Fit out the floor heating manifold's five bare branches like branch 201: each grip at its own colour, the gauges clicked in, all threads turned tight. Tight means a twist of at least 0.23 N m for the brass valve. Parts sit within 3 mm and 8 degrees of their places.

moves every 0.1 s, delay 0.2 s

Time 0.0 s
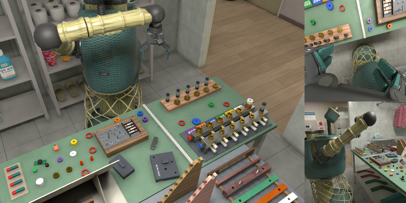C543 R511694549500600500400500499112e398642506

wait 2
Re500498499
R500501500e501496498
Re501493497
Re501491497
Re501490496
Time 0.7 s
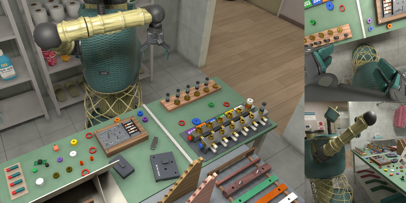C543 R511694549500600500400500499112e399641506

Re502489496
Re502488495
Re502488495
Re502488496
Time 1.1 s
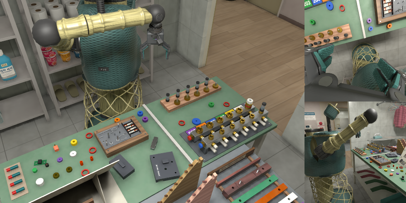C543 R511694549500600500400500499112e399637504

Re502488496
Re502488496
Re502489496
Re502491497
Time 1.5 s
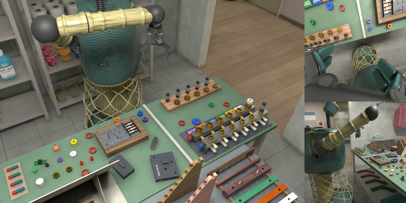C543 R511694549500600500400500499112e400631502

R500499500e502492498
Re501494498
hold
hold
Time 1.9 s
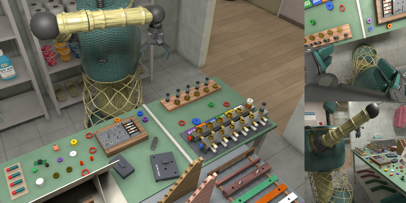C543 R511694549500600500400500499112e401627501

hold
hold
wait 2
B500500502
B500500507
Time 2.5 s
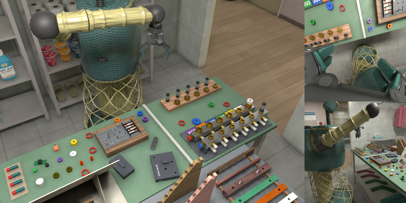C543 R511694549500600500400500499112e401626500

B500500512
B500500517
B500500523
B500500528
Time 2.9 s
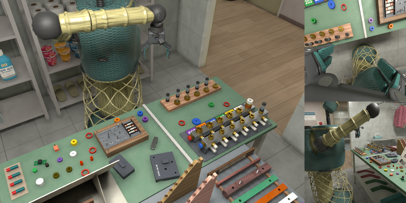C543 R513694551500600500400500496112e403626500

B500500532
R501500501 B500500537
B500500542
B500500547
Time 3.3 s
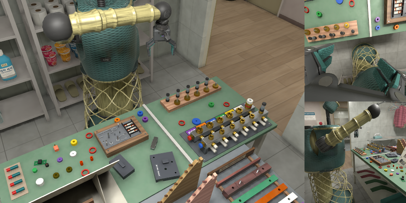C543 R520694559500600500401500487112e414626498

B500500551
B500500554
B500500558
B500500562
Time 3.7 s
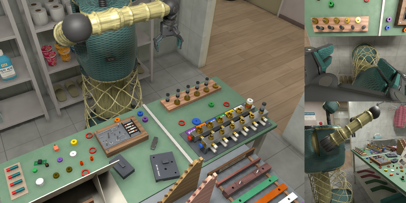C543 R529694572500600500404500473112e433626496

B500500566
B500500569
B500500571
R500499501 B500500574
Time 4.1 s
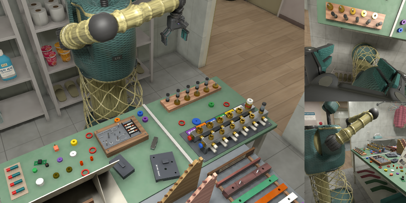C543 R539694592500600500411500454112e459626498

B500500577
B500500580
B500500581
B500500583
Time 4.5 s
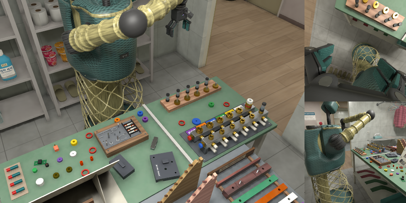C543 R545693617500600500424500435112e488626507

B500500584
B500500584
B500500584
B500500585
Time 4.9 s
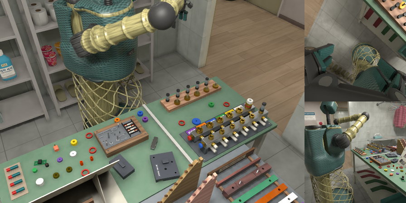C543 R544693645500600500443500418112e517626525

B500500585
B500500584
B500500584
B500500582
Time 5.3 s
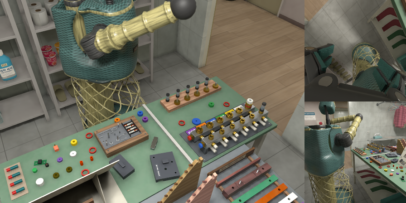C543 R536693673500600500466500406112e541626549

B500500582
B500500579
B500500577
R500500500 B500500575
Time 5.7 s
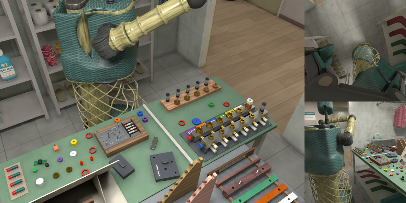C543 R522693697500600500491500400112e558626579

B500500573
B500500569
B500500567
B500500563
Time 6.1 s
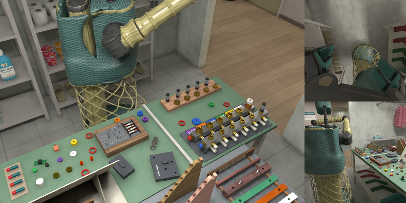C543 R504694716500600500514500401112e566626609

B500500559
B500500556
B500500551
B500500547
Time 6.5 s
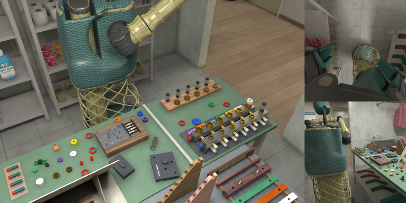C543 R487694727500600500533500405112e568626635

B500500543
B500500538
B500500533
R501500499 B500500529
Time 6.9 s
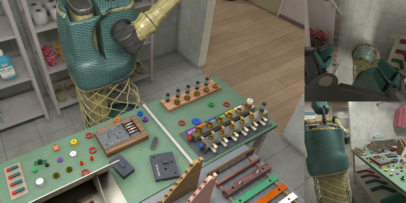C543 R472694734500600500546500411112e565626655

B500500524
B500500518
B500500513
B500500509
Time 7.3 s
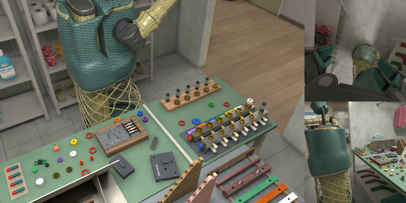C543 R464694736500600500553500415112e563626667

B501500504
B507500500
B519500499
B532500500
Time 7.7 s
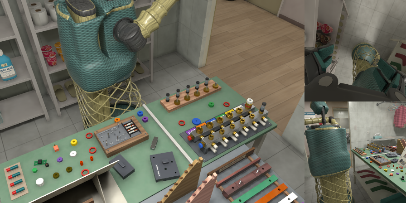C543 R462693737500600501555500416112e563626671

B544500500
B553500499
B558500499
R501500500 B560500500
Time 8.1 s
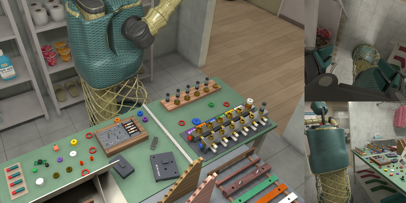C543 R475694746500600501555500416112e573626678

B559500500
B554500500
B547500500
B537500500
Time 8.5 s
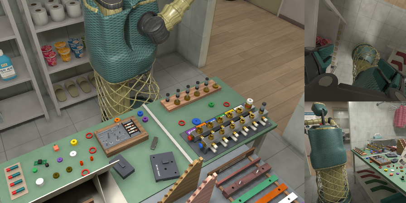C543 R498694760500600500555500416112e595626691

B525500500
B511500500
B502500497
B500500491
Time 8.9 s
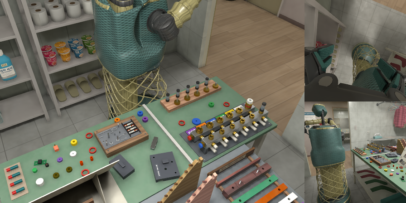C543 R510694768500600500555500416112e609626700

B500500484
B499500478
B499500472
R499499499 B500500465
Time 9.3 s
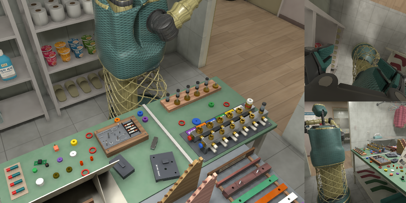C543 R513694767500600500552500414112e610626697

B500500458
B500500453
B500500448
B499500442
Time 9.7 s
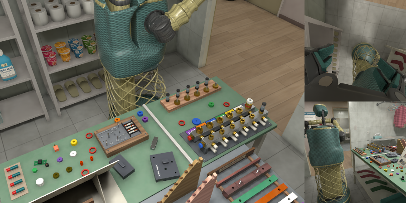C543 R525694762500600500541500409112e614626683

B499500438
B500500433
R501500499 B501500430
B500500427
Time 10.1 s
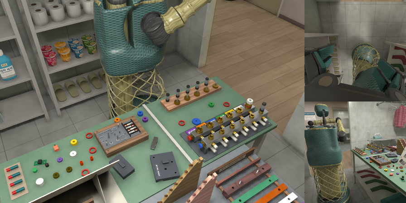C543 R543694753500600500524500403112e616626660

B500500423
B500500420
B500500420
B500500419
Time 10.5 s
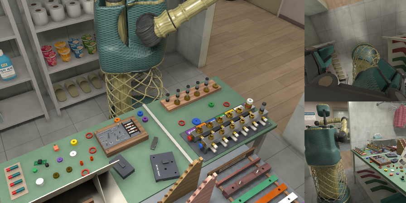C543 R563694736500600500501500400112e612626630

B500500417
B500500417
B500500417
B500500418
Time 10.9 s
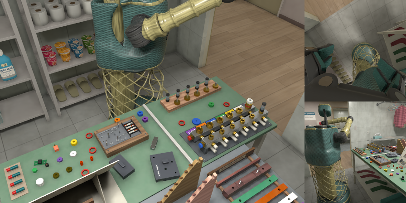C543 R581694710500600500473500404112e597626591

B500500420
B500500422
B500500425
B500500426
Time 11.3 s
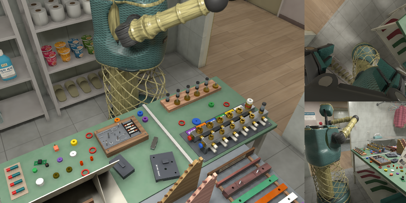C543 R589694687500600500453500412112e581626570

B500500430
B500500435
R500500501 B500500440
B500500444
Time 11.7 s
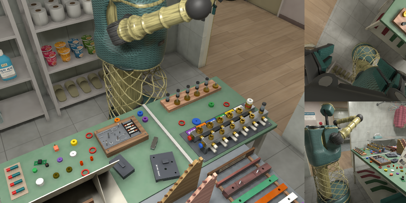C543 R593694663500600500434500425112e559626550

B500500449
B500500454
B500500460
R500500501 B500500466
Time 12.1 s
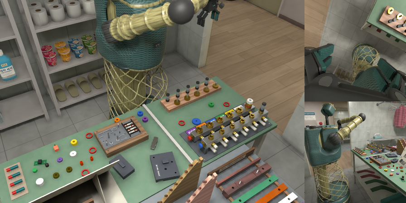C543 R592694645501600500423500437112e538626539

B500500473
B500500480
R501500501 B500500486
B500500492
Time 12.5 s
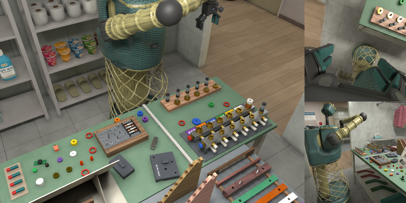C543 R590694634501600500417500444112e525626533

hold
R500500501
hold
hold
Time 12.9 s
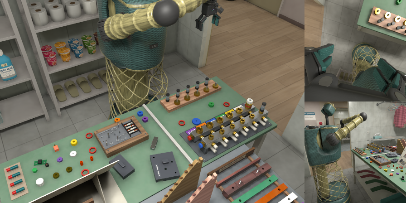C543 R589694632501600500416500446112e522626532

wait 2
R502501500
R504502500501501498500
R507504500501502497500
R509505499501503496500e498497501
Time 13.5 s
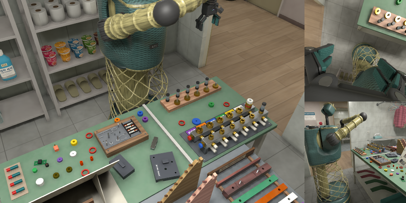C543 R590694632501600500416500446112e522626533

R512506499502503495500e496495501
R515507498502503494500e496496499
R518508497502504492500e497497499
R520508497503504491500e496497499
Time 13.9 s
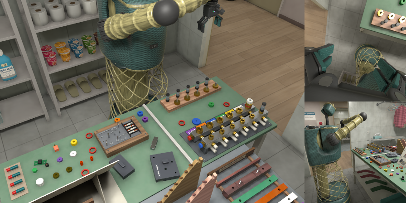C543 R594696632507600502414508450112e521625533

R522509496504504490500e495497499
R524509495504505489500e495496499
R525509494504505489500e495495499
R527508494505504488500e494495499
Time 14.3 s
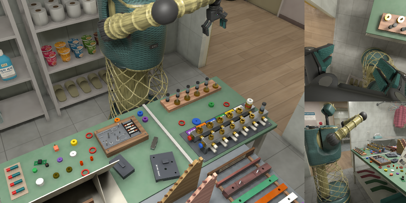C543 R603700631519598506413520455112e520624532

R528507493506503487500e493495498
R527506492506502487500e493494498
R527505491506502486500e492494498
R526504491507501486500e492494499
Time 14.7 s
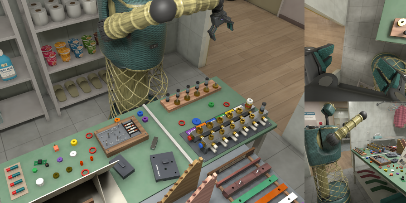C543 R614704628536593511415538463112e518622532

R524503491507500486500e491494498
R522502489508499486500e491493499
R519501489508498487500e490492499
R516501487508497488500e490492499
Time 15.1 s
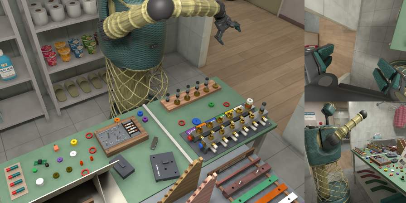C543 R626706625554582520424557469112e515620532

R512502485507496489500e489491499
R508502481507495490500e488490500
R503503478507494491500e487489500
R498505475506493493500e487488501
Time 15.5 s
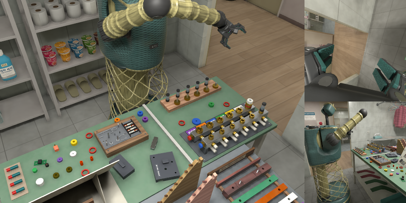C543 R633707619566568531437573473112e511616531

R493507472505492496500
R488509466503492498500e486483507
R482510460499491500500e485478512
R478510455494489502500e488472522
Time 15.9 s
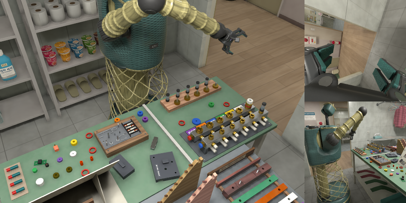C543 R632709608568558545448581474112e505611532

R478508454489489504500e491468530
R481505455485491504500e495467535
R483500456483493503500e497468538
R485496456482493503500e498471540
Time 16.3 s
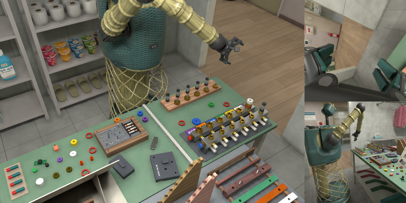C543 R624713589559563550451578461112e499601539

R486493456482494504500e499473541
R486490455482495504500
R483487454482496505500
R477485449483498506500
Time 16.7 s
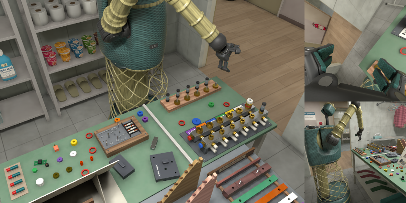C543 R615712566551578537454560435112e496586557

R470485444484500508500e496482535
R461486440486503511500e495485530
R453489440490506513500e495488525
R449493444493509514500e496492518
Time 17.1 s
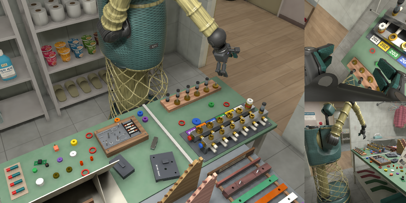C543 R606706546543588520452541423112e494580568

R448496450495511514500e496495511
R448498456497512513500e496496506
R449500461498512512500e497497503
R452501467499511511500e499499502
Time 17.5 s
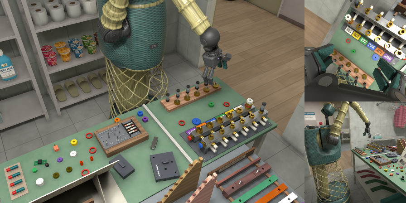C543 R583703521526596506437522426112e490576574

R458501473499511510500e499500501
R463501478499510509500
R469500483499508508500e500500500
R476500487499507506500e499500499
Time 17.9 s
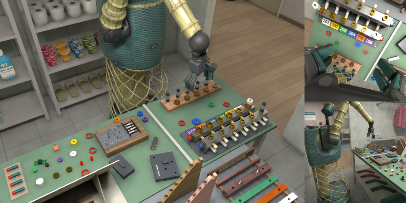C543 R562703505511599502422509438112e487575574

R482500490500505504500e501500500
R488500494500503503500e502500500
R495500498e502500501
Re501500501
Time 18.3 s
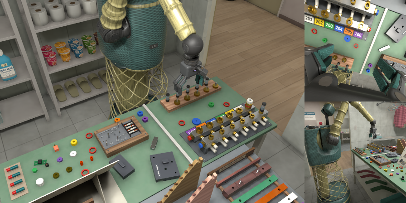C543 R550703498502600501415502447112e486575573

hold
hold
R501510501500500501500
R501521501
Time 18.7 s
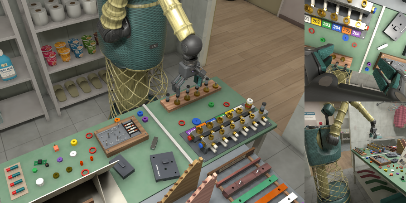C543 R548703498500600500415500448112e486575574

R501533501
R500541502499500500460
R499547503499499500460
R499550503500499500460
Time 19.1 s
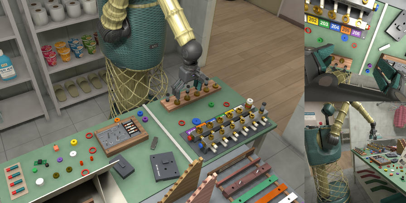C543 R548711498499600500415500448112e490577570

R499552503500500500460
R499550503499500500478
R500544503
R500537503
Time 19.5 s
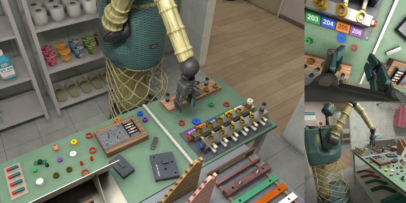C543 R548733499499600500415499447057e498585561

R499529502
R499521502
R500511502
R500505501
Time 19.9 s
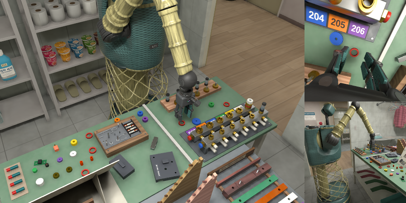C543 R548751500499600500415499447047e505594554

hold
R500500500
hold
hold
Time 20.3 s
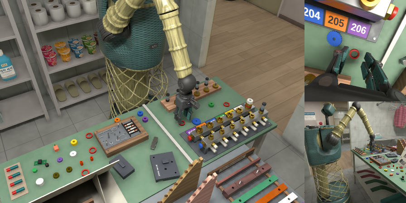C543 R548754501499600499415499447047e507595552

R500503501501500499500
R500507502
R500511502
R501513501
R501514501
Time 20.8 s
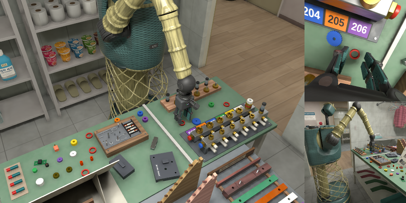C543 R548755501500600500415500447047e506596550

R500513500
R499509500
R500506500
hold
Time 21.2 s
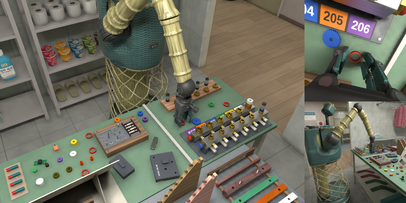C543 R548761501500600500415500447047e509600548

hold
hold
hold
hold
R500500500500500500482
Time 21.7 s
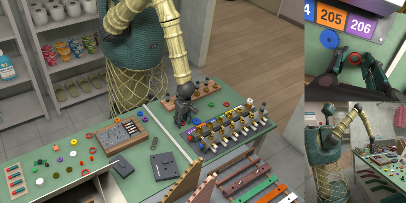C543 R548763501500600500415500447047e509601547

hold
hold
hold
hold
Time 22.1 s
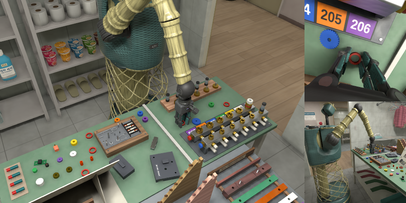C543 R548763501500600500415500447033e509601547

R500500501500500500496
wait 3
R500489500
R501478500
R507468501
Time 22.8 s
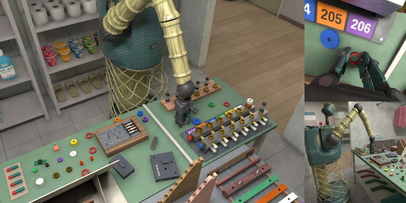C543 R548763501500600500415500447033e509601547

R515463502
R525465503
R532471504
R540478505
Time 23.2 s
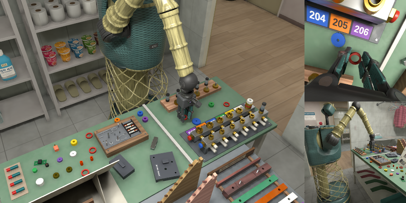C543 R551750502500600500415500447033e506594554

R546483506
R549487506
R548491506500499499500e515510501
R548495506e510512492
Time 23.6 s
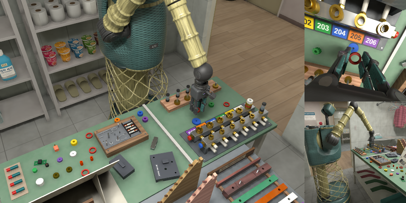C543 R568739504500600500415500447033e512593562

R547497505e509515487
R548499506e509517484
R548500506e512519486
R547501506e515521487
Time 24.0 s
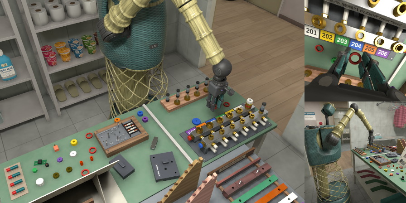C543 R589737507500600500416500446033e518598561

R546502506e515523487
R541502505e512523485
R534503504e510520487
R524502503e507516489
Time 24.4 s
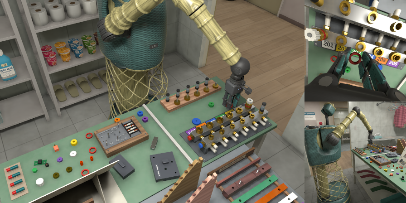C543 R611737510500600500416500446033e525608555

R517502503e503513489
R510502502e502509492
R505501500
R502501500
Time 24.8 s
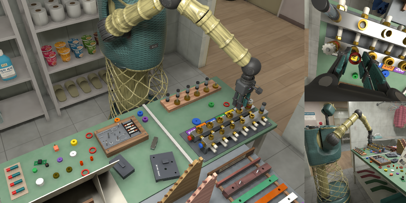C543 R622738511500600500416500446033e528615550

hold
hold
hold
hold
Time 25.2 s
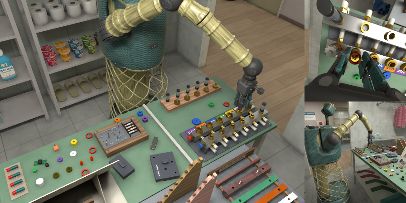C543 R624739511501600500416500446033e529617549

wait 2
R500504499
R500509498
R501512499
R501513500
R500510500500500500500
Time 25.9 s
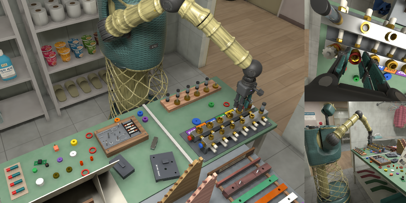C543 R624741511500600500416500446033e529618549

R499507500
R500505500
R500504500
hold
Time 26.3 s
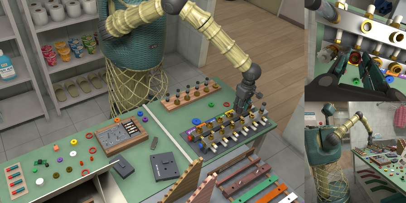C543 R624745511500600500416501446033e531620548

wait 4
R500503500500500500510
hold
hold
hold
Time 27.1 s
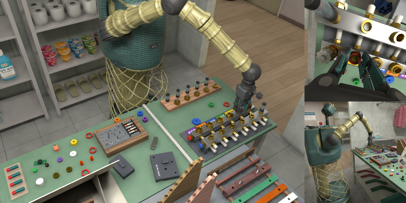C543 R624745511501600500416501446033e531620548

R500498501
hold
hold
hold
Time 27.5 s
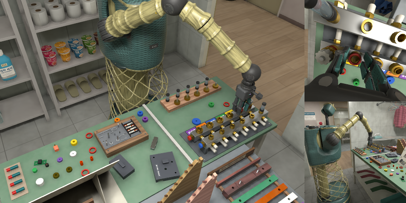C543 R624746511501600500416501446043e531621548

R500491500
R499482502
R497481509
R494487519500500500505
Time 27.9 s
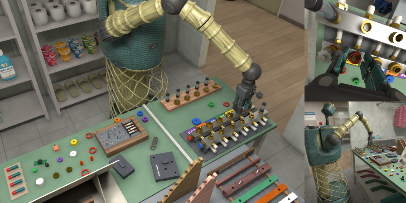C543 R624744511501600500416501446043e531620548

R491497531
R489505539e494485510
R488514542e495491503
R488520539e500495506
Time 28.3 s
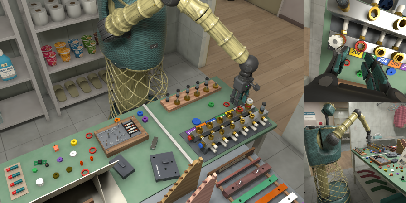C543 R621740521501600500416501446048e528613553

R491524531e505501505
R494524524e503507495
R496520514e503509492
R497516506e504508496
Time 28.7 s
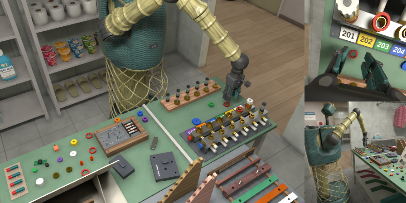C543 R616749537501600500416500446048e528610556

R499510503e504506498
R500505502
R500502500
hold
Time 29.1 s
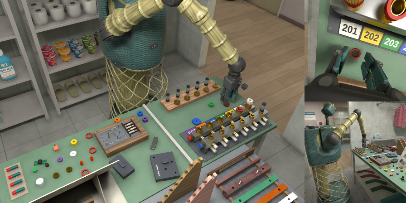C543 R615755540501600500416501446048e529613554

hold
hold
R500505499
R500510498
R500514498
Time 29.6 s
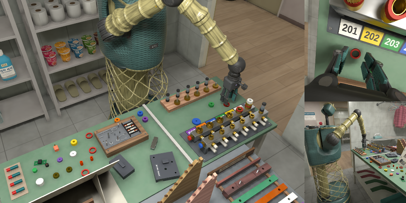C543 R615755540501600500416501446048e530614554

R500515499e503511491
R500513500e501511488
R500509500e500508490
R500504501e500504495
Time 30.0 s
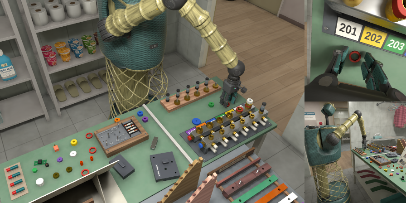C543 R615762539500600500416501446048e531618550

R500501501
hold
R500500500500500500482
hold
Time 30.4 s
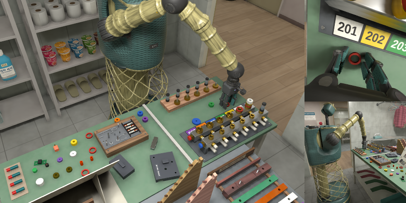C543 R615764539501600500416501446048e531619549

hold
hold
hold
R500500500500500500496
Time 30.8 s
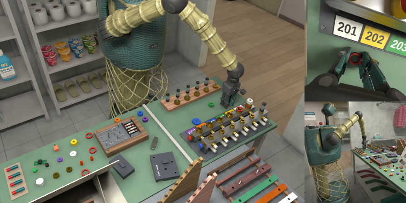C543 R615763539501600500416501446033e531619549

hold
hold
R500494500
R500487500
R500480500
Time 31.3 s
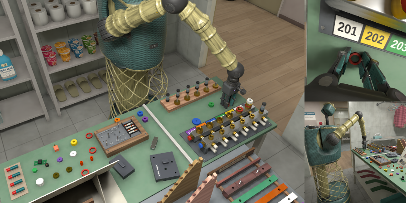C543 R615763539501600500416501446033e531619549

R499476499
R498473492
R497472483
R495473473
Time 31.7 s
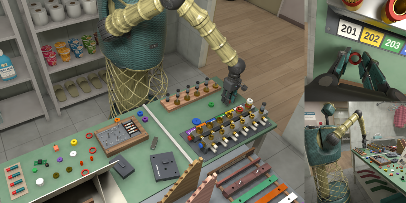C543 R615756539501600500416501446033e528615550

R494475465e480497482
R493478456
R492483452
R493489456
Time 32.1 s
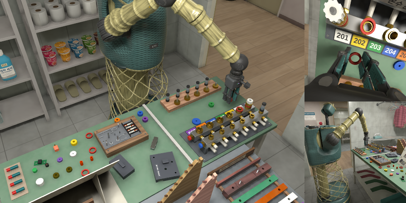C543 R613743527501600500416501446033e520611545

R494495463
R495499473
R496501481
R498502488
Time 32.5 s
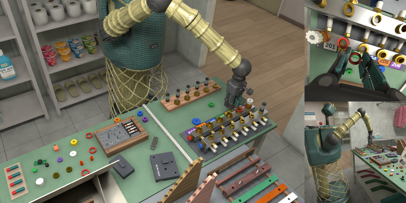C543 R610738508500600501416501446033e514613537

R499503494
R500502498
R500501500
hold
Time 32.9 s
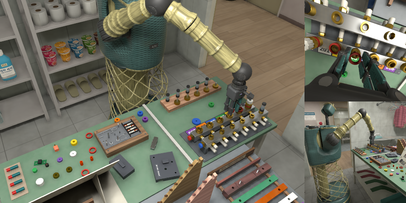C543 R609739502500600500416501446033e513616534

hold
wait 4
R501504500
R501508500
R501510500e502507495
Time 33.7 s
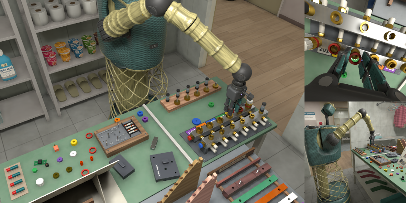C543 R609740502500600500416501446033e514616534

R500510500
R500509500
R500507500
R500504500
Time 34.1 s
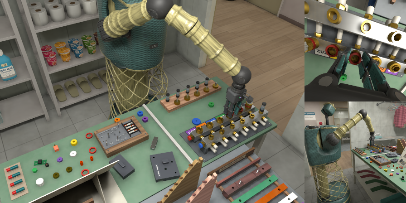C543 R610744502500600500416501446033e515618533

hold
R500501500
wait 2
R500501500500500500510
hold
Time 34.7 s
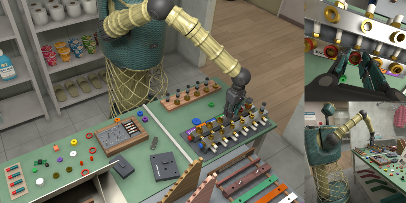C543 R610746502500600500416501446033e515619533

hold
hold
hold
hold
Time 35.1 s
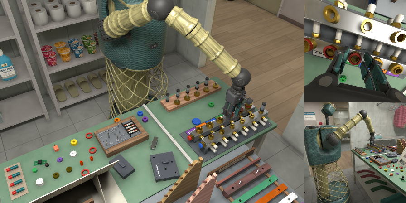C543 R610746502500600500416500446043e515619532

R500492501
R499485500
R492482498
R483483496500500500505
R473485493
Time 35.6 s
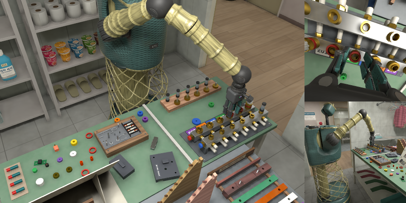C543 R609742502500600500416500446043e514617533

R465486491
R457489489e464483492
R451490486e459484491
R449492485e459484493
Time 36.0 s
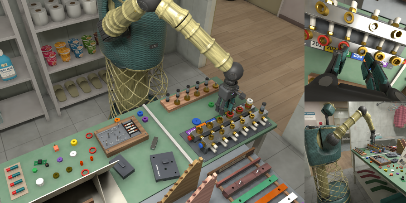C543 R596735498501600500416501446048e505610533

R448493486e460485494
R448494487e460486495
R449495487e460489496
R448496486e459490496
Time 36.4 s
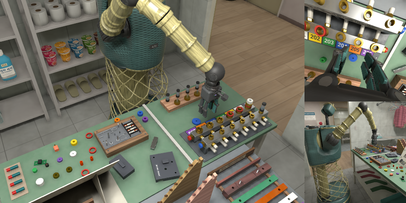C543 R573732492501600500416501446048e486603529

R449496486e460491497
R448496486e460493498
R448497486e459494499
R449497486e460495499
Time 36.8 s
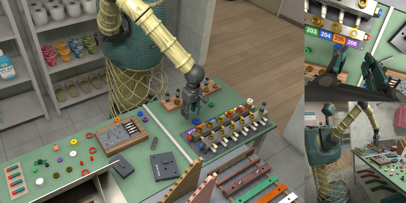C543 R547730484501600500416501446048e463597527

R449497485500501501500e459497500
R450497486
R449498486
R449498487
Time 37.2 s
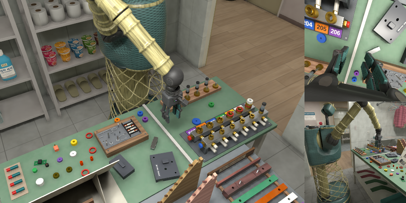C543 R528729478501600500415501447048e449596526

R449498486e459502503
R449499486e458504503
R449499486e460504505
R449499486
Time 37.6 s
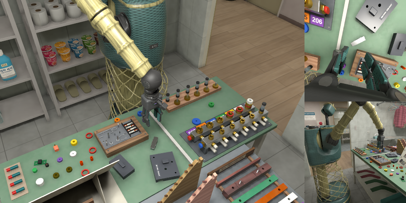C543 R505728472501600501415501447048e430596527

R449499486
R449500486e462507508
R449501486e462509507
R448502486
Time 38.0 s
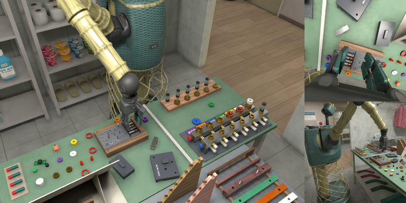C543 R482728465501600501415501447048e412598530

R449503486
R450504486e468512508
R451506486
R455508487
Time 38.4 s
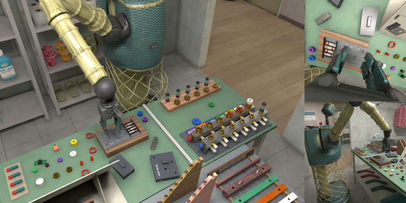C543 R459730459501600501415501447048e396603533

R464511490
R475514493e487511498
R482518495
R488523497
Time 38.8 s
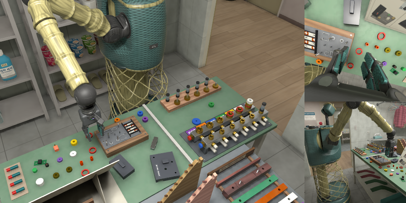C543 R441734454501600501415501447048e384608535

R494528498500501500500
R499530500e502513487
R500531501e503513486
R500526501e504510488
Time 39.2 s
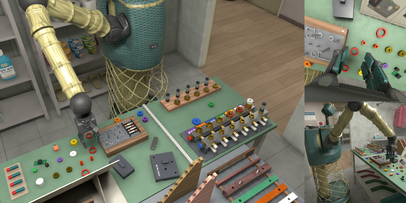C543 R436745452501600501415501448048e382614531

R501519500e504507491
R501511500499500500500e502505495
R501505501
hold
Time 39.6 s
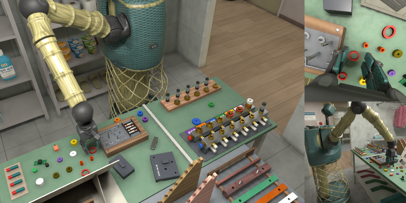C543 R436756452500600501415501448048e384619526

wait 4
R500499501
hold
hold
hold
R499502503
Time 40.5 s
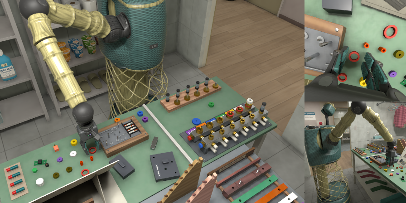C543 R436757452501600500415501448048e384619526

R498505506
R499508505
R500508502
R500508501
R501506500
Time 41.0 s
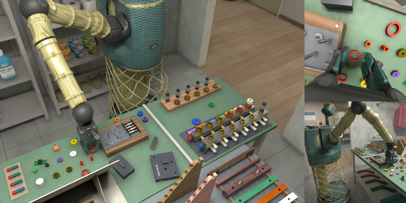C543 R436759454501600500415501448048e384619525

R501504500
R501503501
R500502501
hold
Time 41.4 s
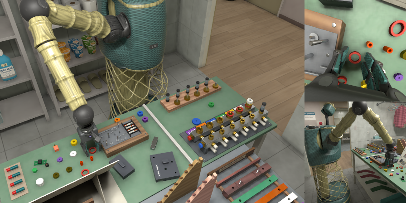C543 R436762454501600500415501448048e385620524

hold
hold
R501500500500500500482
hold
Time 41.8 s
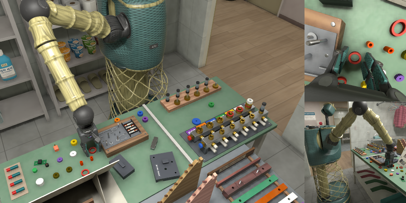C543 R436763454501600500415501448048e385621524

hold
R500499501
hold
R500499501500500500495
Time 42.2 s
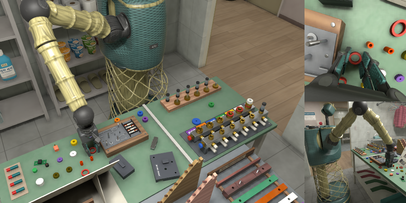C543 R436763454501600500415501448033e385621523

hold
hold
R501491500e497498504
R501482500e495494508
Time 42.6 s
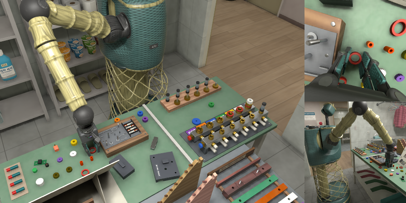C543 R435763454501600501415501448033e385621524

R501474501e495489512
R500469501e495487514
R500467500e495487515
R502466500e496487515
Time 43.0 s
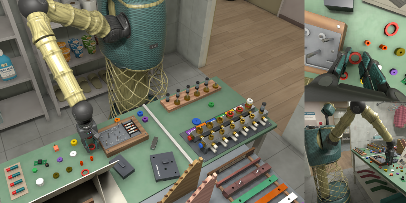C543 R436754454501600500415501448033e383618527

R508468502e501486512
R516470504e506485509
R527474507e513485505
R535479508e518486501
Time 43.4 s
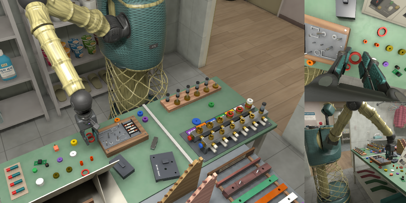C543 R438740454501600500415501448033e381612533

R543484510e524487497
R549488511e528487494
R551492512e531489492
R552494513e532490491
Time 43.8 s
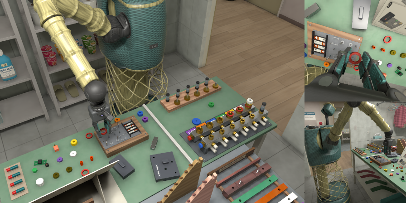C543 R454732458500600500415500448033e390605534

R551496512e533492491
R551498512e535493491
R551500512e536495491
R551500512e537495491
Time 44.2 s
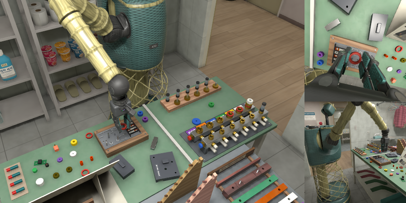C543 R477729464500600500415500448033e405600531

R551501512e538497491
R551502512e538498492
R551504512e540500493
R551504511e540501493
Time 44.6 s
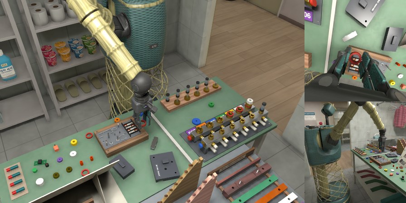C543 R499730470500600500415500448033e422597528

R551503512e540502494
R551503512500499500500e541502495
R551504511e541504496
R551505511500500499500
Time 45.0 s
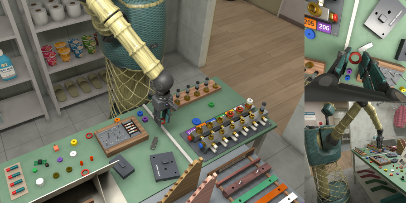C543 R522732475500600500415500448033e441597525

R551505512
R551504512
R550504512e538508500
R550504512e537510499
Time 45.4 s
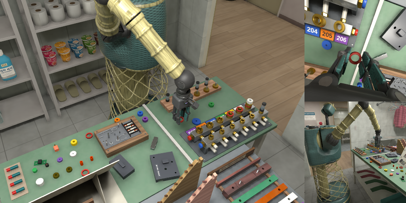C543 R545734481500600501415500447033e460599524

R550504511e538511501
R551504511e539512503
R551505512e540514504
R550504512e538514504
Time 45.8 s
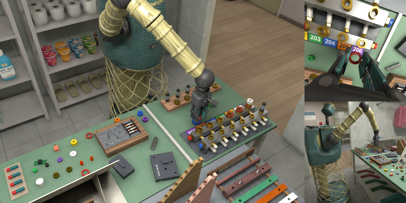C543 R570736487500600501415500447033e483605525

R543504510
R535503508
R527503506
R519503505
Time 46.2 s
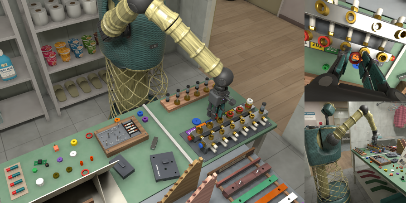C543 R587738491500600501415500447033e495609527

R511502503
R506501502
hold
hold
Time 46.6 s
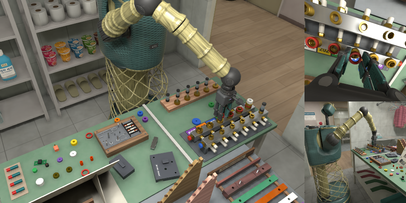C543 R595739493500600500415501447033e502613529

hold
hold
R500500500
R500500499
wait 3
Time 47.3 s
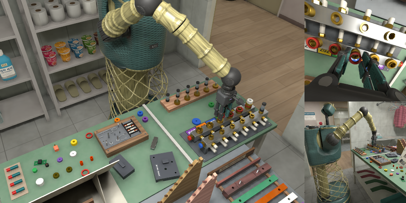C543 R595739493501600500415501447033e502613529

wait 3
R500504501
R499508501
R499511501
R500511501
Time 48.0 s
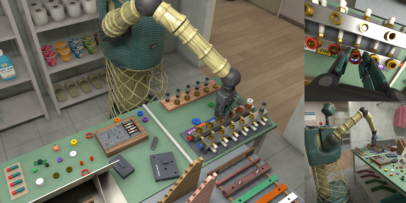C543 R595740493501600500415501447033e503613529

R500509501
R500507500
R500504500
R500502500
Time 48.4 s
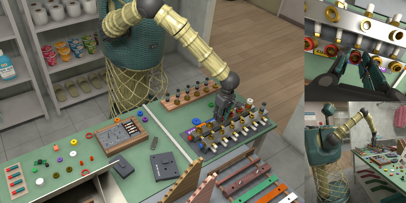C543 R595745494501600500415501447033e504615528

hold
hold
R500501500500500500510
hold
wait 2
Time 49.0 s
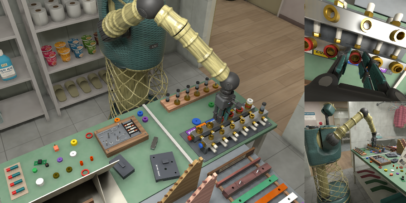C543 R595746493501600500415501447034e505615528

hold
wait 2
R500493500e496498499
R499485500500499500500e492494500
R492481499500497500500e486490500
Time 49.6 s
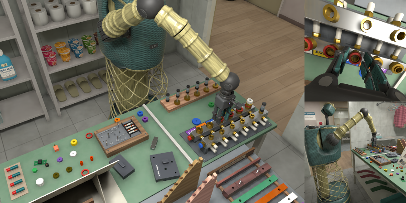C543 R595746493500600501415501447043e504615527

R483481499500495500504
R473483498500493500500
R464484497500492500500
R455486497500491500500
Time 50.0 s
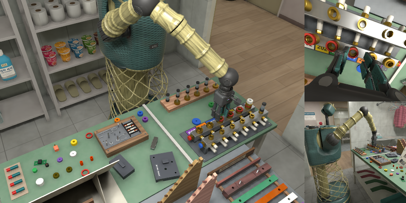C543 R591739493501600500417501444044e499611527

R449487496500491501500e453484494
R447489495500491501500
R446491495501491500500
R446492496501492500500
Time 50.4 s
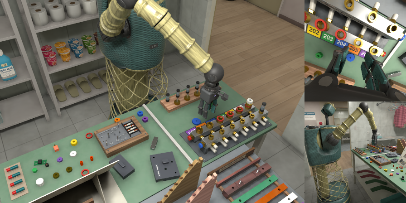C543 R572732491501600500425500433047e481604526

R446492496500492501500e450492500
R447492495500491501500e450494500
R447493495500491501500e449496501
R447494495500492501500e449497503
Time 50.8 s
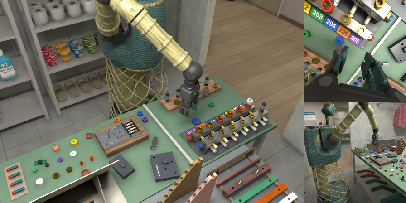C543 R548728489501600500435501424047e458599524

R447494495500492501500e449499504
R447494495500491501500e448501506
R446495495500491501500e447503507
R446496495500491501500e447505509
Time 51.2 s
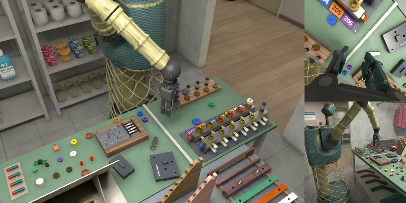C543 R525725486501600500446501416047e435598525

R446496495500491501500e447507510
R447496495500492501500e448510512
R447497495500492501500e448511514
R446498495500491501500e449514515
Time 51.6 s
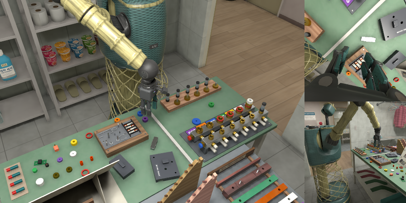C543 R501724484501600500458501409047e410600529

R446499495500491501500e450515517
R447500495500492501500e452517518
R449501495500492501500e455518518
R465501496500494501500e472512513
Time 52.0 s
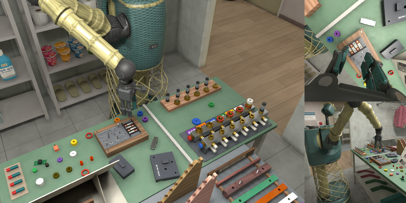C543 R478723481501600501471501404047e386607535

R483501498e488505506
R492501499500499502500e499498503
R494502502501498501500e520475509
R492502502e543452516
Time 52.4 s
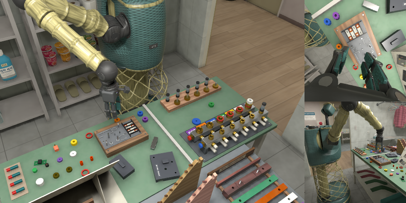C543 R462723479501600501479501402047e372613541

R491499498499499501500e552448518
R491498497e535466514
R491499498499499500500e513486508
R490501498e502495505
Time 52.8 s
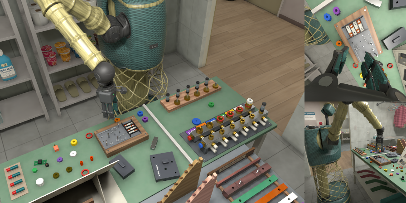C543 R458724479500600501481501402047e387597546

R491501499500499500500e504495504
R493500500500498500500e509492505
R491500500e512489506
R474506498500496501500e517486508
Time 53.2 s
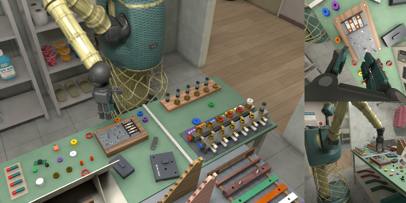C543 R454725479501600501483501402047e390593549

R457513496500493501500e518486508
R455519496499491500500e517491502
R461524497499491500500e510499494
R471532498500492500500e499510484
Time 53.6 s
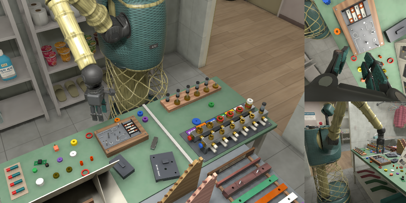C543 R443727477500600501489501401047e397588552

R479539498500492500500e493517478
R487541499500492501500e495520475
R494537500499493501500e500518476
R498529501499494501500
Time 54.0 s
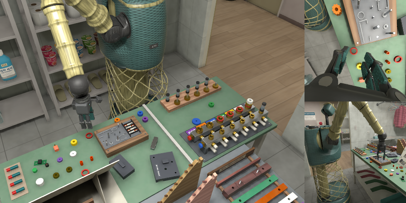C543 R428744476501600501504501400047e396594543

R500520501499496500500
R501512501
R500506501500499500500
hold
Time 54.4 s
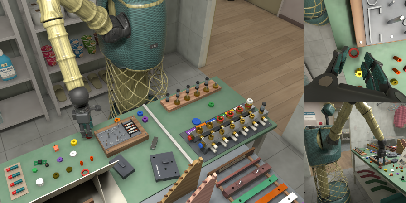C543 R427755476500600500512500401047e397598537

hold
R501499500
hold
hold
hold
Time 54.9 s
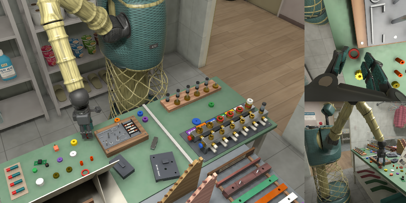C543 R427756476500600500513500401047e397599536

hold
R501499501
hold
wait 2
R501503503
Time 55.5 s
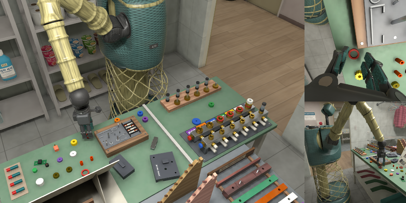C543 R427756476500600500513500401047e397599536

R501508505
R501511504
R501511501
R501509500
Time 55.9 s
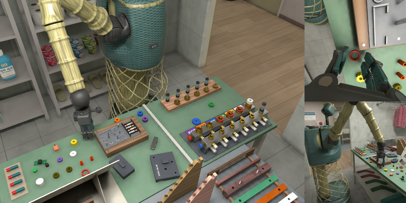C543 R428759477500600501513500401047e398599535

R500507501
hold
hold
R501499500500500500483
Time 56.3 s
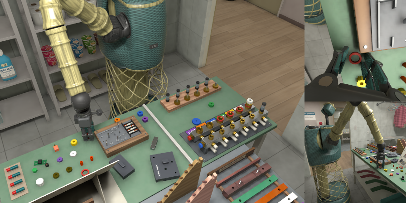C543 R428763478500600501513500401047e399602532

R501500500
hold
hold
hold
hold
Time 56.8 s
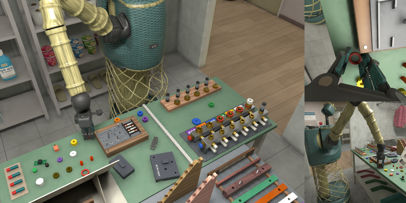C543 R428763477500600501513501401034e399602532

R500491500500500500495
R500481500
R500472501
R502468501500501500500
R509466501500503500500
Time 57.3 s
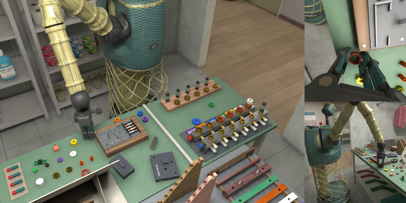C543 R428759477501600501513500401033e398600535

R517466501500506500500
R527467501501508501500
R536469501501509500500
R544474501500510500500
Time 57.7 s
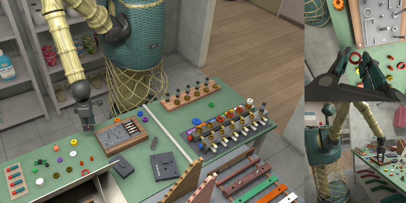C543 R431744478501600500508500400033e399592544

R549480501500510500500
R552486502500510500500
R553490502500510499500e535494496
R553493502501510499500
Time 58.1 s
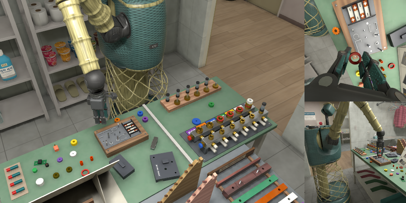C543 R450733478500600500493500400033e414584548

R552496502501510499500
R553499502500509499500
R554500501500509499500
R552501501500510499500
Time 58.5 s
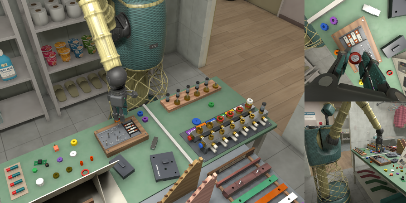C543 R473730480500600501478501403033e432581546

R552502502500510499500
R553503502500510500500
R553504502500510500500
R552504501500510499500
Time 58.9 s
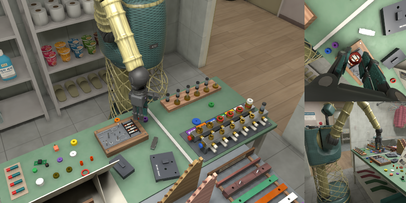C543 R500730481500600501462501408033e457582545

R552504501500510499500
R552505501500510499500
R552505502499509500500
R552505502499509500500
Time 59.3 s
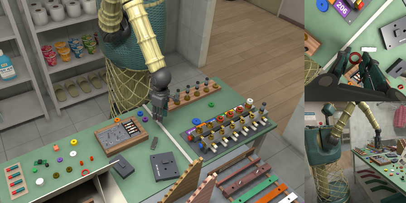C543 R520732482500600501449501414033e471584545

R553505502500510499500
R553506501500510499500
R552506501500510499500
R552505502500510499500
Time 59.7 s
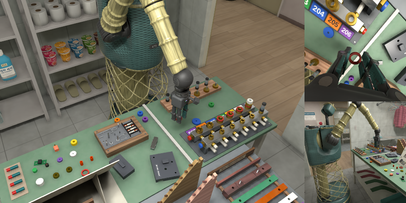C543 R543734483500600501437500422033e490590547

R551504502500510500500
R544504501500510500500
R537505501500509499500
R526503501499509499500
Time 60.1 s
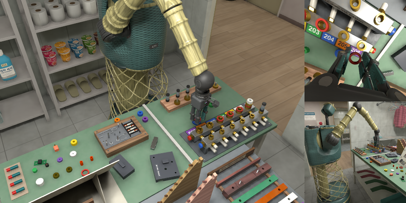C543 R567737484500600501426500433033e508598550

R518503500499508500500
R512502500500506500500
R506502500500504499500
hold
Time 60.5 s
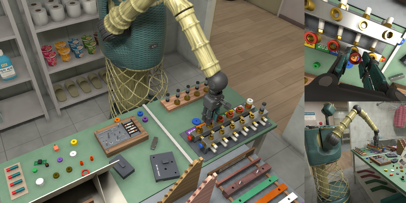C543 R579739485500600500417500444033e518603553

hold
hold
R501500500
hold
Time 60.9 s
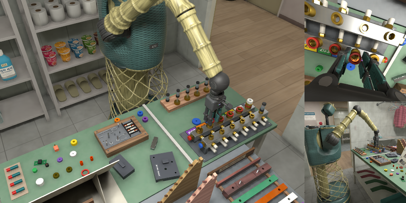C543 R581739485501600500415501447033e519604553

hold
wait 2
R499500500
hold
hold
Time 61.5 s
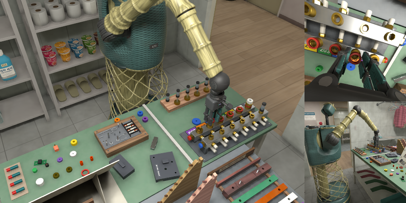C543 R581739485501600500415501447033e519604553

R500500500
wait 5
R500504500
R500508500
R500511500
R500510500
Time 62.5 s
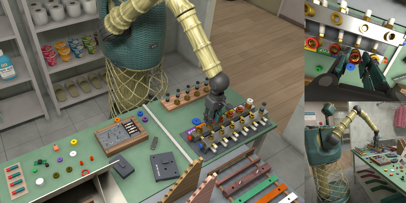C543 R581740484501600500415501447033e519604552

R500508501
R500506501
R500504500
R500503500
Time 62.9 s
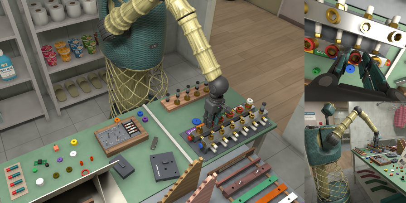C543 R581744484501600500415501447033e520606551

hold
hold
R500502500500500500510
hold
hold
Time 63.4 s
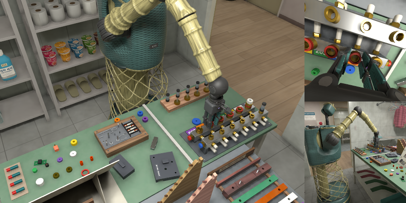C543 R581745484501600500415501447033e521607551

hold
hold
hold
R501493500
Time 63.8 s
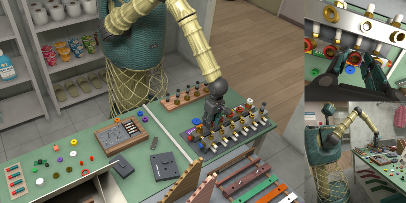C543 R581746484501600500415501447043e521607551

R499485500
R492481498
R484482496500500500504
R475484493
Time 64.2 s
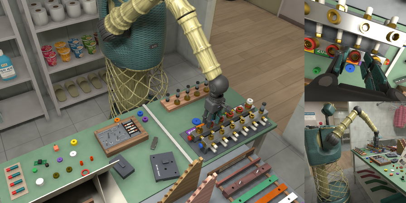C543 R580742484501600500415501447043e520605552

R467486491
R459488489
R452489487
R450491486
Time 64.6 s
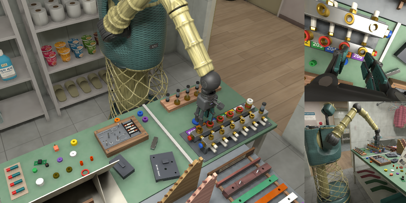C543 R568735481501600500415501447047e512599551

R452492486
R451493486500501501500
R451494486
R451494484
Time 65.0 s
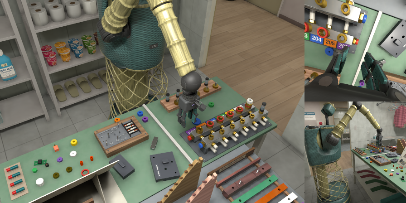C543 R546731474501600500415501447047e497593548

R452495484
R453496484
R452496483
R452496482
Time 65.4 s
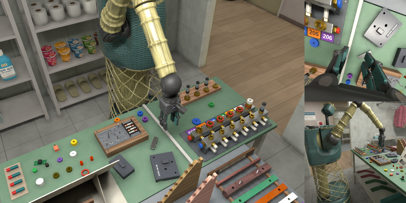C543 R525729467501600500415501447047e483589544

R453496482
R453497481
R453497480
R454497480
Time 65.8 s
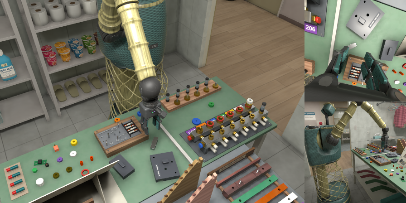C543 R504727458501600501415501447047e469588540

R453498480
R454499479
R455499478
R454500478
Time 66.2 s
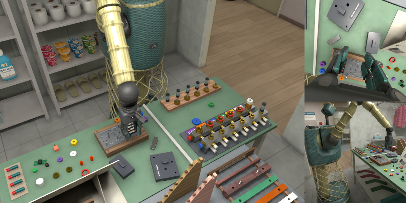C543 R483726449501600501415501447047e456589535

R455501477
R455502477
R455504477
R455506476
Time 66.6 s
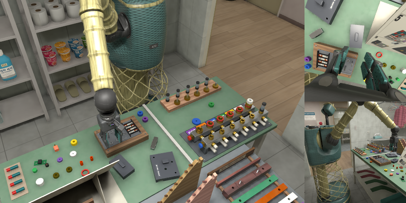C543 R462726438501600501415501447047e443592530

R456508476
R462511479
R469514483
R478518488
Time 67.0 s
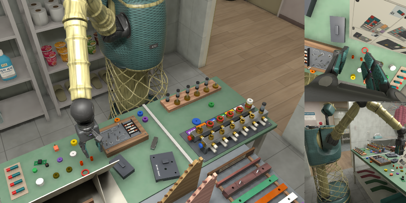C543 R443730428501600501415501447047e432599524

R485523492
R491527495
R495530498
R499530500
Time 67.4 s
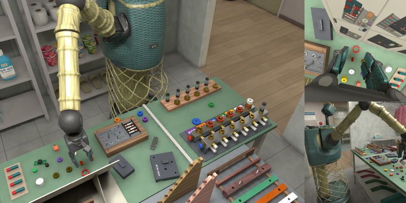C543 R434739422500600501415501447047e426607518

R500529501
R500524501
R501518501
R501510501
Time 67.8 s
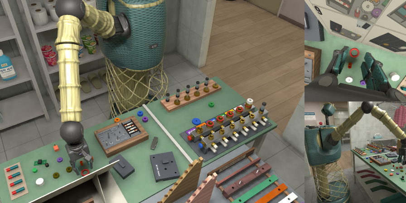C543 R433753422500600501415501447047e426615511

R501504501
hold
hold
hold
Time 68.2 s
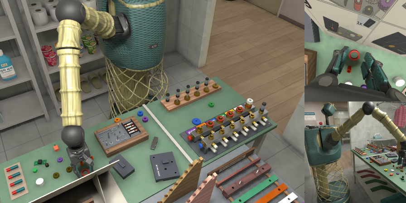C543 R433757422500600501415501447047e426617510

hold
hold
R501499501
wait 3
R501502502
R501505503
R501507502
R500508501
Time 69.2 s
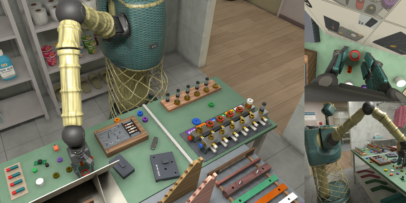C543 R433758423500600501415501447047e426617510

R500508500
R500507500
R500504501
R500503501
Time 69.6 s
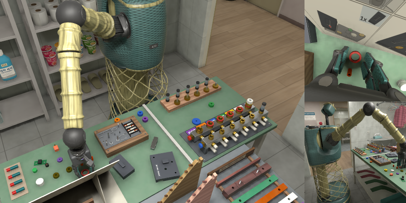C543 R433761423500600501415501447047e426619508

hold
hold
R501500500
hold
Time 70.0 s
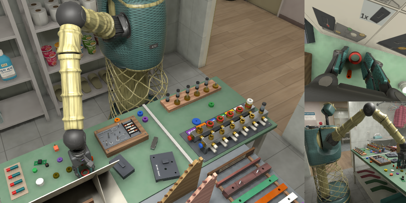C543 R433763423500600501415501447047e426620508

hold
R500499501
R500499501500501500482
hold
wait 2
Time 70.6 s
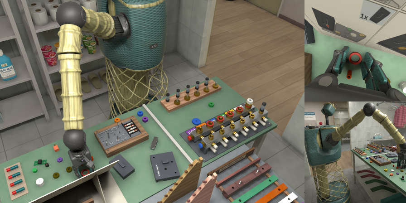C543 R433763423500600501415501448039e426620508

hold
R500499501500500500495
hold
hold
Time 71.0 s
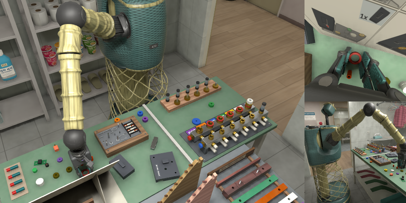C543 R433763423500600501415501448033e427620508

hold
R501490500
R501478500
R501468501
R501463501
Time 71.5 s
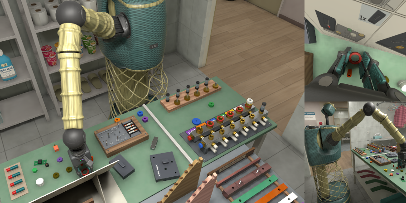C543 R433760423501600501415501448033e426619508

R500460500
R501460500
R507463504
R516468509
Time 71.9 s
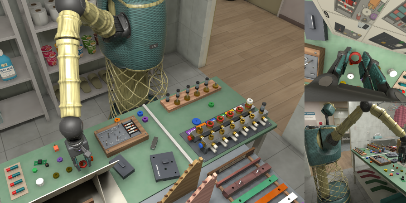C543 R433744423501600500414501448034e426611515

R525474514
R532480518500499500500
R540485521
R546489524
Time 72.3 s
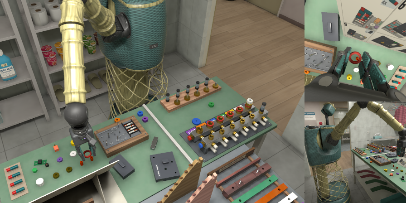C543 R441731427500600500415500448033e429602522

R548493525
R548496525
R548499524
R548501523
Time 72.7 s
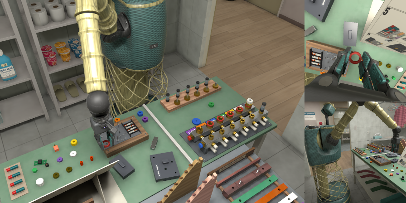C543 R461727438500600500415500448033e440594529

R549502522
R550503522
R549504522
R550505521
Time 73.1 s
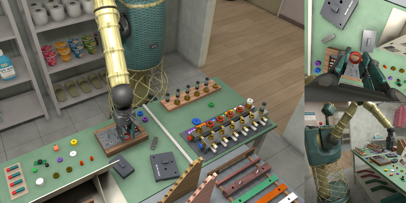C543 R482727448500600500415500448033e454590534

R550505519
R550505518
R550506518
R551507517
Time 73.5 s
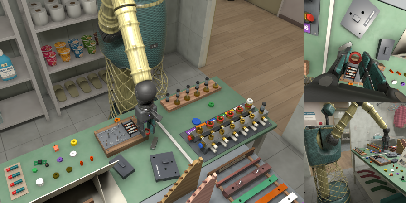C543 R504730457500600500415500448033e468589538

R551506516
R551506515
R552506514
R552506513
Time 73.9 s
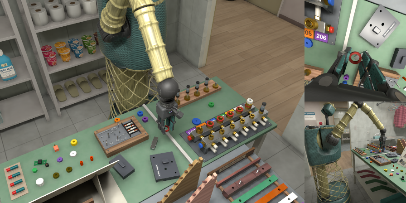C543 R527733465500600500415500448033e483591541

R552507514
R550506513
R544505511
R536505509
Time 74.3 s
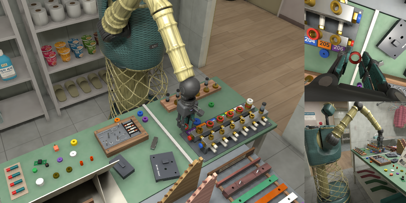C543 R550736472500600500415500447033e498596544

R527504506500499500500
R519504504
R512503503
R506502502
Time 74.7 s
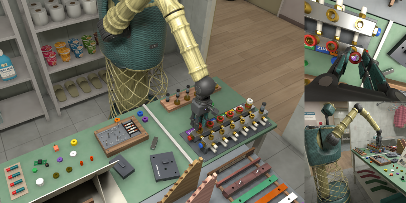C543 R564738475500600500415500447033e509600547

R502501501500500499500
hold
hold
hold
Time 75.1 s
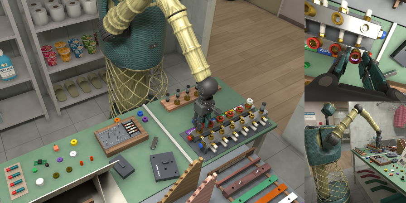C543 R567739476500600500415500447033e511602547

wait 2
R499500499
hold
R500500500
hold
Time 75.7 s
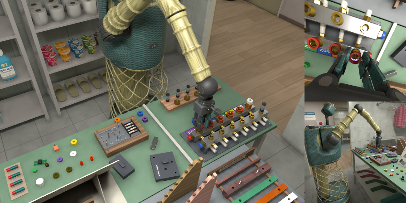C543 R567739476501600500415500447033e510602547

hold
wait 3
R500504501
R499508501
R499510500
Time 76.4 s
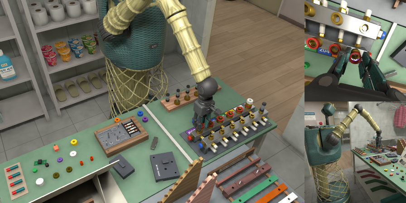C543 R567739476501600500415501447033e510602547

R500510500
R500509500
R500507500
R500504501
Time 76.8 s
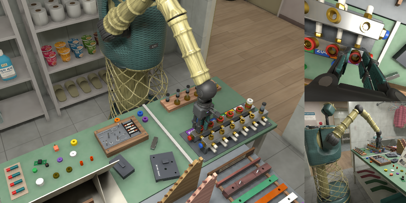C543 R566744476501600500415501447033e511604545

R500502501
hold
hold
hold
hold
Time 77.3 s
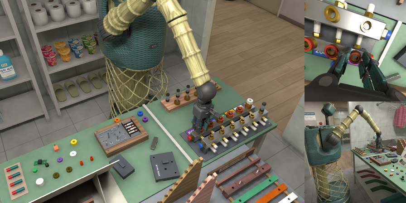C543 R566745476500600500415500447033e512605545

hold
R500502500501500500510
hold
hold
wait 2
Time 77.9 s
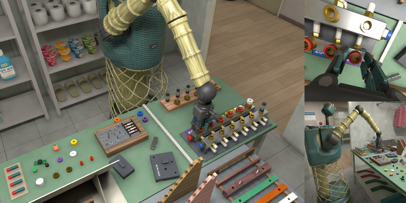C543 R566746476500600501415501447043e512605544

hold
hold
R500492500
R501485502
R503482508
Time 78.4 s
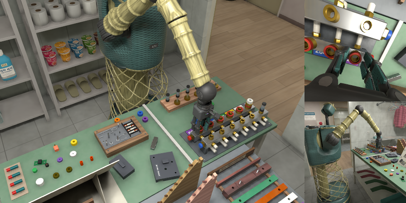C543 R566746476500600501415501447043e512605544

R506484516500500500504
R510488524
R513491532
R516494540
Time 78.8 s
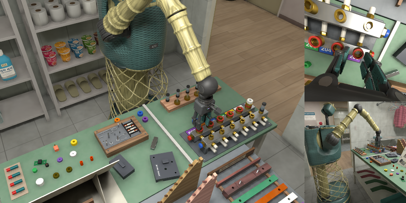C543 R568739479501600501415501447044e511601548

R518496546
R518499548e504490523
R518501549e502491518
R518502548e500493514
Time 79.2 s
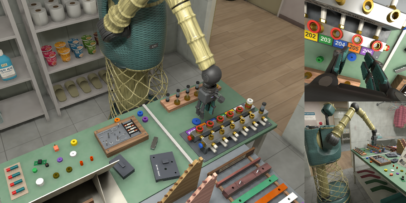C543 R574736496500600500415501447047e515596560

R519503548e499495509
R519504548e500496507
R519505547e499498503
R519506547e498500498
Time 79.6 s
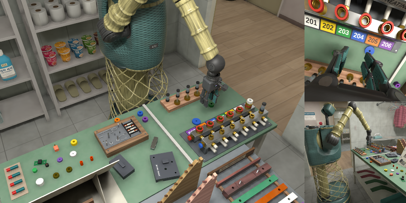C543 R583737520500600500415500447047e515592569

R519506548e500501497
R518506548e503502500
R518506549e505505498
R519506548e505507494
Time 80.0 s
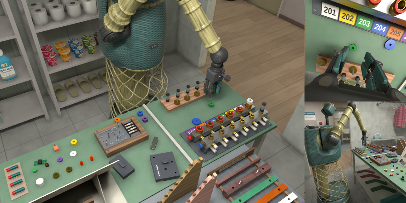C543 R590739539500600500415500447047e516592569

R518506546e506508492
R516506540e506509491
R513505534e506510491
R510504525e506508495
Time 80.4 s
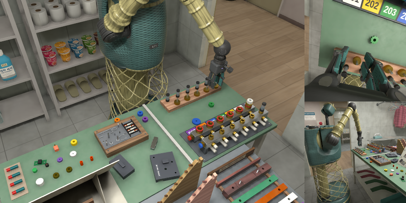C543 R598742560500600500415500447047e518594568

R507504517e506506496
R504503511e503506493
R502503506e501505492
Re500503495
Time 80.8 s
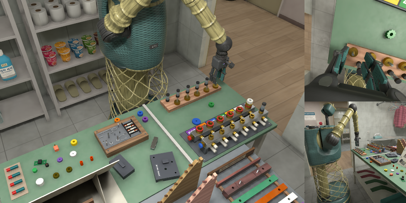C543 R603744572500600500415501447047e521597567

hold
R500500500
hold
hold
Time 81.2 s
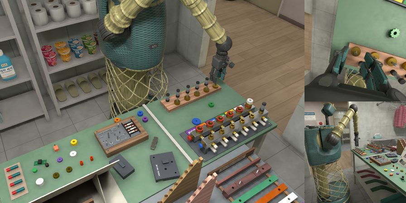C543 R603745574501600501415501447047e522599565

hold
R500504499
R500509497
R500513497
R500516499
R500517500e510510498
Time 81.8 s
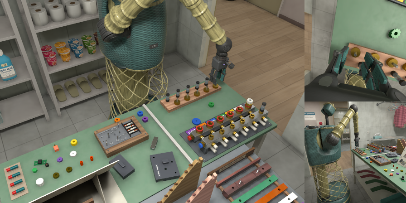C543 R603748573501600501415501447047e523601564

R500516500e507511492
R500511500e503510490
R499506500e501507491
Re500504495
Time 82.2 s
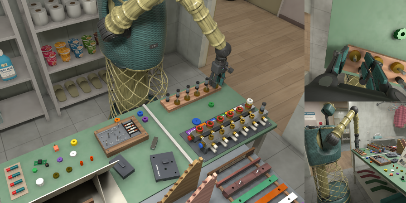C543 R603754573501600501415501447047e526604562

hold
R500500500
R500500500500500500460
R500500500500500500460
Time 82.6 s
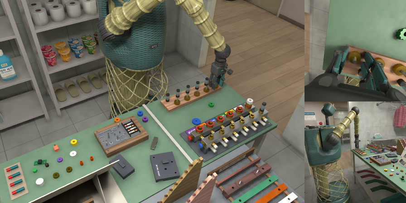C543 R603756573501600501415501447047e526606560

R500500500500500500460
R500500500500500501468
hold
hold
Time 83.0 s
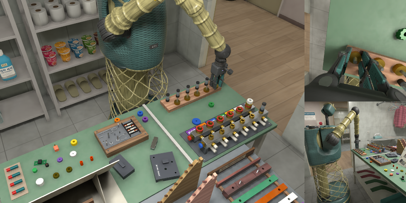C543 R603756573501600501415501447032e526606560

hold
hold
R499490500
R500480499500499500500
R502475493500494499500
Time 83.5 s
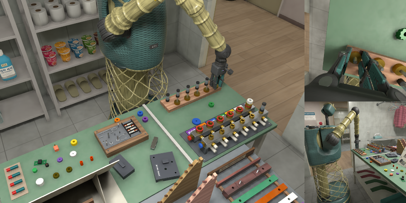C543 R603756573500600501415500447031e527606560

R504476486500489500500
R507479477500485500500e483504473
R509482470500482500500
R511484462500480500500
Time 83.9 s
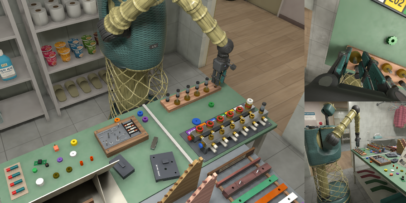C543 R605745568500600500422500437031e521603557

R513487457500481500500
R515489455500481499500e489520468
R514491455499481499500e490522469
R514492455499481499500
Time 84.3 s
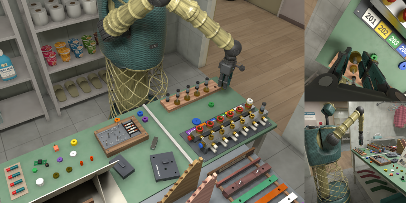C543 R610739551500600501444501417031e514609542

R514493456499481499500
R514495456499481500500
R514496457499481500500e498526479
R512496462500481499500e498525481
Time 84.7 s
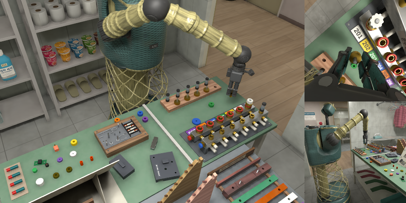C543 R617736531500600501470501404031e511619529

R509498468500481499500e499520486
R507498478499482499500e500516489
R506498485499484500500
R503499490499488500500
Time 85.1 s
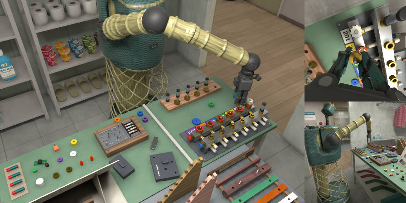C543 R622734515500600501503501400031e510631520

R502500495500492499500
R500500499500496500500
hold
hold
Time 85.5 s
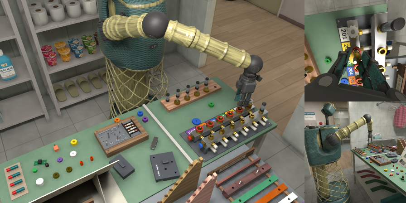C543 R623735512501600501515501401031e510634519

hold
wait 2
R502503500500492500500
R504508499500484499500
R503511499500482499500
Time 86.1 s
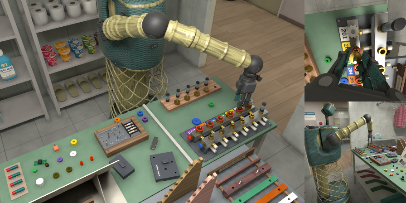C543 R623735512500600500516500401031e510634519

R501511500500482500500
R500510501500482500500e500513493
R501508501499483499500e499511493
R500506500500490499500
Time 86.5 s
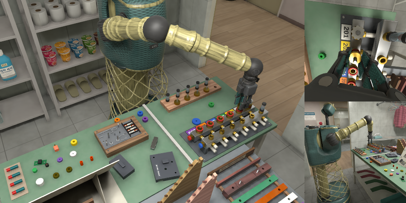C543 R624739511500600501541501409031e511638517

R501503500
hold
hold
R501503500500512500500
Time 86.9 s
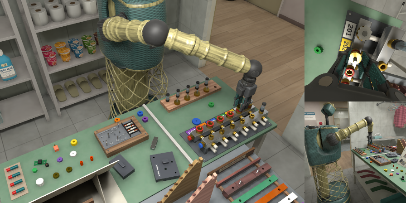C543 R624741511500600500555500416031e511641515

R501503500500525500500
R501503500500537500500e505491508
R501503500500546500500
R501503500501550500500
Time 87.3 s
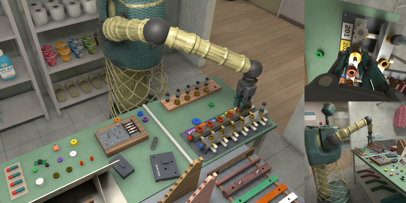C543 R624741511500600500539500408031e512639516

R501503501501551500500e511485516
R501503501501551501500
R501503501501552501500e511487517
R502503501501551501500
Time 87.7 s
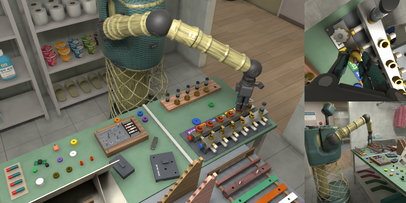C543 R624741511501600500469500405031e515632523

R502503501501551500500
R502503501501551500500e513489519
R502503501501551500500
R502503501501551500500
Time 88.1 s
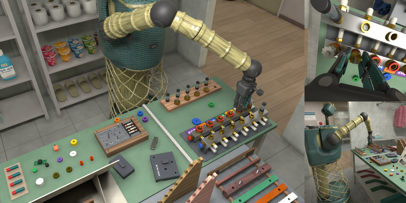C543 R624741511500600500407500463031e521624533

R502503501501549500500e514493521
R502503501501538500500
R502503500501526500500
R502503500501513500500
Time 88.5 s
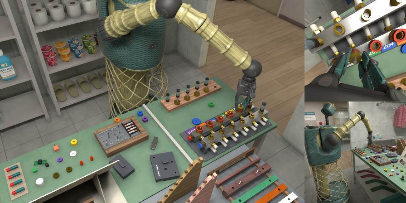C543 R624741511500600499404500527031e525620541

hold
hold
R502503501501489500511
R502503501501476500500
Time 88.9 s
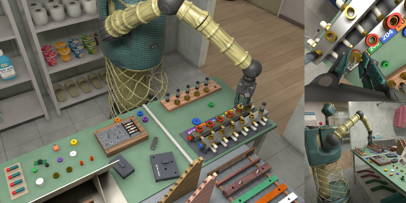C543 R623741511500600499412501548031e527619545

R502503501501463500500
R500500499500452499500e485512473
R499499499500448499500
R498500499500447500500
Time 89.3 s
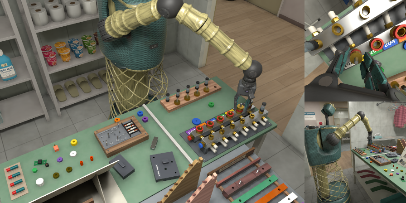C543 R624742512500600500401500516042e525622540

R500501500500447500500e486516476
R500500500500447499500
R500500500500446499500e487518478
R500499501500447499500
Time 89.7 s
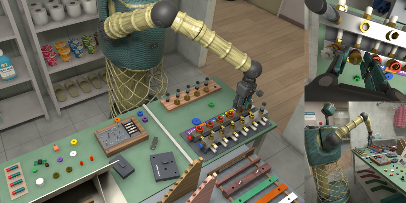C543 R624742511500600500420500440042e519628529

R501500501499447500500e491518483
R501500501499447500500
R500500500500447499500
R499500500500447499500e491517485
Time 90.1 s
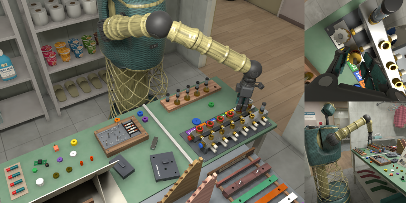C543 R624742511500600500490500400042e514635520

R500500501500447499500
R500501501500447500500e494519488
R500500500499447500500
R500500500500447499500e495516490
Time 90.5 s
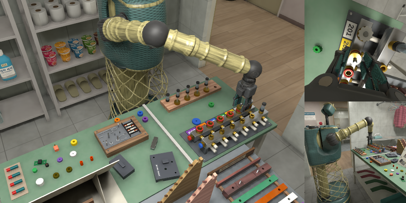C543 R624742511501600501573500432042e510645512

R500500501500446499500
R500501500500446499500e495516491
R500500500499448499500
R500500500499449500500e497515493
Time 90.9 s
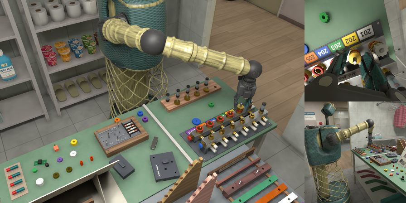C543 R624742511500600501600500496042e508650509

R500499501500449500500
R500501500500451500500e497515494
R500498499500461499500
R500497500500474499460
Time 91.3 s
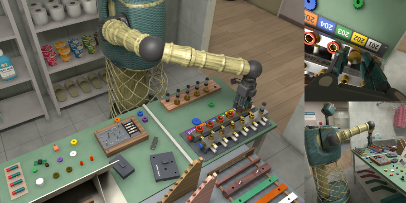C543 R624742512500600501573500569042e507656506

R500496500500495500460
R500499501500516501460
R500499500500534500500e501492503
R500499500500545500500
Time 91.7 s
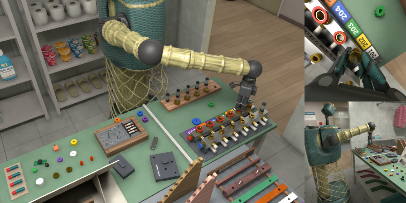C543 R624741511500600501542499591032e506658505

R500499501500549501500e504488506
R500499501500550501500
R501499501501552501500e505487507
R501499501501553501500
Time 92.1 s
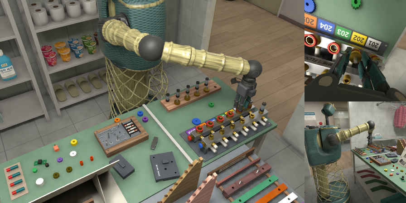C543 R624741511501600500587499549031e506654507

R501499501501553501500e506485509
R501499501501553502500e507486510
R501499501501554502500e508486511
R502499501501554502500
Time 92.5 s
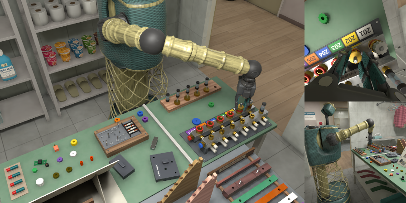C543 R624741511501600500596499472031e508647510

R502499501501553502500e510486513
R502499500502553502500
R502499500502553501500
R502499500502553501500e510486514
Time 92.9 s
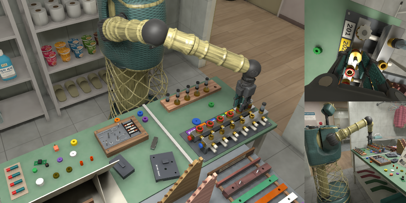C543 R623741511501600499545498411031e510640515

R503499500502554500500
R503499500502553500500e509487515
R503499500502554500500
R502499499502554499500
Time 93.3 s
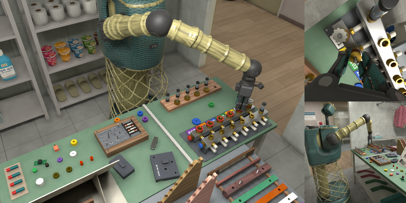C543 R623741511500600499466499406031e515632523

R502499499501553499500e509486518
R502499499500553499500
R502499499500554499500e512486522
R502499499500553500500
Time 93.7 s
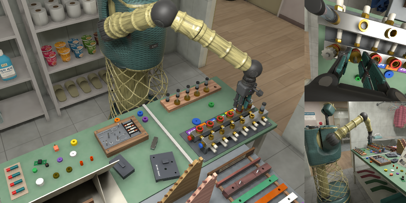C543 R624741512499600500408499461031e520626531

R502498499500544500500
R502498499500530500500
R501498499500517500500
hold
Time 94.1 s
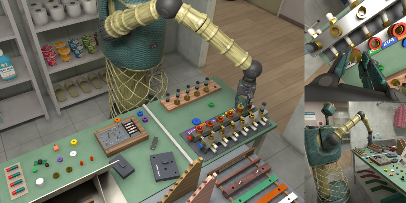C543 R624741512500600501406500535031e525621541

hold
R501498499500498500511
R501498499500488500500e495503492
R501499499500476500500
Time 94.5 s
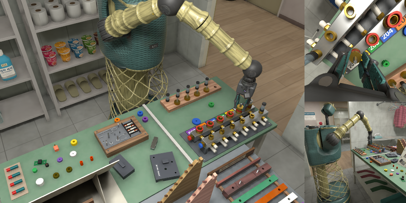C543 R624741512500600501413500549031e527619544

R500501500500462499500
R500500501500451499500e485511476
R499500501499447499500
R500500500499447499500e486515476
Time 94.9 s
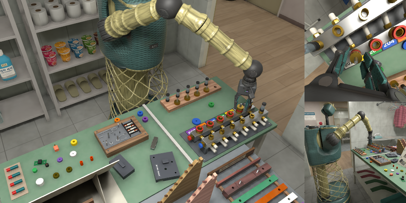C543 R624741511500600501401500516042e524622539

R500500500500447500500
R500500500500447500500e488518478
R500500500500447500500
R500500500500448499500e490517481
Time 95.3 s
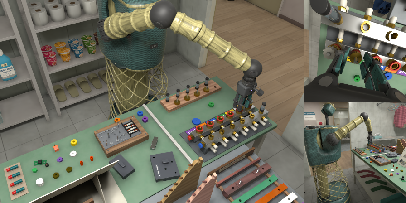C543 R624741511500600500421501439042e518628528

R500500501500446499500
R499500500499446499500e491518483
R500500500499447499500
R500500500500447500500e494518487
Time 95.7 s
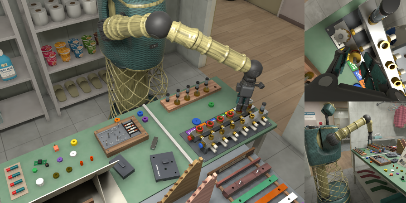C543 R624741511500600501490501400042e513635520

R500500501500447500500
R500501500500447499500e493517488
R500500500500447499500e493518488
R500500500499447499500
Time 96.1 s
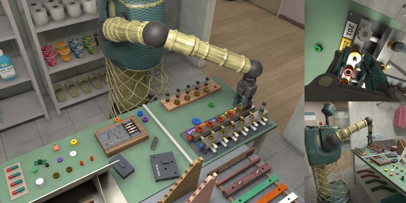C543 R624741511500600501566500425042e510643514

R500500500499449499500e495515491
R500499501500449500500
R500500501500449500500e497515493
R500500500500449499500
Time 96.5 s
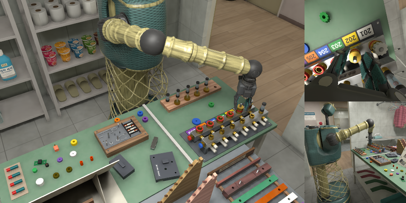C543 R624741511500600500600500505042e507652508

R500500500500449499500e496515493
R500500500499450499500
R500501500499459500500
R500501501500472500460e499508497
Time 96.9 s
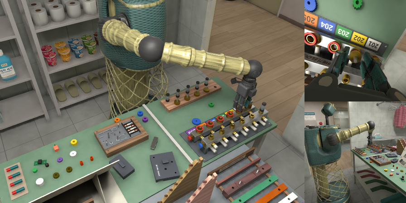C543 R624741511500600501574499567042e506656506

R500501501500494500460
R500501500500515500460
R500500500500532500500e502493503
R500500500500545501500
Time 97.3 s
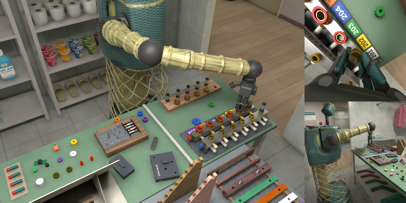C543 R624741511500600500542499591032e506659505

R500499500501550501500e503489505
R501499501500551501500
R501499501500552501500e504487507
R501499501501551501500
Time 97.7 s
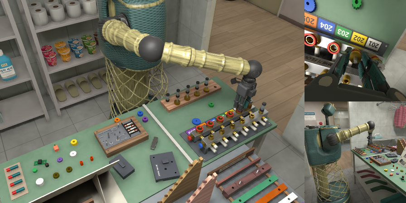C543 R624741511501600500586499551031e506655507

R501499501501551501500e505486508
R501499501501551501500
R501499501501552501500e507486510
R502499501501551501500
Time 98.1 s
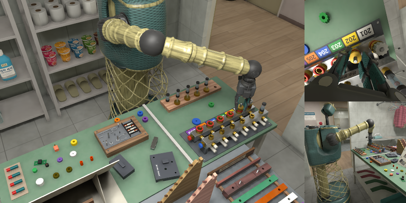C543 R624741511501600500597499475031e508649510

R502499500501551502500e508487511
R502499500501551502500
R502499500502551501500
R502499500502552501500e509487513
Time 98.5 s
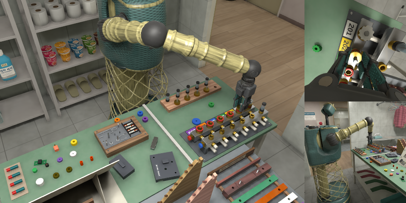C543 R623741511501600499542499409031e511639516

R502499500502552501500
R502499500502551500500
R502499500502551500500e509487515
R502499500502552500500
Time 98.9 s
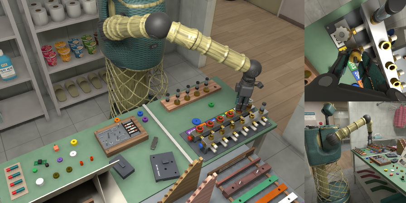C543 R623741511500600499474499403031e514634521

R502499499502552500500e510487517
R502499499501551499500
R502499499500551499500e510487519
R502499499500550500500
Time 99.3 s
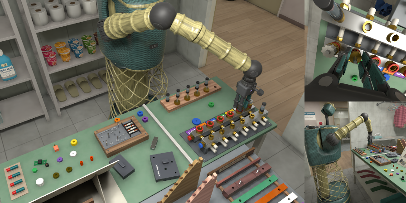C543 R624741511499600500413500450031e519627529

R502499499500541500500
R502499499500528500500
R501499499500515500500
hold
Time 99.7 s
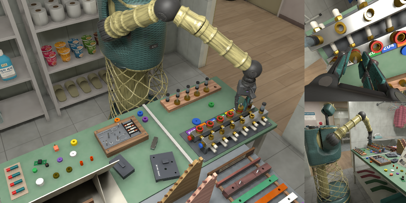C543 R624741511500600501403500525031e524622539

R501499499499501500500
hold
hold
R502499499499488500511
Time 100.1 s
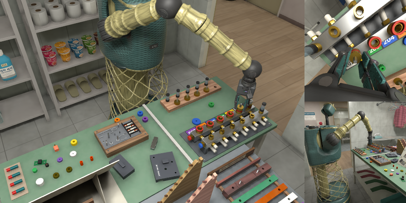C543 R624741511500600501406500533031e525621540

R501499499499474500500e493507486
R501499500500462500500
R500500501500453499500
R500500500499450499500e487513478
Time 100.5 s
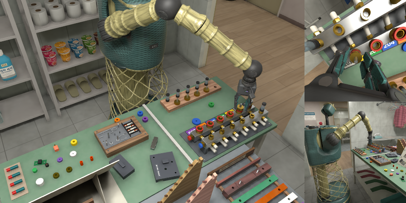C543 R624741511500600501400500508043e522624535

R500500500499449500500
R500500500500449500500
R500500500500448499500e488517480
R500500501500449499500
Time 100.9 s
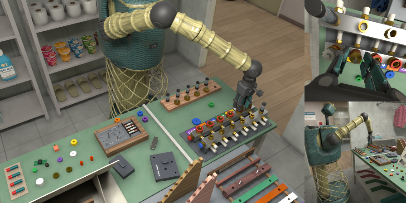C543 R624741511500600500417500444043e518628528

R499500500500449500500e490518482
R500500500500448500500
R501500500500448499500e492518485
R500500501499449499500
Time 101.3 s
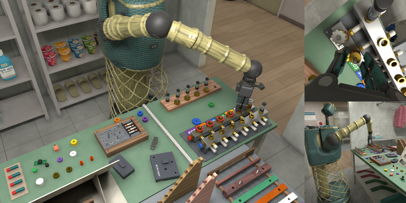C543 R624741511500600501481501402043e513635520

R499500501499449499500e493516488
R500500501500449499500
R500500499500449500500e494517489
R500500500500449500500
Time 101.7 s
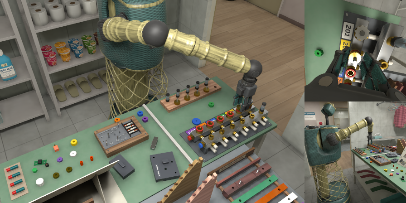C543 R624741511500600500556500417043e510643514

R500500501500450499500e495515491
R500500500500449499500
R500500500499449499500e496514492
R501500501499448499500
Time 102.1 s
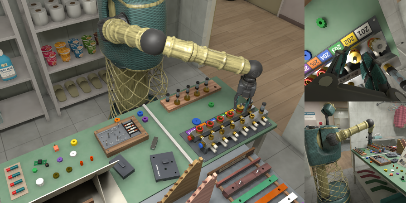C543 R624741511500600501600500491043e507651509

R500500500500448500500e497514494
R499500500500449500500
R500500500500452499500e497512495
R500500501500462499500
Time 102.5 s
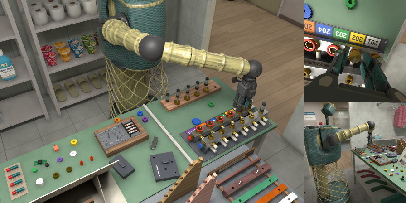C543 R624741511500600500582500557043e507656506

R500501501500477500460
R500501500499500500460e501500500
R500500500500520500460e502497501
R500500500500536500468e502493503
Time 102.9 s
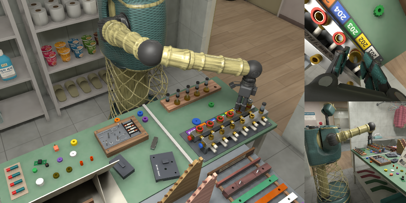C543 R624741511500600501540499592042e506659505

R500500500500547501500
R500499501501550501500e503489505
R500499501500551501500
R501499501500551501500e504487507
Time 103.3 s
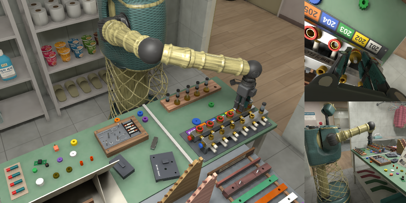C543 R624741511501600500584499554031e506655507

R501499501501551501500
R501499501501551501500e506486508
R501499501501553501500
R501499501501554502500e508485511
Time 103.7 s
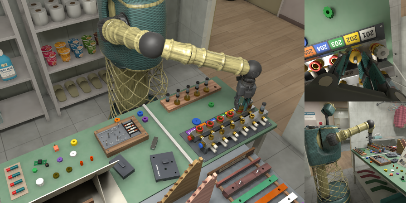C543 R624741511501600500599499489031e507650509

R502499501501553502500
R502499501502553502500e509486512
R502499500502554502500
R502499500502554501500e509486513
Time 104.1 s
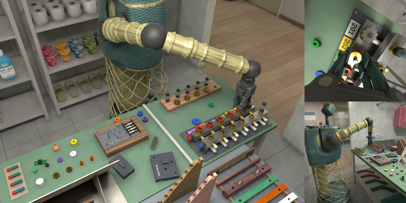C543 R623742511501600499561499421031e509643513

R502499500502553501500
R502499500502553500500e509487514
R503499500502554500500
R502499500502553500500e510486516
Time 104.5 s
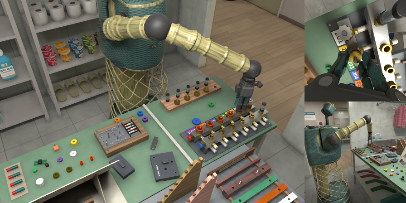C543 R623742511500600499473499404031e514634521

R502499500501553500500
R502499499501553499500e510485518
R502499499501553499500
R502499499500553500500e512486521
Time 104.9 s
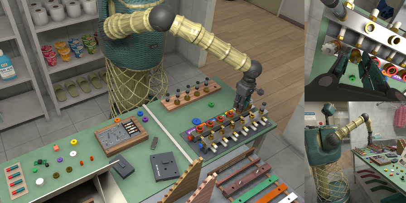C543 R623742511499600500417500445031e518628528

R502499499500553500500
R502499499500544500500
R502498499500529500500
R501498499499515501500
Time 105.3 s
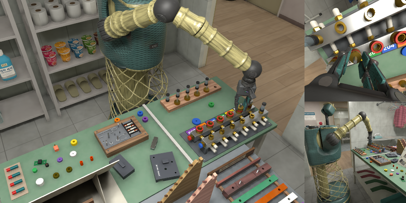C543 R624742511500600501403500523031e523622537

Re502500502
hold
R501498499500500500500
hold
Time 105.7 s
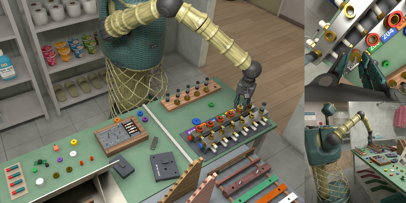C543 R624742511501600500413500549031e525620541

R501498499500499500511
R501498499500491500500
R501499500500479500500
R500500500500466500500
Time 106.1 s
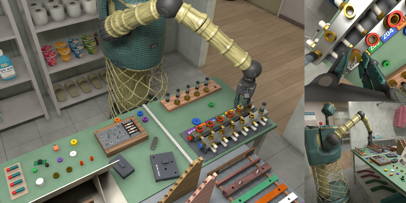C543 R624741511501600500413500549036e525621541

R500501500500454500500e488512479
R500500501500448500500
R500500500499447499500e486516476
R500500500499446499500
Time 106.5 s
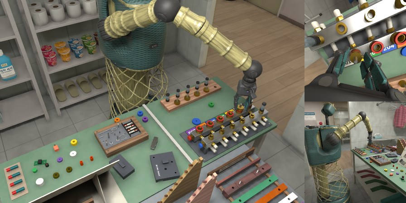C543 R624741511500600501400500492042e521625532

R500500500500446499500
R500500500500447500500e489518480
R500500500500447500500
R500500501500447499500
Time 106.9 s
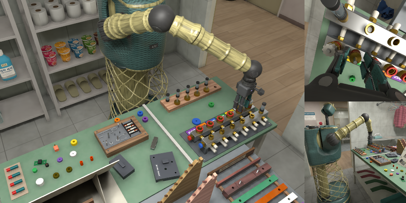C543 R624741511501600500430501428042e516631525

R500500501500447499500e490517484
R500500501499447499500
R500500499499447499500e492518486
R500500500500446500500
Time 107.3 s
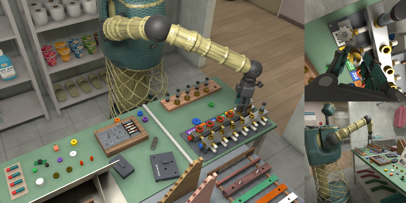C543 R624741512500600501504501400042e512638517

R500500500500447500500e494517489
R500500501500447499500
R500500501499447499500e494516490
R499500500499448499500
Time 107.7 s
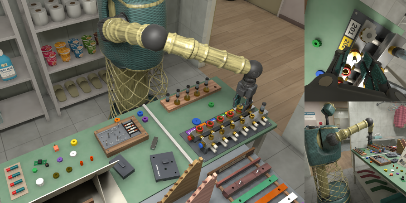C543 R624741511500600501576500435042e509646512

R500500500500449500500
R500500500500449500500e498514494
R500500501500449499500
R500501500500449499500e496515493
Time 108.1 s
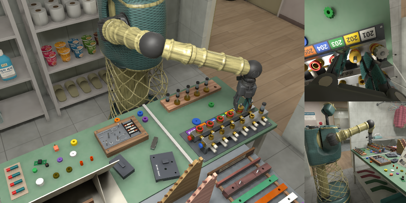C543 R624741511500600501600500509042e507652508

R500500500499449499500
R500500500499456500500e498511496
R500500501500468500500
R500501500500486500460
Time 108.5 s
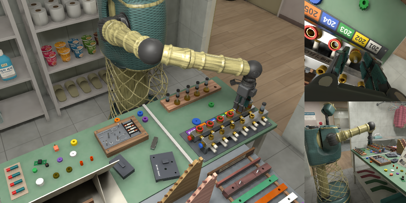C543 R624741511501600500564499577042e506658505

R500500500500509500460
R500500501500528500460e501495502
R500499500500541500500
R500499500500549501500e503488505
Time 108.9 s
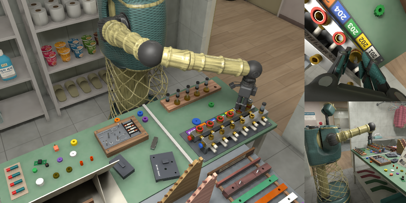C543 R624742511500600501546499589032e506660505

R500499501501551501500
R501499501501551501500e504486507
R501499501500551501500e504488507
R501499501500552501500
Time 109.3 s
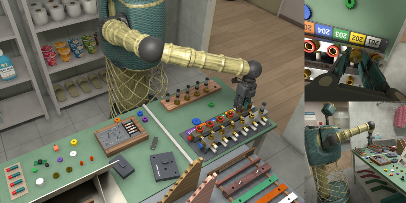C543 R624742511501600500592499538031e506655507

R501499501501552501500e505486508
R501499500501553501500
R501499500500556501500e506484510
R501499500500556501500
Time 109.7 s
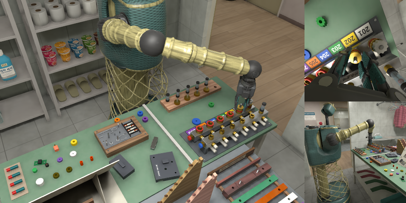C543 R624742511500600500594500465032e508649510

R501499500500557500500
R501499500501556500500e506483512
R502499500501556500500
R501499500500557501500e508483515
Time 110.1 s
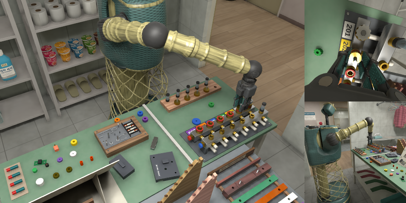C543 R624742511500600500542500409032e511642514

R501499500500555501500
R501499500501556500500e509483516
R501499500500557500500
R501499500500556500500e511483519
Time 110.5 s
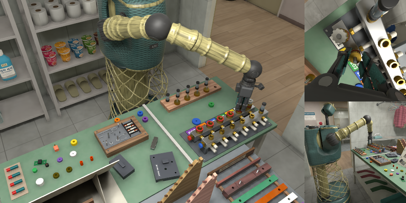C543 R624742511500600501456501410032e515634522

R501499500500556500500
R501499500501557500500e513484522
R502499500500556501500
R502499500500550501500e513487521
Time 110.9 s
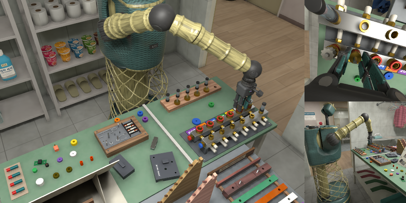C543 R624742511500600500409501458032e518628528

R502499500500537500500
R501499500500523499500
R501499500500513499500
hold
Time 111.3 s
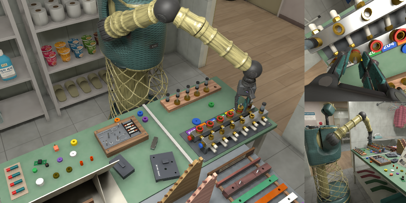C543 R624742511500600501403500522033e523623536

hold
R502499500500504500510
hold
hold
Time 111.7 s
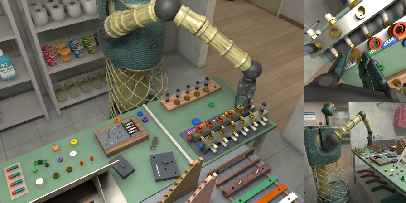C543 R624742511500600501405500530032e523622537

hold
R499500500
hold
hold
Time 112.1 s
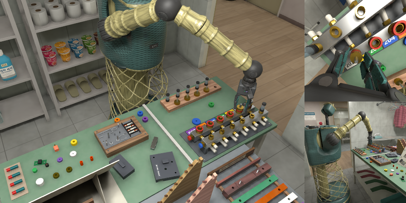C543 R624741511500600501406500533042e524622537

hold
R500492500
R499484501500499500500
R496478507499495500500
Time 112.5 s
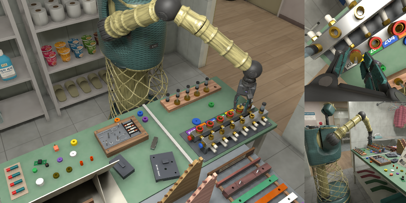C543 R624741511500600501406500533042e524622537

R492478513500491500505
R487481519500488500500e482482501
R482487525500486500500e480481501
R478492532500485500500e481479504
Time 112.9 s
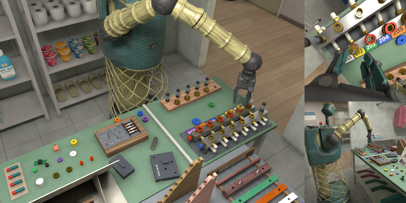C543 R621732515500600500403500524048e520616539

R476497537500486500500e482480505
R474504540500486500500e484483505
R474508539501485500500
R474510539501485501500
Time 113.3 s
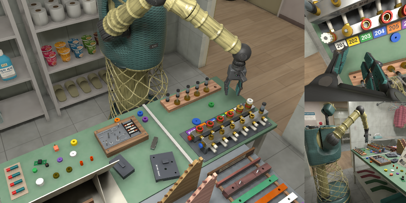C543 R611730529501600500400501502047e511607541

R474512538500485501500e492490505
R475514539500485500500e493492504
R475515538501486500500e495494505
R478515532501486501500e498497503
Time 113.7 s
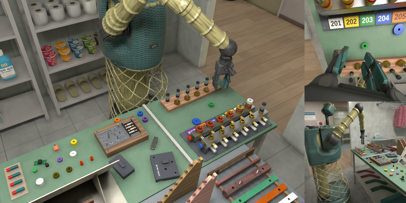C543 R598736549501600500403501476047e505600544

R482514527500486501500e500499501
R487513520500486500500
R490512515500488500500
R494509509501491500500
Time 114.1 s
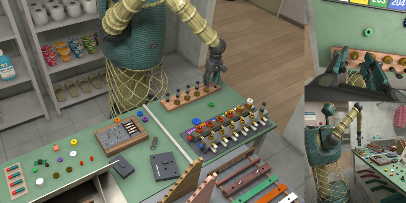C543 R590741560500600500409500458047e505599546

R497507505501494500500
R499505502500497500500
hold
hold
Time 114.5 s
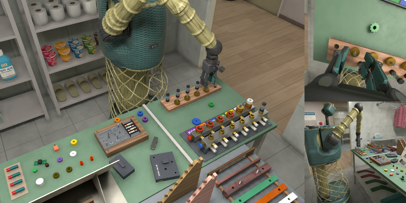C543 R588745563501600501415501447047e506600545

R500500500
hold
hold
R500504500
R500509500
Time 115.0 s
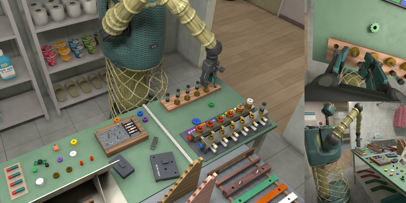C543 R588745563501600500415501447047e506600545

R501513501
R501516501
R500517500e510509497
R500515500
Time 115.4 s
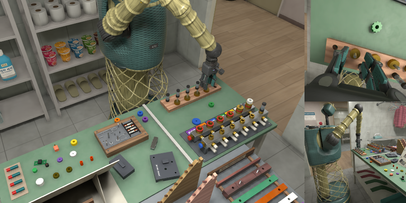C543 R588750564501600500415501447047e509602545

R500511500
R500506500
R500502500
hold
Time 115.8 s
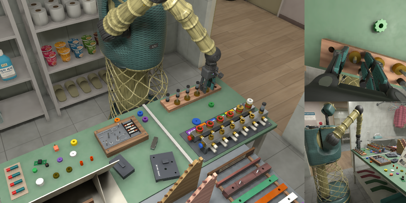C543 R588756563500600500415501447047e513605545

R500500500500500500460
R500500500500500500460
R500500500500500500460
R500500500500500500490
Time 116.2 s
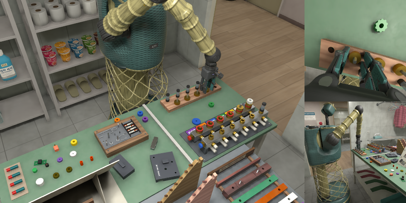C543 R588756563501600500415501447033e513606545

R500500500500500500490
R500500500500500500490
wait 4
R500490500
R500479499500499500500
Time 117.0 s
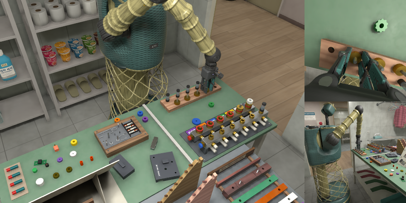C543 R588756563501600501415501447031e513606544

R501471494500494500500
R504469486500488500500e476498484
R508472477500484500500e476506475
R510477469500482500500e479512472
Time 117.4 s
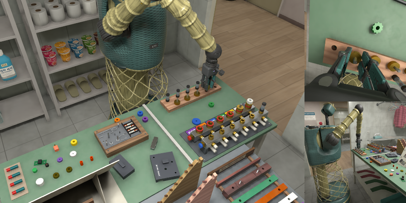C543 R589747561501600500419501442031e505602541

R512482462500481500500e483516472
R515485458500481500500e486520472
R515489456499481500500e490522474
R515492455499481499500e492523476
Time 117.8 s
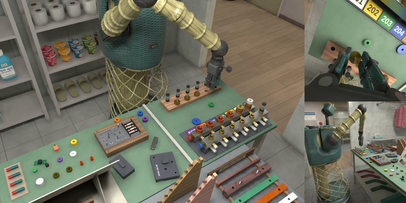C543 R593738549500600501435501424031e498607532

R515495456500481499500e495524478
R515496456499481500500e498525480
R515498456499481500500
R515499457499481499500
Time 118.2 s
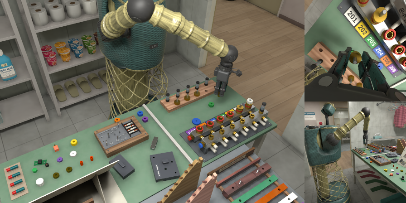C543 R600734529500600501460501408031e495618520

R513500462499481499500
R510500470499481499500
R508500477499482499500e501518490
R506500484500485500500
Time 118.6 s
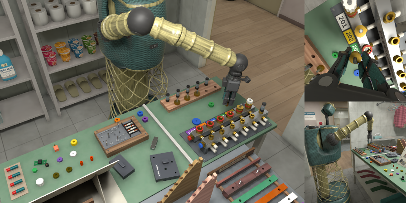C543 R606734511500600501488501401031e495628513

R503500491500489500500
R503500496499492499500
R501499499499495499500
R500499500
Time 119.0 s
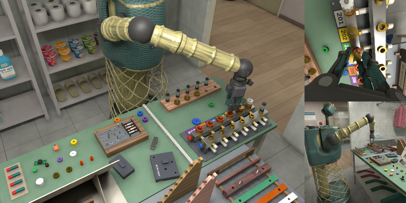C543 R609734503500600501512501401031e496635510

R500500500
hold
hold
hold
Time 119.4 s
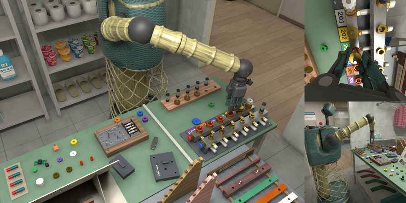C543 R609734502501600500516500401031e496635510

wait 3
R500504500500492500500
R500508500500485500500
R500512500500482500500e500514493
R500513500500482500500e500514493
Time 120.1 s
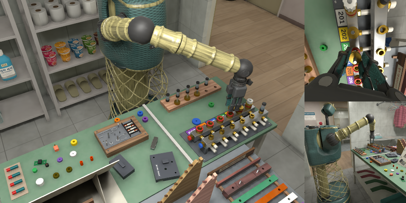C543 R609735502501600500521500402031e496636509

R500511500500482500500e500512494
R500508500500483500500e500510495
R500506501500490500500e500507497
R500503500
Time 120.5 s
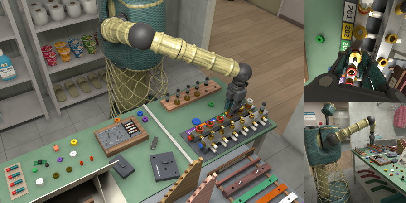C543 R609740502500600501547500412031e496641506

hold
R500503500
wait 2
R500503500500512500500
R500503500500525500500
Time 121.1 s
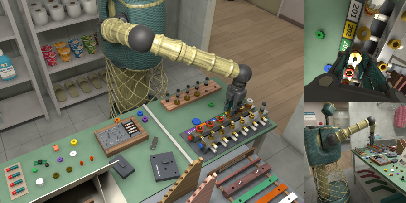C543 R610741502500600501555501416031e496643506

R500503500500537500500e505489507
R500503500500546500500
R500503500500550501500e508485512
R500503500500551501500
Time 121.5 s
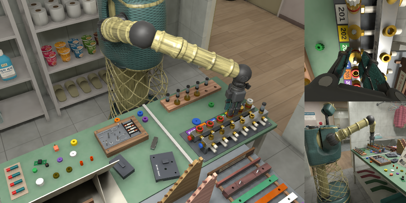C543 R609741502501600501515501401031e497639508

R500503500501551501500e510484514
R500503500501551501500
R500503500501551501500e512485515
R500503501501551501500
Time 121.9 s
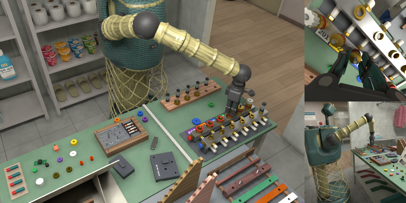C543 R609741502501600500442501418031e501632514

R500503501501551501500e514486518
R501503501501551501500
R501503500501551501500
R501503500501549501500e515489519
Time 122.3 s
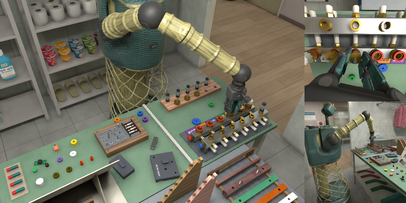C543 R609741502501600500402501481031e506624522

R501503500501537500500
R501503500501524500500
R501503500501513500500
hold
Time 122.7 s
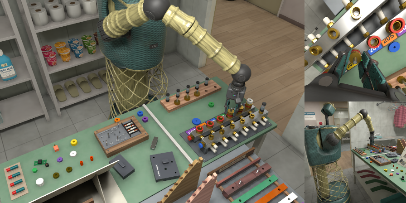C543 R609741502501600500409501542031e511618530

hold
R501503500501489500511
R501503500501475500500
R501503500501462500500e488514480
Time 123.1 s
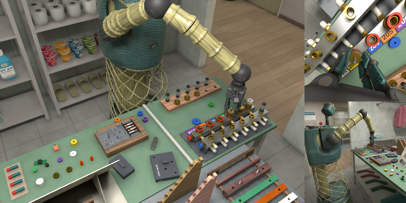C543 R609741502501600500411501546031e513617532

R500500500500452500500e484516476
R499499501500448500500
R500499501500447500500e485518478
R500500500499447499500
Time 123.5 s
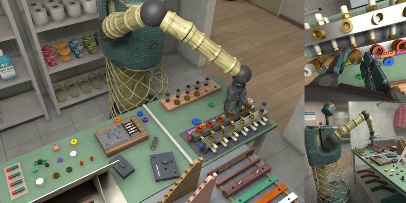C543 R610742502500600500401500486042e508623524

R500500499500447499500e486519481
R500500501500448499500
R500501501500448499500e489519484
R500500500499447500500
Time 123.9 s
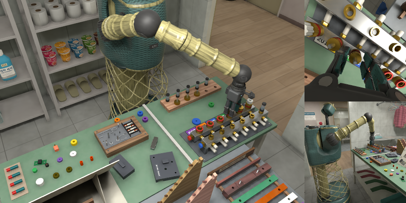C543 R609742502500600501442501418042e502631515

R500500500499447500500e492519486
R500500501500447499500
R500501500500447499500e492520487
R500500500500447500500
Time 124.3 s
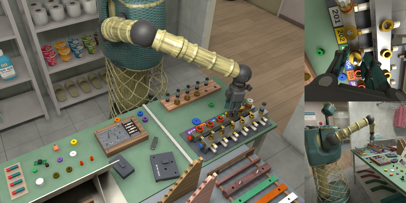C543 R610742502500600500519500402042e498638509

R500500500500447500500e494517491
R500500501499447499500
R500500500499447499500e495515492
R500500500500448499500
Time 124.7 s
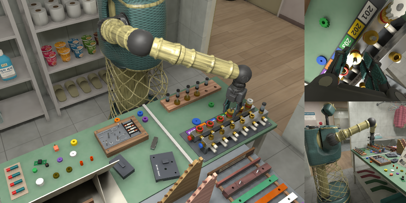C543 R609742502500600501585500447042e495646504

R500500500500449500500e496515493
R500500501500449500500
R500500501500449499500e496514494
R500500500500449499500
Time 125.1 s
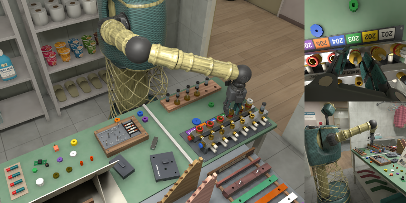C543 R609742502500600500597500523042e493653501

R500500499499450499500e498511496
R500499500499459500500
R500498501500472500460e499506498
R500498501500493500460
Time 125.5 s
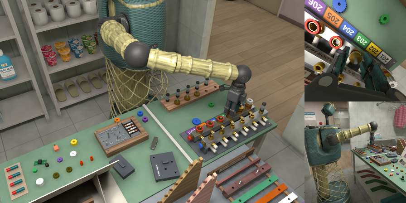C543 R609742502500600500555500583042e491658498

R500499500500515500463
R500499500500532500500e501494502
R500499500500544500500
R500499500500550501500e502490504
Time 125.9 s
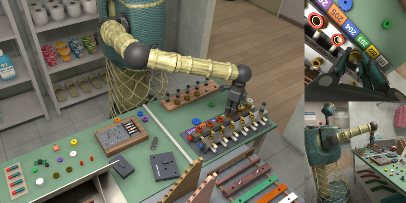C543 R609741502500600500556499583031e491658498

R500499500501551501500
R500499500501551501500e504486506
R500499500501551501500e504487506
R500499500501551501500
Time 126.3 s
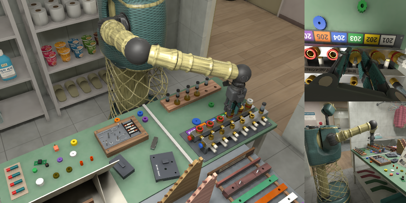C543 R609741502501600500597499523031e492654500

R500499500501552501500e505486507
R500499500501553501500
R500499500502554501500e506486508
R500499500502553501500
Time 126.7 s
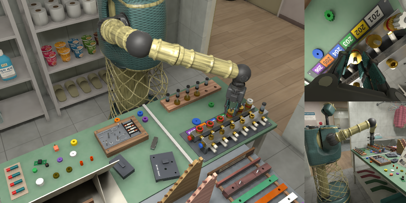C543 R609741502501600500585499447031e494648503

R500499500502553501500e507485510
R500499500502553501500
R500499500502553501500e508486511
R501499500502553501500
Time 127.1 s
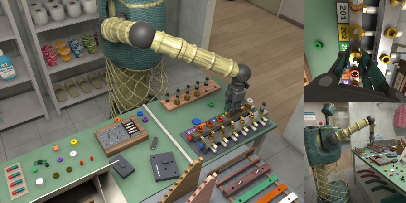C543 R609741502501600499509499400031e498638509

R501499500503553501500e509486512
R501499500503554500500
R500499500502553500500e509485514
R500499500502553499500
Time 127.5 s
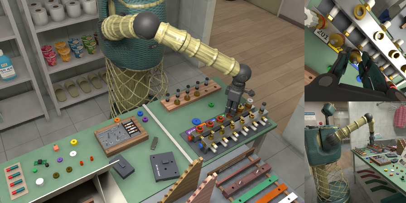C543 R609741502500600499442499419031e501632514

R500499500502553499500e510484517
R501499500501553499500
R501499500501554500500e513485520
R501499500501547500500
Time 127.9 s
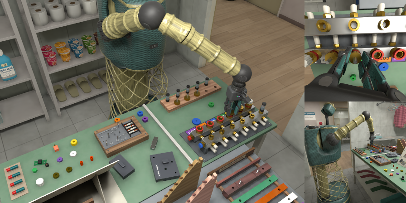C543 R609741502500600500401500486031e506624522

R501498500501533499500
R501498500500519499500
hold
R501498500500501500500
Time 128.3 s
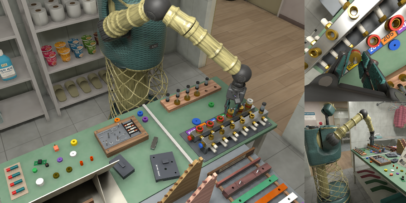C543 R609741502500600500411500546031e512619530

hold
hold
R501498500500488499511e493505491
R501498500500474499500
R500498500500461499500
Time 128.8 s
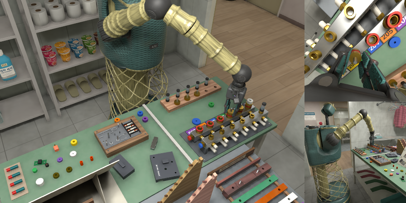C543 R609741502500600500413500549031e513618532

R500500501500451500500e485516477
R500501500500447500500
R500501499500448499500e485518478
R500500500500448499500
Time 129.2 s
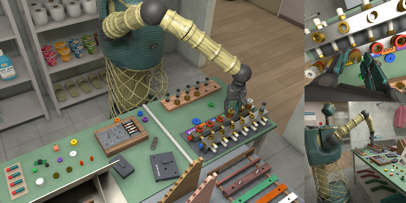C543 R610741503500600500400500496042e507623524

R500500501499447499500e487519481
R500500500499447499500
R499500500500447500500e490519484
R500499500500446500500
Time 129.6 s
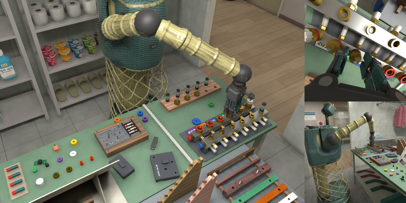C543 R610741502501600500434501425042e501631515

R500500501500446499500e491519486
R500501500499447499500
R500501500499447499500e493518489
R500500501500447500500
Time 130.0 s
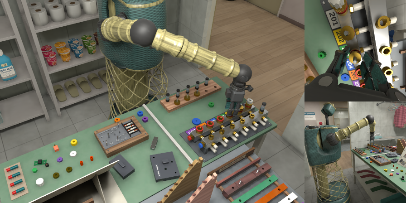C543 R609741502500600501510501400042e497639508

R500500500500447500500e494518490
R500500500500447499500
R500500500500448499500e494516492
R500499500499448499500
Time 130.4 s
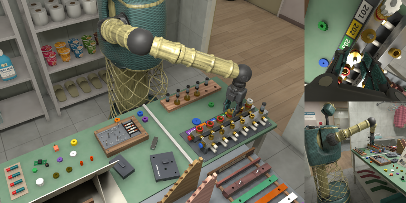C543 R609741502500600501579500439042e495647504

R500500501499449499500e496515493
R500500501500450500500
R500501500500450500500e498513495
R501500500500449499500
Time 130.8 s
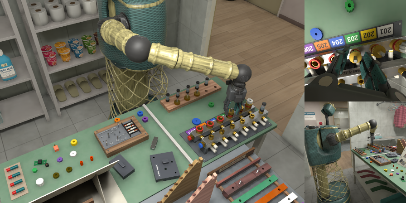C543 R609741502501600500599499514042e492653500

R500500500499450499500e496513495
R500500500499460499500
R500501500500472500460
R500500501500493500460
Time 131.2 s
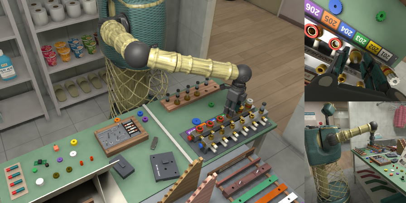C543 R609741502501600500555500583042e491660498

R500500501500515500460e501497501
R500500500500532501500
R500500500500544501500e503490504
R500500500500550501500
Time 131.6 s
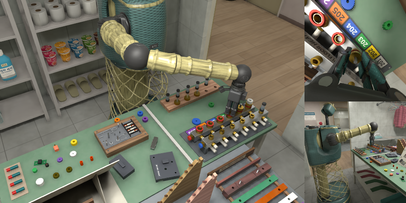C543 R610741502501600501551499586031e491659498

R500500500500551501500e503488505
R500500500501550501500
R500500500501551501500e504489505
R500500500501551501500
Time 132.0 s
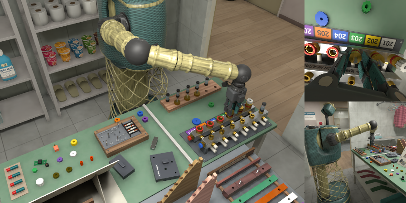C543 R609741502501600500595499532031e492654500

R500500500501552501500e505487507
R500500500501553501500
R501500500502553501500e507486508
R501500500502553501500e507487508
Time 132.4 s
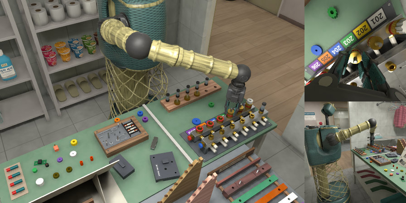C543 R609741502501600500589499455031e493648503

R501500500502554501500
R501499500502554501500e509486510
R501499500502553501500
R501499500503553501500e509486512
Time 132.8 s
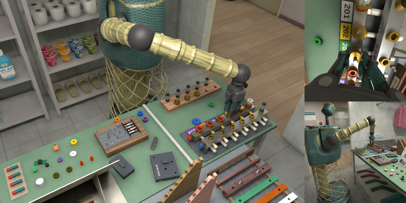C543 R609742502502600499529498404031e496640507

R501499500503553501500
R501499499503553500500e509486512
R501499499502553500500
R501499499502553499500e509485515
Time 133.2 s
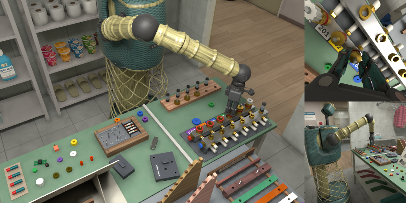C543 R609742503500600499450499413031e501632513

R501499499502554499500
R501499499501553499500e511485517
R501499499501553499500
R501499499501547499500
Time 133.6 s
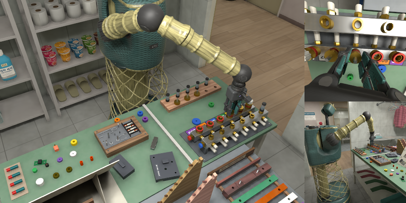C543 R609742503499600500403499477031e506625521

R501499499500533500500e509490514
R501499499500519500500
hold
hold
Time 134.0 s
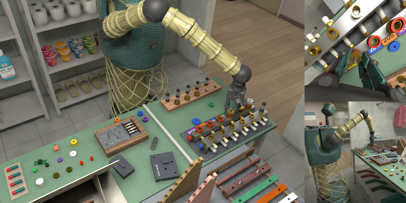C543 R609742503500600501409500543031e511620528

R500499499500488500511
R500499499499475500500
R500500500499462500500e488512482
R500500501500452499500
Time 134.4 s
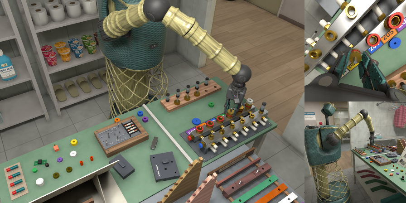C543 R609741502500600501410500543037e511620529

R500500500500447499500
R500500500500447500500e487519480
R500500501500447500500
R500500501500447499500e488519482
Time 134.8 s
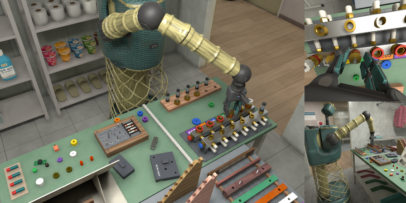C543 R609741502501600500403501476042e505625520

R500500500499447499500e488519483
R500500500499447499500
R500500501500447500500e491519486
R500500501500448500500
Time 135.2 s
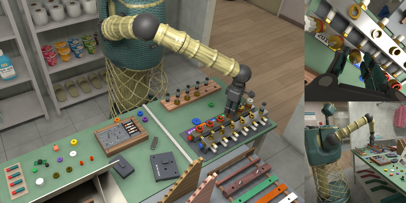C543 R609741502501600500460500408042e499636511

R500501500500447499500e493518488
R501500500500447499500e493519488
R500500500499447499500
R500500500499447499500e494516491
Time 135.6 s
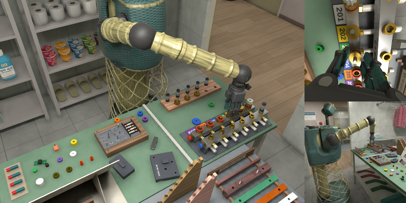C543 R609741502500600501529501404042e496642506

R500499501499447500500
R500500500500447500500e496518492
R500500500500448499500
R500501500500449499500e496514494
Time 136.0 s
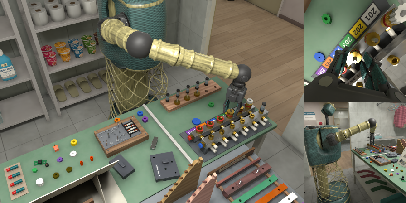C543 R609741502500600500590500456042e494649502

R500499501499449500500
R500500501499450500500e497513495
R500500500500450499500
R499501499500450499500e497513495
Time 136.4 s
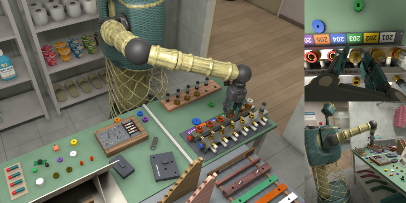C543 R609741502500600500594500533042e492655500

R500500500500459500500
R501501501500472500460
R501500501500493500460e500503499
R500500501500515500460
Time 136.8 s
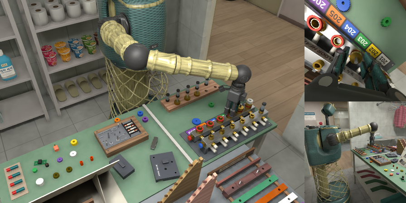C543 R609742502500600501550499587042e491660498

R499500500500532500500e502493502
R500500500500544501500e501491503
R500500500500550501500
R500500500500551501500e503488505
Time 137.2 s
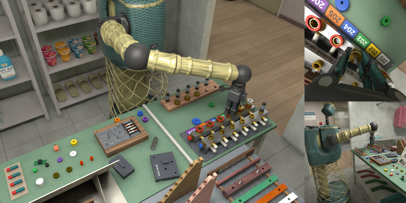C543 R610742502501600501562499578031e491659498

R500500500500551501500
R500500500501551501500e504487506
R500500500501551501500e505488506
R500500500501552501500e505487506
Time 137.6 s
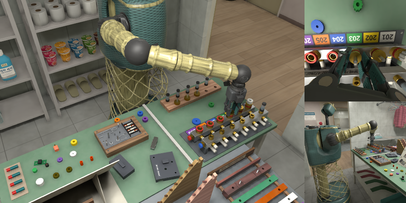C543 R609742502501600500599499513031e492654500

R500500500501553501500
R501500500501553502500e507486509
R501499500502553502500
R501499500502553501500e509485510
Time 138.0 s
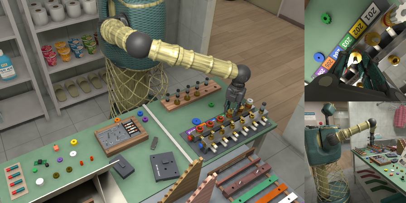C543 R609742502502600500579499438031e494647503

R501499500502554502500e508486510
R501499500502553501500
R501499500503553501500e509486511
R501499500503553501500
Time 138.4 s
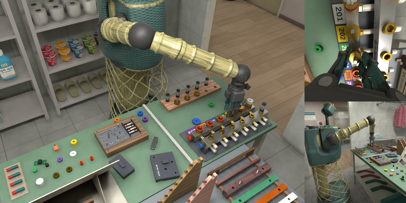C543 R609742502501600499509498400031e497640508

R501499499503553500500e509486512
R501499499502553500500
R501499499502553499500e509485514
R501499499501554499500
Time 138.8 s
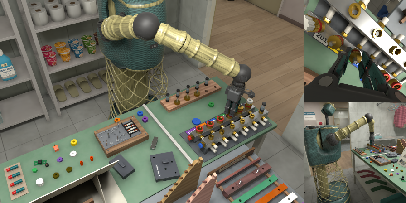C543 R609742503500600499434499425031e501632514

R501499499501554499500e511484517
R501499499501553499500
R501499499500547500500e511486518
R501499499500533500500
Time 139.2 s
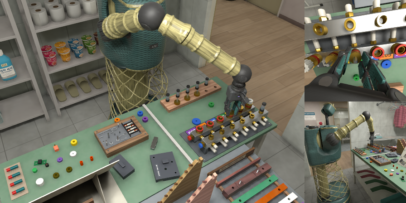C543 R609742503500600500400500497031e507625522

R500499499500519500500
R500499499500508500500
hold
hold
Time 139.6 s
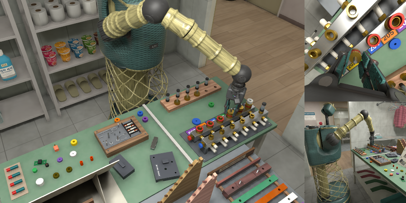C543 R609742503500600501412500547031e510620528

R500499499500488500511
R500499499500475500500
R500499500500461499500e488512482
R500500501500450499500
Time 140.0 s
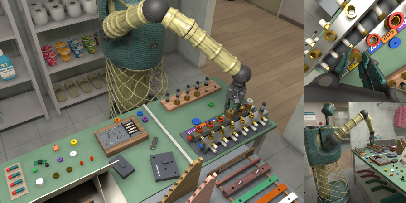C543 R609742502500600501410500543033e510620527

R500500500499446499500e485519478
R501500500499446500500
R500500500500446500500e488520481
R500500500500446499500
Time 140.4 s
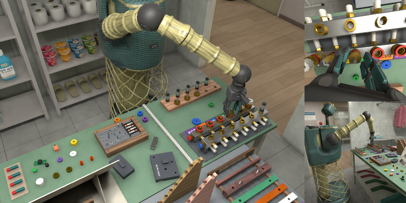C543 R609742502501600500403501475042e504627519

R500500500500445499500e488520483
R500500501499446499500
R500501501499446500500e491519486
R500500500500446500500
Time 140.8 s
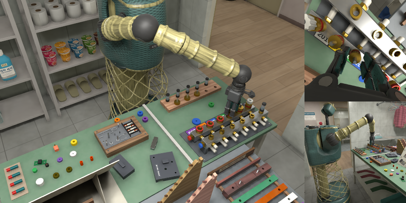C543 R609742502500600501454501411042e499635511

R500500500500447499500e492519488
R500500500500448499500
R500500500499448500500e494516491
R500500501499449499500
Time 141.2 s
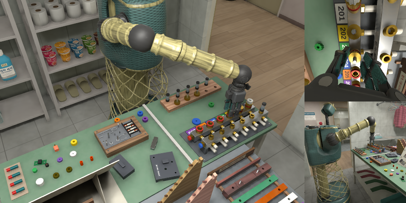C543 R610742502500600501534500406042e496643505

R500500501500449499500e495515492
R500500500500449500500
R500500500499448500500e497515494
R500500501500448499500
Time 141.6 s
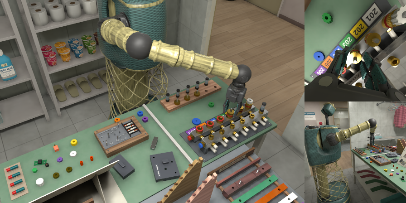C543 R610742502501600501591500458042e493650502

R500500500500448499500e496514494
R500500500500449499500
R500500500499449500500e498512496
R500500501499449500500
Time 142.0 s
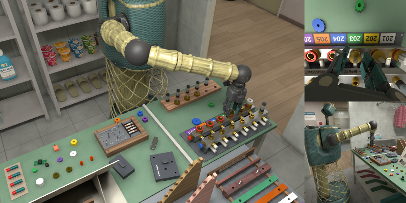C543 R609742502501600501589499545042e492657499

R500501500500454499500e497519494
R500500500500467499500
R500502500500487500460
R500500501500509500460e502500500
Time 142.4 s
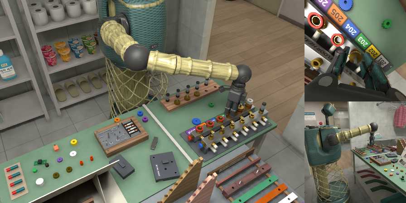C543 R610741502500600500544499590042e491662497

R500500501500526501461
R500500500500539501500e501494502
R500500500500546500500
R500499500500548501500e501491503
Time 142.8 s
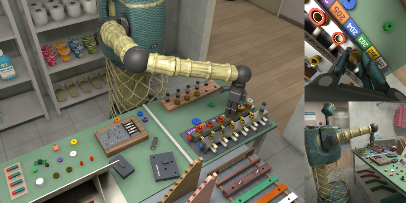C543 R610742502500600501549499587032e491663497

R500499500500548501500
R500499500501548501500e503489504
R500499500501547501500
R500499500501547501500e503490504
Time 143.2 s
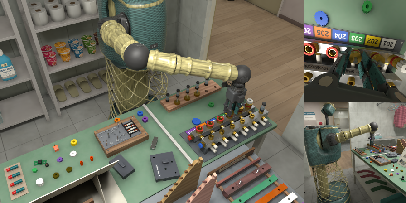C543 R609742502501600500594499533032e491659498

R500499500500549501500
R500499500500552501500e504487506
R500499500500547501500
R500499500500536501500
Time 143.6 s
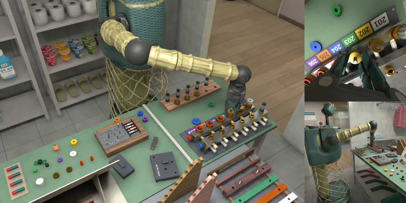C543 R609742502501600501594500466032e492654500

R500499500500524500500e503493503
R500499500500512500500
hold
hold
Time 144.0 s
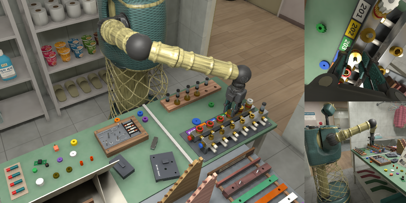C543 R609742502500600501567500425032e493650502

R500499500500504500511
hold
hold
hold
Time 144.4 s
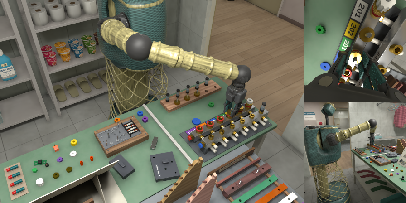C543 R609742502501600501565500424036e493650502

hold
hold
R500493500
R500485501500501500500
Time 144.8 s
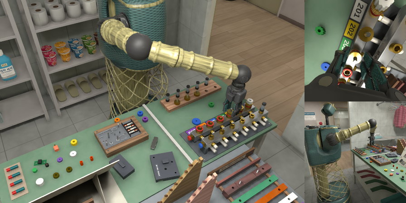C543 R609742502501600501563500422042e493650502

R498479504500505500500e496489502
R495478508500511500505e493485503
R492481512500515500500e492482504
R489484516500517501500e491481505
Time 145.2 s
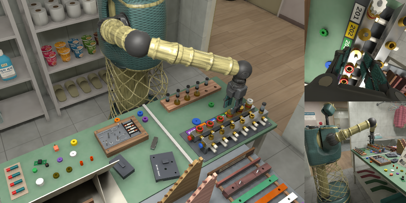C543 R608734504501600501556500417042e491645503

R487488519500518501500e490483504
R485492521500519500500
R484497523501519500500
R484500524501518501500
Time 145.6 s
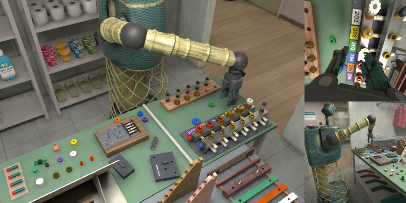C543 R604729511501600500535500406047e488639504

R485503524501518501500e493486505
R485505523500518501500e493488504
R484507523500518501500
R484508523501518500500
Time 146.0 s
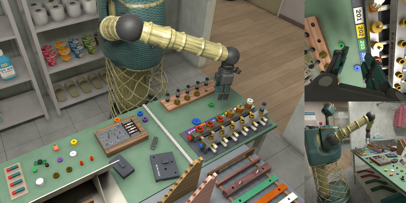C543 R596730521500600500507500400047e484631507

R484509524501518500500
R484509523500518500500e497488507
R484510523500518501500e499490506
R485510523501518501500
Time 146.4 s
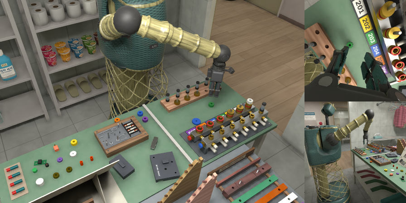C543 R589733531501600500479500402047e482625510

R485510523501518500500
R484510523500518500500
R484510524500519501500e503487511
R485510523501519501500
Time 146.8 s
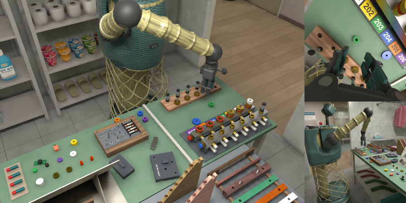C543 R582738541501600500452501412047e482619513

R487510520501518500500
R489508516500518500500
R492507513500517501500e507490510
R494507509500514501500
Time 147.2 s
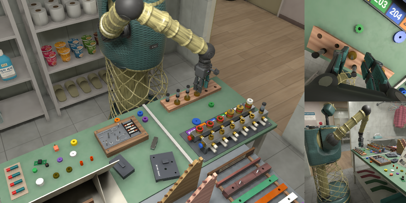C543 R575743550501600500429501429047e484613519

R497506504501511500500
R498503503501507500500
R499502502500504500500
hold
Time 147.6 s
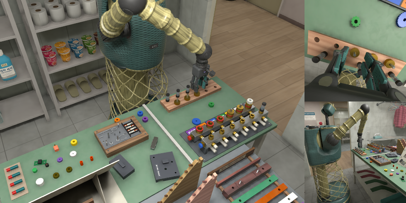C543 R573745554500600501416501446047e487609523

hold
hold
R501504500
R501508500
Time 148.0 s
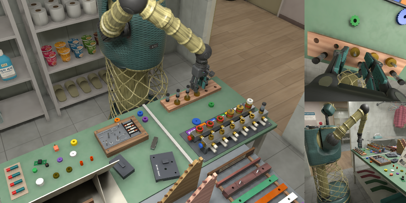C543 R573746554500600501415501447047e487608524

R501513500
R501516500e509508497
R500517500e509509497
R500515500e509507499
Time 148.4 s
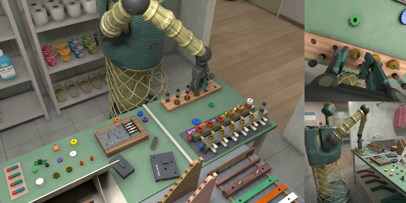C543 R573750554500600501415501447047e490610524

R500511501e507504499
R500507501e505503500
Re502501500
hold
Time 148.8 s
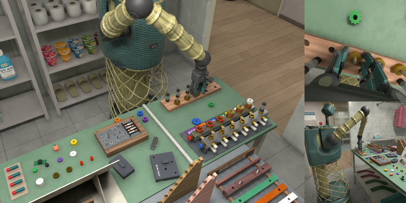C543 R573756554500600501415501447047e494613523

R500499500500500500460
R500500500500500500460
R500500500500500500460
R500500500500500500468
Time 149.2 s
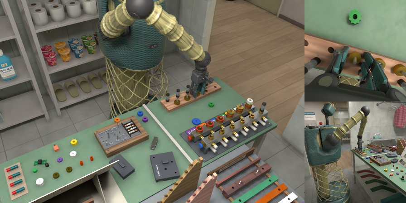C543 R573757554500600501415501447041e494613523

hold
hold
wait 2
R500490500
R500479499500499500500
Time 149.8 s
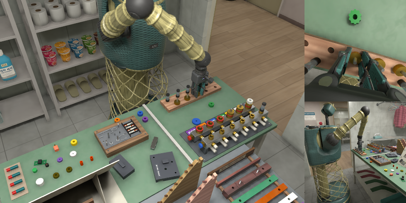C543 R573757554500600501415501447031e494613523

R502472494500495500500e480494496
R505471486500489500500e477500490
R508474477500484500500e477507485
R510478470500482500500e480512482
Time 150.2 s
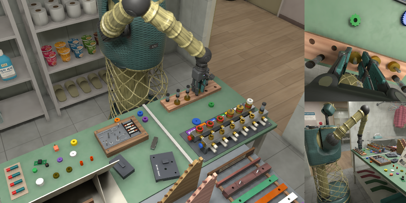C543 R574749553501600500417501444031e489611523

R513483464500481500500e485516482
R515487458500481500500e489519482
R516490455499481499500e491520483
R516492456499481499500e494520485
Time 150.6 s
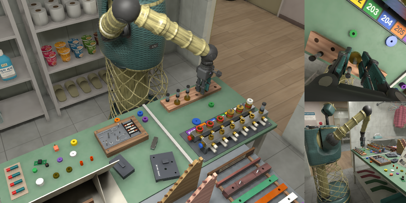C543 R578739540500600501435501424031e480616515

R516494457499481499500e498521486
R516496457499481500500e500521487
R516497456499481500500e502522488
R515498457499481499500
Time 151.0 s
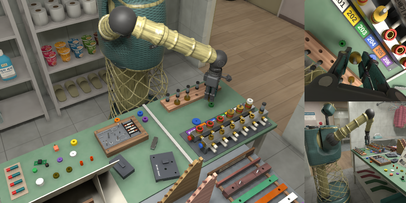C543 R585735520500600501460501408031e477625508

R513499462499481499500
R511498469499481499500
R509499478499482499500
R506499484499484500500e502513495
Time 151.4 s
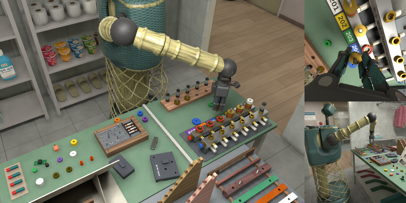C543 R592734502500600501488501401031e479635503

R504500490500488500500
R502500495500492500500
hold
R500500501499499500500
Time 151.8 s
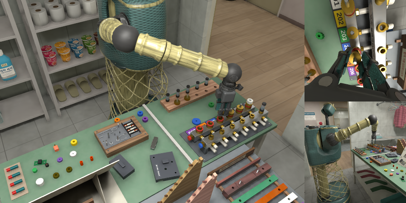C543 R595734494500600501512501401031e480640501

hold
hold
hold
hold
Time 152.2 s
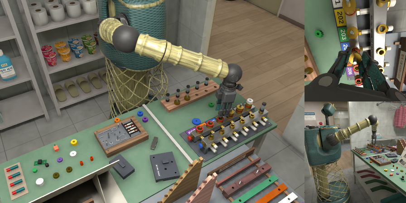C543 R595735493500600500515500401031e480640501

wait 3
R501503501500492500500
R501508501500484500500
R501511500500482500500
R500512500500482499500e499513494
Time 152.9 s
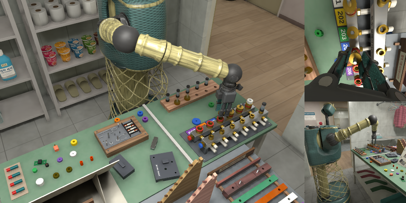C543 R595735494500600500520500402031e480641501

R500510501500482499500e498513494
R500509501500483500500e500510496
R501506500500490500500
R501503500
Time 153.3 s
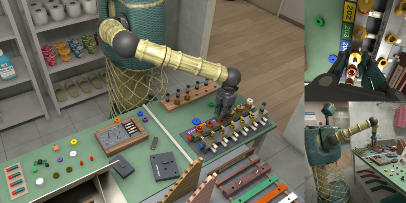C543 R595740494501600500547500411031e480646499

hold
hold
R501502500500511500500
R501502500500525500500e502494503
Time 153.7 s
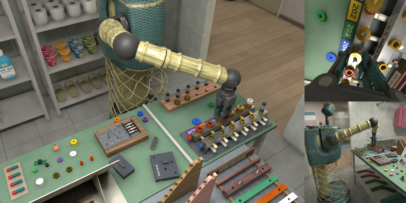C543 R595741494500600501554500416031e481647498

R501502500500537500500
R501502500500546500500e506487507
R501502500500550500500
R501502500501551501500e507485509
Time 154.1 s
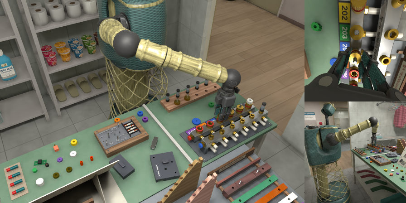C543 R595741494500600500524500403031e482644500

R501502500501552501500e508486509
R501502501501551500500
R501502501501551500500e510485511
R501502501501551501500
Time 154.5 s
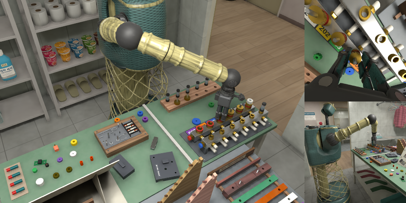C543 R595741493501600500451500413031e484637504

R501502501501551500500e511485512
R501502501501551500500
R502502501502551500500
R502502501501549500500e514486515
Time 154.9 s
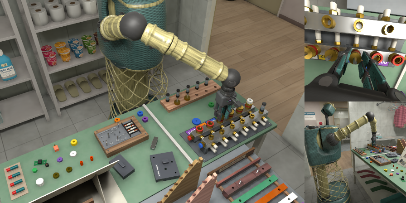C543 R595741493500600499404500472031e489629509

R502502501501538500500
R502502501501524500500
R502502501501513500500
hold
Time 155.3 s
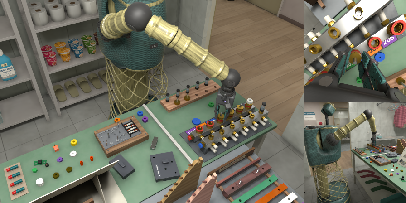C543 R595741493501600500408501539031e493623516

hold
R502502501501488500511
R502502501500475500500e493512489
R502502501500463500500
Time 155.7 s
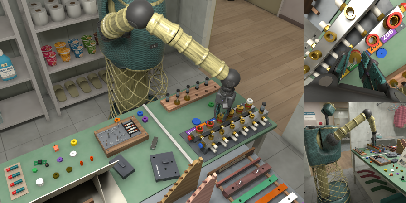C543 R595741493501600500413501549031e495621517

R500500500500454500500e487518482
R499499499500451500500
R499500499500450499500e486518484
R500500501500449499500e487520485
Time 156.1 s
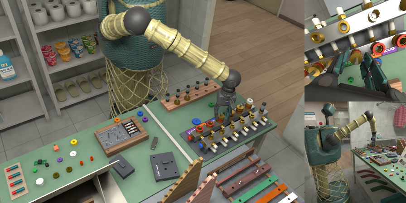C543 R596742494500600500400500497042e491627511

R499500501500450500500
R500500500500450500500e491518488
R501500501500449499500
R501500501499449499500e492518489
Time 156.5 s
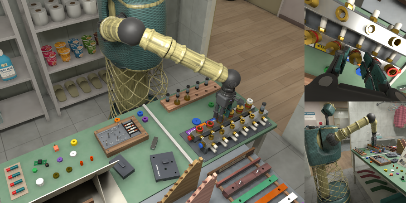C543 R595742494500600501430501429042e486635505

R500500500499450499500
R500500500500450500500e494516492
R500500500500450500500
R500501500500450499500e495514493
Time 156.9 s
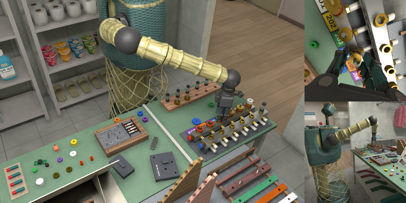C543 R596742494501600500501500400042e482643500

R500500501499450499500e494516492
R500500501499449499500
R500500500500449500500e496513495
R500500500500450500500
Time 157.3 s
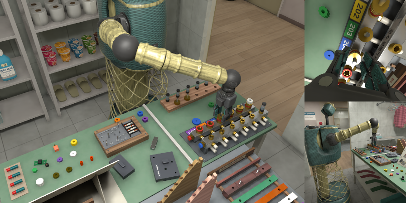C543 R596742494501600500570500429042e480650497

R500501500499450499500e497514495
R501499501499449499500
R500500501500451500500e498512496
R500499500500463500500
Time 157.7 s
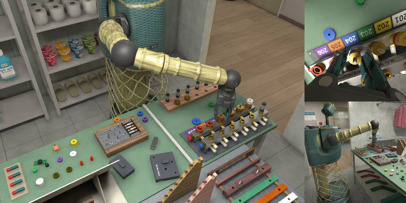C543 R596742493500600500600500498042e478655495

R500499499500478500460
R500498500500500500460
R500499501500521500460e499499500
R500500501500537500468
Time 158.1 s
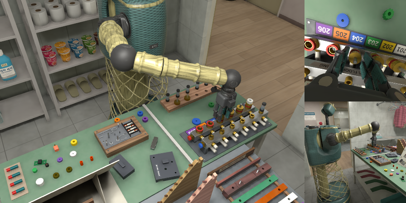C543 R596742493500600500586500552042e478658494

R500500501500546500500e502488504
R501500501500550500500e503489504
R501500501501551501500
R501500501501551501500e504488505
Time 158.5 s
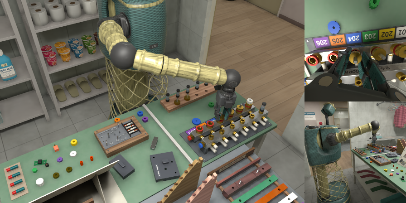C543 R595742493500600500600500505031e478655495

R501500501501551501500
R502499501501550501500e506487506
R502499501501550501500
R502499500501551501500e507487507
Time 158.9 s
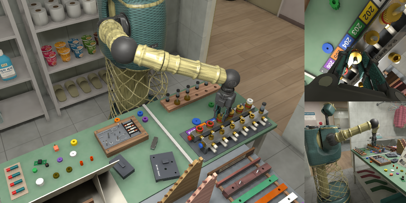C543 R595742493501600500575499434031e479650497

R502499500502551501500
R503499500502551501500e508487508
R503499500502551501500
R503499500502551500500e508486509
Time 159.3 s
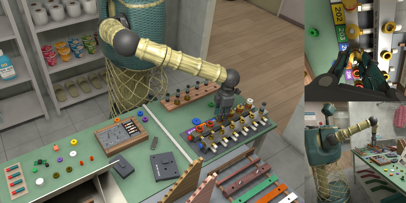C543 R595742494501600499498499400031e482641501

R503499500501551499500
R502499499501551499500e507485510
R502499499501551499500
R502499499501551499500e509484511
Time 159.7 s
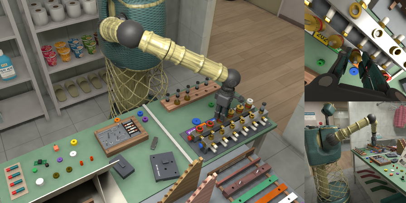C543 R595742494500600499435499424031e486636505

R502499499501550499500
R502499499501550499500e511483514
R502499499500549500500e511484515
R502499499500537500500
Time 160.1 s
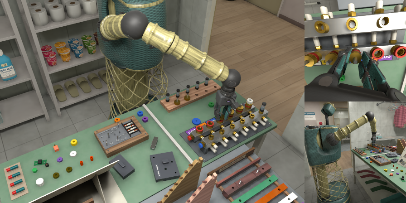C543 R595742494500600500400500490031e490628510

R501499499500524500500
R501499499500512500500
R501499499500504500500
hold
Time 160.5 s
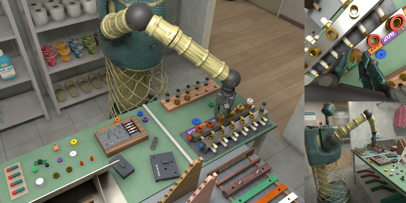C543 R595742494500600501411500546031e494623516

hold
R501499499500488500511
R501499499500475500500e492510490
R501499499500462499500
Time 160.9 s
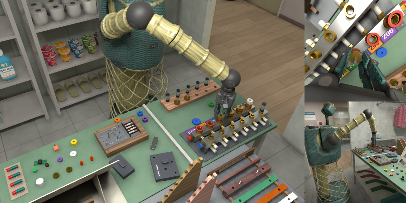C543 R595742494500600501413500549031e494622516

R500500500500453499500e486518483
R500500501499450499500
R500500501499449500500e488519485
R500499500499450500500
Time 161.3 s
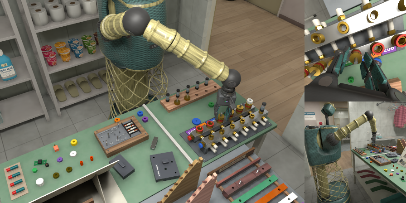C543 R596741493501600501400501498043e490628511

R500501499500450500500e490520486
R500500500500450499500
R500500501500449499500e491518489
R500500501500449500500
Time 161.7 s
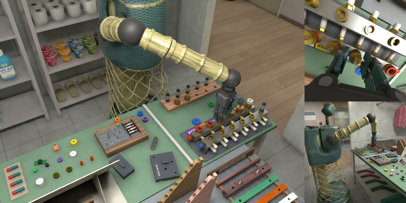C543 R595741493500600500430500428043e485636505

R500500500499450500500e494517491
R501500500499450499500
R500500500500450499500e494516492
R500500501500450500500
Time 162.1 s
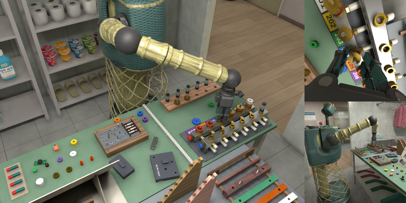C543 R596741493500600500501500400043e482643500

R500500501500450500500e495515493
R500500501500449499500
R500501500500450499500e495514494
R500500500499450499500
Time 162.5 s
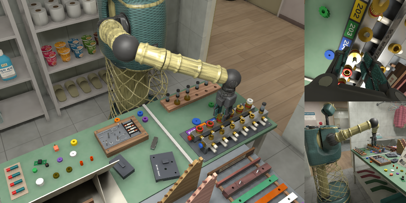C543 R596741494500600501570500429043e480650497

R500500500499449499500e496511496
R500499501500449500500e498513496
R500500500500452500500
R500501499500464499500e498509497
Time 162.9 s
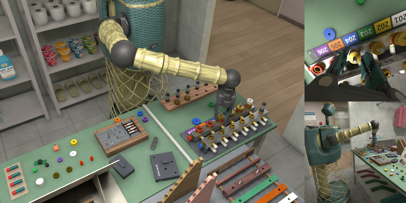C543 R596741494501600500600499499043e478655495

R500501501500478499460
R500500501500500500460
R500500500500520501461e501496501
R501500500500536501500
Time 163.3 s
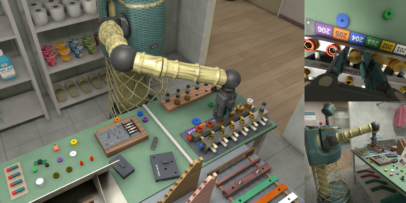C543 R595742494501600501586499552039e477659493

R501500500500546501500e503489504
R501500500500551501500e503490504
R501500500500552501500
R501500500501551501500e506488505
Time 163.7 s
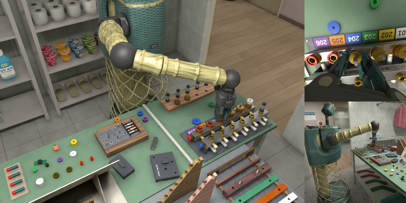C543 R595742493501600501600499506031e478656494

R501500500501551501500e506490505
R501500500501551502500
R502499500502551501500e507487506
R502499500502551501500
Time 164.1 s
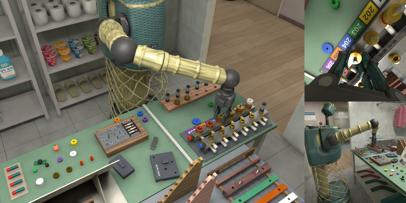C543 R595742494501600500575499434031e479651496

R502499500502550501500e508488507
R502499500502551501500
R502499500503551501500e507489507
R502499500503551500500
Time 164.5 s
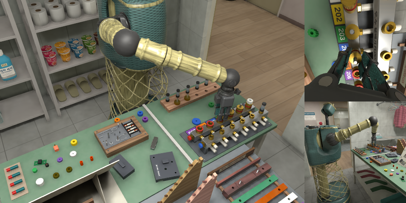C543 R595742494501600499508498400031e481644500

R502499500502551500500e507486509
R502499500502551499500
R502499500502551499500e507485510
R502499500501551499500
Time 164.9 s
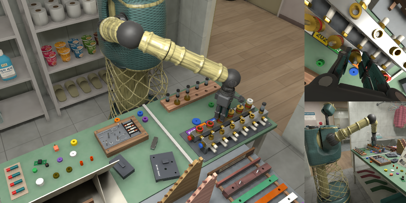C543 R595742494499600499428499430031e486635506

R502499500501551499500e508484512
R502499500501551499500
R501499500501549499500e510484514
R501499500500537499500
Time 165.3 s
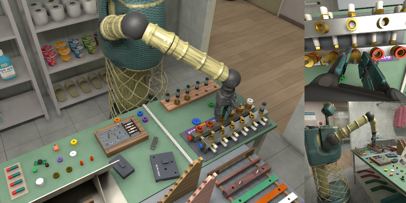C543 R595742494499600500400499491031e490629510

R501499500500524500500
R501499500500511500500
hold
hold
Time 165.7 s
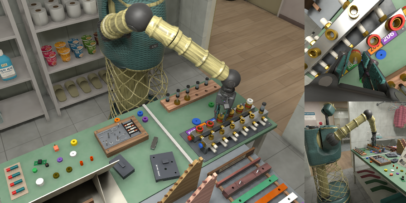C543 R595742494500600500411500546031e494623516

R501499500500489499511e495506493
R501499500500475499500
R501499500500462500500e489515486
R500500500500454500500
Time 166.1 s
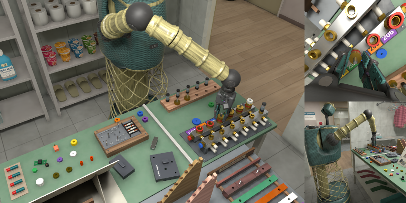C543 R595742494500600500410500543035e493624515

R500500500500451499500e487519484
R500500500499449499500
R499500500499449500500e489519486
R500500501500450500500
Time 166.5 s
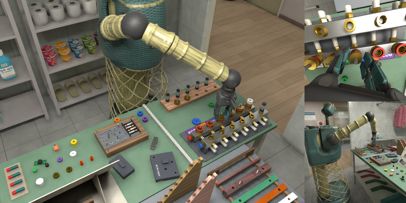C543 R596742494501600501405501469042e487632507

R500501500500450500500e491518488
R500500500500449499500
R500500500500450499500e492517490
R500500500499450499500
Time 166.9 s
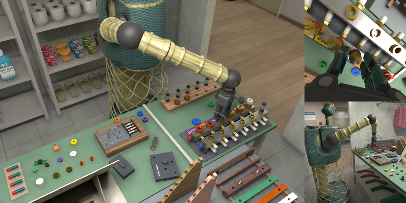C543 R596742494500600500445500416042e484639503

R500500500499449500500e494516492
R500500501500449500500
R500501501500450500500e495516493
R500500500500450499500
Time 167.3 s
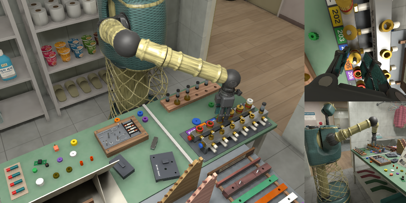C543 R595742493500600500520500402042e481646499

R500500500500450499500e495514494
R500499500499449499500
R500500501499449500500e497514495
R501500501500450500500
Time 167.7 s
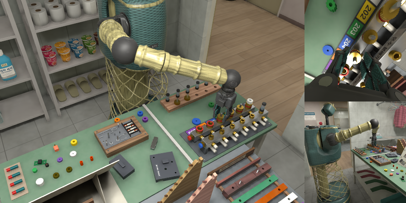C543 R595742493500600501582500443042e479652496

R501501500500450499500
R500500500500452499500e496511496
R499500501500463500500
R500501500500478500460
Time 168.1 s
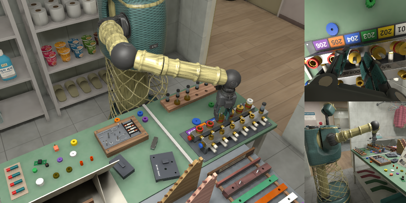C543 R596742493500600501598499518042e478657494

R500500500500500500460
R500500500500520500460e500497501
R501499501500536500500e501494502
R501499501500547500500e502491503
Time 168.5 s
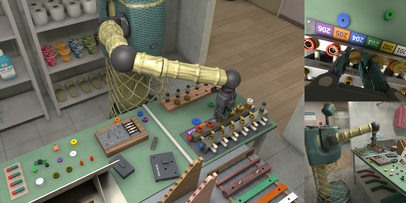C543 R595742493500600501588500548032e477659493

R501499501500550501500
R501499501500551501500e504489504
R501499501501551501500
R501499501501551501500e507486506
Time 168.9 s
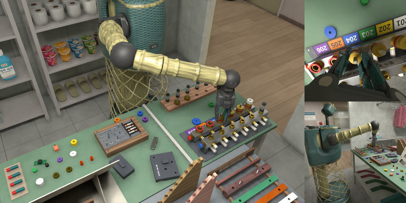C543 R595742493501600500599499486031e478655495

R502499501501550501500e507487506
R502499500501551501500
R502499500502551501500e508487507
R502499500502551501500
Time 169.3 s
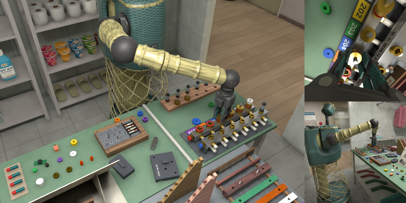C543 R595742493501600499561499421031e479650497

R502499500502551501500e508488507
R502499500502551501500
R502499500502550500500e507487508
R502499500502550500500
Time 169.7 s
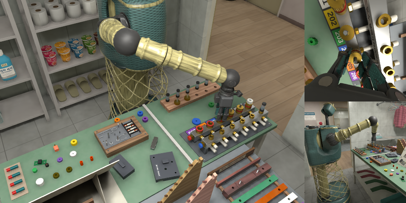C543 R595742494500600499488499401031e482643500

R502499499502551500500e508486509
R502499499502551499500
R502499499501551499500e508484511
R502499499501551499500
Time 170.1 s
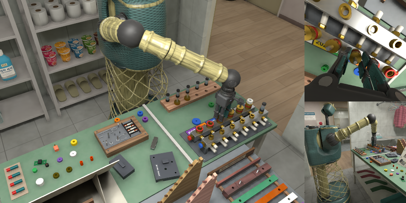C543 R595742494499600500422499438031e486636505

R502499499500551499500e510483514
R502499499500549500500
R502499499500537500500
R501498499500524500500e506491508
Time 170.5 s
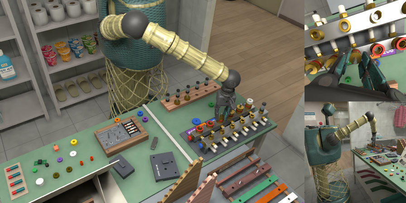C543 R595742494500600501400500510031e490628511

R501498499500512500500
hold
hold
R501498499500489500511
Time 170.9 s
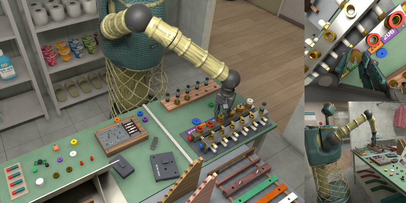C543 R595742494500600501412500548031e493624514

R501498499500475500500
R501498499500460500500e490515486
R501500501500450499500
R500501500500447499500e486521483
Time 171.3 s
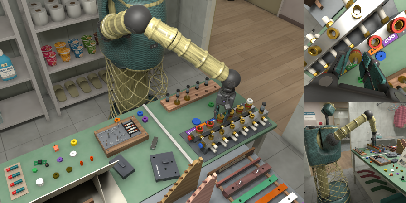C543 R595742493500600500405500532043e492625513

R500500500499446499500
R500500500499446500500e489520486
R500500501499446500500
R500501500500447499500e491519488
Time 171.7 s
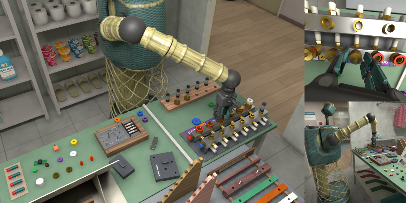C543 R596742493501600501410501455042e486634506

R500500501500447499500
R500500500500448500500e493518491
R500500501499448500500
R500500500499448499500e493516492
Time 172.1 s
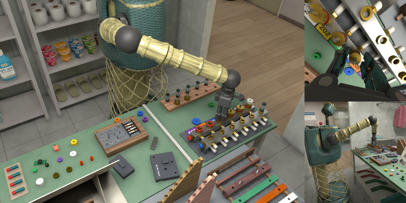C543 R595742493500600501481501402042e482644500

R500499500500449499500
R500500500500449500500e495516493
R501501501500448500500
R500501500500449499500e496512495
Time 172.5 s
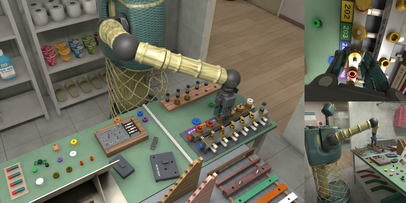C543 R595742493501600500548500412042e480649497

R500500500499448499500e496513495
R499499500499448499500
R500500501500449500500e498512496
R501500501500449500500
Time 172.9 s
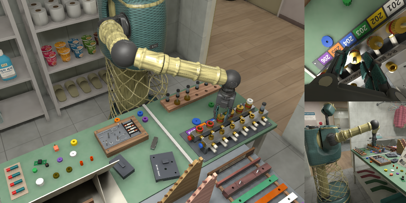C543 R595742493501600500599500483042e478656495

R500500500500448499500e497512496
R500499500499448499500e496513496
R499500500499449499500
R500500501500453500500e497515496
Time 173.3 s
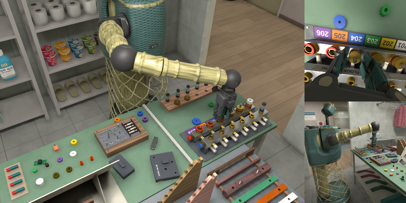C543 R596742494500600501587499550042e477660493

R501501501500465500500e498516496
R501502500500482500460
R500500500500504500460
R500499501500524500460e499499500
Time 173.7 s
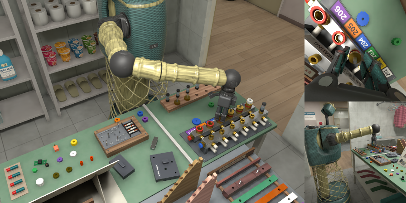C543 R595742494500600501536499593042e476666492

R500499501500539500500
R500501500500547501500e502493502
R501500500500550501467
R501500500500551501500e502490503
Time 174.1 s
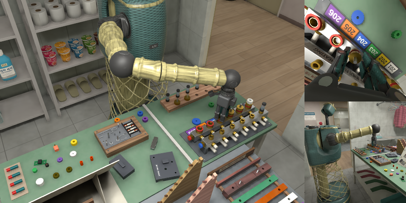C543 R595742494501600501569499572033e476664492

R501500500500552501500
R501500500500551501500e503491503
R501500500501551501500
R501500500501551501500e504489504
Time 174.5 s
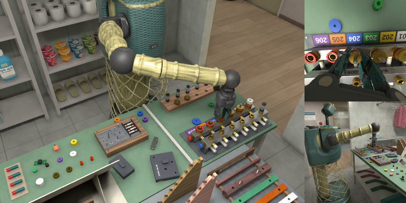C543 R595742493501600500599499512032e477660493

R501500500501551501500
R501500500501552502500e505488505
R501499500501552502500e505491504
R502499500502551502500
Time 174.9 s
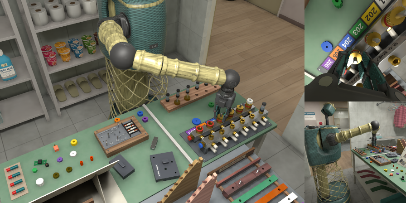C543 R595742494501600500579499439032e477655495

R502499500502543501500
R502499500502530501500e505494503
R502499500502516501500
R502499500502506501500
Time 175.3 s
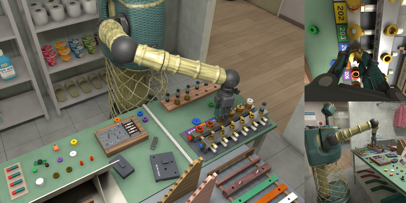C543 R595742494501600499512499401032e479649497

hold
R502499500502500500500
hold
R502499500502507500500
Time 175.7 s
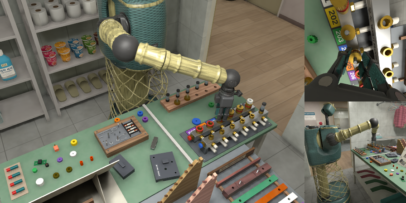C543 R595742494500600499502499400032e480649497

R502499500502518500500
R502499500502529500500e502497502
R502499500502539500500
R502499500502544500500e504490505
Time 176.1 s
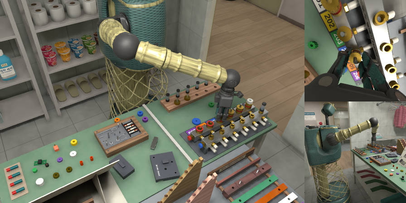C543 R595742494500600499483499401032e481647498

R502499500502547499500
R502499500501549499500e504487507
R501499500501549500500
R501499500501543500500
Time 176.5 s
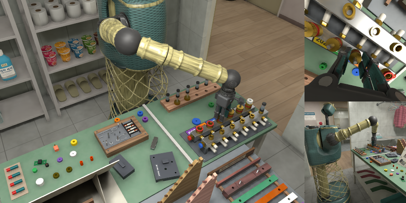C543 R595742494500600500428500431032e482643500

R501499500500533500500e505489506
R501499500500522500500
R501499500500511500500
hold
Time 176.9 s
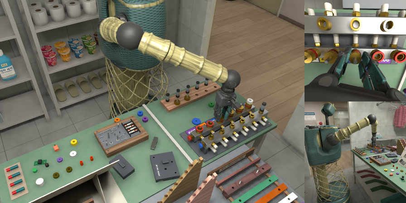C543 R595742494500600500403500475032e484638503

hold
R501499500500503500511
hold
hold
hold
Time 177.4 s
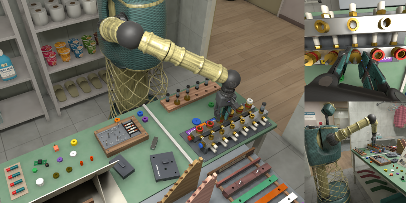C543 R595742493500600501402500479036e485637504

hold
hold
R500493500
R500486501
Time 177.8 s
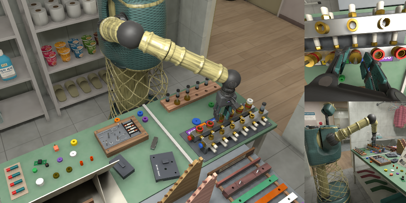C543 R595742493500600501402500480042e485637504

R496484506500498500500
R491486513500496500504
R486490519500495500500e484490501
R482494525500495500500e482490500
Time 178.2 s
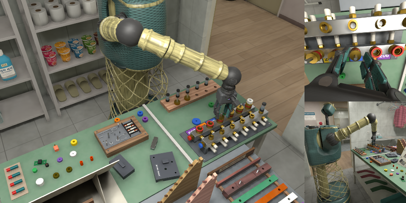C543 R595738495500600501402500479042e483634505

R478498532500494500500e481488501
R475501536500494500500e481487502
R473504538500494500500e482489502
R473506538501494500500e484490502
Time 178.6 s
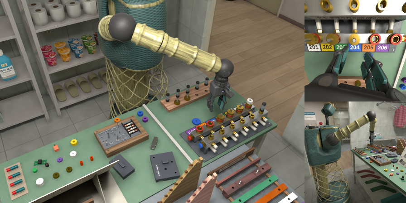C543 R587735505501600500404501471046e476629505

R473508538501494501500e486491502
R474509537500494501500e488493502
R474510537500494500500e489493503
R474509537501494500500e491493503
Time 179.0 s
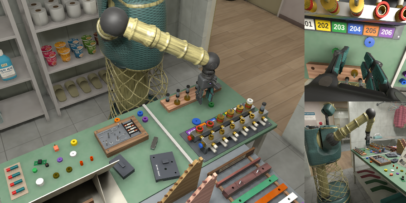C543 R574737522501600500407501463046e469624506

R477509533501494501500e494495502
R481510526500495501500e497498501
R487509519501495500500
R490507514501495500500
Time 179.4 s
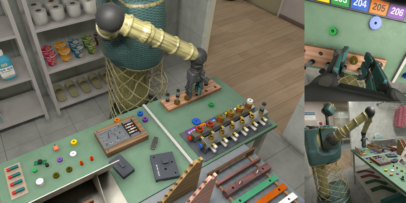C543 R562742539501600500412500453046e464620508

R494506509500496501500
R497504505
R499503502500499500500
hold
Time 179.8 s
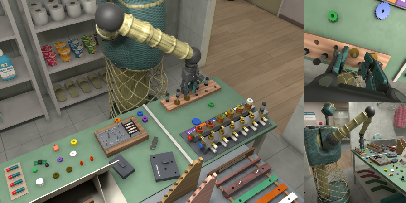C543 R558745544500600500415500448046e465620508

hold
hold
hold
hold
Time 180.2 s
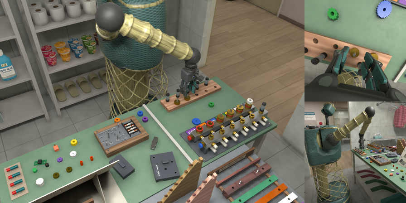C543 R558746544501600500415501447046e465620508

R501504501
R502508501
R502513501
R501516501e507510495
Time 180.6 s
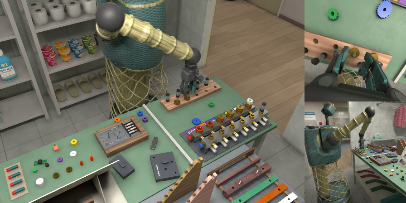C543 R558747544501600500415501447046e465621508

R500516500e507511494
R500515500
R500510500
R500506501
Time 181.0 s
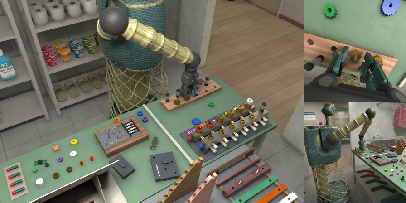C543 R558753545500600500415500447046e469624506

R500503500
R500501500
hold
R500499501500500500460
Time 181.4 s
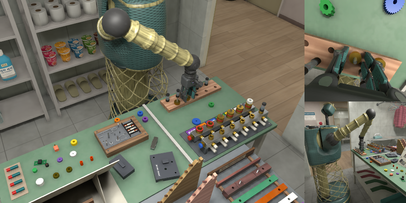C543 R558757545500600500415500447046e471625506

R500500501500500500460
R501500500500500500460
R501500500500500500468
hold
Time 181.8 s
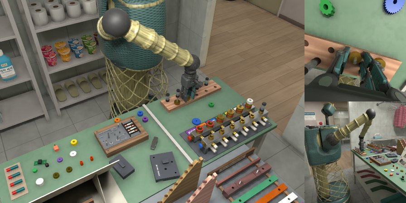C543 R558756545500600500415500447032e471625506

hold
hold
hold
R500490500
R500479499500499500500
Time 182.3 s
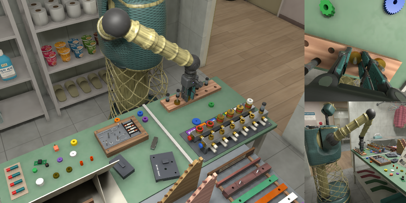C543 R559756545500600500415500447031e471625506

R502473494500494500500e483495500
R505473486500488500500
R508477477501484500500
R511480470500482500500e486508493
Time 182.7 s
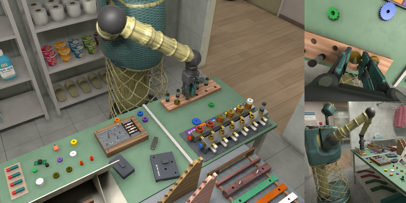C543 R559747543501600500419501442031e466623507

R514483464499481500500e489513491
R516487458499481500500e493515491
R516490455500481500500e496516491
R516492456500481499500e500515492
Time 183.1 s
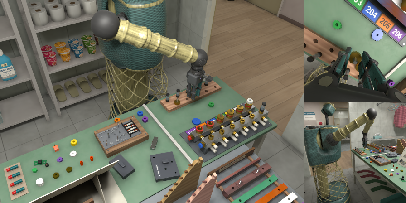C543 R565739529500600500438500422031e460626503

R517493456499481499500e502516492
R517494457499481499500e504517492
R516496456499480500500e506517493
R516497457499480499500e508516494
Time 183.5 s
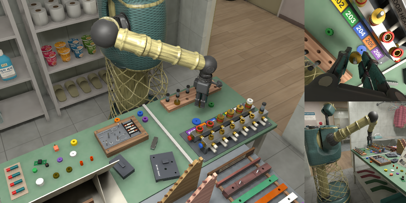C543 R572736509500600501463501407031e459634499

R514498463499481499500e508515494
R511498469499481499500e508513495
R509499477499482499500e507510497
R507500485499485500500e505508498
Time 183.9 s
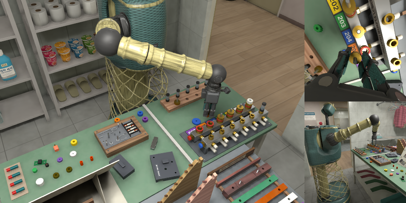C543 R578735491500600501492501400031e463641496

R504499491499489500500e503506498
R502499496499492500500
R501499499
R501500500500498500500
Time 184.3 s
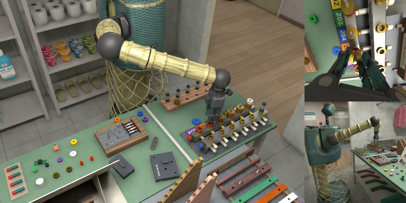C543 R581734485500600501513501401031e465645495

hold
hold
hold
R500499501
hold
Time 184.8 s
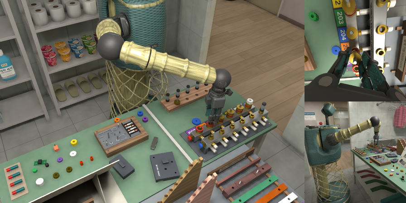C543 R581735484500600501516501401031e465646495

hold
R499503501500492500500
R499508501500485500500
R500511501500482499500
R500512501500482499500e499512496
R500510500499482500500e499512496
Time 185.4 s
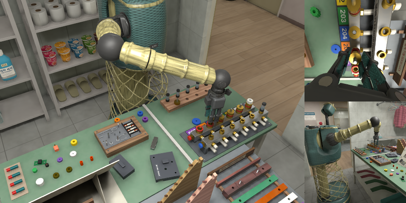C543 R581736485500600501527501404031e465647495

R500508500499483500500
R500506500500490500500
R500503500
hold
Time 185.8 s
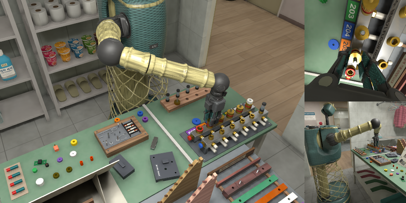C543 R581741485500600500552500415031e465651493

hold
R500503500500512500500
R500503500500525500500e501495502
R500503500501537500500
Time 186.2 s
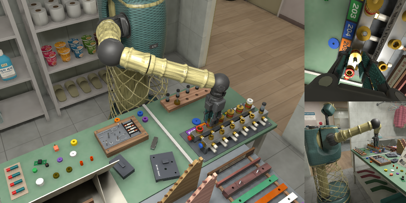C543 R581741485500600500553500415031e465652493

R500503500501547500500e504490504
R500503500501551500500e504490504
R500503500501552501500e505489505
R500503500501552501500
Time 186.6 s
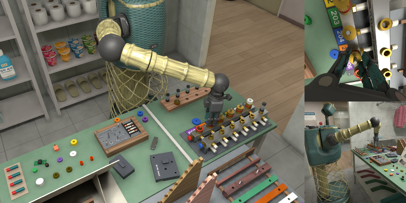C543 R581741485501600500496500400031e466648495

R500503500501552500500e507486507
R500503501502552500500
R500503500502552500500e508487507
R500502501502552500500e508488507
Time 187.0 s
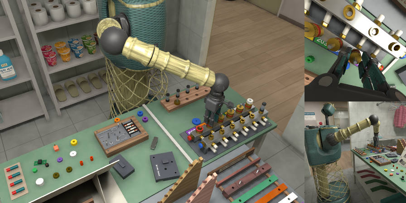C543 R581741485501600499427500432031e469641498

R501502501502552500500e509487508
R501502501502552500500
R501502501501549500500e510485510
R501502501501538500500
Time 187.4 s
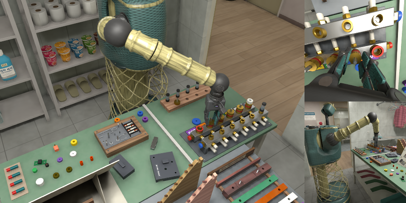C543 R581741485500600500400500503031e472634502

R501502501501525500500
R501502501501513500500
hold
hold
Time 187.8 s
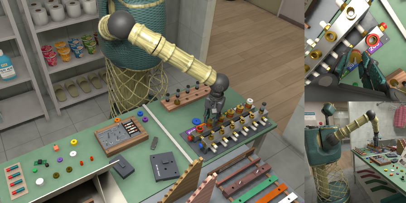C543 R581741485500600500413500550031e476628506

R501502501501489500511e496509494
R501502501501475500500
R501502501501463500500e491517489
R500501500500455500500
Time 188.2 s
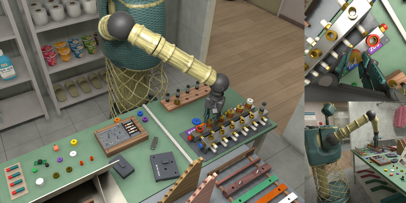C543 R581741485500600500408500540035e476628506

R500500500500451499500e489518488
R499500500500449499500
R499500499500449499500e490517490
R500500500500449500500e491519490
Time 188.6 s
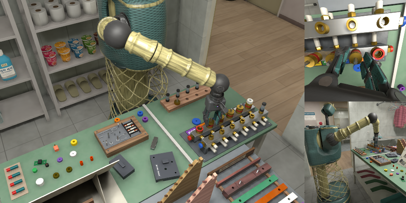C543 R581742485500600500404501473042e472636501

R501500501499450500500
R501500501499450499500e494515493
R500500501500449499500
R500500500500449500500e495517493
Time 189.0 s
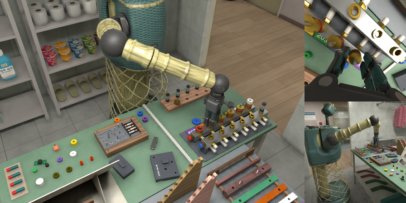C543 R581742485500600500450500413042e468643497

R501500500499450500500
R500501500500450499500e495513495
R500500501500450499500e495513495
R500500500499450499500e496513495
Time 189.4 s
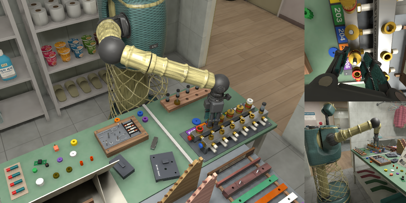C543 R581742485500600500526500403042e466649494

R500500500499449500500
R500500501500450500500e497513496
R501499501500450499500
R500500499500450499500e497511497
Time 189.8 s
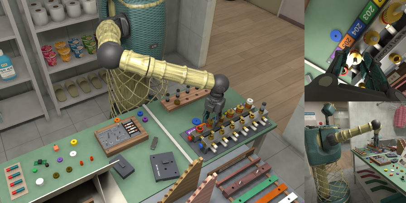C543 R581742485500600500586500449042e464654492

R500500500499450500500
R500500501499452500500e498510497
R500498501500462499500
R500499500500478499460
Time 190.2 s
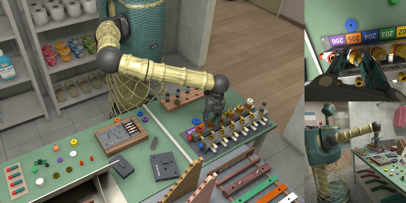C543 R581742485500600500597500523042e463659491

R500499500500500500460
R501499500500520501460e501497501
R500499500500536501500
R500499500500547501500e502491503
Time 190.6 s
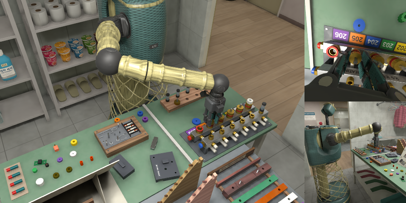C543 R581742485500600501591499541032e463661490

R500499500500551501500
R500499500501551501500e504490503
R501499500501550501500
R501499500501551501500e505491503
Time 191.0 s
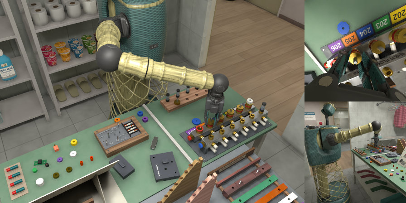C543 R581742485501600500596499473031e463657491

R501499500502551501500
R501499500502550501500e505489504
R501499500502550501500
R501499500502550501500e505489505
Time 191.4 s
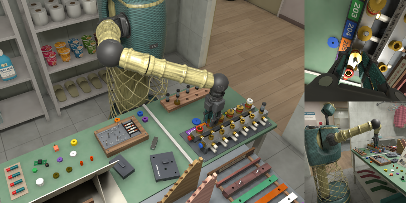C543 R581742485501600499549499413031e464652493

R501499500503551501500
R501499500503551500500e505489505
R501499500503551500500
R501498500503550500500e505489505
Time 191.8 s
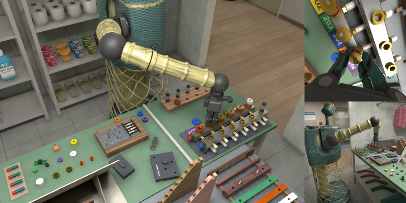C543 R581742485500600499475499403031e467646495

R501498500502550499500
R501498500502550499500e504488506
R501498500501551499500
R501498500501551499500e506484509
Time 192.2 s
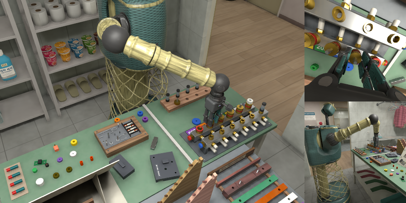C543 R581742485499600500410499456031e471638499

R501498500501550499500e506485509
R501498500501548499500
R501498500501538499500e506488508
R501498500500524499500
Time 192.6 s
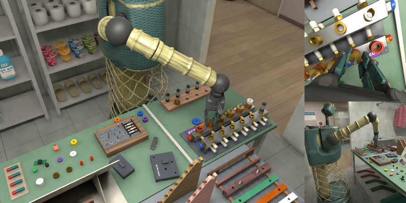C543 R581742485500600500402500522031e474633503

R500498500500512499500
hold
hold
R501498500500488499511
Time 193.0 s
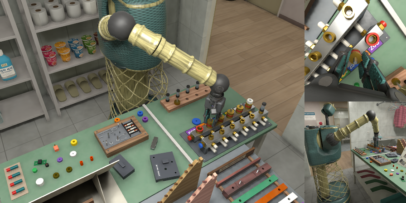C543 R581742485500600500414500552031e476628506

R501498500500475499500e492511491
R500499500500463499500
R499501500500454500500e489518488
R500501500500450500500
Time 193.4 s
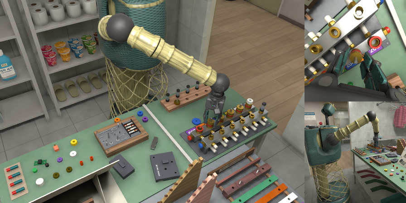C543 R581741485500600500404500528042e475630504

R500500500500450499500e490518490
R500500501500450499500e490518490
R500500500499449499500
R500500500499449500500e493516492
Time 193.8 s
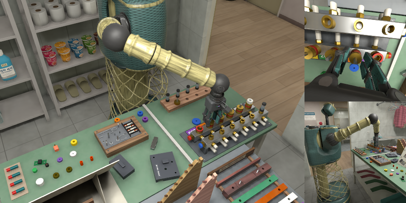C543 R581741485500600501411501454042e470638499

R500500501500449500500
R500501501500450500500e494514494
R500500500499450499500e494515494
R500500501500450499500
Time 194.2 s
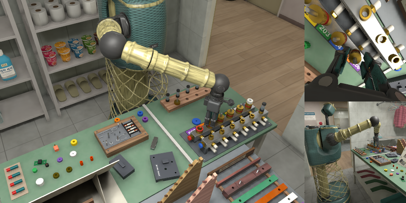C543 R581742485500600501469501405042e467645496

R500500500500450500500e496513495
R500500500499449500500
R501500501499449499500e496513495
R500499501500450499500
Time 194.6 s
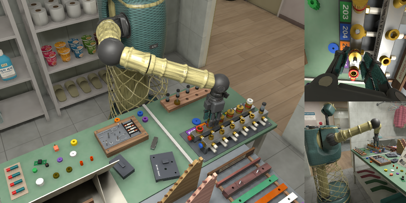C543 R581742485500600501544500410042e465651493

R499500500500450500500e497512496
R500500500500450500500
R501500500500450499500e497511497
R501500500499450499500e497511497
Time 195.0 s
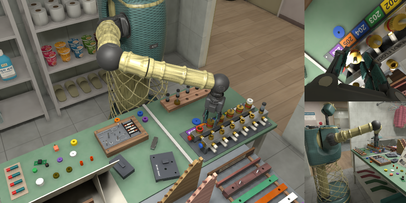C543 R581742485500600501597500475042e464657491

R500500500499451499500
R500500501500463500500e498508498
R500501501500478500460
R500501500500500500460
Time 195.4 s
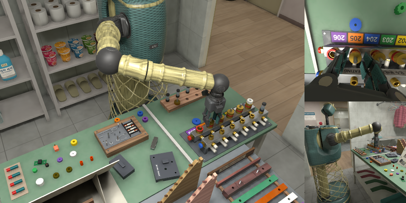C543 R581741484501600500593499538042e463660490

R500499500500520500461
R500499500500536500500e501495501
R500499500500547501500
R500499500500551501500e503490503
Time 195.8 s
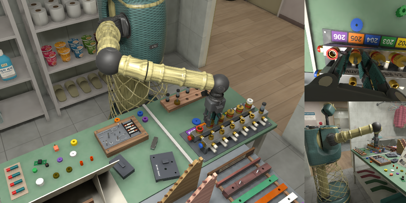C543 R581742485501600500596499529031e463661490

R500499500501551501500
R501499500501550501500e504491503
R501499500501550501500
R501499500501550501500e505488504
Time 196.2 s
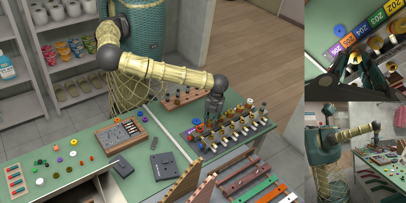C543 R581742485501600500589499455031e463657491

R501499500502551501500
R501499500502551501500e506490504
R501499500502551501500
R501499500502551501500e506489505
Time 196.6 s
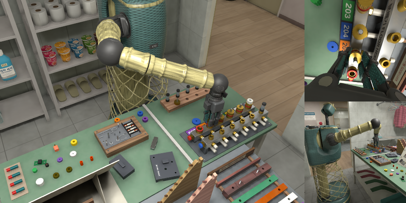C543 R581742485501600499532499405031e465651493

R501498500502550501500
R501498500503551500500e506489505
R501498499502551500500
R501498499502550499500e505487506
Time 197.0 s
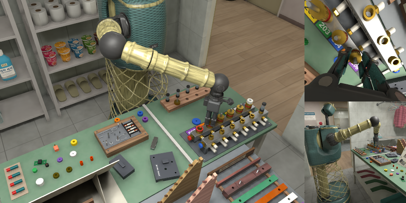C543 R581742485500600499457499410031e467645496

R501498499502550499500
R501498499502550499500e505487507
R501498499501551499500e505487507
R501498499501551499500
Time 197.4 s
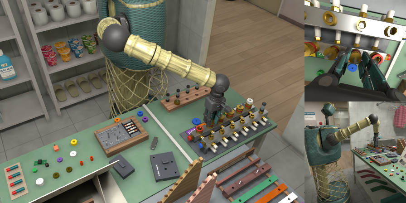C543 R581742485499600500406499465031e471638499

R501498499500548499500e508483510
R501498499500537500500
R501498499500524500500
R500498499500512500500
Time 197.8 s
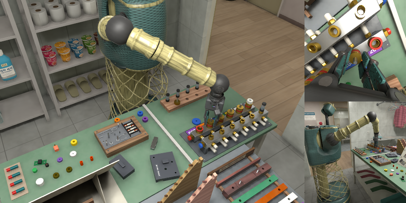C543 R581742485500600500407500537031e474632503

hold
hold
R501498499500488500511e496506496
R501498500500475500500
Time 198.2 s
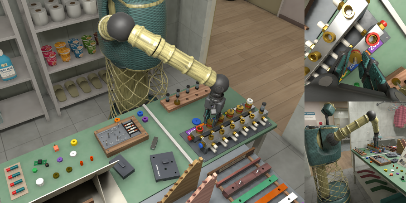C543 R581742485500600500414500552031e476629505

R500498500500463499500e491514491
R500500500500454499500
R499501500499450500500e490519488
R500500500499449500500
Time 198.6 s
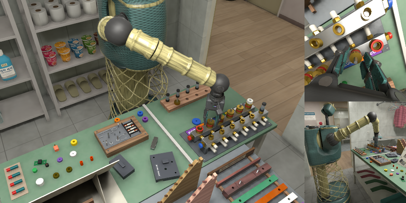C543 R581742485501600501401501511042e473633502

R500500501500449500500e492517491
R501500501500450499500
R500501500500450499500e493517492
R500500500499450499500
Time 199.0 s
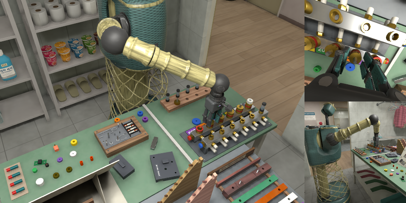C543 R581742485500600500422500438042e469640498

R500500500499450500500e494516493
R500499500500450500500
R500500500500450500500e495513495
R500500501499450499500
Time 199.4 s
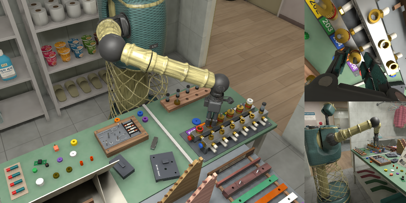C543 R581742485500600500487500401042e466647495

R500500501500449499500e496513495
R500499500500449500500e496514495
R500500500499449500500
R500501500499450499500e497512496
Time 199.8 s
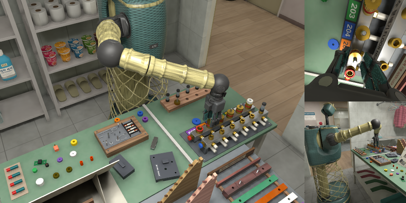C543 R581742485500600501560500420042e465653493

R501499501500450499500
R500500500500450500500e498511497
R500500500500450500500
R500500501500452499500e497511497
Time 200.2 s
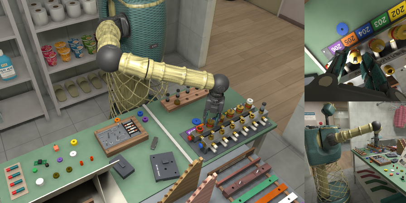C543 R581742484500600500600500494042e463659491

R500500501500463499500
R500502500499478500460
R501500500499499500460
R501499501500520500460e500497501
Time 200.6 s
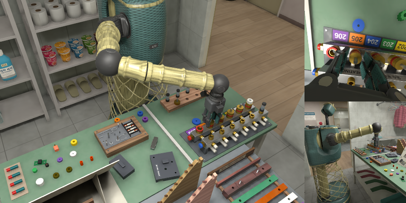C543 R581742485500600501589499545042e462662490

R500499501501536500468
R500499501501546500500e501492502
R500499501500550501500e501493502
R500499501501550501500
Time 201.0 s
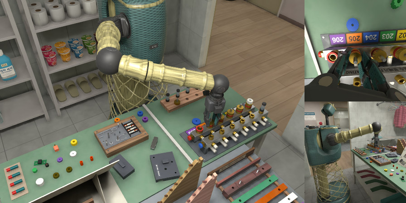C543 R581742484500600500599499511032e463660490

R501499501501550501500e504490503
R501499501501551501500
R501499500501551501500e505489504
R501499500501551501500
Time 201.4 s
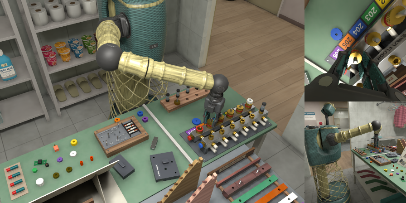C543 R581742485501600500579499439032e463656491

R501499500502550501500e505489504
R501499500502551501500e506490504
R501499500502550501500e506490504
R502498500503550501500
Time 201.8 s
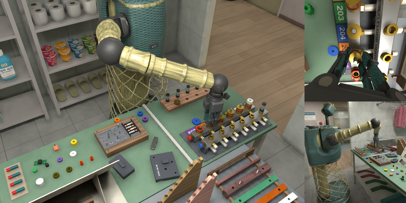C543 R581742485501600499513499401032e465650493

R502498500503551500500e506487506
R501498499502551500500e504490505
R501498499502550499500
R501498499502551499500e505487506
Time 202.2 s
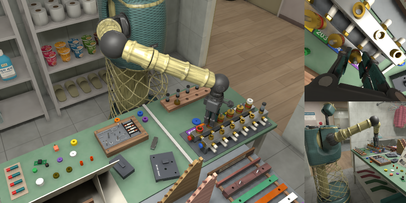C543 R581742485500600499440499420032e468644496

R501498499501551499500
R501498499501551499500e506486508
R501498499501550499500
R501498499501548499500e507485509
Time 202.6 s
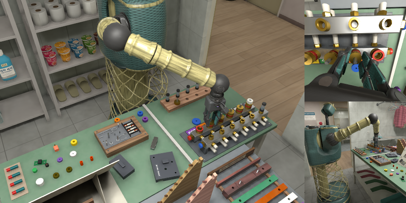C543 R581742485499600500401499485032e471637500

R501498499500538500500
R501498499500524500500e503492505
R500498499500512500500
hold
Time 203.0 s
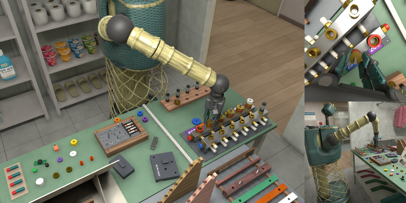C543 R581743485500600500411500546032e475631504

hold
R500498499500488500510
R500498499500474500500e493509493
R500498499500461499500
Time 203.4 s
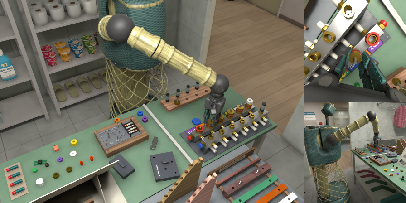C543 R581743485500600500413500550032e475630504

R500501500500451499500e490518489
R500501501499447500500e490520489
R500500500499448500500
R500499500500448499500e492517491
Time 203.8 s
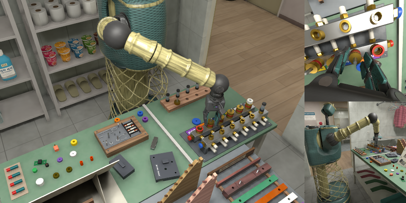C543 R581742485501600500401501489042e471636501

R501500501500448499500e492518491
R500500500500448500500e493517492
R500500500499449500500
R500500500499448499500e495514494
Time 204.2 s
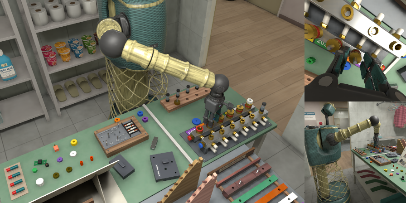C543 R581742485501600501439501421042e468644496

R500500501500448499500e494515494
R500500500500449500500e495516494
R500500501499449500500
R501500501499448499500e496512496
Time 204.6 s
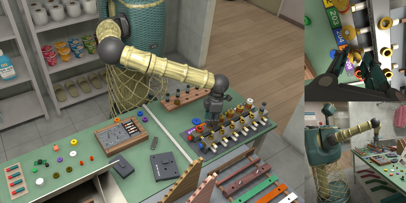C543 R581742484501600501514501401042e465650494

R500499501500449499500
R499501499500449500500e497512496
R500500499499448500500
R500500501499448499500e497513496
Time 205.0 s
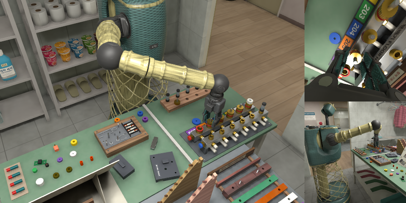C543 R581742485500600501580500440042e464655492

R501499501500448499500
R500500500500448500500e499509498
R500500500500449500500e499511497
R500500501500449499500
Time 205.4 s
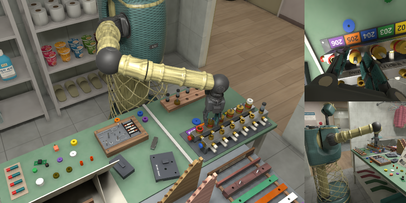C543 R581742484500600501599499515042e463660490

R500500500499449499500e498508498
R500501500499452500500
R501500500500462500500e499506499
R501499501500476499460
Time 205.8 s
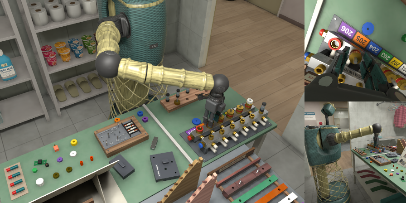C543 R581742485500600500560500580042e462664489

R499501501500498500460
R500500500500518500463e500499500
R500500500500534501500
R500500500500544501500e502493502
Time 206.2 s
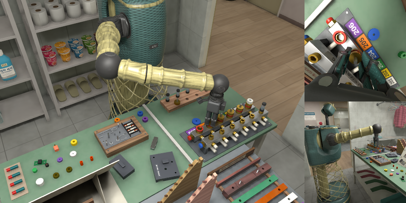C543 R581742485501600500541499591032e462665489

R500500500500548501500
R500500500501548501500e502492502
R500500500501549501500e502495501
R500500500501548501500
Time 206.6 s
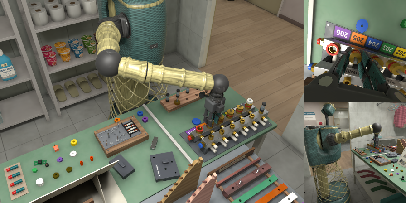C543 R581742485501600500589499546031e462663490

R500500500501548501500e503490503
R500500500501548501500e503491503
R501500500501548501500e504492503
R501500500502548501500
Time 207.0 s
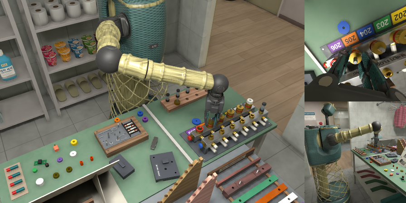C543 R581742485501600500597499475031e463659491

R501500500502548501500e504491503
R501500500502548501500
R501500500502548501500e505491503
R501500500502548501500
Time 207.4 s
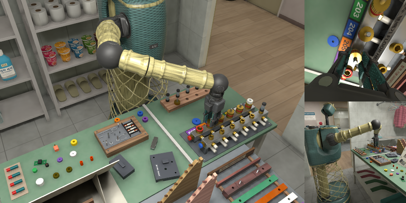C543 R581742485501600499555498416031e464654492

R501500500503548501500e505491504
R501500500503547500500
R501500500503538500500e503494503
R501500499503527500500
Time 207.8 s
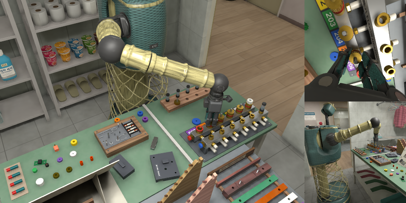C543 R581742485500600498485498401031e466649494

R501500500502517500500
hold
hold
R501500500500506499511
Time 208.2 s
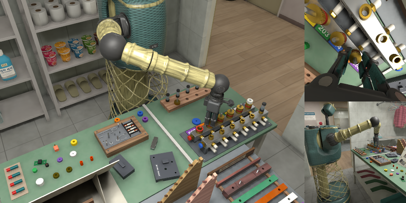C543 R581742485500600500458500409032e467646495

hold
hold
hold
hold
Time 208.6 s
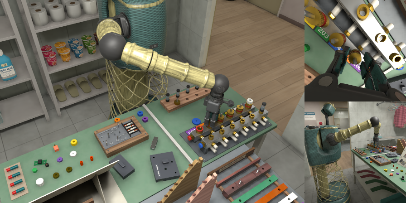C543 R581742485501600500455500411043e467646495

hold
R500492500
R499485501e496495501
R495484506500502500500e493493501
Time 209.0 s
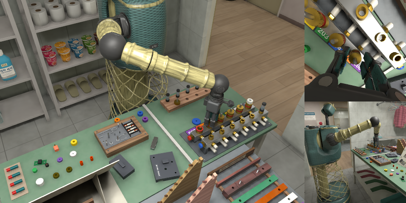C543 R581742485501600500454501411043e467646495

R491487512500505501504e490490502
R486491519500507500500
R482495526500508500500
R478498531500509501500e481487504
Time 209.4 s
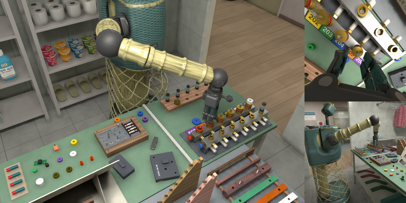C543 R578736488500600500449500414047e464643496

R475501535501509501500e479489503
R473505537501509500500e479489504
R472506538501509500500e480489504
R473507538501508501500e483490504
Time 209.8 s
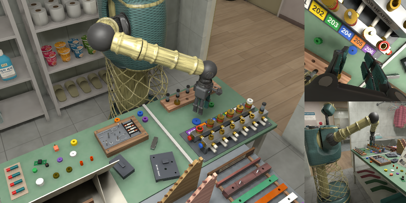C543 R566736504501600500437500423047e453635498

R473509538501508501500e485491504
R473510537501509501500e486492504
R473510536500509500500e488492504
R477509532500509500500e491493503
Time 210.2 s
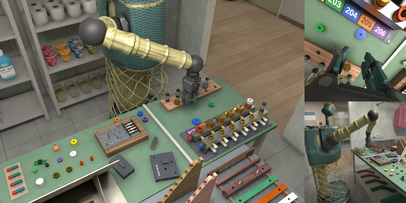C543 R555740519501600500428501431047e448632500

R481509527501508501500e495495503
R486508520501508501500e498497502
R490508514501507500500
R494506508500505500500
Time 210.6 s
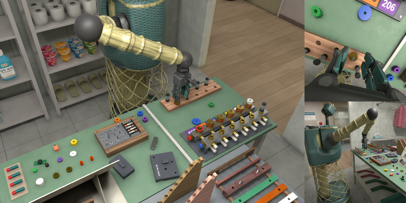C543 R545744532501600500420500441047e444628501

R497504505500504501500
R500502503
hold
R500501500
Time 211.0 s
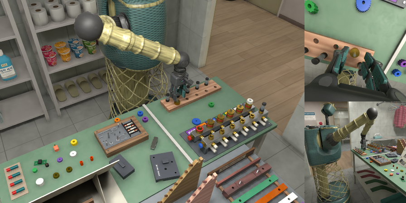C543 R543746535500600500415500447047e444627502

hold
hold
hold
R500503500
R500508500
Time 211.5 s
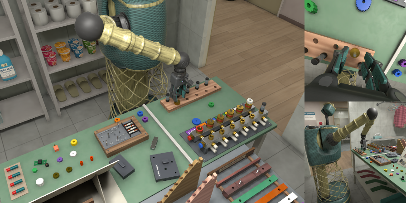C543 R543746535500600500415500447047e444628502

R501513500
R501516500e506509495
R500516500e505510495
R500515500
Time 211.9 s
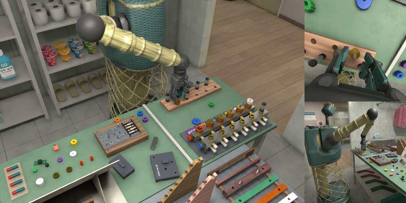C543 R543750535500600500415500447047e446629501

R500510501
R501506501
hold
hold
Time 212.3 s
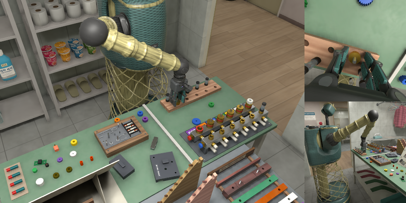C543 R543756535500600500415500447047e449632499

R500500500500500500460
R500500500500500500460
R500499500500500500460
R500499500500500500490
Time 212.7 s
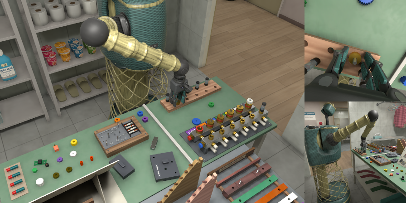C543 R543757535500600500415500447043e449632499

R500500500500500500490
R500500500500500500490
hold
hold
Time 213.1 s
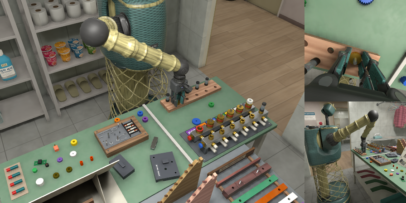C543 R543757535500600501415500447031e449632499

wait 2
R500489501
R500479500500499500500e490492504
R502474494500494500500e487494503
R506475486500489500500e488497501
R509479477500485500500e489501500
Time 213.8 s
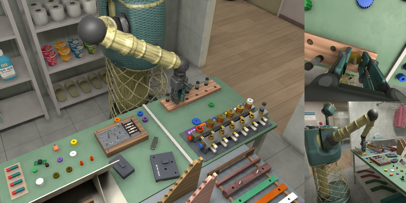C543 R543751535500600500416501445031e447631500

R512481471500482500500e491505498
R514484464500481500500e495508496
R516486459499481499500e498510495
R517489457499481499500e501512494
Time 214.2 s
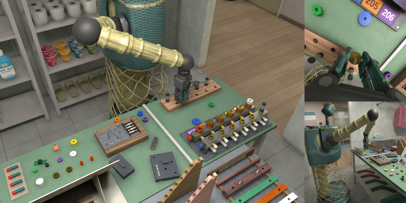C543 R548742524500600501432501427031e442631500

R517491457499481500500e505512494
R517493457499481500500e507512494
R518494457499481499500e509511495
R517495457499480499500e510513494
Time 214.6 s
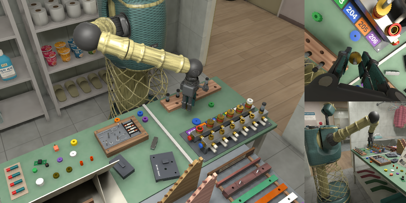C543 R555737504500600501456501410031e442636497

R517495458499480499500e512514494
R515497463499481500500e512513495
R513498470499481500500
R509499478499483499500
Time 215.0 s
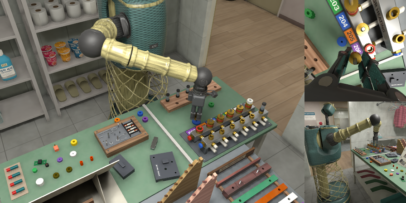C543 R564735484500600501488501401031e448644494

R506498484499485499500
R504499491499488500500
R503499496500492500500
R501499499500496500500
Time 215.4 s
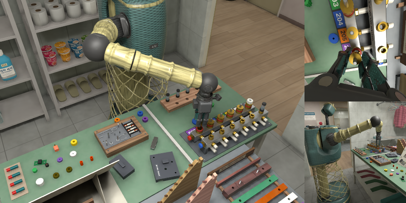C543 R566735476500600501510501400031e451646493

R500499500
hold
hold
hold
R500499501500499500500
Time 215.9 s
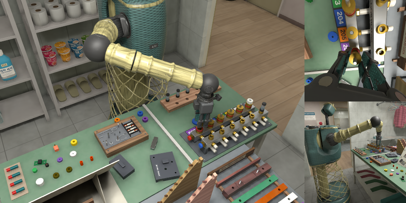C543 R567735475500600501515501401031e451647493

hold
hold
R500504500500493500500e499506498
R500508501500485500500e499511496
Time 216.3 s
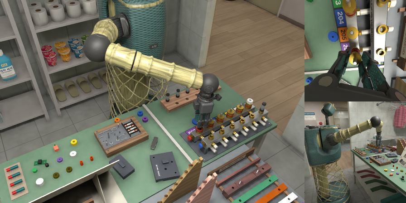C543 R567735476500600501516501401031e451647493

R500511500500482499500
R500512500499482499500
R500510501499482500500
R501508501500483500500
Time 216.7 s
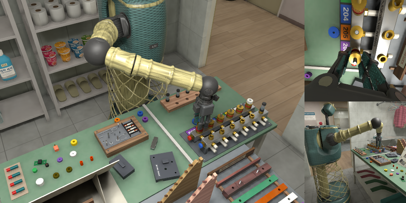C543 R567739476501600501537500407031e451650492

R501506500500490500500
R500503499
hold
hold
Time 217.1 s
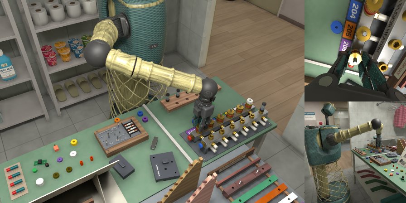C543 R567742476500600501554501416031e452652491

R500502499500512500500e499501500
R500502499500525500500
R500502499500537500500e502494502
R500502500500547500500
R500502500500551500500e505489504
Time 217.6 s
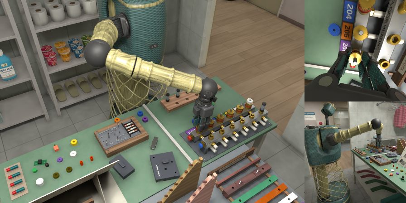C543 R567742476500600501539500408031e452652492

R501502500501551501500
R501502500501551501500e506489504
R501502500501552501500
R500502500501553501500e507488505
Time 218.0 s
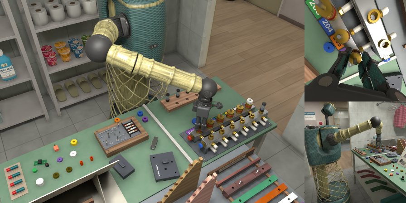C543 R567742476501600500467500406031e453646494

R501502500501554501500
R501502501501553500500e509486507
R501502501501553500500
R501502501502554500500e510485508
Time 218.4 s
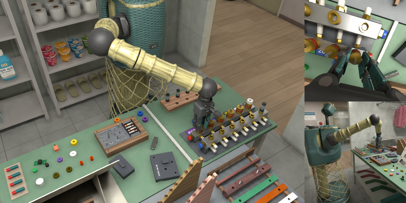C543 R567742476500600500409500458031e456640496

R502502501501553500500e511486508
R502502501501543500500
R502502501501530500500
R502502501501516500500
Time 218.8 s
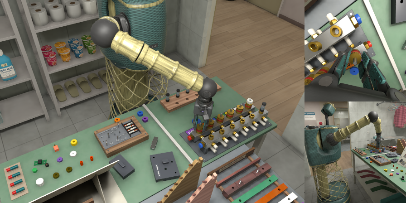C543 R567742476501600500410501544031e461631501

R502502501501506500500e502502499
hold
hold
R502502501501488500511
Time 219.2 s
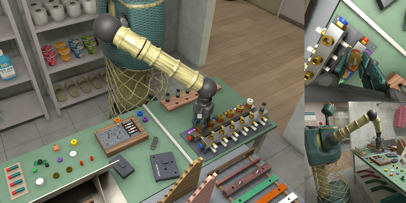C543 R566742476501600500421501561031e462630502

R502502501501475500500e495512493
R502502501501462500500
R501501500500452500500e490519489
R499499500500447499500
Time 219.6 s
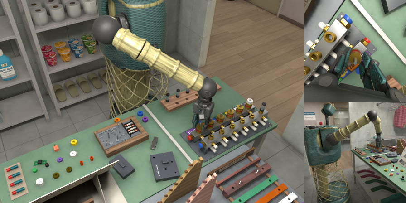C543 R567742476500600500411500546043e461632501

R499500500500446499500e489518491
R500500500499447499500e491518492
R500500500499448500500
R500500500500448500500e494515494
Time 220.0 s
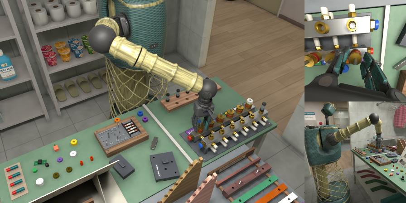C543 R567742476501600501404501470043e457640496

R501500501500449500500
R501500500500449499500e494515494
R501500501499449499500
R500500500499449499500e495513495
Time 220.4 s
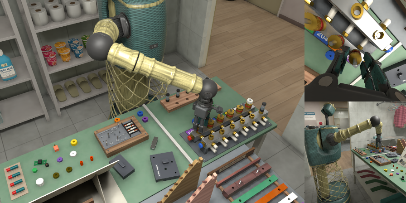C543 R567742476500600501463501407042e453648493

R500500501500450500500
R500500500500450500500e496513496
R500500500499449499500
R500500500499449499500e496513496
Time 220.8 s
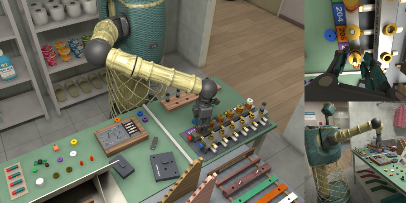C543 R567742476500600501529501404042e452652492

R500499501500449500500
R500500501500450500500e498511497
R501500500499450499500
R500500500500455499500e497508498
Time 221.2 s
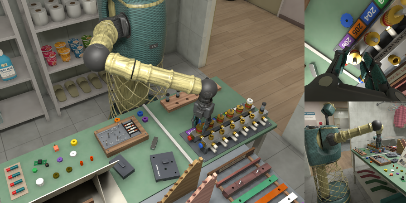C543 R567742476500600501588500453042e450657490

R500499500500467500500
R500499500500487500460
R500499500500509500460
R500499500500527500460e500497501
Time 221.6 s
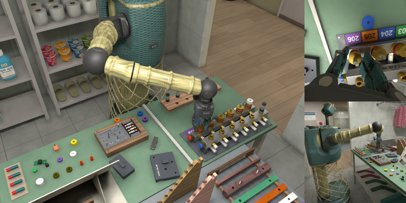C543 R567742476500600501599500516042e450660489

R501499501500541500490
R501499501500549500490e502492502
R501499501500551501490
R501499500501551501500e504490503
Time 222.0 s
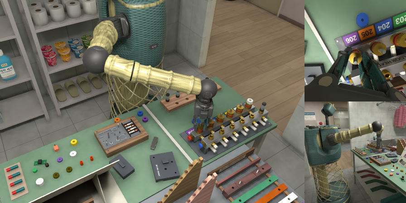C543 R567742476500600501598500482032e450658490

R502499500501551501500e504491503
R502499500501551501500
R502499500501551501500e506489503
R502499500501551501500
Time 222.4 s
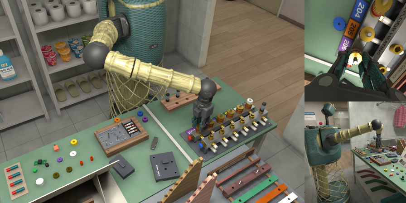C543 R566742476501600500557499418032e450654491

R502499499502551501500e506489504
R502499499502552500500
R502499499501552500500e506490504
R502499499501552500500
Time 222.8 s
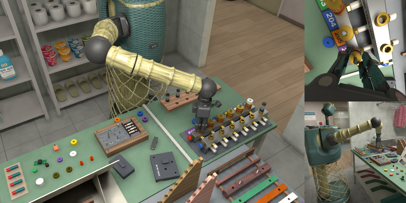C543 R566742476500600499484500401032e453648493

R502499499501552500500e506488505
R502499499501553500500
R502499499501553500500e507485507
R502499499501554500500
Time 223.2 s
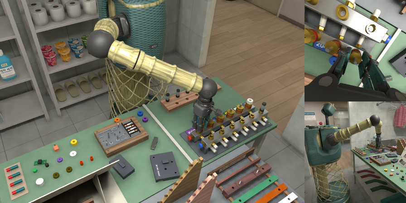C543 R567742476500600500418500442032e455643495

R501499499500554500500e508483509
R501499499500553500500
R501499499500542500500e508486508
R501499499500528500500
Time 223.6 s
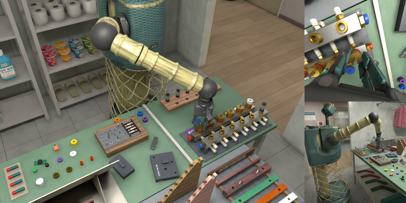C543 R567742476500600500402500519032e459635499

R501499499500515500500
hold
hold
R501499499500488500510
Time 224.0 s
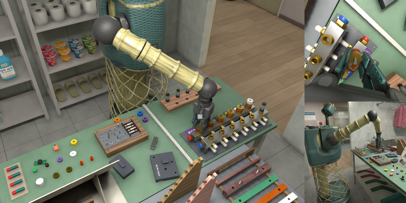C543 R567742476500600500421500561032e462631501

R501499499500475500500e494510494
R500499499500462500500
R499500500500452500500e489517490
R500500501499447499500
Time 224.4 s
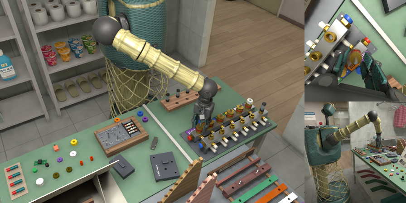C543 R567742476500600500411500546042e461633500

R500501500499447499500e490518491
R501500500500447500500
R500500500500447500500e493517493
R500499501500448499500
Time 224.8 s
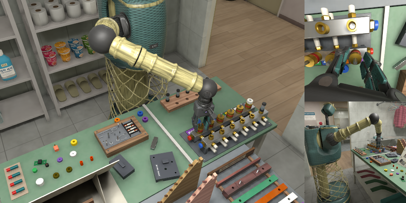C543 R567742476501600500404501471042e456640496

R500500501499449499500e493515494
R501500500499449499500
R500501500500449500500e495514495
R500499501500450500500
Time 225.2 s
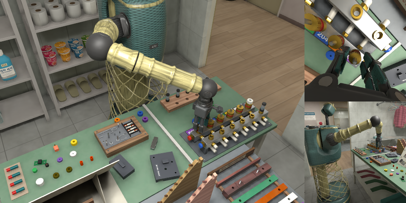C543 R567742476501600500454501411042e453647493

R500500501499449500500e496513496
R501499500499450499500
R500501500500450499500e496512496
R500500500500449500500
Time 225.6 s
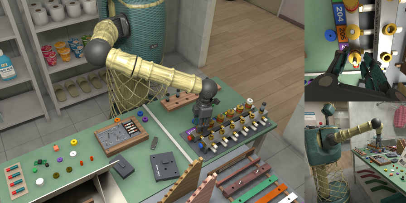C543 R567742476500600500530500405042e452652491

R500500500499449500500e497511497
R500500501499449499500
R500500501500449499500e496511497
R500499500500456500500
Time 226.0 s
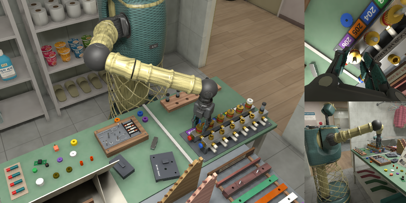C543 R567742476500600500593500462042e450658490

R500501500500468500500
R501500500500487500460
R500500500500509500460e498501500
R500500501500527500460
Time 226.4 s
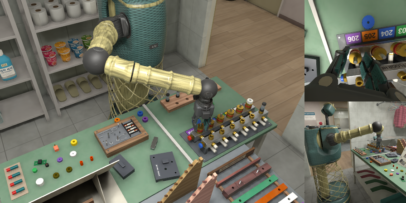C543 R567742476500600501599500516042e449660489

R501500501500541500500e501495501
R501500501500548500500
R501500501500551500500e503492502
R501500501501551501500
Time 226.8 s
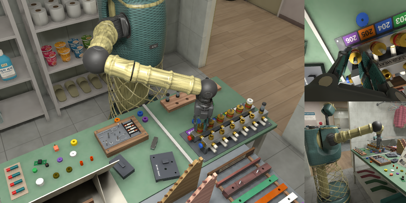C543 R567742475500600500598500482032e450659489

R502500500501552501500e505490503
R502500500501551501500
R502500500501551501500e506489504
R502500500501551501500
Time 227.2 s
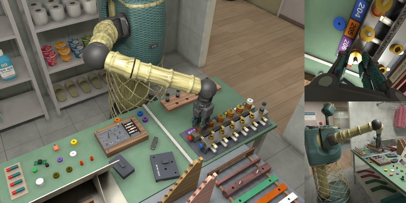C543 R566742476501600500557499418032e450654491

R502500500502551501500e506489504
R502500499502551500500e505491503
R502500499502551500500e505490504
R502500499502551500500e506490504
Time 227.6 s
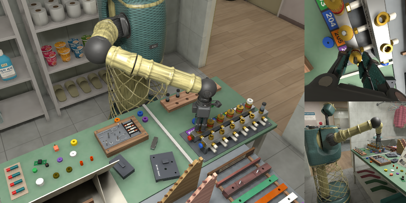C543 R566742476500600499483499401032e452649493

R502500499502552499500
R502500499501553499500e506487505
R502500498501554499500
R502500498501554499500e507486507
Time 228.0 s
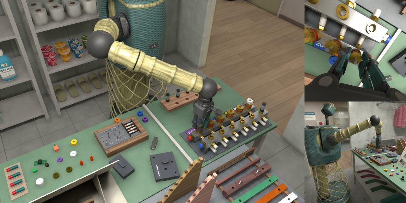C543 R566742476499600500419499442032e455642495

R502500498500554500500e507487507
R501499498500553500500
R501499498500542500500
R501499498500527500500e506491505
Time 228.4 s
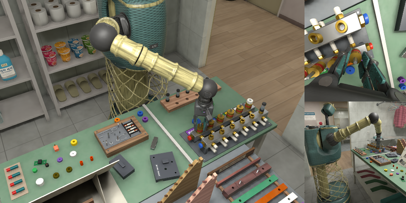C543 R567742476500600501402500519032e459636498

R501499498500515500500
hold
hold
R501499498500488500511
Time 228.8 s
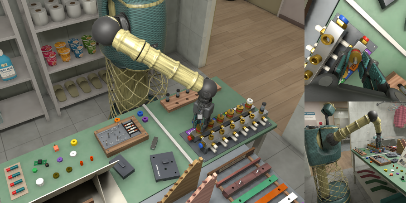C543 R567742476501600501421500561031e461632501

R501499498499475500500e495509495
R500500499499462500500
R500500501500451500500e491518491
R500500501500447500500
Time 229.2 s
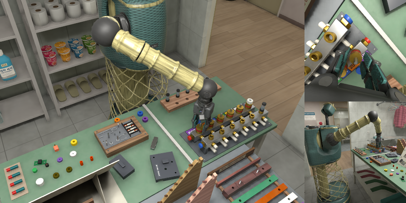C543 R567742475501600500411501546043e460633500

R500500500499447500500e491518491
R500500500499448499500
R500500500500449499500e492516493
R500500501500449500500
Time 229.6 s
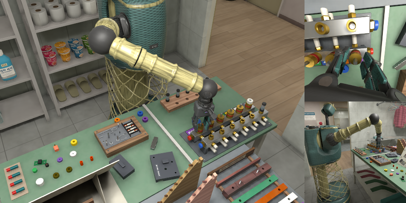C543 R567742476500600500404500471043e456641496

R500500500499449500500e495513495
R500500501499449499500e494515494
R500500500500450499500
R501500500500449500500e496513496
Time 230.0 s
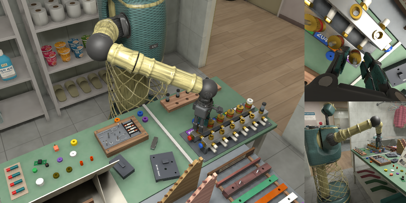C543 R567742476500600500453500412043e454647493

R501500501499449500500
R500500501499450499500e496512496
R499499500500450499500
R500500500500450500500e497513496
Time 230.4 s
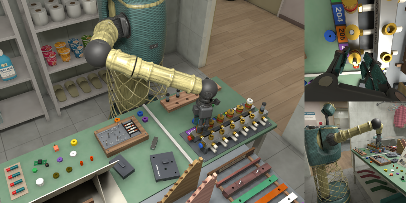C543 R567742476500600500529500404043e452652491

R501500500499449500500
R500501501499449500500e499511497
R500499501500450499500
R500500500500455499500
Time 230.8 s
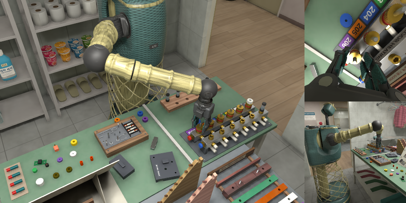C543 R567742475500600500587500451043e450657490

R500500500500466500500e500508498
R500500500500484500460
R500501500500506500460
R500500501500526500460
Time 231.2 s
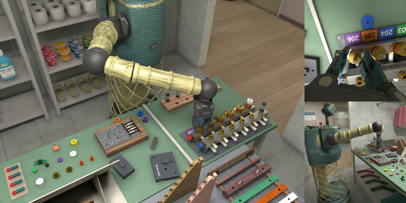C543 R567742476500600501599500515043e449661489

R501500501500540500490e502492502
R501500501500548501490e502493502
R501500501501551501490
R502500501501551501500e504490503
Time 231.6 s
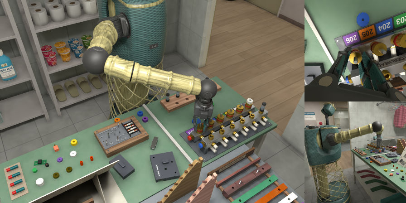C543 R567742475501600500599499483033e449659489

R502500501501551501500
R502500500501552501500e506490503
R502500500502552501500
R503500500502551501500e507490503
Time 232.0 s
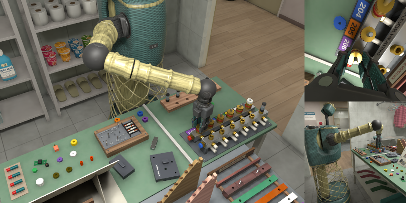C543 R566742476501600500559499420032e450655491

R503500499502552501500
R503500499502551500500e506490504
R503500499502552500500e505491504
R503500499501552500500e506490504
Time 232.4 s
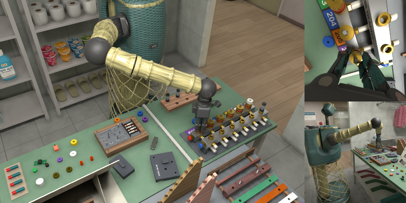C543 R566742476500600499486499401032e452649492

R502500498501552500500
R502500498501551499500e506487505
R502500498501552499500e506486506
R502499498500553500500e507485507
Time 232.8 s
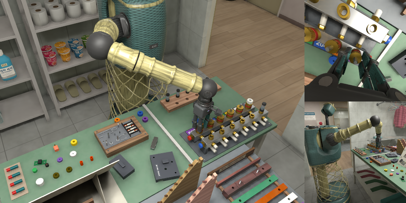C543 R566742476500600500420500440032e455644495

R502499498500554500500
R501499498500554500500e508483509
R500499498500545500500
R501499498500531501500
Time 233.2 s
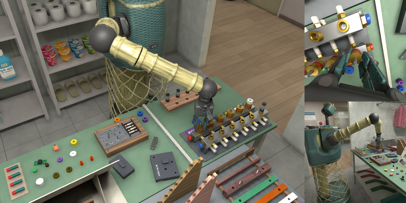C543 R567742476500600501401500515032e458637498

R501499498500517501500e505494503
R501499498500508501500
hold
hold
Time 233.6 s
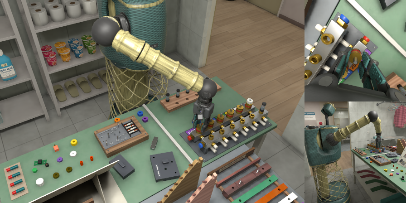C543 R567743476501600501420500560032e461633500

R500499498500488501510
R500499498499475500500e496509495
R500499499499462500500
R500500501500451500500e492518491
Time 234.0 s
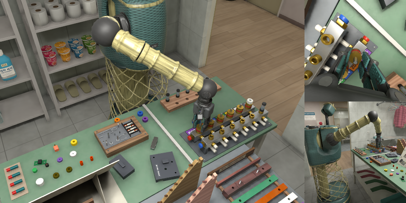C543 R567743476501600501417500556033e460633500

R501500500500447500500
R500501500499447500500e492518492
R500500501499448500500
R500500500500449500500e493516493
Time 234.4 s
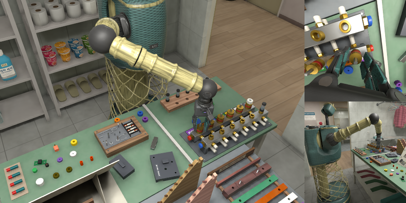C543 R567742476501600501400501490042e457639497

R500500500500449500500
R500500500500449499500e494515494
R500500501499449499500
R500500500499450499500e495512496
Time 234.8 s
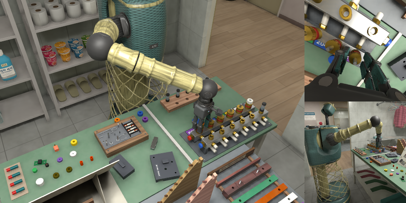C543 R567742475500600501437500422042e454646494

R501500501500449500500e496515495
R500500500500449500500
R500500500499449499500e496510497
R500499501499449499500
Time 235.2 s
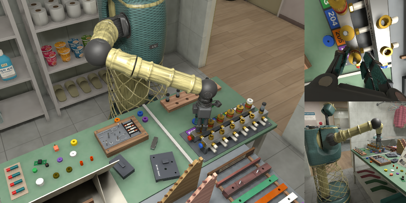C543 R567742476500600501520501402042e452653491

R500500501500450500500e497511497
R501500500500449500500
R500501500500449499500e497511497
R500499501499450499500e496511497
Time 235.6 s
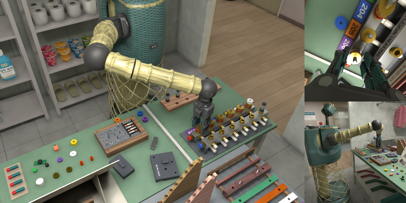C543 R567742476500600500577500436042e450657490

R500500501499449499500
R500500500500449500500e498509498
R500500500500449500500
R500500500500449499500e498509498
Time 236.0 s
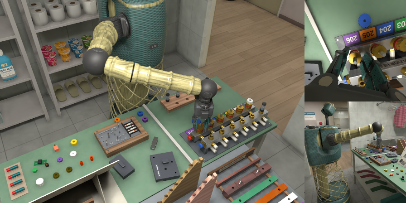C543 R567742476501600500600499509042e449661489

R500499500499452499500
R500500500499464500500e498505499
R501500501500480500460
R501501501500502500460
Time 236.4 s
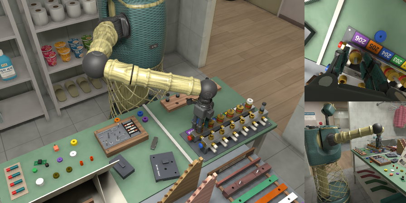C543 R567743476501600501566499575042e448664488

R500501500500522500460e500498500
R500500500500538500500
R500500500501547501500e502495501
R500500500501550501500
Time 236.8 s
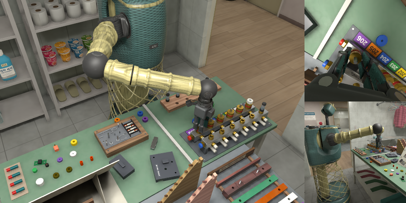C543 R567743476501600500564499576033e448665488

R500500501500551501500e502492502
R501500501500551501500
R501500501501551501500e504492502
R501500501501551501500
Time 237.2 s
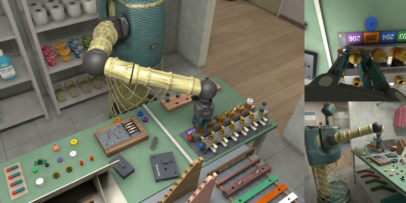C543 R567743476501600500599499513032e449661489

R501500500501551501500e504490503
R501500500501551501500e505492502
R502500500501550501500
R502500500502551501500e507490503
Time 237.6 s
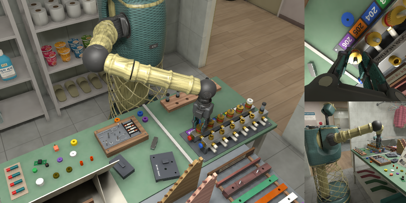C543 R566743476501600500579499439032e449657490

R502499500502551501500e506492503
R502499500502550501500
R502499499502550501500e507491503
R502499499502551501500
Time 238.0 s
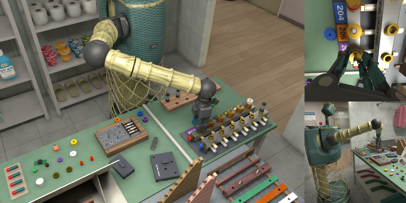C543 R566743476501600499514499401032e451652491

R502499499502551500500e506489504
R502500499501551500500
R502499499501551499500e505490504
R502499499501547499500
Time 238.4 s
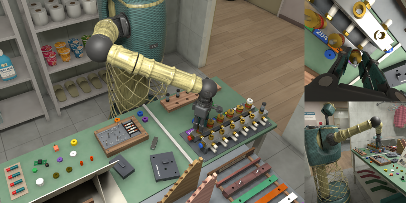C543 R567743476500600499433499426032e455645494

R502499499501536499500
R501499499500524500500
R501499500500514500500
hold
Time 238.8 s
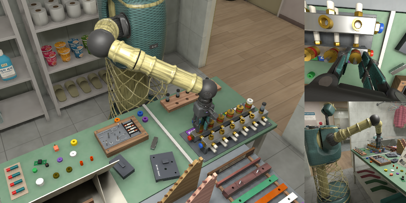C543 R567743476500600501404500470032e456642495

hold
R501499499500505500511
Re499502499
R501500500
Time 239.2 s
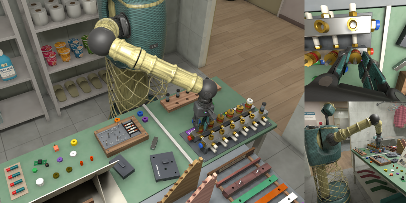C543 R567743476500600500402500478031e456641496

hold
hold
hold
R500489500
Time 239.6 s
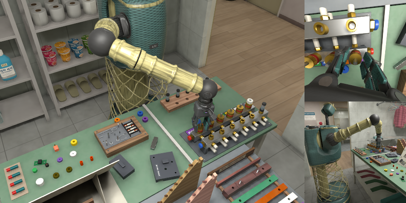C543 R567743476500600500402500482042e456641496

R498479500
R492473500500499500500
R483473500500498500500e478491503
R473476499500497500500
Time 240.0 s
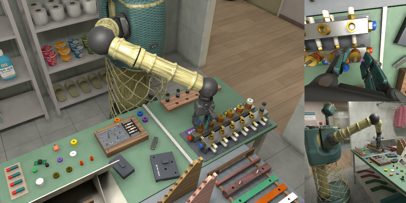C543 R567738475500600500402500482042e455639497

R464480498500497500500
R456485498500497500500e455496504
R450489498500496500500e449500505
R446493497501496500500e447502507
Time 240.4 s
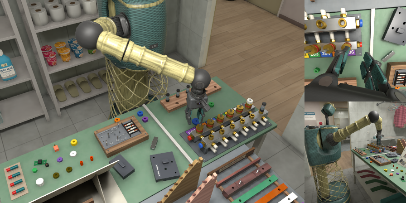C543 R555728475501600500402501479042e442634498

R446496497501497501500e447504508
R447498498500497501500e449507509
R447500498500497501500e448509511
R446502498500497501500e450513512
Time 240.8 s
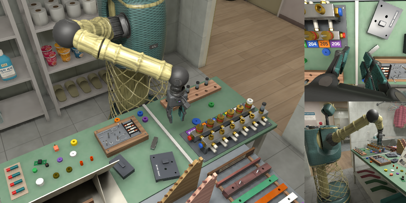C543 R532724473501600501404501474042e419635501

R446502497500496501500e450515514
R447504497500496501500e451517515
R448504497500497501500e452520516
R447506498501497501500
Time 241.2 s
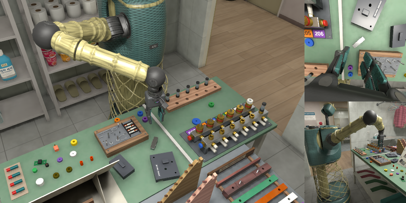C543 R508725472501600500405501469042e395641506

R446507497501497501500
R447506497500497500500
R447507497500497501500e455534523
R446508498500496501500
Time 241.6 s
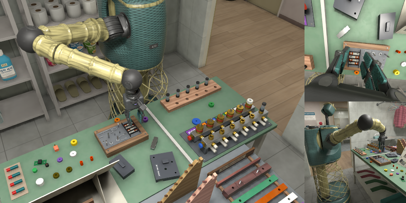C543 R485727470501600501407501464042e374651514

R446509497500496501500
R447509497500497501500
R447510497500497501500
R446512497499497501500
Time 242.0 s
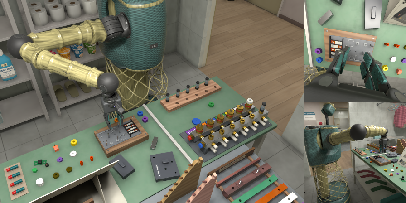C543 R461731468501600501409502459042e354667525

R446513497499497501500
R446514497500497501500
R448515497500497502500
R454519497500496502500
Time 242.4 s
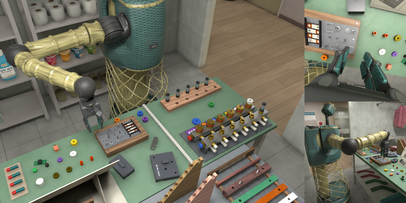C543 R437736467502600500411502455043e340689538

R462523498500496501500
R472526499500497501500
R481526500500498501500
R489522500
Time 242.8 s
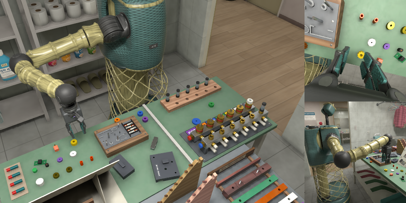C543 R417744465502600501414502450042e334709550

R495517500499499501500
R499510501499499501500
R501504502
hold
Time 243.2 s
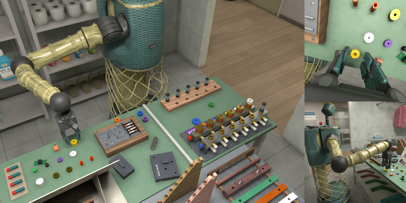C543 R410755465501600500415501448042e332715555

R502500501
hold
hold
hold
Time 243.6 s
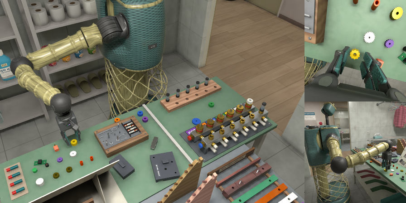C543 R410756465501600500415501447042e332714555

hold
hold
hold
R499502500
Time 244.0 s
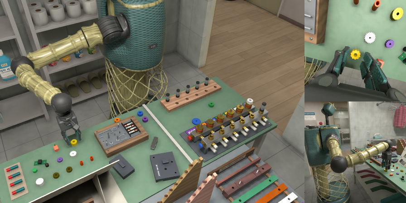C543 R411756465500600500415500447042e332714555

hold
hold
hold
R501503499
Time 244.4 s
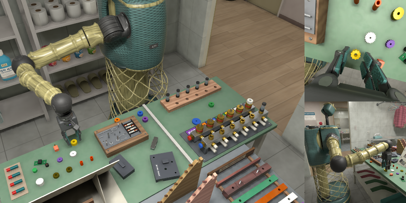C543 R411756465500600500415500447042e332715555

R502507498
R502511499
R502512500
R501509501
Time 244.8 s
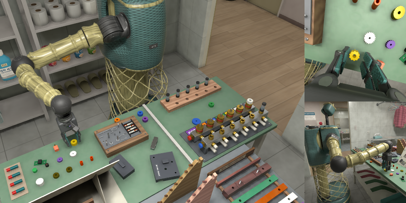C543 R411759464501600500415501447042e332714555

R501506501
hold
R501501501
R501500501500500500460
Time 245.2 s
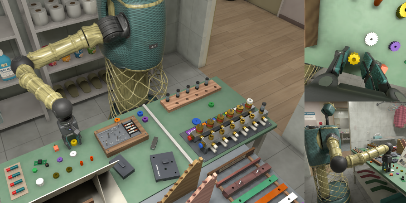C543 R411763464500600500415501447042e332714555

R501500501500500500460
R501500501500500500460
R500500501500500500472
R500500500
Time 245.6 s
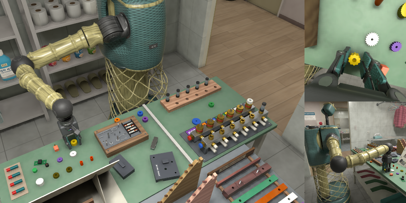C543 R411763464501600500415501447029e332714555

hold
hold
hold
R500490500
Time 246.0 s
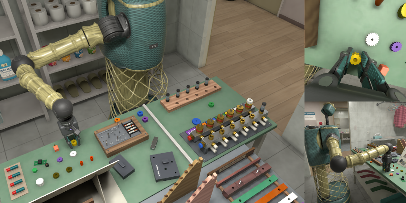C543 R411763464501600500415501447025e332714555

R500479500
R500471501
R502468501
R510467502
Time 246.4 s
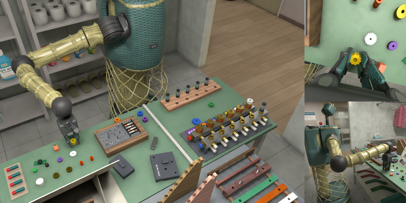C543 R411759464501600500415501447025e332714555

R519469504
R529472507
R537476509
R546481510
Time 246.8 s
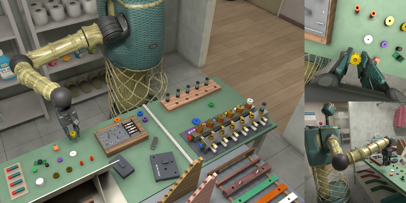C543 R414745465501600500415501448025e333709551

R553485512
R556488512
R555490512
R554492512
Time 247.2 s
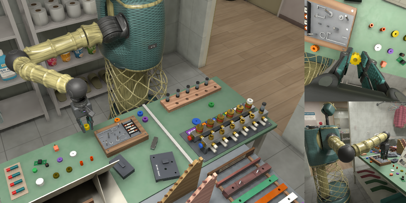C543 R433737469500600500415500447025e338693541

R553494511
R552496510
R551498509501500499500
R550499508
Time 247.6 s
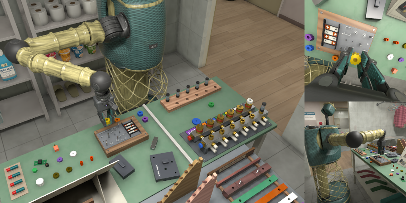C543 R457733475499600500415499447025e350673528

R551499509
R554497511
R554497511e546472478
R554498511e547477479
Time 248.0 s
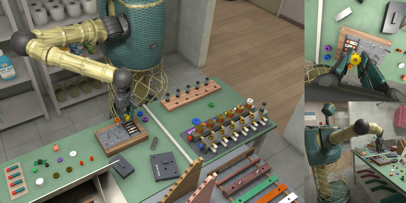C543 R483732480499600501415500447025e373651515

R553499510e550479480
R554499510e550480482
R554499511e551483484
R554499511e552485486
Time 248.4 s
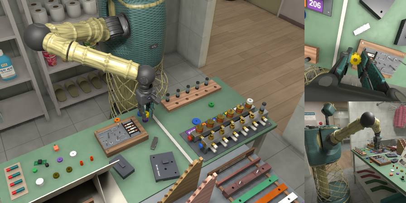C543 R503731485499600501415500447025e389643508

R554499510e552488488
R553499510e552490490
R554499510e552492492
R554500511e553493494
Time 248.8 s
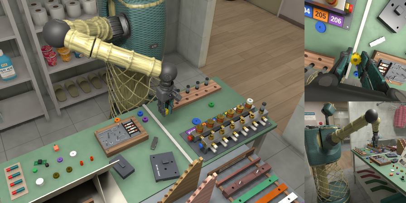C543 R527731490500600501415500447025e413635502

R554499510e552496495
R554499510e552498497
R554500510e552499499
R553500510e551501501
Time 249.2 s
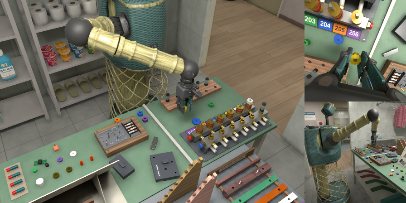C543 R550731495500600501415500447025e437632499

R554499510e551502503
R554500510e551504505
R554499510e550505506
R553500510e549507507
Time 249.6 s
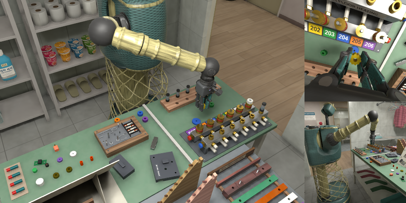C543 R574731501500600501415500447025e460632500

R553500510e549507510
R554500510e549509512
R552499509e547510513
R546499508e541511512
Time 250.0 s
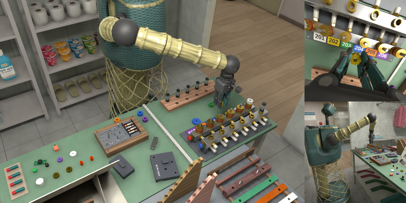C543 R597731506500600501415500447025e483635504

R538499507e534510511
R528499505e525508509
R519500503
R512500501
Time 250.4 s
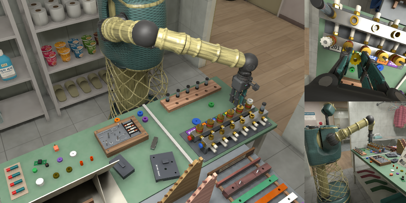C543 R617731510500600501415500447025e501640510

R507500500
hold
hold
R500499500
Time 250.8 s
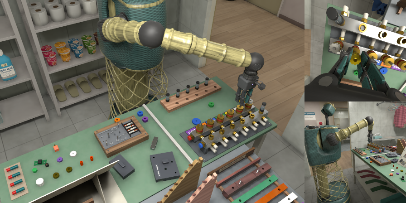C543 R623731511500600501415501447025e507641512

hold
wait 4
R499499500
hold
R500499500
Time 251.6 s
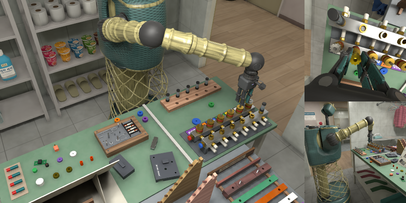C543 R624731511501600501415501447025e507641512

hold
hold
R500500500
hold
hold
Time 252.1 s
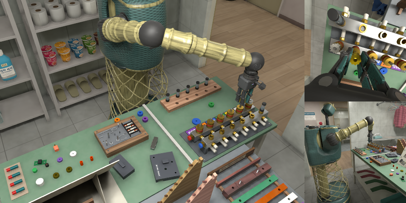C543 R623731511501600501415501447025e507641512

R500504500
R499508500
R499511500
R500511500
R500512501e502508497
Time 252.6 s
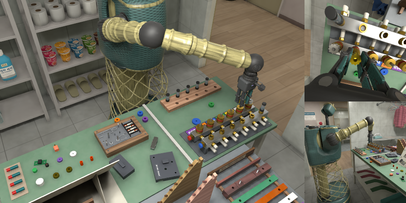C543 R623733511501600501415501447025e507642512

R500514501
R499518500
R499522500
R499522500
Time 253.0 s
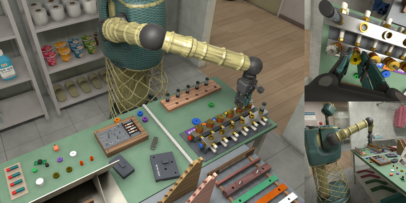C543 R623737511501600500415501447025e508644511

R499518500
hold
R499516500
hold
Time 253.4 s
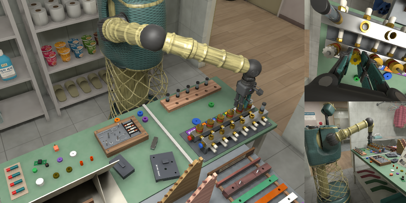C543 R624740511501600500415501447025e509645511

hold
R499510500
R500504500e500504498
R500500500
R500497500
hold
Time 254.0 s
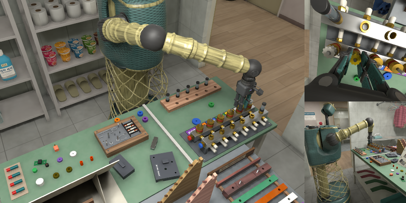C543 R624740511501600500415501447025e508645511

hold
R500497500500500500514
hold
hold
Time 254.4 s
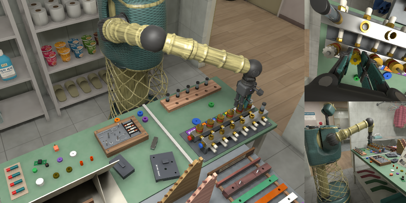C543 R624740511501600501415501447025e508646511

hold
hold
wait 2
R500491500
R499483501
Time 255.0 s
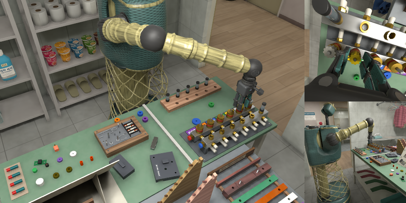C543 R624739511501600501415501447039e508645511

R494482505
R489487509500500500505e489489499
R483494514e485489497
R478501519e483489496
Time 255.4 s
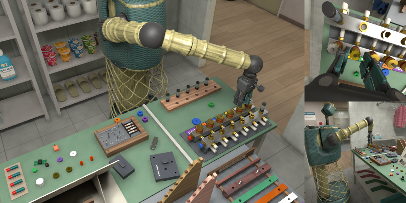C543 R623734512501600501415501447039e507642512

R472509524e481490495
R468515528e481491495
R467519529e482493495
R468522528e485495496
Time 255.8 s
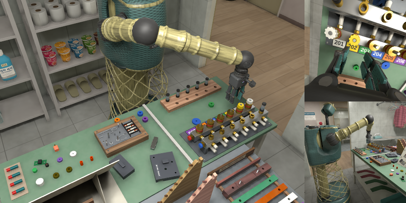C543 R613734520501600500415501447044e499637510

R471524525e489498497
R476523520e494501497
R483522516e498503497
R488520511e501505498
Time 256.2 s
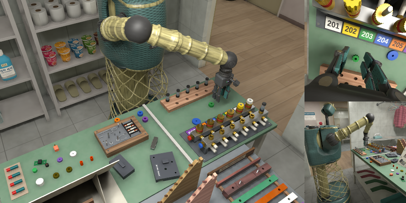C543 R599744532501600500415501447044e492634508

R493516507e501505498
R496511503e503505499
R498507502e502503499
R500504501e502503499
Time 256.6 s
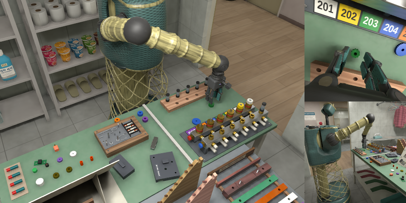C543 R593752537501600500415501447044e492635508

R500502500
hold
R500500500
hold
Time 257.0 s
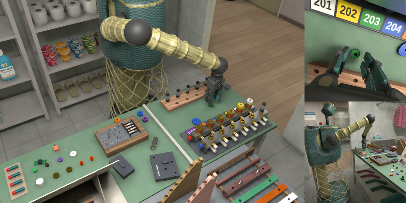C543 R592755537501600501415501447044e492636507

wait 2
R500504499
R501509499
R501513499
R500514500
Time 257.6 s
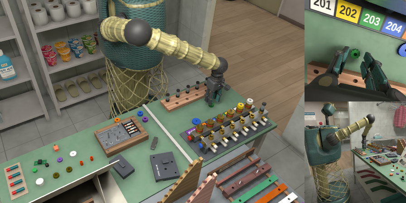C543 R592755537501600501415501447044e492637507

R500511501e504507499
R500507501e503506499
R500504500e501503499
Re501501500
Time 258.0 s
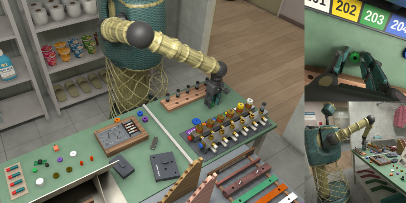C543 R593761537501600501415501447044e494639507

hold
R500499500500500500460
R500499500500500500460
R500500500500500500462
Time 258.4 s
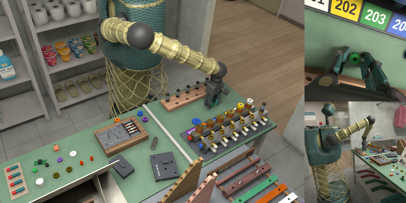C543 R593762537501600501415501447044e495640507

hold
hold
hold
hold
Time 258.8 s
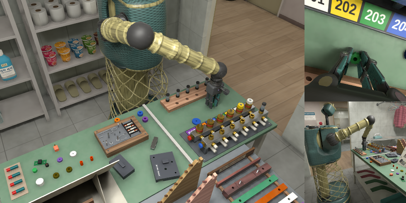C543 R592762537501600501415501447025e495640507

hold
R501501501
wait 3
R500491500
R500479499e493490502
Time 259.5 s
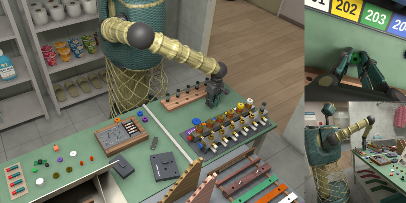C543 R593762537501600501415501447025e495640507

R502466495e489487502
R505459488e488486502
R509461480e490489501
R513466474e494495500
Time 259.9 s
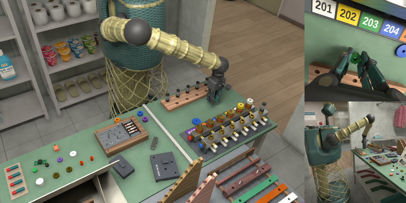C543 R593751535501600501415501447025e492636507

R515473469e498500499
R517478464e502503499
R518483462e505506499
R518487463e507508499
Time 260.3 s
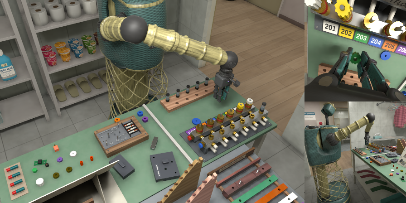C543 R599737523500600501415501447025e488633507

R516491468e508508499
R513493474e508507500
R509495481e506506500
R506497486
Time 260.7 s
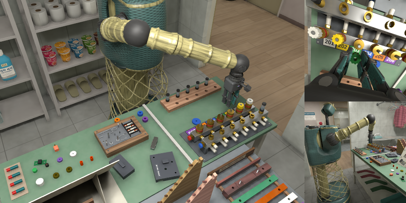C543 R607731507500600501415501447025e492638507

R504499491
R502500496
R501500499
hold
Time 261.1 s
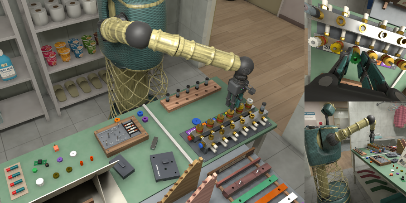C543 R609731502500600501415501447025e493639507

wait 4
R500503500
R501507500
R501510500
R500510500
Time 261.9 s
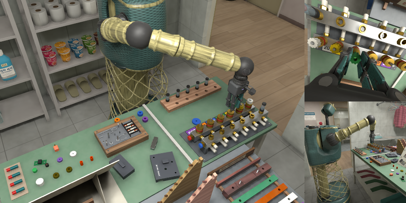C543 R609732502500600501415501447025e494639507

R500512500
R500515500e502508497
R500522500e503512496
R500527500e504513496
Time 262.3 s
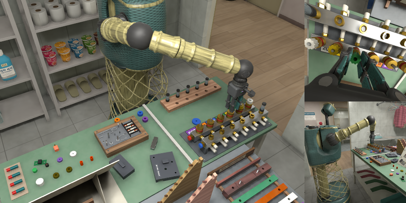C543 R610734502501600501415501447025e495640506

R500525499
R500521499
R500519499
hold
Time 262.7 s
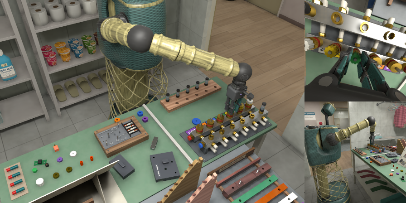C543 R610739502501600501415501447025e495643505

hold
R500513500
R500506500
R500501500
R500498500
R500497500
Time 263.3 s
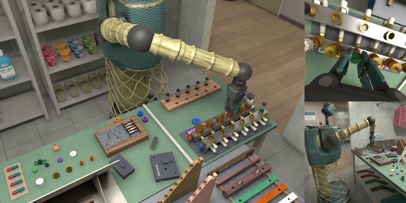C543 R610739502501600501415501447025e495642506

hold
hold
R500497500500500500514
hold
hold
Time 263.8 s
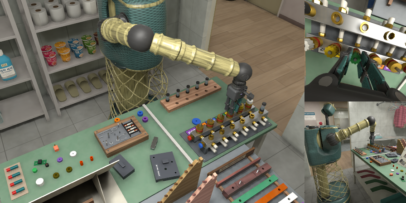C543 R610739502500600501415501447025e495642506

R500500501
hold
hold
hold
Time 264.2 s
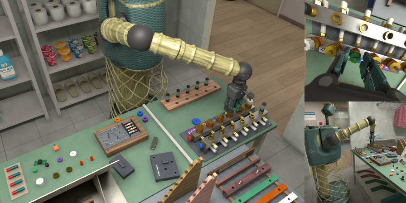C543 R609738502501600501415501447039e495642506

R500493500e500499500
R499487500e496496500
R492484501e491491500
R483486503500500500504e483489498
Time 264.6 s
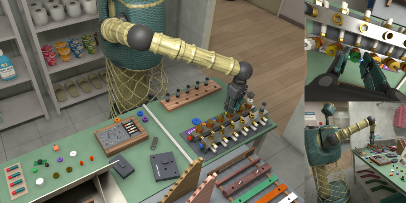C543 R610736502501600501415501447039e495641506

R473489504e474487496
R464491505e466487494
R456494506e459486494
R450497507e455487494
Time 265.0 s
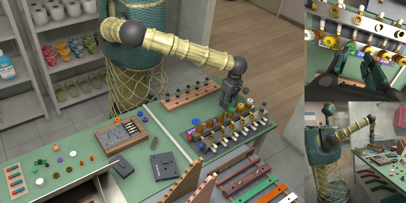C543 R601731503501600501415501447043e487637505

R448498508e453490495
R448500508500500501500e452492496
R447502507e453494497
R447503507e452495498
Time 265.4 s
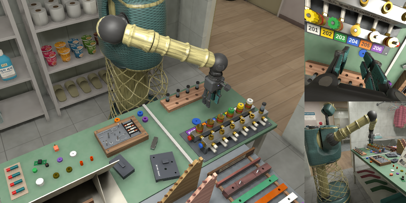C543 R579729506501600500415501447043e467631502

R447504508e452497500
R447505508e451499501
R448506508e451502502
R448507508e450504503
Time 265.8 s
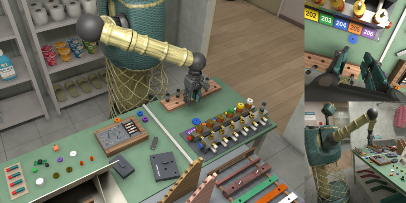C543 R555731509501600500415501447043e446628501

R447507507e450506505
R447508507e449507507
R448509508e449510508
R447511508e447514510
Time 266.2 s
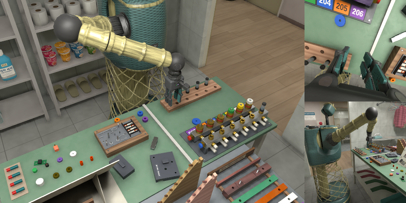C543 R532734512501600500415501447043e423630502

R447511507e446517512
R448513507e446521513
R455514507e454521513
R463517506e462521511
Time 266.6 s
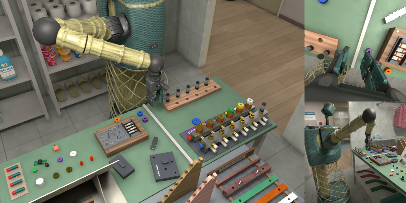C543 R509738515501600500415501447043e399636507

R473519504e474519507
R481520503
R489520502
R494519501
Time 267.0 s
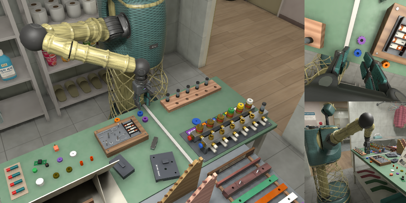C543 R494746517501600500415501447043e381646511

R498515501
R500512500
R500507500
R500504500
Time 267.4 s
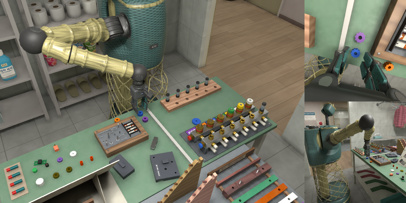C543 R491754517500600500415501447043e380649511

hold
hold
hold
hold
hold
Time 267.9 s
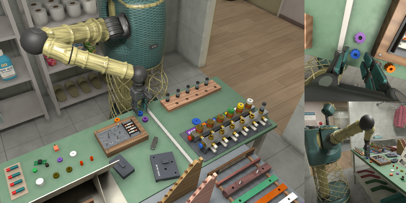C543 R491755517500600500415500447043e381650510

R501499501
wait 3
R500504499
R501509498e502506496
R501512499
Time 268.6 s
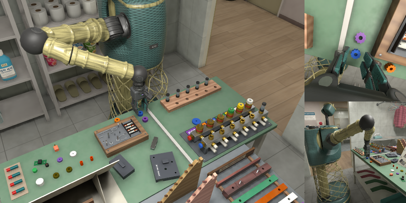C543 R491755517500600500415500447043e381649510

R501513500
R501511500
R500507500
R500503501
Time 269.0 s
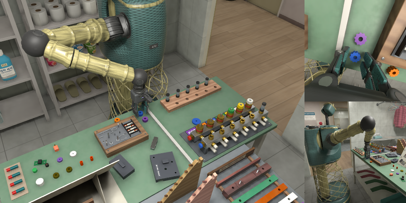C543 R491760517500600501415500447043e383651508

R500501501
hold
R500500500500500500460
R500500500500500500460
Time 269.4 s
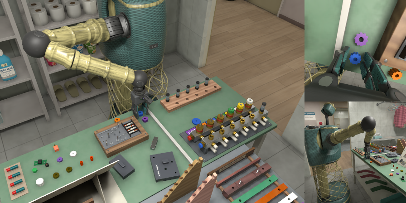C543 R491762517500600500415500447043e383652508

R501500500500500500460
hold
hold
hold
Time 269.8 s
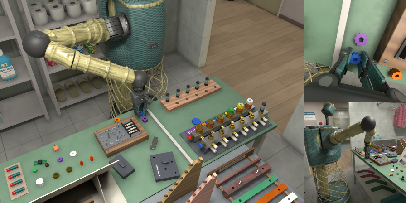C543 R492762517500600500415500447025e383652507

R500489501
R500478501
R500466501e488493510
R501459500e488491511
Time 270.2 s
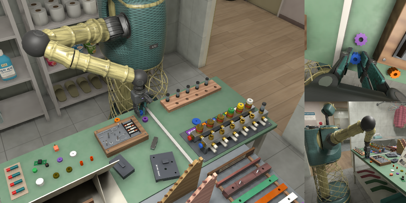C543 R491759517500600500415501447025e383651508

R508458498e498484508
R517459496e510478503
R527465494e523475497
R535472492e534474492
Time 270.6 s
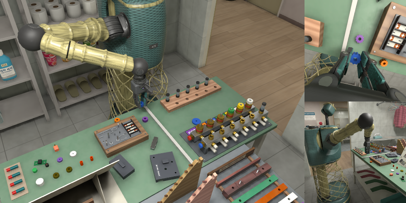C543 R494742516501600500415501447025e379646512

R543479490e544475489
R548484488e549478488
R552489488e552482487
R552492488e552486488
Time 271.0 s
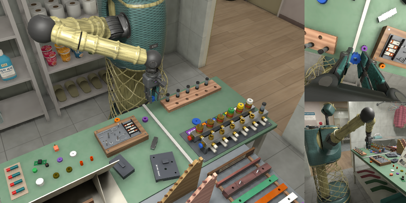C543 R510730512500600501415500447025e393635510

R552495488e552489489
R551497488e551494490
R551499487e550497492
R551501487e549499493
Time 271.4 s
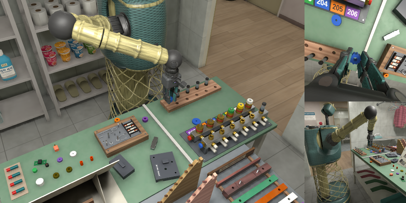C543 R533727507499600501415500447025e417628505

R551502488e549502494
R551502488e549504495
R551503487e548506497
R551504487e548508498
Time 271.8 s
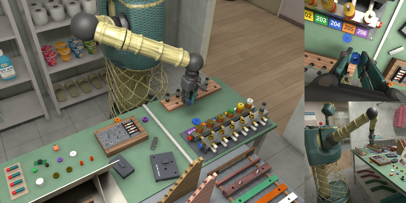C543 R556727503500600501415500447025e440627502

R551504487e547510499
R549504488e544511500
R544504489
R536504491
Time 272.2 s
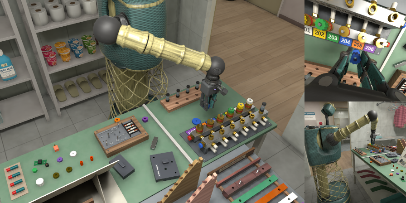C543 R578728497500600501415500447025e462631501

R526504493
R518503495
R511502496
R506502497
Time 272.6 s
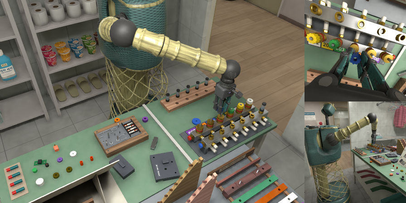C543 R593730494500600501415500447025e478635503

hold
hold
hold
hold
hold
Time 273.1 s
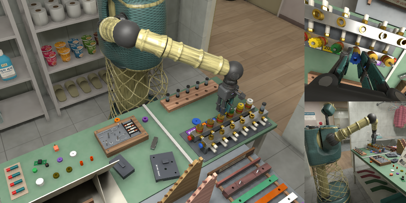C543 R596731493500600500415500447025e481636503

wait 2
R499504501e498505497
R499507500
R499510500
R500510500
R500512501
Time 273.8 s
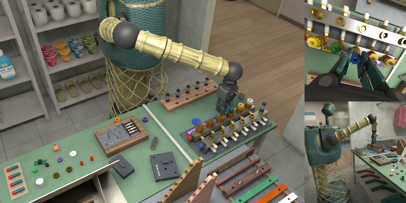C543 R595732493500600500415500447025e481637502

R500514500
R500520500
R500525500
R500526500e502514495
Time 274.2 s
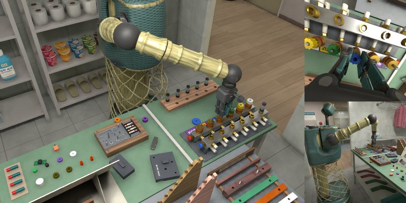C543 R595736494501600500415501447025e481638502

R500523500e503513496
hold
hold
hold
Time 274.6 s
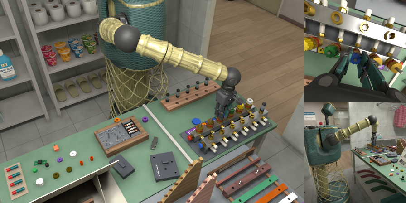C543 R595739494501600500415501447025e482641501

R500512500
R500506501
R500501501
R500498501
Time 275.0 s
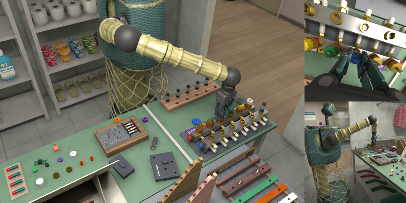C543 R595739494501600500415501447025e482640502

hold
R501497501
hold
hold
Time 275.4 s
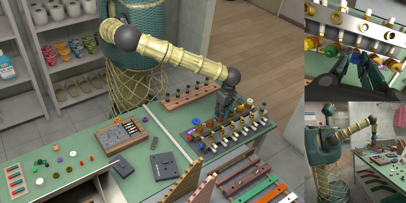C543 R595739494500600500415500447025e482640502

R500497501500500500514
hold
hold
R500500500
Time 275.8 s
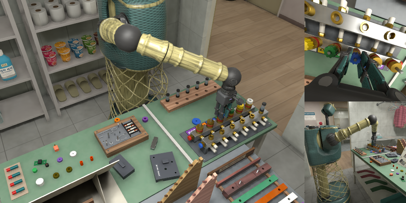C543 R595739494500600500415500447030e482640502

hold
hold
hold
R500492501
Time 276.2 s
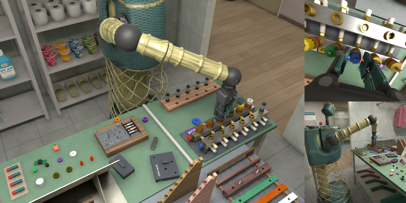C543 R595739494500600500415500447039e482640502

R499485500e495495500
R492482501e488493499
R484483502500500500505
R474485503
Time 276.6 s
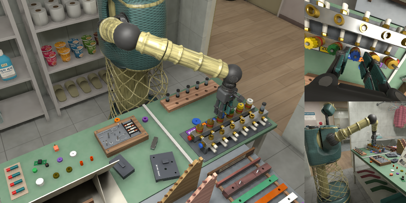C543 R595734494500600500415500447039e481638502

R466487504
R458489504e457489497
R452491505e452492497
R449493506e450492499
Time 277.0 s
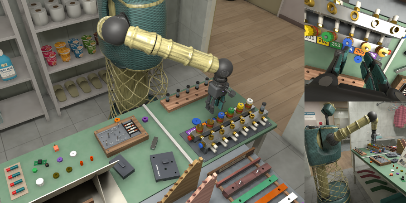C543 R582728495500600500415500447044e470632502

R449494506e450493501
R450495506e450495502
R450497506e451497504
R450498505e450499505
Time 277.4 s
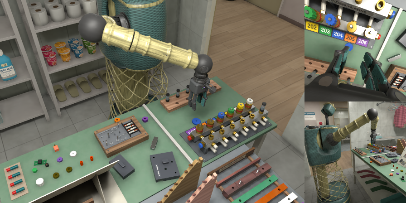C543 R560725497501600500415501447044e448629501

R449498505e449502506
R450498506e449503508
R450499506e449506509
R449500505e448510510
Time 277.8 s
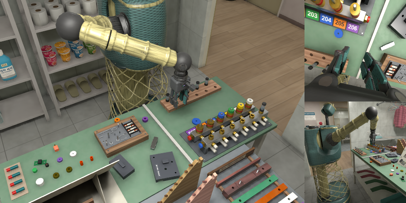C543 R537724499501600500415501447044e425628503

R449501505
R450501505
R450501506e447518516
R450502506e446523517
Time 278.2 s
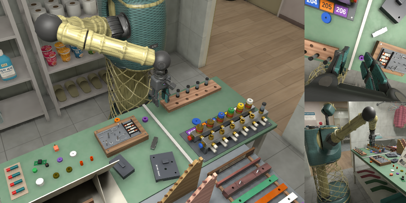C543 R515724501501600500415501447044e402632508

R450504505e448527518
R450504505500501501500
R449505506
R449507506
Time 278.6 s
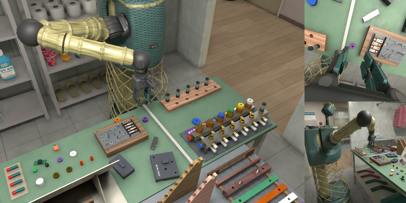C543 R493725503501600500415501447044e378642515

R451509505
R457512504
R464515504
R473518503
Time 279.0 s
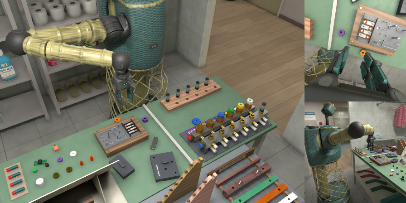C543 R469729505501600500415501448044e350667529

R481522502
R489527501
R494530501
R497531501
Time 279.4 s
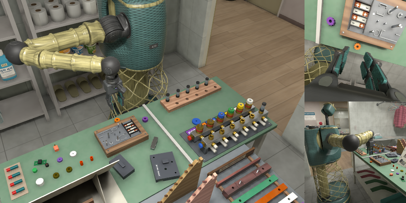C543 R460737506501600500415501448044e343681534

R500530501500500500500
R501525500
R501518500
R500511500
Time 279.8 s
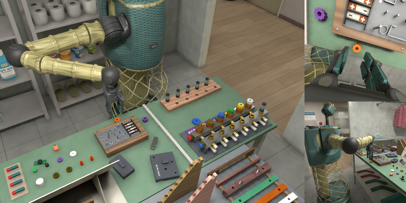C543 R459751506500600501415501448044e342685535

R500505501
R500502501
R501500500
hold
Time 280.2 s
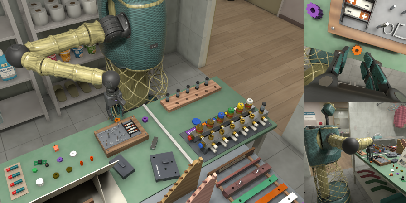C543 R459755506500600500415501448044e343685535

hold
R501503499
R501507497
R501509498
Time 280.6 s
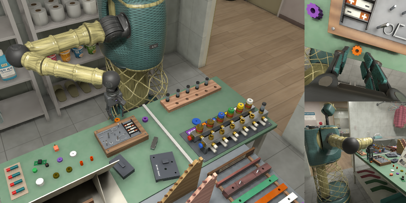C543 R459756506500600500415501448044e343685535

R501509500
R500508501
R501507500
R501506500
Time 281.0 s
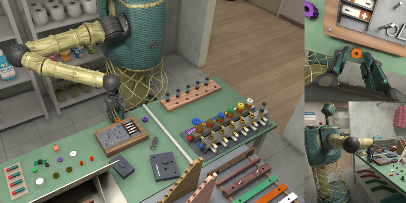C543 R459760505500600501415501448044e344684534

R500504501
R500502501
R500501501
hold
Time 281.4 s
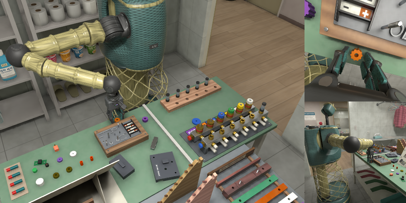C543 R459762505500600500415501448044e344684533

hold
hold
R501500500500500500460
R501500500500500500460
R500499500500500500462
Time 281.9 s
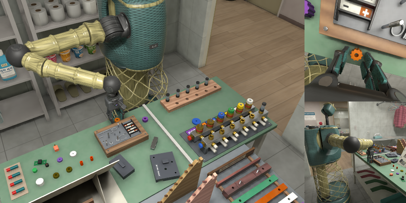C543 R459762505500600500415501448044e344684533

hold
hold
R501500501
hold
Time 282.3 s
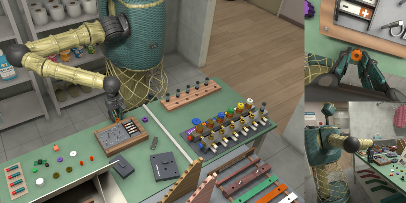C543 R459762505501600500415501448027e344684533

hold
hold
R500489500
R500478500
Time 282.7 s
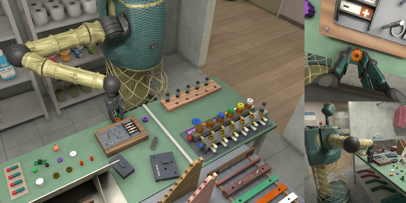C543 R459762505500600500415501448027e344684533

R500468501
R501462500
R501458499
R502457499
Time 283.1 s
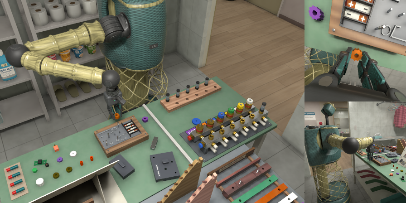C543 R459752505501600500415501448027e343685535

R508461499
R517466498e516466486
R528473496e525455480
R536480494e532448477
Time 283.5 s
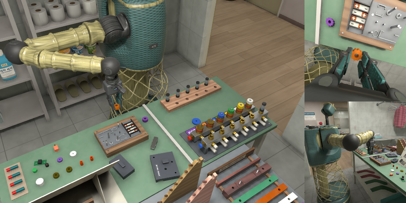C543 R462734505501600500415501448027e344680534

R543485493e540446475
R549489492e547448474
R552493492e552455474
R554495491e554462475
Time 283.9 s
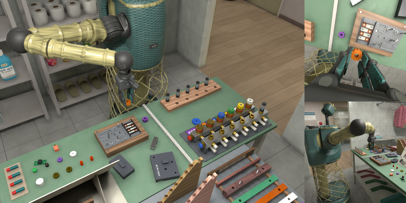C543 R478725502500600501415500448027e358657524

R554498491e555468477
R553499491e555474479
R553501491e555479481
R553502491e556484483
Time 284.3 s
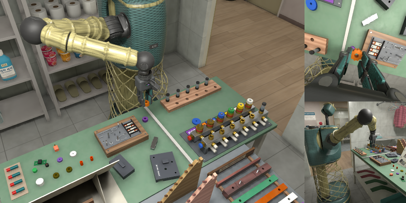C543 R502724499500600501415500448027e383639513

R554503491e555488484
R554504491e555492486
R553505491e554495488
R553505491e553498489
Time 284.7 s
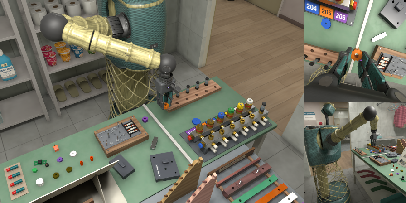C543 R529725495500600501415500448027e415630504

R553504491e553500491
R553505491e553502493
R553505490e552505494
R552505490e551507496
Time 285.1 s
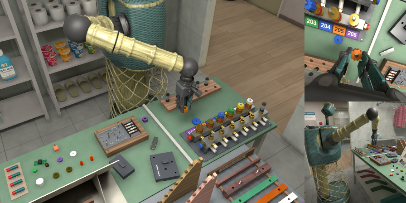C543 R549727492500600501415500448027e433629501

R546505492e545507498
R538505493e537507499
R529504494e527507499
R520504495
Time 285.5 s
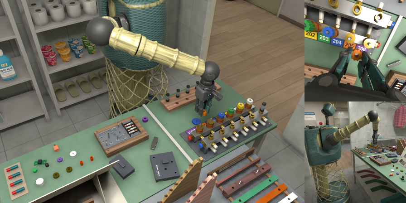C543 R571729489500600501415500448027e455632500

R512503497
R506501498500499500500
R503500499
hold
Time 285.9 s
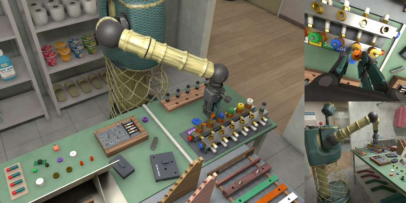C543 R579731488500600501415501448027e465634500

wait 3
R500500500
hold
R499500500
hold
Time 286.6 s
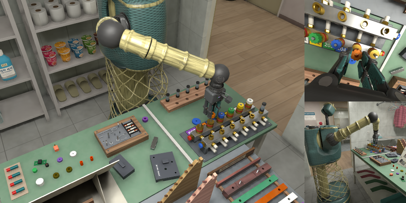C543 R579731487500600501415501447027e466634500

R500500500
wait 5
R501504499
R501508499
R501510499
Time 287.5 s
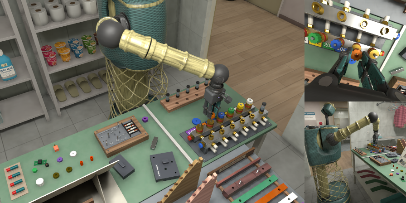C543 R579731487500600501415501447027e465635500

R500510500
R500512500
R500514500e501508497
R500521500e502512495
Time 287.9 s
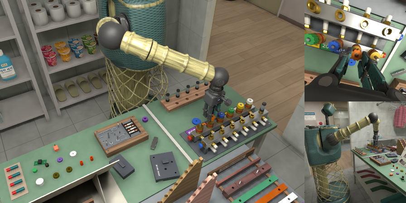C543 R579735487500600501415501447027e467636499

R500528500
R500527499501500501500
R500527499
hold
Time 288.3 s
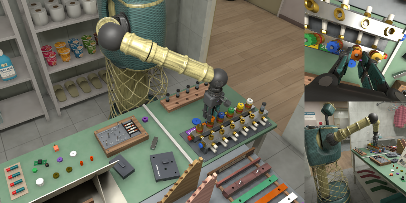C543 R579737487501600499415501447027e467637499

R499519499
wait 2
R500512500
R500506500
R500501500
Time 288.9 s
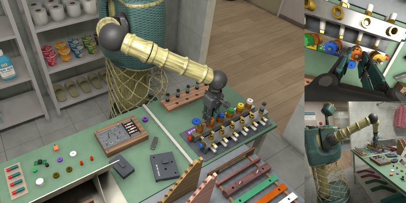C543 R580740487501600499415500447027e468638499

R500498500e499503498
hold
R500498501
hold
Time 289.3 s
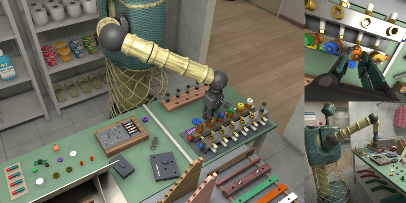C543 R580739487500600500415500447027e467638499

hold
R500498501500500500511
hold
hold
R500500500
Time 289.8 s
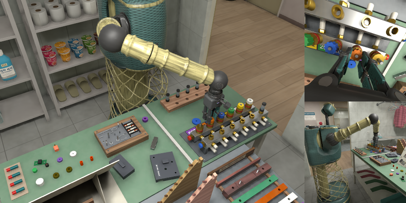C543 R580739487500600501415500447031e467638498

hold
hold
hold
R500492500
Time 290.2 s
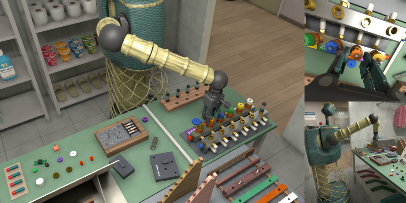C543 R579739487500600501415500447039e467638499

R499484500
R492482502
R484485505500500500505
R474490507e473493500
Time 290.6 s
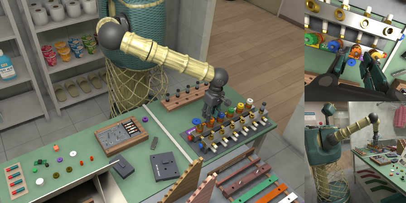C543 R579734487500600500415501447039e466636499

R466494509e465494500
R457499511e459494501
R452502512e454494502
R449505513e452498502
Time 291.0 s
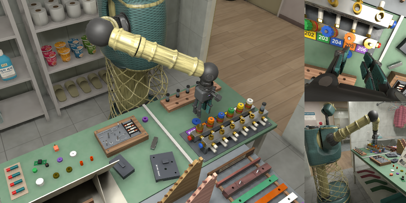C543 R566731490501600500415501447044e455632500

R449507512e452500503
R449510513e453503504
R450511513e453505505
R449513513e453507506
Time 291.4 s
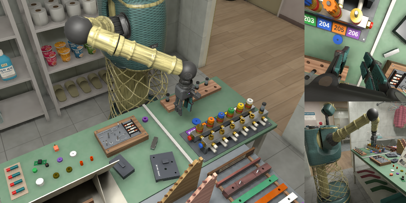C543 R544733495501600500415501447044e434631501

R450514513e453509507
R449514513e451512509
R451515512e452516510
R457515511
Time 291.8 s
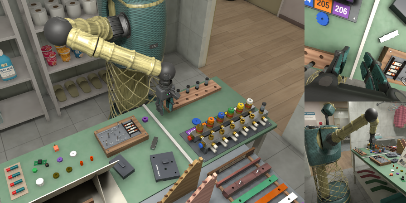C543 R518740501501600500415501447044e406635504

R464516509
R474515507
R482516505
R489515503
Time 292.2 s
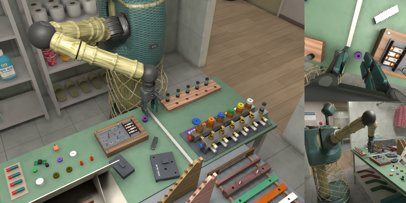C543 R503746505501600500415501447044e393641507

R494515502e498508498
R498513501e501508496
R500510500
R501506500
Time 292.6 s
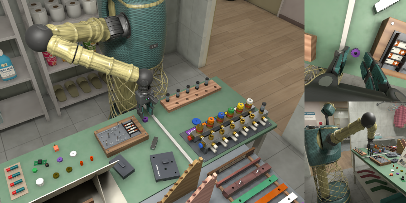C543 R498753506500600501415501447044e388645508

R500504501
hold
hold
hold
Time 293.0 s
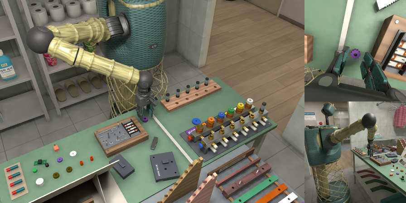C543 R498755506500600501415501447044e389646507

hold
hold
R501499501
hold
hold
R501500500
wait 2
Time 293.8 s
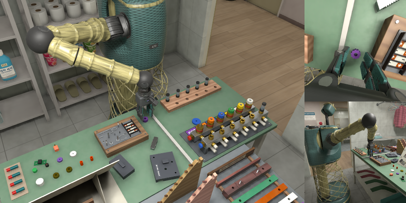C543 R498755506500600501415501447044e389646507

R500504499
R500508498
R501512499
R501513500
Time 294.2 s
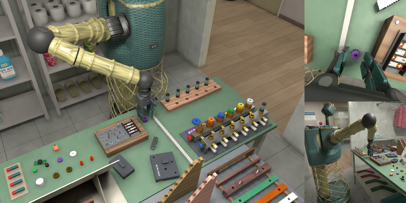C543 R499756506500600501415501447044e390646506

R500511500
R500508500
hold
hold
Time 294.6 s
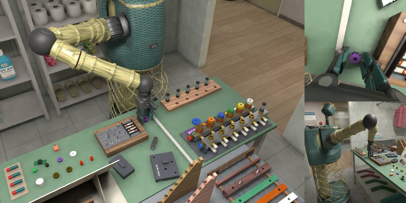C543 R499761505500600501415501447044e392647505

R500500501500500500460
R500500501500500500460
R500500500500500500461
hold
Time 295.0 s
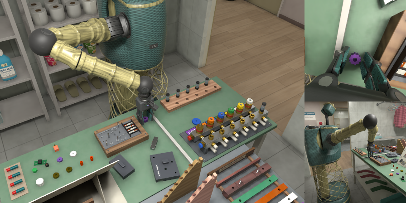C543 R499762506500600501415501447039e392648504

hold
hold
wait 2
R501489501e496499503
R502478500e493495506
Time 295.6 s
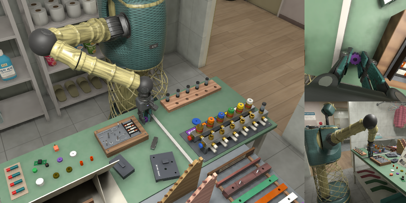C543 R498762505500600501415501447025e392648504

R508467497e498488506
R516462493e507483503
R526465489e519480499
R534472485e530481495
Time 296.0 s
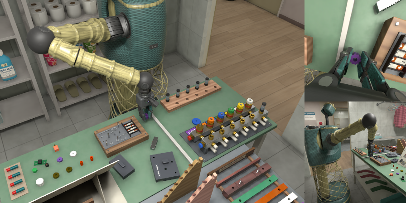C543 R501751504501600501415501447025e391643507

R542479481e540483491
R547486479e547488488
R550490478e549491488
R551491477e548494489
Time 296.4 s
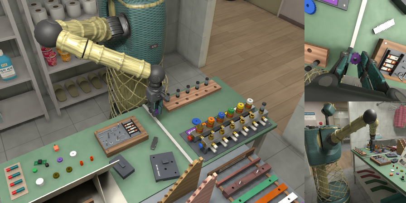C543 R514741499500600501415501447025e403637505

R550491478e547497491
R549490478e546498493
R549490477e545500494
R548491478e545502495
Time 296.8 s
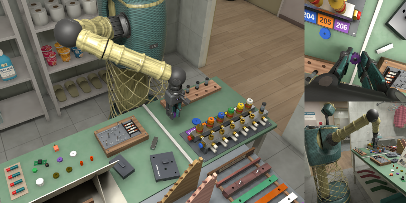C543 R537736489500600501415500447025e425634500

R543492480e540502497
R535493484e532503498
R526495488e524503499
R518498491e516503499
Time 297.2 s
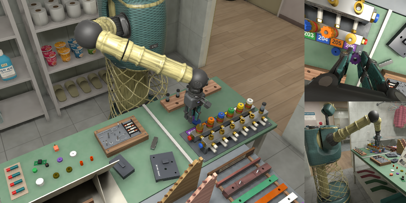C543 R558732480500600501415500447025e445634498

R510499495
R505500497
R502499499
hold
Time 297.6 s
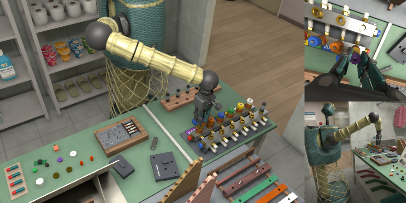C543 R566731476500600501415501447025e454636498

R500500500
hold
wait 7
R500503500
R499508500
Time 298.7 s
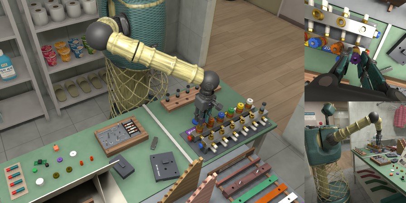C543 R567731476500600501415501447025e454636498

R499510500
R500510500
R500511501
R500514501e501508497
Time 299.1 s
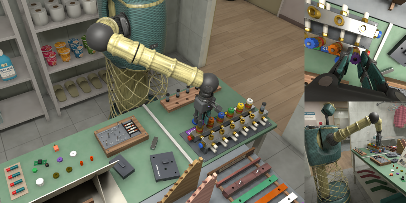C543 R567734475500600501415501447025e455637497

R500521500
R500526500
R500528500
R500526499
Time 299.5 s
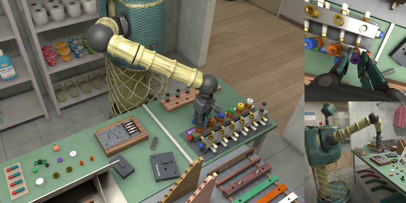C543 R567737476501600500415501447025e455638497

R499521499
hold
hold
R500509500
R500502501500500500514e499501499
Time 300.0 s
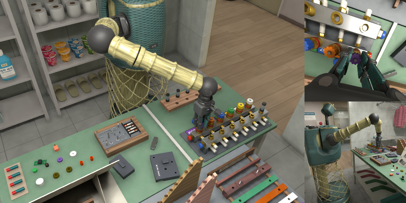C543 R567739476501600500415501447025e456639497

R500500501
hold
hold
hold
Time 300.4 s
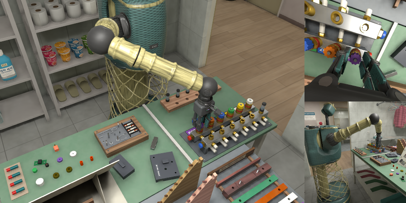C543 R567740476501600500415501447039e455639496

R500501499
R500499499
R500490500
R500480500
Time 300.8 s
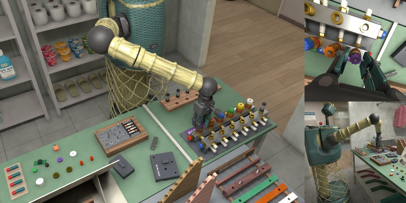C543 R567740476501600500415501447039e455639496

R500480500
R500485500e497496502
R500492500
hold
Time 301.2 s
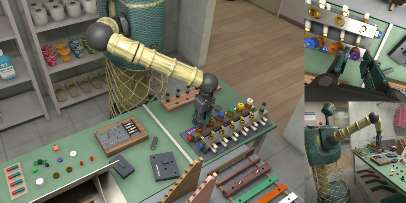C543 R567733476501600500415501447039e454636498

hold
R500500501500500500474
hold
hold
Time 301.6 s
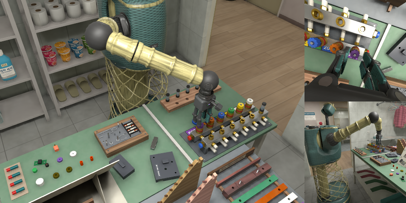C543 R567731475501600500415501447039e454636498

hold
hold
hold
R501505500
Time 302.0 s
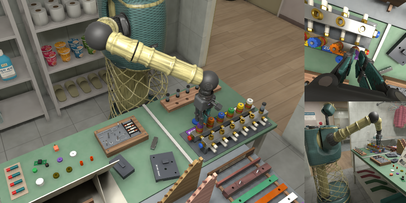C543 R566731475501600500415501447013e454636498

R501510500
R500513500
R500512501
R500511501
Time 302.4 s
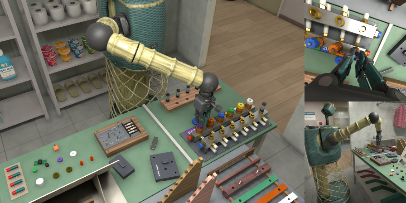C543 R567734475501600500415501447013e454636498

R500511500e502507497
R500515500e502510496
R500521500
R500524500
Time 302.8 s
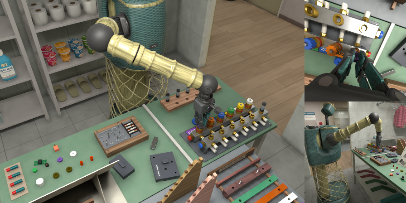C543 R567736476501600500415501447013e455638497

R500526500501500501500
R500527500
hold
hold
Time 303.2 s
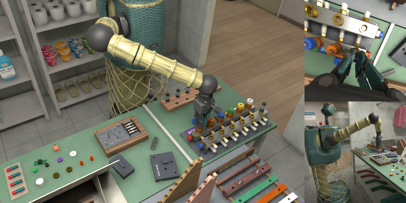C543 R567737476501600499415500447013e455638497

R500516500
R500507501
R500501501e498501499
R500497501500500500526
R500496501
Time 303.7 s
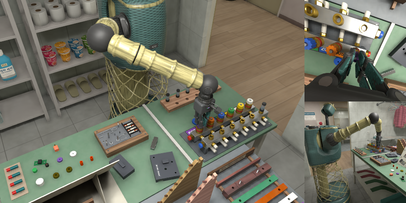C543 R567737476500600500415500447013e455638497

hold
R500499500
hold
hold
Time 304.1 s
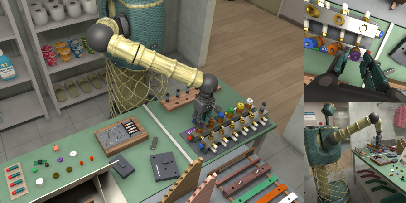C543 R567735476500600500415500447039e455637497

hold
R501505500
R500509500
R500509500
R500507500
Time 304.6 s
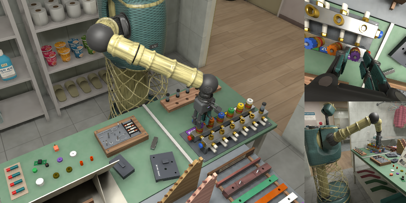C543 R567736476500600500415500447039e455638497

R500504500
hold
R500500500500500500461
hold
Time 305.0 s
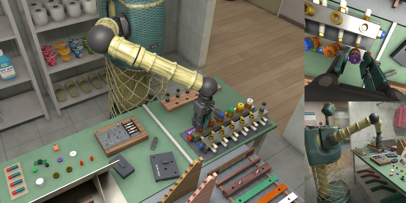C543 R567739476500600500415500447039e456639497

hold
hold
hold
hold
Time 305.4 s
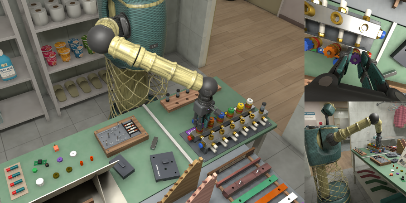C543 R567739476500600500415500447026e456639497

R500499501
R500498501
hold
R500497501
hold
hold
R500497501500500500514
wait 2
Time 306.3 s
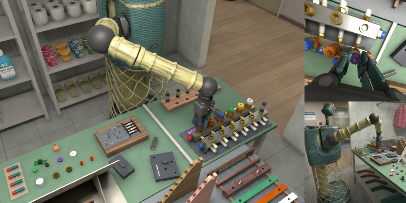C543 R567739476500600500415500447025e456638497

hold
hold
hold
hold
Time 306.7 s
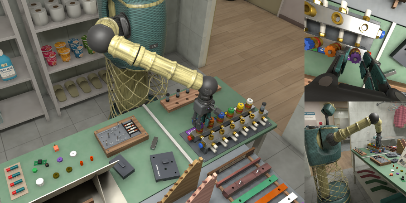C543 R567738476500600500415500447039e455638497

R501492500
R501485501e497497501
R502483509
R503485517500500500496
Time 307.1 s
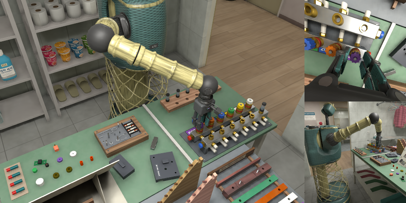C543 R567736476500600500415500447039e455638497

R507488526
R509492534
R511495542e509489506
R512498548e512490506
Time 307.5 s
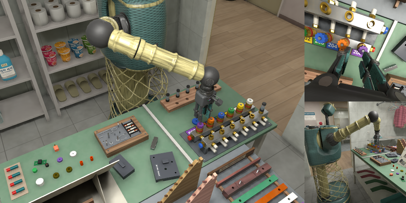C543 R569731484501600500415501447035e455634499

R512501550e515490507
R513503550e518490508
R513504550e520490509
R513505550501500500500e522491509
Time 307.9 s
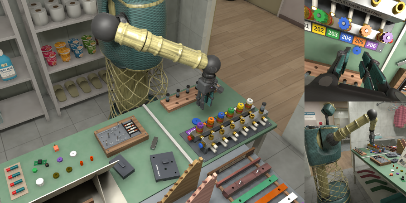C543 R574730505501600500415500447035e460628502

R512506551e524493509
R512507550e525493510
R512508549e527493511
R513508550e529494513
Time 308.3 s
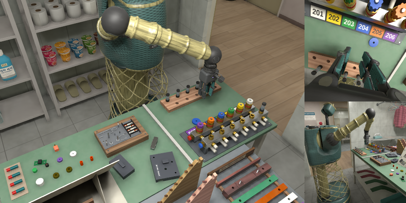C543 R579733528500600500415500447035e470624507

R513507550e530494514
R512507550e531495515
R512508550e532495516
R512508548e533496518
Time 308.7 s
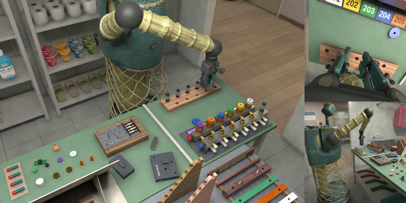C543 R584736550500600500415500447035e483620513

R511507543e530497517
R509507536e525499514
R506506526e519501510
R504505518
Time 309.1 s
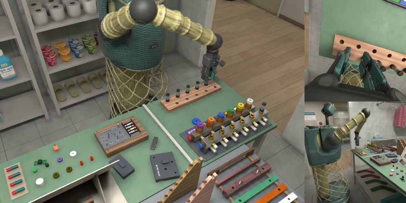C543 R589740570500600500415500447035e497618521

R503504511
R502503506
R501502502
hold
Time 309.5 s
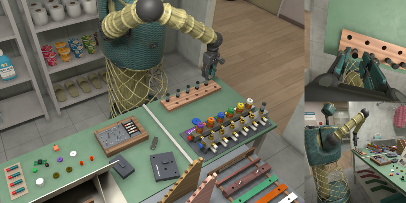C543 R591742578501600500415501447035e504618525

hold
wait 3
R499500500
hold
R500500500
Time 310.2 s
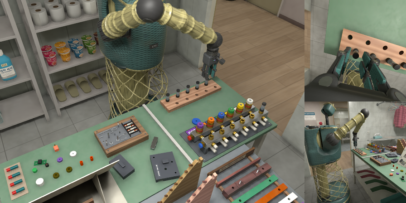C543 R591742578501600501415501447035e504618525

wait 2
R499505499
R499511499
R499518500e507509498
R500522501e510512498
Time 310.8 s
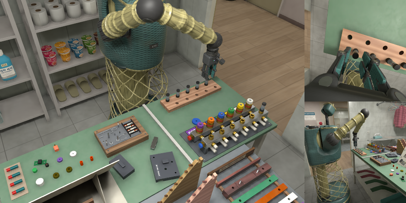C543 R590743578501600501415501447035e504618525

R500522500e511511500
R500520500e510509500
R500514501
R500509500
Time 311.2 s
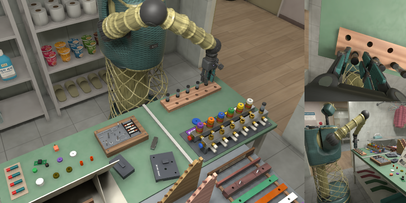C543 R590752577501600501415501447035e508623525

hold
R500501500
R500500500500500500465
hold
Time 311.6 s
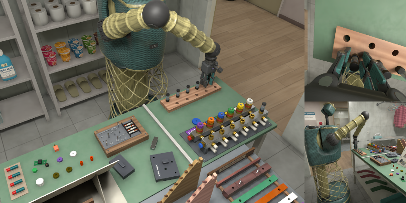C543 R590757577501600501415501447035e511624525

hold
hold
hold
hold
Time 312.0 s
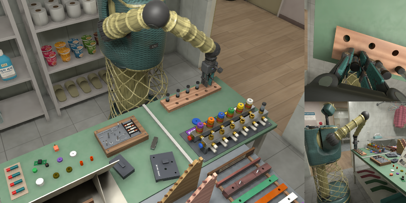C543 R590757577501600501415501447019e511624525

R500492501
R500483499
R502478492e487494496
R504477484e484497492
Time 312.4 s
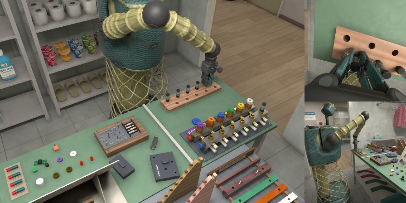C543 R590756577501600501415501447019e510624525

R507478474e483499490
R510479466e483502489
R512481459e483505487
R515482453e486507487
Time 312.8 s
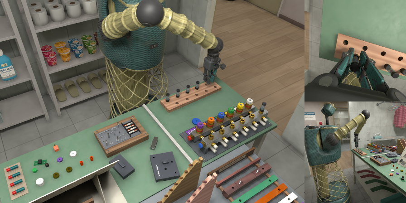C543 R592746570501600501415501447019e503621522

R517483450e489509488
R518484451e493509491
R520484452e497509493
R522483452e501510494
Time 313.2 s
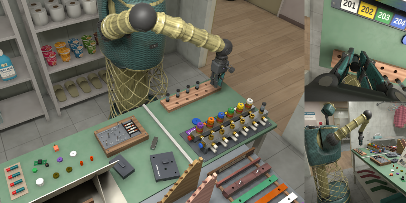C543 R599737550500600501415501447019e497625516

R524485453e506512496
R526488455e510513497
R528490456e515515499
R529492456e519516501
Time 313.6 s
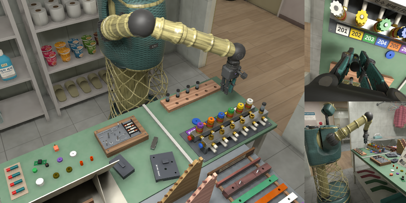C543 R608730529500600501415501447019e497630513

R530496457e523520502
R531499459e526523503
R528503465
R523505472
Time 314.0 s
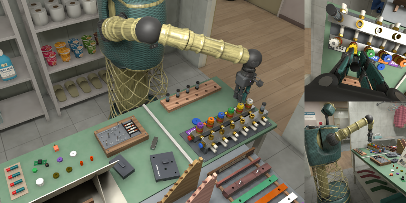C543 R621727510500600502415501447019e505638513

R518506480
R513506485
R508506492
R504504496
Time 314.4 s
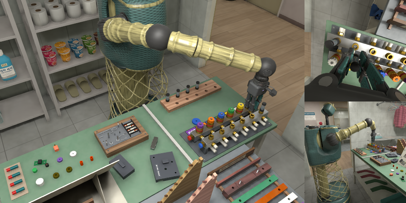C543 R631728496500600501415501447019e515647515

R502502499
hold
hold
hold
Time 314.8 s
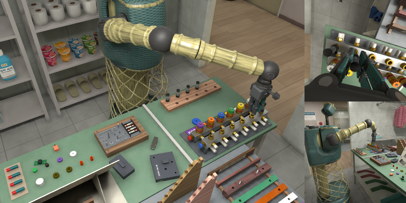C543 R634730494500600501415501447019e517649516

R500500500
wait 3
R501503500e500505498
R502507500
R501510500
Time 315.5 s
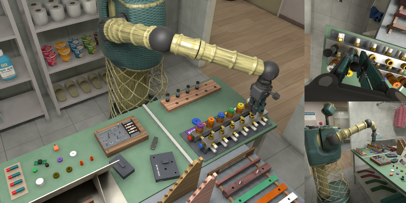C543 R634731494500600500415501447019e518649516

R500510500
R500509501
R500509500
R500507500
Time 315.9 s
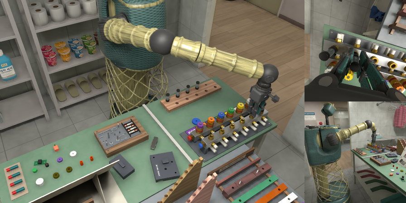C543 R634735494500600501415501447019e518652515

R500504500
R500504500
hold
hold
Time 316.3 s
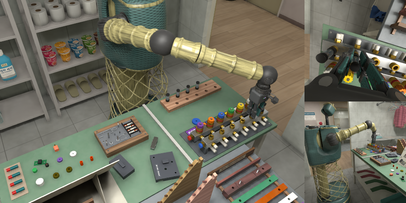C543 R634737494501600500415501447019e519653515

R500508500
R500513501
R500517501
R500521500
R500524500e500513496
R500526500
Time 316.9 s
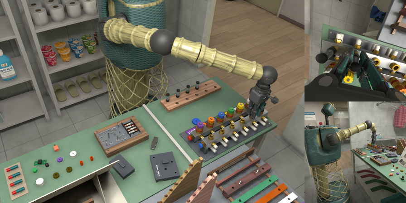C543 R635737494501600500415501447019e519653515

hold
hold
R500517500
R500508500
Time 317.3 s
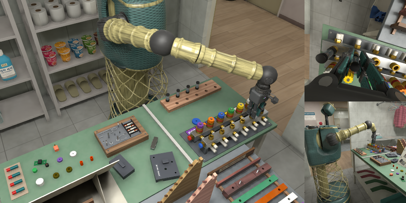C543 R635737494501600500415501447019e519654515

R500501500
R500497500
R500496500
hold
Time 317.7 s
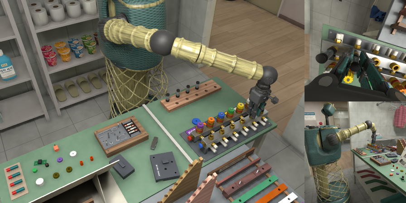C543 R635737494500600500415500447019e519653515

hold
R500495500500500500512
hold
hold
R499501501
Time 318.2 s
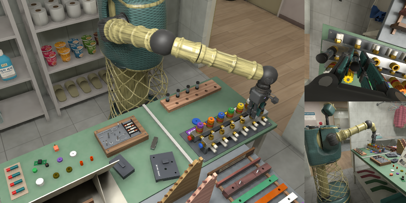C543 R635736494500600500415500447027e519652515

hold
hold
hold
R495497507e494497497
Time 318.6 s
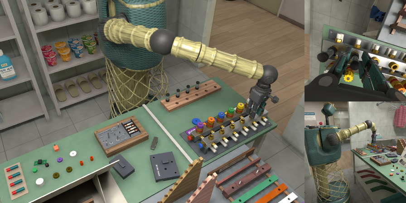C543 R634736494500600500415500447031e518652515

R490494514e487490495
R483491521e482482495
R478490528500500500504e477477495
R473492535e474474496
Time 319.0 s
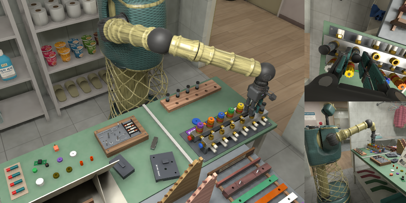C543 R631734498500600500415500447031e516650514

R469494539e473473497
R468496542e474476498
R468499543e477479499
R468503542e479482499
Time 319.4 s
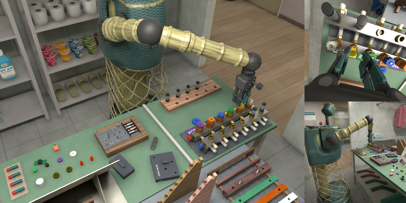C543 R619731513501600499415501447035e505638512

R467505542e481483500
R467507542e483484502
R467508543e486485503
R468509542e488486504
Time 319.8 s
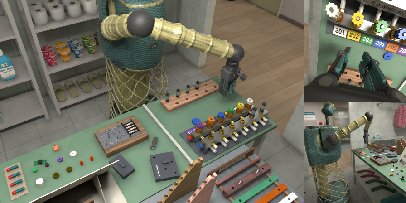C543 R604732532501600499415501447035e495629512

R468509541e490486505
R467510542e493487506
R468509542e495488506
R473509536e498490506
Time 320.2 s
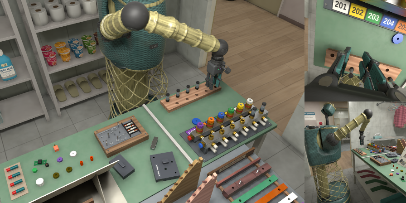C543 R590736550501600500415501447035e489622514

R478509529e500493505
R483509522
R488507516
R493505510
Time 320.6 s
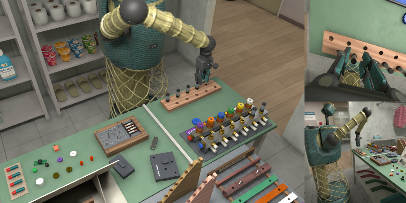C543 R578740564501600500415501447035e488617517

R496504505
R498503502
R500501501
hold
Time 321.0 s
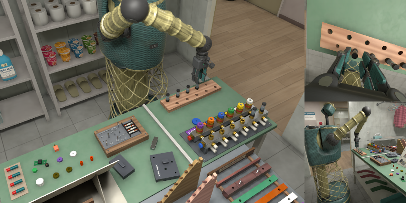C543 R575743568501600500415501447035e489615519

hold
hold
R501505500
R501511500e506507497
R501518501e509510497
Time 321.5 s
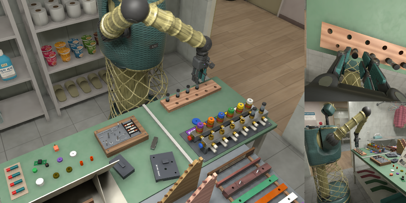C543 R575743568501600500415501447035e489616519

R500522500e512510498
R500522500e512510499
R501519501e511509499
R500514500
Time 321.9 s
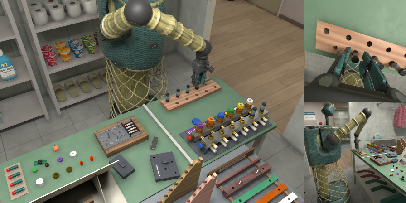C543 R575750568500600500415501447035e493619518

R500509500
R500504501
hold
hold
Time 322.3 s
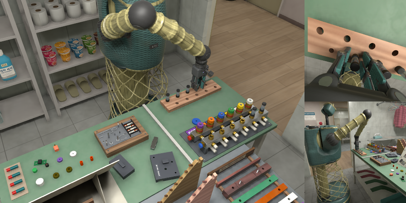C543 R575757568501600500415501447035e497622518

R499500500500500500465
hold
hold
hold
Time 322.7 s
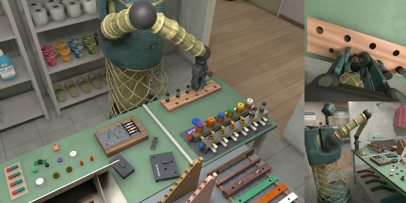C543 R575757568501600500415501447032e497622518

hold
hold
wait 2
R500492500
R501484499
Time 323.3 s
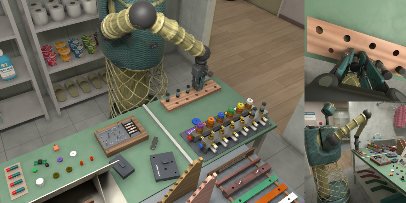C543 R575757568501600500415501447019e497622518

R502479493
R505477484e482497494
R508478474e480502490
R510480466e481503490
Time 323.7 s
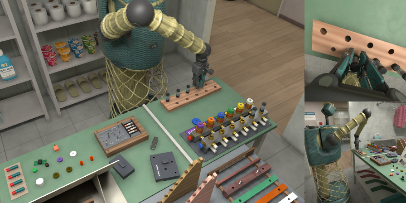C543 R576751567501600500415501447019e493619518

R513480458e482505489
R515482453e485507489
R517483450e489509490
R519484450e493509492
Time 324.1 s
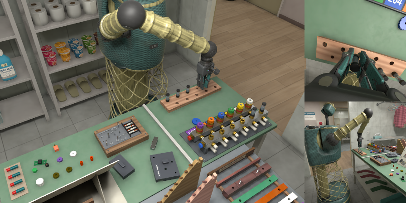C543 R580742552500600501415501447019e485621513

R521484452e498509494
R522484453e503510495
R524485453e507510496
R526487454e512512497
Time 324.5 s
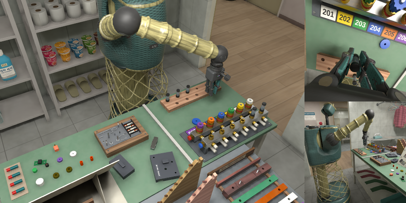C543 R589734530500600501415501447019e481626509

R528489456e517513499
R530492457e521515500
R532496458e525518500
R531500460e527520501
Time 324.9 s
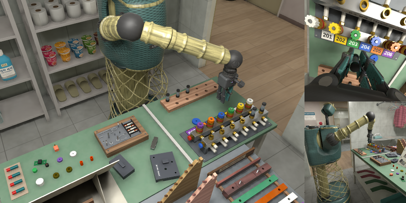C543 R602728508500600501415500447019e489633507

R528503465e526520502
R524504471e524519503
R518505479
R514506486
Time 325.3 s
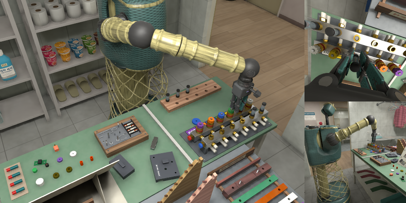C543 R613728493500600501415501447019e497640508

R509506492
R505504496
R501502498
R500501500
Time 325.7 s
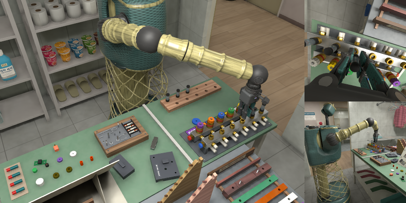C543 R620730485500600501415500447019e505646509

hold
hold
hold
hold
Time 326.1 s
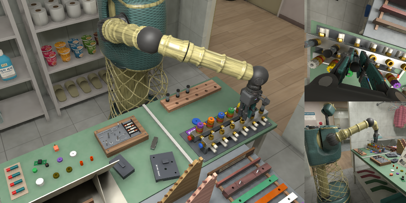C543 R620731485500600500415500447019e505646509

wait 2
R500503500
R500507501
R500509501
R500509500
R500509500
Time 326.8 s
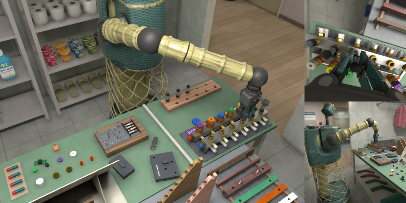C543 R620733485500600500415500447019e505647509

R500509500
R500507500e500506497
R500505501
hold
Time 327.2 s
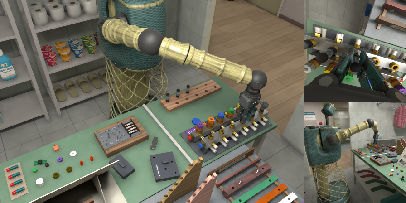C543 R620737485500600500415500447019e506648509

hold
R500503500
hold
R500504500
R500508500
R500512500
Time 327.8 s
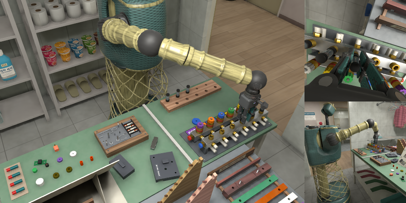C543 R620737485500600500415500447019e506649508

R500517500
R500522500
R500524500
R500526500
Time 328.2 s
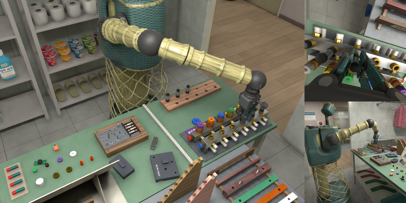C543 R620737485501600500415501447019e506649508

R500527500
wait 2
R500517500
R500508500e499504498
R500502500
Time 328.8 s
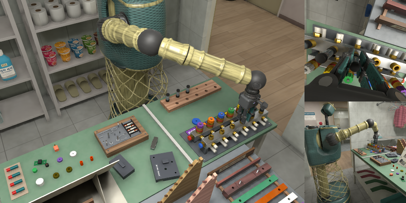C543 R620737485501600500415501447018e506650508

R500497500
R500496500
hold
hold
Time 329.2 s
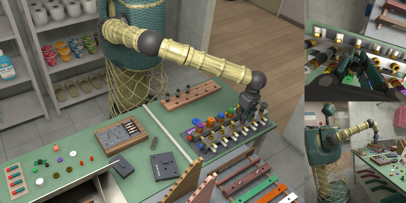C543 R620737485501600500415501447018e505649508

R500496500500500500513
hold
hold
hold
hold
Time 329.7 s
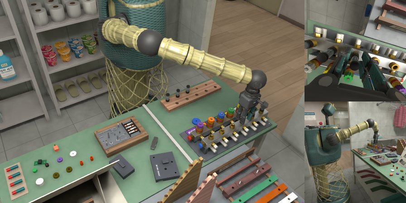C543 R620736485501600500415501447031e505649508

hold
hold
R500490501
R499479501
R495469507
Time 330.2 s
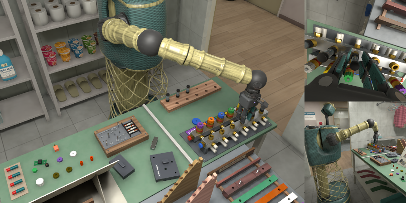C543 R620736485501600500415501447032e505649508

R489467514500500500504e485479501
R483471521e479478499
R478479527e475476500
R473488534e472476500
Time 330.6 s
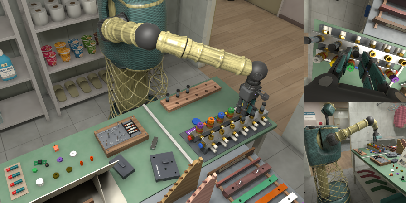C543 R618724488501600500415501447034e501641509

R469495540e471477500
R467501541501500501500e472481499
R467506541e474485499
R467511542e476487500
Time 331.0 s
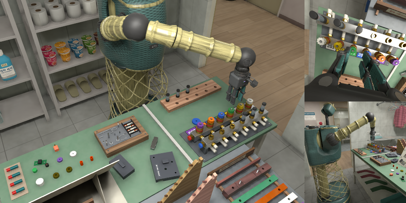C543 R606718502501600500415501447036e489630509

R467514542e479488501
R467516542e481489501
R467517542e484490502
R467518541e487491503
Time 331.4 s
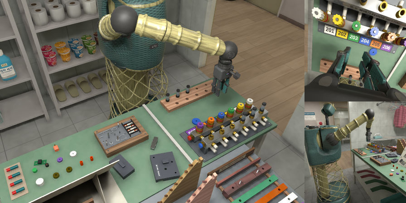C543 R591722520501600500415501447036e478623509

R468518541e489492503
R468519542e492492503
R468519541e495492504
R472518535e498494504
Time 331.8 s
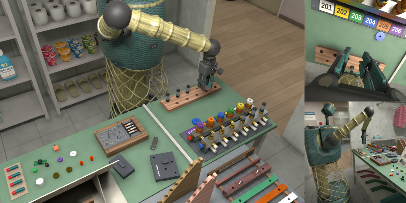C543 R577730538501600500415501447036e472619511

R477516529e501497503
R483514522e503499502
R488513516e505500501
R493511509e505502500
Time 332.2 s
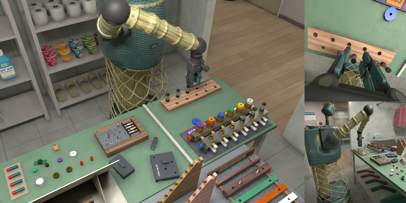C543 R564738554501600500415501447036e470615513

R496508505e504502500
R499504502e502502500
R500502501e501502499
hold
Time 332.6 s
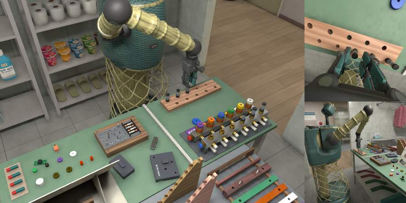C543 R560742558501600500415501447036e472615513

hold
hold
R501505500
R501511500
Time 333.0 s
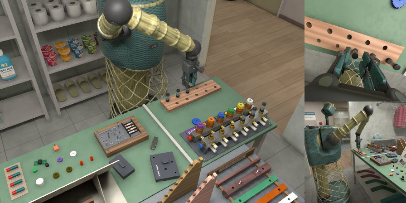C543 R560743559501600501415501447036e472616513

R501517500
R500521500e512510497
R500522500e512511496
R500520500e511509497
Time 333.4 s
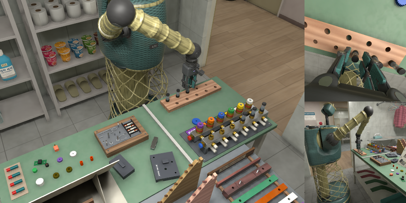C543 R560749559500600501415501447036e475617512

R500514500e508506498
R500508501e505504499
R500503500e503502500
Re501501500
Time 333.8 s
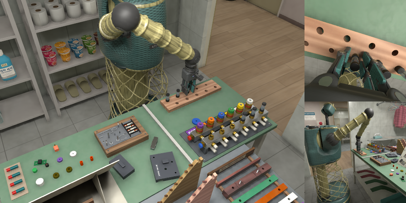C543 R560756559500600501415501447036e480621511

hold
R500500501500500500465
hold
hold
hold
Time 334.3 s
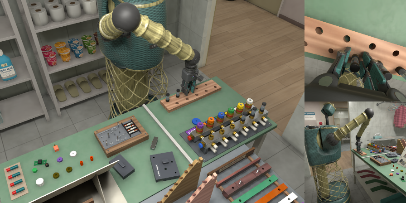C543 R560757559501600501415501447032e480622511

hold
hold
R500492500
R500484499
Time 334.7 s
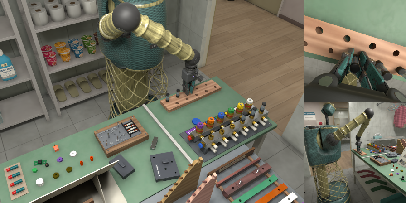C543 R560757559501600501415501447020e481622511

R502479493e486494500
R505479484e483498497
R508479473e481500495
R510480466e481502494
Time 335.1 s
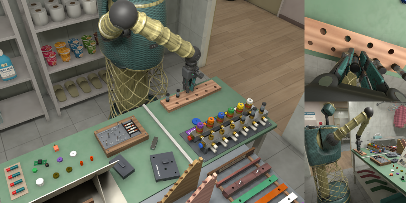C543 R561751558501600500415501447020e477619511

R513480459e483505493
R516482453e487508493
R518483451e492509493
R520484451e496509494
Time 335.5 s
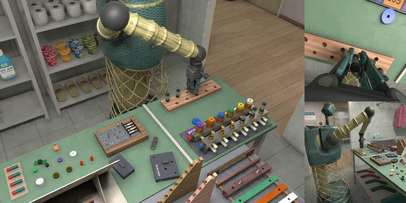C543 R565742543500600501415501447020e468620508

R521484452e501508495
R523484453e505508496
R525485454e510509497
R527487455e515511497
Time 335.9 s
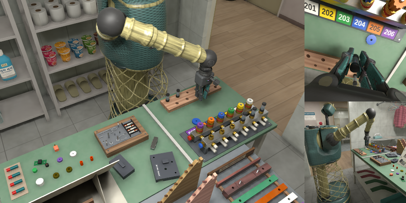C543 R574735521500600501415501447020e466625505

R529489456e519512497
R530492457e523514498
R532496458e527516499
R532500459e530518499
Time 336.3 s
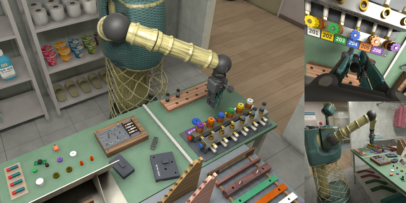C543 R587728499500600502415501447020e475632504

R529503466e528518500
R524504472e524517501
R518506479
R513506486
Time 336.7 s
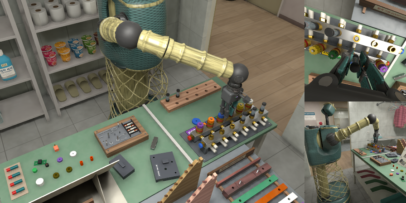C543 R599728483500600502415501447020e485638503

R508506492
R505503496
R502502499
R501501500
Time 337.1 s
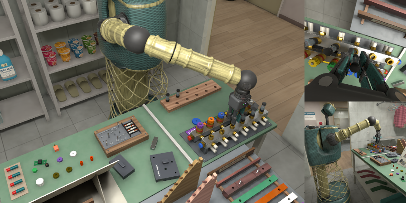C543 R605730476500600501415500447020e492643504

hold
hold
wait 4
R500503500
R500507500
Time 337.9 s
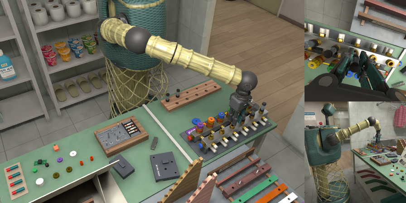C543 R606731476500600501415500447020e492644504

R500509500
R500509500
R500509501
R500509501e499506497
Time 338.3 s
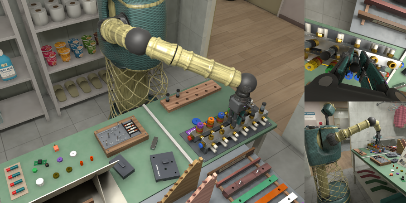C543 R606734476500600501415500447020e493645504

R500507500
R500504500
R500504500
hold
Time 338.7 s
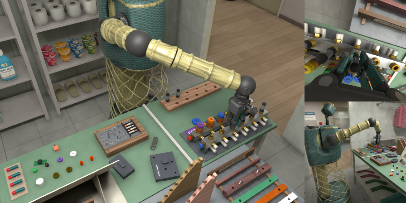C543 R606737476500600501415501447020e493647503

hold
R500508500
R500513500
R500518500
R500522500
R500525500
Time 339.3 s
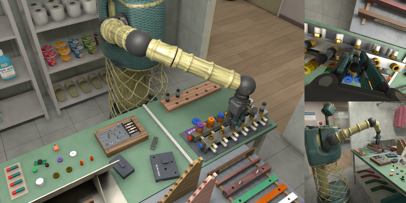C543 R606737476500600500415500447020e494647503

R500527500
hold
hold
R500518500
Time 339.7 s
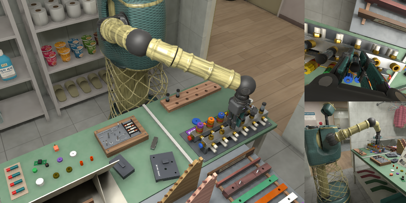C543 R606737476500600500415500447020e494647503

R500509500e497503498
R500502500e496502498
R500498500
R500497500
hold
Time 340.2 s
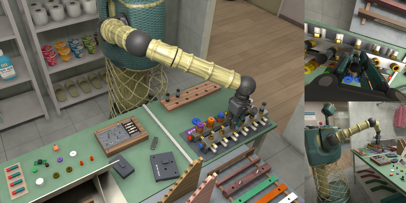C543 R606737476500600500415500447020e493647503

hold
R500497500500500500511
hold
hold
R500500501
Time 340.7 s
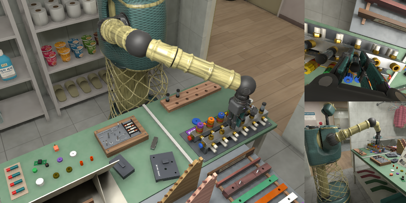C543 R606737476500600500415500447021e493647503

hold
hold
hold
R500490500
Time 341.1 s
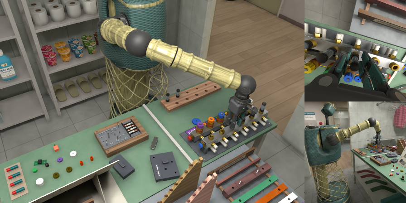C543 R606736476500600500415500447031e493646503

R499479501
R495469507
R489467514500500500504e484480503
R483471521e477478502
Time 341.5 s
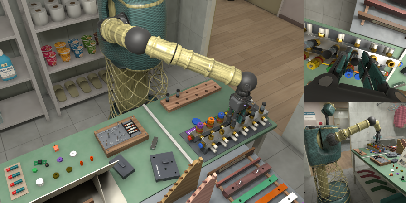C543 R606730476500600500415500447031e492644504

R478480527e473478501
R472488534e469478501
R468495539e467479502
R466502541e469483502
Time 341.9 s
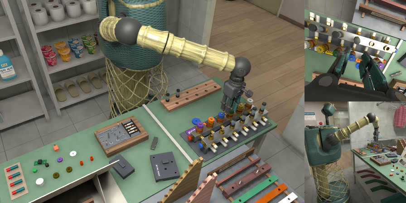C543 R597719486501600500415501447035e483634505

R467507542e471486501
R467512542e473488501
R467514541e476490502
R466516542e478492502
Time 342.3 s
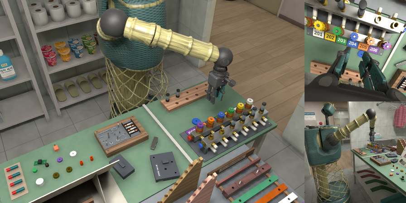C543 R583720504501600500415501447035e469625506

R466517542e480492502
R466518541e483493503
R467518542e485493503
R467518542e487494503
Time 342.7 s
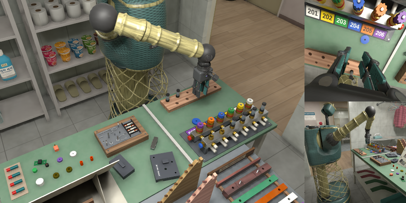C543 R565728524501600500415501447035e457620507

R468518540e490494503
R471518535e494496502
R476516529e497497502
R483515522e500499501
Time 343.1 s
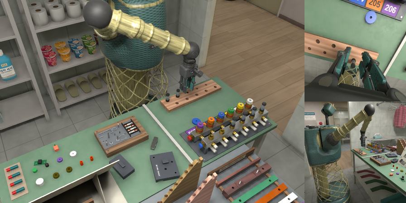C543 R553735540501600500415501447035e453617508

R488513516e503501500
R493510510e503502499
R497507505
R499504502
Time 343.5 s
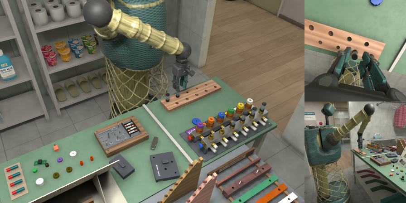C543 R545741548501600500415501447035e453616509

R499502501
R500501500
hold
hold
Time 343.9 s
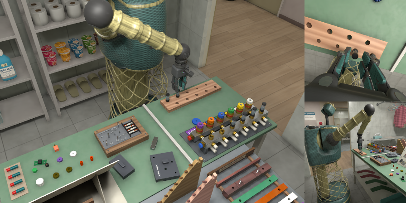C543 R545743549501600500415501447035e454617509

hold
R500505500
R500511500
R501517500
R501521501e513510494
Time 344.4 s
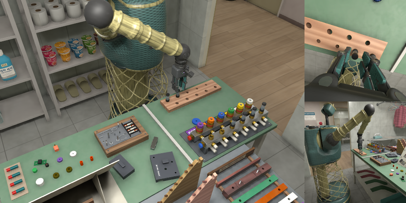C543 R545745549500600501415501447035e455618508

R500522501e512512493
R500520500e511510495
R500514500
R500508500
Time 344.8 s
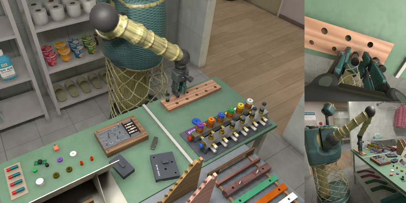C543 R545754549500600501415501447035e461622506

hold
R500501501
R500500501500500500466
hold
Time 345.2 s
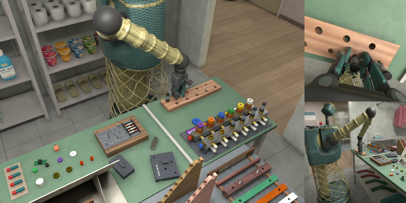C543 R545757549500600500415501447035e462623506

hold
hold
hold
hold
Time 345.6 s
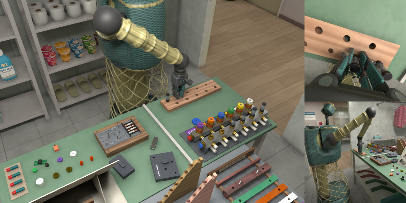C543 R545757549500600501415501447020e462623506

R500492500
R501484499
R503480493e486494502
R505479484e483498500
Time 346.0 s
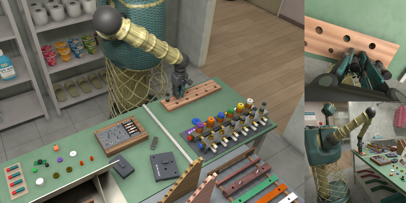C543 R545755549501600501415501447020e460621507

R508479474e482500498
R510480466e484502497
R514481459e487504497
R517482453e491506496
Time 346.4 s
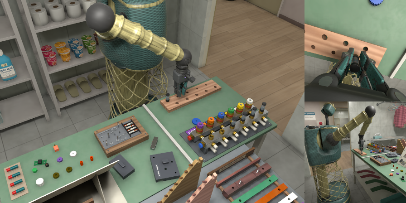C543 R547747542500600501415501447020e454621506

R519483451e494507495
R520483451e500507496
R521484453e505507496
R524483454e509507496
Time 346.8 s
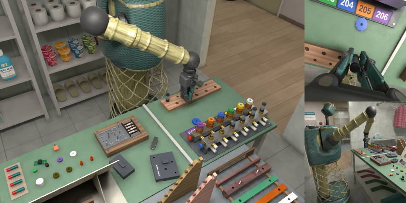C543 R555738522500600501415501447020e450623504

R526485454e514508496
R527487455e519508497
R529489456e522510497
R531492457e526513496
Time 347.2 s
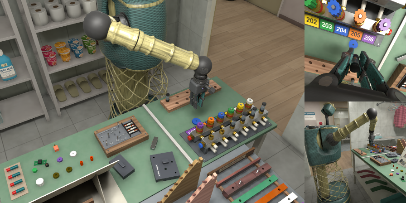C543 R565731502500600501415501447020e454627502

R532496458e530514497
R532500460e532516497
R529503465
R525504472
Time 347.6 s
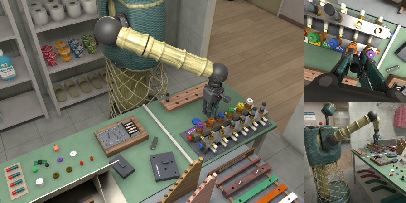C543 R580727480500600502415501447020e469635500

R519505480
R514506486
R508506492
R504504496e503507498
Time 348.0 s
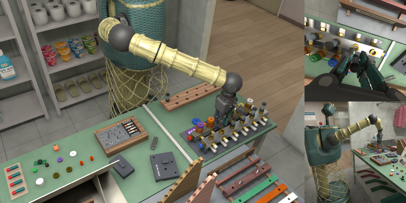C543 R589729470500600501415500447020e477639500

R502502499
hold
hold
R500500501
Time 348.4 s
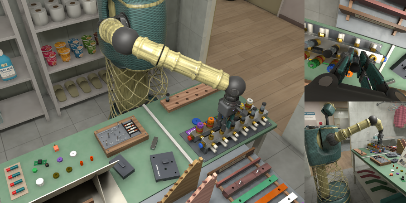C543 R592731467500600501415500447020e480642500

hold
hold
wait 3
R500503500
R500506499
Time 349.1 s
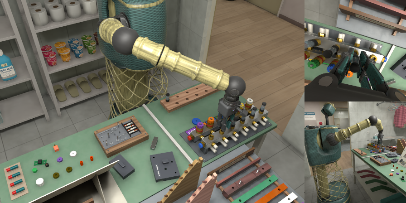C543 R592731467500600500415500447020e480642500

R500508499
R500508500
R500509501
R500509501
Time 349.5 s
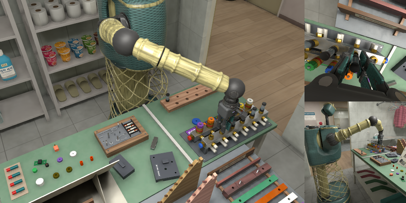C543 R592735467500600501415500447020e480643500

R500508500
R500505500
hold
hold
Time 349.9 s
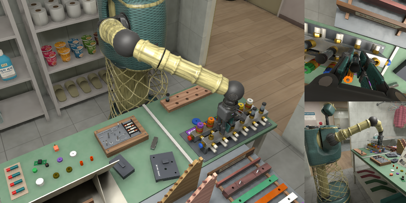C543 R592737467500600501415500447020e481644499

R500508500
R500513500
R500518500
R500522500e500512496
R500525500
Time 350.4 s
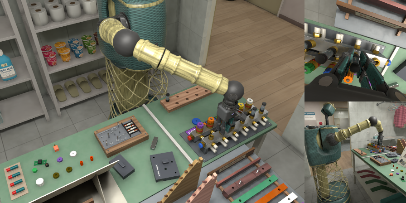C543 R592737467501600500415501447020e481644499

R500527500
hold
hold
R500518500
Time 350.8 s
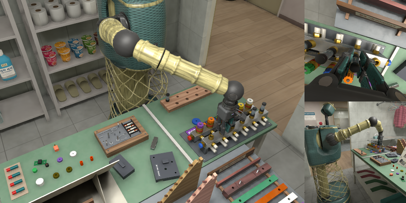C543 R592737467501600500415501447020e481646499

R500509500
R500502500
R500498500
R500497500
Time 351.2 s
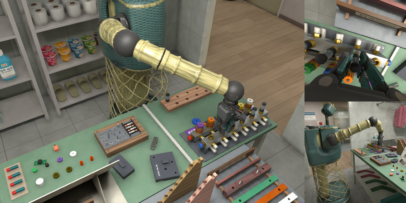C543 R592737467500600500415500447020e481645499

hold
hold
R500497500500500500511
hold
hold
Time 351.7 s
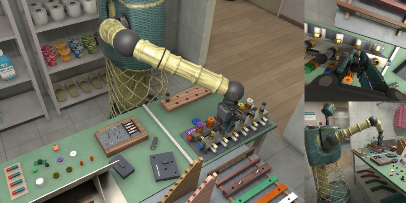C543 R592737467500600500415500447020e481644500

R500500501
hold
hold
R500490500e498498500
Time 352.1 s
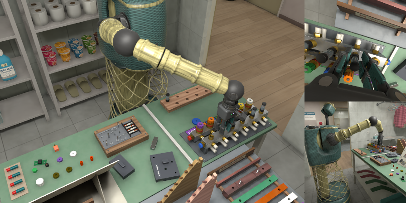C543 R592736467500600500415501447031e481644500

R499479501e495493501
R495470507e490485504
R490467514500500500504e484479505
R483471521e477477505
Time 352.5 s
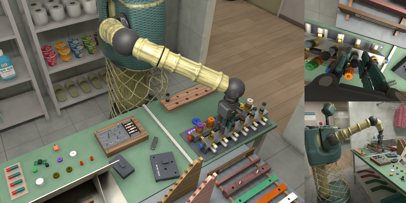C543 R592732467500600500415500447031e480642500

R477479527e472478504
R471489534e468480504
R468495539e465482504
R466502542e466485504
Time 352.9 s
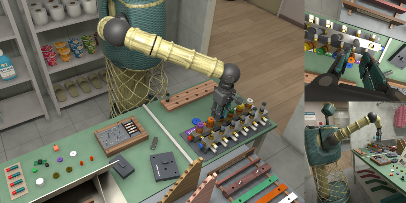C543 R583719477501600500415501447035e466630502

R466507541e468488504
R466511541e470491503
R466514541e472492503
R466516542e474494503
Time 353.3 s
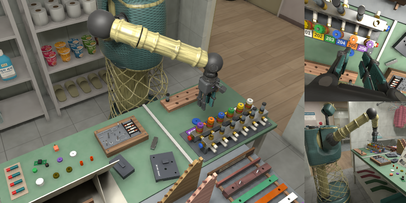C543 R570720493501600500415501447035e455625504

R466517542e476495503
R466518541e478496503
R466518541e479497503
R466518541e482497504
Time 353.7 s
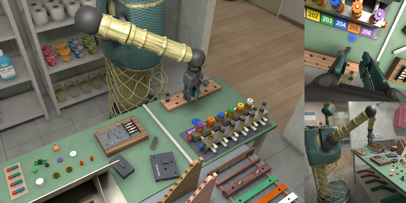C543 R554726511501600500415501447035e443622505

R467517540e485496504
R471517536e489499502
R477516529e493500501
R483515521e498501500
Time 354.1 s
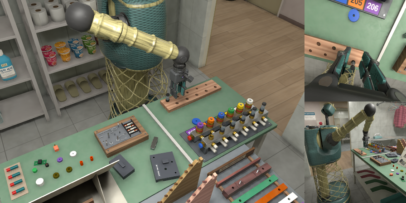C543 R539734528501600500415501447035e435620507

R488513515e500502499
R493510510e502503498
R496508506
R499505502
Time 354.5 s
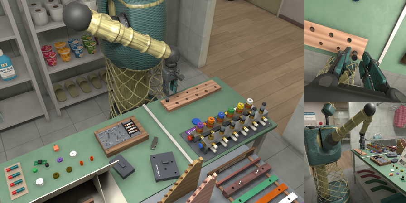C543 R531741538501600500415501447035e433620507

R500503500
hold
hold
hold
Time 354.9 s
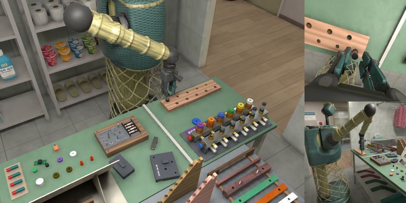C543 R530743540501600500415501447035e434621506

R500504501
R500510501
R500517501
R501521500e511510493
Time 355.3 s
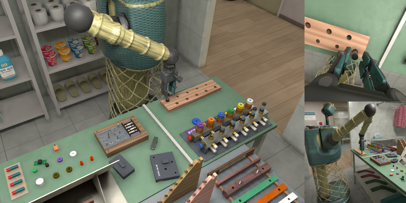C543 R530745540501600500415501447035e434621506

R501521500e511512493
R500519500e510509494
R500514501e508506496
R500508501e505504498
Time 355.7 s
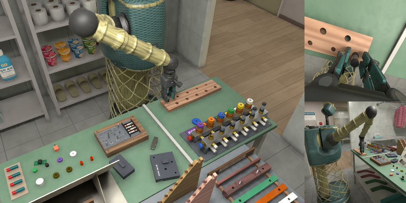C543 R530754540500600501415501447035e439624504

R500504500
hold
hold
R500500501500500500466
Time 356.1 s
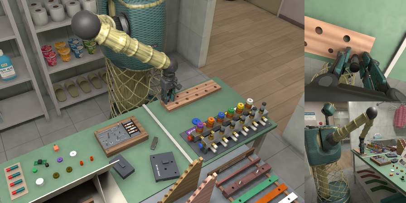C543 R530757540501600501415501447035e441626502

hold
hold
R500499500
hold
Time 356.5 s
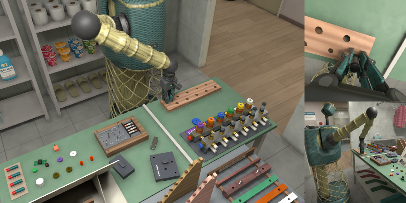C543 R530757540501600501415501447020e441626502

hold
hold
R500493500
R501485499
R504480493
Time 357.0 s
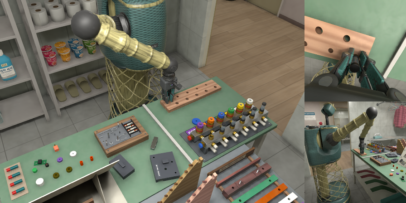C543 R530757540501600501415501447019e440626503

R509478486e490496503
R514478478e492499501
R517480470e495500501
R521480462e499502499
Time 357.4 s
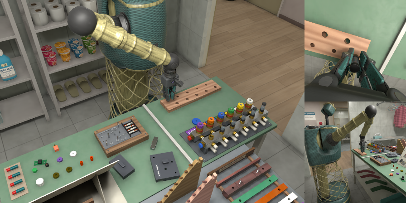C543 R532748535501600501415501447019e436623504

R525481457e504503498
R526482455e508504497
R526483455e511505496
R526483455e513505496
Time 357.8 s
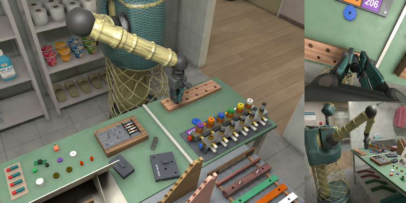C543 R541740520500600501415501447019e436624504

R526484455e515505496
R526486455e518507496
R526488455e520507496
R526491455e522509495
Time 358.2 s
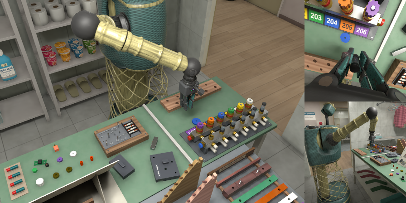C543 R553732500500600501415501447019e442627502

R526492455e525511495
R526496455e527513495
R526500456e528515495
R522503461e526515495
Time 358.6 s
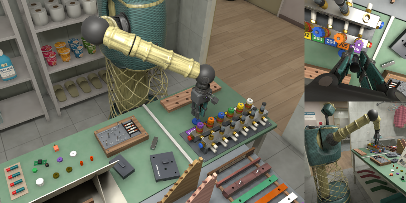C543 R564728480500600502415501447019e452631500

R519505468e523514496
R514505476e517511498
R510506484e513510498
R506505490
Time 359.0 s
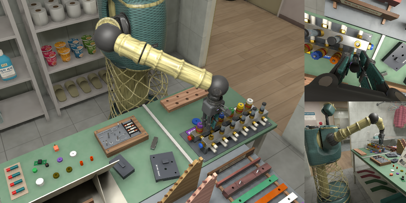C543 R574728463500600502415501447019e464638498

R503504495
R501503499
hold
R500500500
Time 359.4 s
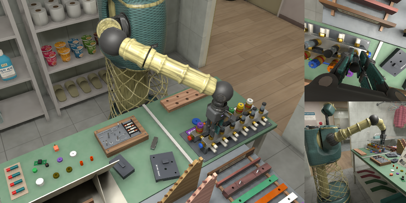C543 R577731458500600501415501447019e468641497

hold
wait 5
R500503501
R500506501
R500508501
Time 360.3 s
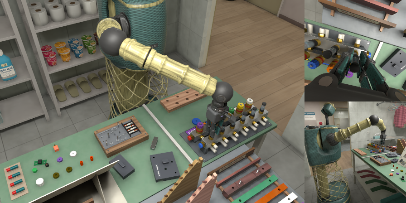C543 R578731458500600501415501447019e468642497

R500509501
R500509500
R501509500
R500508500
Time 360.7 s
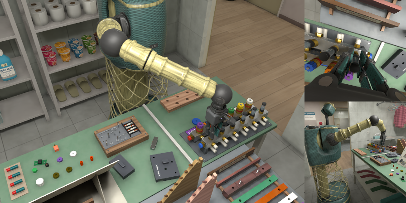C543 R577735458500600501415501447019e468643497

R500506500
hold
hold
R500508500
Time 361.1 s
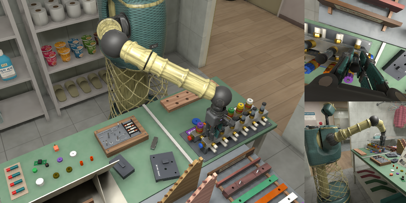C543 R578737458500600501415501447019e469644497

R500513500
R500518500
R500523500e501512496
R500526500
R500527500
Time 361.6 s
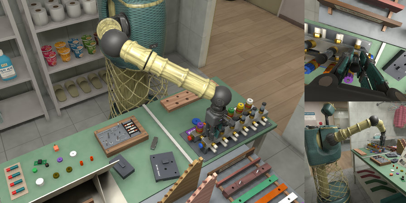C543 R578737458501600500415501447019e469644497

hold
hold
R500518500
R500509500
R500502500
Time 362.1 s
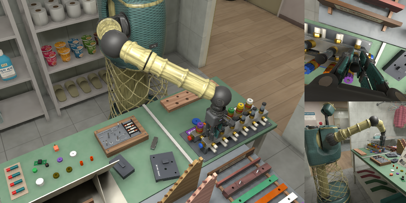C543 R578737458501600500415501447019e469645496

R500498500
R500497500
hold
hold
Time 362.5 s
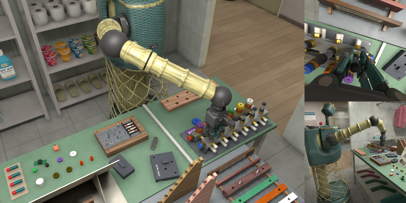C543 R578737458500600500415501447019e469643497

R500497500500500500512
hold
hold
hold
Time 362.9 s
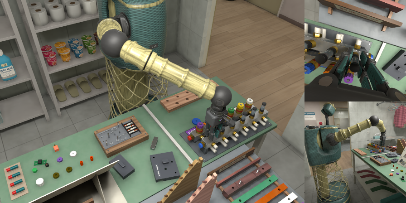C543 R578737458501600500415501447031e469643497

hold
hold
hold
R501491501e498499500
R501481500e497495501
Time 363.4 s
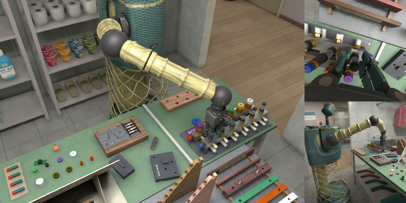C543 R577737458500600501415501447032e469643497

R500474500e497491503
R499472502
R495472504
R488474507500500500540
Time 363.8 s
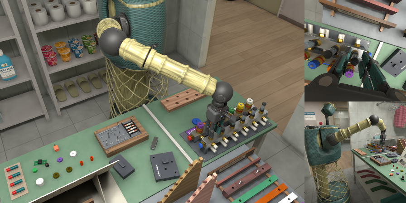C543 R578730458500600501415501447032e468641497

R481477512500500500540e477485504
R478480518500500500540e473485504
R479483527500500500528e473484505
R482485535e476483507
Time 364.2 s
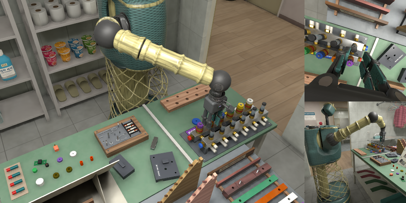C543 R572718461501600500415501447048e461634500

R491487536e485485507
R499489530
R503493523501499501500
R502495517
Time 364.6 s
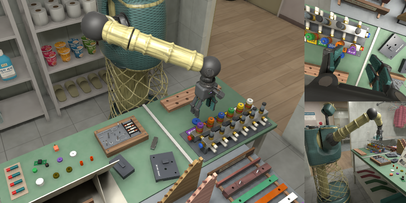C543 R565711475501600499415501447076e450626502

R502495510
R502496505
hold
R501499501
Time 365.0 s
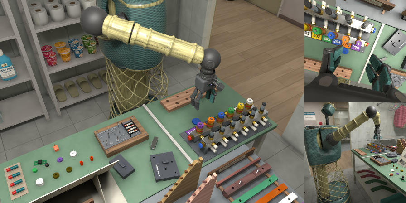C543 R566708482500600500415500447076e450623504

hold
hold
R500500500
hold
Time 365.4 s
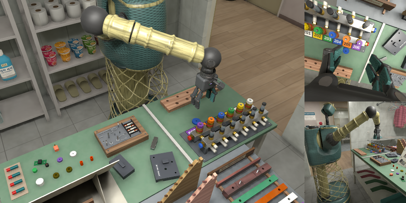C543 R566708483500600500415500447076e450623505

hold
hold
hold
hold
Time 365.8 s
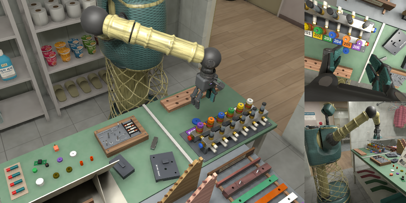C543 R566708483500600500415500447076e450623505

hold
hold
hold
hold
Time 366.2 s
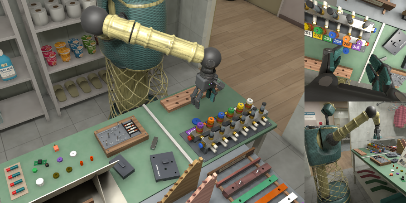C543 R566708483500600500415500447076e450623505

done
